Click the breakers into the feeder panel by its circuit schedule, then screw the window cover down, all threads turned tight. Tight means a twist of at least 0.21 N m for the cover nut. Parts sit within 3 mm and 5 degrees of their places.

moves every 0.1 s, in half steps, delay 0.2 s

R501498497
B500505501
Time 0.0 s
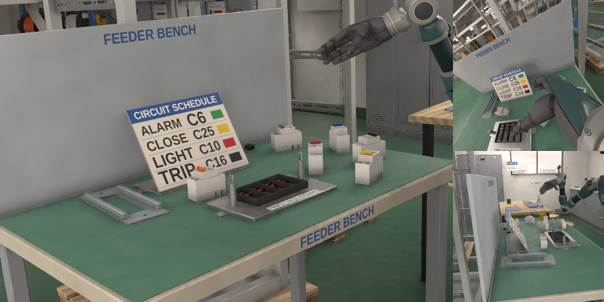C515 R567538631424549459456507590096t515488623i521606624m504606625r487607622l472604602e656585629

B499518503
B497534505
B496545506
B497544506
B498533504
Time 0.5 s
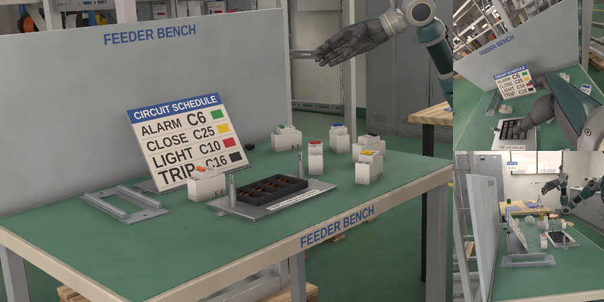C515 R560538618424549458455507589096t515488623i521606624m504606625r487607622l472604602e649585619

B499515503
B499508508
B499512518
B499519525
B500516519
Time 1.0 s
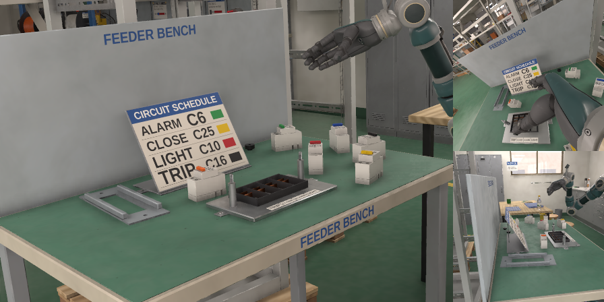C515 R554539608425549455452508588096t515488623i521606624m504606625r487607622l472604602e642585608

hold
hold
hold
hold
hold
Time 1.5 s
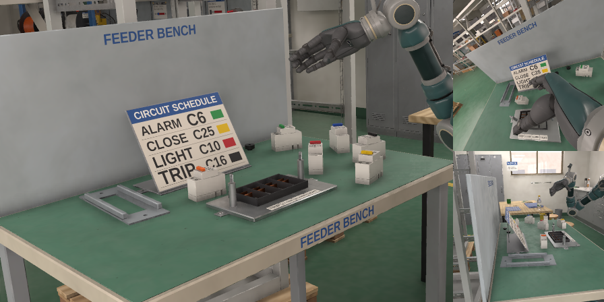C515 R548538600427549453450507586096t515488623i521606624m504606625r487607622l472604602e637585605

hold
hold
hold
hold
hold
Ri501500500r500489501l500498501
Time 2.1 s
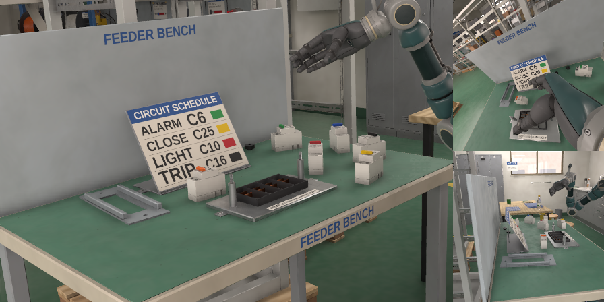C515 R548538600427549453449507586096t515488623i521606624m504606625r487607622l472604602e636585605

Ri502500500m501500500r500458494l502476507
Ri502500500m502500500r502437467l506446496
Rm502500500r503449447l507439468
Rr502476457l505461455
Rl501489465
Rl500501484
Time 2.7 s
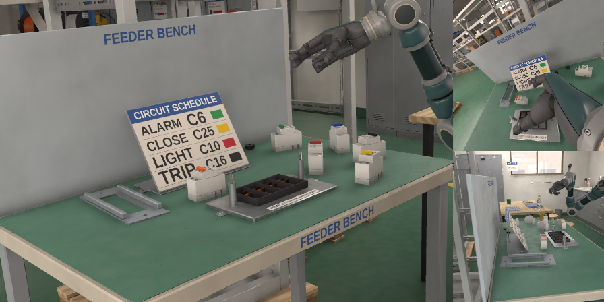C515 R548538600427549453449507586096t515488623i523606624m506606625r490540580l478541587e636585605

Rr500500498l500501494
Rr500501496l501500497
R497502495503496498500r500501496
R491506494505490494500r500500498
R487510495510484490500r500501499e490488510
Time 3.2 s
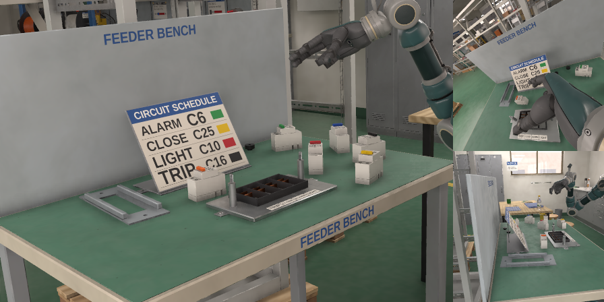C515 R547538600427550453449507586096t515488623i523606624m506606625r490539568l479539560e636585606

R484514494514478485500e485486513
R480520492517472483500e485480517
R478524493521466481500e486472522
R481528496521460478500e485466525
R483532500525456476500e487460526
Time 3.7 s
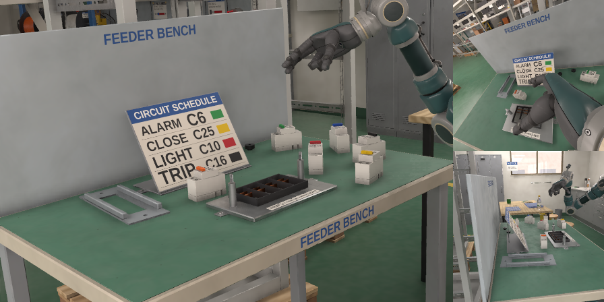C515 R543543598445564447434505575096t515488623i523606624m506606625r490540567l479539560e633579610

R486534505525452476500
R492534513525450476500
R499536523523448477500e494448526
R506536530521446478500e501442526
R516532540518446480500e504440524
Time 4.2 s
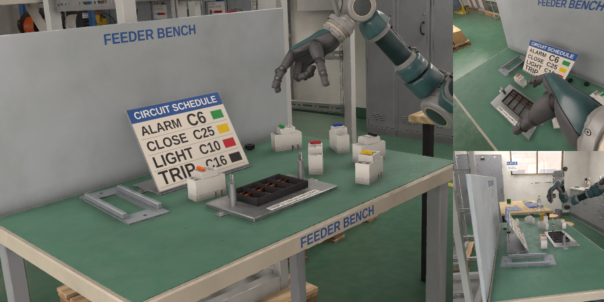C515 R541553601486584447409511541096t515488623i523606624m506606625r490540567l479539560e629567618

R523528550516446484500e509442520
R531524559511450488500e513442518
R540520568506454491500e517444515
R547516572502458496500e522444511
R552512576500462500500e525448507
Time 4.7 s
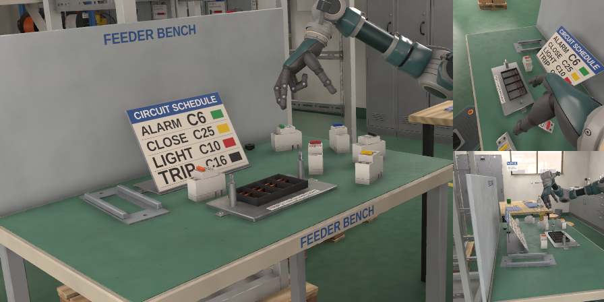C515 R548562615523589461403524496096t515488623i523606624m506606625r490540567l479539560e631551623

R560508575498466504500e523452506
R564504575496472508500e530460501
R566502571496476512500e527466501
R567502565496480515500e526472499
R565500559497484517500e528474498
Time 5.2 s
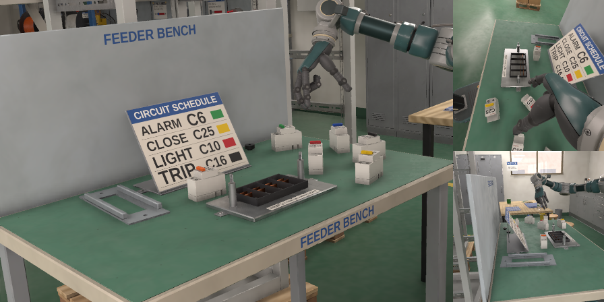C515 R564565636532589468408520465096t515488623i523606624m506606625r490540567l479539560e639539624

R561500553499488516500e525478497
R558500545499492516500e522484497
R549500536500494514500e519490496
R541500528501496512500e515492497
R530500518501496509500
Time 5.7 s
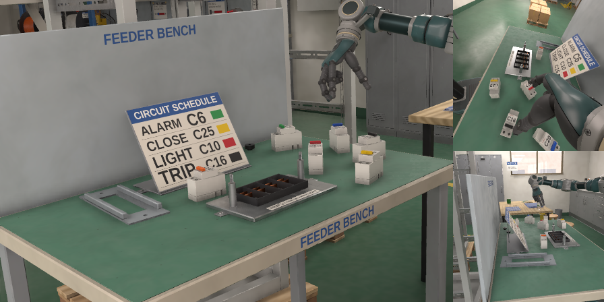C515 R580565651522593469411505454096t515488623i523606624m506606625r490540567l479539560e646533623

R520498511500498507500
R511498502
hold
hold
hold
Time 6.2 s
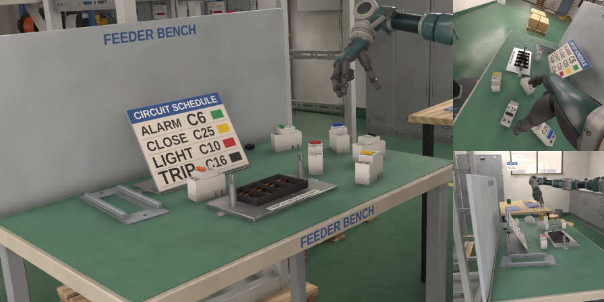C515 R586565655516594470412500453096t515488623i523606624m506606625r490540567l479539560e648532622

hold
hold
R501498494
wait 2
R502498496
hold
R502502496
R502522496
R502548496
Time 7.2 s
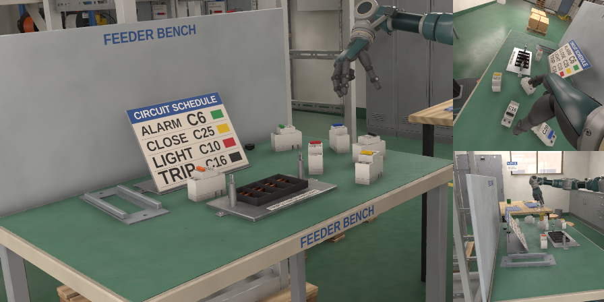C515 R586566655516594470412500452096t515488623i523606624m506606625r490540567l479539560e649532622

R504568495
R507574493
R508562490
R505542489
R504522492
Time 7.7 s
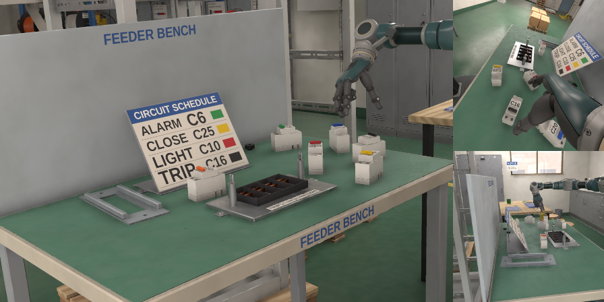C515 R587582654517594470412500452096t515488623i523606624m506606625r490540567l479539560e651533621

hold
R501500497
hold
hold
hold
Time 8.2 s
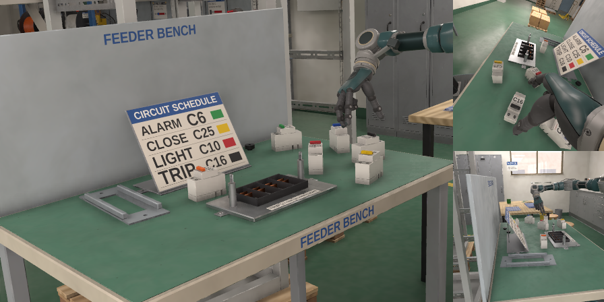C515 R587585654516594470412500452096t515488623i523606624m506606625r490540567l479539560e652533621

hold
R488496486
R475494474
R463494465
R462492463
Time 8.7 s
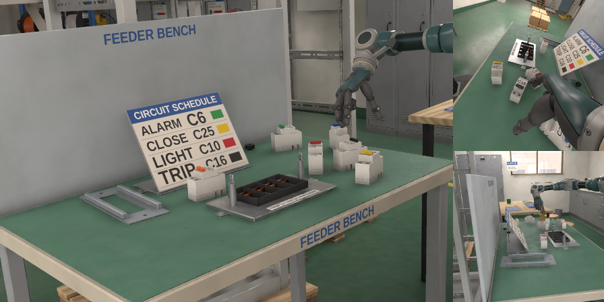C515 R585585651516594470412500452096t515488623i523606624m506606625r490540567l479539560e651533621

R469494470
R478496479
R488496486
R495496493
hold
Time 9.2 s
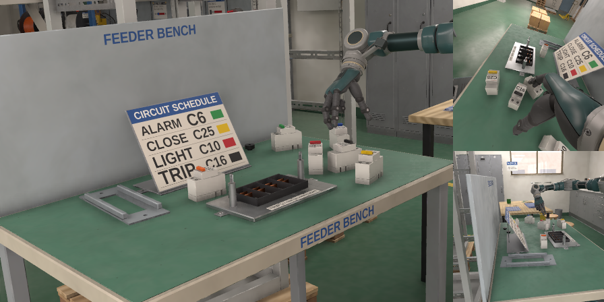C515 R577584645516594470412500452096t515488623i523606624m506606625r490540567l479539560e650533622

hold
hold
R507496478511496505500
R514494456520490511500
R523488435527484518500e569462474
R525488424533480523500
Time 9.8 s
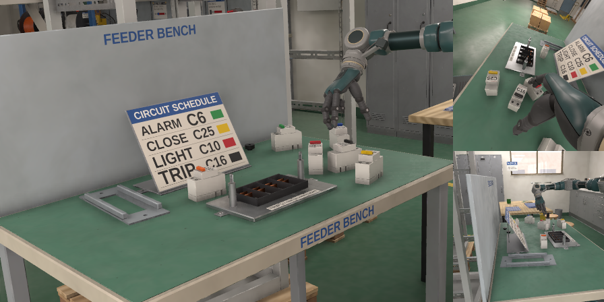C515 R578583641514596477414500449096t515488623i523606624m506606625r490540567l479539560e656530620

R526488419535478527500
R528490417534476528500
R528490417532476529500
R526490419531478530500
R527494420529478531500
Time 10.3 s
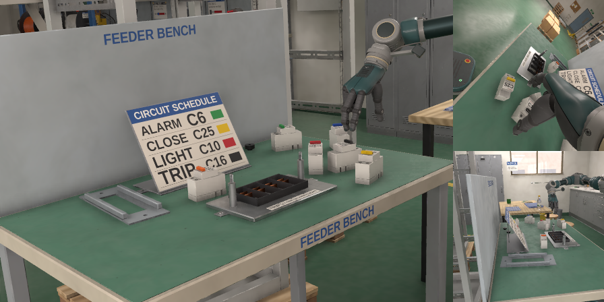C515 R584581622492599510426501433096t515488623i523606624m506606625r490540567l479539560e677518606

R525500424527478532500
R518512434523480530500
R511526449518482526500
R501532473510490515500
R493530493503496505500
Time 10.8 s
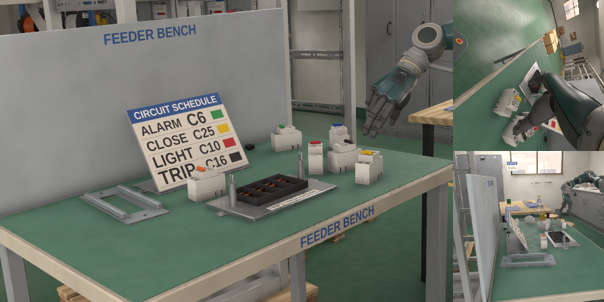C515 R588582605462588529440500420096t515488623i523606624m506606625r490540567l479539560e693517589

R491522501
R494510502
hold
hold
hold
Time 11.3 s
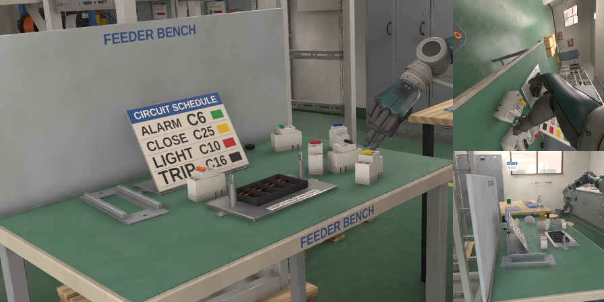C515 R587587604459586529442500419096t515488623i523606624m506606625r490540567l479539560e692518591

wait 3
R498500501
hold
R497500499
hold
hold
R491522504t500502501i500498501m500497500
R482542510t500507502i500495502m500496501r500500499l500500499
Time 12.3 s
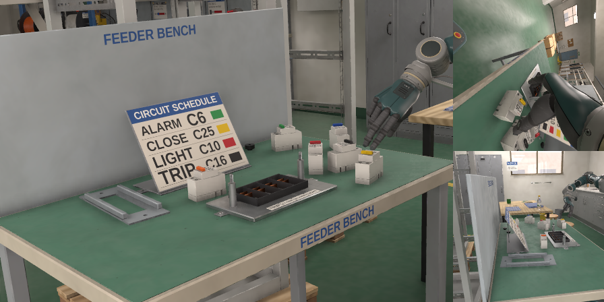C515 R587587605459587529442500419096t515488623i523606624m506606625r490540567l479539560e692518591

R479550512t500502501i500498501m500498500
R481548511t500510502i500492501m500494500
R484542509t500528503i500484502m500485500r500500497l500501498
R487532506t500504500i501499500m500497500r500500501l500500501
R492518503t500496499i501508498m500497500r500500501l500500501
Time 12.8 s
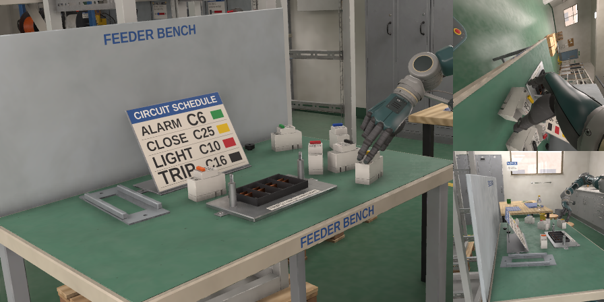C515 R583598608459587529442500419089t515495625i523597627m506600626r490540566l479539559e685521599

Rt502503500i501504499m500496499r500500501
Rt501518503i500495501m500487499r500500498l501500498
Rt501520503m500488499r500500497
Rt500521501i500492501m500486499r500500497l501500497
Rt501521501m500485499r500500497
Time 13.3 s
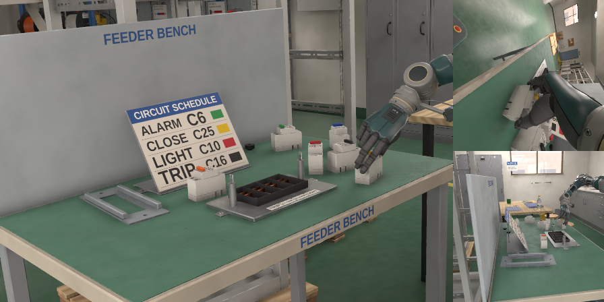C515 R582601609459587529442500419082t515499626i523598627m506594625r490540565l479539558e684522601

R499498498500498500500t501522501i500492502m500484499r500501498l500501498
R499498498t500522501m500483499r500501498
Rt500523500i499491501m500482498l500501499
R498494497t500525500i499488502
R498472497t500527500r500501499l500500499
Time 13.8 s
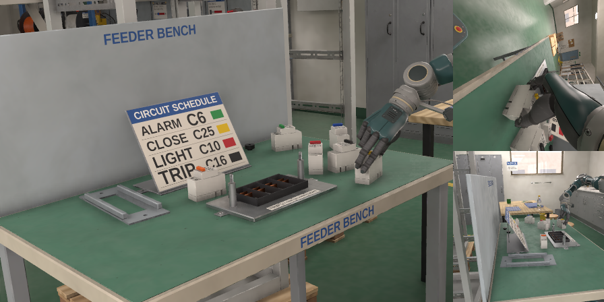C515 R582601609459587529442500418081t515500626i524598627m506593625r490541561l479540555e684522601

R495446496500498500500t500529500m499482498
R488426494501492502500
R476418490501484502500t500531500i500489502m499481498r500500499
R461424486501474502500
R444436483502466503500t500533499i500487501m500480497
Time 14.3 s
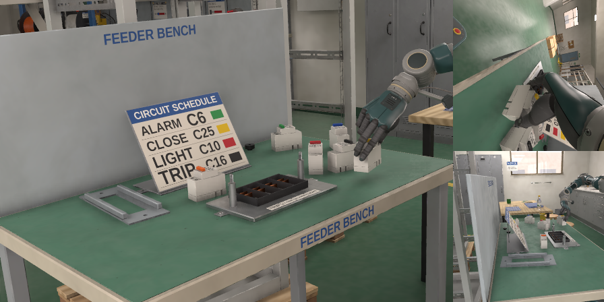C515 R580589608457586527446500416079t515500626i523596627m506593625r490542560l478540554e685522599

R430454480502458503500t500535499i499486502m500480497
R421468477501450504500t500536499m500479497r500500499l500501499
R415484476501446504500t500538499m500478497
R414492474502446506500t500539498i500486502
R413498473502446506500
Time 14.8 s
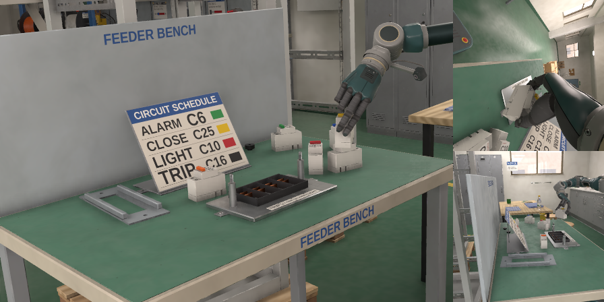C515 R562576602448585510481500402079t515500626i523595627m506592625r490541559l478541554e665529615

R413498473499446506500t500541497i499484502m499476496r500501499
R413500473499446506500
R413502473499446506500t501543497i499483502m499475496e359518518
R411506474499446506500t501544496i499483502l501500499
R414510474499448506500t501546495i499482501m499474495
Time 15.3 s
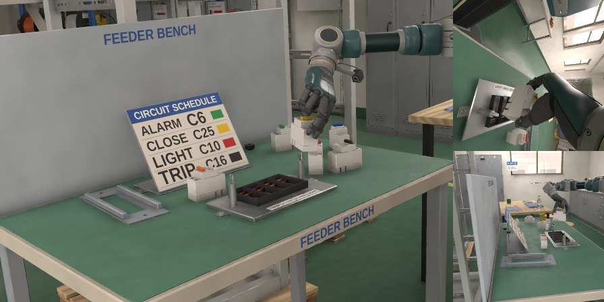C515 R538576595446582482532500405079t514500626i524595627m506593625r490542558l478541553e629536625

R430528476501456504500
R446540479499468503500t502548494i499482501m499473495
R471544486t502549494m500472495r499500499
R490540492501496502500t502550493i499482501
R501524497t502551493i499481502m499471495
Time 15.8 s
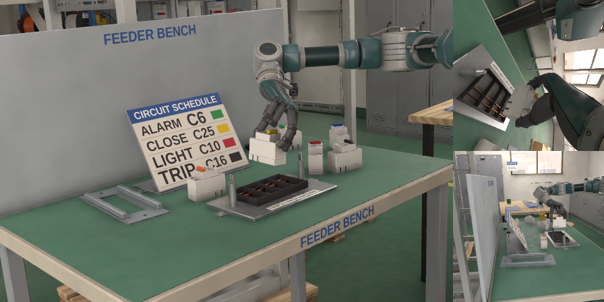C515 R519583588455580460566500425078t515501626i524594627m506593625r490542558l479541552e601541622

R501508497t502552492m499470494
R501500497t503553492i499480502l500500499
Rt503554491i499478501m499469493
Rt503556490i498477501r500501499
hold
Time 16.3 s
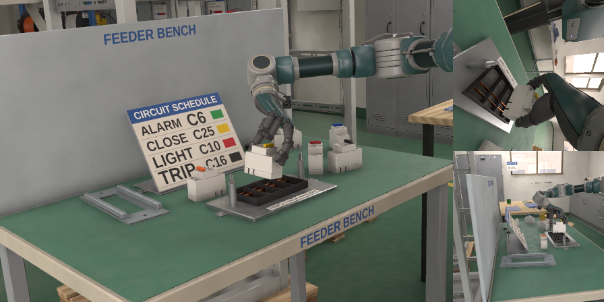C515 R518588588455580460566500425078t515501626i524594627m507593625r490542557l478541552e601543621

Rt503558489i498477501m499467493
hold
Rt504560488i499476501m499466492l500501500
hold
R503498498
R505498497
hold
R502496496
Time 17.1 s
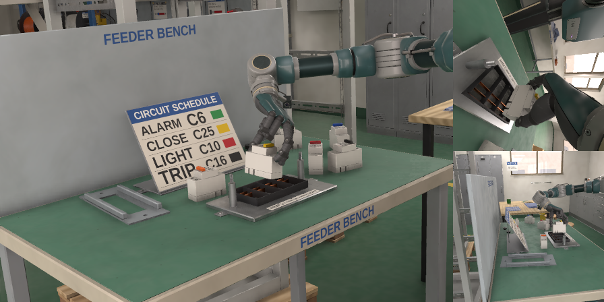C515 R519588588455580460566500425077t515501626i523594627m506593625r490543557l478542551e601543622

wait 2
R498510494
R496522491499502498500
R495526489
R494524492e488502496
R498520494502500499500e491502497
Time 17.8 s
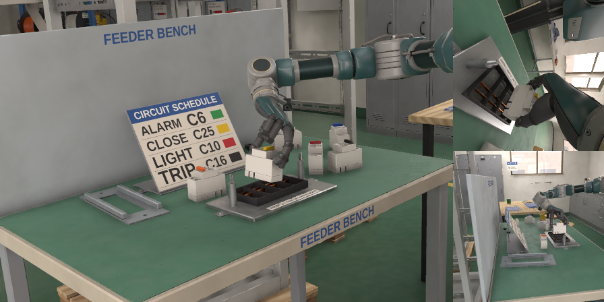C515 R518591587455580460566499425077t515501626i523594627m506593625r490543557l478542551e600545621

R499514496
R502510496503500498500
R501506497505500494500t502560488r500500499
R498506494509500492500
R495508493510500490500
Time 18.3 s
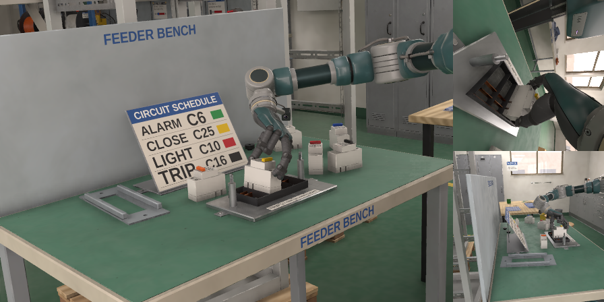C515 R517596587457582462566500425077t515501626i523594627m506593625r490543557l478542551e598545620

R497508492509500492500
R498508494505500494500
R499512496
R501516497502500499500
R501524497
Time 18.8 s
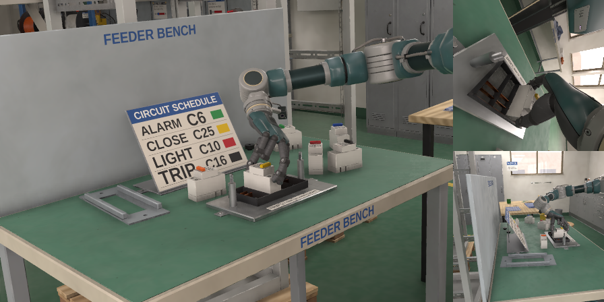C515 R516599586463587467566500425077t514501626i523594627m506593625r490543556l478542551e595545619

R499532496
R499536496t506560488i499473501m500468493
R499538496
R499538496
hold
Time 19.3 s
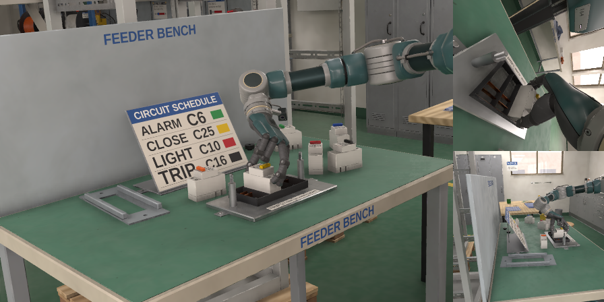C515 R517600586463586466565499424077t511501626i521594627m504593625r490543556l478542551e594546618

hold
R501516494
R500498493e504494502
R498492494e504490502
R501490494e501494502
R501490494e501496502
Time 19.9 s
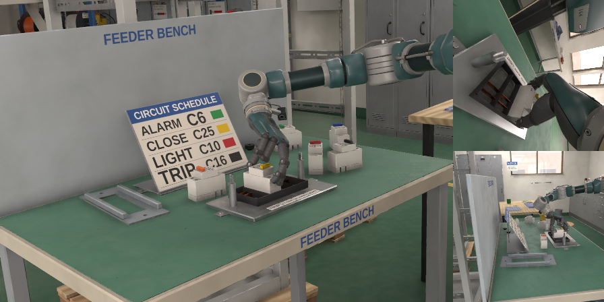C515 R516599586464587467566499425077t513501626i523594627m506593625r490543556l478542551e594545619

hold
hold
hold
R502494496t500532499i499487501m500483498
R502498496t499500500i499500500m500499500
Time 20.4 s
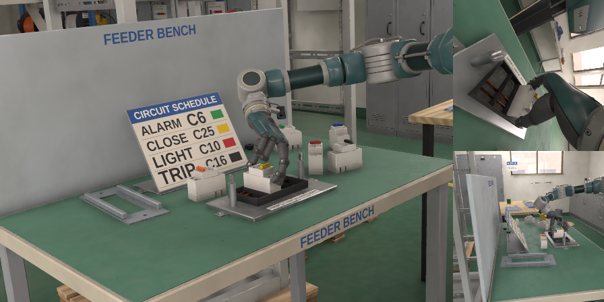C515 R516599586463587467566500425078t515501626i524594627m506593625r490543556l478542551e594544619

Rt500499500i500501500m500501500
Rt499499500i500502500m499502500
Rt499500500i500501500m499502500
Rt499500500i500501500m500503500
Rt499499500i500501500m500503500
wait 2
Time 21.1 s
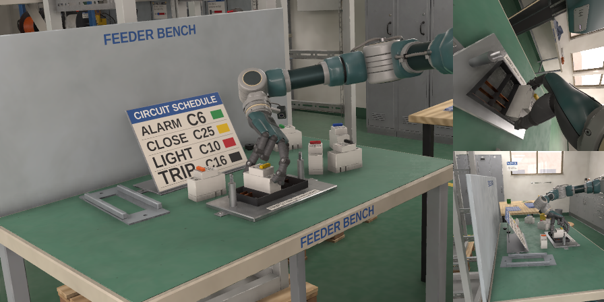C515 R516598586463587467566500425087t515496625i524599627m506597625r490543556l478542551e595545619

hold
R502502499t500501500i499499500
hold
R501502497
Ri500499500
hold
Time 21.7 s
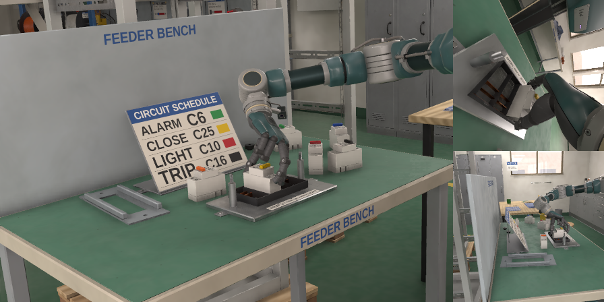C515 R516599586463587467566500425087t514496625i523598626m506598625r490543556l478542551e595545619

Ri501500500
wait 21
R507474503
R512446506
R513430508t500499500i500501500m500502500r500499502l500499501
R514426513500504500500t501497499i500503499m500506500r500498504l501498503e518470509
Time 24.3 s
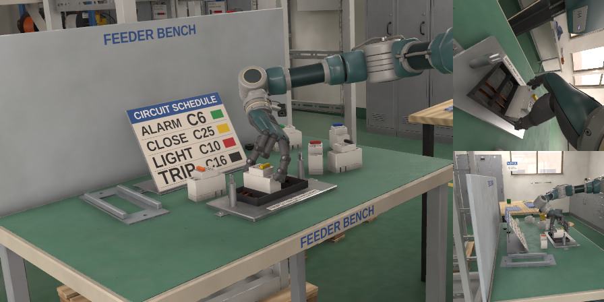C515 R517594587463587468566500425087t514496625i524598626m506598625r490543556l478542551e596543620

R517432532500518500500t501496499i500503499r500499503l501498506e532468514
R522444556500532500500t501496499i500503499r500499506l500499504
R525464575500546500500i500503499l500500502
R527482584500554500500r500499505l500500502
R526494587500556500500t500499500r500500502
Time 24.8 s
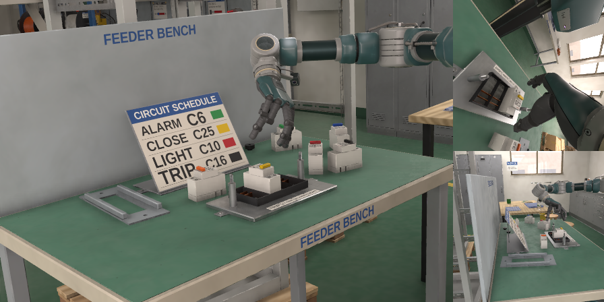C515 R522578599457587477547500412096t515491624i524602625m506603625r490541563l478540556e608536624

R523498586500556500500r500500502
R522500584500556500500l501500501e564490504
R522500584501556502500l501500501
R523498586501556502500
R523500586500556500500
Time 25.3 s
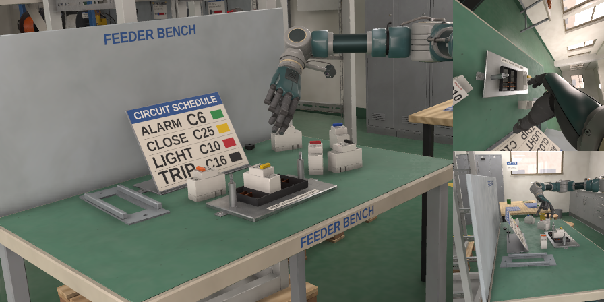C515 R528577624450587501497500400096t515490624i524603625m506603625r490541566l478540559e627535625

R522500587500556500500l500499501
R520500586503556501500
R520498586503556501500
R519498584503556501500
R519500587503556501500
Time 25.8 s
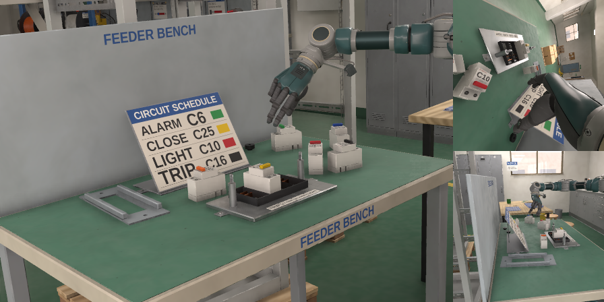C515 R534578649458587526447500415096t515490624i524603625m506603625r490540566l478539560e638534624

R519500587500556500500
R517502588500556500500
R517506588503556501500
R515516585503552501500e486498505
R512526577502544499500e479496505
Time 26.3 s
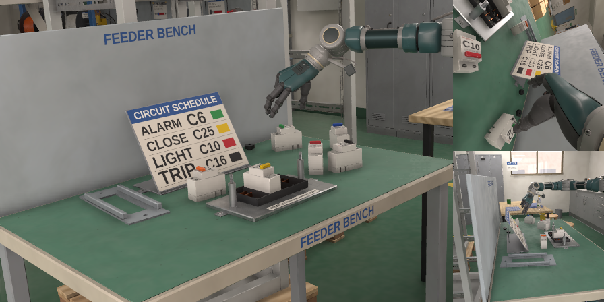C515 R540579675477587544411500454096t515490624i524603625m506603625r490540566l478539560e641534624

R504532551502526499500e475502503
R499534523e480510502
R498524504
R500510500501500502500
hold
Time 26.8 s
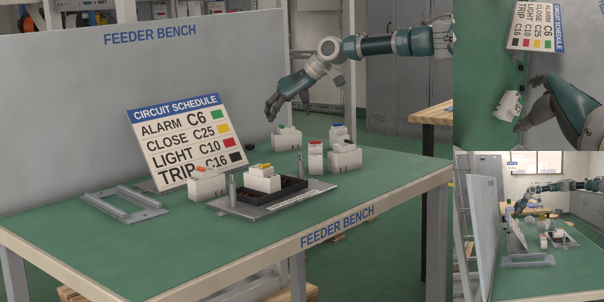C515 R542587687487587548404500473096t515490624i524603625m506603625r490540566l478539560e636534625

hold
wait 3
R500496493
R500494493
hold
hold
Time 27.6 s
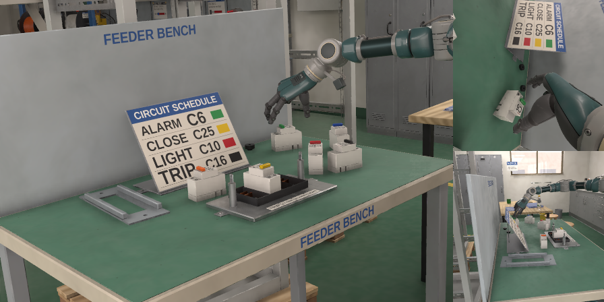C515 R541587687486586548404500473096t515490624i524603625m506603625r490540566l478539560e636534625

hold
R500518507
R497538517
R495548521
R495546518t500504501i500495501m500497500
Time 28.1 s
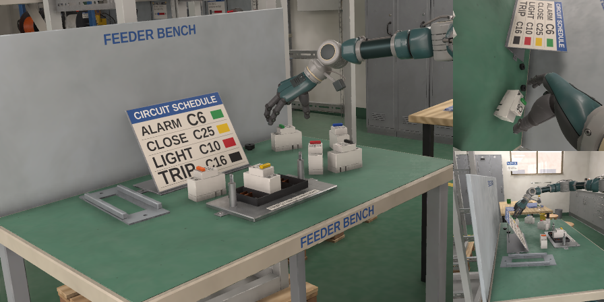C515 R541591689486587548404500473096t515490624i524603625m506603625r490540566l478539560e634536625

R496538512t500510501i500490501m500491500
R498528508t500513500i500487500m500488500
R501514504t500511500i500489500m500488500
R502504499t500497500i500502500m500488500
Rt500512501i499495501m500495500l501500499
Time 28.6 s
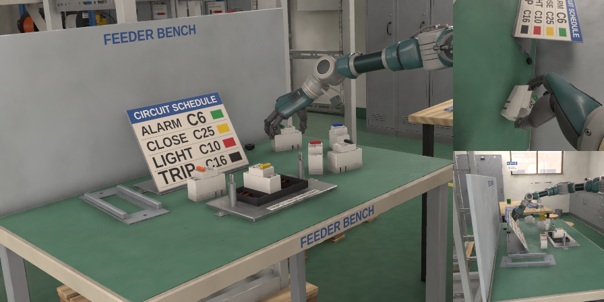C515 R540600693486587548404499473080t515499624i524593625m506593625r490540566l478539560e628540625

Rt502538498i499483501m500486499r500500497l501501498
R501500497t505562487i498471498m500476495l501500497
Rt505564483i498469497m500471494r500500497l501500497
Ri498467496m500470493r500500497l501500497
Rr500500497
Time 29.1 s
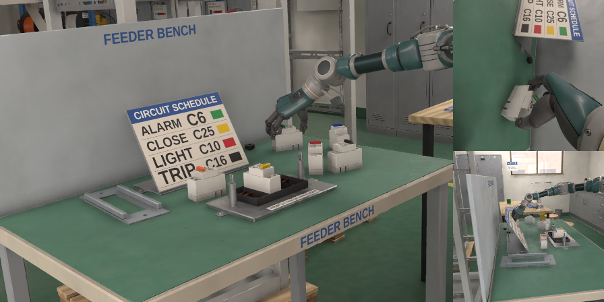C515 R540600694486586548404500474076t515501625i524592626m506592625r490540562l479539556e628540625

R499496496r500500497l500500498
R500472493500498500500r500500497l500500498
R499444488502496499500
R500420478502490499500r500501497l500501498
R500412468500484500500
R497420451501474502500
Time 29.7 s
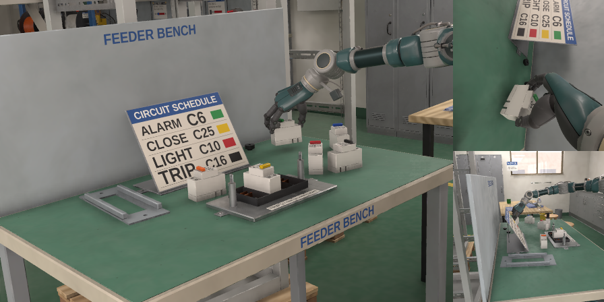C515 R540591692485586548405500470076t515501625i525592626m506592625r490540558l479540553e631537625

R497436436503464501500
R494454421503454501500r499501499l500501499
R494470411501448502500e514492500
R493486405501444502500e509494499
R493492405502444503500t505562482r500502499l500501500
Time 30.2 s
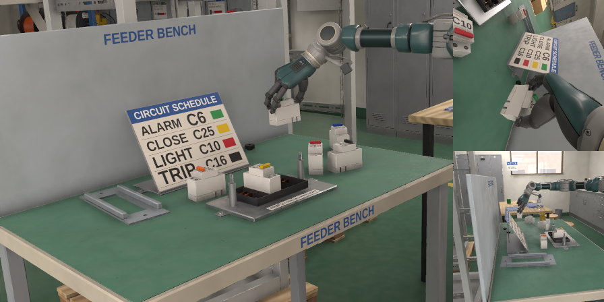C515 R538576674468585542421501439076t515501625i525592626m506592625r490542556l478541551e637533625

R492498404501444504500
R492498404499442503500
R492500404499442503500
R489500403499442503500
R490500405499444503500
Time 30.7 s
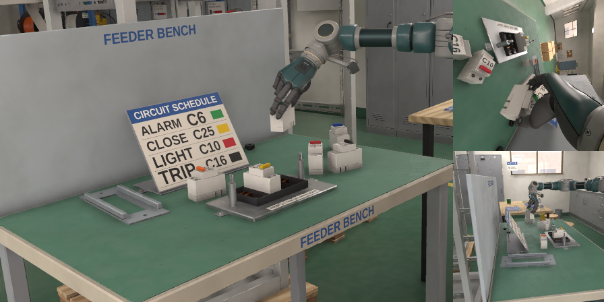C515 R534575649449583521463500407076t516502625i525592626m506592625r490543556l478542551e637534625

R490498405499444503500
R491498406499444503500e459500504
R489498408499442503500
R488498409499444503500
R488502406499444503500
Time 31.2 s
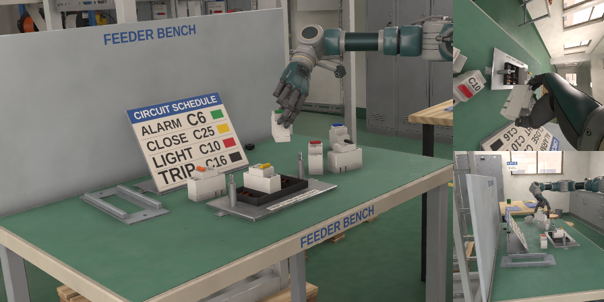C515 R531575623443582492515501401076t516502625i525592626m506592625r490543556l478542551e628535625

R488506406498444504500
R486512410498446504500
R486526424498454501500e438512492
R491540441498466501500t505560483i495464496m500472494e453514491
R493544466498482501500e471516493
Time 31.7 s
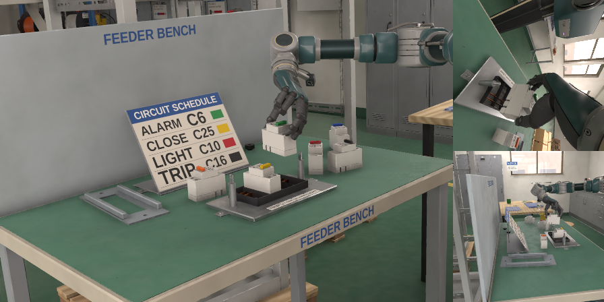C515 R527579598452580464561500420074t516503625i526593626m506590625r490543556l478542551e612538624

R497540485
R499524496
R501510497
hold
hold
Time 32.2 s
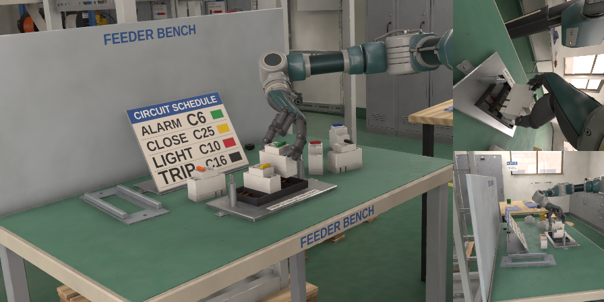C515 R526588594455580460567500426074t516503625i525593626m505590625r490543556l478542551e608541623

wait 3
R502498499
hold
hold
R503498498
hold
R502500499
R498508497495500506500
R497518495486498512500
R496522498483498514500
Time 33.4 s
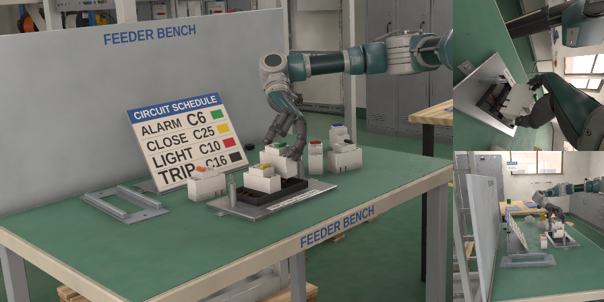C515 R526588594455579460567500425074t516503625i525593626m505590625r490543556l478542551e609542623

R496522498485498513500
R498518497
R499514496
R501508494503500498500
R502506496505500494500
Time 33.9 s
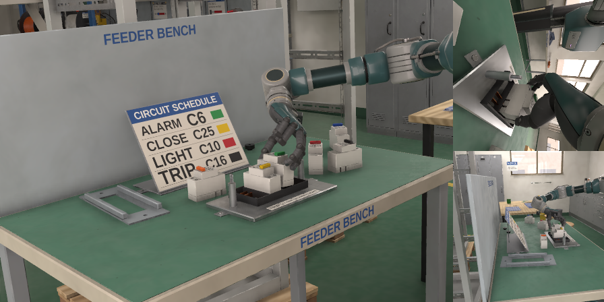C515 R525594594448570450568498427074t517503625i525593626m505590625r490543556l478542551e609547623

R498506494509500492500t503560483m501473494
R495508493510500490500
R495510493509500492500
R497510492505500494500
R499512496
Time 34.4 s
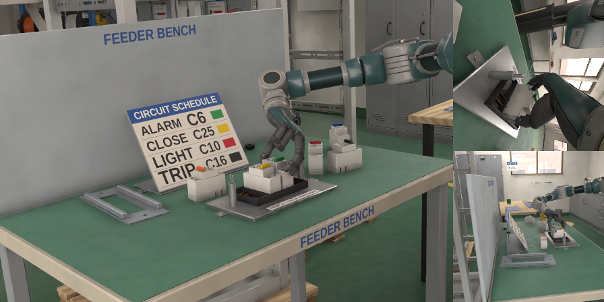C515 R524597593453576455568498427074t516503625i525593626m505590625r490543556l478542551e606547622

R501520497
R501528497e493506497
R499534496t506561483i498466497m501471494e493506497
R499538496503500498500
R499542496
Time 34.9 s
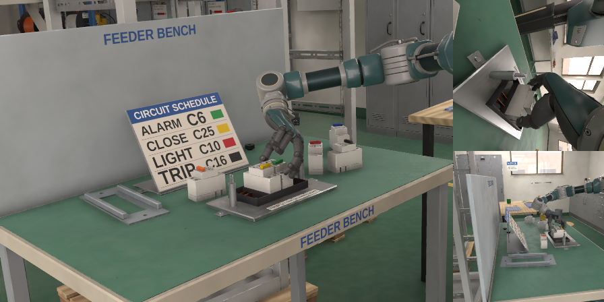C515 R524598593454577456567498426074t513503625i523593626m504590625r490543556l478542551e605546622

hold
R498542494
hold
hold
R499518491
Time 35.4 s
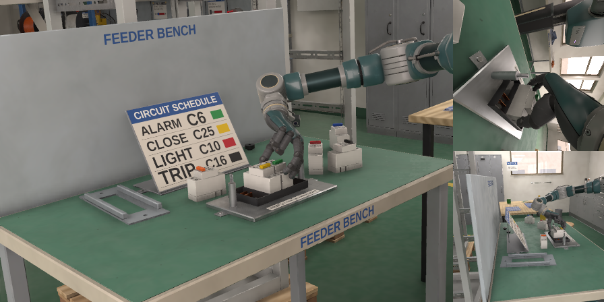C515 R524598593454576455567497426074t512503625i523593626m503590624r490543556l478542551e604547622

R499498491
R500492493
R500492493
R501492494
R501492494
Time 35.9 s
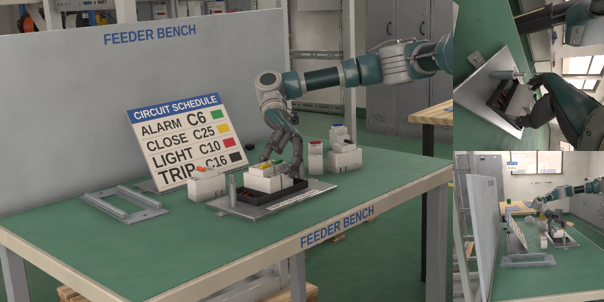C515 R524598593455578456567497426074t516503625i526593626m506590625r490543556l478542551e605546622

hold
Rt502561483
R501494494t501548491i497474499m500478496
R501498494t500517500i499491500m500493499
R502500496t500499500i500501500m500501500
Rt500499500i500501500m500502500
Rt500499500i500502500m500503500
R501502497t500499500i500502500m500504500
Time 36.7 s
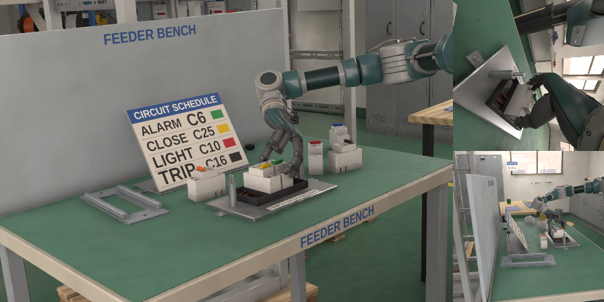C515 R524597593455578456568498426077t517500625i526595625m506589625r490543556l478542551e605546622

Rt499495500i499505501m500508501r500499501l500499501
Rt498489498i499509499m500514500r500499502l500500503
Rt499492499i498507499m500512500r500498506l500499504
Rt499496499i498502499m500506500r500499504l501498506
Rm501500500r500498506
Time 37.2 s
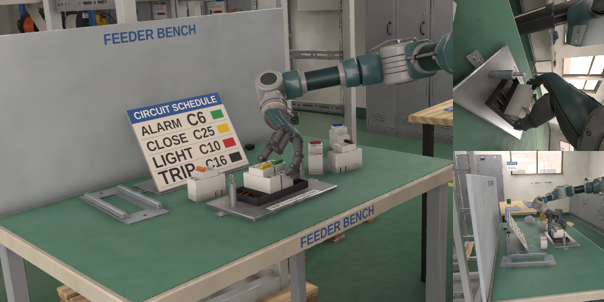C515 R523598592455578457567498426096t516492624i525602625m506602625r490542557l478542553e605546622

R506484501m500498500r500499505l501500502
R512460506r500499503l500500502
R514438510r500500502e515476507
R515426511e513466508
R519428521505506494500r500500501l501499501
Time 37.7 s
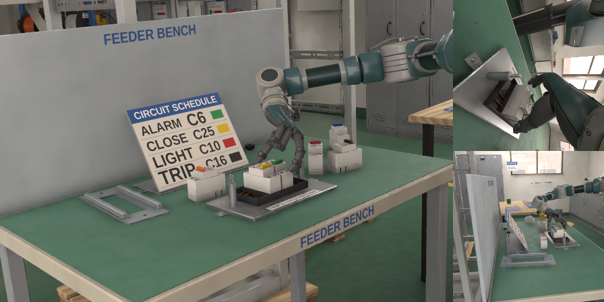C515 R525592594454578457567498426096t515490623i524604625m506604625r490540565l478540558e607543623

R528436537513520484500
R534452549517532476500
R537470557521540471500
R534486559520542466500
R531492559517542464500
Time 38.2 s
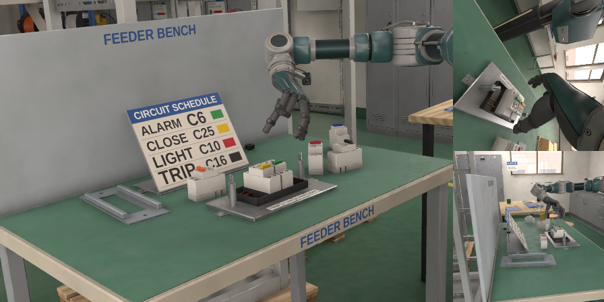C515 R532577604459587472553498416096t515490623i524604625m506604625r490540566l479539560e615535625

R530494557515542463500
R531494559513540462500
R531496559510540462500e494486502
R531498562507542461500e489488498
R529506560504540463500e486494500
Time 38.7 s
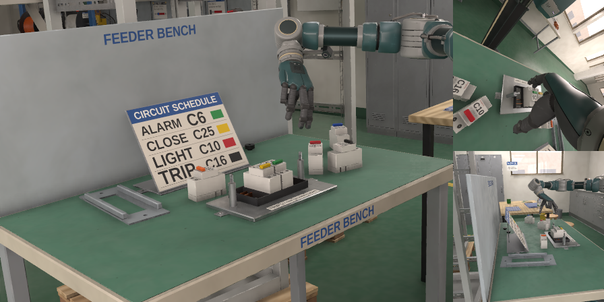C515 R542575622486599496517499401096t515490623i524604625m506604625r490540566l479539560e617532625

R529520556502538464500e480502499
R523532540501528473500e482506498
R514538517501514487500
R507532500
R505518497
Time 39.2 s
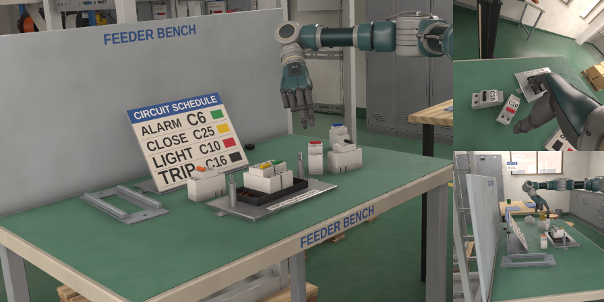C515 R550581636515599497484500401096t515490623i524604625m506604625r490540566l479539560e614532625

R502506496
hold
hold
hold
R504522495
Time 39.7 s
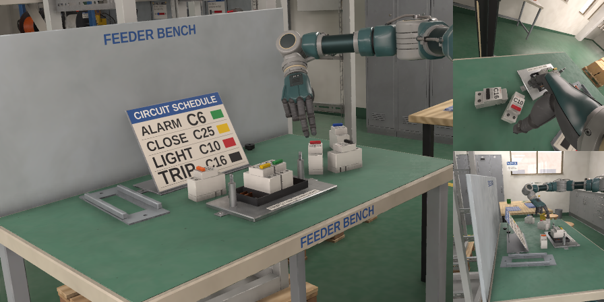C515 R550584636515599498484501401096t515490623i524604625m506604625r490540566l479539560e614533625

R508546494
R508558494
R508554494t500507501i500495501m500496500
R507546495t500512501i500489501m500491500
R507536495t500515501i500486501m500487501
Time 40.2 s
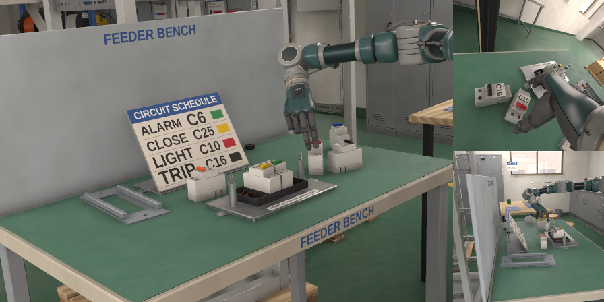C515 R552595635516599498484500401096t515491624i524603625m506603625r490540566l479539560e615537625

R505518497t500513500i500489500m500487500
R502504496500498500500t499500500i500502500m500488500
Rt501524500i499491501m500491499r500500499l500500499
R502502499500500500500t502548493i498478500m500480497r500500497l500500497
R502500499t505566481i498468497m500471494l501500497
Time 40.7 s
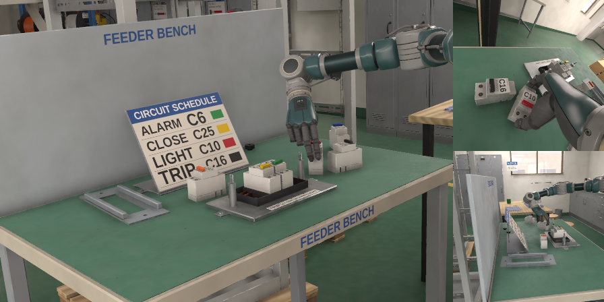C515 R552600635516599498485500401079t516499624i524593626m506592625r490540566l479539560e615539625

Rt505564482r500500497
Rt505564481i498468497m500469494r500500497l501501497
hold
R501496497i498467497r500500497l500500498
R502474496m499468493r500500497l500500498
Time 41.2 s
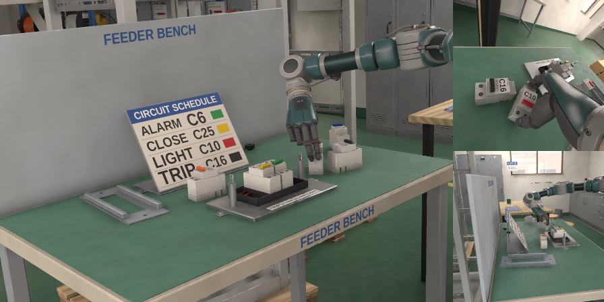C515 R552600635516599498484501401076t515502625i524593626m507593625r490540561l479540555e615539625

R501444494500504500500e507478503
R499420491500510500500
R496410488500518500500r500501498l500501498
R493418483499528498500
R490432478499540498500
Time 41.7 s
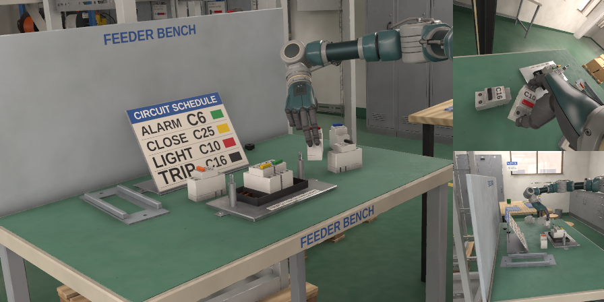C515 R552586634515599497477501403076t515502625i524593626m506593625r490540558l479540552e619534625

R488452472499548498500r499501499l500501499
R487470470498552497500
R487486470498556497500
R486494469499556498500r500502500
R487498468497556499500
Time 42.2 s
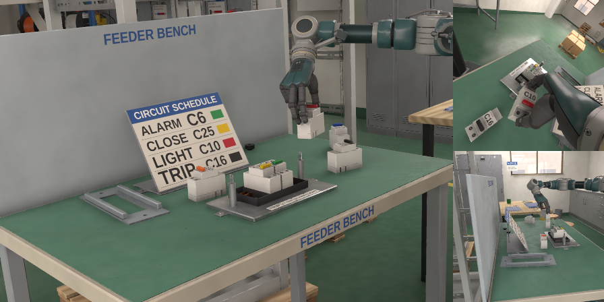C515 R548575628515598489437501422076t515502625i524593626m506593625r490541556l478541551e629531625

R488498469497556499500
R488498469496556498500
R487498468496556498500
R487498468497556499500
R488498469497556499500
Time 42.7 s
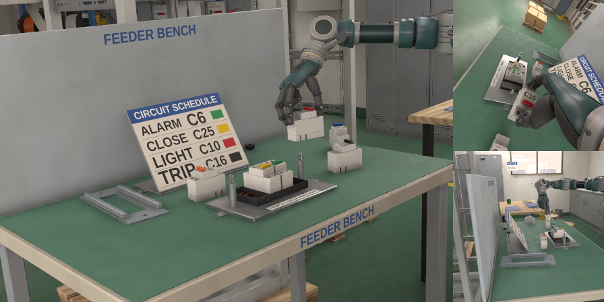C515 R544575620508598480407500464076t515502625i524593626m506593625r490543556l478541551e641532624

R488498469497556499500
R488498469497556499500
R487498468497556499500
R487498468496558501500
R487498468497558502500
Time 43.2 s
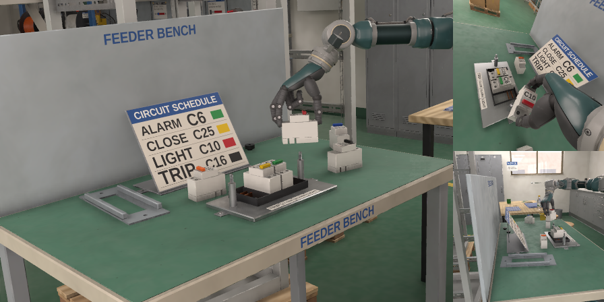C515 R540575612497597477401500515076t515502625i524593626m506593625r490543556l478541551e648531622

R487500468498556501500
R487504468497556499500t506563480r500500499
R487512468496556501500
R487528470498548501500
R487540475498536501500
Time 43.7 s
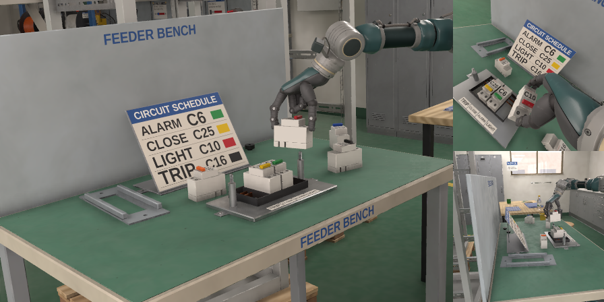C515 R536576604484596479422500562076t515502625i524593626m506593625r490543556l478541551e643532624

R493544483498520501500e473496507
R496540491
R499524496
hold
R501500497
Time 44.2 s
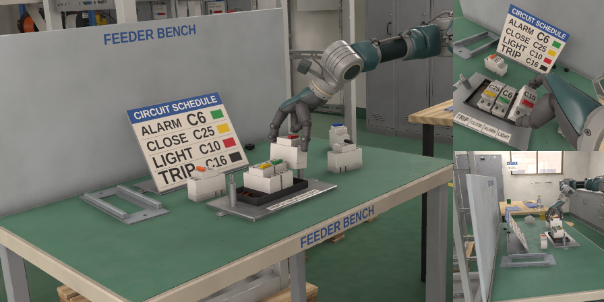C515 R533587600479596482434500575076t515502625i524593626m506593625r490543556l478541551e636533625

hold
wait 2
R498508497
R495520496
R495524496
R495522496500502500500
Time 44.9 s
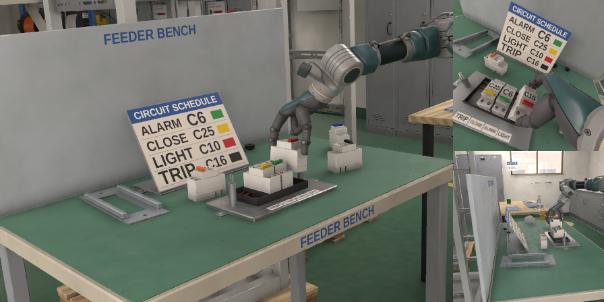C515 R533589600479596481433500575076t515502625i524593626m506593625r490543556l478541551e634533625

R498518497
R499514496
R501508497503500498500
R501506497508500494500
R497508495509500492500t507563480
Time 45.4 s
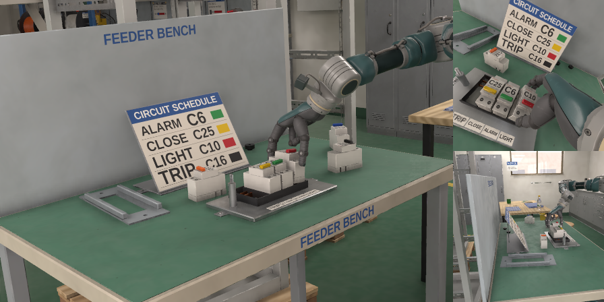C515 R532594600479596482434500575076t515502625i524593626m506593625r490543556l478541551e632535625

R495510493509500489500
R495510493509500492500
R495510493505500494500
R498512497
R501516497502500499500
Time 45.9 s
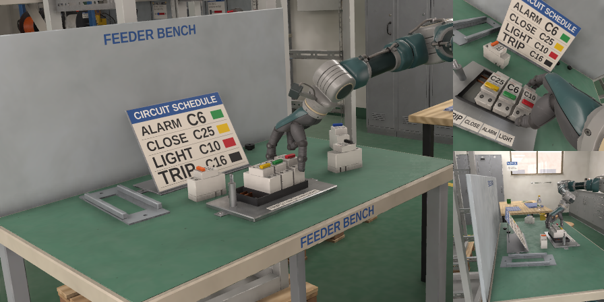C515 R531597599487598489434500575076t517502625i524593626m506593625r490543556l478541551e625536625

R501524497
R501530497
R502534499t504563481m499469494
R500536500e492504498
hold
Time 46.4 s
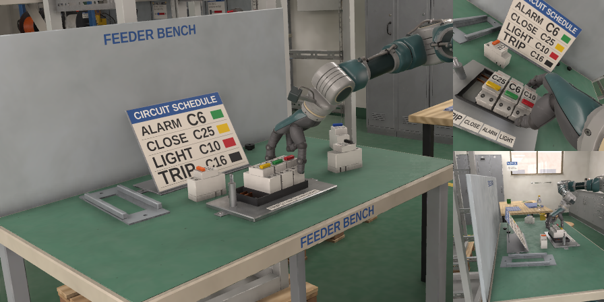C515 R531598599487599490434499575076t517502624i524592626m506592625r490543556l478541551e625536625

hold
hold
R502516499
R502500499
R499494498
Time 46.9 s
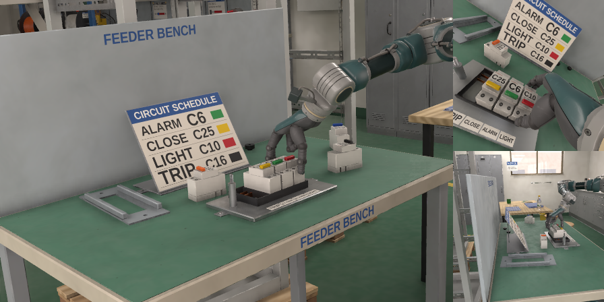C515 R531598599487599490434499575076t517502624i524592626m506592625r490543556l478541551e625535625

R499490498
hold
hold
R499494498t503551490i498476499m500476496
R499498498t500518500i499492500m500492499
Rt500499500i500501500m500501500
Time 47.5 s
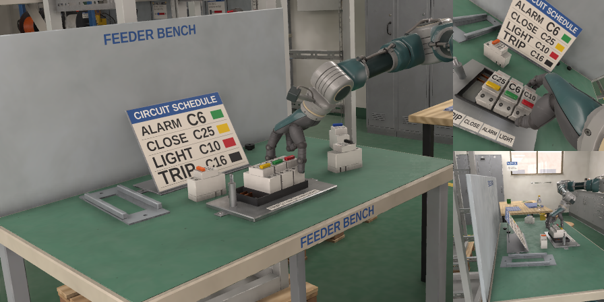C515 R531597599488599490434500575076t516501624i523592626m506592625r490543556l478541551e625535625

Rt500499500i500501500m500501500
Rt500499499i500502500m500502500
Rt500499499i500502500m500502500
Rt500497499i500506500m500505500r500499501l500499501
Rt500491499i500510499m500510500r500497503l500499503
Rt499489499m500510500r500498506l501498506
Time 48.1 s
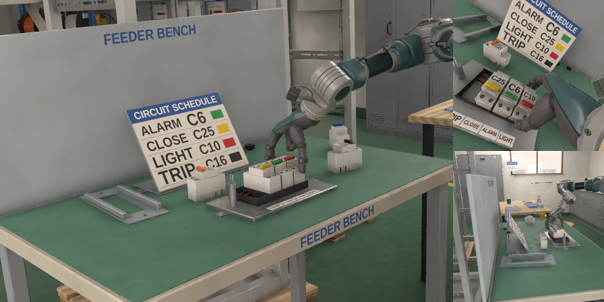C515 R530597599488599490434500575084t516497623i524596626m506595625r490543556l478541551e625535625

Rt499494500i500505499
Rt499500501r500500503
Rr500500502l500500502
R502486496m500499500r500500502l500500502
R503462498m500498500r500500502
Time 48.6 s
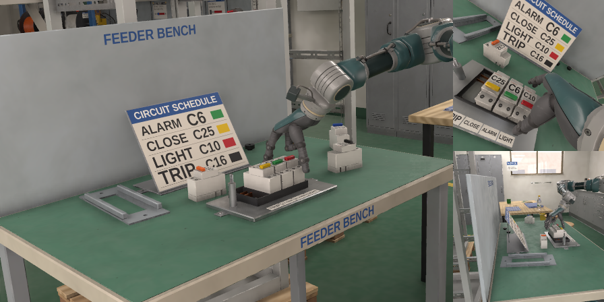C515 R530597599488599490434500575096t515488623i524606624m506606625r490540562l479539556e625535625

R504442499t500501500i500498500r500500502l500500502
R506432501r500500502
R511430505503494498500r500500502
R522432511507482493500
R534446518512470489500
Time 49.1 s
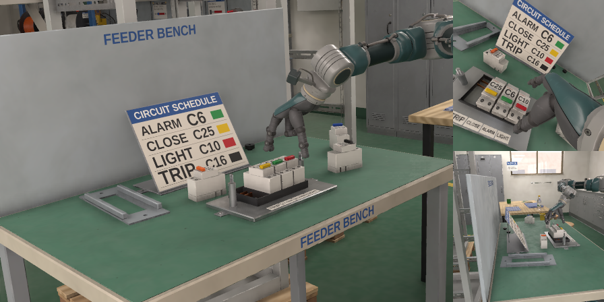C515 R531584600488599490434500575096t515490624i523601626m506604625r490540565l478539559e628532626

R546470521515460487500
R552488525520454486500
R554498526521452488500
R553502524522452490500
R555504523523452491500
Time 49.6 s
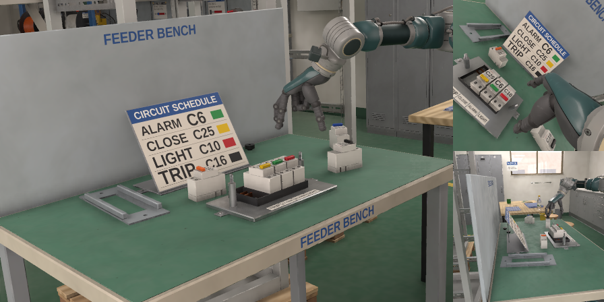C515 R543575606500600502413499549096t515490623i523600626m506604625r490540566l478539559e644530623

R555504523524450493500
R556504524524450496500
R558504523524452500500
R558504523526452502500
R559506525526452502500
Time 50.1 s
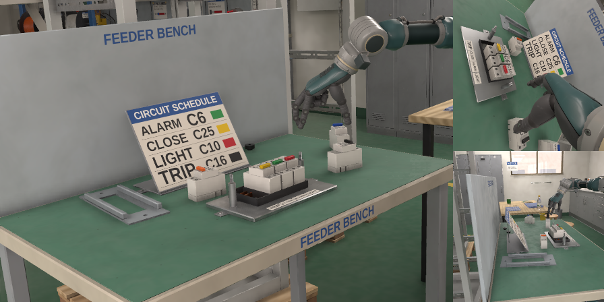C515 R558576614501597524400500506096t515490623i523600626m506604625r490540566l478539559e665532616

R557510526525452505500
R554518528522454507500e571520441
R548528530520456508500e557528448
R531536527515468507500e533516467
R511538519508484502500e509500492
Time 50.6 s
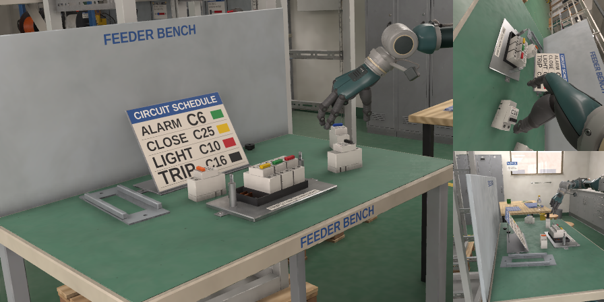C515 R572579623483589542407499463096t515490623i523600626m506604625r490540566l478539559e684535601

R498532511
R495516503
R497506499
hold
hold
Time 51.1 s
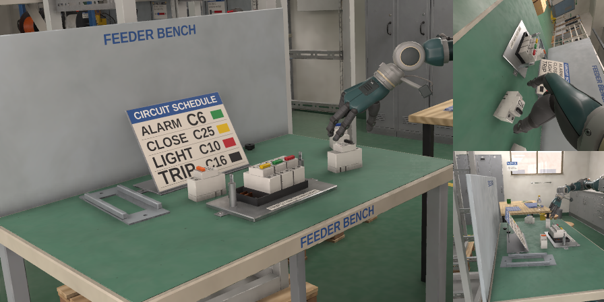C515 R575587627477587544412500453096t515490623i523600626m506604625r490540566l478539559e685534601

hold
hold
hold
R498500497
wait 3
R495520506
R490540517501502502500
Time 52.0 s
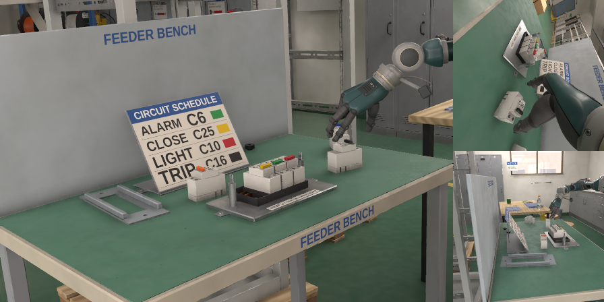C515 R574587627477587544412500453096t515490623i523600626m506604625r490540566l478539559e684534601

R489548522
R489548520500502500500t500506501i500502499m500497500
R491542516t500512501i500496499m500491500
R492532510t500515501i500493499m500487500
R496516505t500512500m500487500
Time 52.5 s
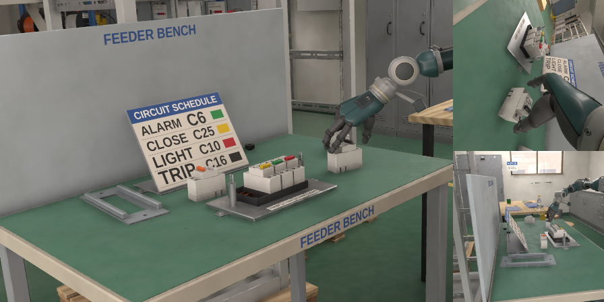C515 R572598632477587545411500454093t515493624i523599626m506602625r490540566l478539559e679533606

Rt500498500i501499500
Rt501523500i500491502m500490500r500500499l501500499
Rt503547493i499479501m500479497r500500497l501500497
Rt506565482i498470499m500471495
Rm500470494r500500497
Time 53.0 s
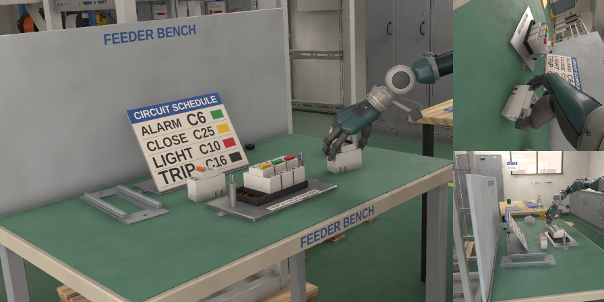C515 R571601633477586545411500454078t514500624i524593626m506593625r490540566l479539559e678533607

Rt506562481i498468497m500468493r500500497l501500498
Rt506562481l501501498
R501496497m499467493r500500497l501501498
R498474497r500500497l500500498
R493446493500502500500e507508493
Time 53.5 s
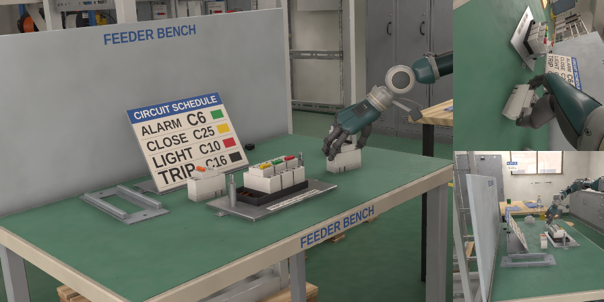C515 R571601633477586545411500454076t515503625i524594626m507594625r490540561l479540555e678533607

R483424483501508502500r500501497l500500498
R475416474501514502500
R462426463502520499500
R449438455503526501500r499501499l500501499
R436456442504534499500
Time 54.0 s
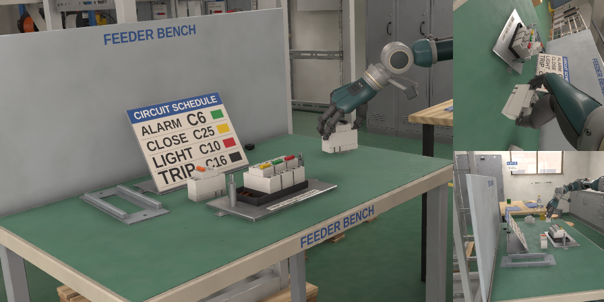C515 R566583629481586547407500463076t516503625i524594626m506594625r490541557l479540552e677534607

R424470433504542499500
R417484429504546499500r500502499l500501499
R413492427506548501500
R414498426506548501500
R414498426506548501500e292480513
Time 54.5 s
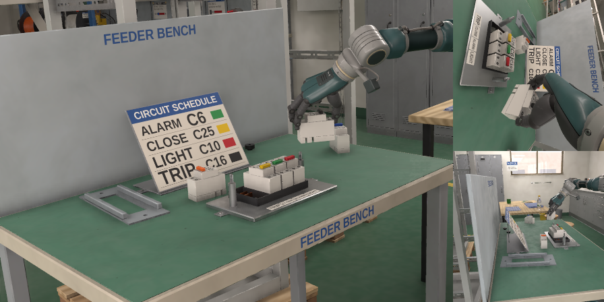C515 R546576612501584554400501500076t516503625i524594626m506594625r490543556l478542551e644530623

R414498426506548501500e292476484
R414496426504548499500
R414498426506548498500
R413500424505548497500e331478418
R414506426505546497500e352456403
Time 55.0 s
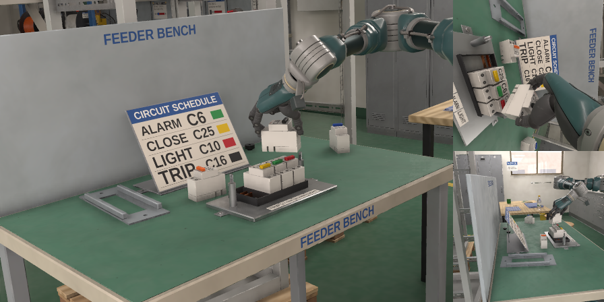C515 R523576593525582551410500543076t516503625i524594626m506594625r490543556l478542551e590526618

R418510431506546498500e372458392
R436526442504538499500e403474402
R454538459503528501500e434486422
R477544482501514502500e465492453
R495538496e484494477
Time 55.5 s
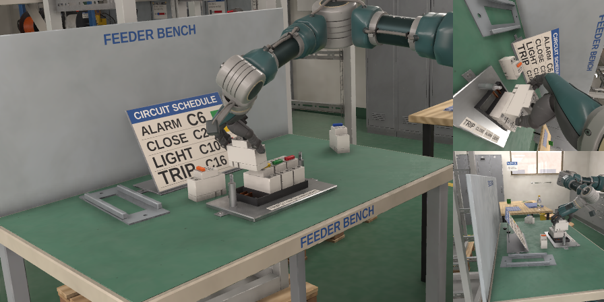C515 R505582576545580541432500574076t516503625i524594626m506594625r490543556l478542551e559518593

R503524501t503561481e492494488
R503510498500500500500e497490492
hold
R501498497
hold
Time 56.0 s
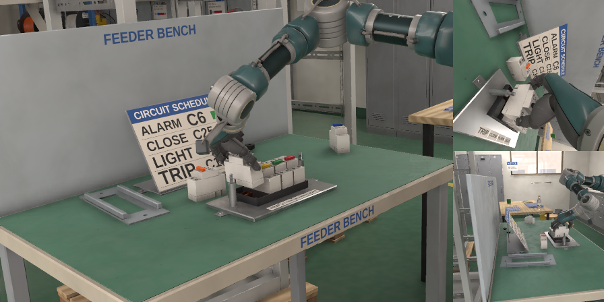C515 R504588576545580540434500575076t515503625i524594626m506594625r490543556l478542551e556516589

hold
hold
hold
R503498498
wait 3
R506508498
R510518498
R510520498
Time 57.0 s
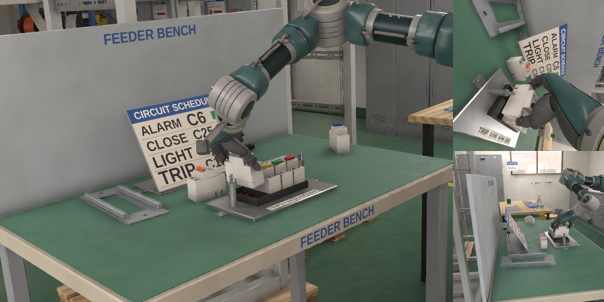C515 R504588576545580540434500575076t515503625i524594626m506594625r490543556l478542551e557516589

R508518497498502501500
R508516497
R505514497
R501510497497498502500
R501508497495498506500
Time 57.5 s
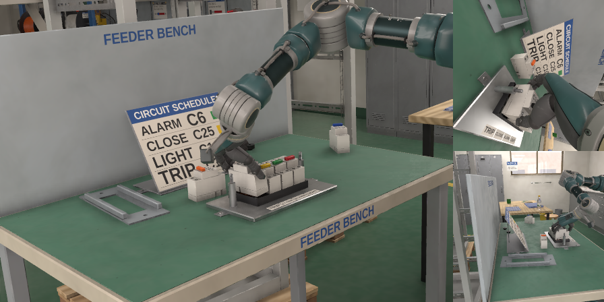C515 R507594577545580539435500576076t515503625i524594626m506594625r490543556l478542551e557520590

R504506499491500508500
R507508503491500508500
R507510503493500507500
R506510501495500506500
R504512499496500505500
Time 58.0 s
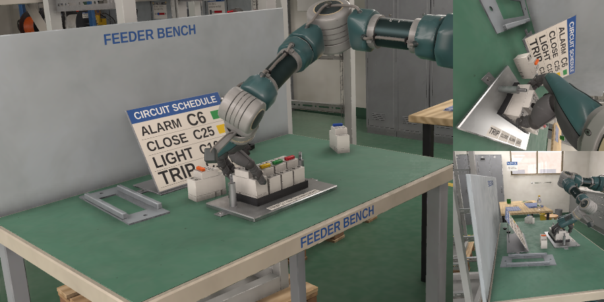C515 R507597577540585534434501575076t515503625i524594626m506594625r490543556l478542551e560521594

R503518498
R502526499e494510495
R504532499
R506536501
R506538501
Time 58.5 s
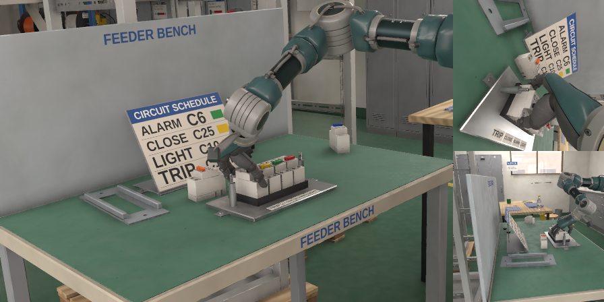C515 R507599577537587533434499575076t511503624i522593626m505594625r490543556l478542551e560521595

hold
R507536503
hold
hold
R507516503
R507498503
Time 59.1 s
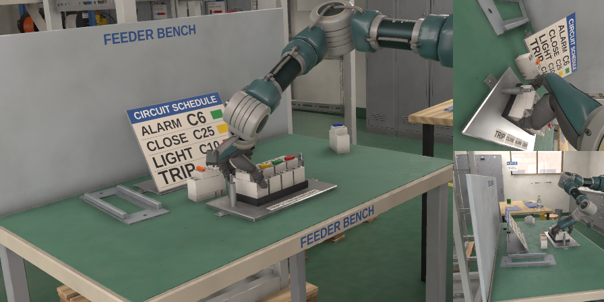C515 R506599577536587533435498576076t509503624i521593626m504594624r490543556l478542551e559522594

R507492503
R506490501
hold
hold
hold
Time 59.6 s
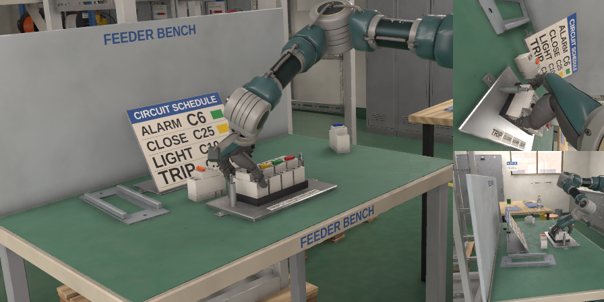C515 R507598577537587533434500575076t515502624i524593626m506593625r490543556l478542551e561521595

R503496498t500534497i499484501m500484499
R503500498t499500500i499500500m500499500
Rt500499500i500501500m500501500
Rt500499500i500501500m500501500
Rt500499499i500501500m500501500
Rt500498499i500502500m499502500
Rt500493499i499507500m499508500r500498504l500499503
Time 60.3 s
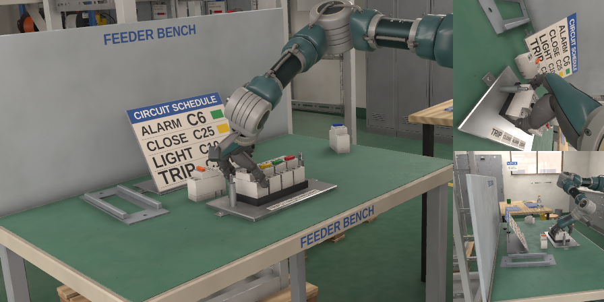C515 R507598577537587532434500575082t515500624i524596625m507596625r490543556l478542551e561521596

Rt500488499i499509499m500512500r500499503
Rt500491500m500508501r500498507l501498506
Rt500496500m500503500l500499504
R498486497r500500504l500500503
R494468492t500502501m500499500r500500502l500500502
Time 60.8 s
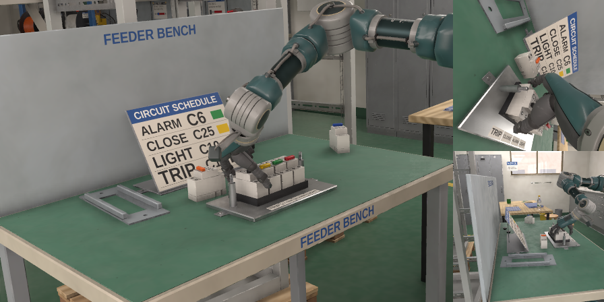C515 R507598577537587532434501575096t515488623i523605625m506607625r490541561l478540555e561521596

R492450488m500498500r500500502
R492442488i500499500m500497500e499468491
R490438490i500498501r500500502l501500501e500464490
R490438490
R493446490
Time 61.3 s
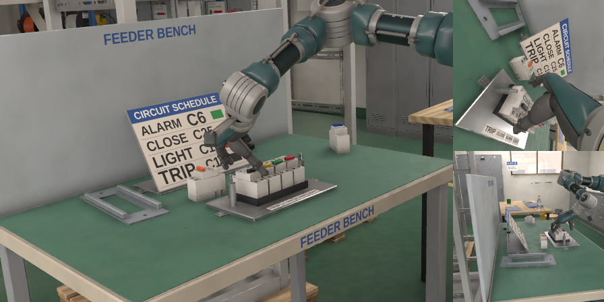C515 R505587576537587532434501575096t515490624i523604625m506604625r490541565l478540558e561514594

R497458492l500499501
R499474496
hold
R501498497
hold
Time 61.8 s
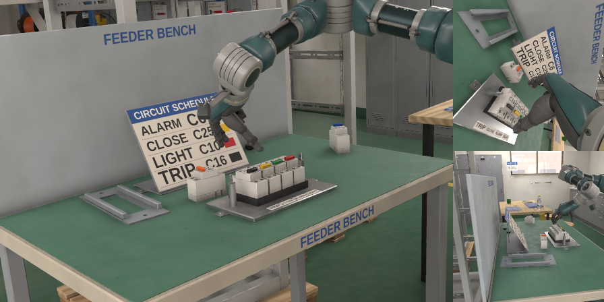C515 R504576574537587532434501575096t515490624i523603625m506604625r490541566l479539560e562510594

hold
B502503507
B507511522
B513521541
R494502492502500499500 B517529555
B518532560
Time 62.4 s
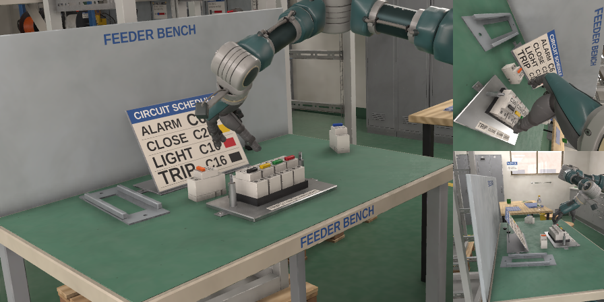C515 R499576568536587533431501572096t515490624i523603625m506604625r490541566l479539560e552510587

B517529555
B513522542
B507511523
B503505506
B506507500
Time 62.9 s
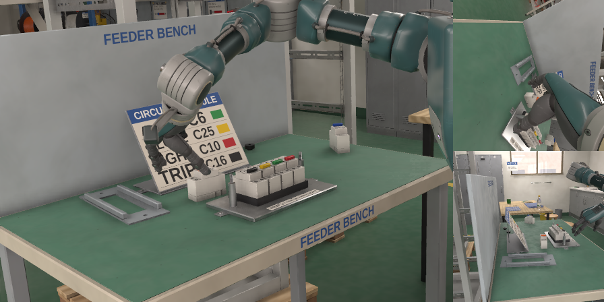C515 R473577531529587540418501558096t515490624i523603625m506604625r490541566l479539560e525510563

B516517503
B526529508
B534538510
B538544511
B541547512
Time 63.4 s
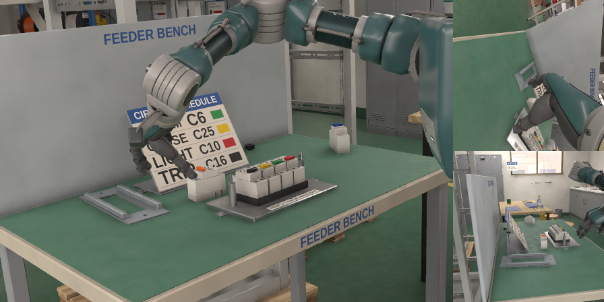C515 R464577523528587540417501556096t515490624i523603625m506604625r490541566l479539560e512510552

B542548512
B541546512
B537543511
B532537509
B526530507
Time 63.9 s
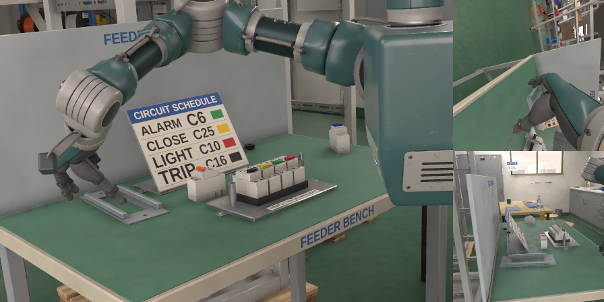C515 R436577494527587542415501553096t515490624i523603625m506604625r490541566l479539560e484510527

B518520505
B510511503
hold
hold
hold
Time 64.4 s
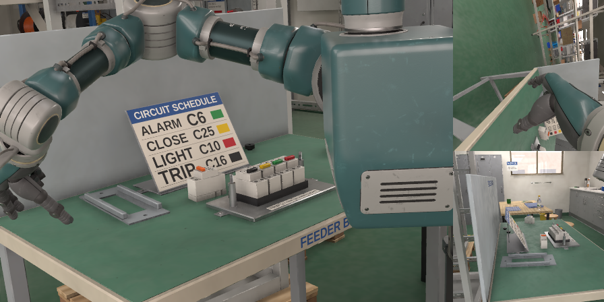C515 R424577480526587543414501551096t515490624i523603625m506604625r490541566l479539560e473510517

hold
hold
hold
hold
hold
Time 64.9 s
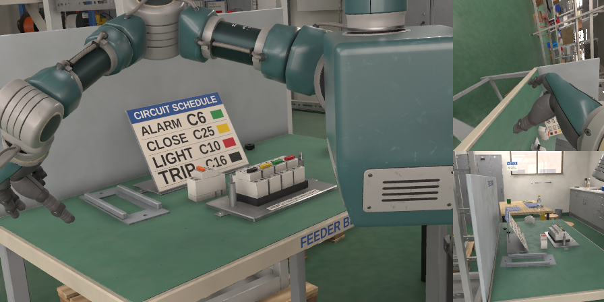C515 R424577481526587542414501551096t515490624i523603625m506604625r490541566l479539560e473510517

R504500527497514502500
R505502557492528506500
R508504585490542510500e527490549
R510504598489550512500e532486553
R510500602489554512500e535500561
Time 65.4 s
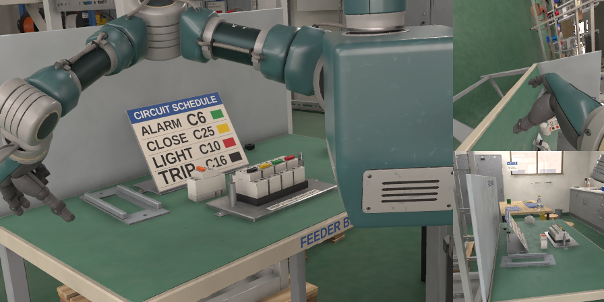C515 R425577489529589535422501562096t515490624i523603625m506604625r490541566l479539560e477510524

R512504606490554514500e537514564
R512504606491554516500e539514560
R512504606494554516500e540514555
R511502604497554517500e539514549
R513504603497554517500e536520545
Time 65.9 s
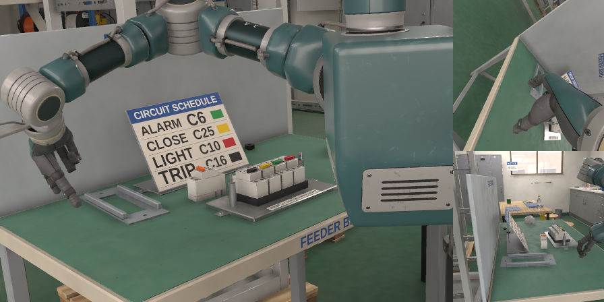C515 R427579517528595511462501592096t515490624i523603625m506604625r490541566l479539560e487511540

R513504603500554517500e536518541
R513506603500554517500e534516535
R513504603503554518500e529514528
R513504603504552517500e527516525
R514504600507552517500e521516520
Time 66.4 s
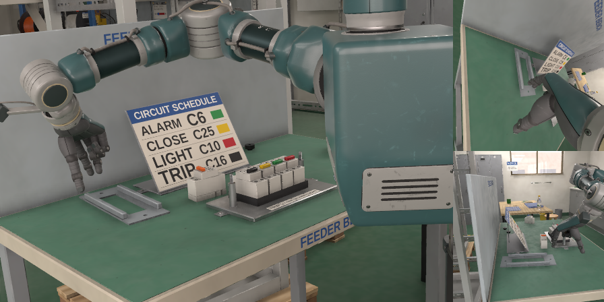C515 R430581545514599497512501599096t515490624i523603625m506604625r490541566l479539560e497515551

R514504600509554516500e514516513
R514504600510554515500e505516507
R514508600510554515500e499520503
R511512597512552514500e491520494
R510516588514548513500
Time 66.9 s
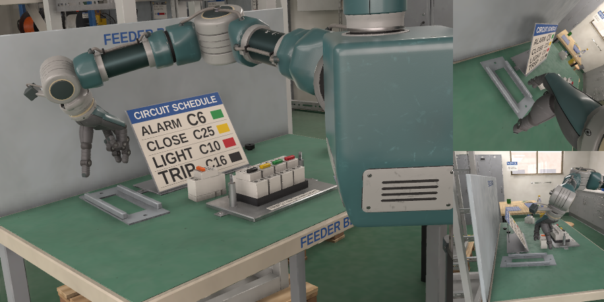C515 R433582574499600501558500581096t515490624i523603625m506604625r490541566l479539560e500519554

R507522559510532508500
R505528525505516504500
R503520505
R503508501
hold
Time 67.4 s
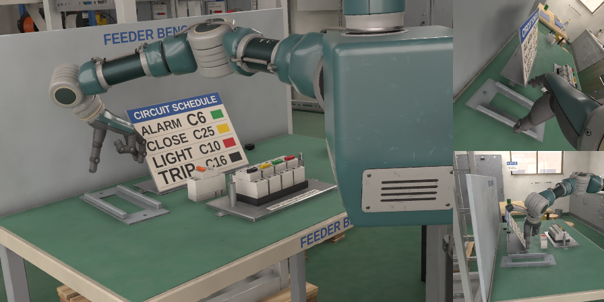C515 R434589591493599509581500559096t515490624i523603625m506604625r490541566l479539560e497525553

hold
hold
Rt500499499i500502499
Rt500493497i500509496m500505498r500499505l500500501
Rt499484492i499518490m499514493r498508527l500500515
Rt499478487i498522485m499518490r495543547l497521540
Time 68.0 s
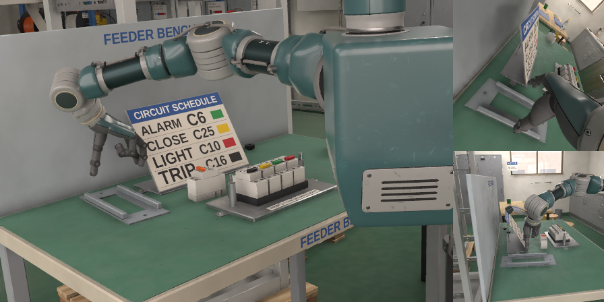C515 R434589591493599509580500560096t515489623i523606624m506605625r490540567l479539560e497525553

Rt498482487i498517486m498517488r495581534l491562539
Rt500489491i499510491m499514489r498575513l488583508
Rt501494494r502544494l491564485
Rr503519491l499530480
Rr502510494l502509491
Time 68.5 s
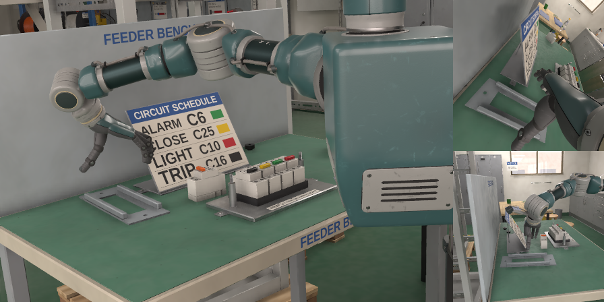C515 R434589591493599509580500560096t514465608i521629607m504629609r486621610l467617593e497525553

R502508496t500507506i500494505m500494505r501497504l505493507
R504528495t500512510i500489509m500489510r500489509l503489511
R505542494t500512509i500488509m500489509r500488509
R505546494t500509506i500488509m500488509r500489507l500496504
R505546494t500505503i500495504m500494504r500496503l500496504
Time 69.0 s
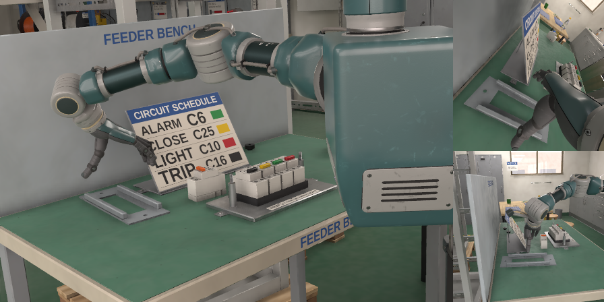C515 R435595590493599510580500560096t515474615i521620615m504621617r488619614l472614595e497527553

R507546495t500504502i500495503m500495503r500496503
R505542497501502502500t500503502i500492505m500492505r500493505l500492506
R503536498t500505503i500488506m500488505r500488504l500490506e488516489
R501524497500500500500t500508504i500488504m500488503r500487503l501490506
R501508497t500509504i500488502m500488501r500488501l501492505
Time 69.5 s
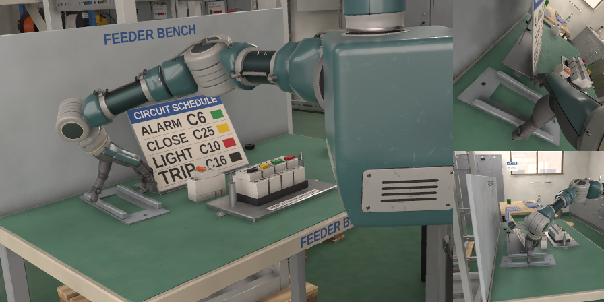C515 R435607590493599510581500559096t515481620i521608623m504608625r488608621l471605602e495533551

Rt500511503m500488500r500488500
Ri500502500m500488500r500489500l500496502
R503498498t500522504i500489502m500497500r500498500l500498501
Rt500548503i499476502m500492500r500495501
Rt502568495i499465499m500486499r501492501
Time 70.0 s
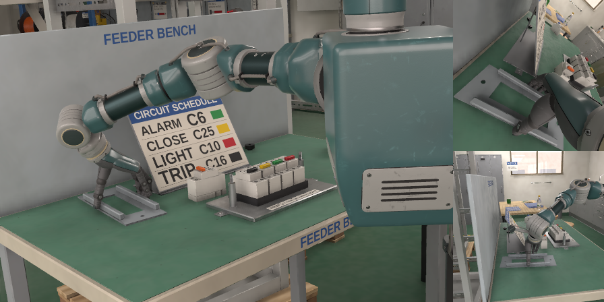C515 R435609590493599510581500559095t516487622i521598626m504596625r487596621l472595607e494533551

Rt501565494m500483499
Rt501568494i499462497m501479499l500497501
R505500497m501479498l500496502
hold
hold
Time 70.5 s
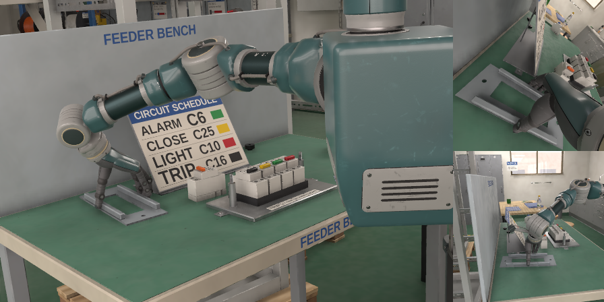C515 R435608590492599510581500559092t516489623i521596626m504597625r487597622l472593608e495533551

hold
R503474498
R505446497502498499500
R511424495502496499500
R521416492500492500500
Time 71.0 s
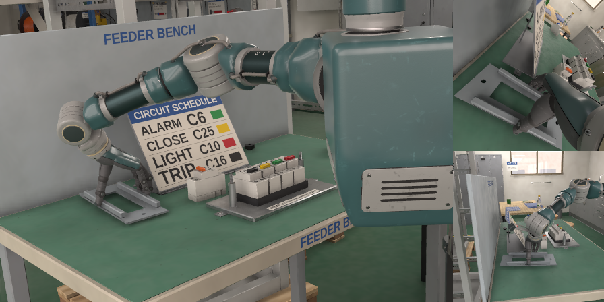C515 R435603590493599510580500559092t515489623i521596626m504596625r488596622l473590609e496531552

R534418489500486500500
R545426488500480500500e567460536
R560440485500472500500t501569494i499465497m500481499
R574452480500466500500
R588468476500460500500
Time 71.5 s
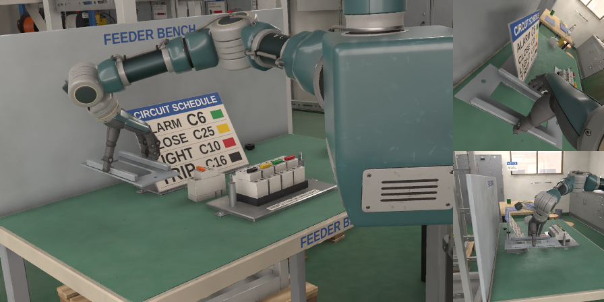C515 R445584588491599509570500571092t515489623i521596625m504596625r488596622l473590609e513520562

R598482473499454498500
R603492473499450498500
R604496474500448500500
R601498481500448500500
R599500488498446501500
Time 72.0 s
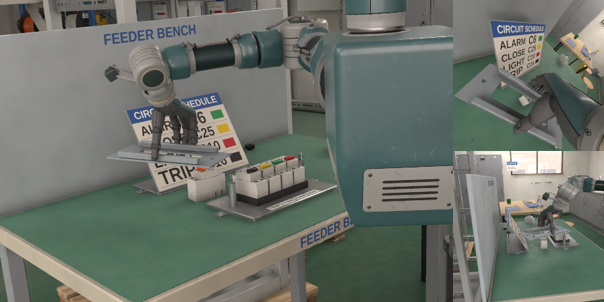C515 R471579582488599505534500594092t515489623i521596625m504596625r487596622l473590609e549530571

R595500493500446500500e644588461
R590498501500446500500t500568494i500464498m501481499e637586444
R583498508499446498500e623570434
R581500515499446498500e614558426
R577500520500446500500e600546423
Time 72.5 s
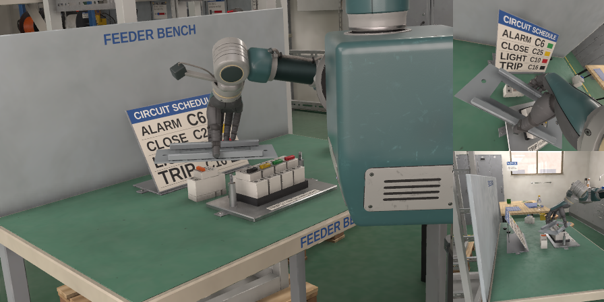C515 R496579581488599498484500599092t514489623i521596625m504597625r488597622l473590609e587552560

R575500524500446500500e584536425
R573502525500448500500e567526432
R565506523500452500500e553516444
R545514515501466502500t504568494e530512462
R523518508503482501500
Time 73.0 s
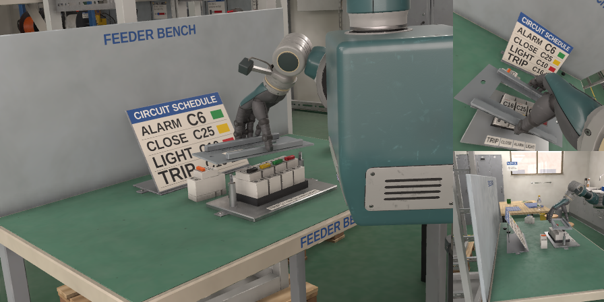C515 R516580587490599492440500580092t513489623i522596625m505597625r488597622l473590609e607560541

R508514502502492499500
R502506499
hold
hold
Rt505567495r500491501
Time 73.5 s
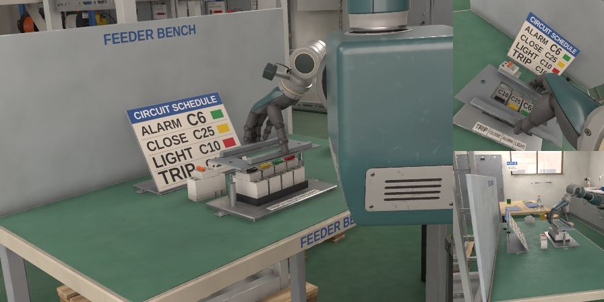C515 R520583589491599492433500574092t513489623i522596625m505597625r488597622l473590609e610562538

hold
hold
hold
hold
R496500498
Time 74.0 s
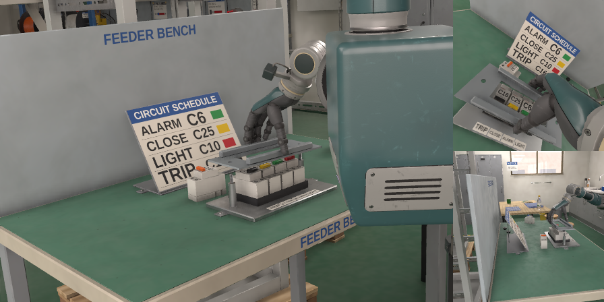C515 R520583588491599492433500574092t515489623i522596625m504597625r488597622l473590609e610562538

R495500496
hold
hold
R499498498
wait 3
Ri498463497
hold
hold
R499500498
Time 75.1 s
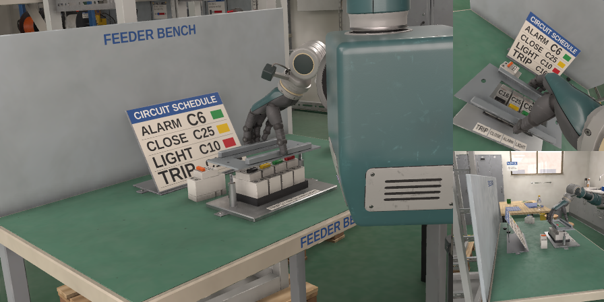C515 R519583588491599492433500574092t515489623i521596625m504597625r487597622l473590609e610562538

R498504501499500498500
R499508503498500497500t502566495
R499510503499498496500
R501508502499498496500
R501508502499500496500
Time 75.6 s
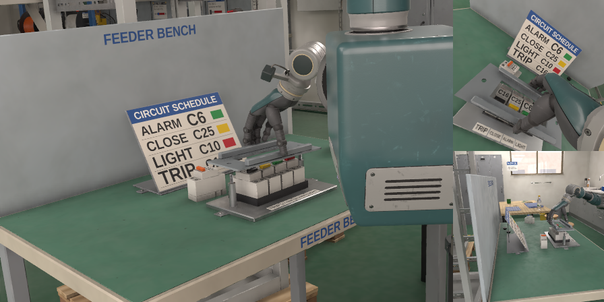C515 R519585589492599491433501574092t516489624i521596625m504597625r487597622l473590609e609561539

R500510500
R497510499t501566495r501492501
R499510498
R499508498
R499508498
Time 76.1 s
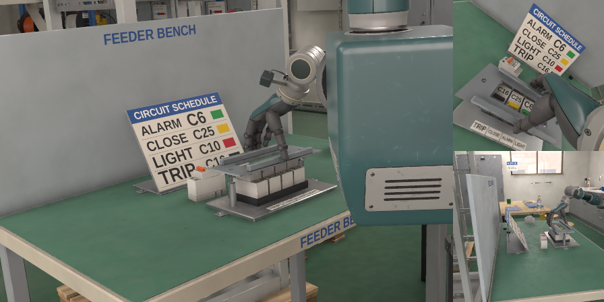C515 R519588590495599491433503574092t515489624i521596625m504597625r487597622l473590609e609561539

R499508498e496512498
R499510498e496510498
R499510498
R499510498t500565495
R499510498
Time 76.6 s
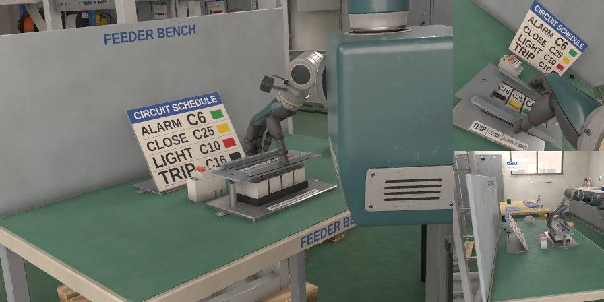C515 R519590590495599491433503574092t515489623i521596625m504597625r487597622l473590609e609562538

R499508498
R499508498
hold
R499502498
hold
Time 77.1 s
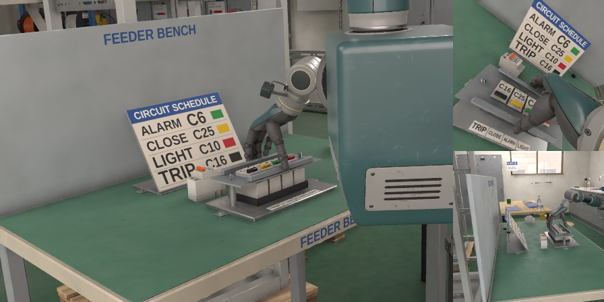C515 R519593590495599491433503574092t515489623i521596625m504597625r487597622l473590609e610562538

hold
R499498498
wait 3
R499500498t499543503i500475501m501487500r501495500
R499502498t500510502i500494501m500497500r500499500l500501500
Rt500499500i500501500m500501500r500501500
Rt500499499i499502500m500502500r500502500l500502499
Rt500499499i500502500m500502500r500502500l500502499
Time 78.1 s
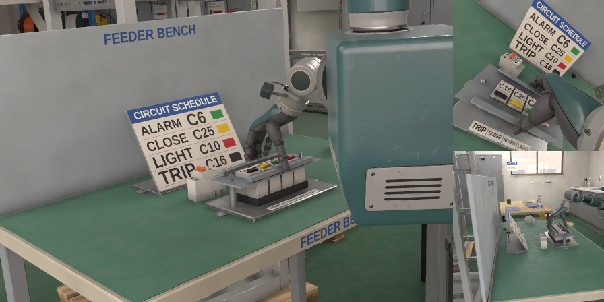C515 R519593590495599491433503574095t515487623i521597625m504598625r487598622l473590609e610562538

Rt500499499i500502500m500502500r500503500
Rt500493496i500508499m500509500r500509499l500507497
R499500498t499491495i500512496m500513497r500512497l499513494
Rt500494497r500510497l499516491
Rt500499499
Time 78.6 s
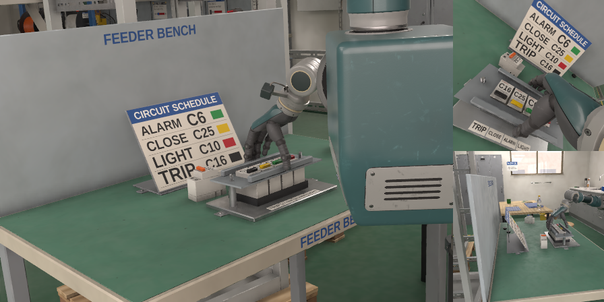C515 R519593590495599491433503574096t515480619i521606624m504607625r487607621l473598605e610562537

Rt501502501l500504497
Rt501503502l499503498
Rt500503502l499503498
R499498498
R499496498l499504497
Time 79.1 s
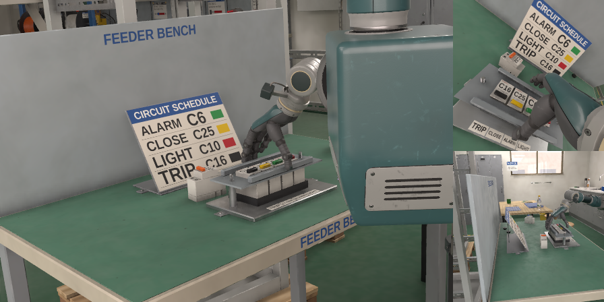C515 R519593590495599491433503574096t515481620i521612621m504612622r487612619l472607601e610562537

R499490498
R499482498
R499468498
R498460497
R498460497e494492512
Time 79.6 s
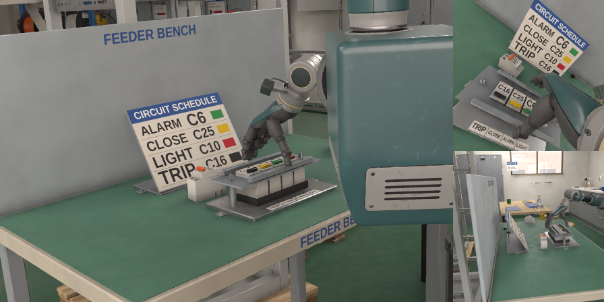C515 R520589590495599491433503574096t515482620i521612621m504612622r487612619l472608600e610561538

R499468498e492496510
R499482498
hold
hold
hold
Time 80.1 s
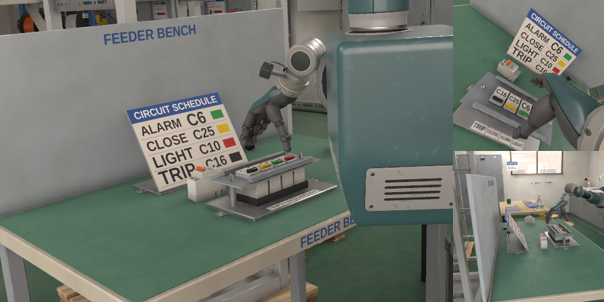C515 R520583590495599491433503574096t515482620i521612621m504612622r487612619l472608600e609559540

Rm500497500
Rt500501501i498498501m500480499r500487502l499500500
Rt500503502i496496502m501445483r500458497l502474508
Rt500505502i495495502m502438461r502434471l506441496
Rt500505502i496495502m502457456r503445448l507435467
Ri498497501m501485473r502472457l504460455
Rr501494479l502489468
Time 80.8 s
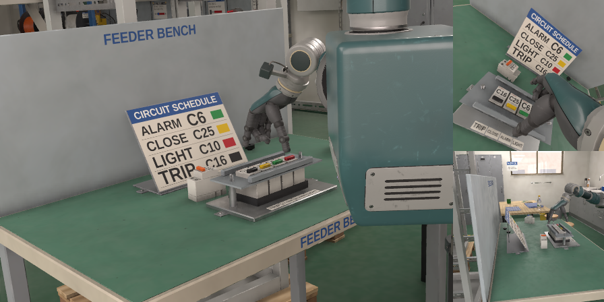C515 R520583590495599491433503574075t515487622i516607623m506547587r489545592l477549595e609559540

Rm500499495r500500496l500500486
Rr501500498
R499490498r500500498l500501497
R499480498r500500498
R499480498r500501496
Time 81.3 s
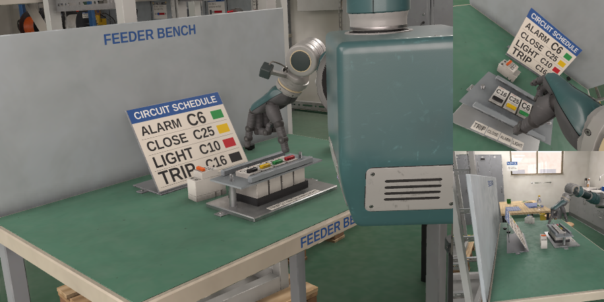C515 R520582590495599491433503574072t515488623i515605624m506543575r490540570l478539561e609559540

R498490497r500500498l501500499
Rr500500498
hold
hold
B496497507
B488490521
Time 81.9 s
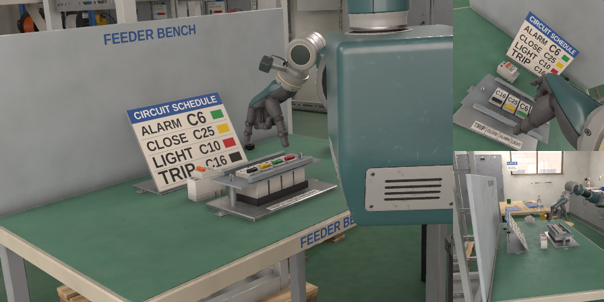C515 R520580590495599491433503574072t515488623i515605624m506543575r490540566l479539559e609558541

B477481540
B469474554
B465470561
B466471560
B470475552
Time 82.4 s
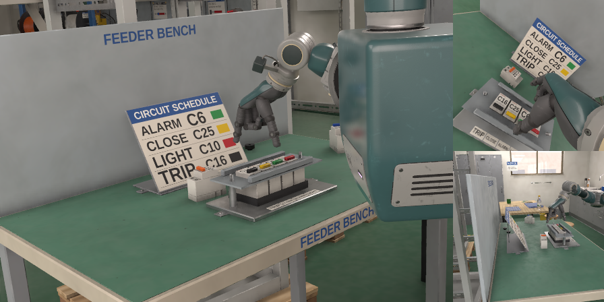C515 R512580591496599490424503565072t515488623i515605624m506543575r490540566l479539559e606558557

B479483537
B490492518
B496497504
B492495500
B481489503
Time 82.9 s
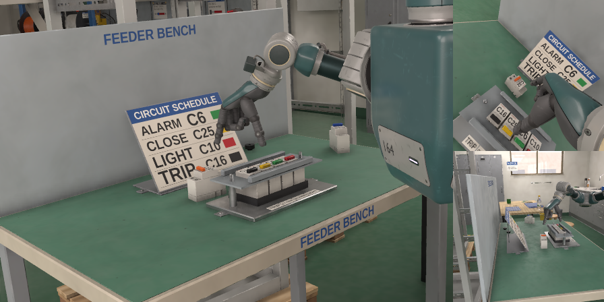C515 R504580592497599490416503553072t515488623i515605624m506543575r490540566l479539559e603558569

B469483505
B459477507
B453473508
B448470509
B445469510
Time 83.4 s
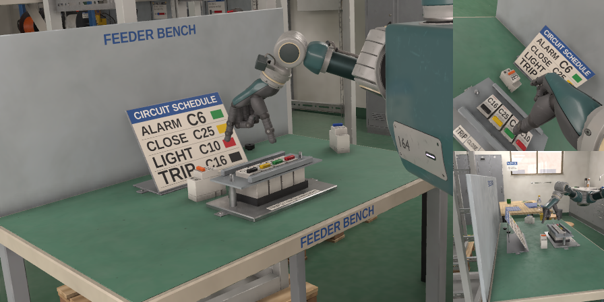C515 R515580601498599490415503552072t515488623i515605624m506543575r490540566l479539559e616558582

B443468510
B442467510
B443467510
B446469510
B451472509
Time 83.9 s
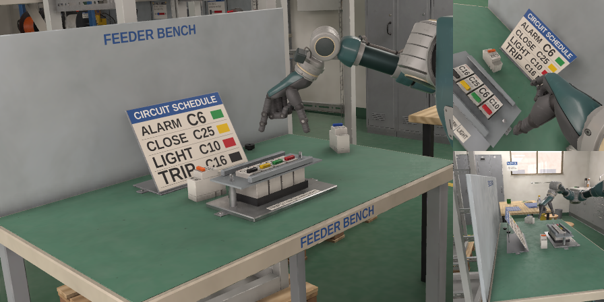C515 R536580621498599490413503549072t515488623i515605624m506543575r490540566l479539559e638558606

B457476507
B464480506
B472484505
B481489504
B491495502
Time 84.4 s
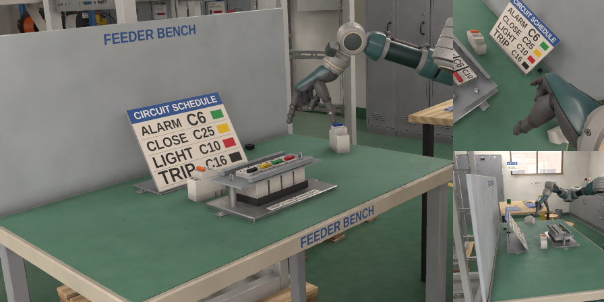C515 R553580638498599489412503546072t515488623i515605624m506543575r490540566l479539559e654558624

hold
hold
hold
hold
hold
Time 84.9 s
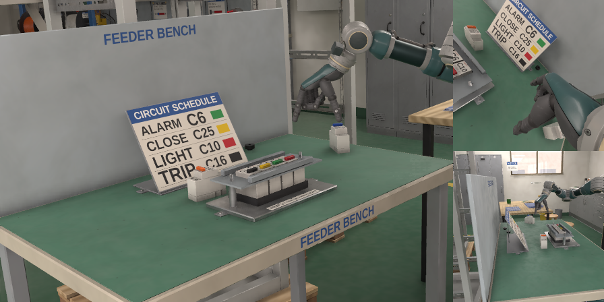C515 R554580640498599490411503546072t515488623i515605624m506543575r490540566l479539559e655558625

hold
hold
R480502516509494496500t500504501i500499500
R457506537520486491500t500512502i499494502
R437512556529478489500t500516501i499489501e439468535
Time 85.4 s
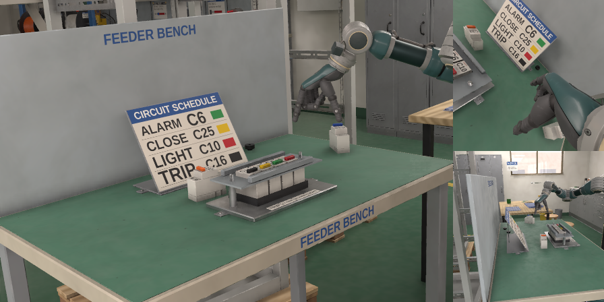C515 R555580641498599490411503546071t515488623i515605624m506543574r490540566l479539559e654557627

R427514567536474489500t500514500i500485501e432472532
R425514571539474490500t500510500i500488500e426468530
R424514570540474491500i500490500e429468525
R425516571541472493500t500507500i500495500e435474518
R426516573543472495500i500496500
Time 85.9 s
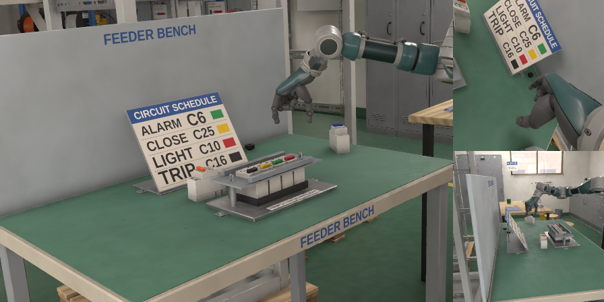C515 R537583659508598520404502526044t515507624i515588625m506543574r490540566l479539559e636548635

R428518575542474498500t500501500i500499500
R429522573542474500500t501514499i501485499m500500498r500500499l500500499
R439530569537476504500t500501500i500498500m500501500r500501500l500500501
R450534564529480504500t501513498i501487498m500500499r500500499l500500499e450490501
R471538547518490502500t500494500i500505500m500500501r500500501l500500501
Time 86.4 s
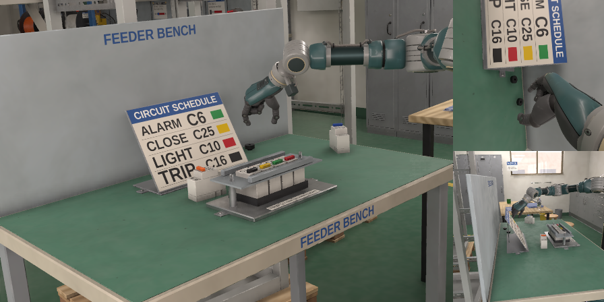C515 R517588680502583555400501502028t515517624i515576625m506543573r490540566l479539559e620542638

R492534527508496502500
R502522510
R504510502
hold
hold
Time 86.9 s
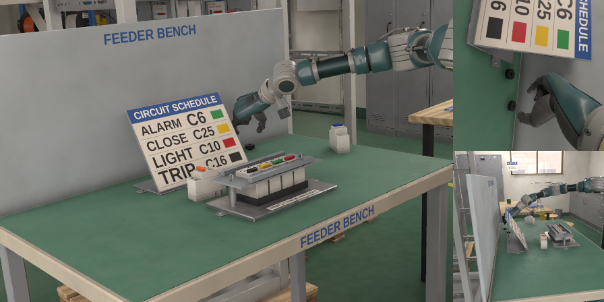C515 R512596690498577564400501495034t515513624i515580625m506543574r490540567l479539560e614541638

hold
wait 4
R504516509
R504536524
R504544531
R503542529
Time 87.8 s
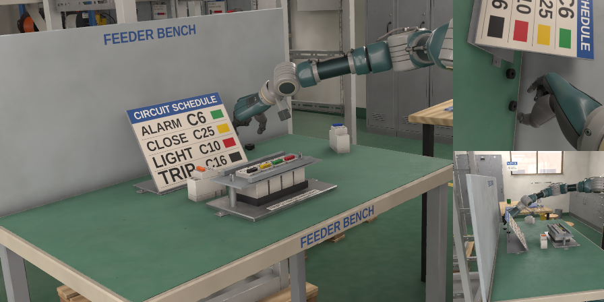C515 R512599692497577564400500495034t515513624i515580625m506543574r490540567l479539560e612540638

R503536522
R504526517e462480497
R503514508
hold
hold
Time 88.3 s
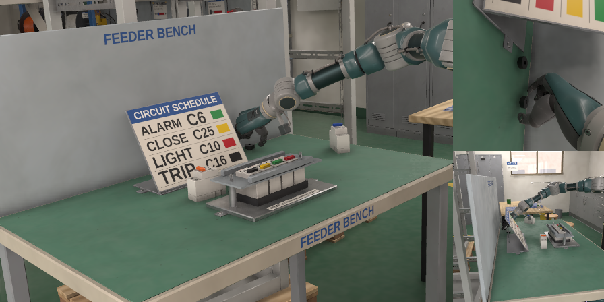C515 R512609699497576564400501495034t515513624i515580625m506543574r490540567l479539560e605536637

Rt500504500i500497500
Rt500506500i500495500
hold
Rt500504500i500495500
Rt500504500i500495500
hold
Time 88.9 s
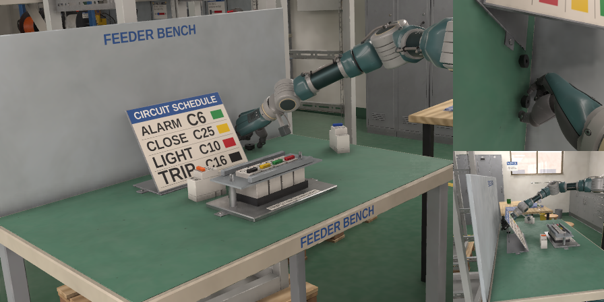C515 R512609699497577564400500495027t515518624i515576625m506543574r490540567l479539560e605537637

Rt500503500i500496500
Rt500504500i500496500
Ri500496500
Rt500504500i500495500
Rt500504500i500495500
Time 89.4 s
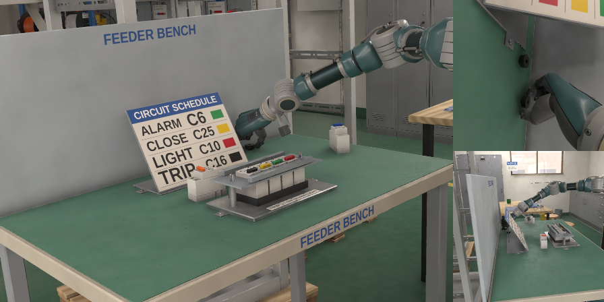C515 R512609699497577564400500495018t515523624i515569625m506543574r490540567l479539560e605537637

Rt500504500i500495500
Rt500499500i500499500
Rt500504499i500495499m500500499r500500499l500500499
Rt500510498i501490497m500500497r500500497l500500497
Rt501515497i502486496l501500497
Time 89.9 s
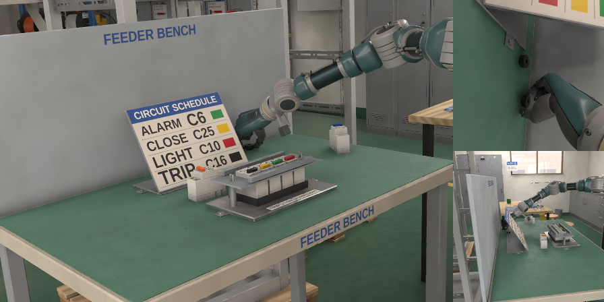C515 R512609699497577564400500495015t515525624i515566626m506543574r490540567l479539560e605537637

Rt501513496m500500497r500500497
Rt501514496i502487496m500500497r500500497l501501497
Ri502486496m500500497r500500497
Rm500500497r500500497
Rm500500497r500500497l500500498
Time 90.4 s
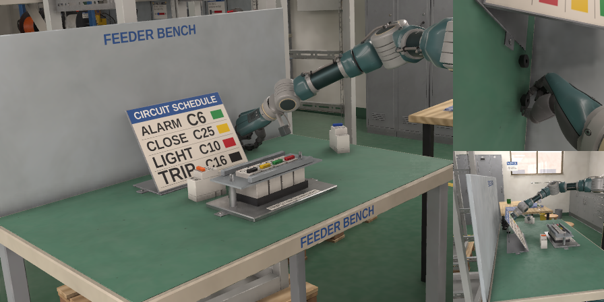C515 R512609699497577564400500495010t515529624i516563625m506544569r490540562l479540555e605537637

Rt502514496m500500497l500500498
Ri502486495m500500497r500501497l500500498
R504498495m500500497l500501498
hold
Rm500501498r499501499
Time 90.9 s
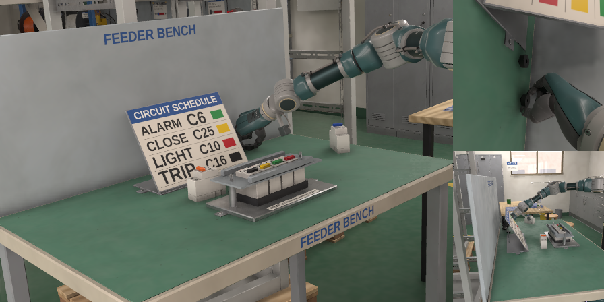C515 R512609699497577564400501495010t516529624i516563625m506544565r490541558l479540552e605537637

hold
hold
R504494478i502486496r500501499l500501499
R507490464
R508496465e511496502
R506506477
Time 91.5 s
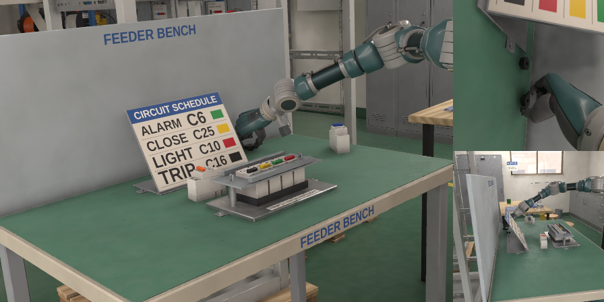C515 R513608695497576564400500495010t516529624i516563625m506545563r490542556l478542551e608537638

R503508486
Rt501511498i502489497r500501500
Rt500504499i500496499
Rt500499500i500501500r500499500
Rt500499500i500501500r500499500
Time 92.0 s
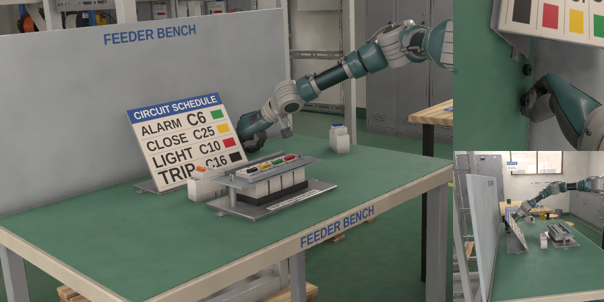C515 R513609693497576564400500495011t515528624i516563625m506545563r490543556l478542551e609537638

Rt500498500i500502500
Rt500498500i500502500
Rt500494500i500507500m500500502r500500501l500499501
Rt500490500i500513500m500499506r500498503l501497503
R502498496i500514500r500499506l500499504
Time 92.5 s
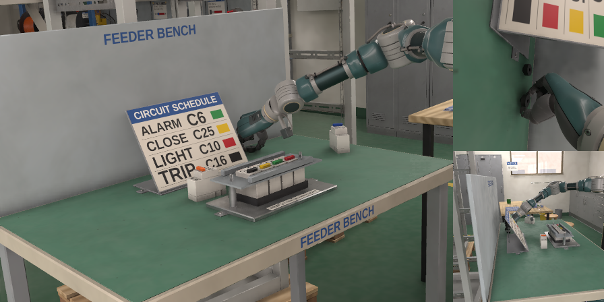C515 R513609693497577564400500495016t515525624i515567625m506545563r490542556l478542551e609537638

Rt500495500i500511499m500500506r500499504l500499503
Rt500499500i500507499m500500506r500500503l500499505
Ri500499500m500500505r500500502l501499504
Ri500496501r500500502l501500504
Ri500495501r500500502
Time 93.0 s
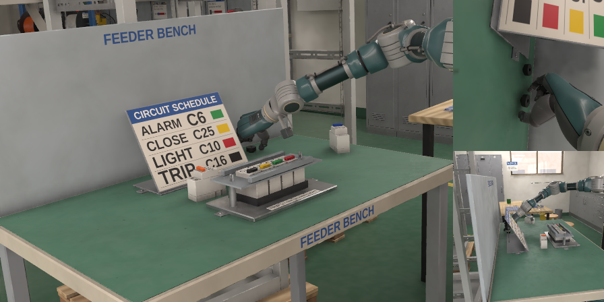C515 R513609693497577564400500495031t515517624i515582625m506544573r490540562l478539557e609537638

Rm500500501r500500502
Rr500500502l500500501
Rr500500502
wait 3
R502500499
hold
hold
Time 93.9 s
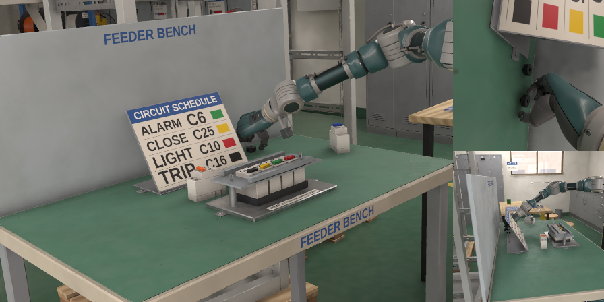C515 R513609693497577564400500495029t515517624i515577625m506544574r490540566l479539560e609537638

R503476491t500499500i500501500
R503452483
R504436478
R504432478498502501500
R501432484491512501500
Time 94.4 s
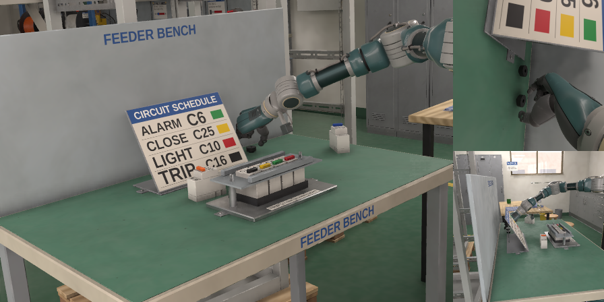C515 R513603691497576564400500495030t515516624i515578625m506544574r490540566l479539560e614537638

R498440494483524500500
R496460501474532501500
R495478506468538503500
R498490511467542506500
R499494513470542509500
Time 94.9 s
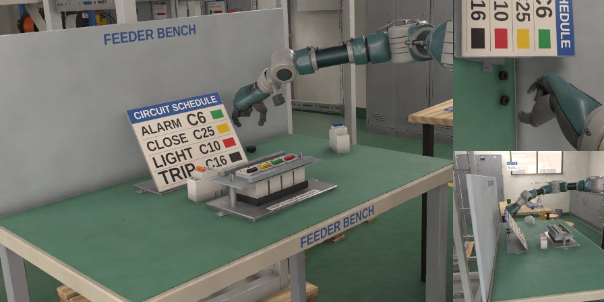C515 R513589689507586551401500514030t515516624i515578625m506544574r490540566l479539560e611535638

R500494514471542511500
R502496513470542513500
R502500513473542517500
R505504514474542518500
R505508514476540519500
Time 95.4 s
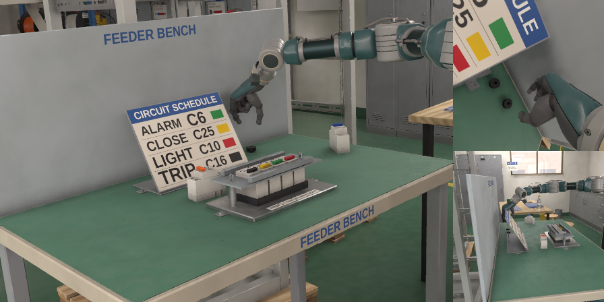C515 R513589691512597520414500551030t515516624i515578625m506544574r490540566l479539560e604534637

R505516511479536519500e486506497
R503526505487522514500e492508498
R504532499496508505500
R503522498500502500500
R503508498
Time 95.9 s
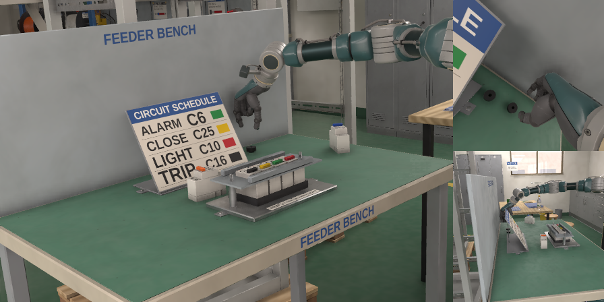C515 R513594694500600500433500574030t515516624i515578625m506544574r490540566l479539560e603535637

hold
R504500495
hold
hold
hold
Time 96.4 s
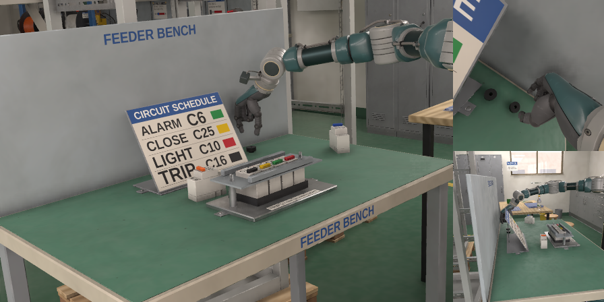C515 R513597694500600500433500574030t515516624i515578625m506544574r490540566l479539560e603535637

R505514494t500502500i500497500
R505532489t501508499i501492499m500500498r500500498l500500498
R506542488t500503500i500497500m500500499r499500500l500500499
R505542487t500508499i500493499m500500498r500500498l500500498
R505536489t499501501i499497501m500500501r500500501l500500501
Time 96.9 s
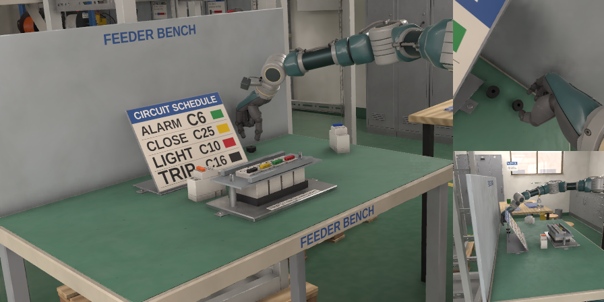C515 R513603693500600500433500574022t515521624i516572625m506544573r490540565l479539559e602535637

R503526493t500507500i500492500
R503512498t500500501i500498500
Rt501507499i501493498m500500499r500500499l501500499
Rt501512497i502488497m500500497r500500497l501500497
Rt501515496i502485496
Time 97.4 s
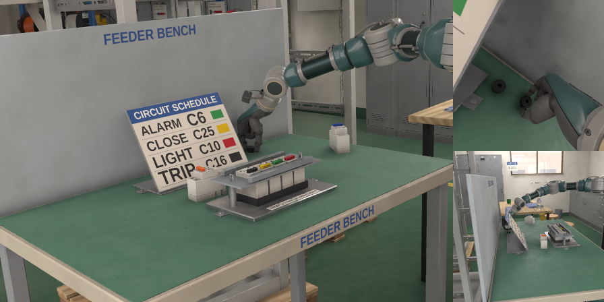C515 R513609692500600500433500574016t515525624i515567625m506544574r490540566l479539559e601535636

Rm500500497r500500497l501500497
Rt501514497m500500497r500500497
Rm500500497l500500498
Rm500500497r500500497l500500498
Rt502514496m500500497l500500498
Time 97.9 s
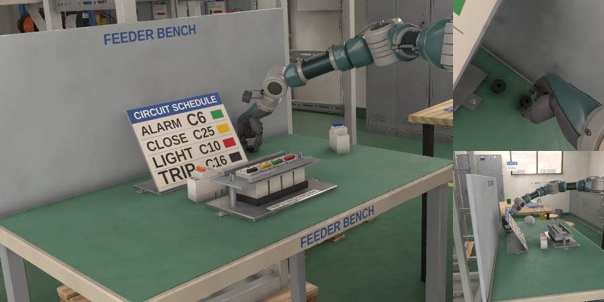C515 R513609692500600500433500574013t514527624i516565625m507544569r490540561l479539555e601535636

Rm500500497r500501497l500501498
R504498495
Rm500501497l500501498
R504496495r499501499
hold
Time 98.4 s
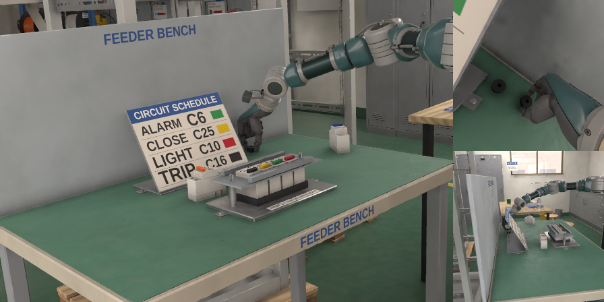C515 R513609692500600500433500574013t515527624i516565625m507544564r490541558l479540552e601535636

hold
Rr500501499l500501499
R503486491
R506462481500498500500
R515448465500492500500
R521446446500488500500
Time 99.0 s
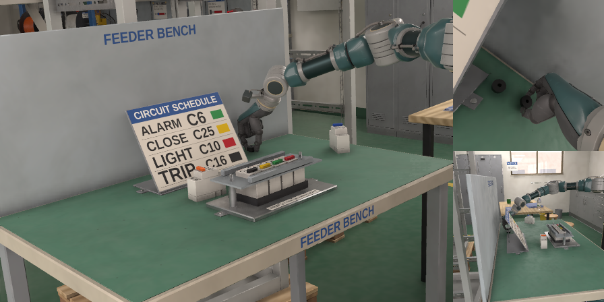C515 R513607691500600500433500574013t515527624i516565625m507545563r490542556l478542551e604535637

R526452429500484500500e558518506
R528458417500482500500
R529468409497480499500
R532474402497480499500
R534478398499478498500t503514496r500501500
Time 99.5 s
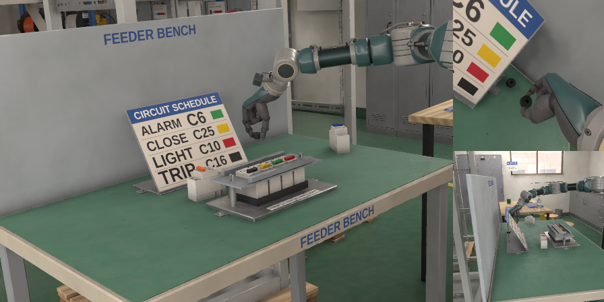C515 R519594674500600501424499565013t515527624i516565625m507545563r490542556l478542551e621538638

R536480397499476498500e545508495
R533480397497476499500e544514494
R533480397497478499500e537508494
R533480397499478498500e533502494
R533480397499478498500e525502495
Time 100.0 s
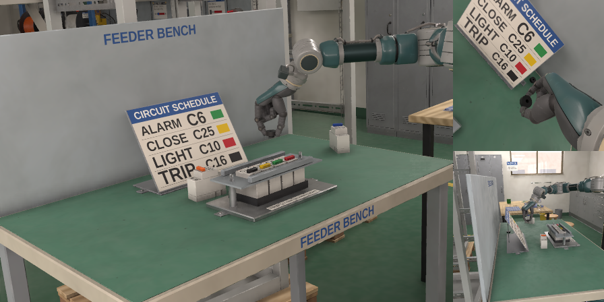C515 R528588648500600501412499548013t516527624i515565625m507545563r490543556l478542551e634540637

R533480397497476499500e525502495
R533482397497476499500e521502495
R533486400499478498500e515500497
R530490403499480498500e512498499
R524500422499482498500e507498500
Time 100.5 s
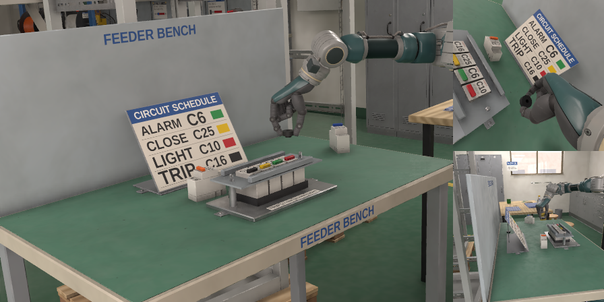C515 R537583621500600501404500529013t516527624i515565625m507545563r490543556l478542551e641541635

R514516454e506500501
R506522481497496499500e503502498
R502514492
hold
R501500497
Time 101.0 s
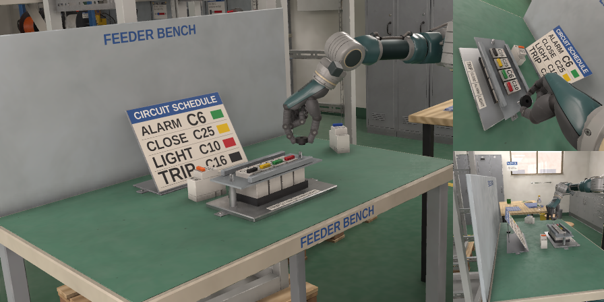C515 R541585607500600500402500519013t516527624i515565625m507545563r490543556l478542551e642541635

hold
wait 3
R497502499
hold
hold
hold
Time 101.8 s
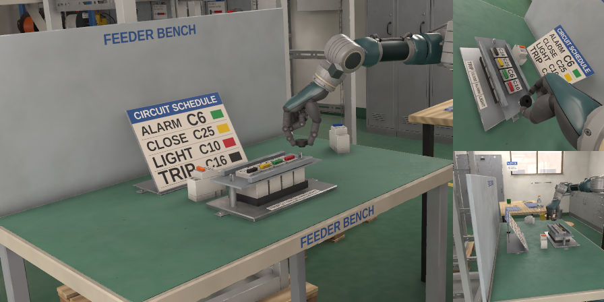C515 R541586607500600499402500519013t516527624i515565625m507545563r490543556l478542551e641541635

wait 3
R499502498
R499506498
R498510497
R498508497
R497506499
R497506499t501513497i502486496
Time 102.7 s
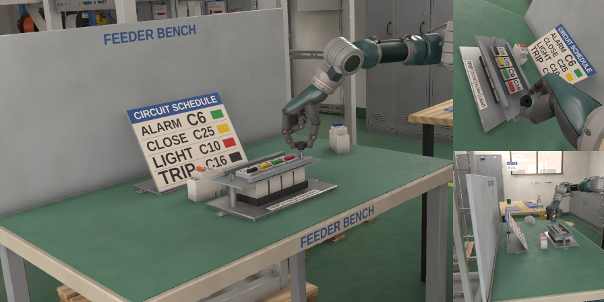C515 R540587607500600499402500519013t516527624i515565625m507545563r490543556l478542551e641540635

R498506501
R500506500
R501508497
R501508497
R501508497
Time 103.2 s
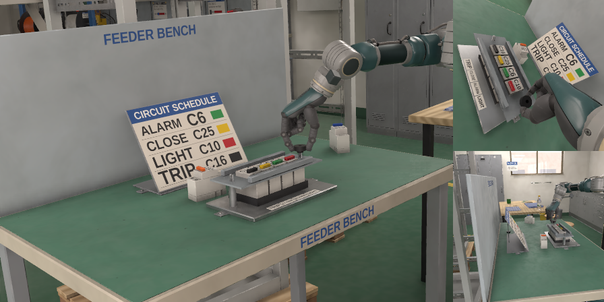C515 R540590607500600499402500519013t515527624i516565625m507545563r490543556l478542551e640540635

R501508497
R501510497
R501508497
hold
R501500497
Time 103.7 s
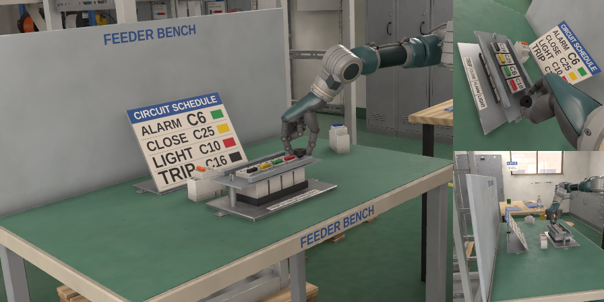C515 R539592607500600500402500519013t515527624i516565625m507545563r490543556l478542551e640540635

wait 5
Rt501513497i502488497m500500501r500500501l500500501
Rt500499500i500501500m500500502
Rt499495500i500505500m500500503r500499502l500499502
Rt495496500i504504500r500499502
Rt489500500i511500500m500500502r500499502l501499502
Rt485505500i515494500m500500502r500500502
Rt487508500i513492500r500500502
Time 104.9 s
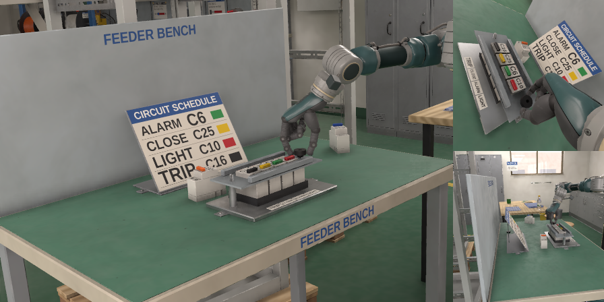C515 R539592607500600499402500519019t512523624i518569625m507545566r490542558l478541553e640540635

Rt495509500i505491499m500500502l500500501
Rt505512499i497489497r500500501
Rt511515499i492486496r500500501l500500501
Rt513510499
Rt513509499i493489496r500500501
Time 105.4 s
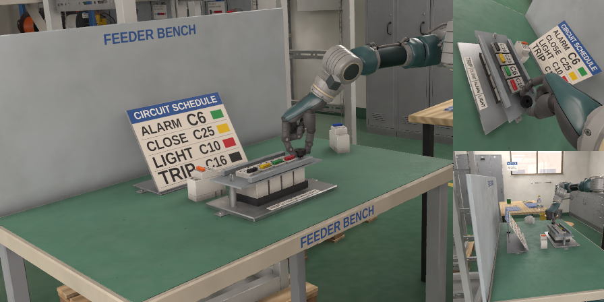C515 R539592607500600500402500519004t500533624i531559624m507545568r490542561l478540554e640540635

Rt513509498i493489495m500500501
Rt513510497i492489495
Rt514511497i492489495
Rt514512496i492488495
Rt514514496i493487495l500500501
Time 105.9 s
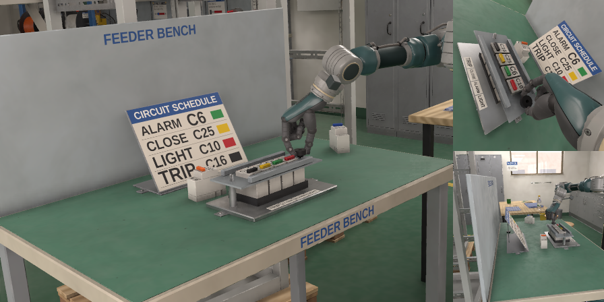C515 R539592607500600499402500519008t504530624i527561625m507545569r490542562l478540555e640540635

Rt513515495i494486495
Rt512517495
Rt505501500i497501500
Rt502498500i499503500
Rt501496499i499505499
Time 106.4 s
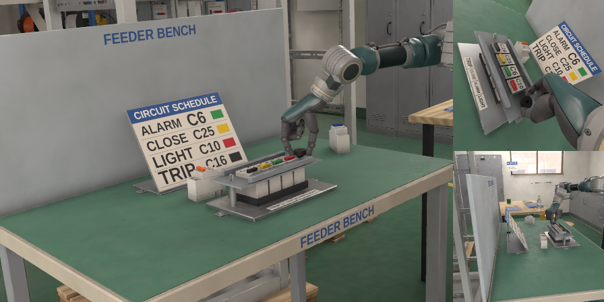C515 R539592607500600499402500518014t516526625i515565625m507545569r490542562l478540556e640540635

Rt498497499i502503499
Rt491499500i508500500
Rt484504500i514496500
Rt483508500i515492500r500500501
Rt490509500i509492500
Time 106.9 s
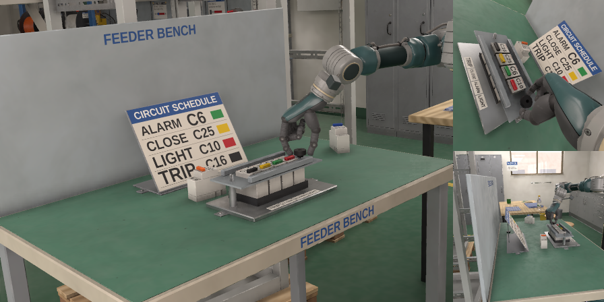C515 R539592607500600499402500519019t511523624i520569625m507545569r490542562l478540556e640540635

Rt501511500i501490499
Rt510514499i494486497
Rt512514498i492485495
Rt513509499i492489496
Rt513509498
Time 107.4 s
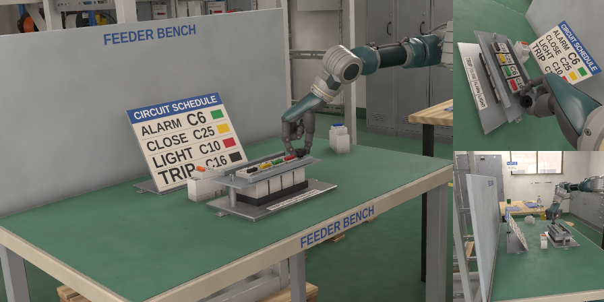C515 R539592607500600500402500519004t500533625i531559625m507545569r490542563l478540556e640540635

Rt513510498i492489495
Rt514511497i493489495
Rt514512496i493488494
Rt514513495i493487494
Rt514515495i494486495
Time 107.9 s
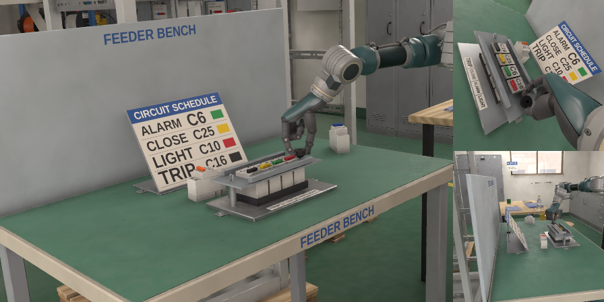C515 R539592607500600499402500518009t505529625i525562625m507545569r490542563l478540556e640540635

R502498499i496485495
Rt510517495
Rt503499500i498501500
Rt501496500i498504500
Rt499496500i499504500
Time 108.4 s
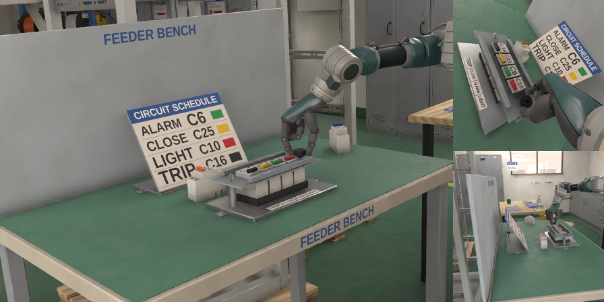C515 R539592607500600500402500518014t516527624i516565625m507545569r490542563l478540556e640540635

Rt493498499i505502499
Rt486502500i512498500
Rt483506500i516494500
Rt487509500i512492500
Rt496510500i504491499
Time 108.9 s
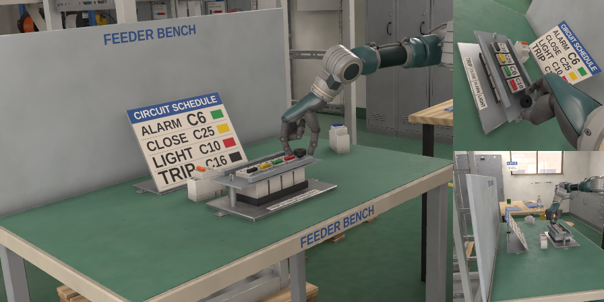C515 R540592607500600500402500519018t507524624i523568625m507545569r490542563l478540556e640540635

Rt506513499i496488497
Rt512515498i492485496
Rt514509499i493488496
Ri493488496
Rt513509498i492488495
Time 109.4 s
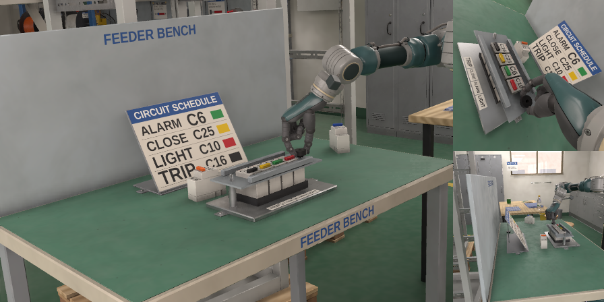C515 R539592607500600500402500519004t500534624i530559625m507545569r490542563l478540556e640540635

Rt513510497i492488495
Rt514511496i492488494
Rt514513496i493488494
Rt514514495i494487494
Rt512516495i495486495
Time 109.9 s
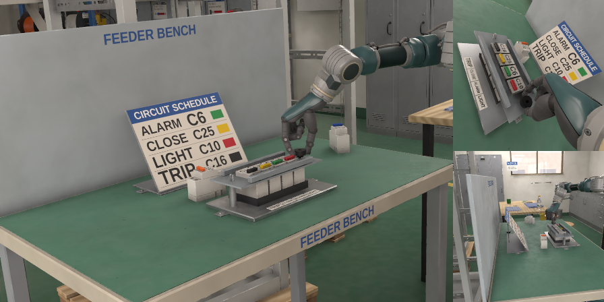C515 R539592607500600499402500518010t506528624i524563625m507545569r490542563l478540556e640540635

Rt510517495
Rt504500500i497500500
Rt502497500i499503500
Rt501496500i499504500
Rt497497500i503503500
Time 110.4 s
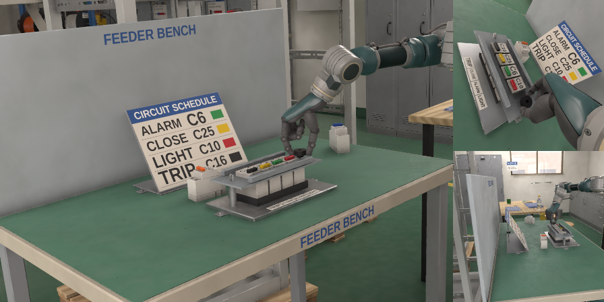C515 R539592607500600500402500519015t516526625i515566625m507545569r490542563l478540556e640540635

Rt489500500i509500500
Rt484505500i515495500
Rt484508500i515492500
Rt492509499i508491499
Rt503512499i499489498
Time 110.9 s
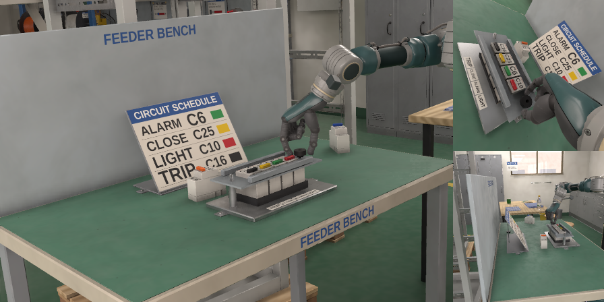C515 R540592607500600500402500519016t504525625i527567625m507545569r490542563l478540556e640540635

Rt510514498i492486496
Rt511514498i491486495
Rt513509499i493489496
Rt513509499i493489496
Rt514510498i493489495
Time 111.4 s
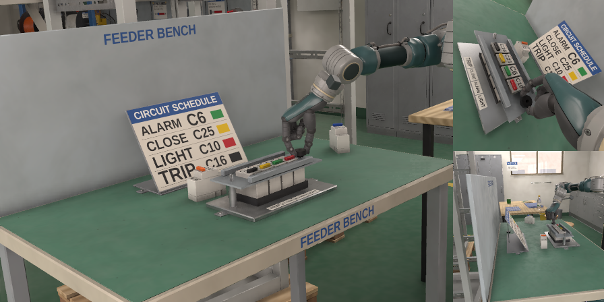C515 R540592607500600499402500519004t501533624i530560625m507545569r490542563l478540556e640540635

Rt514511497i492488495
Rt514512496i492488494
Rt515513495i493487494
Ri494486495
Rt512517495
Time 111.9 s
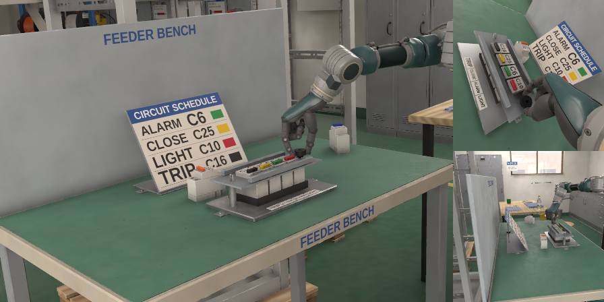C515 R539592607500600499402500518011t507528624i522564625m507545569r490542563l478540556e640540635

hold
Rt502498500i498502500
Rt500495500i499504500
Rt498495500i501504500
Rt492498500i507501500
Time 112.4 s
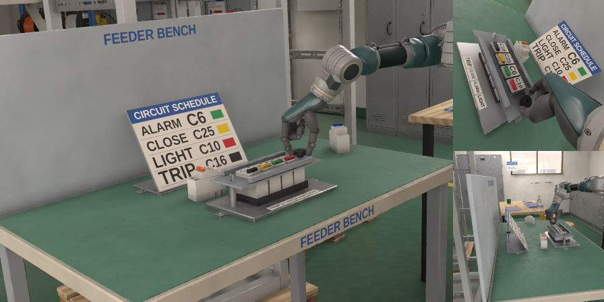C515 R540592607500600500402500519015t517526624i515567625m507545569r490542563l478540556e640540635

Rt485503500i513497500
Rt483508500i516493500
Rt489509499i511492499
Rt499511499i502490498
Rt508513499i494487497
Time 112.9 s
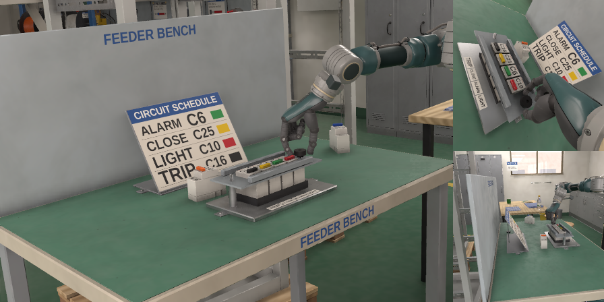C515 R539592607500600499402500519013t500527625i530565625m507545569r490542563l478540556e640540635

Rt511514498i491485496
Rt513509500i493489497
Rt513508499
Rt513509498i493490495
Rt513510497
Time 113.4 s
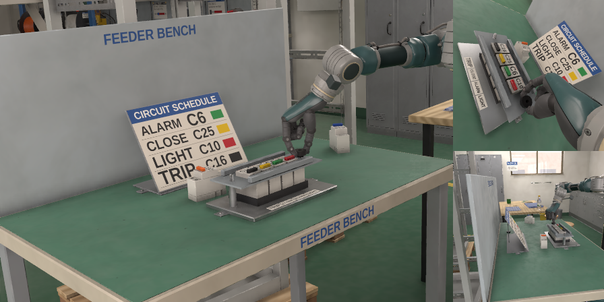C515 R539591607500600500402500518004t502533625i529559625m507545569r490542563l478540556e640540635

Rt513511496i492489494
Rt513513496i493488495
Rt513514495i494487495
Ri496486495
Rt509516495
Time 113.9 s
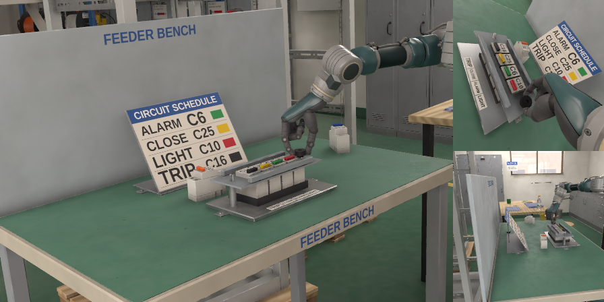C515 R539592607500600499402500519011t510528625i520564625m507545569r490542563l478540556e640540635

Rt503499500i498502500
Rt502496499i499505500
Rt500495499i499505500
Rt495497500i504503500
Rt488501500i511499500
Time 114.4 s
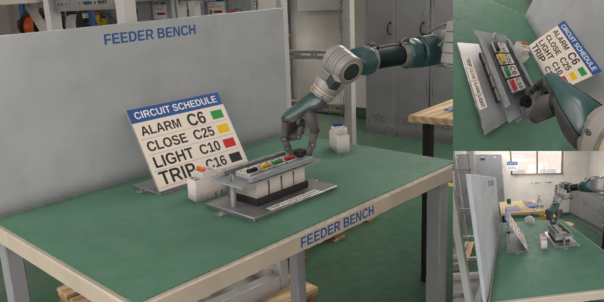C515 R540592607500600499402500519016t517525624i515568625m507545569r490542563l478540556e640540635

Rt483506500i515494500
Rt485508500i514492500
Rt494509500i506491499
Rt504512500i497488498
Rt511515499i491485496
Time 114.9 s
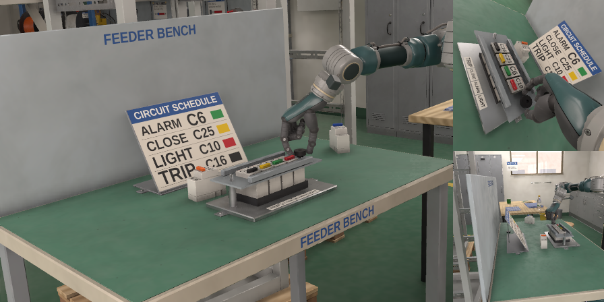C515 R540592607500600499402500519011t498528624i532563625m507545569r490542563l478540556e640540635

Rt513509499
Ri494489496
Rt513509498i494490495
Rt513510498i493489495
Rt514510497i492489495
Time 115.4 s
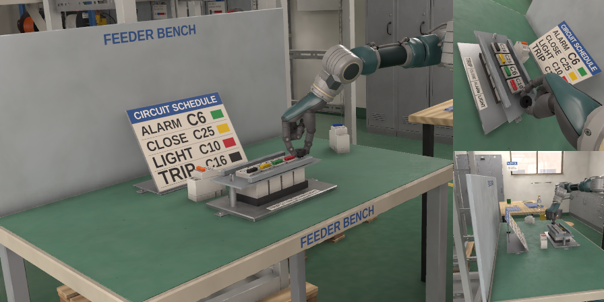C515 R539592607500600500402500519004t502533624i529559625m507545569r490542563l478540556e640540635

Rt514512496i492488495
Rt514513496i493488495
Rt513515495i494486495
Rt511516495
Rt505500499i497501499
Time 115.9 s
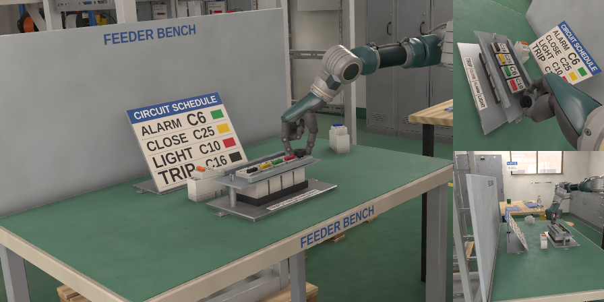C515 R539592607500600499402500518012t510527625i520564625m507545569r490542563l478540556e640540635

Rt502498500i499503500
Rt501496500i499505500
Rt498497500i502503500
Rt491499500i508501500
Rt484504500i514496500
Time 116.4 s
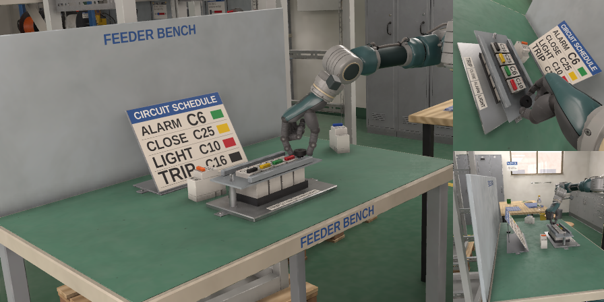C515 R540592607500600499402500519018t516524624i515569625m507545569r490542563l478540556e640540635

Rt483508500i515492500
Rt490509499i509491499
Rt501511499i501489498
Rt510514499i494487497
Rt512514498i491485495
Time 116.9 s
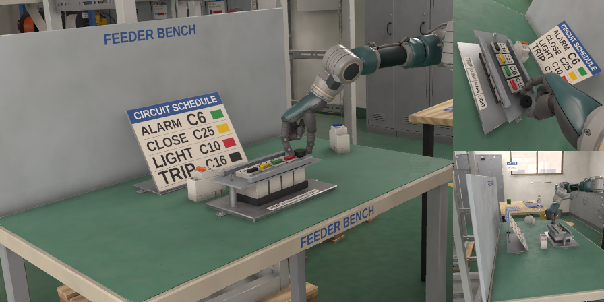C515 R540592607500600500402500519007t498531624i532561625m507545569r490542563l478540556e640540635

Rt513509499i492489496
hold
Rt514509498i493489495
Rt514510497i493489495
Rt514511496i492488494
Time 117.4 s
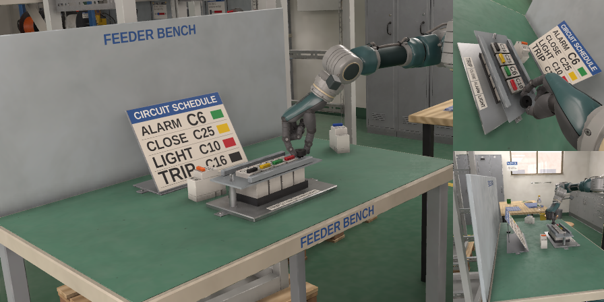C515 R539592607500600500402500519006t502532624i528560625m507545569r490542563l478540556e640540635

Rt515513496i493487495
Ri494486495
Rt512516495i496485495
hold
Rt504499499i498502499
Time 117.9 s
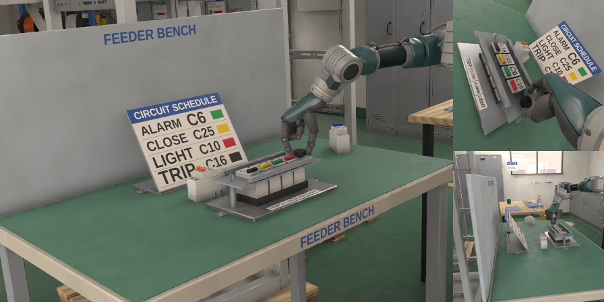C515 R539592607500600499402500518013t512527625i518565625m507545569r490542563l478540556e640540635

Rt502496500i499504500
Rt499496500i499504500
Rt493498500i505502500
Rt486502500i512498500
Rt483507500i516494500
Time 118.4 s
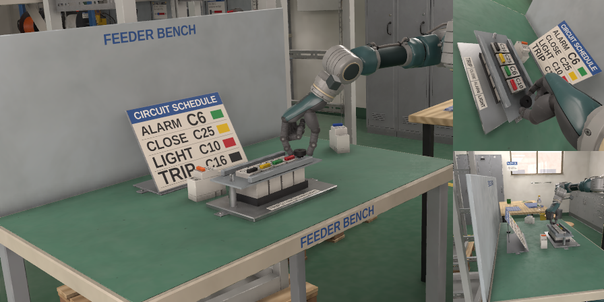C515 R540592607500600500402500519019t516523624i515569625m507545569r490542563l478540556e640540635

Rt487509500i512492500
Rt497510500i504491499
Rt507513499i496488497
Rt512514498i492485496
Rt513509499i492488496
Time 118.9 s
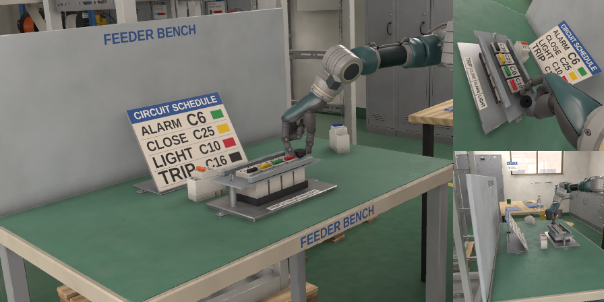C515 R540592607500600500402500519005t499532625i532560625m507545569r490542563l478540556e640540635

Rt513509499
Rt513509498i493488495
Rt513511497i493488495
Rt514512496i492488494
Rt514513496i492488495
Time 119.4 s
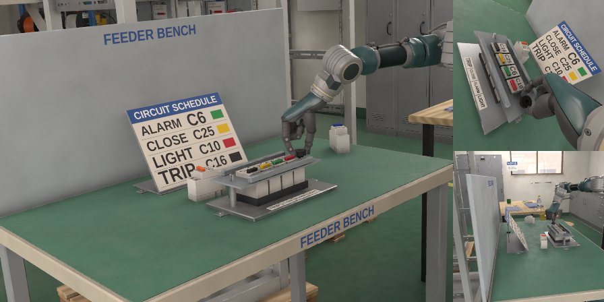C515 R539592607500600499402500519007t503531625i528560625m507545569r490542563l478540556e640540635

Rt514514495i493487494
Rt513516495i495486495
hold
Rt504500500i497500500
Rt502497500i499503500
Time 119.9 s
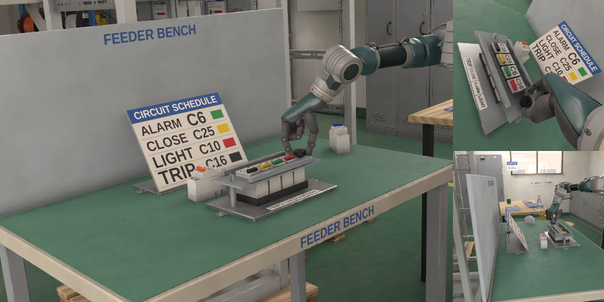C515 R539592607500600499402500518013t514527625i517565625m507545569r490542563l478540556e640540635

Rt501496500i499504500
Rt496497499i502503499
Rt489500499i509500499
Rt483505500i515495500
Rt484508500i515492500
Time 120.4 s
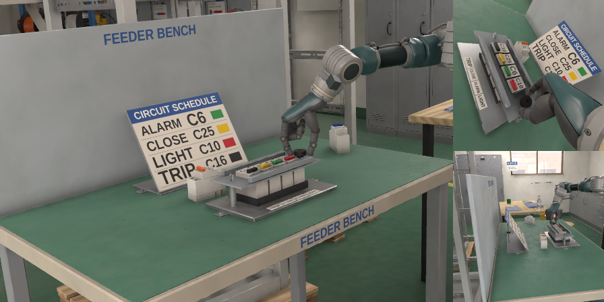C515 R540592607500600500402500519019t515523624i516569625m507545569r490542563l478540556e640540635

Rt492509500i508491500
Rt503512499i499489498
Rt510514498i492486496
Rt512514498i491486495
Rt513509499i493489496
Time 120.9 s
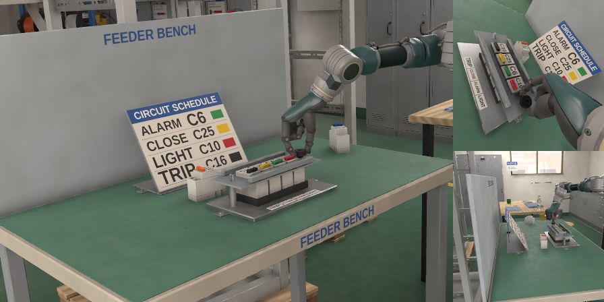C515 R539592607500600500402500519004t500533624i532559625m507545569r490542563l478540556e640540635

Rt513509499i493489496
Rt514510498i493489495
Rt514510497i492488495
Rt514512496i492488495
Rt514513496i493487495
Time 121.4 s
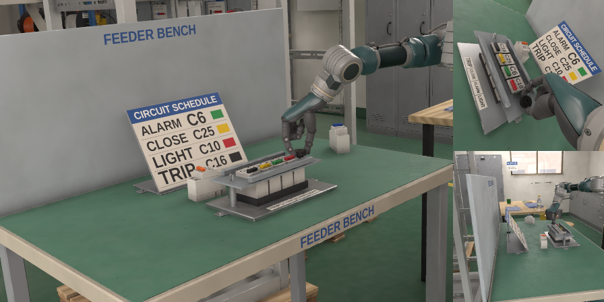C515 R539592607500600499402500519008t503531624i527562625m507545569r490542563l478540556e640540635

Rt513515495i494486495
Rt512517495
hold
Rt503499500i499502500
Rt501496500i499504500
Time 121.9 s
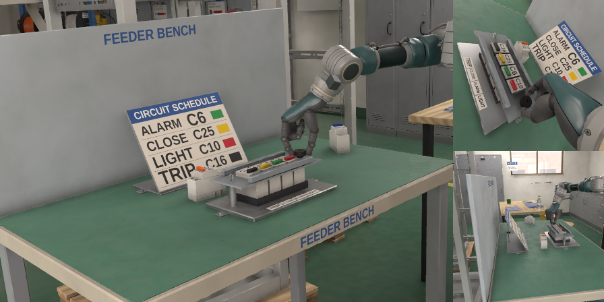C515 R539592608500600500402500519014t515526625i515565625m507545569r490542563l478540556e640540635

Rt498496499i501504499
Rt492498499i507501499
Rt486503500i514497500
Rt483507500i516493500
Rt489509500i511492500
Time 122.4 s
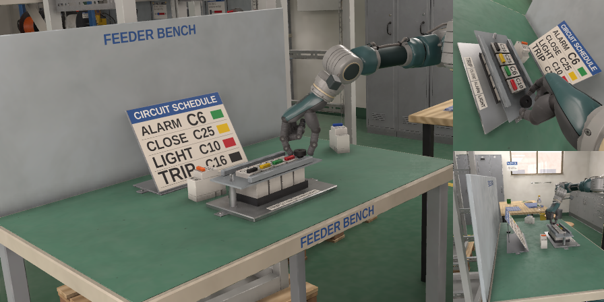C515 R540592607500600500402500519019t512523624i519569625m507545569r490542563l478540556e640540635

Rt498511500i502490499
Rt508513499i494487497
Rt511515498i491485495
Rt513509499i493489496
Rt513508499i493490496
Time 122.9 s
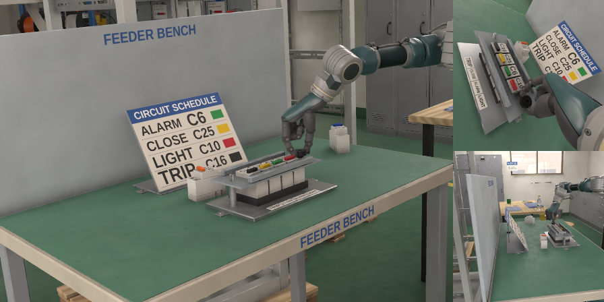C515 R540592607500600499402500519003t500534624i530558624m507545569r490542563l478540556e640540635

Rt513509498
R501500497t513510497i493489495
Rt513511496i492489495
Rt513513496i492488495
Rt513514495i494487495
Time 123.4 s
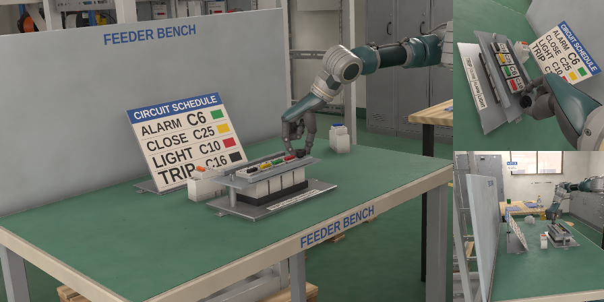C515 R539592607500600499402500519008t505530624i526561625m507545569r490542563l478540556e640540635

Ri496486495
Rt509516495
Rt503499500i497502500
Rt502496500i499505500
Rt500495500i499505500
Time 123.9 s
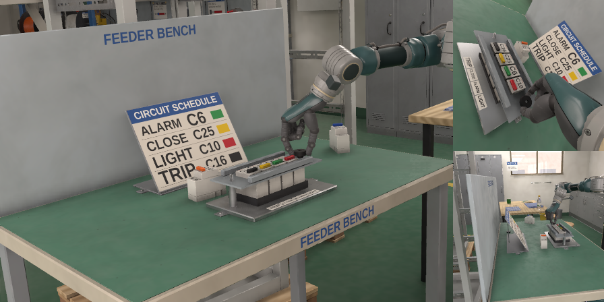C515 R539592607500600500402500519013t516527624i515564625m507545569r490542563l478540556e640540635

Rt495497500i504503500
Rt488501500i511499500
Rt483506500i516494500
Rt485508500i514492500
Rt494510499i506491499
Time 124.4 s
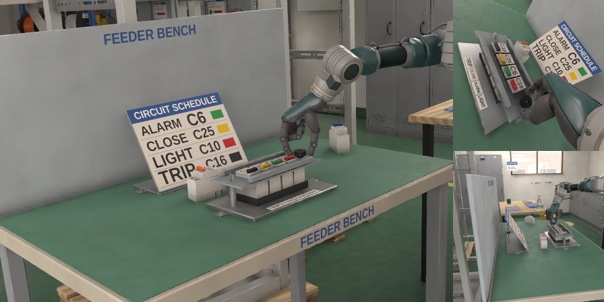C515 R539592607500600499402500519018t508523625i522569625m507545569r490542563l478540556e640540635

Rt505512499i497488498
Rt512515498i492485496
Rt513509499i492489496
hold
Rt513508499
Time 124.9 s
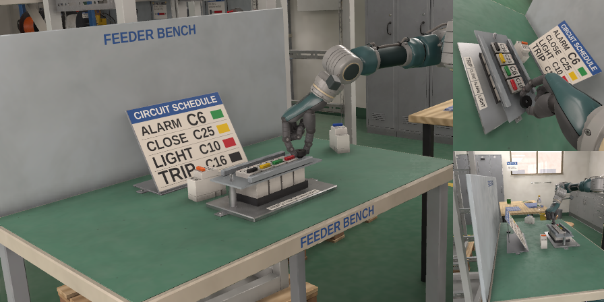C515 R539592607500600500402500519002t501534624i530558625m507545569r490542563l478540556e640540635

Rt513510497i493489495
Rt514511497i493489495
Rt514512496i492488495
Rt513513496i493487495
Rt513515495
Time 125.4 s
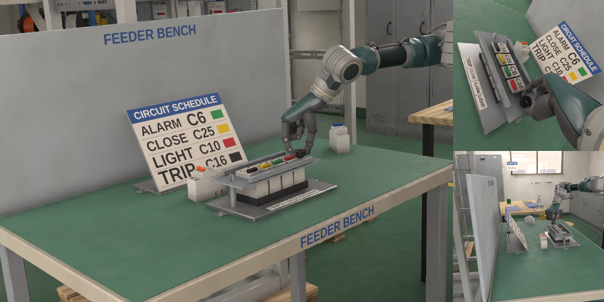C515 R539592607500600499402500518009t506530624i524562625m507545569r490542563l478540556e640540635

Ri497485495
Rt505500500i497501500
Rt503498500i498503500
Rt501496499i499505499
Rt498497499i502503499
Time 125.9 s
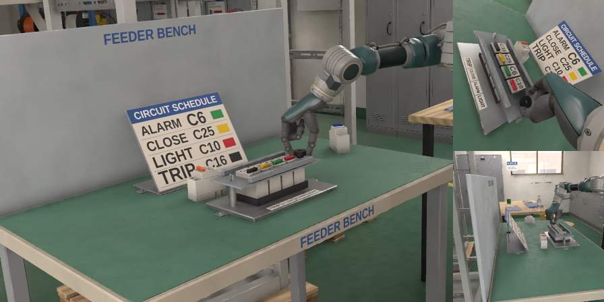C515 R539592607500600499402500518015t516526625i515566625m507545570r490542563l478540556e640540635

Rt491499500i508501500
Rt484504500i514496500
Rt483508500i515492500
Rt490509500i509491500
Rt501511500i501490499
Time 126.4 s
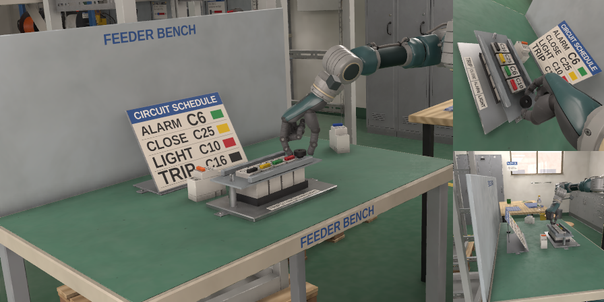C515 R540592607500600499402500519016t504525624i526567625m507545570r490542563l478540556e640540635

Rt510514499i494487497
Rt512514498i491485495
Rt513509499i492489496
hold
Rt514509498i493489495
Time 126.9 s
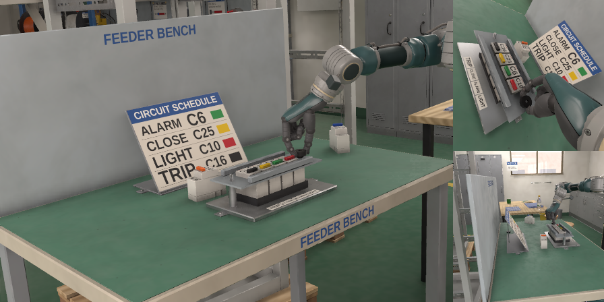C515 R539592607500600499402500519003t501534624i530559625m507545570r490542563l478540556e640540635

Rt514510497i493489495
Rt515512496i493488494
Rt514513495i493487494
Rt513515495i494486495
Rt512516495
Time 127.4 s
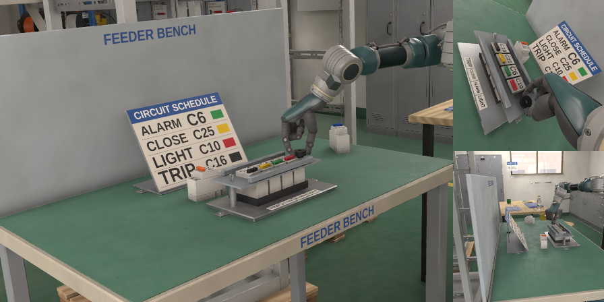C515 R539592607500600499402500518011t507528625i523563625m507545570r490542563l478540556e640540635

hold
Rt503499500i498501500
Rt501496500i498504500
Rt499496500i499504500
Rt494498499i506502499
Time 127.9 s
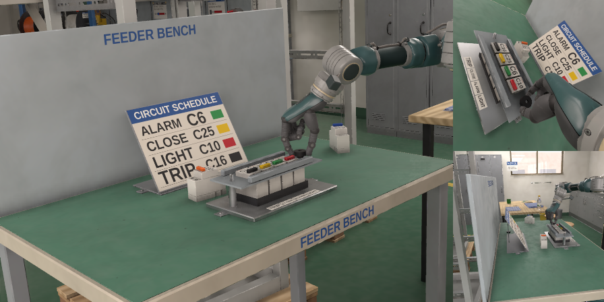C515 R539592607500600499402500519015t516526625i515566625m507545570r490542563l478540556e640540635

Rt487502500i513498500
Rt483506500i516494500
Rt487509500i512492500
Rt496510500i504491499
Rt506513499i495488497
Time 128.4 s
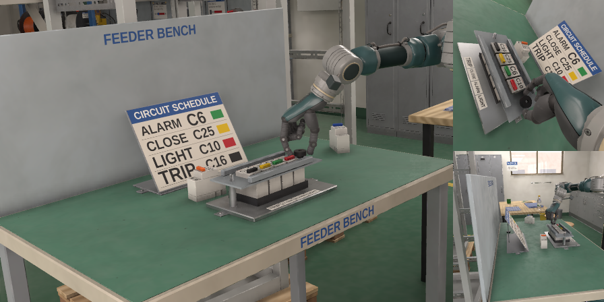C515 R539592607500600500402500519014t501526625i530565625m507545570r490542563l478540556e640540635

Rt511514498i491485495
Rt513509499i492488496
Rt513509499
Rt513509498i493489495
Rt514510497
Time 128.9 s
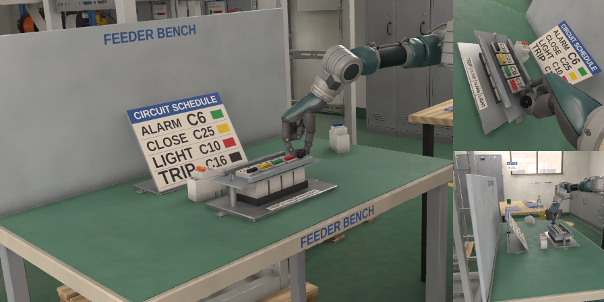C515 R539592607500600500402500519005t501533624i529560625m507545570r490542563l478540556e640540635

Rt514511497i493488495
Rt514513496i493487495
Rt513514496i493487495
Rt512516495i494486495
Rt511517495
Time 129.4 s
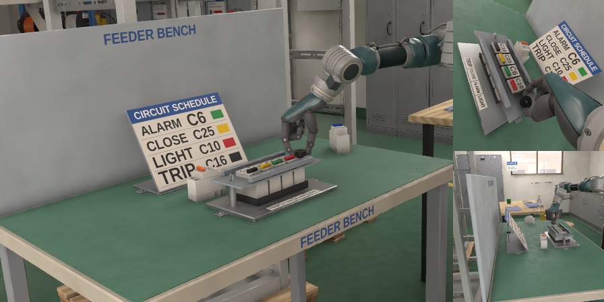C515 R539592607500600499402500518012t508528625i522564625m507545570r490542563l478540556e640540635

Rt504500499i497501500
Rt502497499i499503500
Rt501496500i500504500
Rt496497500i503503500
Rt489500500i509500500
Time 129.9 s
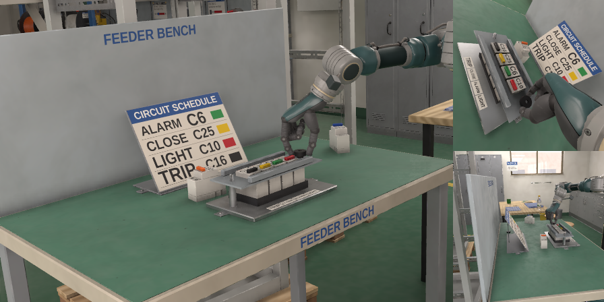C515 R539592607500600499402500519017t517525624i515568625m507545570r490542563l478540556e640540635

Rt484505500i515495500
Rt484508500i515492500
Rt492509500i508491499
Rt502512499i498489498
Rt510515498i492486496
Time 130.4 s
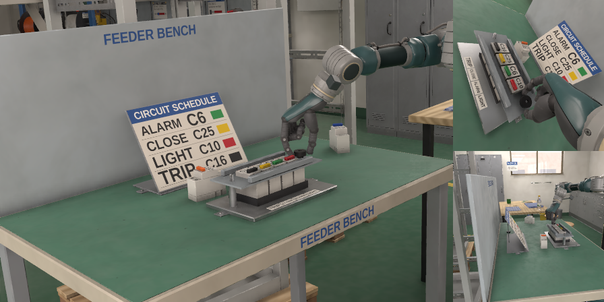C515 R540592607500600500402500519012t499528625i532564625m507545570r490542563l478540556e640540635

Rt512514498i492486495
Rt513509499i493489496
Rt514509499
Rt514509498i492489495
Rt514511497i492488495
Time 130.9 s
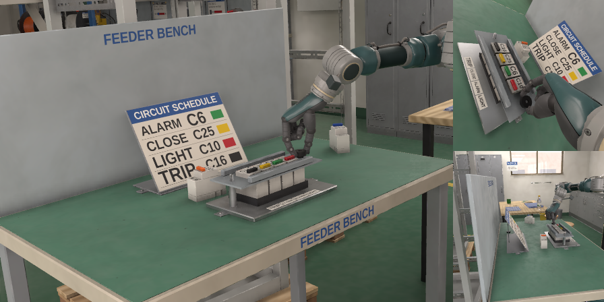C515 R539592607500600499402500519005t501533624i529560625m507545570r490542563l478540556e640540635

Rt514512496i492488494
Rt514514495i493487494
Rt513515495i494486495
Rt512516495
hold
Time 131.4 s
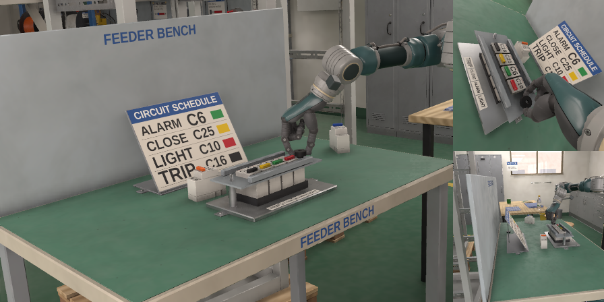C515 R539592607500600499402500518013t510527624i520565625m507545570r490542563l478540556e640540635

Rt503498500i499502500
Rt501495500i499504500
Rt498496500i500504500
Rt492498500i507501500
Rt485503500i513497500
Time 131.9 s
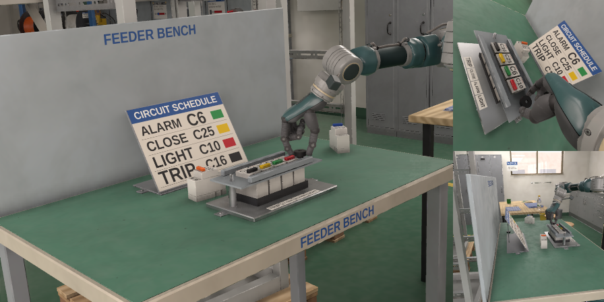C515 R539592607500600500402500519018t517524624i515568625m507545570r490542563l478540556e640540635

Rt483507499i516493499
Rt488509499i511492499
Rt498511500i502490499
Rt507513499i494487497
Rt512515498i491485495
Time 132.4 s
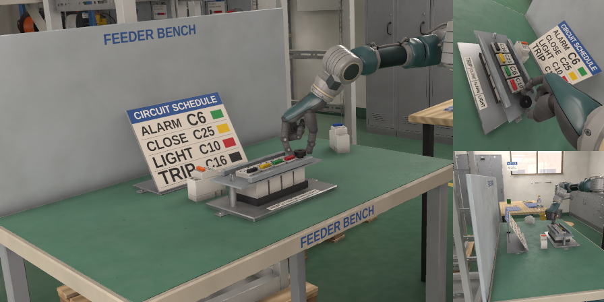C515 R539592607500600500402500519009t498530624i532562625m507545570r490542563l478540556e640540635

Rt514509499i493488496
Ri493489496
Rt514509498i493489495
Rt514511497i492488495
Rt514512496i492488494
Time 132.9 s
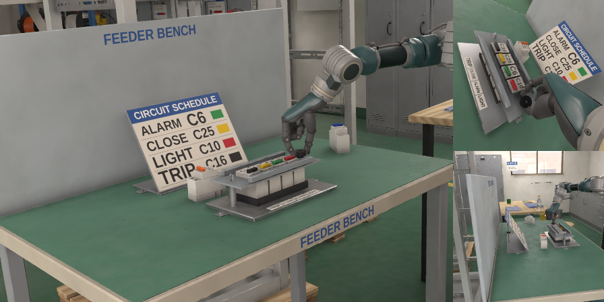C515 R539592607500600499402500519006t502532624i529560625m507545570r490542563l478540556e640540635

Rt514513496i492487495
Rt513515495
Rt511516495i496485495
hold
Rt503499500i497501500
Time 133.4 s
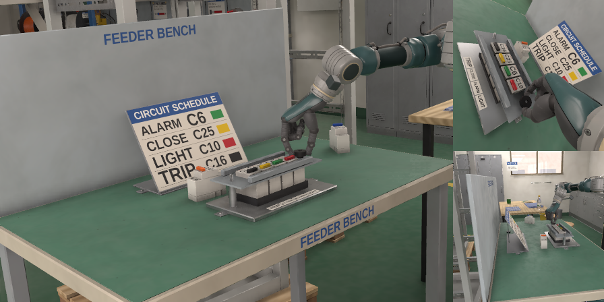C515 R539592607500600500402500519013t513527625i519565625m507545570r490542563l478540556e640540635

Rt501496500i499504500
Rt500496500i499505500
Rt495497499i504503499
Rt488501500i511499500
Rt483506500i515494500
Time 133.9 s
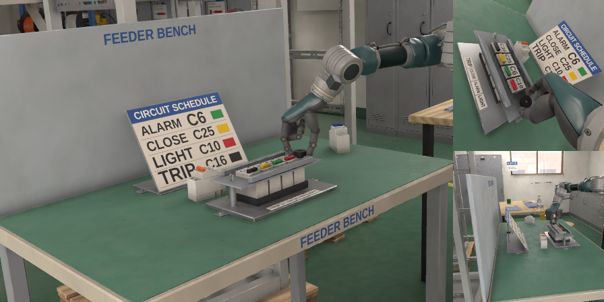C515 R540592607500600500402500519019t517523625i515569625m507545570r490542563l478540556e640540635

Rt485508500i514492500
Rt494510499i506491499
Rt504512499i497488498
Rt511515498i491485496
Rt513509500
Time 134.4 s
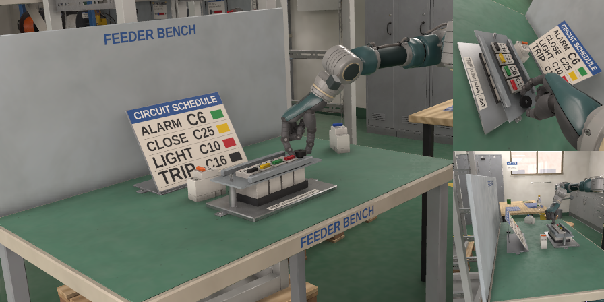C515 R539592607500600499402500519006t499532624i532560625m507545570r490542563l478540556e640540635

Rt513508499i494490496
Ri493490496
Rt513510497i493490495
Rt513511497i492489495
Rt513512496
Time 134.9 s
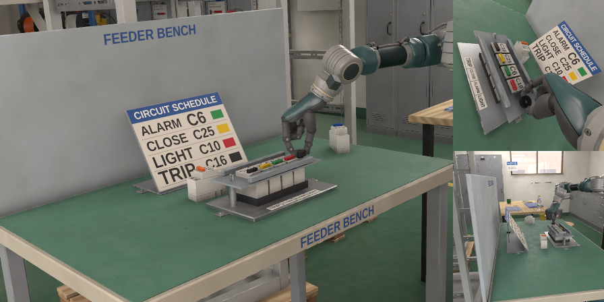C515 R539592607500600499402500518006t504532625i527560625m507545570r490542563l478540556e640540635

Rt513513496i494487495
Rt512515495i495486495
Rt511516495
Rt505500499i496501499
Rt503497500i498504500
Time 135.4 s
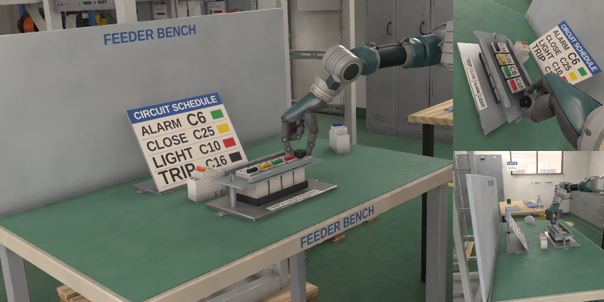C515 R539592607500600500402500519012t513527625i518564625m507545570r490542563l478540556e640540635

Rt502495500i499505500
Rt498496500i502503500
Rt491499500i508501500
Rt484504500i514496500
Rt483508500i515492500
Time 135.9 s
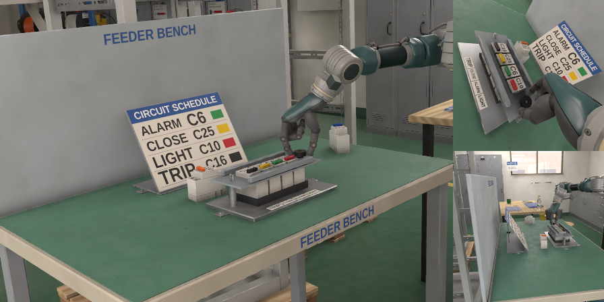C515 R540592607500600499402500519020t516523624i516569625m507545570r490542563l478540556e640540635

Rt490509499i509491499
Rt500511499i500490498
Rt509514498i493487496
Rt512514498i492486495
Rt513509500i494489497
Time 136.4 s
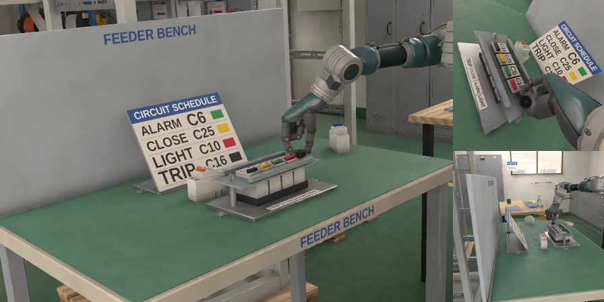C515 R539592607500600500402500519004t500533624i531559624m507545570r490542563l478540556e640540635

Rt513508499i494489496
Rt513509498i492490496
Rt514510497i492489495
Rt514511496i492489494
Rt514513496i493488495
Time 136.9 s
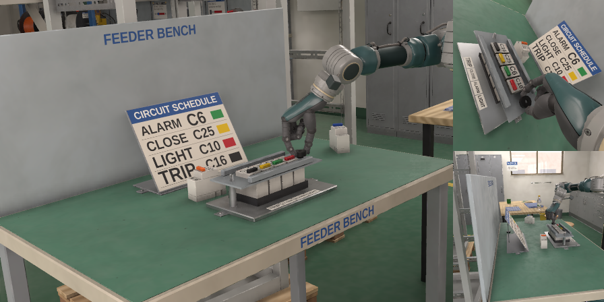C515 R539592607500600499402500519007t504531624i527561625m507545570r490542563l478540556e640540635

Rt514514495i494487495
Ri496486495
Rt510517495
Rt503499500i497502500
Rt502496500i498505500
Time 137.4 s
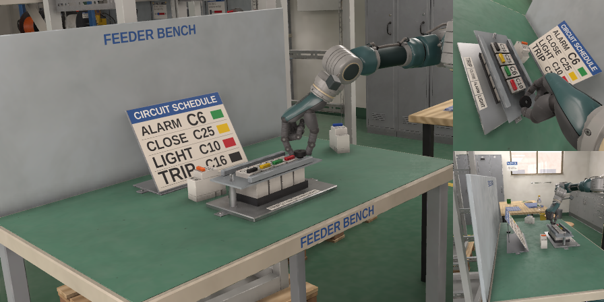C515 R539592607500600500402500519013t514527624i517565625m507545570r490542563l478540556e640540635

Rt500496500
Rt494497500i505502500
Rt487502500i512498500
Rt483506500i516493500
Rt487509500i512491500
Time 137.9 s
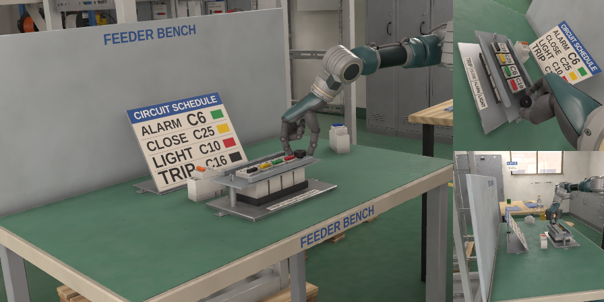C515 R540592607500600499402500519019t513523624i518569625m507545570r490542563l478540556e640540635

Rt496510499i504491499
Rt506513499i496488497
Rt512515498i492486495
Rt513509499i492488496
Rt513509499i493489496
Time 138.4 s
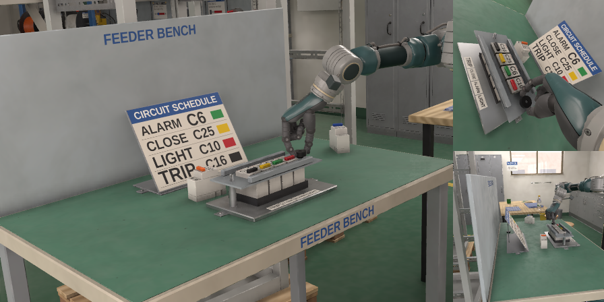C515 R539592607500600500402500519004t500534624i531559625m507545570r490542563l478540556e640540635

Rt513509498
Rt513510497i493489495
Rt514511497i492488495
Rt515512496i492488494
Rt514514496i493487495
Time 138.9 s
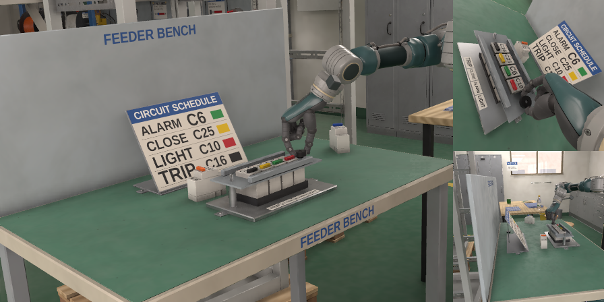C515 R539592607500600499402500518008t504531624i526561625m507545570r490542563l478540556e640540635

Rt513516495i495486495
Rt511517495
Rt504500499i497501500
Rt502497499i499503500
Rt501496500i499504500
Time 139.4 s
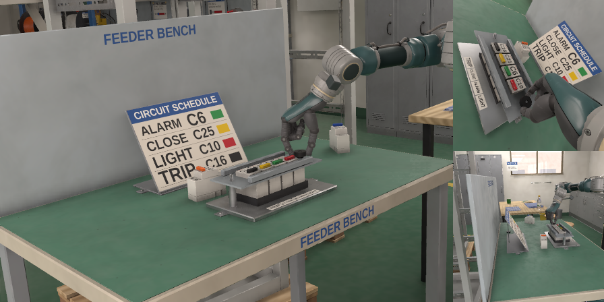C515 R539592607500600499402500518013t516527625i516565625m507545569r490542563l478540556e640540635

Rt497497500i503503500
Rt489500500i509500500
Rt483505500i515495500
Rt484508500i515492500
Rt492509500i508491499
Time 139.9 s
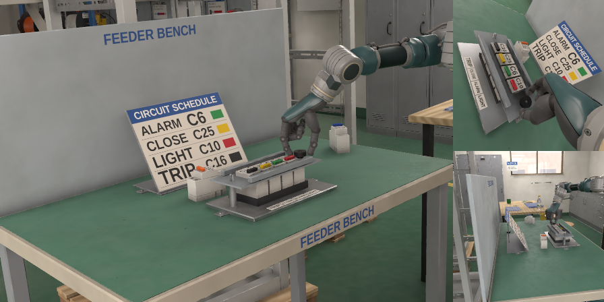C515 R540592607500600499402500519019t510523624i521569625m507545570r490542563l478540556e640540635

Rt503512499i499489497
Rt510514499i492486496
Rt511514498i491486495
Rt513509499i493489496
Ri493489496
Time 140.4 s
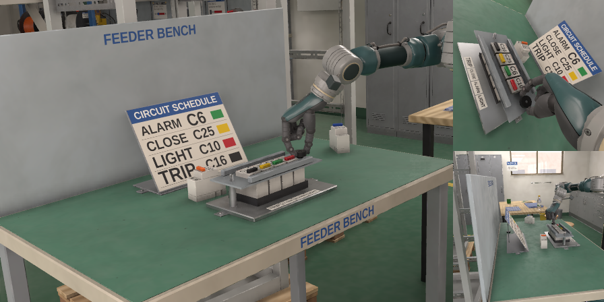C515 R539592607500600499402500519004t500533624i530559625m507545570r490542563l478540556e640540635

Rt514510497i493489495
Rt514511497i492489495
Rt515512496i493488495
Rt514514496i493487495
Rt513515495i494486495
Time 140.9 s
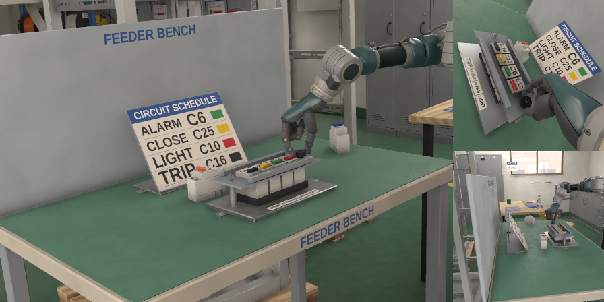C515 R539592607500600499402500518010t505529624i524563625m507545570r490542563l478540556e640540635

Rt511516495
Rt509517495
Rt503499500i499502500
Rt502496500i499505500
Rt499496499i500504499
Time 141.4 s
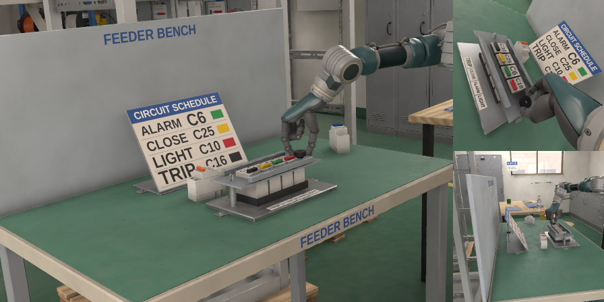C515 R539592607500600500402500519014t516526625i515565625m507545569r490542563l478540556e640540635

R501500497t493498499i507501499
Rt485503500i513497500
Rt483508500i516493500
Rt488509500i511492500
Rt498511500i502490499
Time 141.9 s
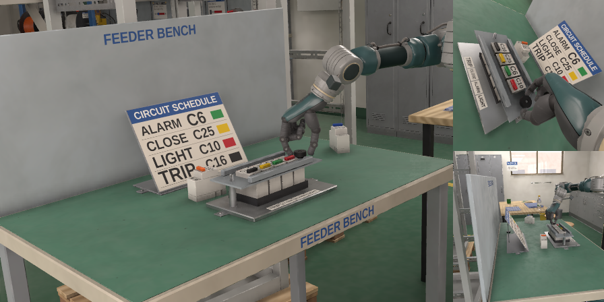C515 R540592607500600499402500519018t506524624i525568625m507545570r490542563l478540556e640540635

Rt508513499i494487497
Rt512515498i491485496
Rt514509499i493488496
Ri493489496
Rt514509498i493489495
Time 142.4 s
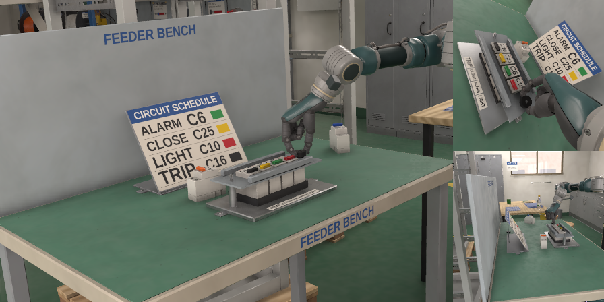C515 R539592607500600499402500519003t500534624i530559625m507545570r490542563l478540556e640540635

Rt513511497i492488495
Rt513512496i493488494
Rt513513495i493487494
Rt512515495i494486494
Rt511516495i496485495
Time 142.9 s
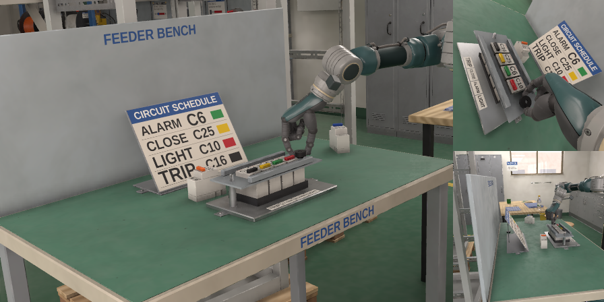C515 R539592607500600500402500519011t508529625i523563625m507545570r490542563l478540556e640540635

hold
Rt502499499i498501500
Rt501496499i498504500
Rt501495500i499504500
Rt496497500i504503500
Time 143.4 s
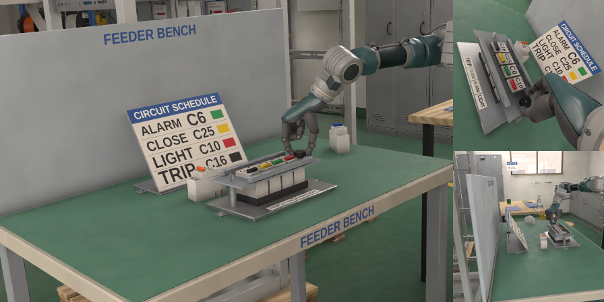C515 R540592607500600500402500519014t516526624i515566625m507545570r490542563l478540556e640540635

Rt488500500i511499500
Rt483506500i516494500
Rt485508500i514492500
Rt494510500i506491499
Rt505512499i497488497
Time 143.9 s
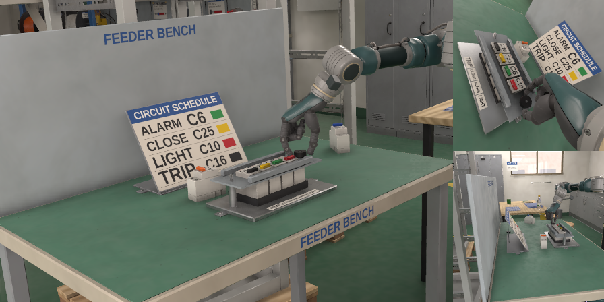C515 R540592607500600499402500519015t502526624i529566625m507545570r490542563l478540556e640540635

Rt511515498i492485495
Rt513509499i492489496
hold
Rt513508499i493490496
Rt512510498i493489496
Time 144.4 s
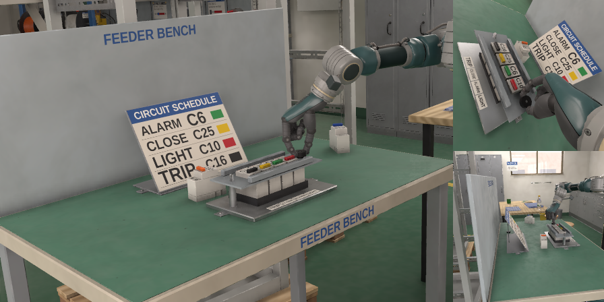C515 R540592607500600499402500519003t502534624i529559624m507545570r490542563l478540556e640540635

Rt513511497i493489495
Rt514512496i493489495
Rt513513495i493488494
Rt512515495i494486495
Rt511516495
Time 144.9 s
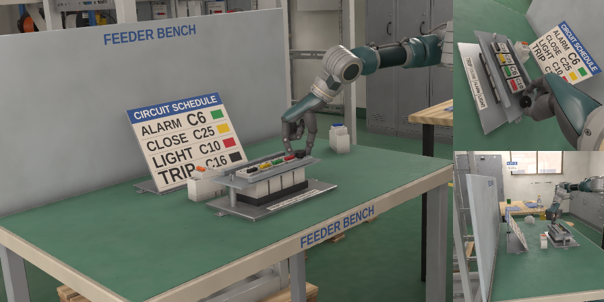C515 R539592607500600500402500518011t509529625i522563625m507545570r490542563l478540556e640540635

Rt504500499i498501500
Rt502497499i499503500
Rt500495500i499505500
Rt497496500i501503500
Rt490499500i508501500
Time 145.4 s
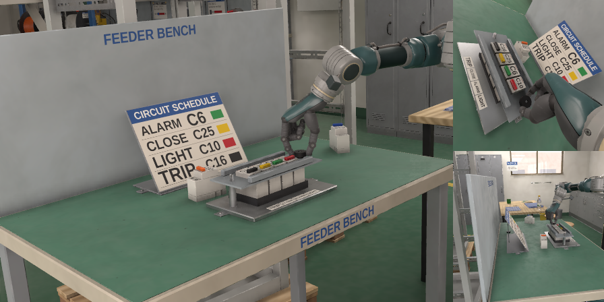C515 R540592607500600499402500519016t517525624i515567625m507545569r490542563l478540556e640540635

Rt485504500i515496500
Rt484508500i516492500
Rt490509500i509491500
Rt500511499i500489498
Rt509514499i493486496
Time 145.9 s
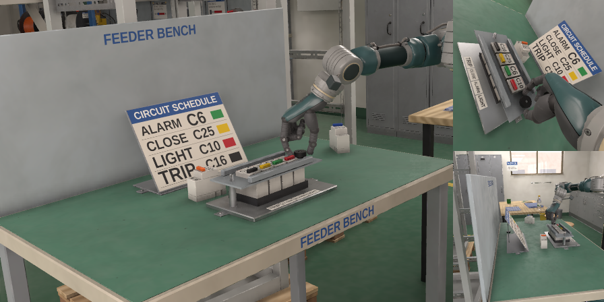C515 R540592607500600500402500519012t500527624i531564625m507545569r490542563l478540556e640540635

Rt512514498i492486495
Rt513509499i493489496
hold
Ri493489496
Rt512509499
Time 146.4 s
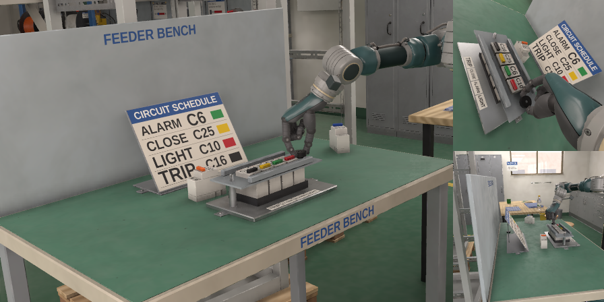C515 R539592607500600500402500519004t501534624i530559625m507545569r490542563l478540556e640540635

hold
Rt512511498i494489495
Rt512511497
Rt513512497
hold
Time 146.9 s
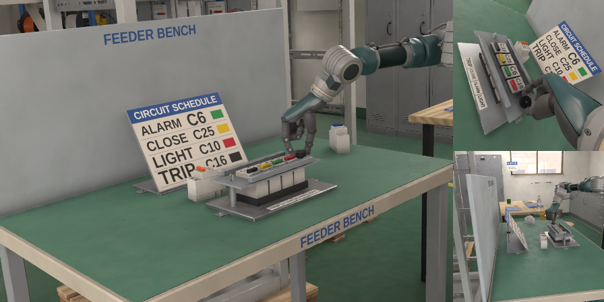C515 R539592607500600499402500518008t504531625i526562625m507545569r490542563l478540556e640540635

Rt499499500i500501500
Rt497496500i502504500
hold
Rt496499499i503501499
Rt495502500i505498500
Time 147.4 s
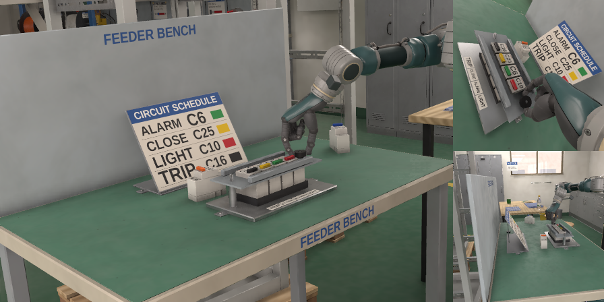C515 R540592607500600499402500519013t504527625i526566625m507545569r490542563l478540556e640540635

Rt494504500i506495500
Rt496505500i504495500
Rt501507500i499493499
Rt508511499i494489497
Rt512514498i492486495
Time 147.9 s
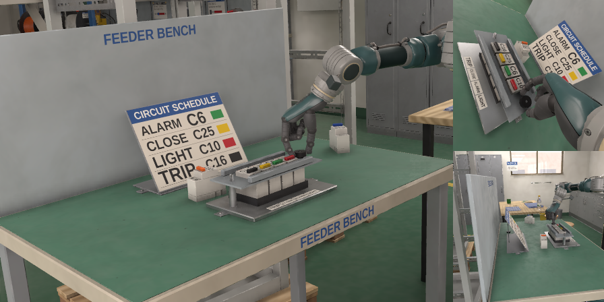C515 R540592607500600500402500519008t497530624i533561625m507545569r490542563l478540556e640540635

Rt513509499i493489496
hold
hold
Rt511509499
Ri495489496
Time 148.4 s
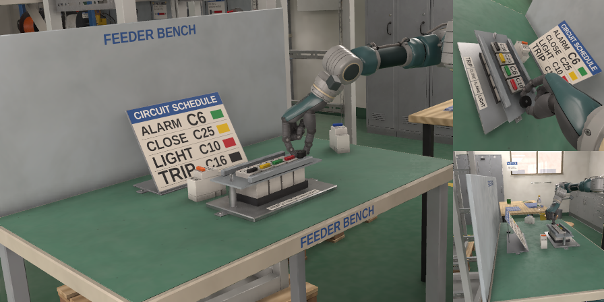C515 R539592607500600500402500519004t503533624i529559625m507545569r490542563l478540556e640540635

hold
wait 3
Rt507513498i494487496
Rt502507499i498494498
Rt496500499i503501499
Rt496497500i504503500
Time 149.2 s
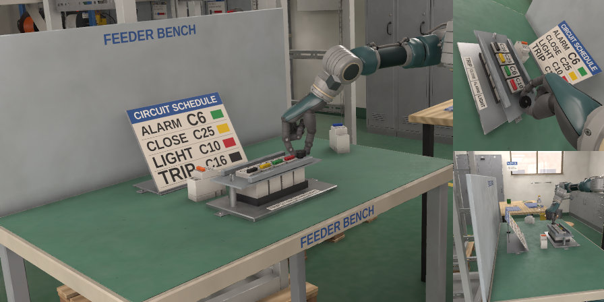C515 R539592607500600499402500518005t502532624i529560625m507545569r490542563l478540556e640540635

Rt500495500i500505500
Rt507492500i493508500
Rt513492500i487507500
Rt513494500i486505500
Rt499501500i501500500m500500501
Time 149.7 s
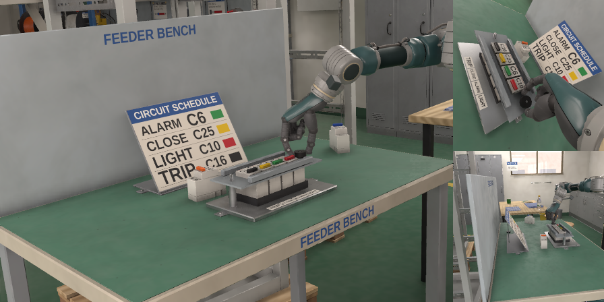C515 R540592607500600499402500519016t506525624i524568625m507545569r490542563l478540556e640540635

Rt503500500i497501500m500499504r500500502l500500502
Rt503500500i496501500m500499505
Ri495502501
R499500496i497501500r500499501l500500501
R500500493
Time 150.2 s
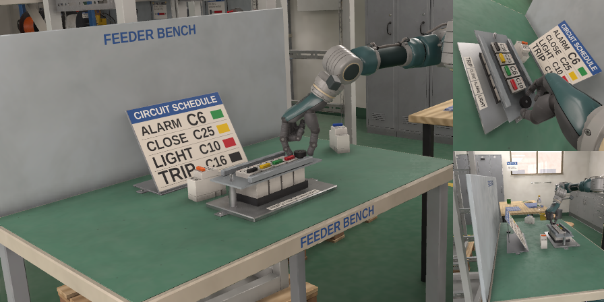C515 R540592607500600500402500519019t514523625i516571625m507543574r490542564l478540558e640540635

Rr500499501
Rl501499502
hold
Rl501499501
Rt500503500i500499500
Rt500505500i500496500
Rt500505500
Rt500505500i500496500
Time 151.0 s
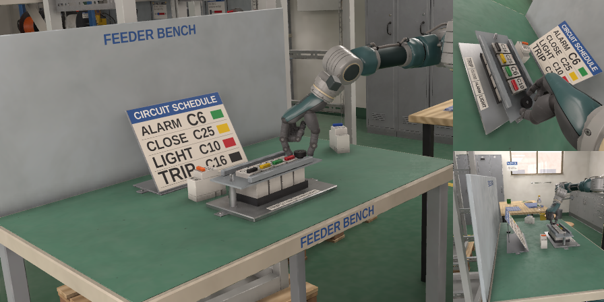C515 R539592607500600500402500519016t515525624i515570625m507544575r490540566l479539560e640540635

Rt501500500i500496500
Rt500501499i501500500
Rt501507498i501495499m500500499l500500499
Rt501514497i502489497m500500497r500500497l500500497
Rt502518496i502485496
Rm500500497r500500497l501500497
Rm500500497r500500497l501501498
Rt501516495m500500497l501501498
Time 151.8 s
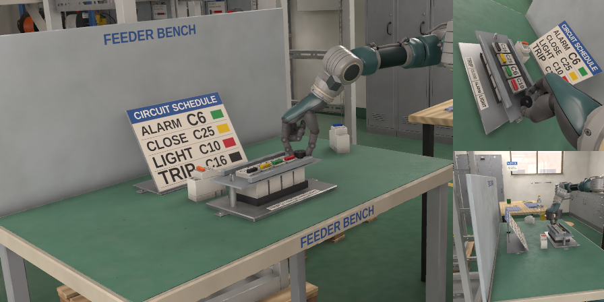C515 R540592607500600500402500519012t515528624i516566625m507544572r490540563l479539557e640540635

Rm500500497r500500497l500500498
Rm500500497r500500497l500500498
hold
Rm500500497r500501498l500501498
hold
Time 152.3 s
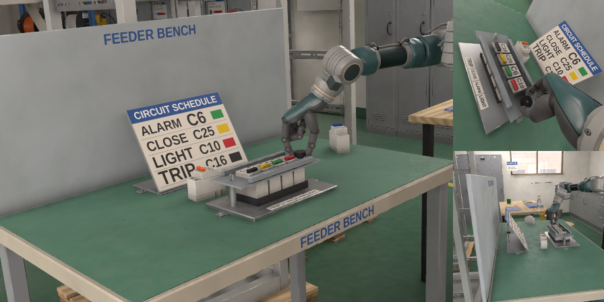C515 R540592607500600500402500519012t515529624i516566625m507544567r491540559l479540553e640540635

Rm500500497r499501498l500501498
hold
hold
Rt502516496m500501499r500502499l500501500
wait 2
Rt501510497i501490497m500499501r500499501l500499501
Rt500497500i500503500m500499503r500498502
Rt498495500i501505500r500498503l501499502
Rt493497500i506503500m500500503
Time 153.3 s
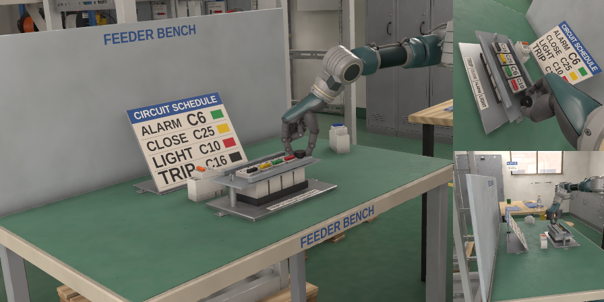C515 R540592607500600499402500519012t515528624i516566625m507544563r490542557l478541552e640540635

Rt487502500i512499500m500500502r500500502l501500502
Rt485507500i515494500m500500502r500500502
Rt490509500i511492500m500500502l500500502
Rt499511500i503490499
Rt509514499i495487497r500500501
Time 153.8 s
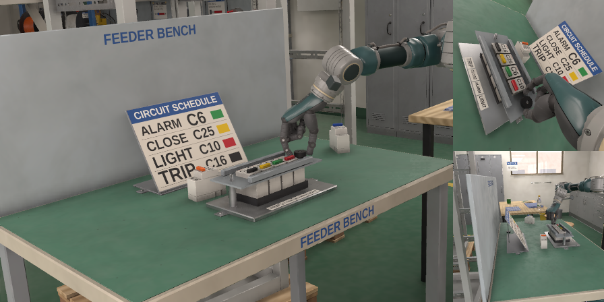C515 R539592607500600500402500519012t500528625i530565625m507544567r490541560l479541554e640540635

Rt513516498i491484495m500500501
Rt515511499i493490497r500500501
Ri493490496
Rt515511498
Rt514513497i493489495m500500501
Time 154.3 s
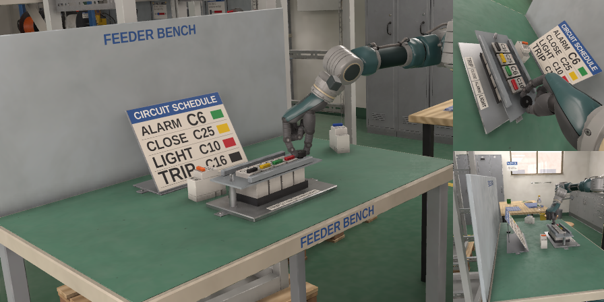C515 R540592607500600500402500519003t501533625i529559625m507544569r490541562l478541555e640540635

Rt515514495i493489494l501500501
Rt515515495i493488495
Rt514517494i494487495
Rt513518494
Ri498485495
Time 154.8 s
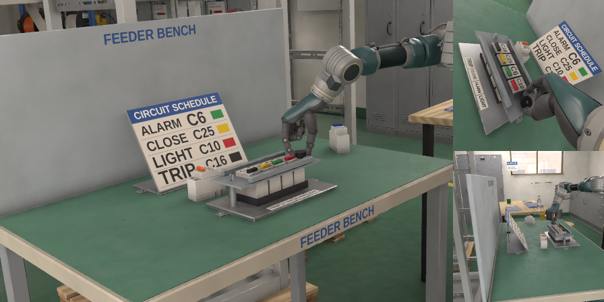C515 R539592607500600499402500518010t509528625i521563625m507544570r490541562l479541556e640540635

Rt504500499i497502500
Rt503497499i498505500r500500501
Rt501496500i499505500
Rt496498500i504503500
Rt488501500i510499500
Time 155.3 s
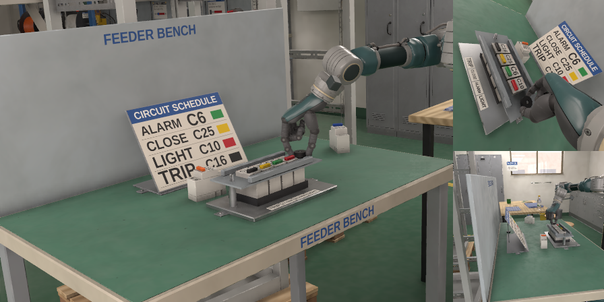C515 R539592607500600499402500518015t517526624i515568625m507544570r490541562l479541556e640540635

Rt484506500i515495500
Rt485508500i514492500
Rt494510500i507491500
Rt504513499i498489498
Rt512516498i492485495
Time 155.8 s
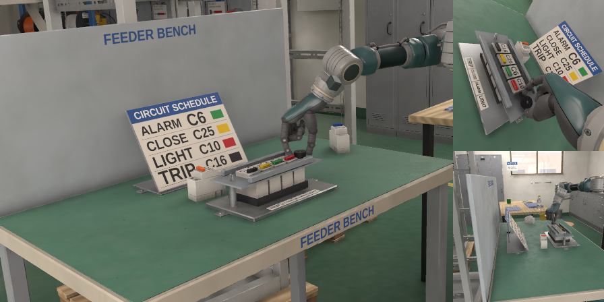C515 R539592607500600500402500519009t499530625i531563625m507544570r490541563l479541556e640540635

Rt515511499i492488496
Rt515510499
Rt514511498i493489496
Rt514512497i493489495
Rt515514496i493488494
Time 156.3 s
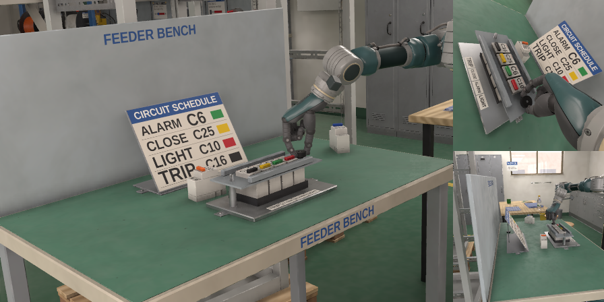C515 R540592607500600500402500519004t502532625i528560625m507544570r490541563l479541556e640540635

Rt515515495i493487494
Rt515516494i494486494
Rt514518494i495485494
R501498497t512519494i497484495
Rt505501500i496501500
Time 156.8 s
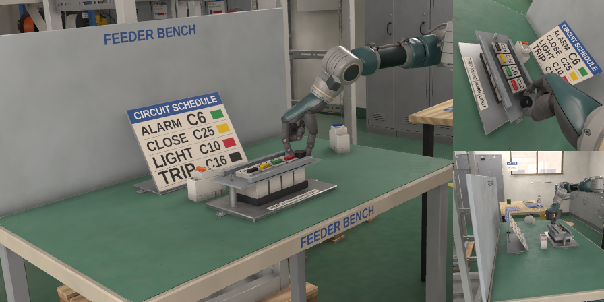C515 R539592607500600499402500518011t510528625i520564625m507544570r490541563l479541556e640540635

Rt502499499i498503500
Rt500496500i498505500
Rt498497500i502503500
Rt492499500i508501500
Rt485504500i514496500
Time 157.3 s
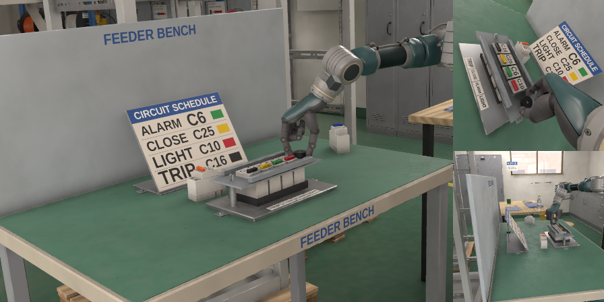C515 R539592607500600499402500518017t516525625i514569626m507544570r490541563l479541556e640540635

Rt483508500i515493500
Rt489509499i509492499
Rt500512499i501490498
Rt510515499i494486497
Rt514517498i492484495
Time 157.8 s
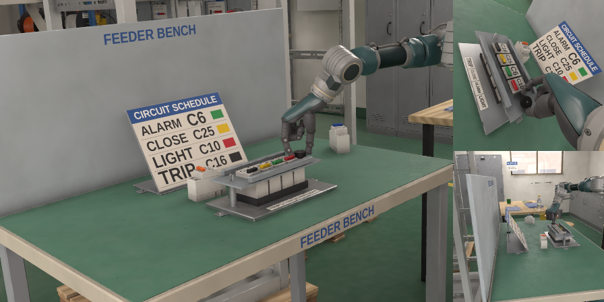C515 R539592607500600500402500519007t498531625i532562625m507544570r490541563l479541556e640540635

Rt515512499i493489497
Rt515512498i493490496
Rt515512497i493490495
Rt515514496i493489494
Rt514515495i493488494
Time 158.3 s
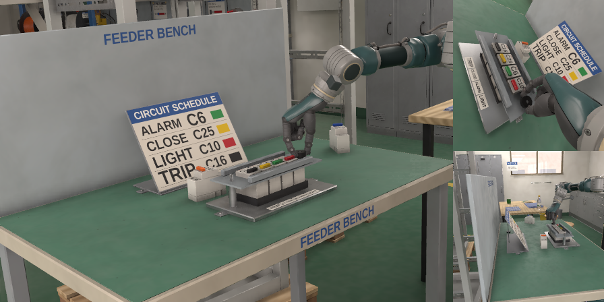C515 R540592607500600499402500519006t503531625i527559625m507544570r490541563l479541556e640540635

Rt514517495i494488495
Rt512518494i495486495
Rt510519494i496486495
hold
Rt500500499i497503500
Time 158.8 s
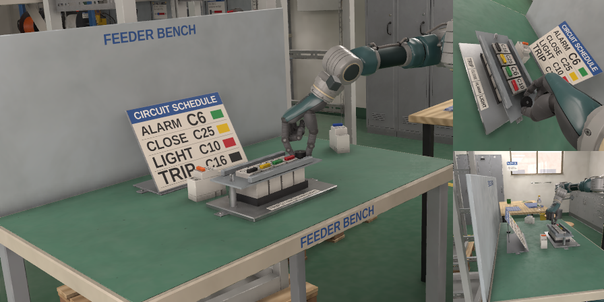C515 R539592606500600499402500518011t515528625i519564625m507544570r490541563l479541556e640540635

Rt498496499i499506500
Rt497496499
Rt493498500i505503500
Rt487502500i512499500
Rt483507500i516494500
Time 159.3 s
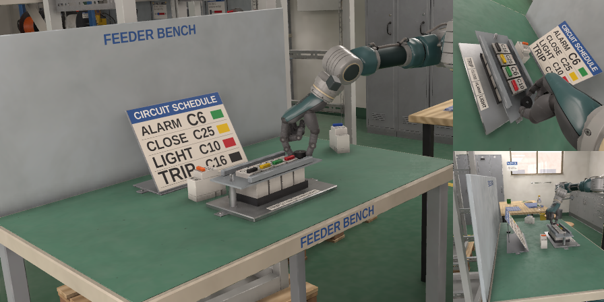C515 R539592607500600500402500519017t517524624i515570625m507544570r490541563l479541556e640540635

Rt485508500i513492500
Rt495510500i504491500
Rt506513499i496488498
Rt513516498i491484495
Rt516511499i493489496
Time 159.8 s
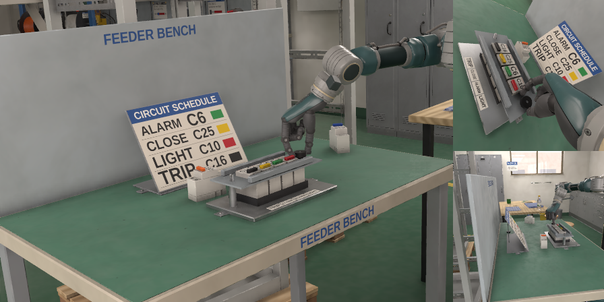C515 R539592607500600500402500519005t498532625i532561625m507544570r490541563l479541556e640540635

hold
Rt515511498i494490496
Rt514513497i493489495
Rt514514496
Rt514515495i493487494
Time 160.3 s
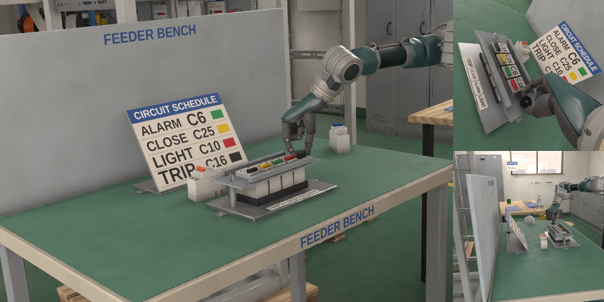C515 R539592607500600500402500519006t504531625i527560625m507544570r490541563l479541556e640540635

Rt514517494
Rt513518494i495486495
Rt511519494
Rt505501499i497502500
Rt503498499i499504500
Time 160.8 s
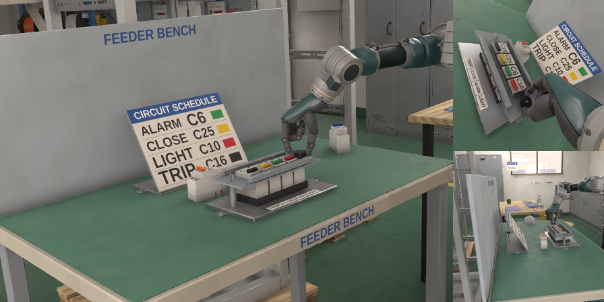C515 R539592607500600500402500519012t513528625i517564625m507544570r490541563l479541556e640540635

Rt501496499i499505500
Rt497497500i502503500
Rt490500500i509501500
Rt484505500i515496500
Rt484509500i515492500
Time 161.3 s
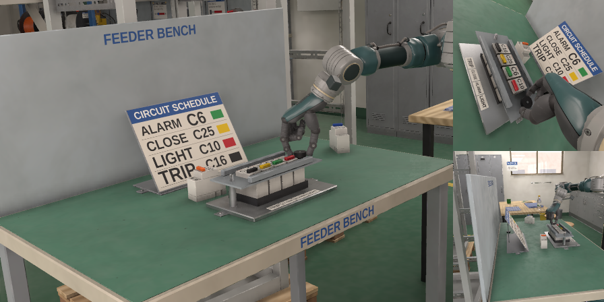C515 R539592606500600500402500518018t515524624i516570625m507544570r490541563l479541556e640540635

Rt491509500i508491499
Rt503512499i500489498
Rt512515498i493486496
Rt514516498i492485496
Rt515510499i493490496
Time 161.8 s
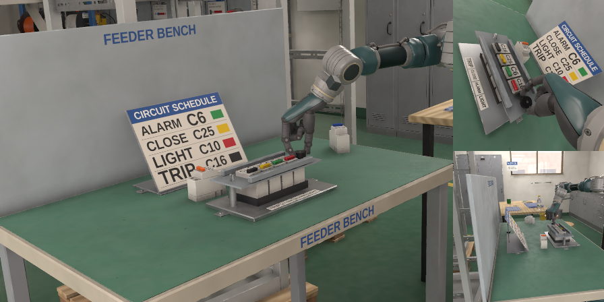C515 R540592607500600500402500519002t499534624i531558624m507544570r490541563l479541556e640540635

Ri493490496
Rt515511498i493490495
Rt515513497i493489495
Rt515515495i493488494
Rt515516495i493487495
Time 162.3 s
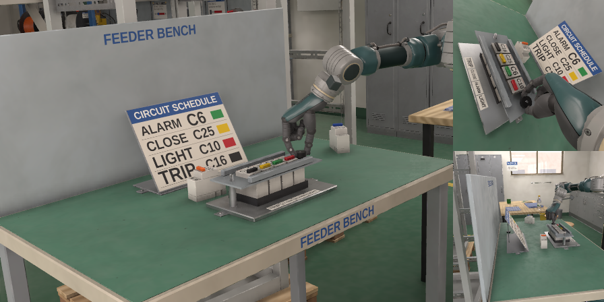C515 R539592607500600499402500519006t503531625i526560625m507544570r490541563l479541556e640540635

Rt515517494
Rt513519494i497485495
hold
Rt504499499i497503500
Rt503497499i498506500
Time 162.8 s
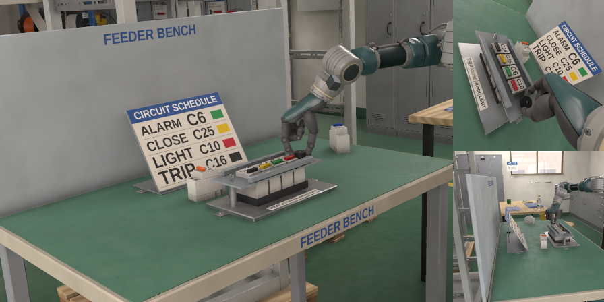C515 R539592607500600500402500518012t513527625i517565625m507544570r490541563l479541556e640540635

Rt500497500i500505500
Rt493498500i506502500
Rt486502500i513497500
Rt483507500i515493500
Rt488509500i511492500
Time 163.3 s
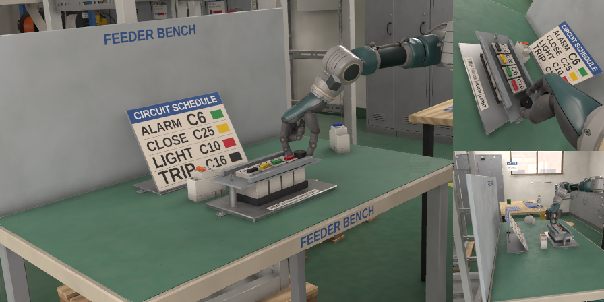C515 R539592607500600499402500519018t512524625i519570625m507544570r490541563l479541556e640540635

Rt498511500i503490499
Rt508514499i495487497
Rt513516498i491484495
Rt515511499i493489496
hold
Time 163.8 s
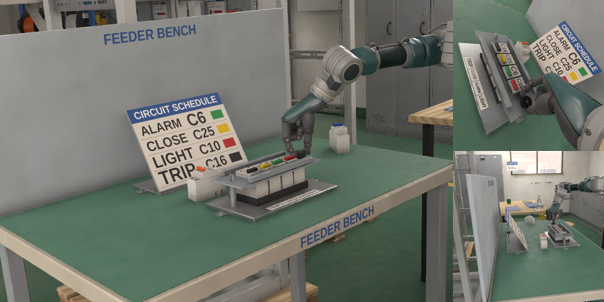C515 R540592607500600500402500519003t500534625i530558625m507544570r490541563l479541556e640540635

Rt515511497i494489495
Rt515513497i493489495
Rt516514496
Rt516515495i493487494
Rt515517494i494486494
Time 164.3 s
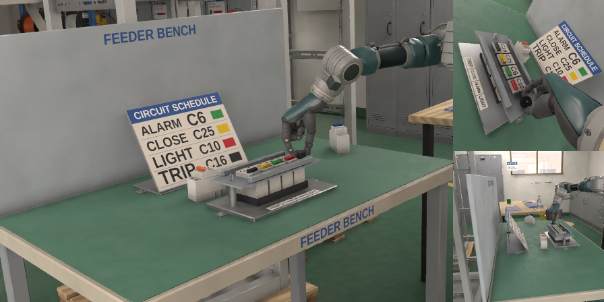C515 R539592607500600499402500519007t504531625i525561625m507544570r490541563l479541556e640540635

Rt514518494
Rt512519494i497484495
Rt506500500i496502500
Rt505497500i497505500
Rt503496500i499505500
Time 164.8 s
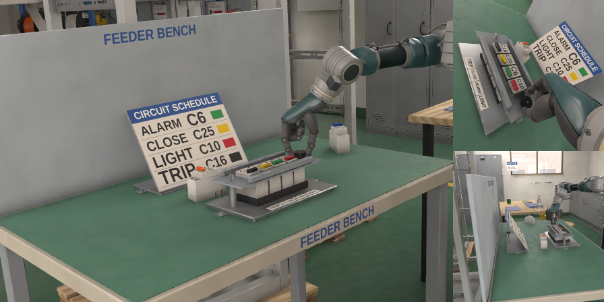C515 R539592607500600499402500518012t512528625i516565625m507544570r490541563l479541556e640540635

Rt497498500i504503500
Rt489501500i511500500
Rt484506500i516495500
Rt485509500i514492500
Rt493510499i506491499
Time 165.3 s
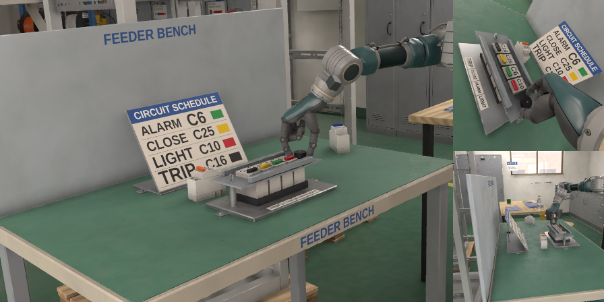C515 R539592607500600499402500519017t509525625i522569626m507544570r490541563l479541556e640540635

Rt504513499i497489498
Rt512515498i492485495
Rt516511499i493488496
hold
Ri494490496
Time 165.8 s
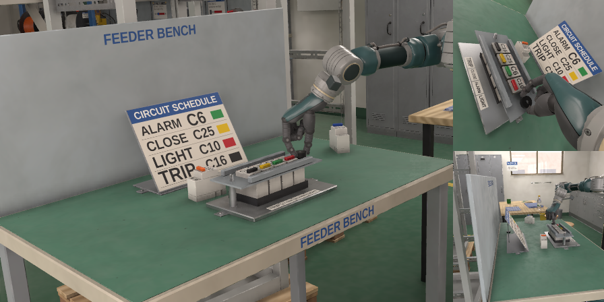C515 R540592607500600500402500519002t500534625i529558625m507544570r490541563l479541556e640540635

Rt515512497i493489495
Rt516512497i493489495
Rt517513496i493489495
Rt517514496i493488495
Rt517515495i493488495
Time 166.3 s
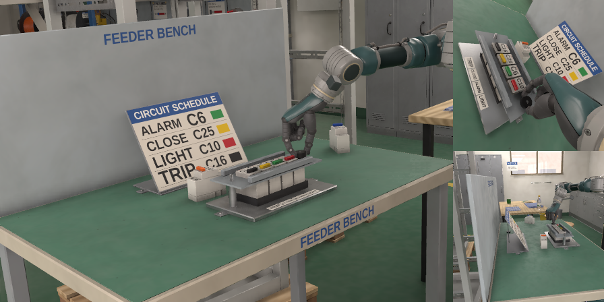C515 R539592607500600499402500518005t502532624i526560625m507544570r490541563l479541556e640540635

Rt517517495
Rt512499500i495503500
Rt511497500i497505500
Rt509496500i498507500
Rt502498500i501504500
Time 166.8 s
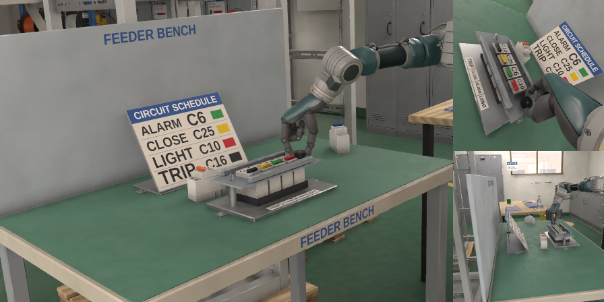C515 R539592606500600499402500518013t509526624i516565625m507544570r490541563l479541556e640540635

Rt493500500i508501500
Rt486504500i513496500
Rt485508500i515492500
Rt490509500i509492500
Rt501511500i501490499
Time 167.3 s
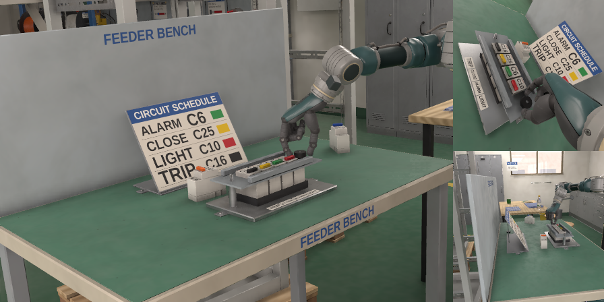C515 R539592607500600500402500519015t505526624i526568625m507544570r490541563l479541556e640540635

Rt510515499i494486497
Rt513517498i491484495
Rt515512499i493489496
hold
Ri494490496
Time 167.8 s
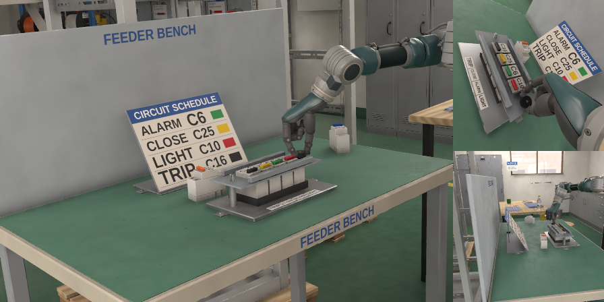C515 R540592607500600499402500519003t500533625i529558625m507544570r490541563l479541556e640540635

Rt514513497
Rt514513497i494490495
Rt514514496i494490495
Rt514515496
Rt514515496
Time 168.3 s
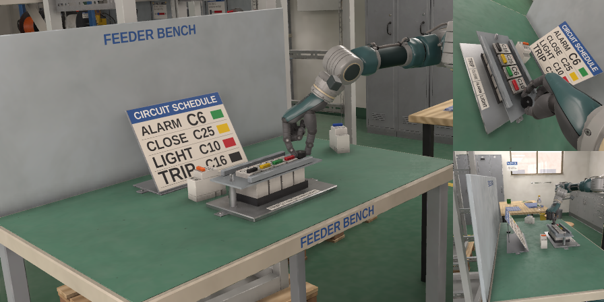C515 R540592606500600499402500518006t503531625i525559625m507544570r490541563l479541556e640540635

hold
Rt504499500i499506500
R498498504503502501500t502496500i500509500
Ri501508500
Rt497500500i503503501
R502498496500500500500t494503500i506498501
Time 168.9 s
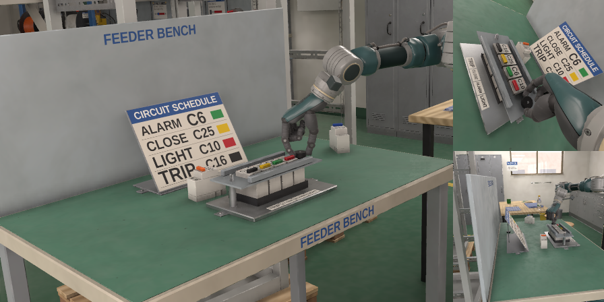C515 R539592607500600500402500518014t506527624i524566625m507544570r490541563l479541556e640540635

Rt492506500i507495500
R501500497t493506500i506494500
Rt500508500i501493499
Rt508512499i495489497
Rt514516498i491485495
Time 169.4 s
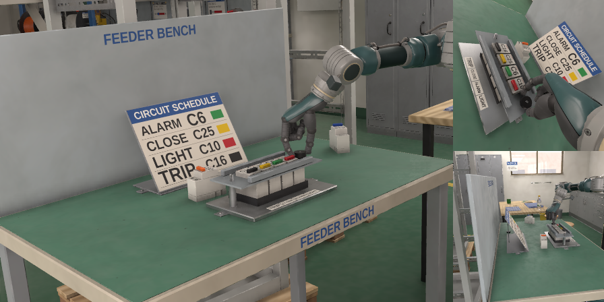C515 R539592607500600500402500518007t497531625i532563625m507544570r490541563l479541556e640540635

Rt516511499i493489496
Ri494490497
hold
hold
Rt513513498i495490496
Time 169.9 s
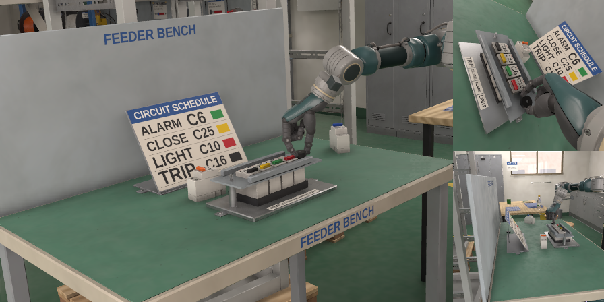C515 R540592607500600500402500518004t502532625i528558625m507544570r490541563l479541556e640540635

hold
Rt513513498i494490496
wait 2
Rt510517496i496488495
Rt506510498i499495498
Rt500501499i503504500
Rt499498500i504507501
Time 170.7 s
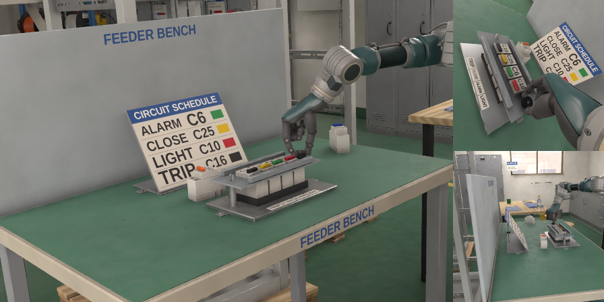C515 R540592606500600500402500518006t502531625i526559625m507544570r490541563l479541556e640540635

Rt501497500i500508501
Rt506496500i495507500
Rt510495500i490505500
Rt511496500i489503500
Rt499501500i500499500
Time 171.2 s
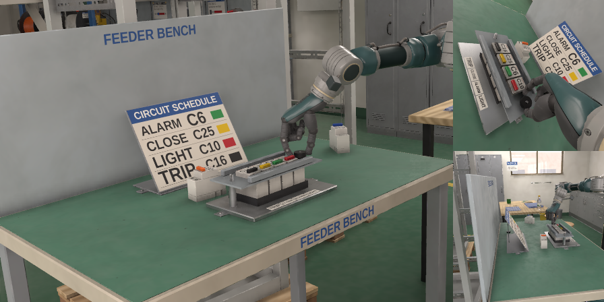C515 R539592607500600500402500518016t507526625i523569625m507544570r490541563l479541556e640540635

Rt503500500i497500500m499500503r500500502l500499501
Rt504499500i497500500m499500504l500500502
Rt505505500i495501500r500500503l500499503
Rt503503500i498496500l500499502
Rt500502500i499494500
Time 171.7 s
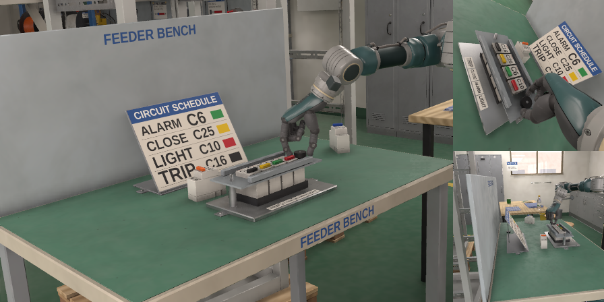C515 R539592607500600500402500518018t514524625i516570626m506544574r490541565l479540558e640540635

hold
Rt500504499i500498499
Rt501509498i501493498r500500499l500500499
Rt502515497i502489497m500500497r500500497l500500497
Rt502517495i502485496l501500497
Rm500500497r500500497
Rm500500497r500500497l501501498
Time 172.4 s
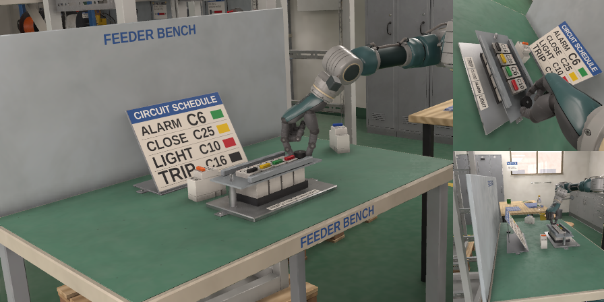C515 R539592607500600500402500518013t515527625i516566625m506544572r490540564l478539558e640540635

Rt501516496m500500497l501500498
Rm500500497r500500497l500500498
Rm500500497r500500497l500500498
hold
Rm500500497r499501497l500501498
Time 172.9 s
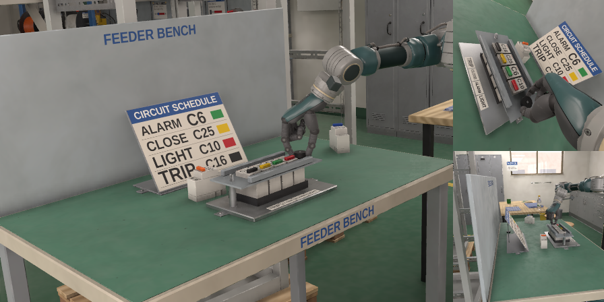C515 R539592606500600500402500518012t515527625i516566625m506544567r491540560l479540554e640540635

hold
Rm500501497l500501498
hold
Rr500501499l500501499
hold
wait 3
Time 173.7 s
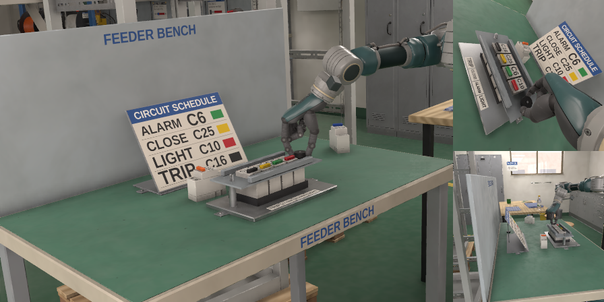C515 R539592607500600500402500518013t515527625i516566625m506545563r490542557l478542551e640540635

Rt501512497i502489497m500500501r500500501l500500501
Rt500498500i500502500m500500502r500499502
Rt499495500i501505500m500500503l500499502
Rt494497500i506503500r500499502
Rt488501500i512499500m500500502r500500502l501499502
Rt484506500i514494500m500500502r500500502
Rt488509500i511492500r500500502l501500502
Rt497510500i503491499m500500502
Rt507514499i495488497r500500501
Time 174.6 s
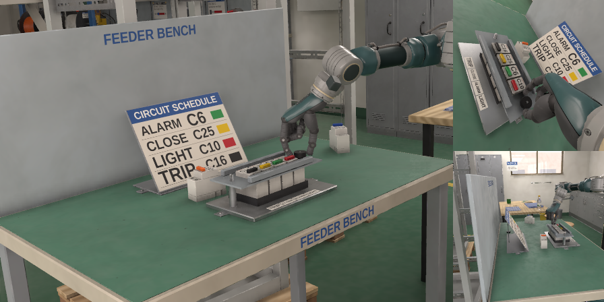C515 R539592607500600500402500518014t501527625i529565625m506545567r490541560l478540554e640540635

Rt513516498i491484495r500500501
Rt515512499i493489496
Rt515511499
Rt515512498i494490496m500500501
Rt514513497i493490495l500500501
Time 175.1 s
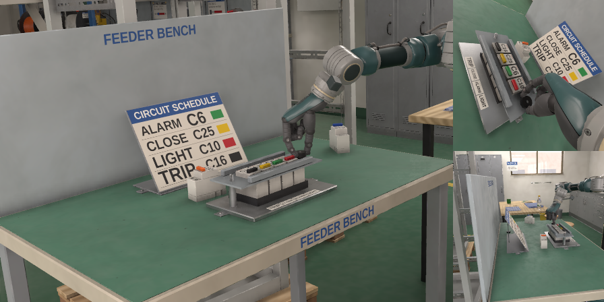C515 R540592607500600500402500518005t501532625i528558625m506545569r490541562l479541555e640540635

Rt515514496r500500501
Rt515515495i493489495
Rt516516495i494489495
Rt516517495i495488496
hold
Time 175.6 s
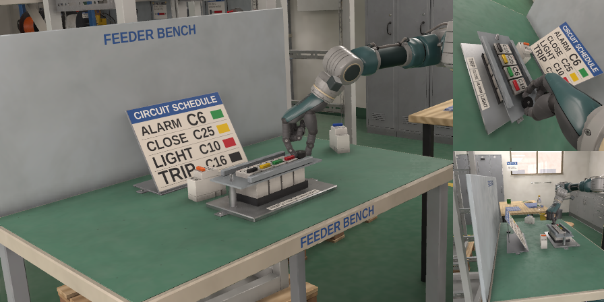C515 R539592605500600500402500517009t505529625i522560625m506545569r490541562l478541556e639540635

Rt510500500i495505501
Rt509497500i495508500
Rt507496500i496507500
Rt499498500i502504500
Rt490500500i509500500
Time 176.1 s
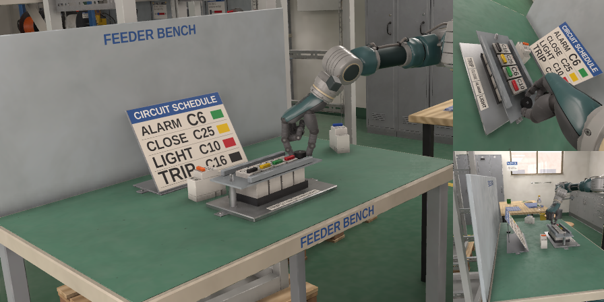C515 R539592607500600500402500518017t515525625i515567626m506545569r490541562l478541556e640540636

Rt484505500i515496500
Rt485508500i515492500
Rt493510499i508491499
Rt504513499i499489498
Rt511516499i492485496
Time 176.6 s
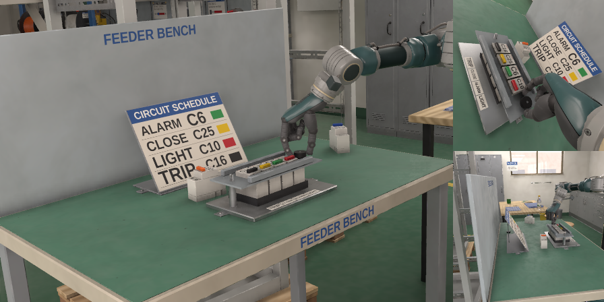C515 R539592607500600500402500518011t499528625i531564626m506545569r490541562l478541556e640540635

Rt513516498i492485495
Rt515511499i494490496
Ri493490496
Rt516511498i493490495
Rt516513497i492490495
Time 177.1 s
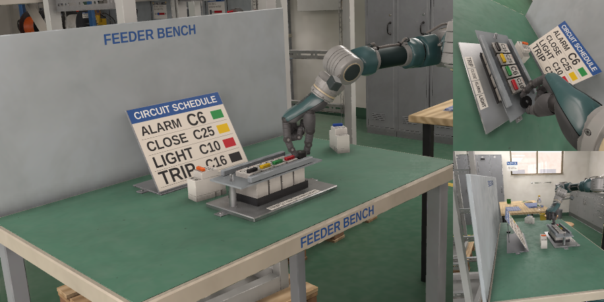C515 R540592607500600500402500518004t501532625i529558625m506545569r490541562l478541556e640540635

Rt517514496
Rt514516494i494489495
Rt514517494i495489495
Rt514518495
Ri497488496
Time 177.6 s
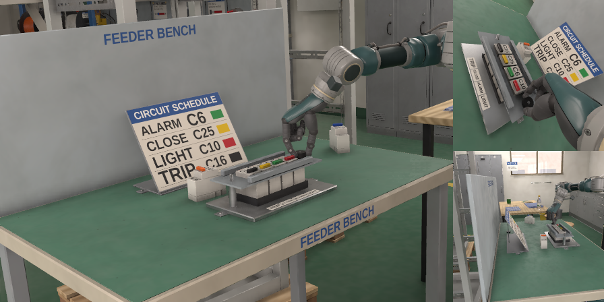C515 R539592605500600500402500517009t507528625i521560625m506545569r490541562l478541556e639540635

Rt502495500i496508501
Rt498490501i497512502
Rt494489501i499512501
Rt489495500i506505500
Rt484502500i513498500
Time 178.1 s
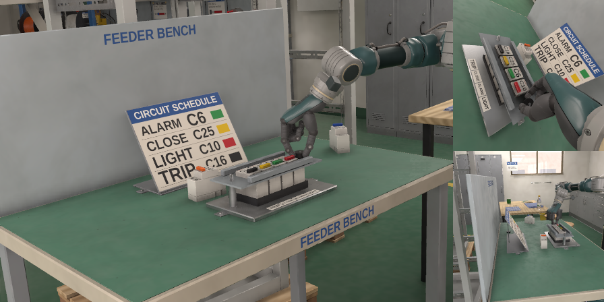C515 R539592606500600500402500518016t519526625i515567626m506545569r490541562l478541556e640540635

Rt483507500i516493500
Rt489509500i511491500
Rt499511500i502489499
Rt508515499i494486497
Rt513517498i491484495
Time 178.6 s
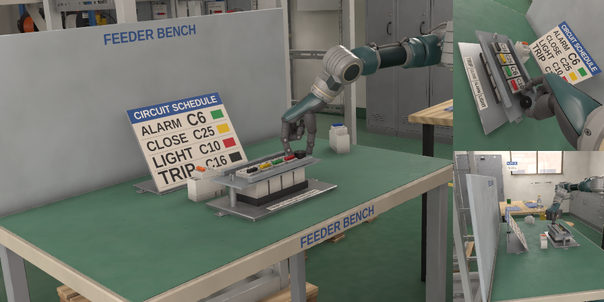C515 R539592607500600500402500518009t498530625i532562625m506545569r490541562l478541556e640540635

Rt515512499i493490496
hold
Rt515511498i493490495
Rt516512497i493490495
Rt517513496i493490495
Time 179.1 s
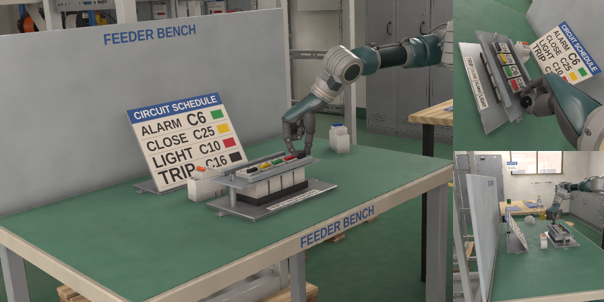C515 R540592607500600500402500518004t500532625i528558625m506545569r490541562l478541556e640540635

Rt514516495i493490495
Rt513517494
Rt514517495i495489496
Rt514518495
Rt509499500i495507501
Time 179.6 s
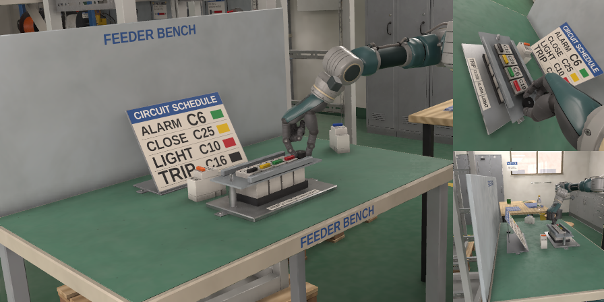C515 R539592605500600500401500517009t507528624i520560624m506545569r490541562l478541556e639540635

Rt500491500i497511501
Rt497490501i497512501
Rt493495500i503506500
Rt487501500i511500500
Rt483506500i516494500
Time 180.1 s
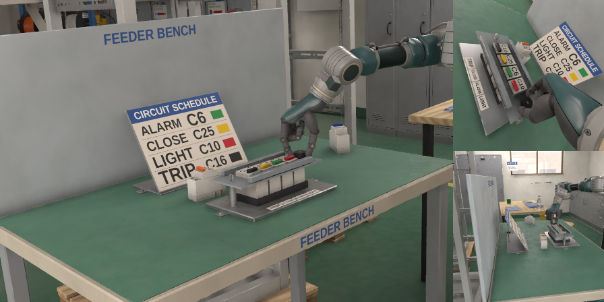C515 R539592607500600500402500518019t517524625i515569625m506545569r490541562l478541556e640540636

Rt485508500i514492500
Rt494510500i506491499
Rt505513500i497488498
Rt512516499i491484496
Rt515512499i492488496
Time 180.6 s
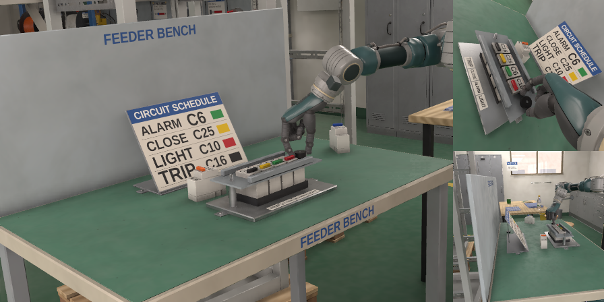C515 R539592607500600500402500518007t498531625i532561625m506545569r490541562l478541556e640540635

Rt515511499
Rt515511498i494490496
Rt516512497i494490495
Rt517513496i493490495
Rt515515495i493490495
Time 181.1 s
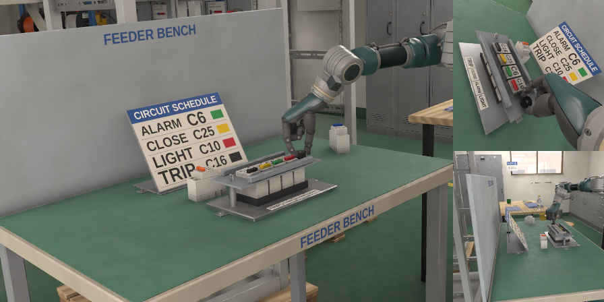C515 R539592607500600500402500518005t501531625i527558625m506545569r490541562l478541556e640540635

Rt513516495i493489495
Rt513517495
Ri497489496
Rt507500500i496506501
Rt499493500i496510501
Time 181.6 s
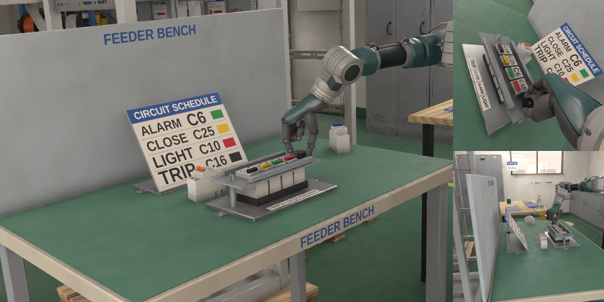C515 R539592605500600499401500517006t515531624i518559624m506545569r490541562l478541556e639540635

Rt499491500i497511501
Rt496494500i501506500
Rt489499500i508502500
Rt484504500i514497500
Rt483508500i515493500
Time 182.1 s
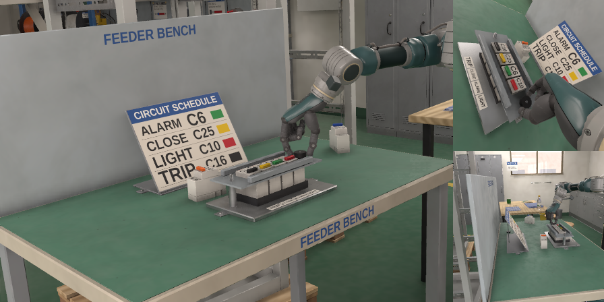C515 R540592607500600500402500519019t516523624i516570625m506545569r490541562l478541556e640540636

Rt490509500i509491500
Rt501512500i500489499
Rt510515499i493486497
Rt513517498i491484495
Rt515511499i494490496
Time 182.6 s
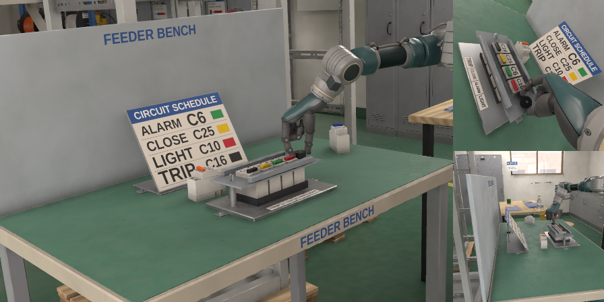C515 R539592607500600500402500518005t499532625i530558625m506545569r490541562l478541556e640540635

hold
Rt515511498i494490495
Rt515512498
Rt516513497i494490495
Rt517513497i494489495
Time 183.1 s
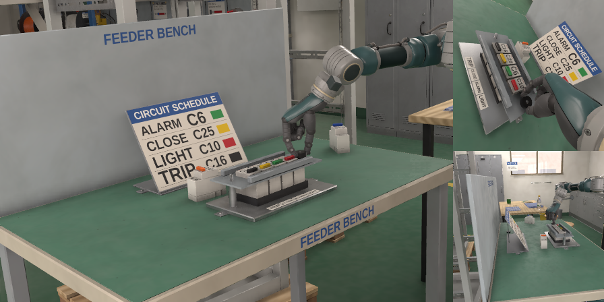C515 R539592607500600500402500518005t500532625i527559625m506545569r490541562l478541556e640540635

hold
Rt512515496i495489496
Rt512516496i496489496
Rt503498500i498506501
Rt502496500i500509501
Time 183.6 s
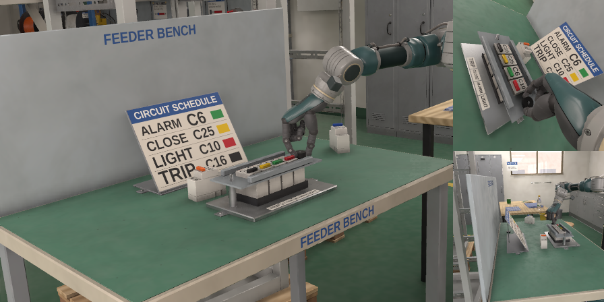C515 R539592605500600500402500517009t506529625i522560625m506545569r490541562l478541556e639540635

Rt501496500i502509501
Rt496499500i505503500
Rt492503500i508498500
Rt490506500i509494500
Rt493508500i507493500
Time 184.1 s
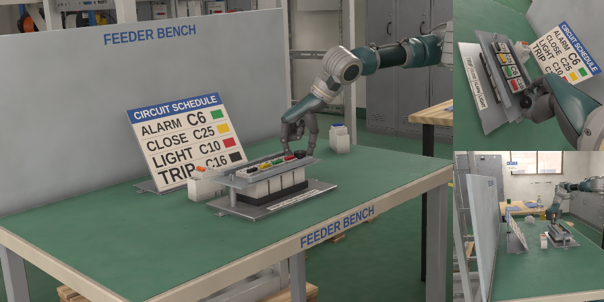C515 R539592607500600500402500518017t506524625i525568626m506545569r490541562l478541556e640540636

Rt500509500i501492499
Rt508513499i495488497
Rt513516498i491485495
Rt515511499i493489496
hold
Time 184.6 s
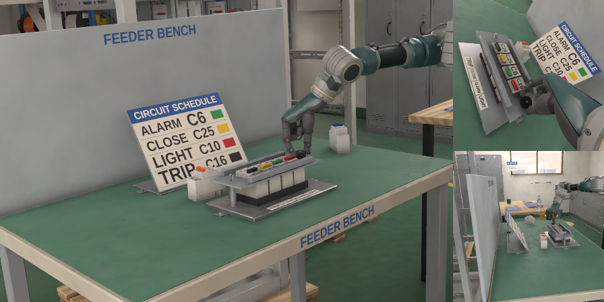C515 R540592607500600500402500518003t499533625i530557625m506545569r490541562l478541556e640540635

Ri495490496
Rt515511499i495490496
hold
Ri494490496
Rt515512498
hold
Ri496490496
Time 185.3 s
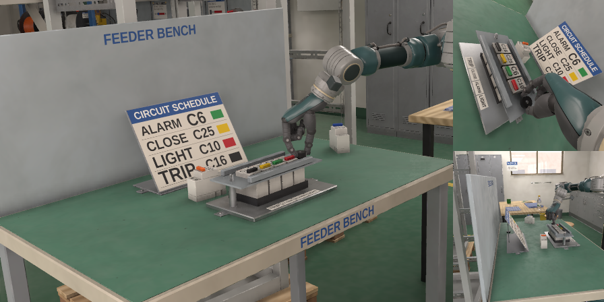C515 R540592606500600500402500518006t502531625i527558625m506545569r490541562l478541556e640540635

Rt507517496i496489495
Rt502509498i499496498
Rt497500499i503505500
Rt497498500i504507501
Rt499497500i500508501
Rt505496499i494507500
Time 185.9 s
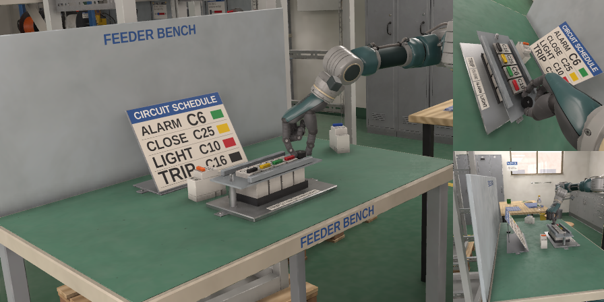C515 R539592606500600500402500518011t503528625i528562625m506545569r490541562l478541556e640540635

Rt511495500i490505500
Rt512496500i490503500
Rt499501500i501500500m500500501
Rt502500500i497501500m500499504r500500502l500500501
Rt502500500i497501500m500499505l500500502
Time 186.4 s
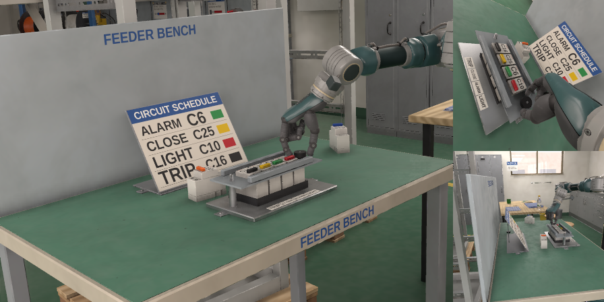C515 R539592607500600500402500518019t513523625i518570626m506545570r490541562l478541556e640540635

Rt505506500i495501500r500500503l501498503
Rt502508500i498496500
Rt501504500i499495500
Rt501501499i500494500
Ri500494500
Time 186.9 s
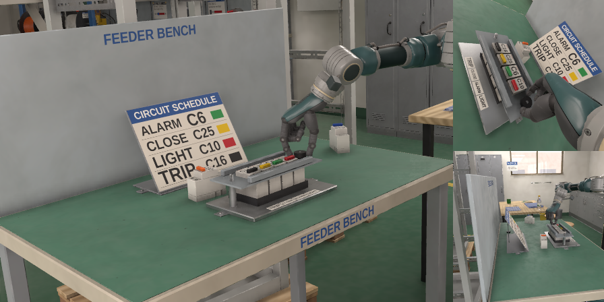C515 R540592607500600500402500518015t514526625i515568626m506544574r490541566l479539559e640540635

Rt501510498i501494499m500500499
Rt501517496i501490497m500500497r500500497l500501498
Rt501518496l501500497
Ri501490497m500500497r500500497
Rt502517496i502488497m500500497r500500497l501500497
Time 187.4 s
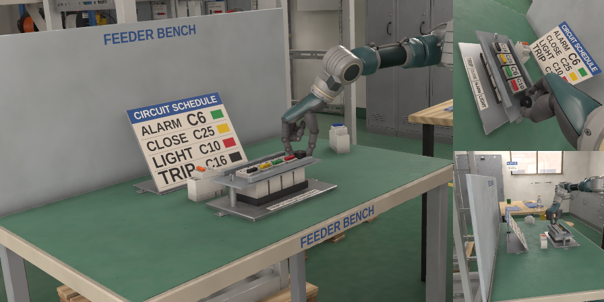C515 R540592607500600500402500518013t514527625i515566626m506544572r490541564l479539558e640540635

Rt502518495i502486496m500500497
Rt502520494i502485495m500500497r500500497l500500498
Rm500500497r500500497l500500498
Rm500500497l500500498
Rm500500497r500501497l500501498
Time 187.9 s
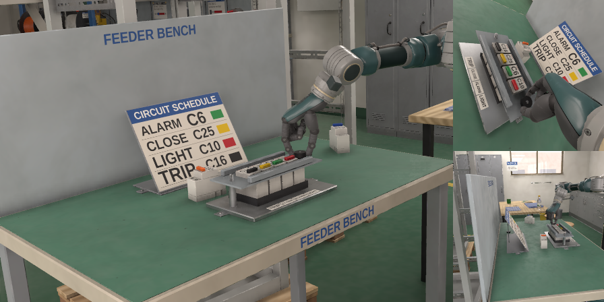C515 R540592607500600500402500518012t514528625i515566625m506544568r491540560l479539554e640540635

hold
Rt503519495m500501497r499501498l500501499
hold
hold
Rr500502499l500501499
hold
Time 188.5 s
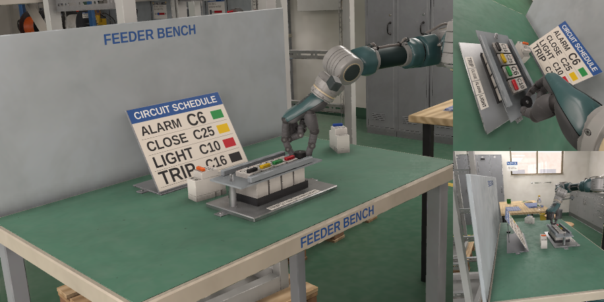C515 R540592607500600500402500518013t514528625i515566625m506545563r490542556l478541551e640540635

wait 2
Rt501510497i502490497m500500501r500499501l500500501
Rt500497500i500503500m500500502r500499502l500499502
Rt498495500i501505500m500500503r500499502
Rt493498500i506503500r500500502l501499502
Rt487502500i512499500m500500502r500500502l501500502
Rt485507500i515493500m500500502r500500502
Rt489509500i510492500
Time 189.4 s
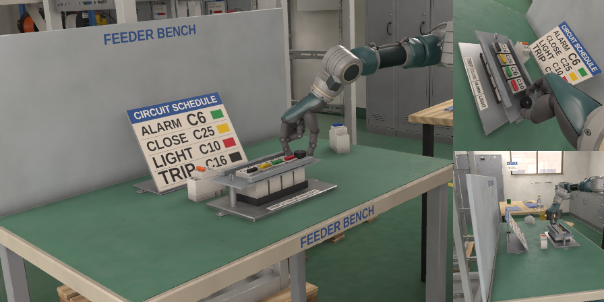C515 R539592607500600500402500518018t507524625i522569625m506545566r490542559l479540554e640540635

Rt499511500i503490499m500500502r500500501l500500501
Rt509514499i495487497
Rt514517499i492484495r500500501
Rt515511500i493490497
Rt515510499i493490496
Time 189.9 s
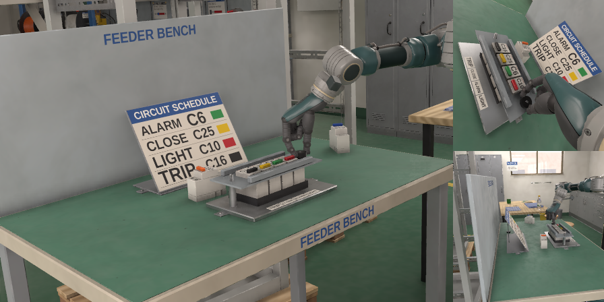C515 R540592607500600500402500518002t499534625i529557625m506545568r490542561l478540555e640540635

Rt515511499m500500501l501500501
Rt517512498i494490495
Rt517513497i493490495r500500501
Rt518514496
Rt519515496i494489495
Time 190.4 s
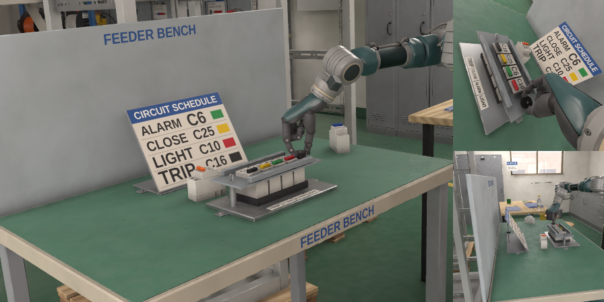C515 R539592606500600500402500518006t500532624i525559625m506545569r490542561l479540556e640540635

Ri495489495
Rt513517495i496489496
Rt508499500i495506501
Rt508496500i497509501
Rt504496500i498510501
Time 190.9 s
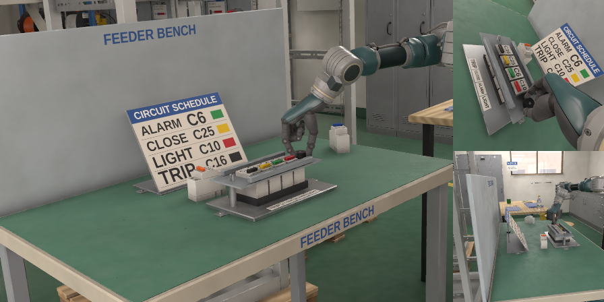C515 R539592605500600499401500517011t510527625i517560624m506545569r490542562l479540556e639540635

Rt495497500i503505500
Rt489502500i510500500
Rt485506500i515495500
Rt486508499i513492500
Rt494509499i506491499
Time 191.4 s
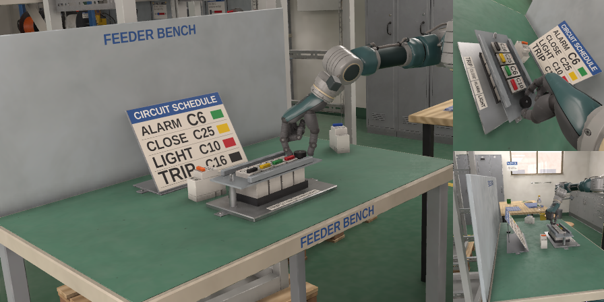C515 R539592607500600500402500518017t504525625i525568625m506545569r490542562l479540556e640540636

Rt504513500i497488498
Rt512516500i492485496
Rt516511500
Ri494490496
Ri494490496
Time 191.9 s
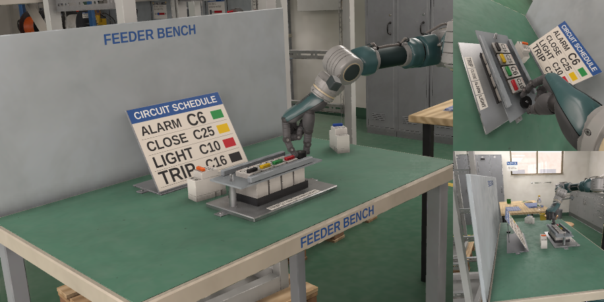C515 R540592607500600500402500518003t499534625i529558625m506545569r490542562l479540556e640540635

Rt516511498i493490495
Ri493490495
Rt518513497i493490495
Rt519514496i494489495
Ri494489495
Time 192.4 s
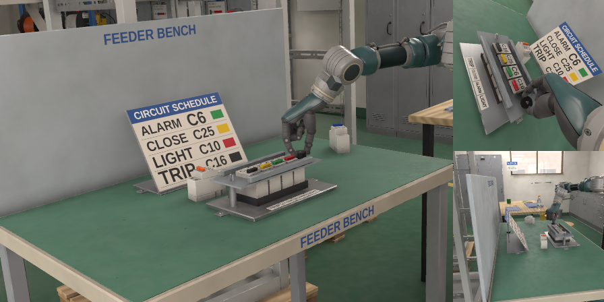C515 R539592606500600500402500518006t498532624i524559625m506545569r490542562l479540556e640540635

Rt521515496
Rt517516497
Rt516510499i498494498
Rt516500501i497505500
Rt516494502i497510501
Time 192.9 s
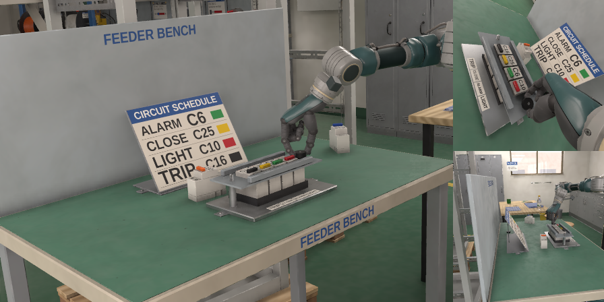C515 R539592606500600500401500517010t498529623i518561624m506545569r490542562l479540556e639540635

hold
hold
hold
hold
hold
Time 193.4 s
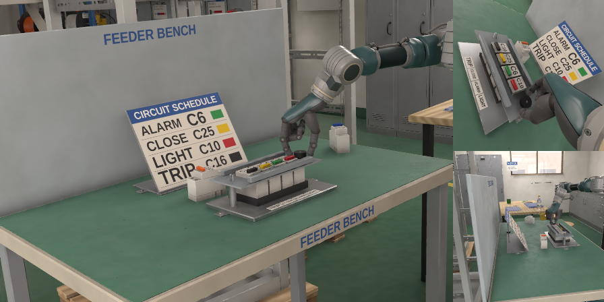C515 R539592607500600500402500518020t514523625i515571625m506545569r490542562l479540556e640540636

Rt501500500m500500502r500500502l500499501
Rr500498504l500500502
Rm500500502l500500502
R501482497t500495500i499505500m500500502l500500502
R501456497t500493500i499507500
R502434499i500506500m500500502l500499501
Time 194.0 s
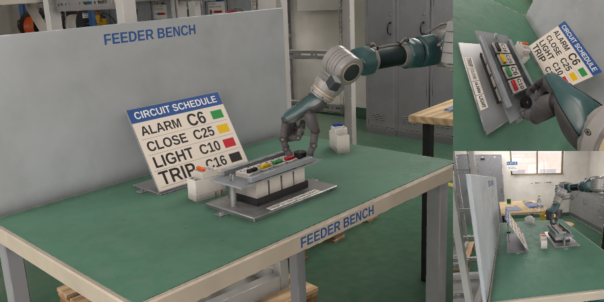C515 R539592607500600500402500518020t515523625i515571625m506545571r490540566l479540558e640540635

R500422500m500499501e494500502
R496416505500502500500m500499502e488504504
R490416514500504500500m500499501e479502505
R482424527502506499500e467496506
R475434542502510499500
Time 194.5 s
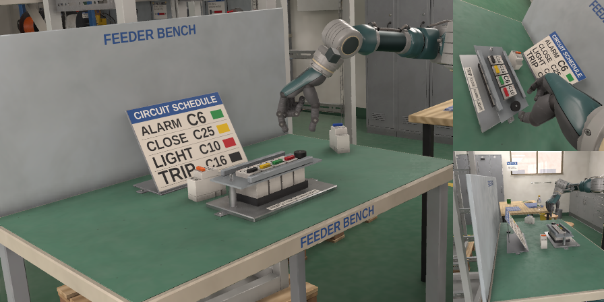C515 R539572608500600500402500520030t515516625i515578625m506544574r490540566l479539559e637539636

R467450557500516500500
R458464573500520500500
R452478585500522500500e462494505
R448492590500524500500
R446498594503526501500
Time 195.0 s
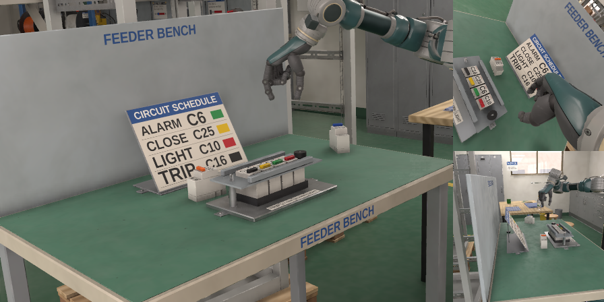C515 R530558623500600500405500532030t515516625i515578625m506543574r490540566l479539559e627537638

R447500595503526501500
R447500595503526501500
R447500595503526501500
R447500595501526502500
R448504594501526502500
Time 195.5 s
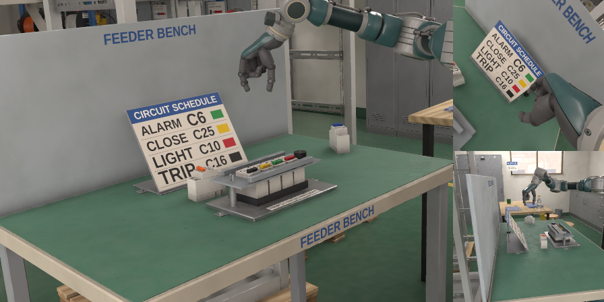C515 R516558649501600499416501554030t515516625i515578625m506543574r490540566l479539559e614533638

R449516591504524502500
R453534586504522502500
R461554571503518501500
R475570549503514501500
R487580526
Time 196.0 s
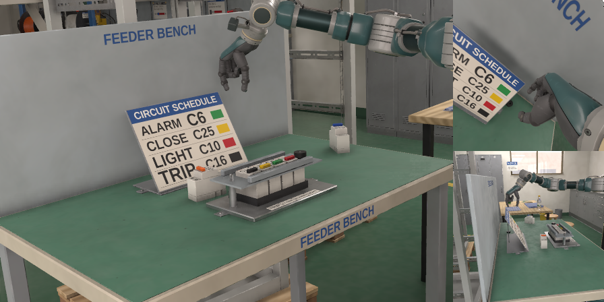C515 R502563674500600499429501571030t515516625i515578625m506543574r490540566l479539559e598530636

R498584511501504502500
R502586503501502502500
R504584499
R503572498
R503556498
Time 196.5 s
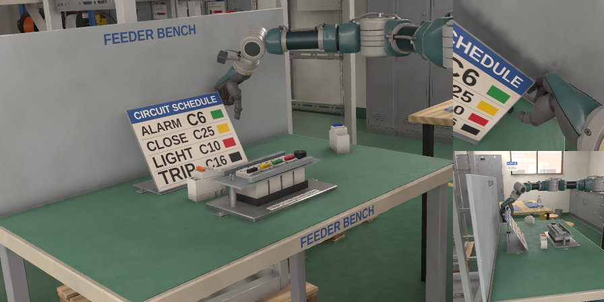C515 R499585679500600500433501574030t515516625i515578625m506543574r490540566l479539559e595531635

R503534498
R502514496
hold
R502500496
hold
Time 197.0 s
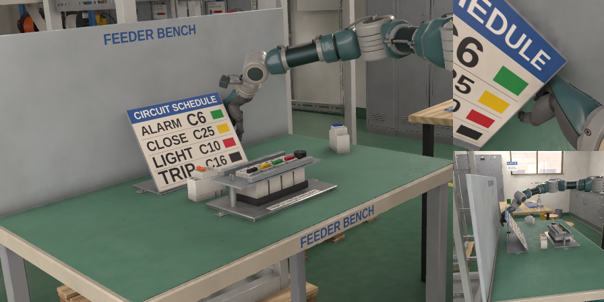C515 R499596679500600500433500574030t515516625i515578625m506543574r490540566l479539559e594532635

R503498498
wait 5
R505496497
hold
hold
R503500498t500501500
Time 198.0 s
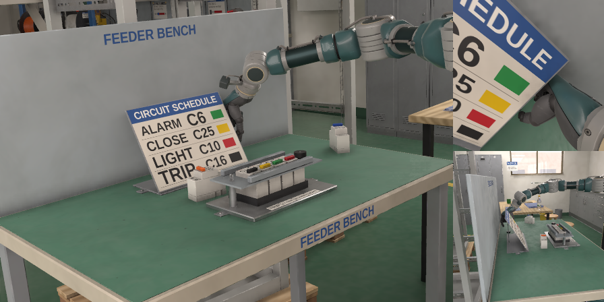C515 R499596679500600500433500574030t515516625i515578625m506543574r490540566l479539559e594532635

R505516497t500503500i500497500
R508532497t501509499i501492499m500500498r500501499l500500499
R508542497t500503500i500498500m499500500r500501500l501500500
R506544498t500502500i500499500
R506536498t499505500i499495500m500500501r500500501l500500501
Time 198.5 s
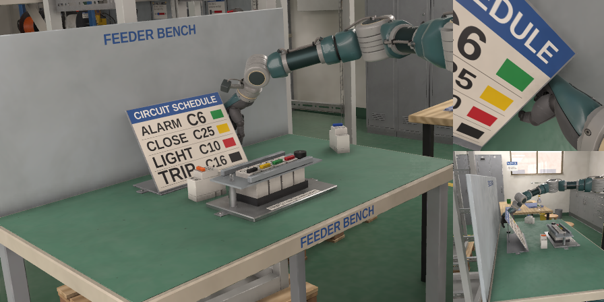C515 R500601679500600500433500574022t515521624i516573625m506543573r490540565l478539559e594532634

R504526499t500511500i500489500
R503512498t500507500i500492500
R502502496t500505499i500496499m500500499r500500499l500500499
Rt501509498i501493498m500500497r500500497l501500497
Rt501513496i501489497
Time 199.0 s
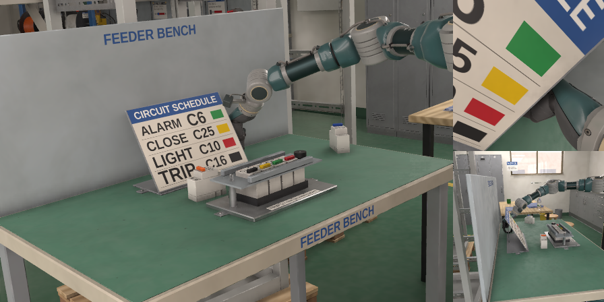C515 R500609679500600500433500574013t515528625i515567626m506543574r490540566l478539560e592533634

R503498498i502489497m500500497r500500497l501501497
Rt501513496i502487496m500500497r499500497l501500497
Ri502486496m500500497
Rm500500497r500500497l500500498
R505492497t501513496i502486496m500500497l500500498
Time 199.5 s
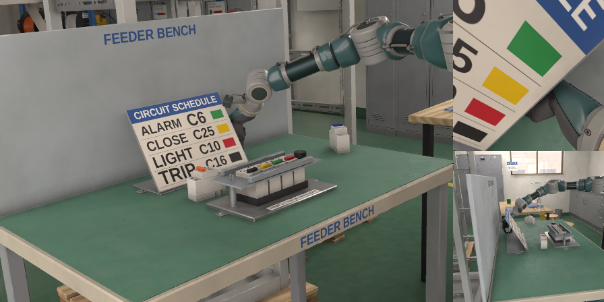C515 R500609679500600500433500574010t515530624i516566625m506544570r490540562l479540555e592533634

R507470493t501514496m500500497r500501497l500500498
R514444488m500500497l500501498
R524422478m500500497r500501498
R533412467
R538406459m500501498r500501498l500501499
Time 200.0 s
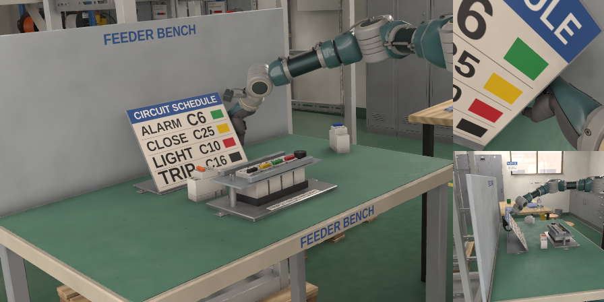C515 R502601678500600500433500574010t515530624i516566625m506544565r490541558l479540552e598531636

R539406454
R534410444499498498500
R529418433499494498500
R520432416499488498500e524504503
R510448403499484498500
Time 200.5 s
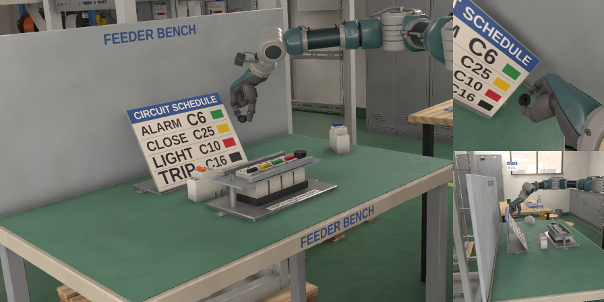C515 R511577666500600501432500574010t515530624i516566625m506545562r490542556l478541551e613528638

R497466395499482498500
R491480389499480498500
R486490388497478499500
R483496388498478501500
R481498389500478500500
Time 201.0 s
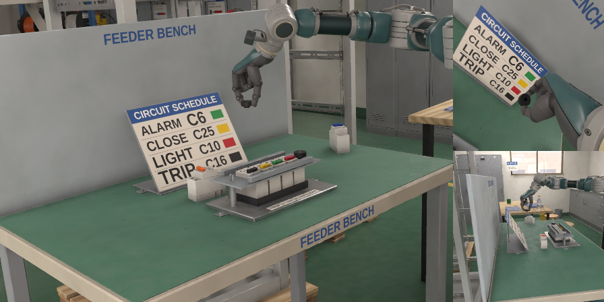C515 R511566639500600501422500562010t515530624i516566625m506545562r490542556l478541551e612528638

R481498389500478500500
R481500389499478498500
R482500390499476498500
R482500390500476500500
R482500390498478501500
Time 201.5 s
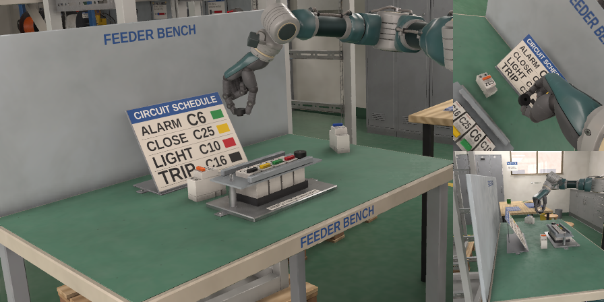C515 R506566610500600500411500545010t515530624i516566625m506545562r490542556l478541551e600529636

R482504390498478501500
R485510394500478500500
R486522403500480500500
R488536416498484501500
R494554446498490501500e472508488
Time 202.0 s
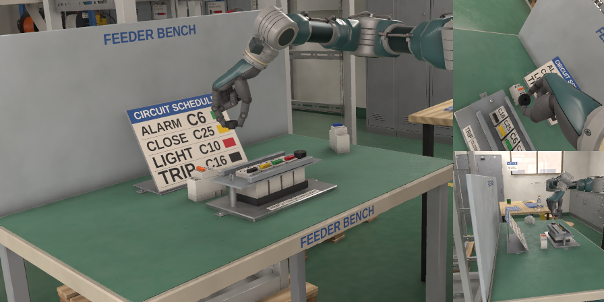C515 R500568581500600500403500525010t515530624i516566625m506545562r490542556l478541551e583532630

R499564474500494500500e488504494
R502558492
R503546498
R503526501
R503510501
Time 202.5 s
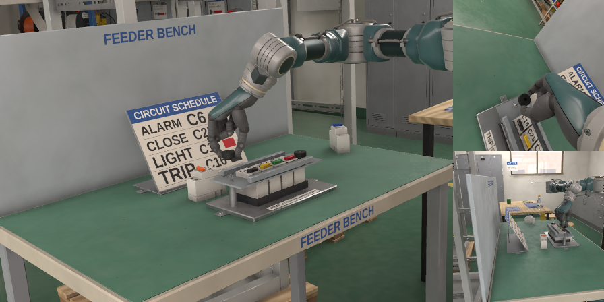C515 R498583571500600500402500518010t515530624i516566625m506545562r490542556l478541551e579534628

hold
hold
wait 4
R503502498
R504506499
R507508500
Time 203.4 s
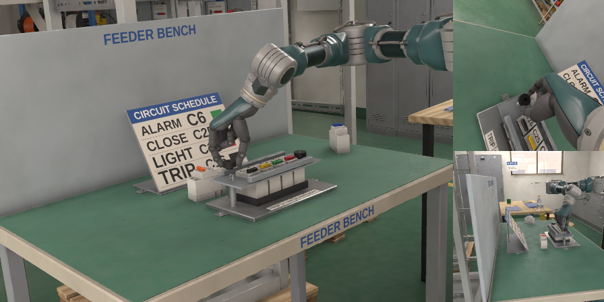C515 R498585571500600500402500518010t515530624i516566625m506545562r490542556l478541551e579534628

R507508500
R506508501
R503508501
R501506502
R500504500
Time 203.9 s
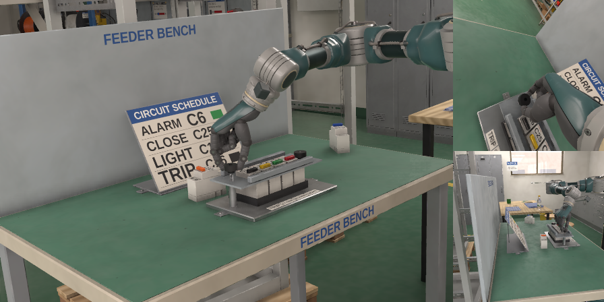C515 R499588571500600500402500518010t515530624i516566625m506545562r490542556l478541551e580534629

R500504500t503514496r499501500
R502506499
R503508498
R503508498
R503508498
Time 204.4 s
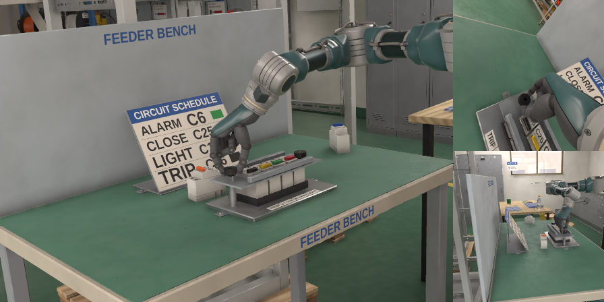C515 R499590572500600500402500518010t516530624i516566625m506545562r490543556l478541551e580535629

R502508499
R502506499
hold
Rt501514496
hold
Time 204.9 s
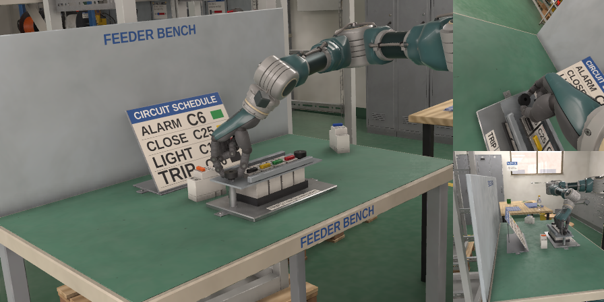C515 R499592572500600500402500518010t516530624i516565625m506545562r490543556l478541551e580535629

hold
Rt501509498i501491498m500500501r500500501l500500501
Rt500497500i500503500m500500502r500499502
Rt499495500i501505500m500500503r500499502l500499502
R503504498t494497500i506503500r500499502l501499502
Rt488501500i512499500m500500502r500500502l501499502
Rt485506500i514494500m500500502r500500502
Rt489508500i510492500l500500501
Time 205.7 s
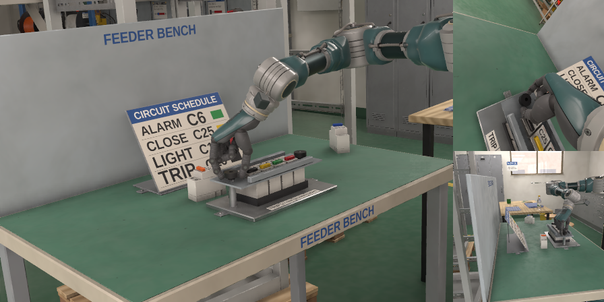C515 R499592572500600500402500518016t510526624i522569625m506545566r490541559l478540554e579535628

Rt496509499i502491499m500500502r500500501l500500501
Rt505512498i495487497r500500501
Rt510514498i491483495r500500501l501500501
Rt512508499i492486495
Rr500500501
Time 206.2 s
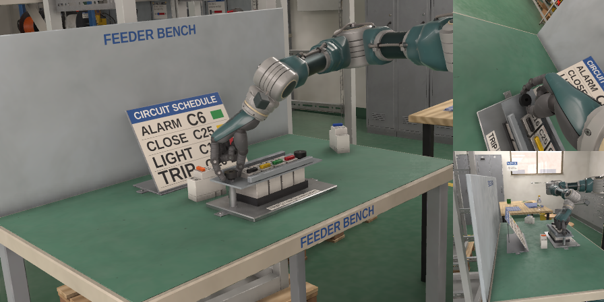C515 R498592572500600500402500518002t503537624i531563625m506544568r490541561l478540555e579535628

Rt512508498i493486495m500500501
Rt511509497i492485495
Rt512510496i492485494
Rt512511495i493484494
Rt511513495i494484494
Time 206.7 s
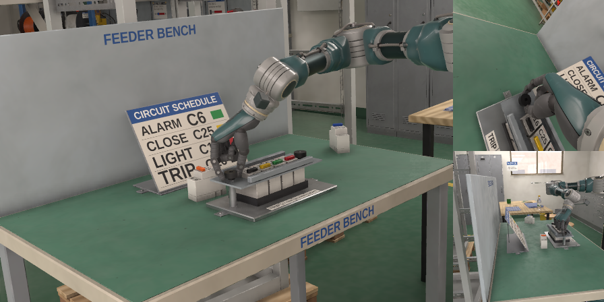C515 R499592572500600500402500518007t509533624i524565626m506544569r490541562l479540556e580535629

Rt510514495l500500501
hold
Rt503498500i498501500
Rt503495500i499504500
Rt502494500i499505500
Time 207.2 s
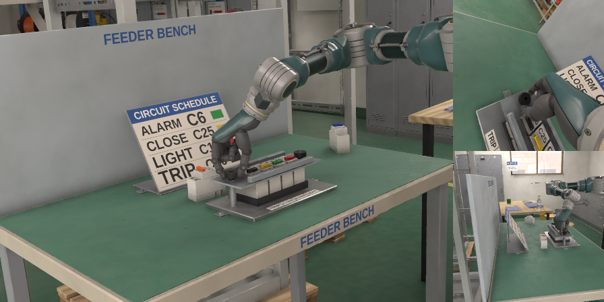C515 R499592572500600500402500518009t516531624i515565625m506544569r490541562l478540556e580535629

Rt497496500i503503500
Rt489500500i510500500
Rt484505500i515495500
Rt485508500i514492500
Rt493509499i506491499
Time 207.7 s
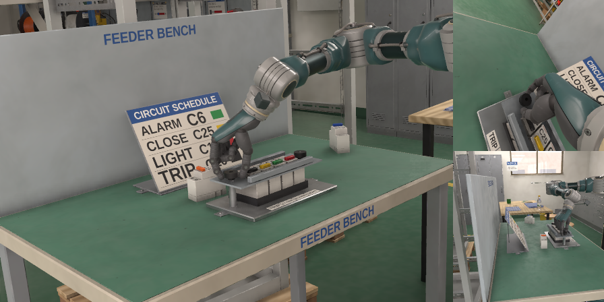C515 R499592571500600500402500518015t508527624i525569625m506545569r490541562l478540556e579535628

Rt501511499i497488498
Rt509513498i492484496
Rt513509499
Ri493486495
Rt511508498i492486494
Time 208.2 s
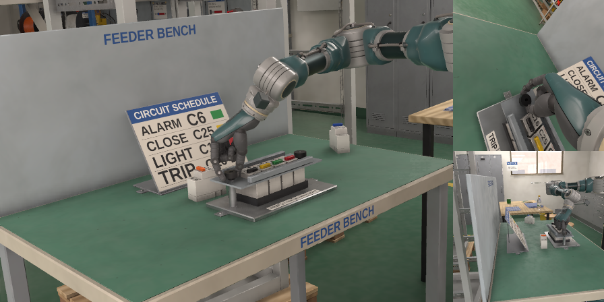C515 R498592572500600500402500518002t504537624i531563626m506545569r490541562l478540556e579535628

Rt511509497i491485494
Rt512510496i492485494
Ri493485494
Rt512512495i494484494
Rt511513495i494484494
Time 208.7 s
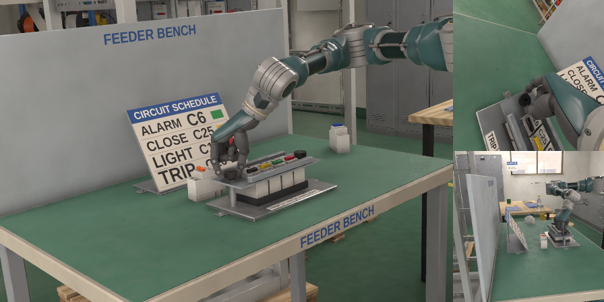C515 R499592572500600500402500518007t509533624i523565626m506545569r490541562l478540556e580535629

Rt510514495
Rt505498500i497500500
Rt503496500i499503500
Rt502495500i499505500
Rt499496500i501504500
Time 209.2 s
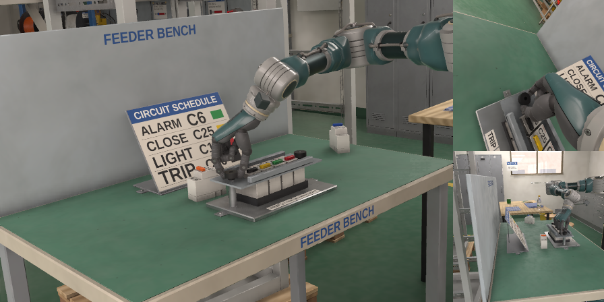C515 R499592572500600500402500518012t516529624i515566625m507545569r490541562l478540556e580535629

Rt492498500i507501500
Rt486503500i513497500
Rt484507500i515493500
Rt490508499i510492499
Rt498510499i501490498
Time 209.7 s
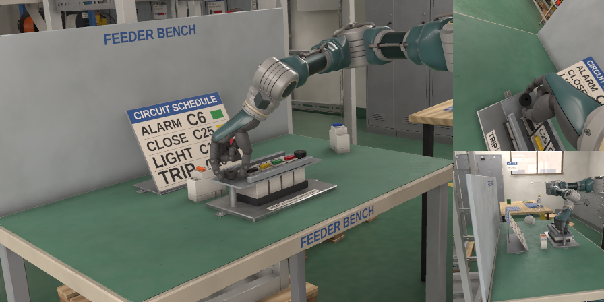C515 R499592571500600500402500518012t506529625i527567625m506545569r490541562l478540556e579535628

Rt506512498i494486496
Rt511514498i491483495
Rt511508499i492485496
Rt511508499
Rt512508498i493486495
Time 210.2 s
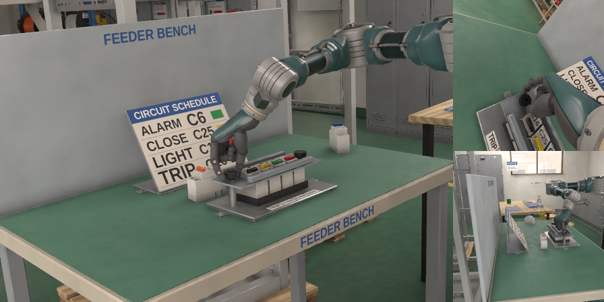C515 R498592572500600500402500518002t504537624i530563625m506545569r490541562l478540556e579535628

Rt512509497i492485494
Rt512510496i492485494
Rt512511495i493485494
Rt511513495i494484494
Rt511514495
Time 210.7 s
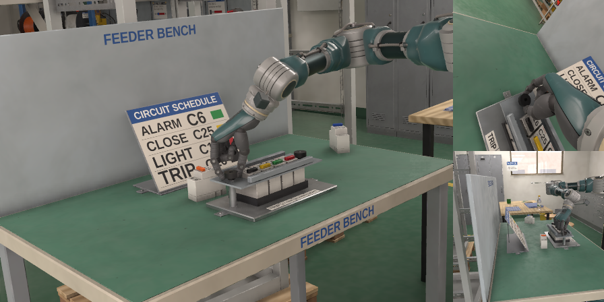C515 R499592572500600500402500518007t510533624i522565625m506545569r490541562l478540556e580535629

hold
Rt504497500i499502500
Rt502495500i499505500
Rt501495500
Rt496497500i504503500
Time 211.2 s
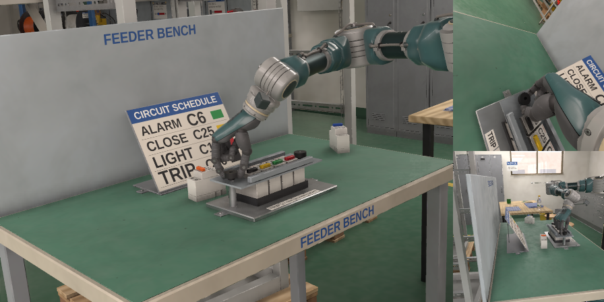C515 R499592572500600500402500518012t517529624i515567625m506545569r490541562l478540556e580535629

R502498499t489501500i511499500
Rt484505500i515495500
Rt486507500i513493500
Rt495509499i505491499
Rt503512498i496487497
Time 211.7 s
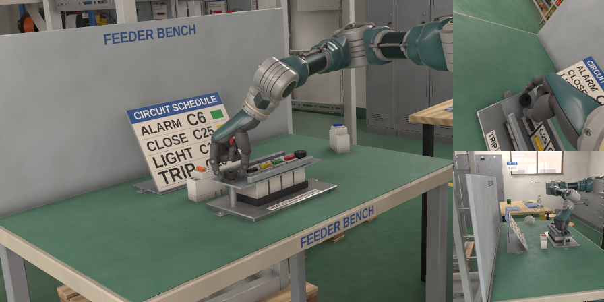C515 R499592571500600500402500518010t504531625i530566625m506545569r490541562l478540556e579535628

Rt509514497i491483495
Rt512508499i492485496
Ri493486496
Rt512508498i493486495
Rt511509497i492486494
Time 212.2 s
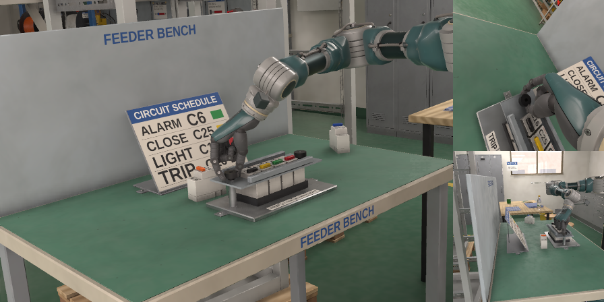C515 R498592572500600500402500518003t505536624i530563626m506545569r490541562l478540556e579535629

Rt512510496i492485494
Rt512511496i492485494
Rt512512495i494485494
Rt511513495i495484495
Rt510515495
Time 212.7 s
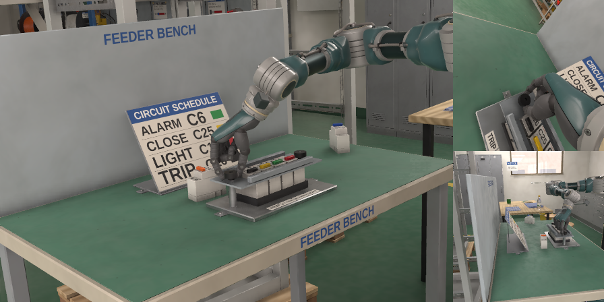C515 R499592572500600500402500518008t511532624i520565625m506545569r490541562l478540556e580535629

Rt504498500i497501500
Rt503496500i499504500
Rt502495500i499505500
Rt499496500i502504500
Rt491499500i508501500
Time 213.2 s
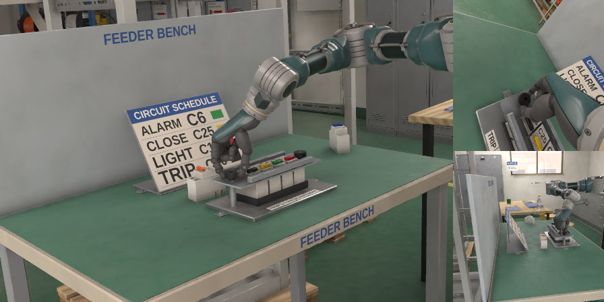C515 R499592572500600500402500518014t517527624i515568625m506545569r490541562l478540556e579535628

Rt485504500i514496500
Rt485507500i515493500
Rt492509499i509492499
Rt500510499i500489498
Rt508513498i493485496
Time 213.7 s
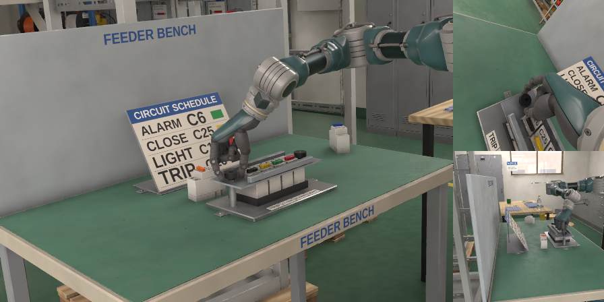C515 R499592571500600500402500518007t502532624i532565625m506545569r490541562l478540556e579535628

Rt510514498i490483495
Rt511508499i492486496
Rt511508498i492486495
Rt512508498
Rt512509496i492485494
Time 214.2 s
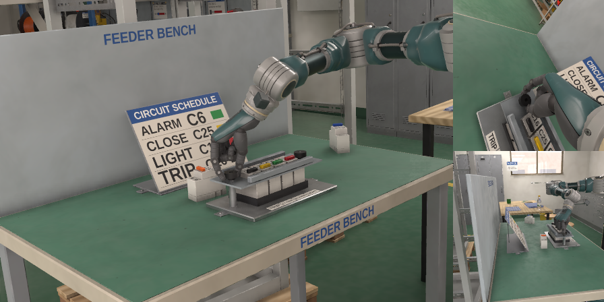C515 R498592572500600500402500518003t505536624i529564626m506545569r490541562l478540556e579535629

Rt512510496
Rt512512495i493485494
Rt512513495i495484494
Ri496484495
Rt509515495
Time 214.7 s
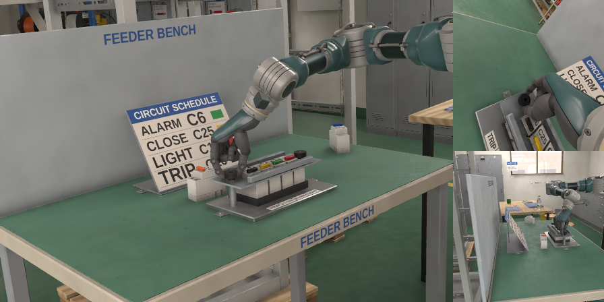C515 R499592572500600500402500518008t512532624i519565625m506545569r490541562l478540556e580535629

Rt504497500i498502500
Rt503494500i499505500
Rt501495500i500505500
Rt494497500i506503500
Rt487502500i512499500
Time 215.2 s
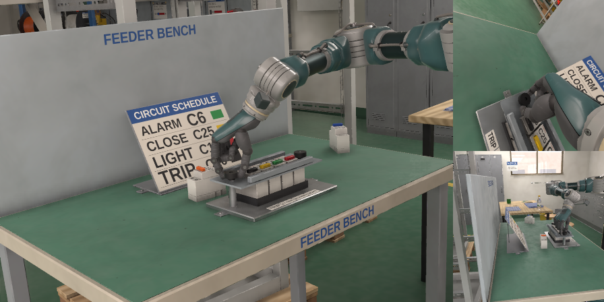C515 R499592572500600500402500518015t518526624i515569625m506545569r490541562l478540556e579535628

Rt484506500i515494500
Rt488508500i511492500
Rt496510500i503490499
Rt504512498i495487496
Rt510514497i491483494
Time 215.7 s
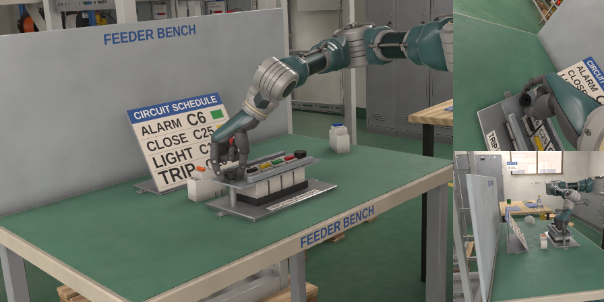C515 R499592571500600500402500518006t502534625i532564626m506545569r490541562l478540556e579535628

Rt512508499i492486496
Rt511507499i492486496
Rt511508498i492486495
Rt511509497i492485494
Rt512510496i493485494
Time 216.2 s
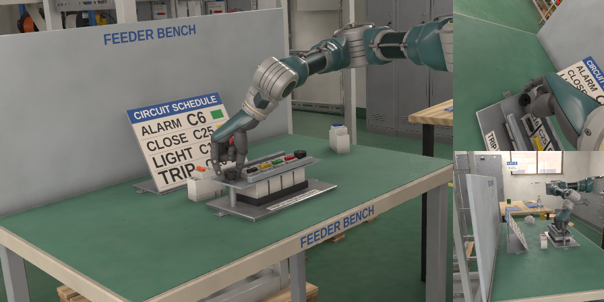C515 R498592572500600500402500518004t506536624i527564626m506545569r490541562l478540556e580535629

Rt512511495i494485494
Rt512513495i495485494
Rt511514495i496484495
hold
Rt505498500i498501500
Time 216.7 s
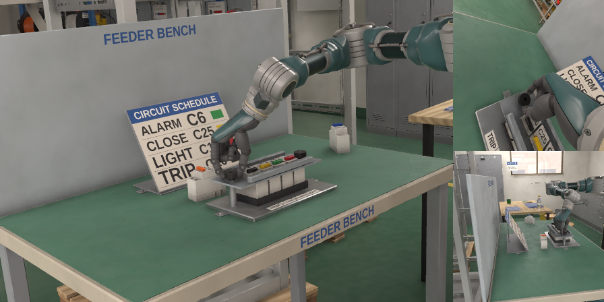C515 R499592572500600500402500518008t513532624i517565625m506545569r490541562l478540556e580535629

Rt503495500i499505500
Rt502494500i499505500
Rt497496500i503504500
Rt490500500i510500500
Rt485505500i515496500
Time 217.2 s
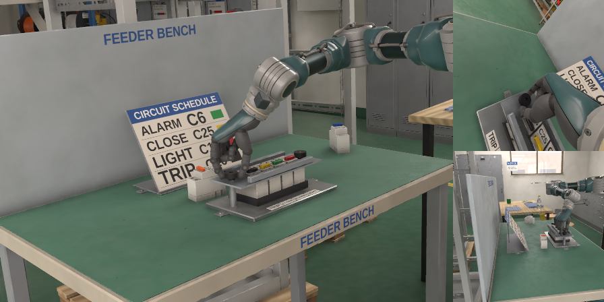C515 R499592571500600500402500518017t517526624i515569625m506545569r490541562l478540556e579535628

Rt485508500i514493500
Rt493509499i506491499
Rt501511499i498488498
Rt509514498i492484496
Rt513509499
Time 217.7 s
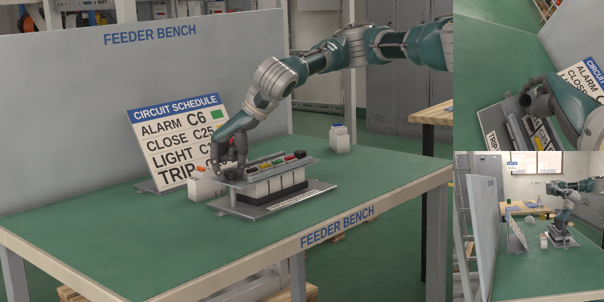C515 R498592571500600500402500518003t502536624i532563625m506545569r490541562l478540556e579535628

Ri492486495
Rt511508498
Rt511509497i492486494
Rt511510496i492485494
Rt512511496i492485494
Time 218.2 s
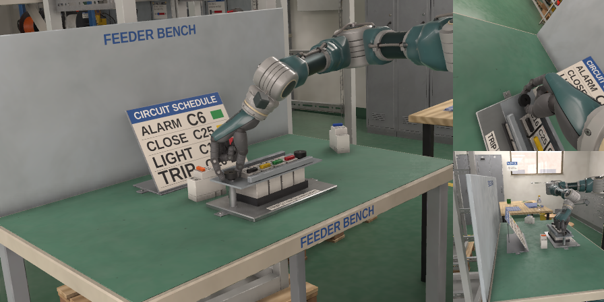C515 R498592572500600500402500518004t506535624i528564626m506545569r490541562l478540556e580535629

Rt512512495i493485494
Rt512513495
Ri497484495
Rt505499500i497500500
Rt503497500i498503500
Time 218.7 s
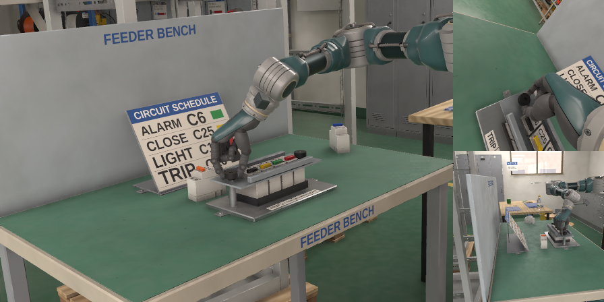C515 R499592572500600500402500518009t515531624i516564625m506544569r490541562l478540556e580535629

Rt502495500i499505500
Rt500496500i501504500
Rt493498500i507502500
Rt486503500i513497500
Rt484507500i515493500
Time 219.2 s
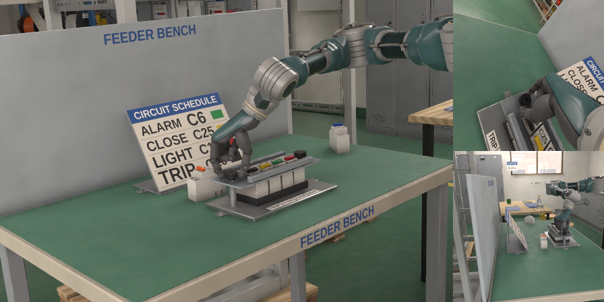C515 R499592571500600500402500518017t515526624i517570625m506545569r490541562l478540556e579535628

Rt490508499i510492499
Rt498510499i501490498
Rt506512498i494486496
Rt510514498i491483495
Rt511508499i492486496
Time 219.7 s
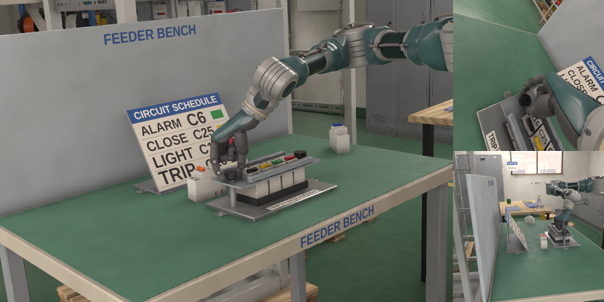C515 R498592572500600500402500518002t503537624i531563625m506545569r490541562l478540556e579535628

Rt512508499
Rt512508498i493486495
Rt512509496i493485494
Rt512510496i492485494
Rt512511495i493485494
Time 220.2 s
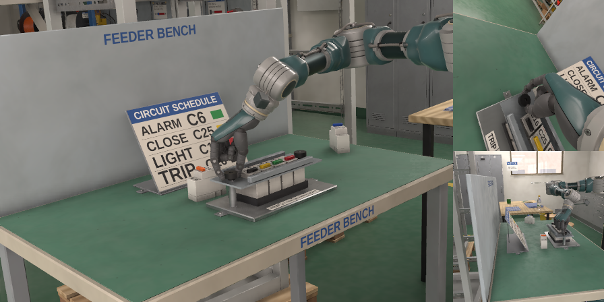C515 R498592572500600500402500518005t507535624i526564626m506545569r490541562l478540556e580535629

Rt512513495i494485494
hold
Rt509515495
Rt504498500i498502500
Rt503495500i498505500
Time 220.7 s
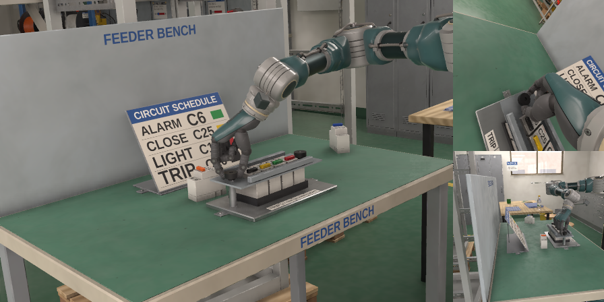C515 R499592572500600500402500518009t515531624i516565624m506545569r490541562l478540556e580535629

Rt502495500
Rt496497500i504503500
Rt488501500i511499500
Rt484505500i515495500
Rt486507500i513493500
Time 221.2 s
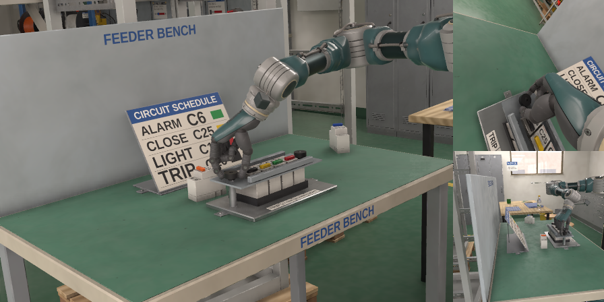C515 R499592571500600500402500518016t512526624i520570625m506545569r490541562l478540556e579535628

Rt495509499i505491499
Rt503512499i496487498
Rt509514498i491484496
Rt512509499
Ri493486495
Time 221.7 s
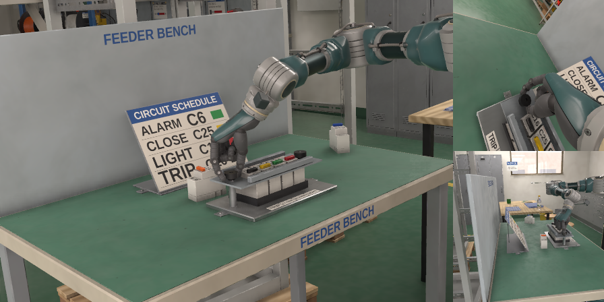C515 R498592571500600500402500518002t503537624i530563625m506545569r490541562l478540556e579535628

Rt512508498i493486495
Rt512509497i493486494
Rt512510496i492485494
Rt512511495i493485494
Rt512513495i494485494
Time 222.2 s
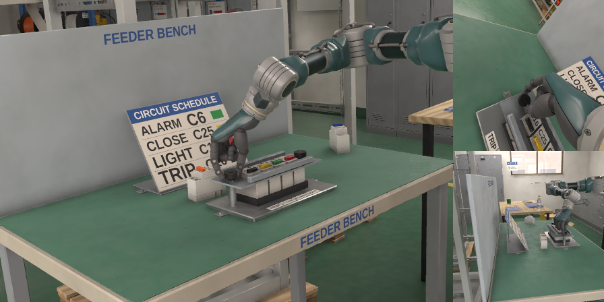C515 R498592572500600500402500518006t508534624i525565625m506545569r490541562l478540556e580535629

Ri496484495
Rt509515495i497484495
Rt504499500i496500500
Rt503496500i498504500
Rt502495500i499505500
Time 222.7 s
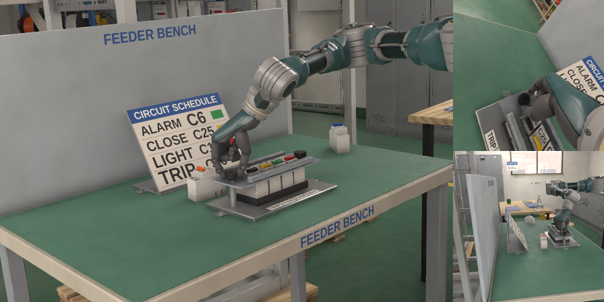C515 R499592572500600500402500518009t515531624i515565625m506544569r490541562l478540556e580535629

Rt499496500i502504500
Rt492499500i509501500
Rt485504500i514496500
Rt484507499i514493499
Rt491509499i508492499
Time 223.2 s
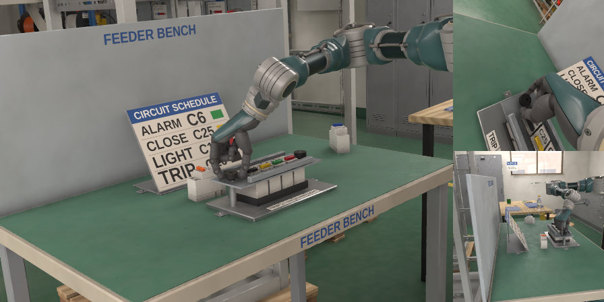C515 R499592572500600500402500518015t509526625i523569625m506545569r490541562l478540556e579535628

Rt500510499i500489498
Rt508513498i493485496
Rt511513498i491483495
Rt511508499i492486496
Rt512507499
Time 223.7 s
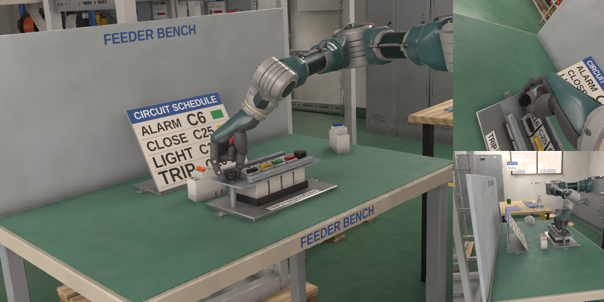C515 R498592572500600500402500518001t504538624i530563625m506545569r490541562l478540556e579535628

Rt512508498i493486495
Rt512509496i492485494
Rt512510496i492485494
Rt512512495i493485494
Rt512513495i495485494
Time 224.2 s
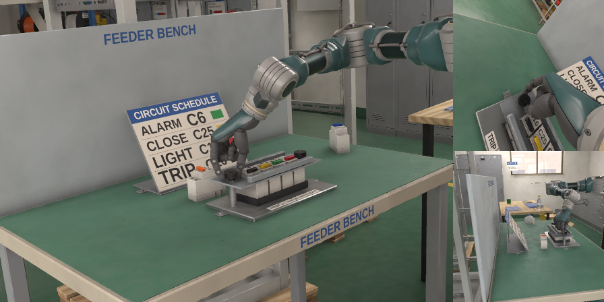C515 R498592572500600500402500518007t509533624i523565625m506545569r490541562l478540556e580535629

Ri496484495
Rt509515495
Rt504497500i498502500
Rt502494500i499506500
Rt501495500i500505500
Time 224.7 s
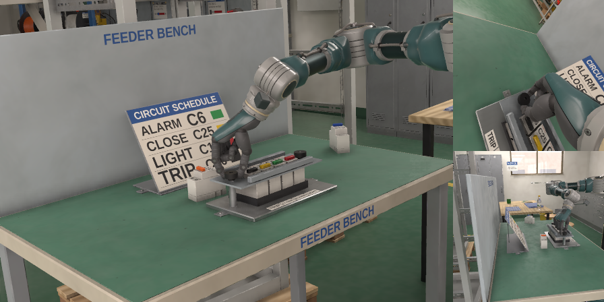C515 R499592572500600500402500518009t516530624i515565625m506544569r490541562l478540556e580535629

Rt495497500i506503500
Rt487502500i512498500
Rt483506500i515494500
Rt488508500i511492500
Rt496510499i503491499
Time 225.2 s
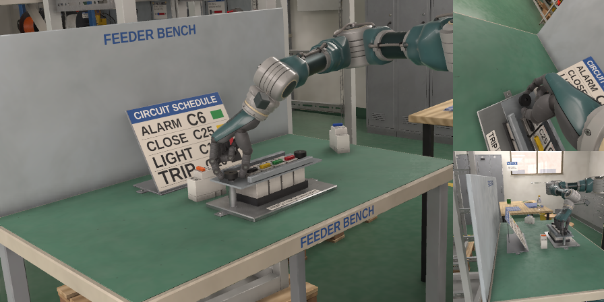C515 R499592571500600500402500518013t506528625i526567625m506544569r490541562l478540556e579535628

Rt505512498i495487497
Rt510514498i491483495
Rt512508499i492485495
Ri493486495
Rt512508498i493486495
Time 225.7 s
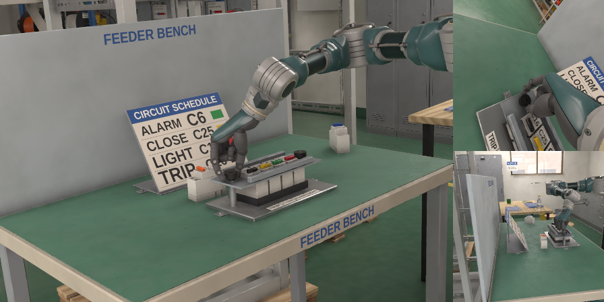C515 R498592572500600500402500518002t504537624i529563626m506544569r490541562l478540556e579535628

Rt512509497i493486494
Rt512510496i492485494
Rt512511495i493485494
Rt512512495i494484494
Ri496484495
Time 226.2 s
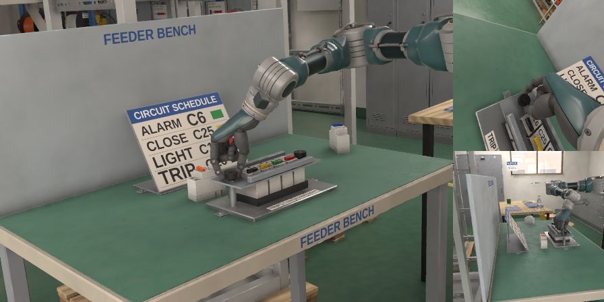C515 R499592572500600500402500518007t510533624i522565625m506544569r490541562l478540556e580535629

Rt510515495
Rt505498500i498501500
Rt504495500i499505500
Rt502494500i499505500
Rt497496500i503503500
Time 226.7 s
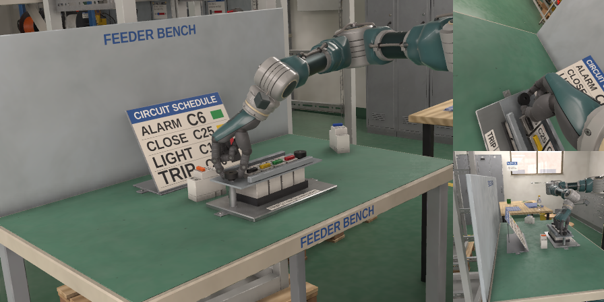C515 R499592572500600500402500518012t516529624i515567625m506545569r490541562l478540556e580535629

Rt489500500i509500500
Rt484505500i514496500
Rt486508500i514493500
Rt493509499i507491499
Rt501511499i498488498
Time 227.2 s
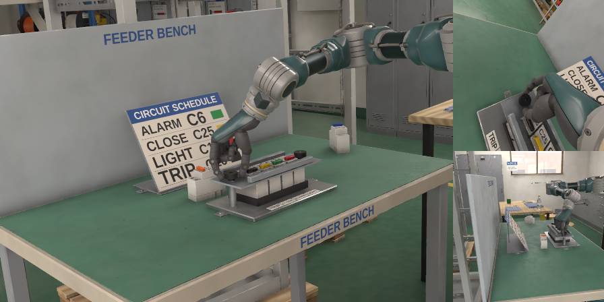C515 R499592571500600500402500518011t504530625i529566625m506545569r490541562l478540556e579535628

Rt509514498i492484496
Rt513509499
Ri492486495
Rt511507498
Rt511509497i492486494
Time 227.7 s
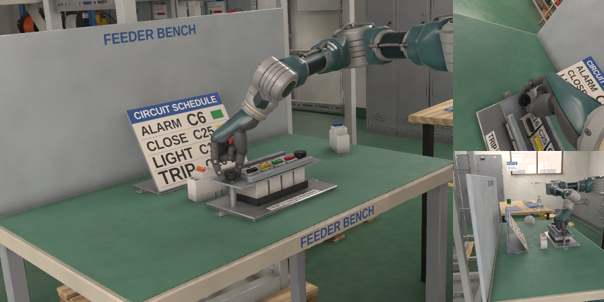C515 R498592572500600500402500518003t505537624i530563626m506545569r490541562l478540556e580535629

Rt511510496i492485494
Rt512511496i492485494
Rt512512495i494485494
Rt512513495i496484494
hold
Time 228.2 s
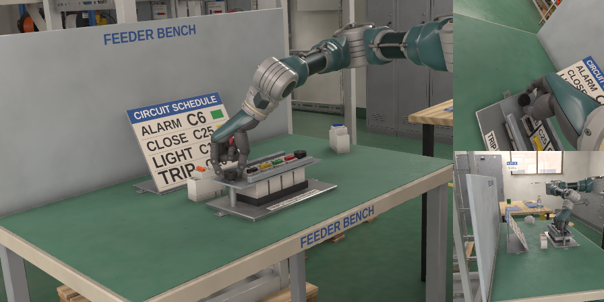C515 R499592572500600500402500518008t511532624i520565625m506545569r490541562l478540556e580535629

Rt505498500i497500500
Rt503497500i498503500
Rt503495500i499505500
Rt500496500i501504500
Rt493498500i507502500
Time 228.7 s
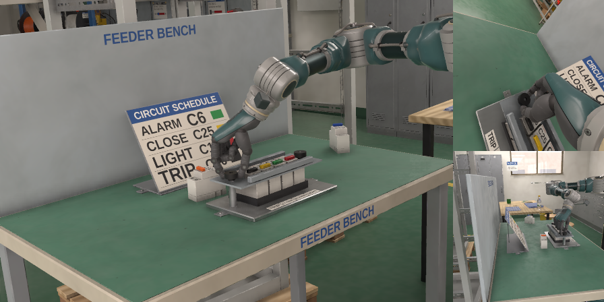C515 R499592572500600500402500518014t517528624i515568625m506545569r490541562l478540556e579535629

Rt486503500i513497500
Rt484507500i515493500
Rt490508500i510492500
Rt498510499i501490498
Rt506513498i494486496
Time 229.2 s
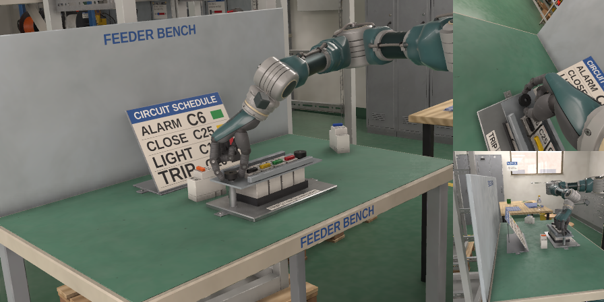C515 R499592571500600500402500518008t503532625i532565625m506545569r490541562l478540556e579535628

Rt510514497i490483494
Rt512508499i492486496
Ri492486496
Rt512508498i493486495
Rt511509496i492485494
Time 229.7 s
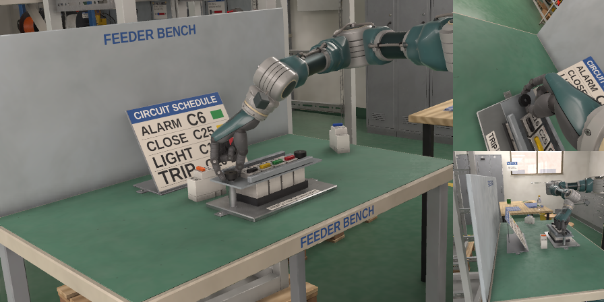C515 R498592572500600500402500518003t505536624i529564626m506545569r490541562l478540556e579535629

Rt512510496i493485494
Rt512512495i494485494
Ri495484494
Rt510515495i496484495
hold
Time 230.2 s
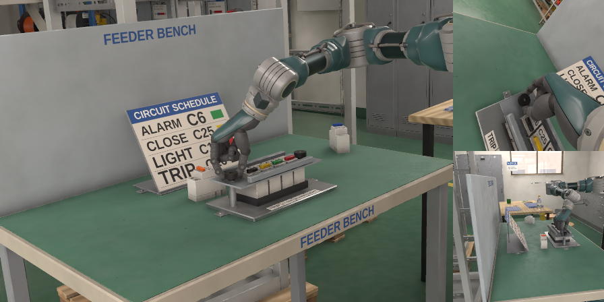C515 R499592572500600500402500518008t512532624i519565625m506545569r490541562l478540556e580535629

Rt504498500i499502500
Rt503495500i500505500
Rt502494500
Rt496497500i504503500
Rt488501500i511499500
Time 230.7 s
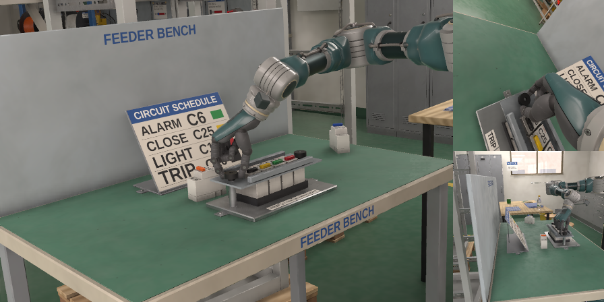C515 R499592572500600500402500518015t518527624i515569625m506544569r490541562l478540556e579535628

Rt484505500i515495500
Rt486507500i513493500
Rt495509499i505491499
Rt503512498i496487497
Rt509514497i491484495
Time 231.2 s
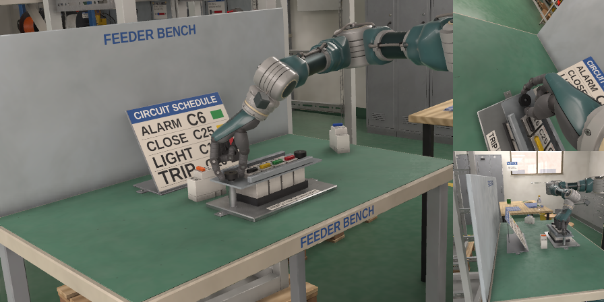C515 R499592571500600500402500518006t502533625i533564625m506544569r490541562l478540556e579535628

R504500499t512509499
Ri492486496
Rt512508498i493486495
Ri492486495
Rt512510496i492485494
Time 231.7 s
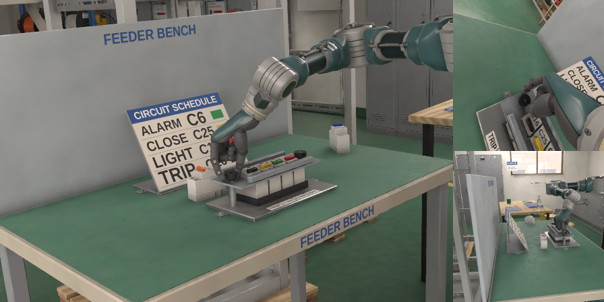C515 R498592572500600500402500518004t506536625i528564626m506544569r490541562l478540556e580535629

Rt512511495i492485494
Rt512512495
Rt511514495i496484495
hold
Rt504499500i497501500
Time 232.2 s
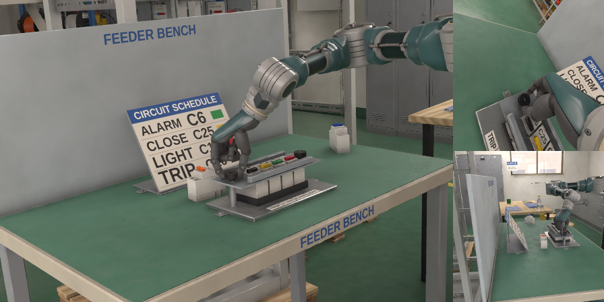C515 R499592572500600500402500518009t513531624i518565625m506544569r490541562l478540556e580535629

Rt503496500i499504500
Rt502495500i499505500
Rt499496500i502504500
Rt491499500i508501500
Rt485504500i514496500
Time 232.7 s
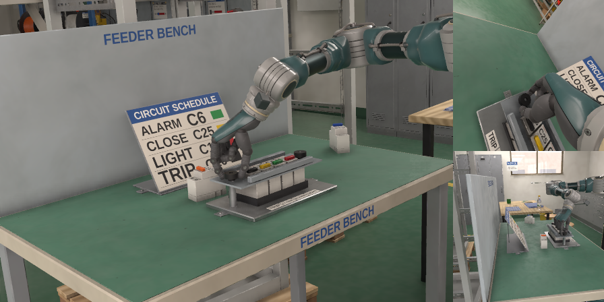C515 R499592571500600500402500518016t517526624i515569625m506545569r490541562l478540556e579535628

Rt485507500i515493500
Rt492509499i509492499
Rt500510499i500489498
Rt507513498i493485496
Rt510514498i490483495
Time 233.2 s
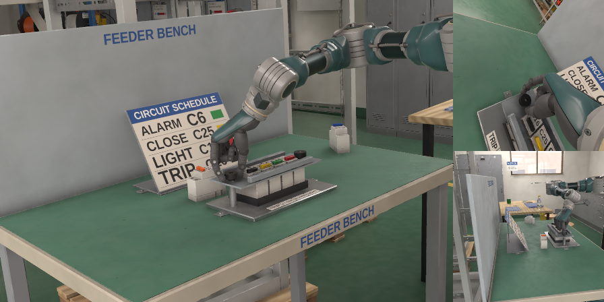C515 R499592572500600500402500518004t502535624i532564625m506545569r490541562l478540556e579535628

Rt511508499i492486496
Rt511508498i492486495
Rt512508497
Rt512509496i492485494
Rt512511496i493485494
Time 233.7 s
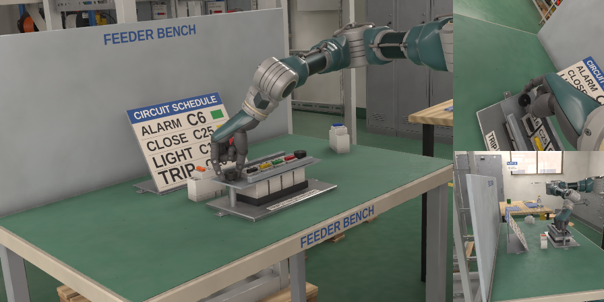C515 R498592572500600500402500518004t506535624i527564626m506545569r490541562l478540556e580535629

Rt512512495i493485494
Rt511514495i495485494
Rt510515495
Ri499485495
Rt503497500i498502500
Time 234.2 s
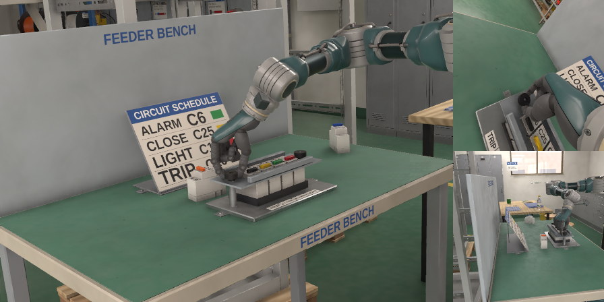C515 R499592572500600500402500518008t514531624i517565625m506545569r490541562l478540556e580535629

Rt503494500i499505500
Rt501494500i500505500
Rt495497500i506503500
Rt487502500i512499500
Rt484506500i515494500
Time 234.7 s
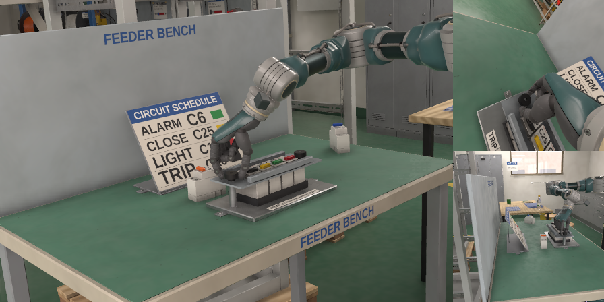C515 R499592571500600500402500518017t516525624i516570625m506545569r490541562l478540556e579535628

Rt488508500i511492500
Rt496510499i503490499
Rt504512498i495487497
Rt510514497i491483495
Rt512508499i492486496
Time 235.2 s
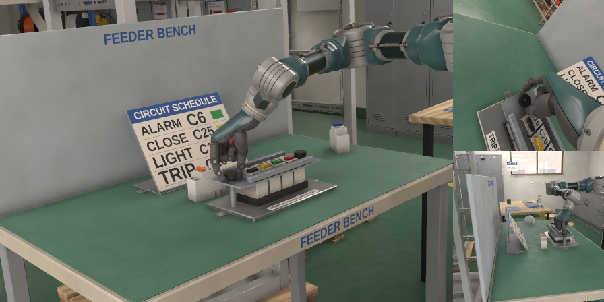C515 R498592572500600500402500518002t503537624i532563625m506545569r490541562l478540556e579535628

hold
Rt512508498i493486495
Rt511509497i492485494
Rt512510496i492485494
Rt512511495i492485494
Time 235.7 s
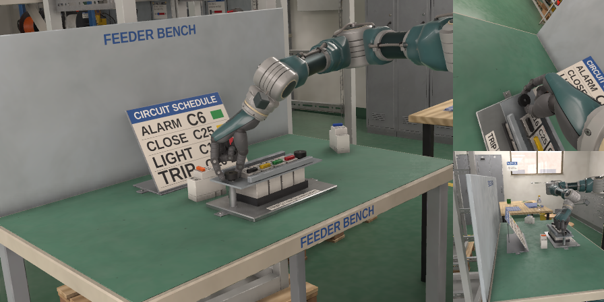C515 R498592572500600500402500518005t507535624i527564626m506545569r490541562l478540556e580535629

Rt512513495
Rt511514495i496484495
hold
Rt504498500i497501500
Rt503495500i498504500
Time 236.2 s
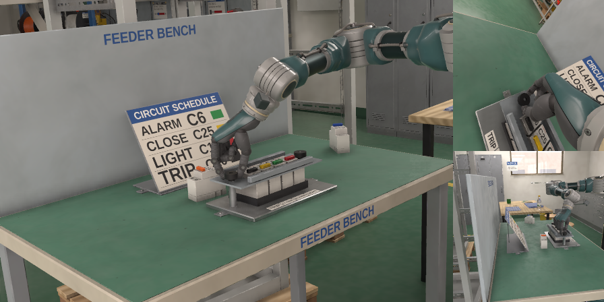C515 R499592572500600500402500518009t515531624i516564625m506545569r490541562l478540556e580535629

Rt502495500i499505500
Rt497497500i503504500
Rt490500500i510500500
Rt485504500i515496500
Rt486507499i514493499
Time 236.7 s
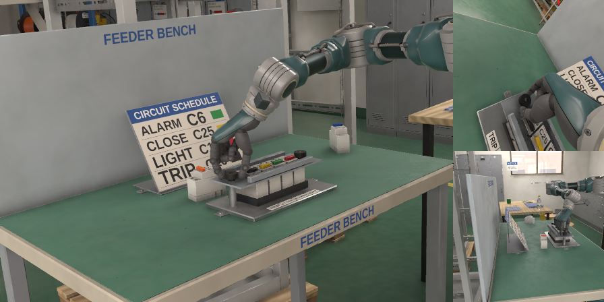C515 R499592571500600500402500518016t513526624i519570625m506545569r490541562l478540556e579535628

Rt493509500i506492499
Rt501511499i498488498
Rt508514498i492484496
Rt513509499i492485496
hold
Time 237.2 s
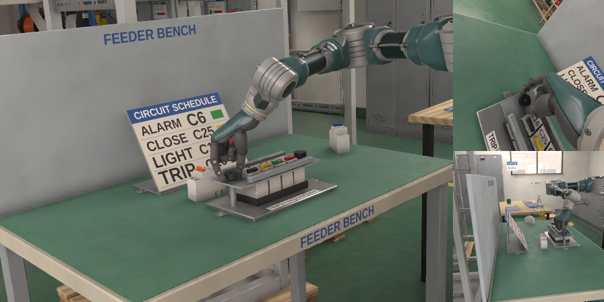C515 R498592572500600500402500518002t503537624i531563625m506545569r490541562l478540556e579535628

Rt511508498i492486495
Rt511509497
Rt511510496i492485494
Rt512511496i493485494
Rt512512495i493485494
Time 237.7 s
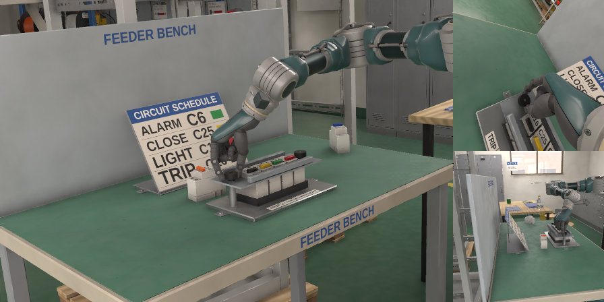C515 R498592572500600500402500518006t508534624i525564626m506545569r490541562l478540556e580535629

Rt511514495
Rt510515495i497484495
Rt504499500i497500500
Rt503497500i498503500
Rt503495500i500505500
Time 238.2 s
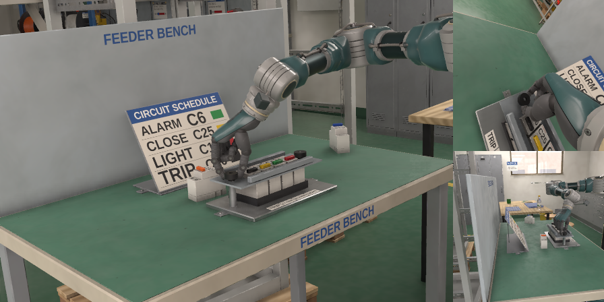C515 R499592572500600500402500518009t515531624i515565625m506545569r490541562l478540556e580535629

Rt500496499i501504499
Rt493498499i507502499
Rt486503500i513497500
Rt484507500i515494500
Rt490508500i510492500
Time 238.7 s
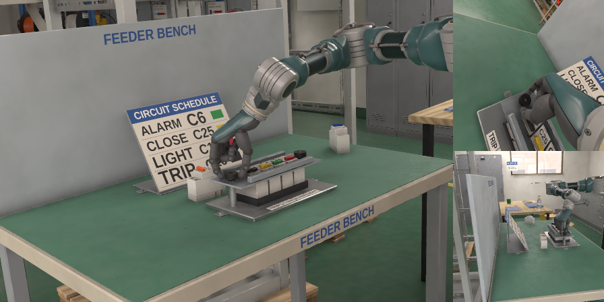C515 R499592571500600500402500518016t510526624i522569625m506545569r490541562l478540556e579535628

Rt498510499i501490499
Rt506512498i494486497
Rt510514498i491483495
Rt511508499i492486495
hold
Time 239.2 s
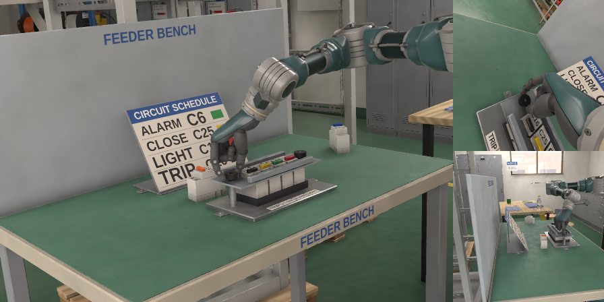C515 R498592572500600500402500518001t504537624i530563625m506545569r490541562l478540556e579535628

Rt512508498i493486495
Rt512509497i492486495
Rt513510496i492485494
Rt512511495i492485494
Rt511513495
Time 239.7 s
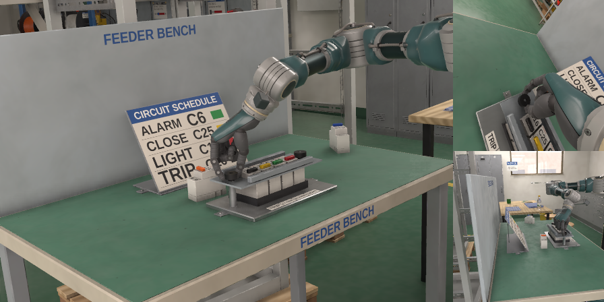C515 R498592572500600500402500518006t508533624i524565626m506545569r490541562l478540556e580535629

Rt510514495i496484495
Rt509515495
Rt504498500i498502500
Rt503495500i499505500
Rt501495500i499505500
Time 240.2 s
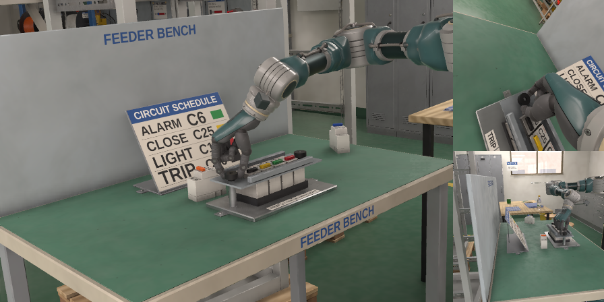C515 R499592572500600500402500518009t516530624i515565625m506544569r490541562l478540556e580535629

Rt496497500i504503500
Rt488501500i511499500
Rt484505500i515495500
Rt486507500i513493500
Rt495509499i505491499
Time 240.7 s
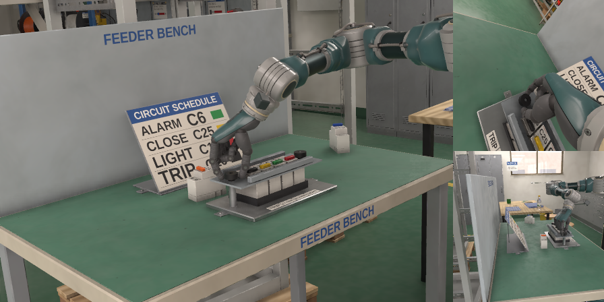C515 R499592571500600500402500518014t507528625i525568625m506545569r490541562l478540556e579535628

Rt503512498i497487497
Rt510514497i492484495
Rt512508499
Ri492486496
Rt511507498i492486495
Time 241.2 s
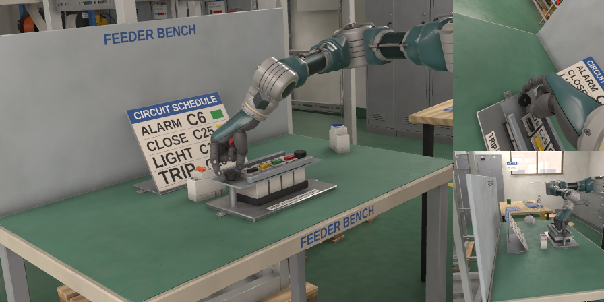C515 R498592572500600500402500518001t504537624i531563625m506545569r490541562l478540556e579535628

Rt511509497i491485494
Rt512510496i492485494
Rt512511496i493485494
Rt512513495i495485494
Rt511514495i496484495
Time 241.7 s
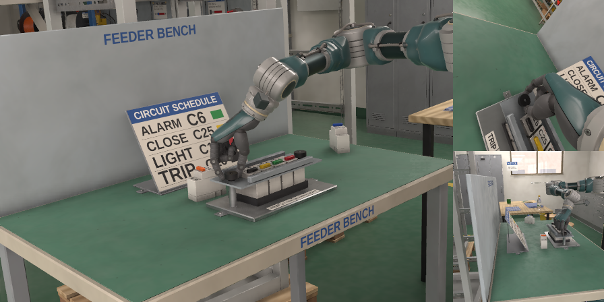C515 R498592572500600500402500518007t510533624i522565625m506545569r490541562l478540556e580535629

hold
Rt504498500i497501500
Rt503496500i498504500
Rt503495500i499505500
Rt499496500i502504500
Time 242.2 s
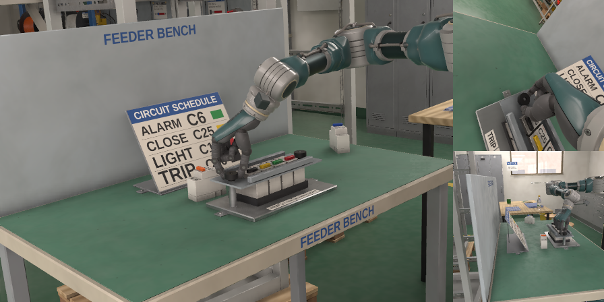C515 R499592572500600500402500518012t516529624i515566625m506545569r490541562l478540556e580535629

Rt491499500i508501500
Rt485504500i514496500
Rt485507500i515493500
Rt492509499i509492499
Rt499510499i499489498
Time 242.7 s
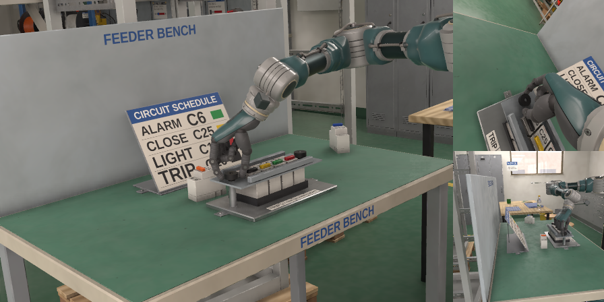C515 R499592571500600500402500518011t505530625i529567625m506545569r490541562l478540556e579535628

Rt507513498i492485496
Rt511514498i491483495
Rt511508499i492486496
Rt512508498i493486495
Rt512508497i492486494
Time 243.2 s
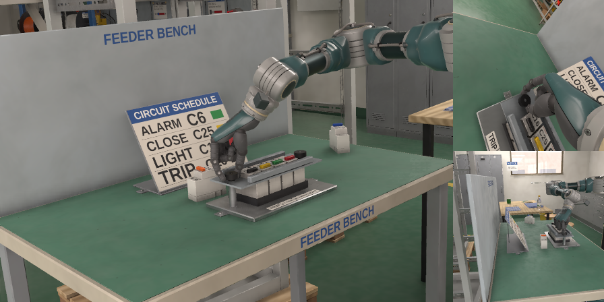C515 R498592572500600500402500518002t504537624i530563626m506545569r490541562l478540556e579535628

Rt512509496i493485494
Rt512511496i493485494
Rt512512495i494485494
Rt511513495i494484494
Rt510514495
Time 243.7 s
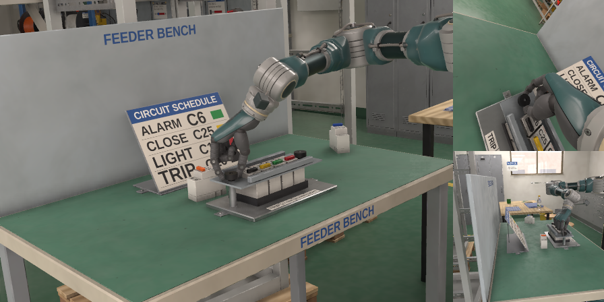C515 R499592572500600500402500518008t511532624i522565625m506545569r490541562l478540556e580535629

Ri498484495
Rt503497500i498502500
Rt503494500i499505500
Rt501495500i500505500
Rt495497500i506503500
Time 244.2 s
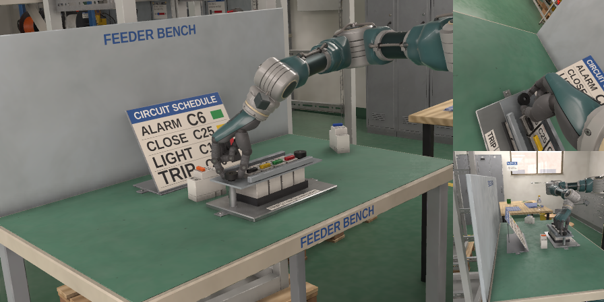C515 R499592572500600500402500518013t516528624i515567625m507545569r490541562l478540556e580535629

Rt487502500i512499500
Rt483506500i515494500
Rt488508500i511492500
Rt496509499i503491499
Rt504512498i495487497
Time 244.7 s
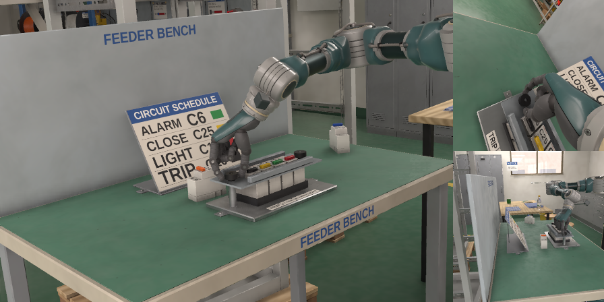C515 R499592571500600500402500518009t503531625i531565625m506545569r490541562l478540556e579535628

Rt510514497i491483495
Rt512508499i492486496
hold
Rt512508498i493486495
Rt511509497i492485494
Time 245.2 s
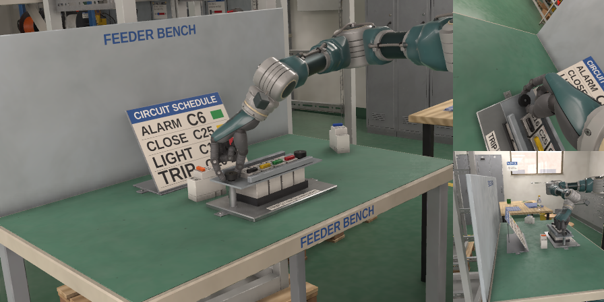C515 R498592572500600500402500518003t505536624i529564626m506545569r490541562l478540556e579535629

Rt511510496
Rt512511496i493485494
Rt512513495i495485494
Ri496484495
Rt509515495
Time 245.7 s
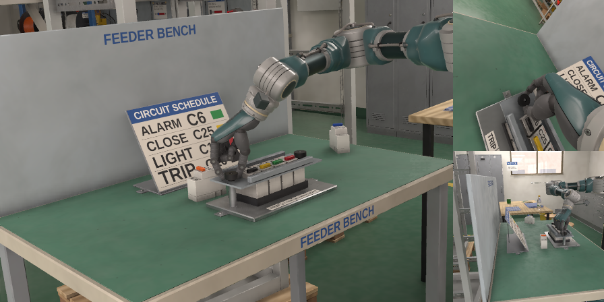C515 R499592572500600500402500518008t512532624i519565625m506545569r490541562l478540556e580535629

Rt504498500i498501500
Rt503495500i498504500
Rt503495500i499505500
Rt498497500i503504500
Rt490500500i510500500
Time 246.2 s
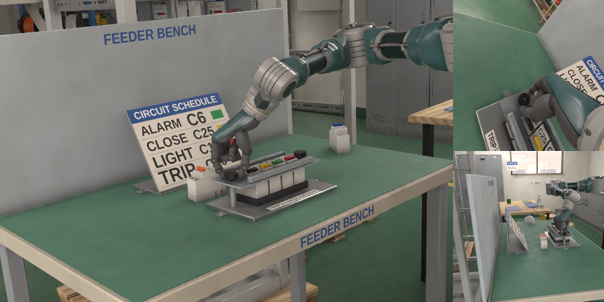C515 R499592572500600500402500518015t517527624i515568625m506545569r490541562l478540556e579535628

Rt484504500i515496500
Rt485507500i514493500
Rt493509499i506492499
Rt501511499i498488498
Rt508514498i492484496
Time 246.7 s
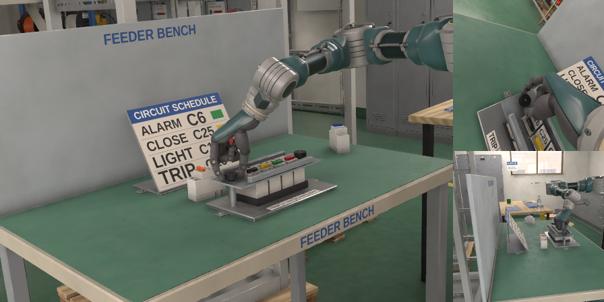C515 R499592571500600500402500518007t502533625i532564625m506545569r490541562l478540556e579535628

Rt513509499
Ri492486495
Rt511508498
Rt511509497i492486494
Rt511510496i492485494
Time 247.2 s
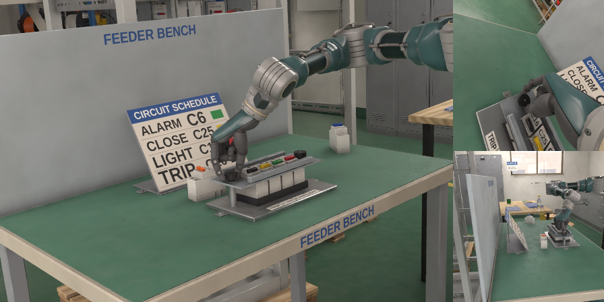C515 R498592572500600500402500518004t506535625i529564626m506545569r490541562l478540556e580535629

Rt512511496i492485494
Rt512512495i493485494
Rt511514495i495484494
Rt510515495
Rt504499500i497500500
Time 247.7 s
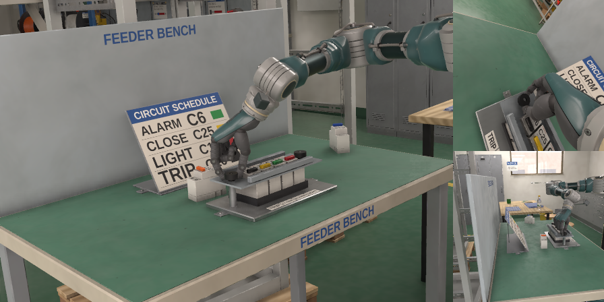C515 R499592572500600500402500518009t513531624i517565625m506545569r490541562l478540556e580535629

Rt503497500i499503500
Rt503495500i499505500
Rt500496500i501504500
Rt493498500i507502500
Rt486503500i513497500
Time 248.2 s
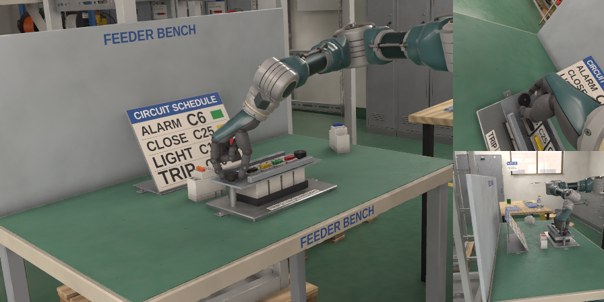C515 R499592572500600500402500518016t517526625i515569625m506545569r490541562l478540556e579535628

Rt484507500i515493500
Rt490508499i510492499
Rt498510499i501490499
Rt506513498i494486497
Rt510514498i491483495
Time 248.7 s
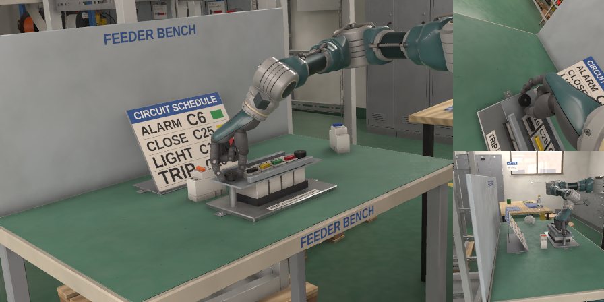C515 R499592572500600500402500518005t502534624i532564625m506545569r490541562l478540556e579535628

Rt511508499i492486496
Ri493486495
Rt511508498
Ri494486495
Rt510509497
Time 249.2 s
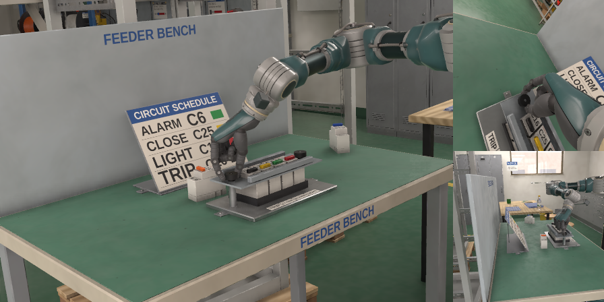C515 R498592572500600500402500518003t506536625i529564626m506545569r490541562l478540556e580535629

Ri493486494
Rt510510497
hold
Rt509511497i496486495
Rt504511497
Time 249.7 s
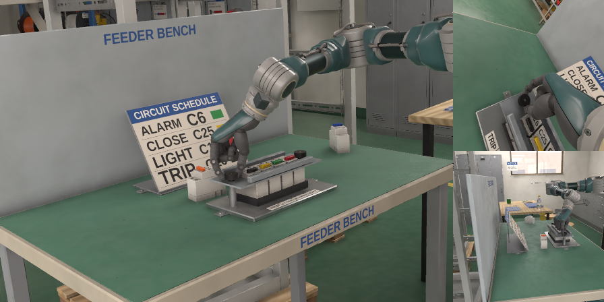C515 R498592572500600500402500518006t508534624i525565625m506545569r490541562l478540556e580535629

Rt500503499i500494498
Rt496495499i503501499
Rt497494500i502502500
Rt501494500i498503500
Rt506495501i493502500
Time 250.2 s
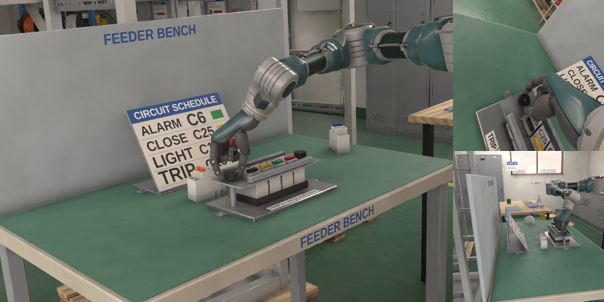C515 R499592572500600500402500518011t506530624i526567625m506545569r490541562l478540556e580535629

Rt509496500i491502499
Rt499500500i501500500
Rt499500500i499500501m500500502r500500501
Rt502498500i496500501m500499505r500500502l500499502
Rt505498500l501499503
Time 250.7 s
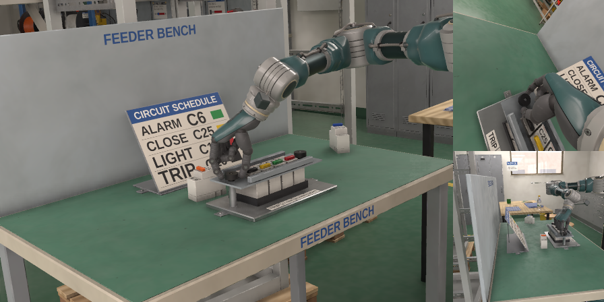C515 R499592572500600500402500518016t510527624i521570625m506544569r490541562l478540557e579535628

Rr500500502
R502498496
R501498494r500499501
R501498494r500499501
hold
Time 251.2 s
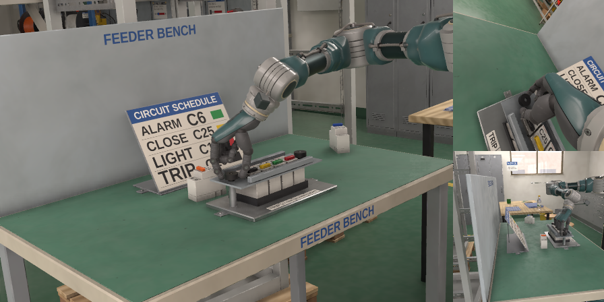C515 R499592571500600500402500518017t515525624i515570626m506543574r490541565l479539559e579535628

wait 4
R503500501
hold
hold
hold
Rt500503500i499495500
Rt500504500i500494500
Rt500504500i500493499
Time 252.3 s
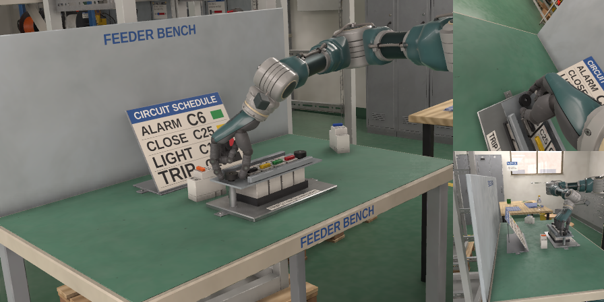C515 R499592571500600500402500518016t515525624i515569626m506543574r490540566l479539559e579535628

Rt501500500i500497499
Rt501506499i501491498m500500499r500500499l500500499
Rt501512497i502486496m500500497r500500497l500500497
Rt501516496i503483495
Rm500500497r500500497
Ri503483495m500500497r500500497l501501497
Rm500500497
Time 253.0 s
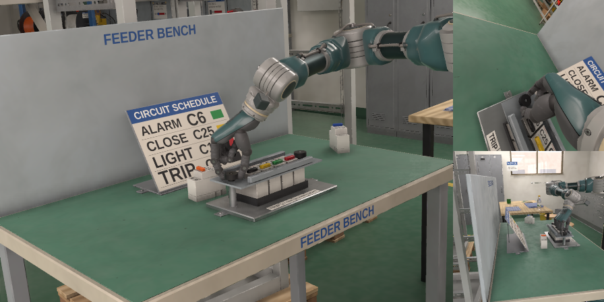C515 R499593571500600500402500518012t515528624i515565625m507544571r490540563l479539557e579535628

Rm500500497r500500497
Rm500500497r500501497l500500498
hold
Rm500500497r500501498l500500498
hold
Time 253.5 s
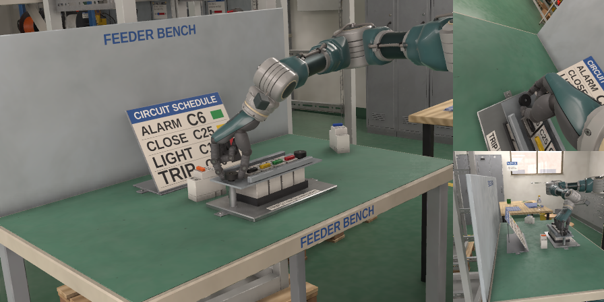C515 R499593571500600500402500518012t515528624i515565626m507544567r490541559l479540553e579535628

hold
Rm500501498r499501499l500501499
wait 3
Rt501513497i502488497m500500501r500500501l500500501
Rt500499500i500501500m500500502r500499502
Rt499495500i500505500m500500503l500499502
Rt494496500i505503500r500499502l501499502
Rt488500500i511499500m500500502r500500502
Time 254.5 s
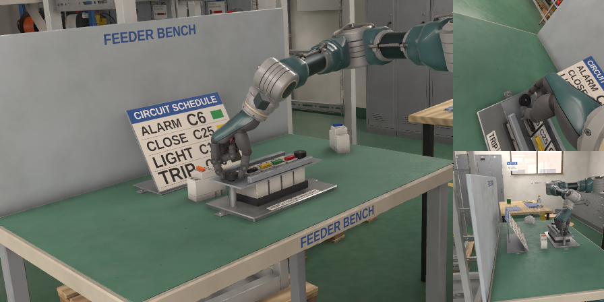C515 R499592571500600500402500518014t515527624i515567626m507545564r490542558l478541552e579535628

Rt485505500i515494500m500499502r500500502l501500502
Rt487508500i512493500r500500502
Rt495509500i504491499m500500502
Rt504512498i496487497r500500501l500500501
Rt511515497i492484495r500500501
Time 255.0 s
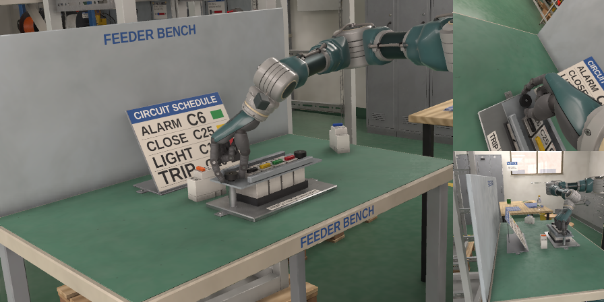C515 R498592571500600500402500518008t501531625i532564626m507544567r490541561l479540555e579535628

Rt513509499i492486496m500500501
hold
Rt512509498i491486495
Rt512510497r500500501
Rt513511496i491485494l501500501
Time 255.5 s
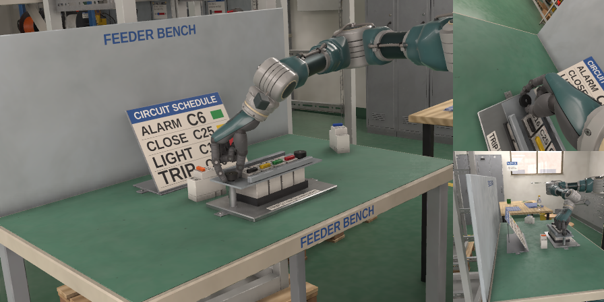C515 R498592571500600500402500518004t504534625i530562626m507544569r490541562l478540556e579535628

Rt513513495i492484493
Rt512515494i493484493
Rt511517494i496483494m500500501
hold
Rt502500500i497500500
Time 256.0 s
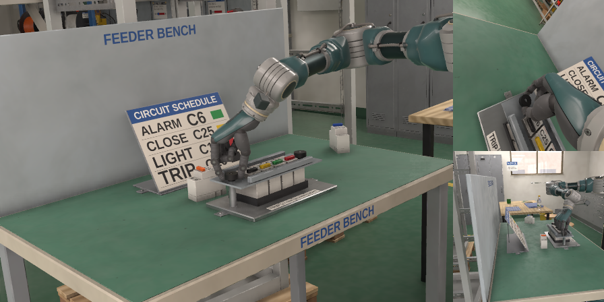C515 R498593571500600500402500518012t514528625i518565626m507544569r490541563l479540557e579535628

Rt500497500i498503500
Rt500495500i498505500
Rt497497499i502503499
Rt490499500i509501500
Rt484504500i514496500
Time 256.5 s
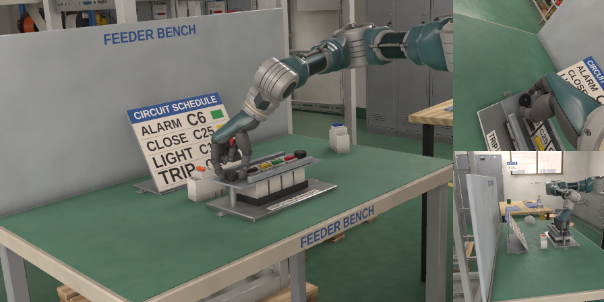C515 R499592571500600500402500518017t517525625i515569626m507544570r490541563l479540557e579535628

Rt484508500i515493500
Rt490509499i508491499
Rt499511499i499489498
Rt508514498i493485496
Rt512515498i491482495
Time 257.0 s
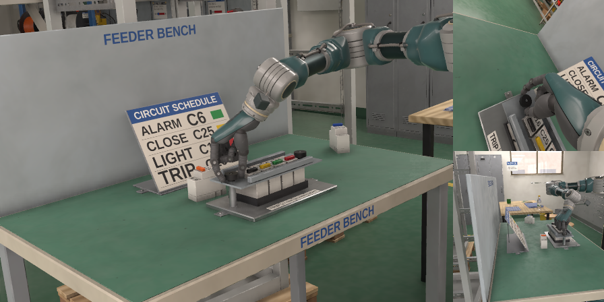C515 R498592571500600500402500518006t500533625i532563625m507544570r490541563l479540557e579535628

Rt513509499i492486496
Rt513508498
Rt513509497i491485494
Rt513511496
Rt513512495i492484493
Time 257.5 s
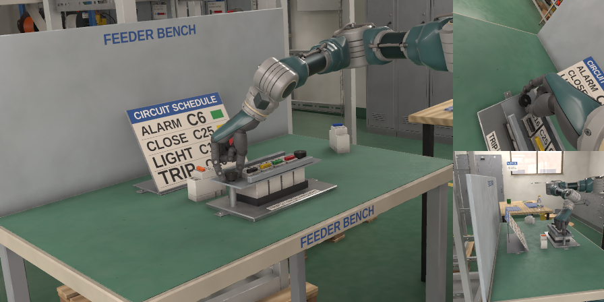C515 R498592571500600500402500518005t505534625i529563627m507544570r490541563l479540557e579535628

Rt512514495i493484494
Rt512515495i494483494
hold
Rt508517494
Rt502497500i497502500
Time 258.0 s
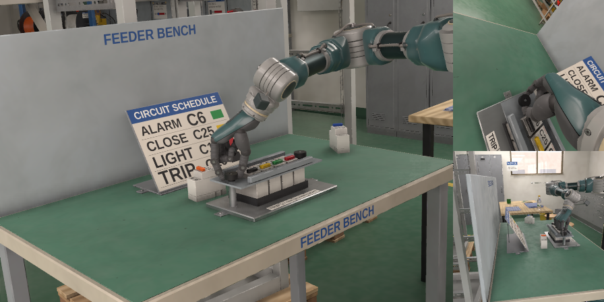C515 R498592572500600500402500518010t514530625i518565626m507544570r490541563l479540557e579535628

Rt502494500i498505500
Rt500494500i499505500
Rt494497500i506502500
Rt486502500i512498500
Rt483507500i516493500
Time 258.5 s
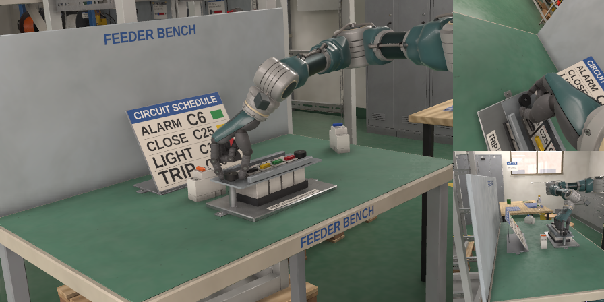C515 R499592571500600500402500518018t516524625i515570626m507544570r490541563l479540557e579535628

Rt488509499i512492499
Rt496510499i503490499
Rt505513499i494486497
Rt511515498i490483495
Rt513509499i491485495
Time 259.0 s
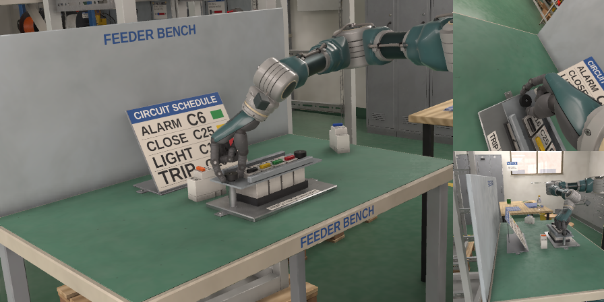C515 R498592571500600500402500518004t501534624i532562626m507544570r490541563l479540557e579535628

Ri492485495
Rt513509498
Rt512511497i492485494
Rt512513495i492484493
Rt512514494i492484493
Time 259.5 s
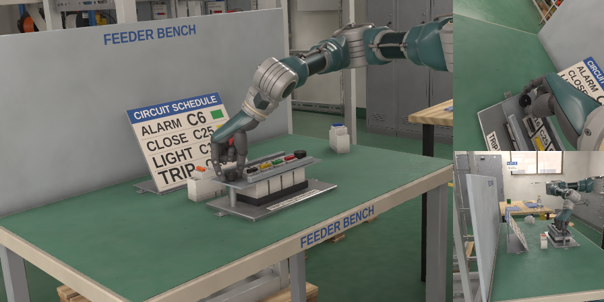C515 R498592571500600500402500518007t507532625i528563627m507544570r490541563l479540557e579535628

Ri494483494
Rt509517494i496482494
hold
Rt501499500i498500500
Rt499496499i498503500
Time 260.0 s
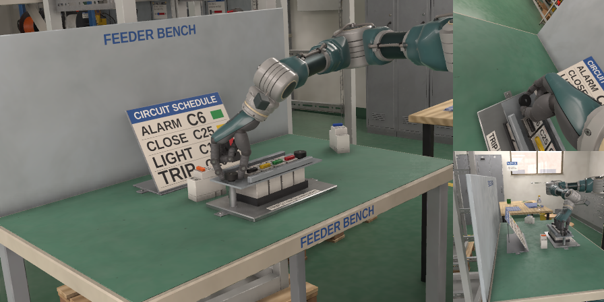C515 R499593571500600500402500518011t517529625i516566626m507544570r490541563l479540557e579535628

Rt499495500i499504500
Rt495497500i503503500
Rt488500500i510500500
Rt483505500i515495500
Rt485508500i515492500
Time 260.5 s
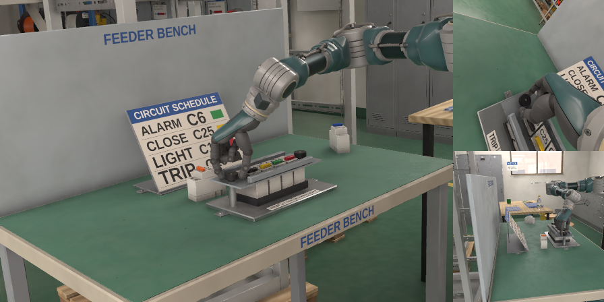C515 R499592571500600500402500518018t515524625i517570626m507544570r490541563l479540557e579535628

Rt493509499i507491499
Rt501512498i497488497
Rt509515497i491484495
Rt513509499
Ri492486496
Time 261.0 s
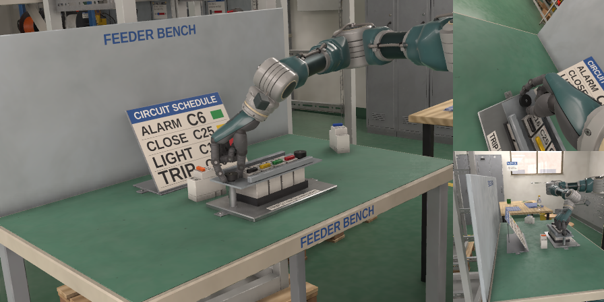C515 R498592571500600500402500518002t502536624i531561625m507544570r490541563l479540557e579535628

Rt513508498i492486495
Rt513510497i492486494
Ri492485494
Rt513513495
Rt512515495i493484494
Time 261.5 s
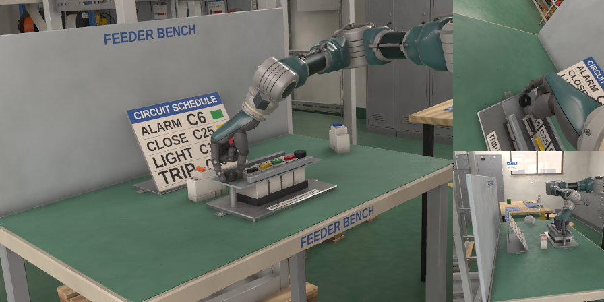C515 R498592571500600500402500518007t507532625i526564626m507544570r490541563l479540557e579535628

Rt511516494
Rt509518494i496482494
Rt503500499i497500499
Rt501497500i498502500
Rt500495500i499505500
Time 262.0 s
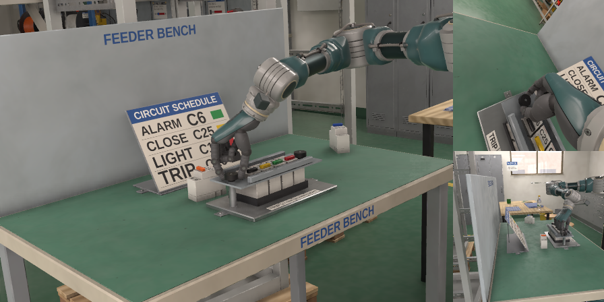C515 R499592571500600500402500518012t517528625i515565626m507544570r490541563l479540557e579535628

Rt498497500i501504500
Rt491499500i507502500
Rt485503500i514497500
Rt484507500i516493500
Rt489509499i510491499
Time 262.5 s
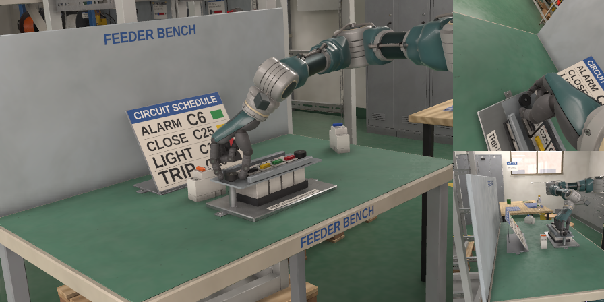C515 R499592571500600500402500518018t511524625i519570626m507544570r490541563l479540557e579535628

Rt498511499i501489499
Rt506514498i493485496
Rt512515498i491482495
Rt513509499i492485495
Ri492486495
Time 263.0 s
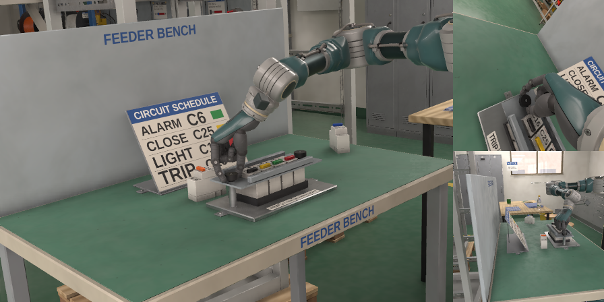C515 R498592571500600500402500518002t502536624i531562626m507544570r490541563l479540557e579535628

Rt513509498i491485494
Rt513510497i491485494
Rt513512495i492484493
Rt513513495i493483494
Rt512515494i494483494
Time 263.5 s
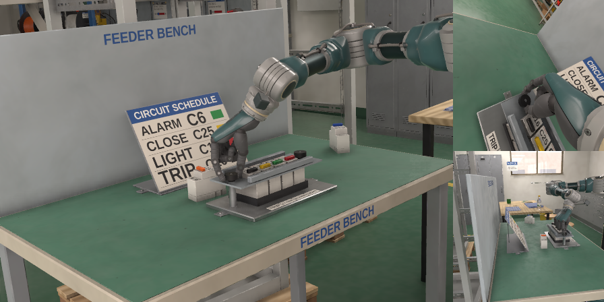C515 R498592571500600500402500518007t507532625i525564626m507544570r490541563l479540557e579535628

hold
Rt509517494
Rt503497500i498501500
Rt502495500i498504500
Rt501495500i499505500
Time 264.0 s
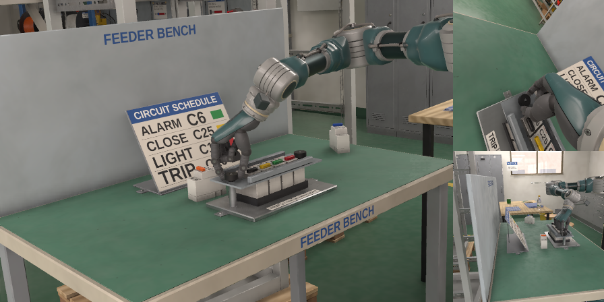C515 R499593572500600500402500518011t515529625i516565626m507544570r490541563l479540557e579535628

Rt495497500i504503500
Rt487501500i511499500
Rt483506500i515494500
Rt486508500i513492500
Rt494509499i505491499
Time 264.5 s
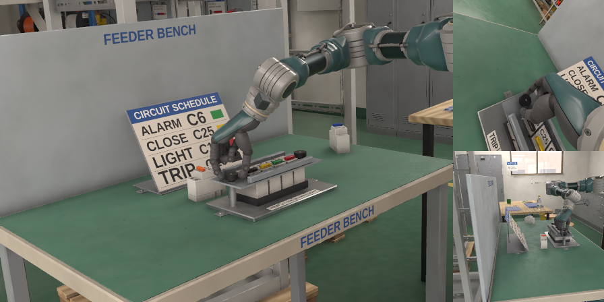C515 R499592571500600500402500518017t508525625i523569626m507544570r490541563l479540557e579535628

Rt503512498i496487497
Rt511515497i491483495
Rt514509499i492485495
Ri492485495
Rt513508498i492485494
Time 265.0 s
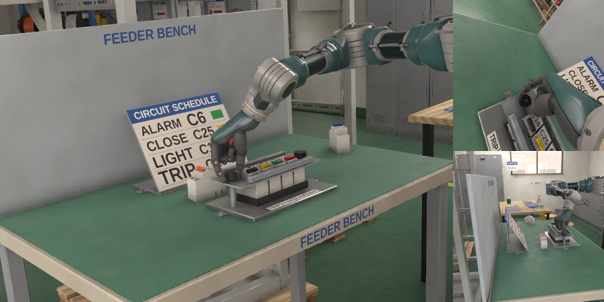C515 R498592571500600500402500518002t502537624i531562626m507544570r490541563l479540557e579535628

Rt512510497i491485494
Rt512512496i491484494
Rt512513495i492484494
Rt511515494i494483493
Ri495482494
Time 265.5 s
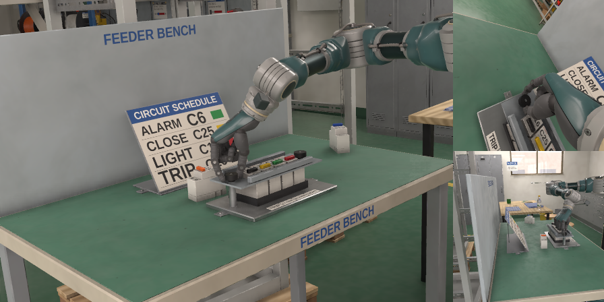C515 R498592571500600500402500518009t510530625i524565626m507544570r490541563l479540557e579535628

Rt508518494
Rt502499500i497500500
Rt500497500i499503500
Rt499495500i499504500
Rt496496499i502503499
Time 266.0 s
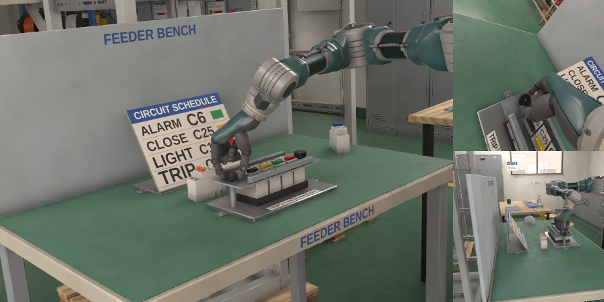C515 R499592571500600500402500518013t518528625i515567626m507544570r490541563l479540557e579535628

Rt490499500i509500500
Rt484504500i515496500
Rt484508500i515493500
Rt490509499i508492499
Rt499511499i499489498
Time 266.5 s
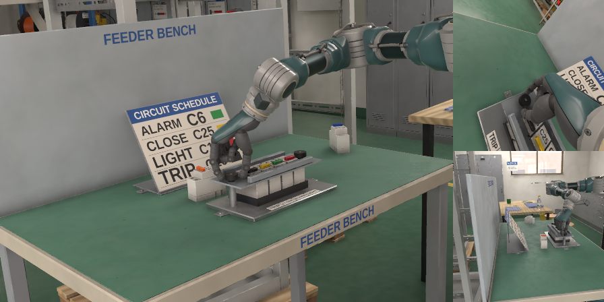C515 R499592571500600500402500518015t506526625i527568626m507544570r490541563l479540557e579535628

Rt508514498i493485496
Rt512515498i491483495
Rt513508499i492486496
hold
Rt512509498i492486495
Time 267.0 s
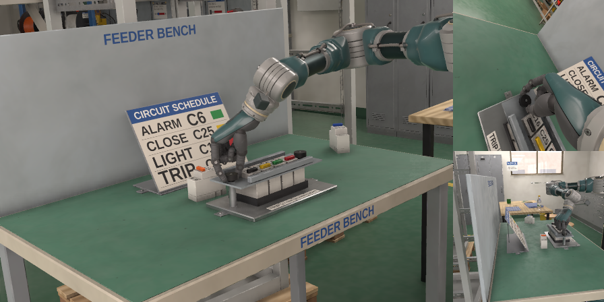C515 R498592571500600500402500518002t503536625i530561626m507544570r490541563l479540557e579535628

Rt512510497i492485494
hold
Rt512513496i494485494
Rt511514495i495484494
Rt510515495i495484494
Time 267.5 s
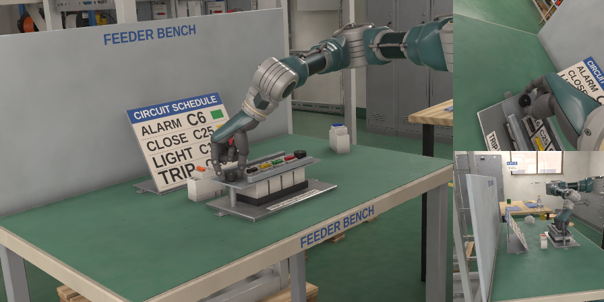C515 R498592571500600500402500518009t508531625i525564626m507544570r490541563l479540557e579535628

Rt509516495
Rt499498499i499501499
Rt497496499i501504499
Rt495496499i502503499
Rt493499500i505500500
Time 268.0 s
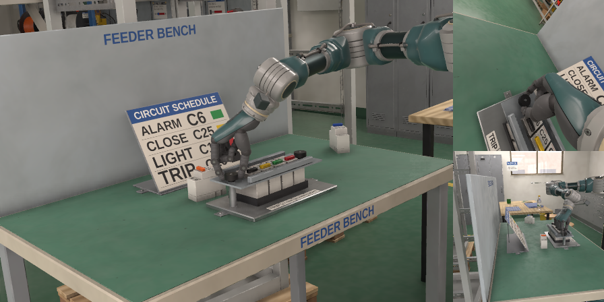C515 R499593571500600500402500518013t512528625i520567626m507544570r490541563l479540557e579535628

Rt491503500i509497500
Rt490506500i510494500
Rt491507500i506493500
Rt498508500i500491499
Rt506512499i494487497
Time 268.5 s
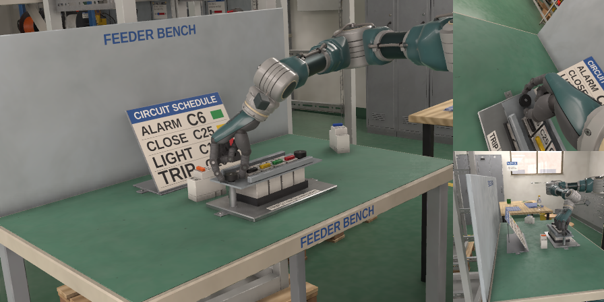C515 R499592571500600500402500518010t503530625i531565625m507544570r490541563l479540557e579535628

Rt511515498i491483495
Rt513509499i492486496
Rt512508499
hold
Ri493486495
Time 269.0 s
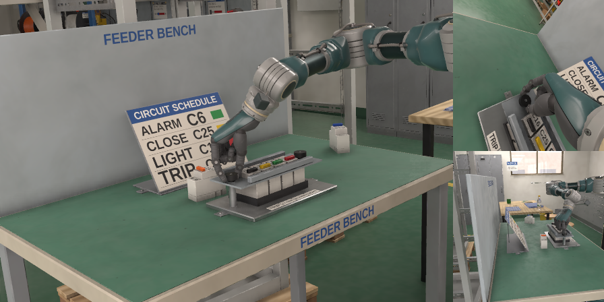C515 R498592571500600500402500518003t504535625i530562626m507544570r490541563l479540557e579535628

hold
Rt510510498
hold
hold
hold
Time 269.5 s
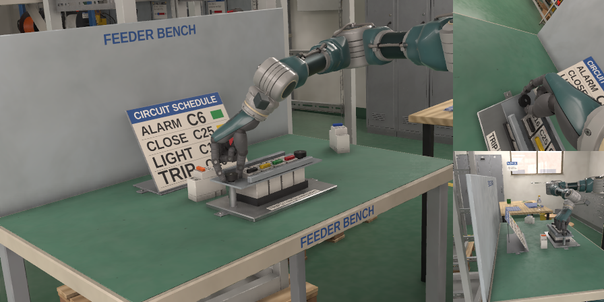C515 R498592571500600500402500518006t505533625i528563626m507544570r490541563l479540557e579535628

Rt506514497i494484495
Rt500507498i498492497
Rt494499499i502499499
Rt495497499i503501499
Rt499494500i498504500
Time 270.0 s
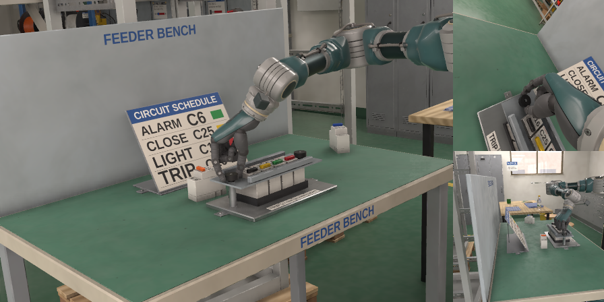C515 R498592571500600500402500518006t503533625i530563626m507544570r490541563l479540557e579535628

Rt506492500i492505500
Rt511491500i487505500
Rt511493500i488503499
Rt500501500i500499500m500500501
Rt503499500i497501500m499499504r500500502l500500502
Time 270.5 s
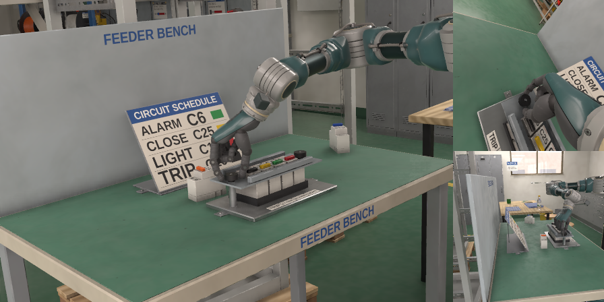C515 R499592571500600500402500518017t512525624i518570626m507544570r490541563l479540557e579535628

Ri497501500r500499503
Ri496501500
R502496499i498501500m500500501l500499501
R502492499i499500500
hold
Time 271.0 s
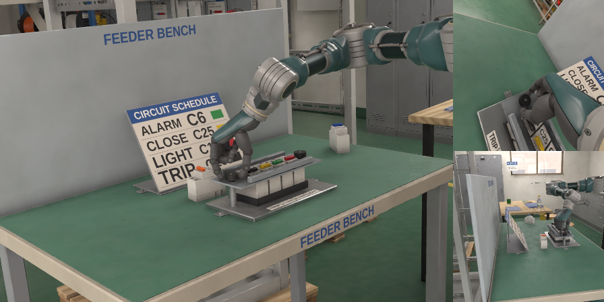C515 R499592571500600500402500518018t514524624i516571626m506543574r490540566l478540559e579535628

hold
hold
Rt500505500i500493500
hold
Ri500493499
Rt501501500
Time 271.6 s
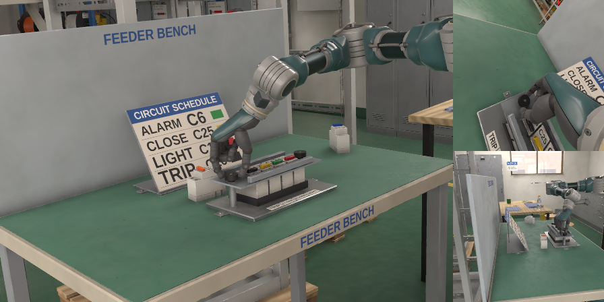C515 R499592571500600500402500518014t514526624i515567626m506543574r490540566l478539559e579535628

Rt501506499i501491498m500500499r500500499l501500499
Rt501512497i502487496m500500497r500500497l501500497
Rt502514496i503485496
Rt502515496i503484495m500500497r500500497
Rm500500497r500500497l501501497
Ri502483495m500500497
Rt502515496m500500497r500500497
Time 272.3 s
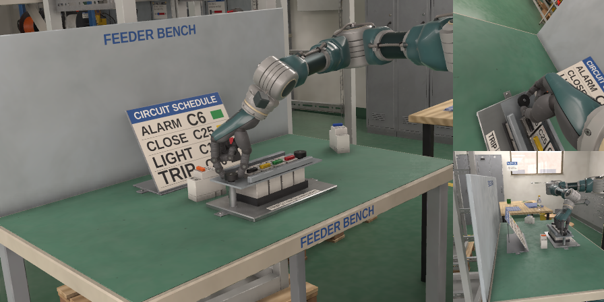C515 R498592572500600500402500518011t515528624i516565626m506543570r490540562l479539556e579535628

Rm500500497r500501497l500500498
Rm500500497l500500498
Rm500500497r500501498
hold
Rm500501498r500501498l500501499
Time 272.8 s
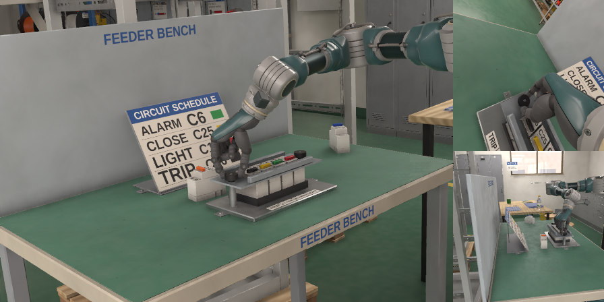C515 R498592571500600500402500518011t514528624i515565626m506543565r490541558l479540552e579535628

hold
hold
Rm500501499r499501499l500501499
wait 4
Rt501508498i501492498m500500501r500500501l500500501
Rt500496500i500504500m500500502r500499502l500499502
Rt498495500i502504500m500500503r500499503
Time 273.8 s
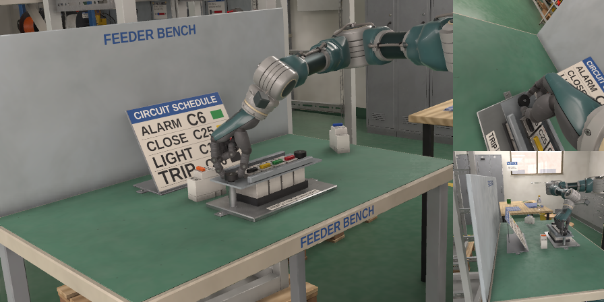C515 R498592571500600500402500518012t514528624i515565626m506545563r490542556l478542551e579535628

Rt493497500i507502500l501499502
Rt487502500i512497500m500500502r500500502
Rt486507500i514493500m500499502l501500501
Rt490509500i509491500r500500501l500500501
Rt498510500i501490499m500500502r500500501l500500501
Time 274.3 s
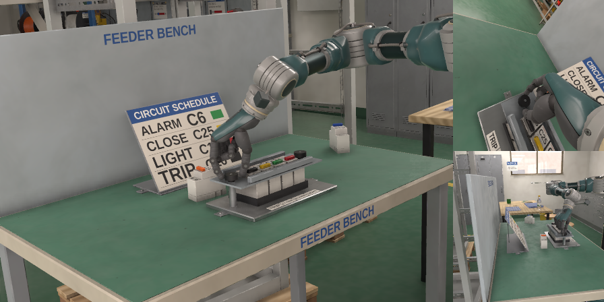C515 R498592571500600500402500518013t503527625i527566626m506545566r490541560l478540554e579535628

Rt507513498i494486496r500500501
Rt512515498i491482494r500500501l501500501
Rt513509499i492485495
Rt513508499r500500501
Rt513509498i492485494m500500501
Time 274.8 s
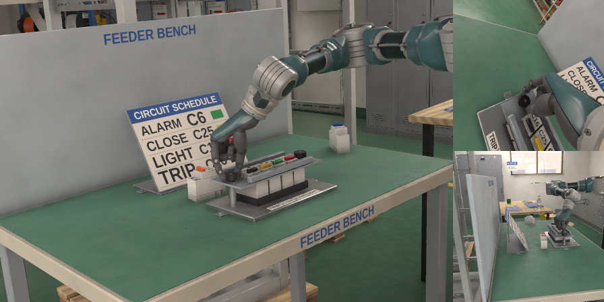C515 R498592571500600500402500518002t502536624i530561626m506545568r490541561l479540555e579535628

Rt513510497i492484494
Rt513511496i492484493
Rt512513495i493483493
Rt511514495
Rt511515495i496483494
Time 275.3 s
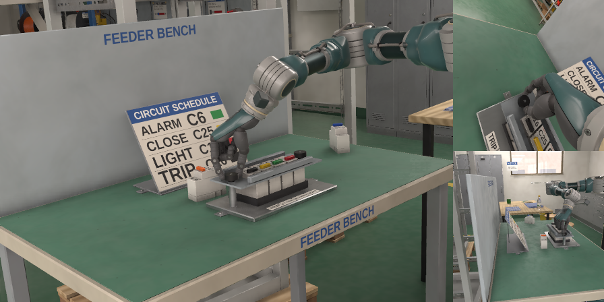C515 R498592571500600500402500518009t509531625i522564626m506545569r490541561l479540555e579535628

Rl500500501
Rt504497500i497501500
Rt502494500i499504500
Rt501494500i500505500
Rt496497500i504502500
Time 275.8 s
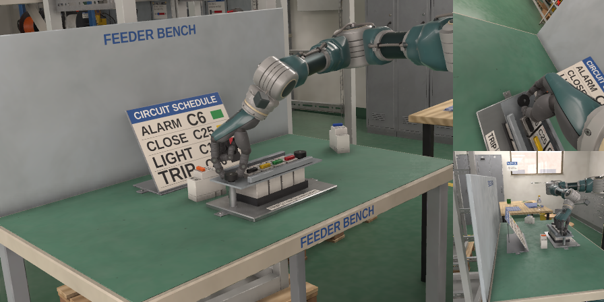C515 R499592572500600500402500518013t513527624i516567626m506545569r490541562l478540556e579535628

Rt490501500i510498500
Rt486506500i514494500
Rt487508500i512492500
Rt494509500i504490499
Rt503512499i496487497
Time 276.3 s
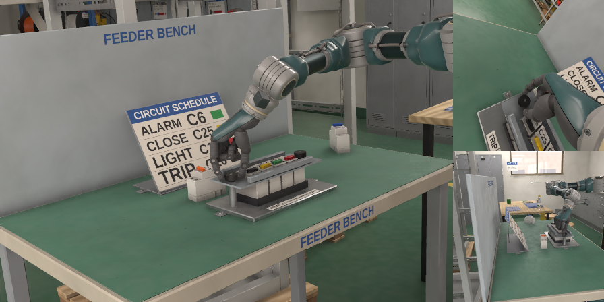C515 R498592571500600500402500518010t502530625i530564626m506545569r490541562l478540556e579535628

Rt510515498i491483495
Rt514509499i491485495
hold
Rt514509498i493485494
Rt514510497i493485494
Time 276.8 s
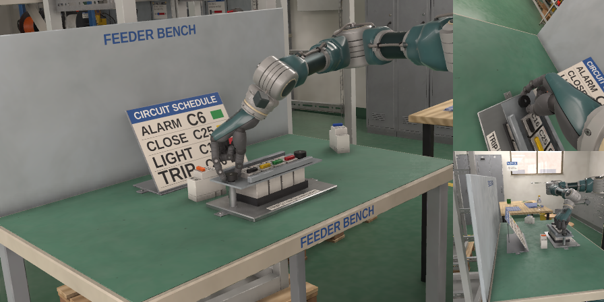C515 R498592571500600500402500518004t502535625i528562627m506545569r490541562l478540556e579535628

Rt514511496
Rt514511496i493484494
Rt515512496i494484494
Rt514513496i494483494
Rt514514496
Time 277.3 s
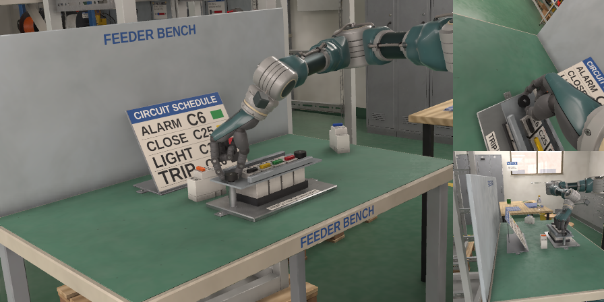C515 R498592571500600500402500518007t505533624i522564627m506545569r490541562l478540556e579535628

Rt508496501i496500499
Rt507494500i498502499
Rt504491501i500506500
Rt499494500i502504500
Rt492499500i508500500
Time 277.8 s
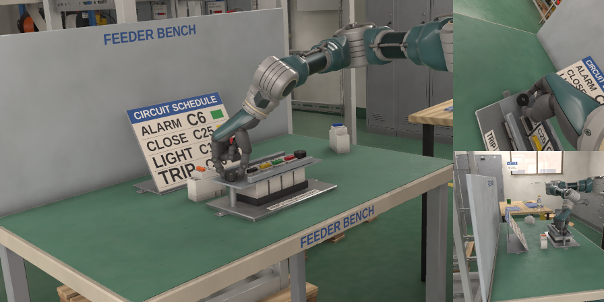C515 R499592572500600500402500518015t514527624i515568626m506545569r490541562l478540556e579535628

Rt487504500i513495500
Rt486508500i514492500
Rt492509500i508492500
Rt500510499i499489498
Rt508513498i492484495
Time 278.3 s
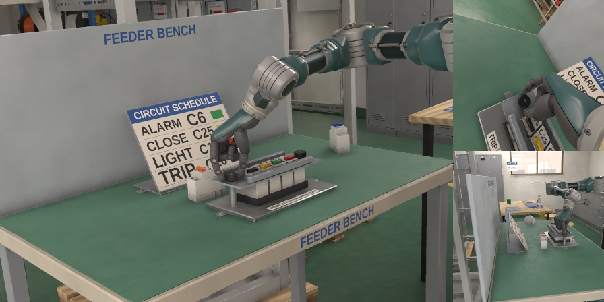C515 R498592571500600500402500518008t500532625i532563626m506545569r490541562l478540556e579535628

Rt512515498i490482494
Rt513508499i492485495
Ri492485495
Rt514508498
Rt514509497i492484494
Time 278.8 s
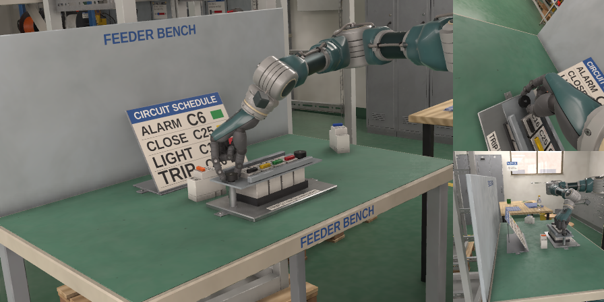C515 R498592571500600500402500518003t502536624i529562627m506545569r490541562l478540556e579535628

Rt513510496i493484493
Rt513511496i493484493
Rt513511496
Ri497483494
Rt513512496i498483495
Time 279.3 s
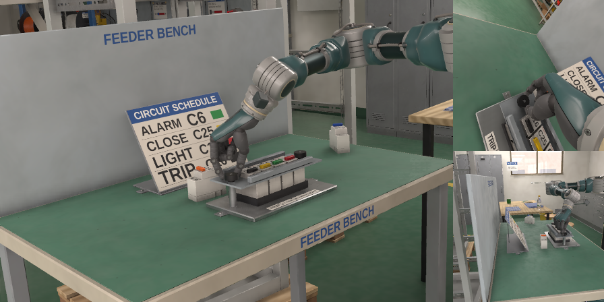C515 R498592572500600500402500518005t506535623i519564626m506545569r490541562l478540556e579535628

Rt506491501i498504500
Rt504488502i499508501
Rt503488501i501508500
Rt497495500i506503500
Rt488501500i511497500
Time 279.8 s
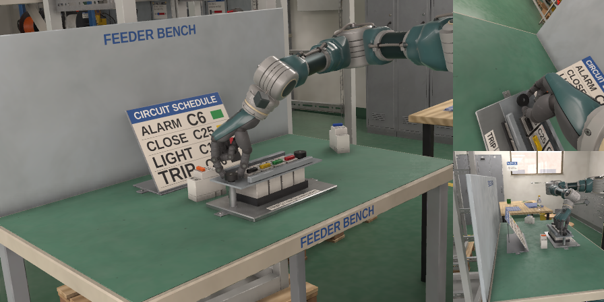C515 R499592571500600500402500518016t514526624i515569626m506545569r490541562l478540556e579535628

Rt485506500i514493500
Rt489509500i511492500
Rt497510500i503490499
Rt505512499i495486497
Rt511515498i490482495
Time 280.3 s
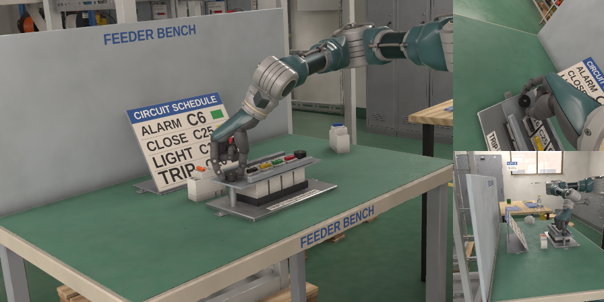C515 R498592571500600500402500518006t499533624i532562626m506545569r490541562l478540556e579535628

Rt513508499i491485495
Rt513508499
Ri492485494
Rt514509498
Rt514510496i492484493
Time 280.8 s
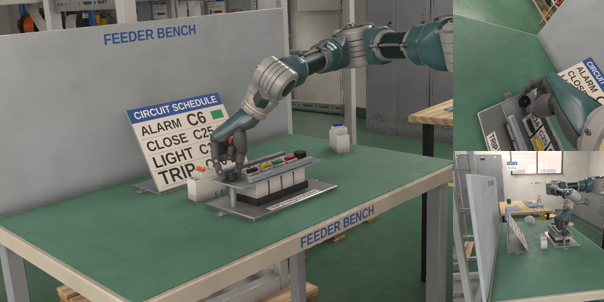C515 R498592571500600500402500518003t503535624i528562627m506545569r490541562l478540556e579535628

Rt513511495i493484493
Rt513511496
Rt513511496i495483494
hold
Rt508493501i497501500
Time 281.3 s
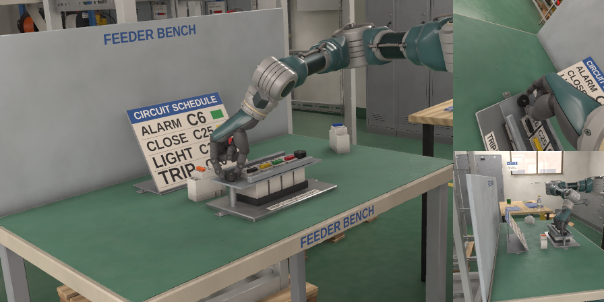C515 R498592572500600500402500518005t506535623i518564626m506545569r490541562l478540556e579535629

Rt505489502i500507501
Rt504488502i500508501
Rt499494501i503504500
Rt491499500i509499500
Rt486505500i514494500
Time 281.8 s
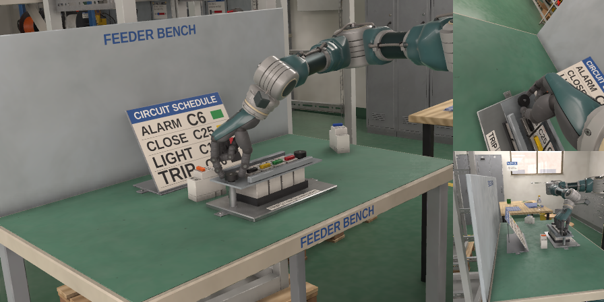C515 R499592571500600500402500518018t514525625i516569626m506545569r490541562l478540556e579535628

Rt486508500i513492500
Rt493509500i506491499
Rt501511499i497488498
Rt510514497i492484495
Rt512514497i491482494
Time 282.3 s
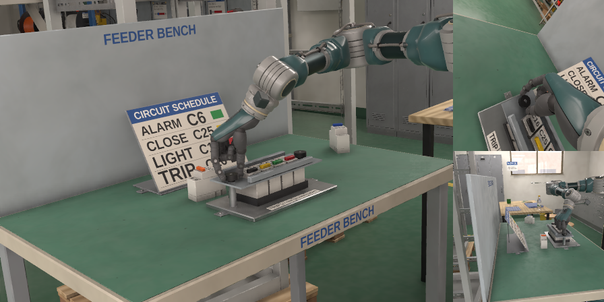C515 R498592571500600500402500518004t500534625i531561626m506545569r490541562l478540556e579535628

Rt513508499i492485495
hold
Rt513508498i492485494
Rt513509498i492485494
Rt513510497
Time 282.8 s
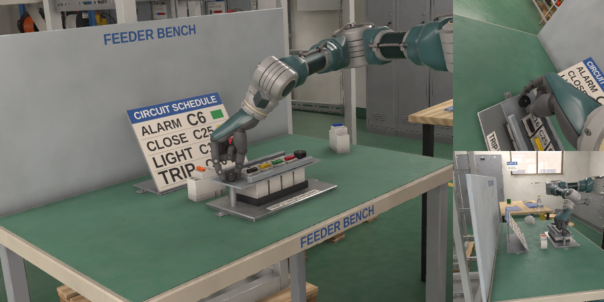C515 R498592571500600500402500518003t503536624i529562627m506545569r490541562l478540556e579535628

Rt512510497i493484494
hold
Rt512510497i495484494
Ri497484494
Rt502493501i500502499
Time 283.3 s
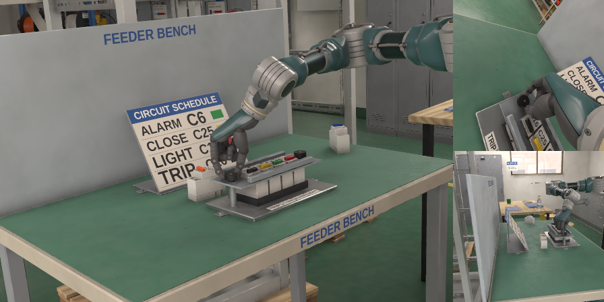C515 R498592572500600500402500518005t505535623i521564626m506545569r490541562l478540556e579535629

Rt501490501i502504499
Rt500491501i503503500
Rt496497500i505499500
Rt493503500i508495500
Rt491505500i508493500
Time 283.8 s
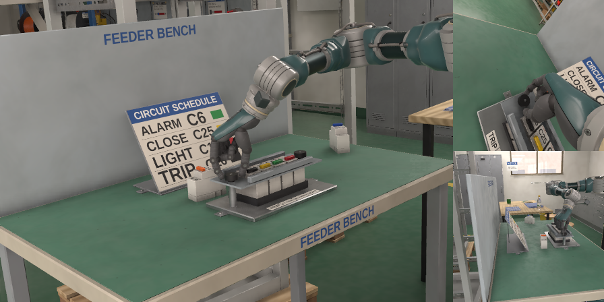C515 R499592571500600500402500518015t506526624i524568626m506545569r490541562l478540556e579535628

Rt494506500i505493499
Rt500508499i499490498
Rt507512498i493486496
Rt512515498i490482495
Rt513508500i491485496
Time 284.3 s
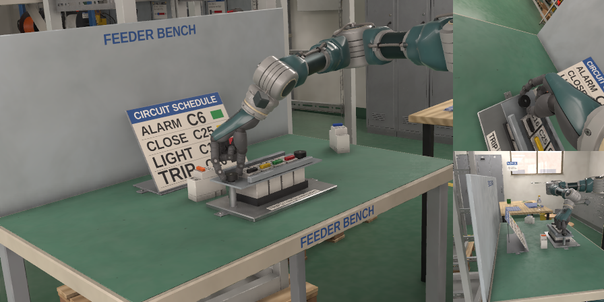C515 R498592571500600500402500518002t501537624i532561626m506545569r490541562l478540556e579535628

hold
hold
Rt513508499i493485495
Ri493485494
Rt513509498
hold
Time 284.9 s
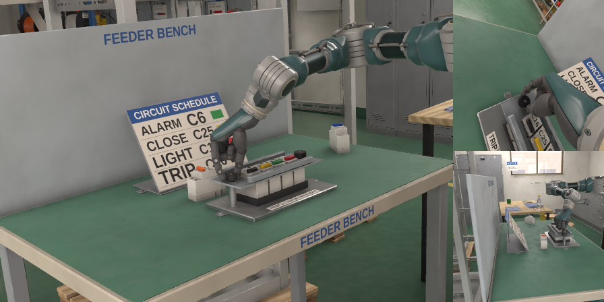C515 R498591571500600500402500518003t504536625i528563627m506545569r490541562l478540556e579535628

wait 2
Rt506510497
Rt501502499i498492497
Rt496494500i501500499
Rt496493500i501502499
Rt501492501i498503500
Rt507493500i493503499
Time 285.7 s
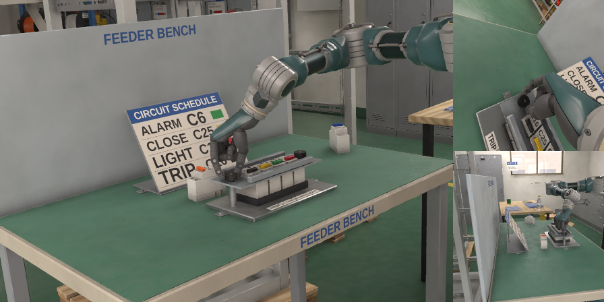C515 R498592571500600500402500518007t502533624i528564626m506545569r490541562l478540556e579535628

Rt511493501i489503500
Rt501500500i499500500
Rt500501500i499500500m500500501r500500501
Rt505499500i496501499m500499505r500499503l500500502
Rr500498503
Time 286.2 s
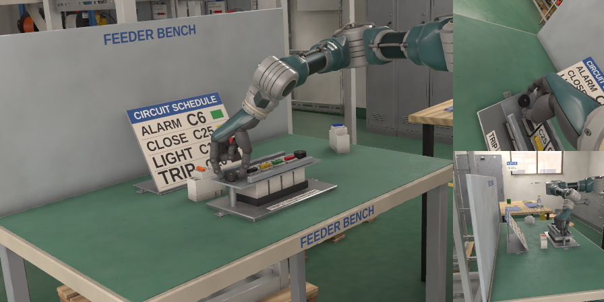C515 R499592571500600500402500518016t508526624i521569626m506545569r490541562l478540556e579535628

Rt506506500i495499500r500499503l501499503
Rt502506500i498497500r500500502
Ri499496500
Rt501499500
Rt501507498i501494498r500500499
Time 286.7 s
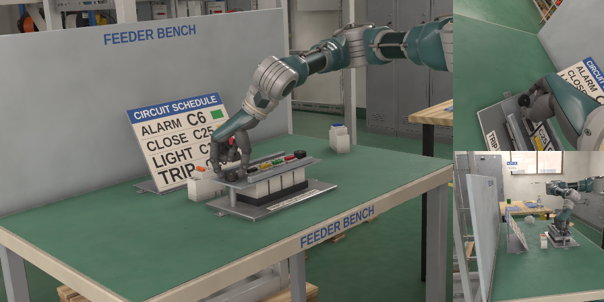C515 R499592571500600500402500518013t515528625i515568626m506544574r490540566l479539559e579535628

Rt501513496i502488497m500500497r500500497l500500497
Rt501518495i502485496
Rm500500497r500500497
Rt501514496i502488497m500500497r500500497l501501498
Rt501509498i501493499m500500497l501501498
Rt501507498i501495499m500500497r500500497l500501498
Rt501509498i501493498m500500497r500500497l500500498
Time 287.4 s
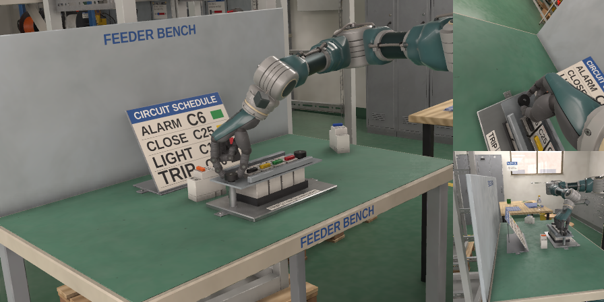C515 R499592571500600500402500518011t515530624i515566625m507544570r490540562l479540556e579535628

Rt501507498i501494498m500500497l500500498
Rm500500497r500501498l500501498
Rt501509498i501493499l500501498
Rt501508498i501494499m500501498
Rt501509498i501493499r500501499
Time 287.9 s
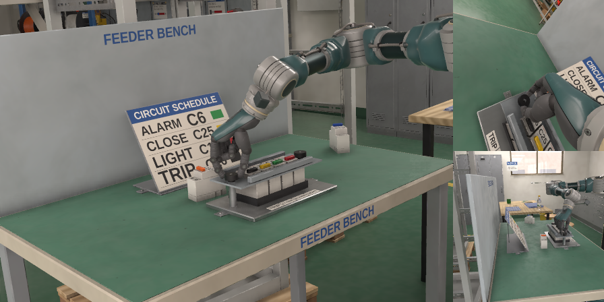C515 R499592571500600500402500518012t515529624i515567625m507544564r490541558l478541552e579535628

Rt501510497i501492498
Rt501512497i502490498r499501499
Rt501514496i502489497r499501499
Rt501515496i502487497
Rt501516495i502486496m500500499r500501499
Rr500501499l500500499
Rt501514496m500500501r500500501l500500501
Rt500500499i500500499m500500503r500499502
Rt500495500i501505500r500499503l501499502
Rt495496500i504504500m500500503l501499502
Rt489500500i510500500r500500502l501499502
Rt485505500i514495500m500500502r500500502l500500502
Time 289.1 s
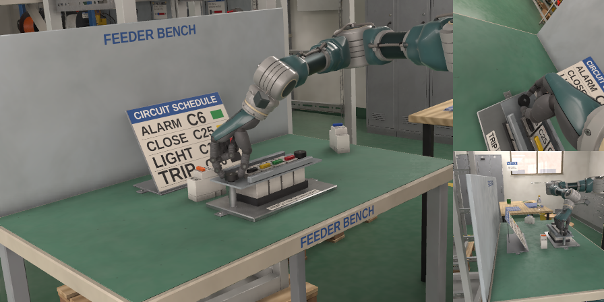C515 R498592571500600500402500518016t514526624i516569625m507545565r490541559l478541553e579535628

Rt487508500i513493500m500500502
Rt495510500i505491500l500500501
Rt504512499i497488498r500499501
Rt511515498i492484496m500500501l501500501
Rt514509499
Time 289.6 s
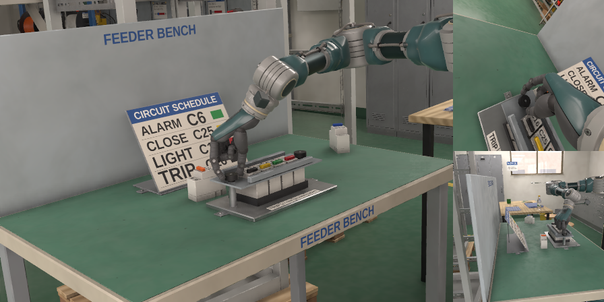C515 R498592571500600500402500518005t499534624i532563625m507545568r490541561l478540555e579535628

Ri492486495r500500501
Rt513508498m500500501
Rt513509497i491486494
Rt513510496i492486494
Rt513511496i492486494
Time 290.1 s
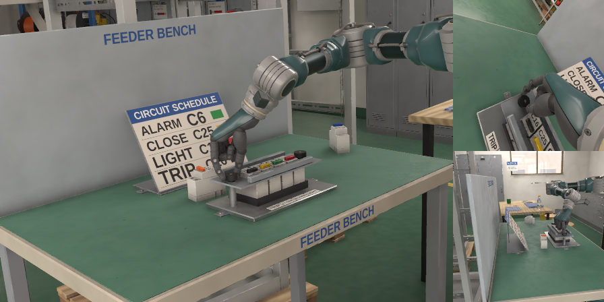C515 R498592572500600500402500518003t504536624i528563626m507545570r490541562l479540556e579535628

Rt514511496i494485494l500500501
Ri495485495
Rt515512496
Rt508493501i498504500
Rt506489502i499508501
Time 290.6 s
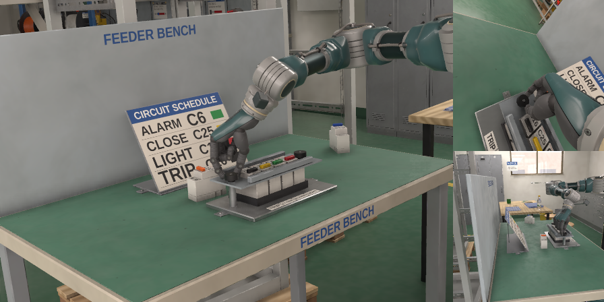C515 R499592573500600501402500519001t510537623i516562625m507545570r490541562l479540557e580535629

Rt506488502i499509501
Rt502493501i501506501
Rt492499500i508501500
Rt485504500i514496500
Rt484508500i515492500
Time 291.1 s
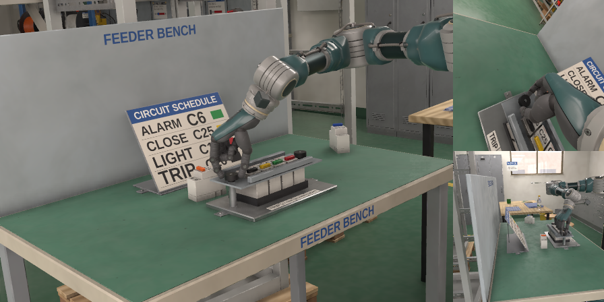C515 R498592571500600500402500518018t515525625i516571626m507545570r490541562l478540557e579535628

Rt491509499i509492499
Rt500511499i500489498
Rt508514498i493485496
Rt512515498i491483495
Rt513508499i492486496
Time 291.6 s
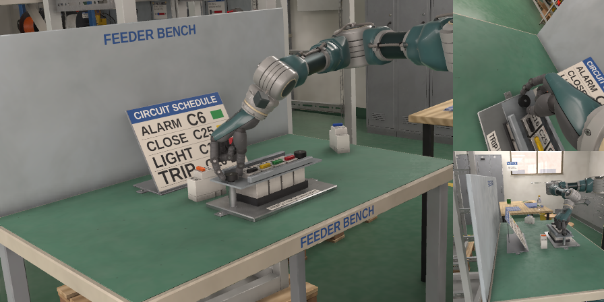C515 R498592571500600500402500518002t501537624i532562625m507545570r490541562l478540557e579535628

hold
Rt514509498i492486495
Rt514510497i492485494
Rt513510496i492485494
Rt513511495i493485494
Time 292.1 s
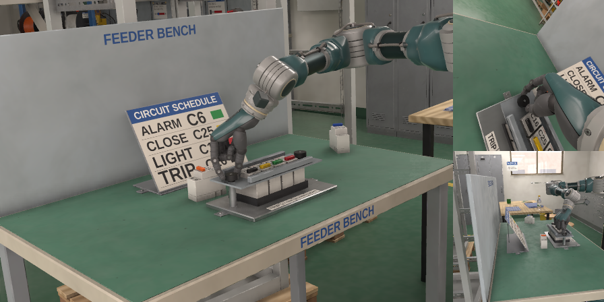C515 R498592572500600500402500518003t505536625i527563626m507545570r490541562l478540557e579535628

Rt514511495i494485494
Rt514512495
Ri499485495
Rt506491502i498506501
Rt506488502i499509501
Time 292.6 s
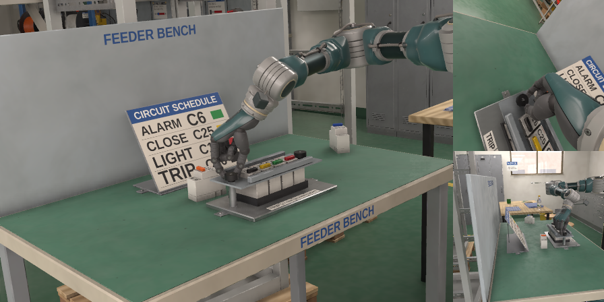C515 R499592573500600501402500519001t511537622i516561624m507545570r490541562l478540557e580535629

Rt505488502i499509501
Rt499495500i505505500
Rt488501500i512499500
Rt483506500i515494500
Rt487509500i512492500
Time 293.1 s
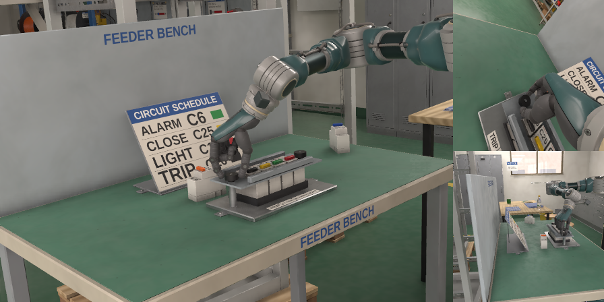C515 R498592571500600500402500518018t513525624i518571625m507545570r490541562l478540557e579535628

Rt497510500i504490499
Rt505513499i495487497
Rt511515498i491483495
Rt513509499i492486496
Rt513508499
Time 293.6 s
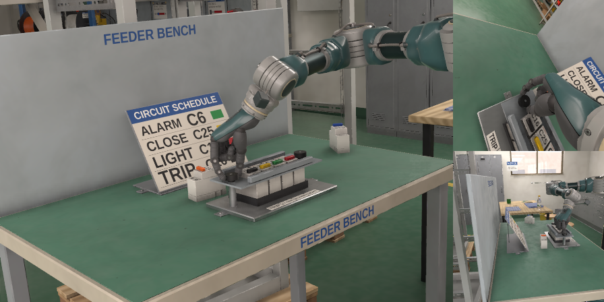C515 R498592571500600500402500518002t501537625i530562625m507545570r490541562l478540557e579535628

Rt513509498i493486495
Rt513509497i493485494
Rt513510496i492485494
Rt513511496
Rt514511495i494485494
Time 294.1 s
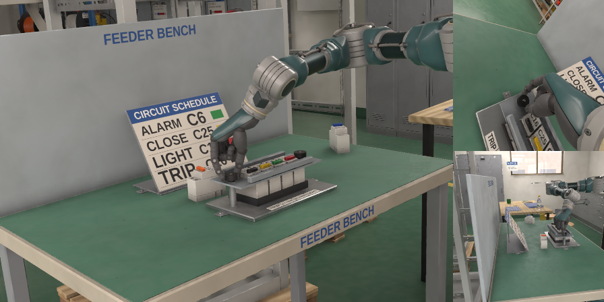C515 R498592572500600500402500518003t505536624i526563626m507545570r490541562l478540557e579535628

Rt514512495i495485494
hold
Rt509493501i497503500
Rt506489502i499508501
Rt506488502i499509501
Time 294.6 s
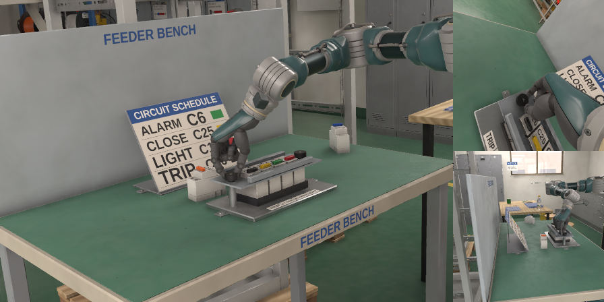C515 R499592573500600501402500519001t511537622i516561624m507545570r490541562l478540557e580535629

Rt501494501i503506501
Rt491499500i509500500
Rt484505500i514495500
Rt484508500i514492500
Rt492510500i507492500
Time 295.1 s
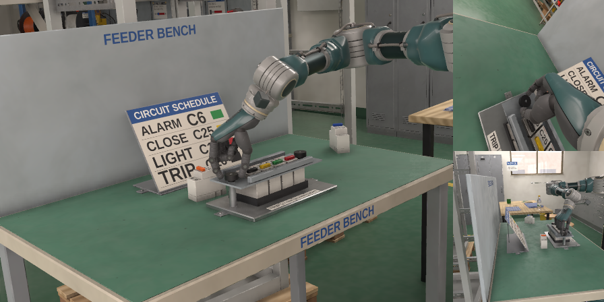C515 R498592571500600500402500518017t510525624i521570625m507545570r490541562l478540557e579535628

Rt502512499i499489498
Rt510515498i493484496
Rt512514497i491483494
Rt513508499i492486496
Rt513508498i492486495
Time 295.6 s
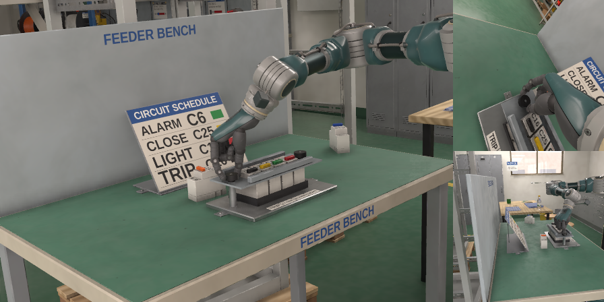C515 R498592571500600500402500518001t502538625i531562626m507545570r490541562l478540557e579535628

Rt514509497i492486494
Rt513510497i492485494
Rt513510496i492485494
Rt513511495
Rt514511495i495485494
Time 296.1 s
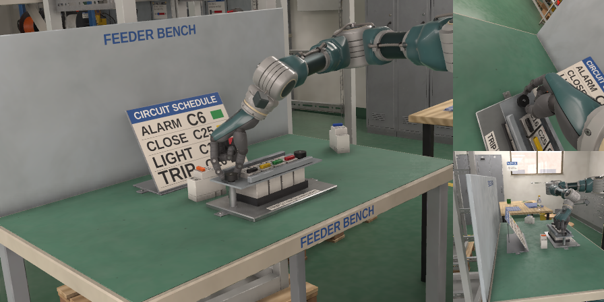C515 R498592572500600500402500518003t505536624i524564626m507545570r490541562l478540557e579535629

Rt514512496
Rt514512496
Rt507491502i498507501
Rt505487502i498510501
Rt504488502i500509501
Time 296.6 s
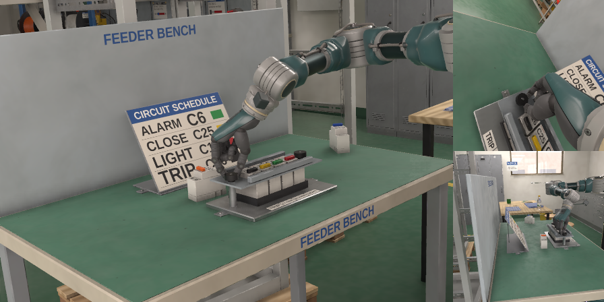C515 R499592573500600501402500519001t511537622i516561624m507545570r490541562l478540557e580535629

Rt496496500i506504500
Rt487502500i513497500
Rt484507500i515493500
Rt489509500i510492500
Rt498511500i502490499
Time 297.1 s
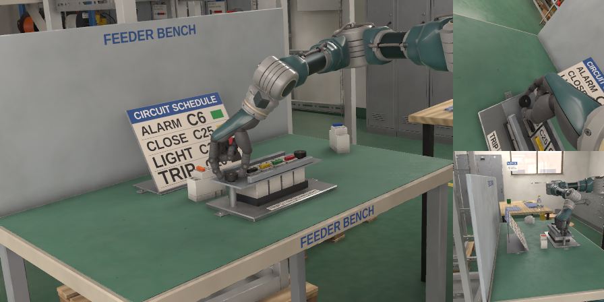C515 R498592571500600500402500518016t506526624i524569625m507545570r490541562l478540557e579535628

Rt507513499i495486497
Rt512515498i491483495
Rt513508499i492486496
hold
Rt513508498
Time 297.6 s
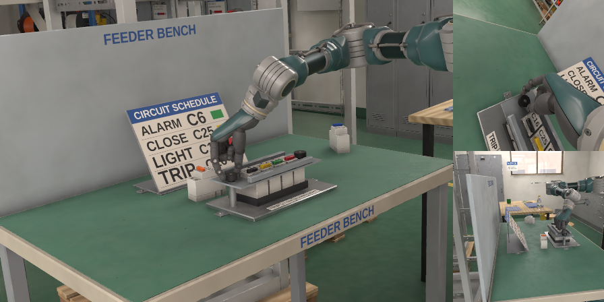C515 R498592571500600500402500518001t502538625i530563626m507545570r490541562l478540557e579535628

Ri494486494
Rt512509497i493486494
Rt512510497i493486494
Rt512510496i494486494
Ri495486495
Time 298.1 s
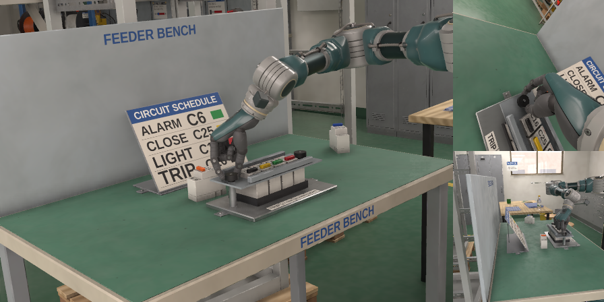C515 R498592572500600500402500518003t505536624i526563626m507545570r490541562l478540557e579535628

Rt512510497
R505496494t503494501i499502500
Rt502491501i501505500
Rt502491501i502505500
Rt498495501i504501500
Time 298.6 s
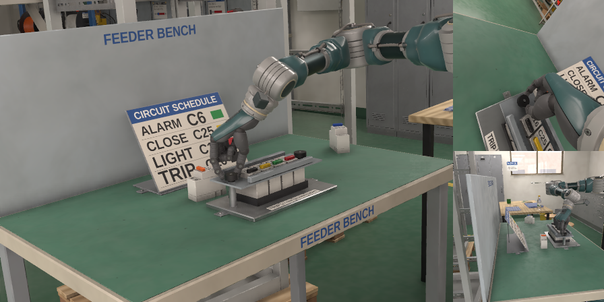C515 R498592572500600500402500518007t506534623i521566625m507545570r490541562l478540557e579535628

Rt494501500i507498500
Rt491505500i508495500
Rt492506500i507494500
Rt497507500i501492499
Rt505511499i495488497
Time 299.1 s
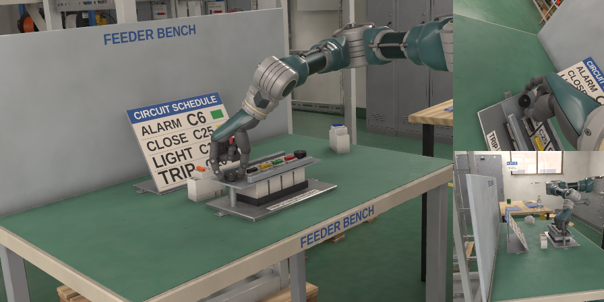C515 R499592571500600500402500518010t501531624i530566625m507545570r490541562l478540557e579535628

Rt511515498i491484496
Rt514509499i492486496
hold
hold
hold
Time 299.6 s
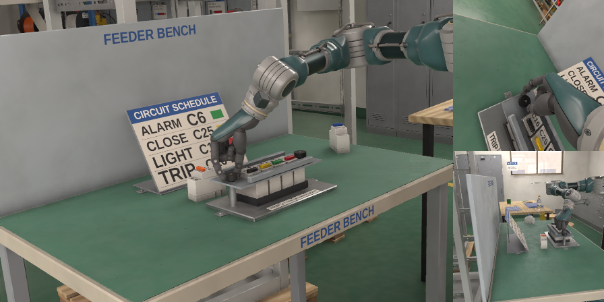C515 R498592571500600500402500518002t502537624i529562626m507545570r490541562l478540557e579535628

Rt512509498i493486495
hold
Rt512510498
Rt511510498i495486495
hold
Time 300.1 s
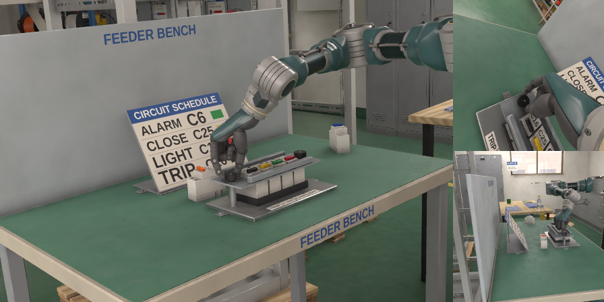C515 R498592572500600500402500518003t505536624i526563626m507545570r490541562l478540557e579535628

Rt508513497i496484494
Rt504506498i498490496
Rt498497500i501499499
Rt496493500i502503499
Rt499492501i500504500
Rt504492500i495504499
Rt510493500i491504500
Rt511495500i489503500
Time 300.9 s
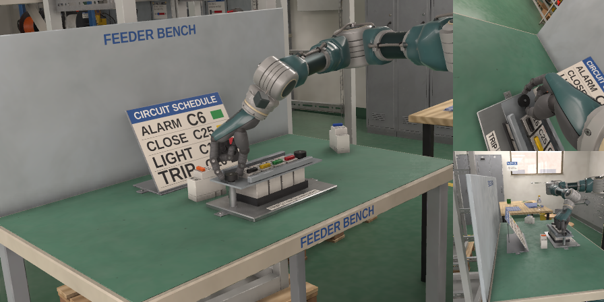C515 R499592571500600500402500518011t502531624i527567625m507545570r490541562l478540557e579535628

Rt499501500i501500500
Rt502499500i497499500m500499503r500500502l500499501
Rt504498500i497499500m500499504r500499503
Rt506503500i495503500r500500503l500499502
Rt503506500i498497500r500500502
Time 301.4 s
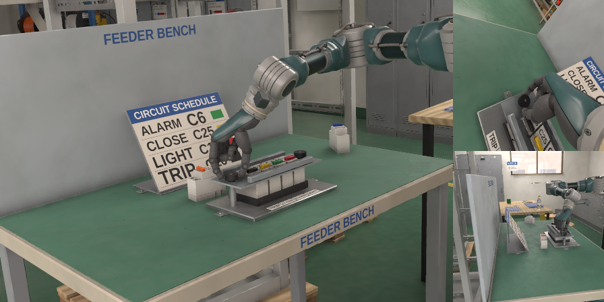C515 R499592571500600500402500518017t510526624i519570625m507544572r490540564l478540558e579535628

Rt501505500i500495500
Rt500499500i500495500
Rt500501500i500499500
Rt501508498i501493498m500500499r500500499
Rt501515496i501488496m500500497r500500497l501500497
Rt502517495i502485496
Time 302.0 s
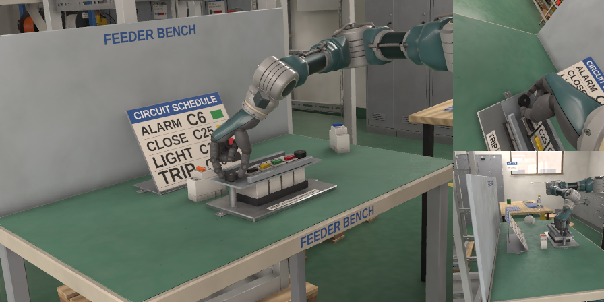C515 R499592571500600500402500518012t515528624i516567625m507544573r490540566l478539559e579535628

Rm500500497r500500497
Rt501515496i502487497m500500497r500500497l501501498
Rt501510498i501492498m500500497l501501498
Rt500507499i500495499m500500497r500500497l500501498
Ri501495499m500500497r500500497l500500498
Rm500500497l500500498
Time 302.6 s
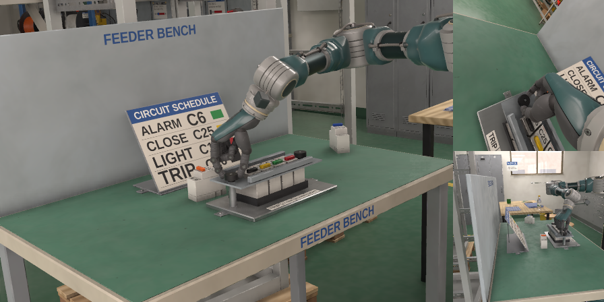C515 R499592571500600500402500518012t515529624i515567625m507544568r490540561l479540554e579535628

Rt501507498r500501498l500501498
hold
hold
Rm500501499r499502499
hold
hold
Rt501508498i501493498
Rt501509498
Rm500500499l500500499
Rr500501499
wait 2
Rt501513497i502488497m500500501r500500501l500500501
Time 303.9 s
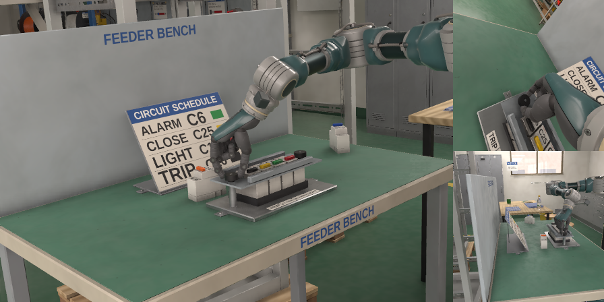C515 R499592571500600500402500518012t515529624i515567625m507545563r490543556l478541551e579535628

Rt500499500i500501500m500500502r500499502
Rt499495500i501505500m500500503r500499503l500499502
Rt494496500i505504500m500500503l501499502
Rt488500500i511500500r500500502l501499502
Rt485506500i515494500m500500502r500500502
Rt487508500i512492500l500500501
Rt495510499i504491499m500500502l500500501
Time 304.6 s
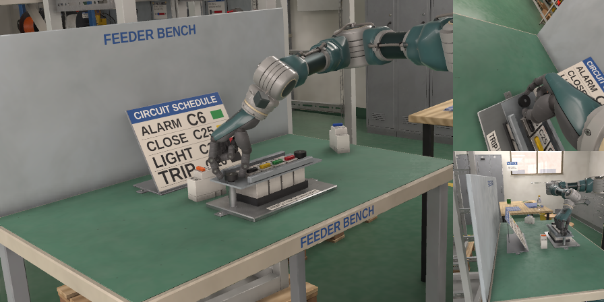C515 R498592571500600500402500518015t504527625i526569625m507545567r490542560l478540554e579535628

Rt505512499i496488498r500500501l500500501
Rt511515498i491484495
Rt514509500i492487496
Rt513508499r500500501l501500501
Ri493487495m500500501
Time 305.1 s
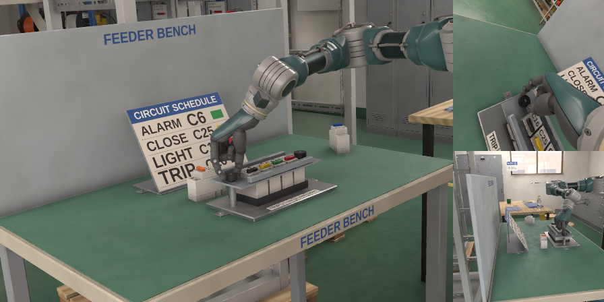C515 R498592571500600500402500518001t501537624i530562625m507545569r490542561l478540555e579535628

Rt514509497i493487494
Rt514510496i492486494
Rt514510495i493486494
Ri494486495
Rt514511496i495486495
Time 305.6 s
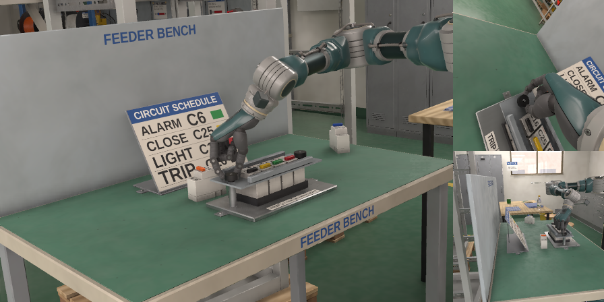C515 R498592572500600500402500518004t506536623i522564625m507545570r490542562l479540556e579535628

hold
Rt510493502i496503501
Rt507489502i498508501
Rt506488502i499510501
Rt501494500i502506500
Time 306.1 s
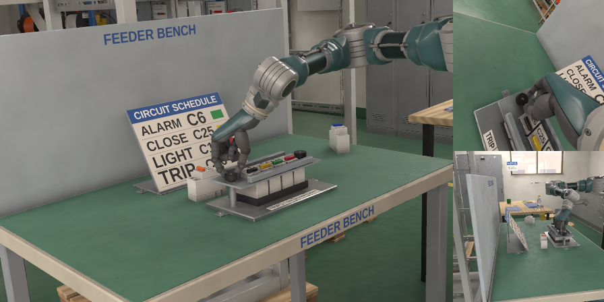C515 R499592572500600500402500518010t512530624i515566625m507545570r490542562l479540556e579535629

Rt491499500i509501500
Rt484504500i514496500
Rt484508500i515492500
Rt491509500i508491500
Rt500511499i499489498
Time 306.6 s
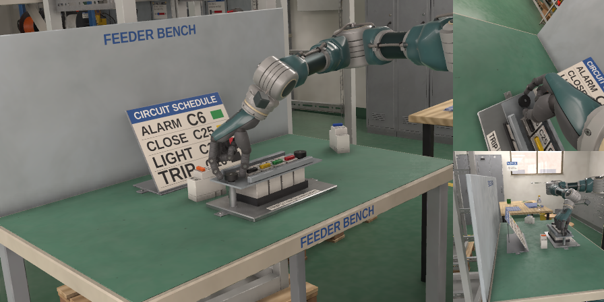C515 R498592571500600500402500518013t503529625i529568625m507545570r490542562l479540556e579535628

Rt509515498i493485496
Rt512515498i492484495
Rt513508499i493487496
Ri492487495
Rt513508498
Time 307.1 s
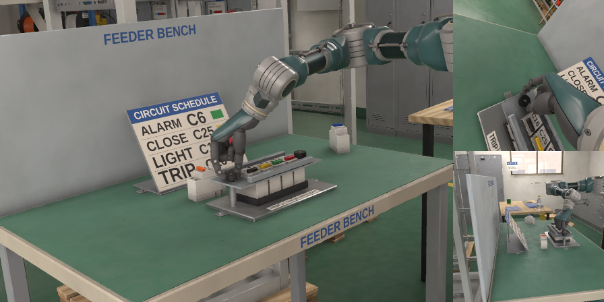C515 R498592571500600500402500518001t502537625i530562626m507545570r490542562l479540556e579535628

Rt514509496i492486494
Rt514510495i493486494
Rt514511495i493486494
Ri494486495
Rt514512496i496486495
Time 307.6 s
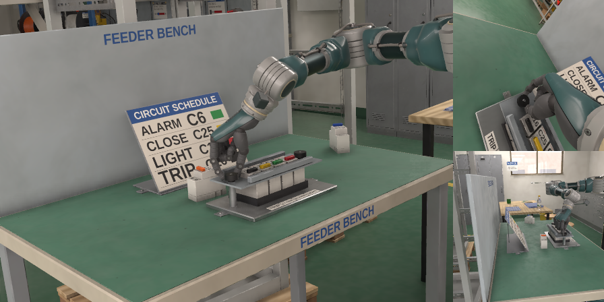C515 R498592572500600500402500518004t506536623i522564625m507545570r490542562l479540556e579535629

hold
Rt507491502i498507501
Rt506487502i498510501
Rt504488502i499510501
Rt496495500i505504500
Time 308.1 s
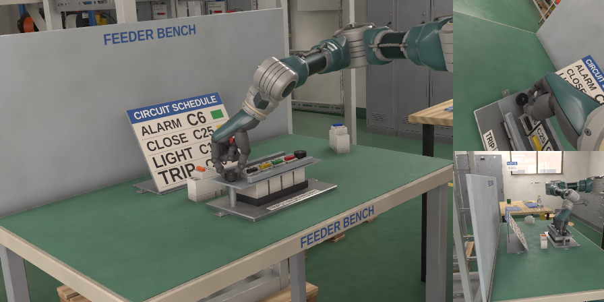C515 R499592572500600500402500518012t513529624i515567625m507545570r490542562l479540556e579535629

Rt487502500i513498500
Rt483507500i516493500
Rt488509500i512492500
Rt497511499i503490499
Rt506513498i495487497
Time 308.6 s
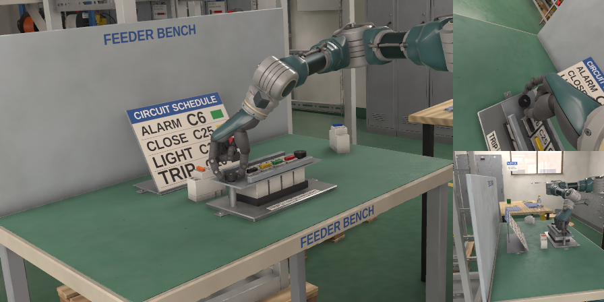C515 R498592571500600500402500518010t501531625i531566625m507545570r490542562l479540556e579535628

Rt511515497i491484495
Rt513508499i492487496
hold
Rt514508498i493487495
Ri492487495
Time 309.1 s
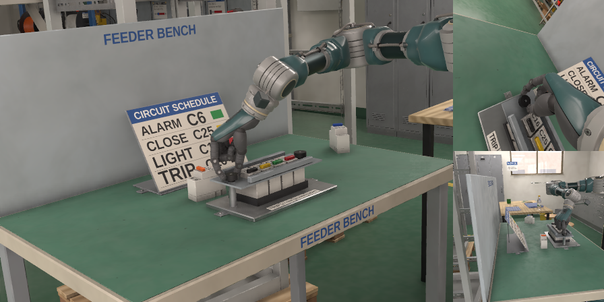C515 R498592571500600500402500518002t502537624i529563625m507545570r490542562l479540556e579535628

Rt514510496i491486494
Rt513510496i492486494
Rt514511496i494486495
Rt514511496i496486495
hold
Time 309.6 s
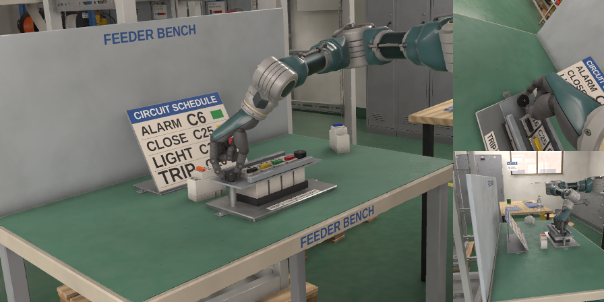C515 R498592572500600500402500518004t506536623i519564625m507545570r490542562l479540556e579535629

Rt507492501i498506501
Rt506488502i499509501
Rt506488502i499510501
Rt500494500i503505500
Rt490500500i510500500
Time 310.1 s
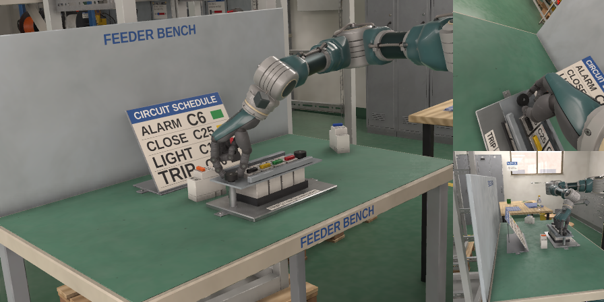C515 R499592571500600500402500518016t515527624i515570625m507545570r490542562l479540556e579535628

Rt483505500i515495500
Rt484508500i514492500
Rt493510500i507491500
Rt502512499i498488498
Rt510515498i492485496
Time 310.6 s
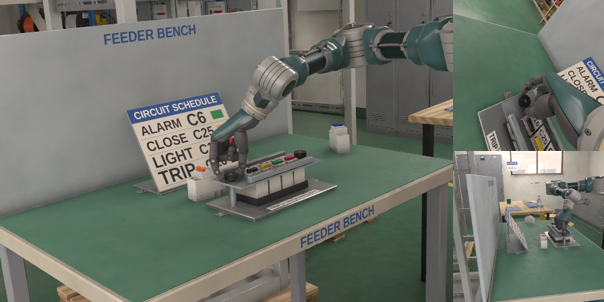C515 R498592571500600500402500518007t499533625i532564625m507545570r490542562l479540556e579535628

Rt514510499
Ri492487496
Rt513508498
Rt514508498i492487495
Rt515509497i492486494
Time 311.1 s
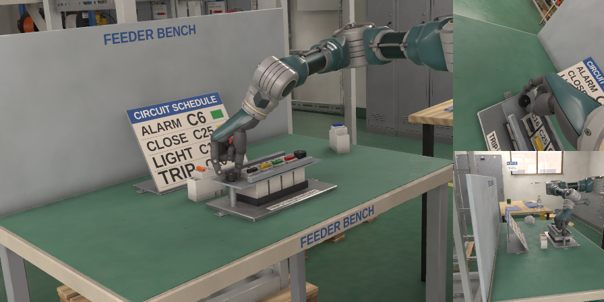C515 R498592571500600500402500518002t502537624i529563626m507545570r490542562l479540556e579535628

Rt513510496i492486494
Rt513511495i493486494
Rt514511496i495486495
Rt514512496i497485495
Rt508493502i497504501
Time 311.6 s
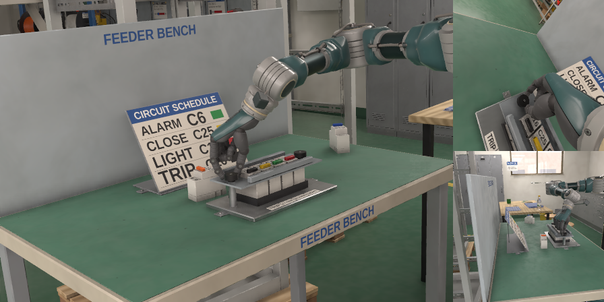C515 R498592573500600501402500519002t508537623i518563624m507545570r490542562l479540556e580535629

Rt506489501i498508501
Rt506488501i499510501
Rt503493500i501506500
Rt493498500i508502500
Rt485503500i514497500
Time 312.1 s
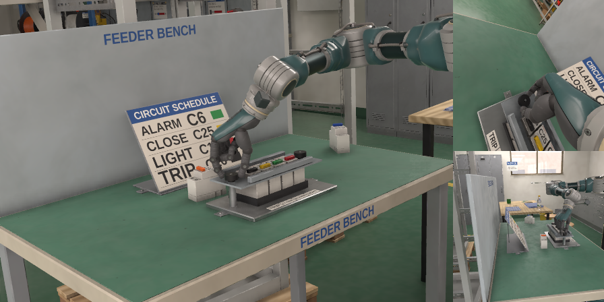C515 R499592571500600500402500518018t516526624i515571625m507545570r490542562l479540556e579535628

Rt483508500i515493500
Rt489509500i510491500
Rt498511500i501489499
Rt507514499i494486497
Rt512515498i491484495
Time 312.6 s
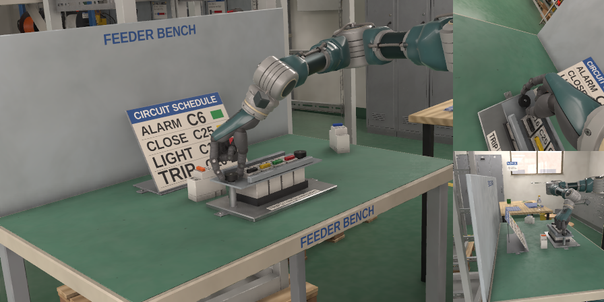C515 R498592571500600500402500518005t499534625i532563625m507545570r490542562l479540556e579535628

Rt513508499i492487496
hold
Rt513508499i493487495
Rt513509498
Rt513509497i493487494
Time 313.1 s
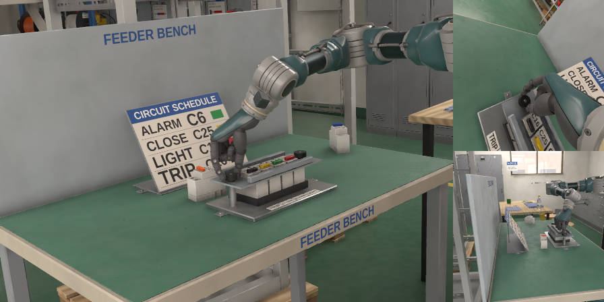C515 R498592571500600500402500518002t502537624i529563626m507545570r490542562l479540556e579535628

Rt512509497
Ri494487495
Rt512510497
hold
Rt502493501i500503500
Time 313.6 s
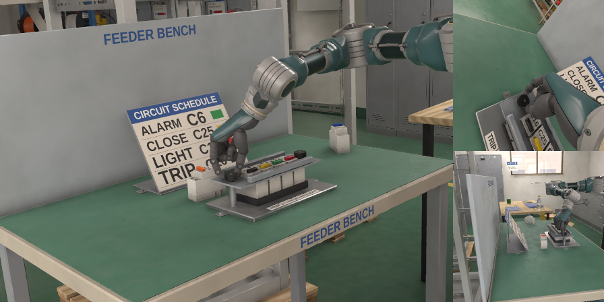C515 R498592572500600500402500518004t505536623i522564625m507545570r490542562l479540556e579535628

Rt500490501i501505500
Ri502505500
Rt497496501i504501500
Rt494501500i507498500
Rt492505500i508495500
Rt492506500i506495500
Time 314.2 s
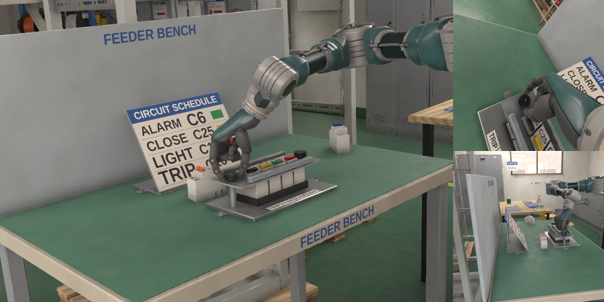C515 R499592571500600500402500518015t505527625i526569625m507545570r490542562l479540556e579535628

Rt498507499i501493499
Rt505511499i494488498
Rt511515498i491484496
Rt513508500i492487496
hold
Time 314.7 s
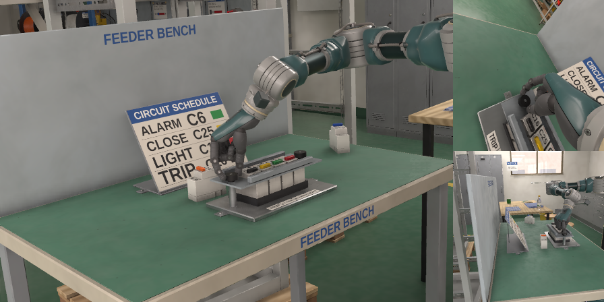C515 R498592571500600500402500518001t501538624i531562625m507545570r490542562l479540556e579535628

Rt513508499
hold
hold
Ri493487495
hold
Rt512509498
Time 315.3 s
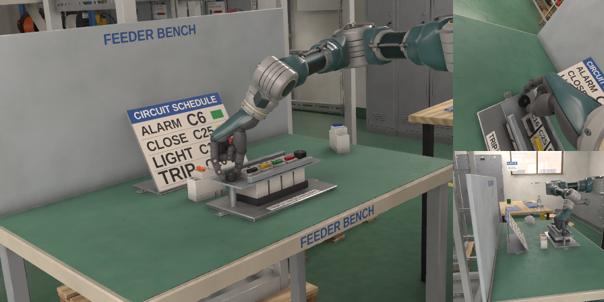C515 R498592571500600500402500518002t503537624i529563626m507545570r490542562l479540556e579535628

Rt511509498i496487495
Rt507512497i496485495
Rt502505499i498491497
Rt497496500i502500499
Rt495493500i503503499
Rt499492500i500504499
Rt505492500i494505500
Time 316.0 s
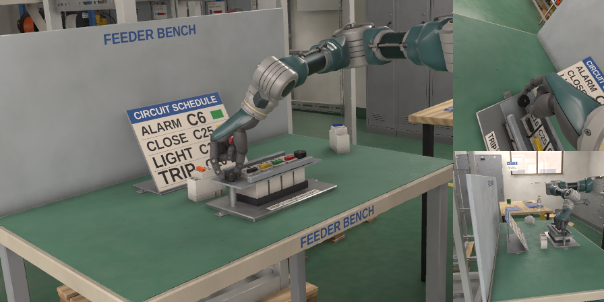C515 R498592571500600500402500518006t502534624i529565625m507545570r490542562l479540556e579535628

Rt510492500i489505500
Rt512494500i489504500
Rt499501500i501499500
Rt503498500i497499500m499499503r500499502l500500502
Rt503498500i496499500m499499504r500498504l500499503
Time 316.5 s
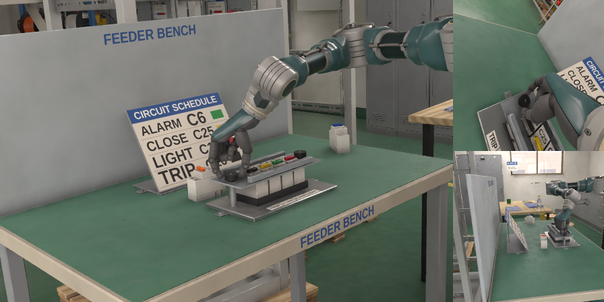C515 R499592571500600500402500518018t512525624i518571625m507545570r490542562l479540556e579535628

Ri495500500
R501498494
R499498488t501502500i499500500l500500501
R499498488t501505500i500495500
Ri500491500
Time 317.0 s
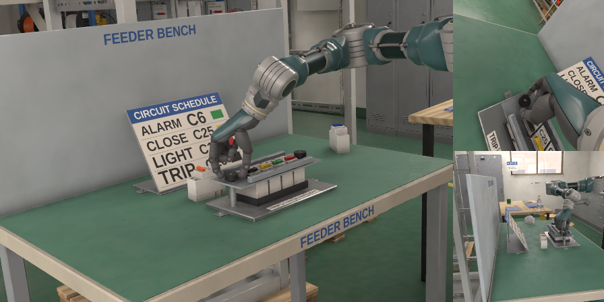C515 R498592570500600500402500518019t514524624i515571625m506544574r490540566l478539559e578535628

R502498499500502500500t500501500i500496500
Ri499501500
R502498499500510500500t501508498i501494498r500500499l501500499
R502498499500520500500t502517496i502485496m500500497r500500497l501500497
R502498499500526500500t502524493i503479493
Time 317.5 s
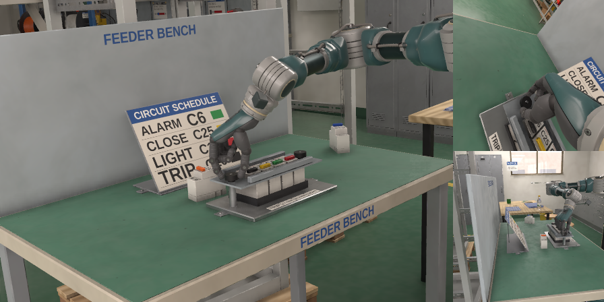C515 R498592570500600500402500522015t515526624i515567625m506544574r490540566l479539560e577536627

R502498499501528502500t503523493m500500497r500500497l501500497
R502498499501530502500t505524492i503480493m500500497r500500497l501500498
R502498499500530500500m500500497l501500498
R503498501502528499500m500500497r500500497l500500498
R503498501502528499500
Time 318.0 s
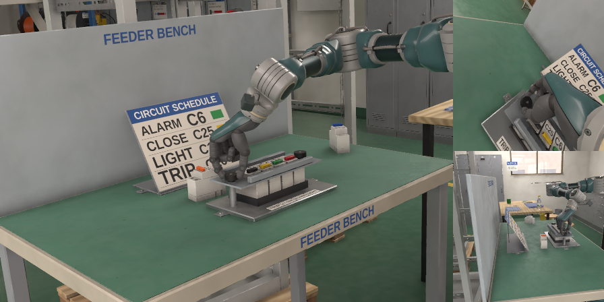C515 R498592569500600500411500546012t511527624i517565625m506544569r490540562l479539555e572537624

R503498501502528499500t506522493m500500497r500501497l500500498
R504498502500528500500
R504498502500530500500e480498485
R505498504502530499500t507522493m500500497r500501498l500501499
R505498504502522499500
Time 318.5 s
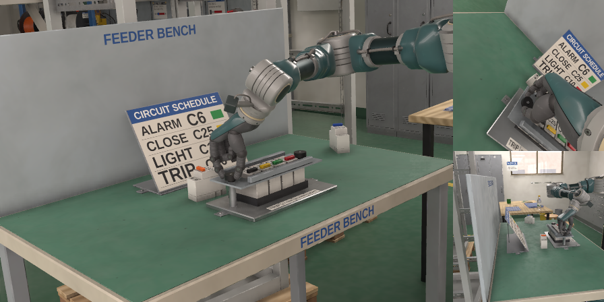C515 R498592569500600499425500567011t512529624i518564625m506544565r490541558l479539553e566539620

R507498503502516499500t509522493m500501498l500501499
R508498504502512499500t510522493r499501499l500501499
R508498504502512499500
R508498504502512499500
R507500503502510499500
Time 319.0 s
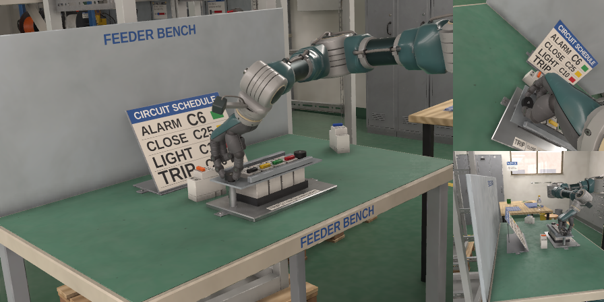C515 R497592569500600500436500576011t513529624i518564625m506545563r490542556l478541551e563539617

R504498499500498500500t510522493i500481493r500501499l500501500
R504498499500496500500
hold
hold
Rt511522493i502482494
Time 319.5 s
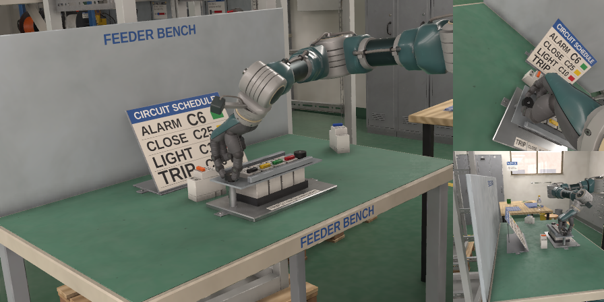C515 R497592569499600500436500577011t513529624i516564625m506545563r490543556l478542551e563539617

R503498498500500500500
R504498499t505519493i502482493
Rt496512496i502480493
Rt492506498
hold
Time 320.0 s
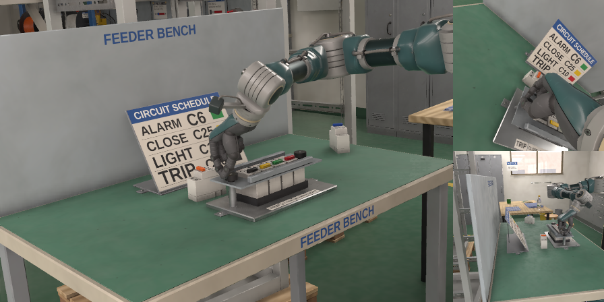C515 R496592569499600499436500577000t525548618i516560624m506545563r490543556l478542551e563539617

Rt493504499i503482493
Rt494504499i503482493
Ri503481493
Rt494499501i503486495m500500502r500500501l501499501
Rt493485505i501499499m500500504r500499504l501498503
Rt492473506i500512501m500500507r500498508l500499505
Rt491469506i498515501m500499509r500499505l501498507
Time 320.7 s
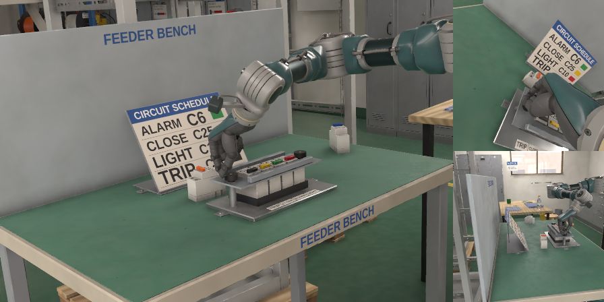C515 R496591569498600499436499577000t524550618i517559624m506545564r490542557l478541552e563539617

Rt490469505i498515501
Rt492478501i499507500m500499504r500500502
Rt498495500i500501500m500500502
Rt501503500r500500502l500500501
Rt502506500r500500502
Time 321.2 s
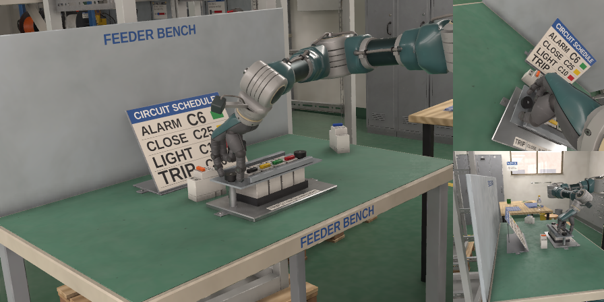C515 R497592569499600500436500577031t513513624i515575625m506543574r490541564l479539559e563539617

hold
Rr500499501
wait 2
R504476499t500497500i499503500
R507454500
R513438498i500503500
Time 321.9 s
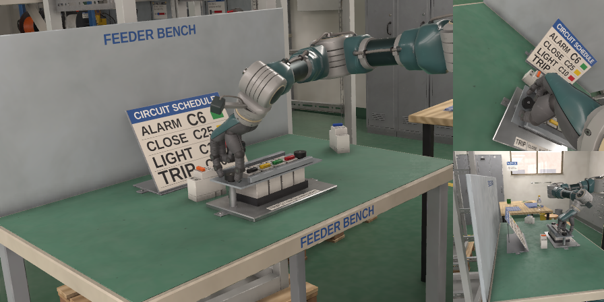C515 R497591569500600500436500577025t515519624i515574626m506544574r490540566l479539560e563539617

R522432497t500498500
R534426496t500493500i500507500
R544422494t500489500i500511500
R550424492502502499500i500509500
R548432491
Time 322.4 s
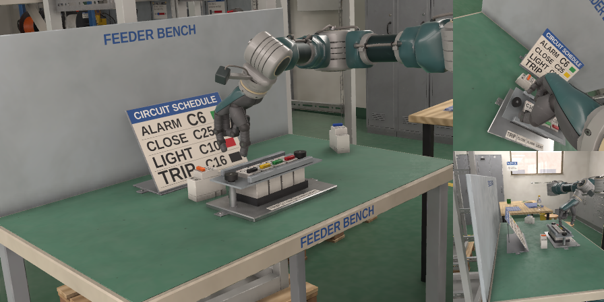C515 R503574568499600499436500577035t515513624i515581626m506544574r490540566l479539560e564534619

R535448495
R524466496e512454506
R515480497e511464509
Re505486504
R503498498
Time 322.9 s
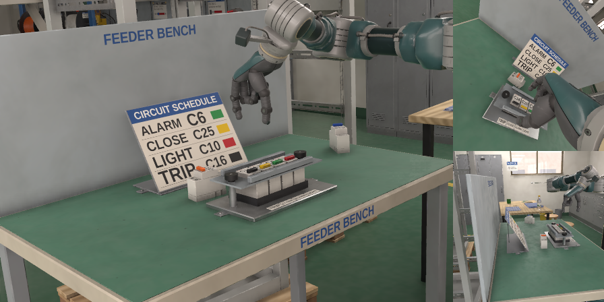C515 R512560567499600500437500577046t515505624i515588626m506544574r490540566l479539560e566526620

hold
hold
hold
hold
hold
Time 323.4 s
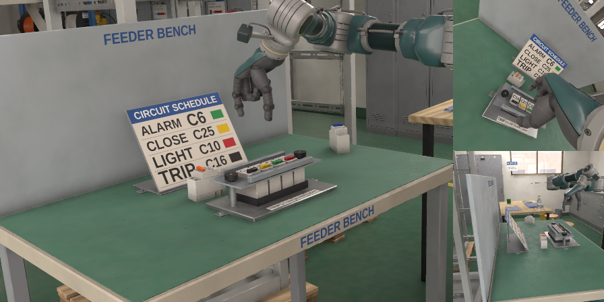C515 R512559567500600500437500577046t515505624i515588626m506544574r490540566l479539560e566526619

R502498499
hold
hold
hold
hold
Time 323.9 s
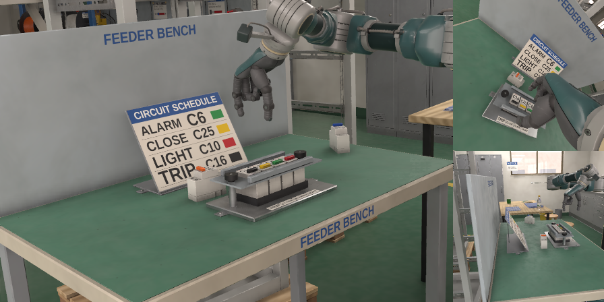C515 R512559567500600500437500577046t515505624i515588626m506544574r490540566l479539560e566526619

done
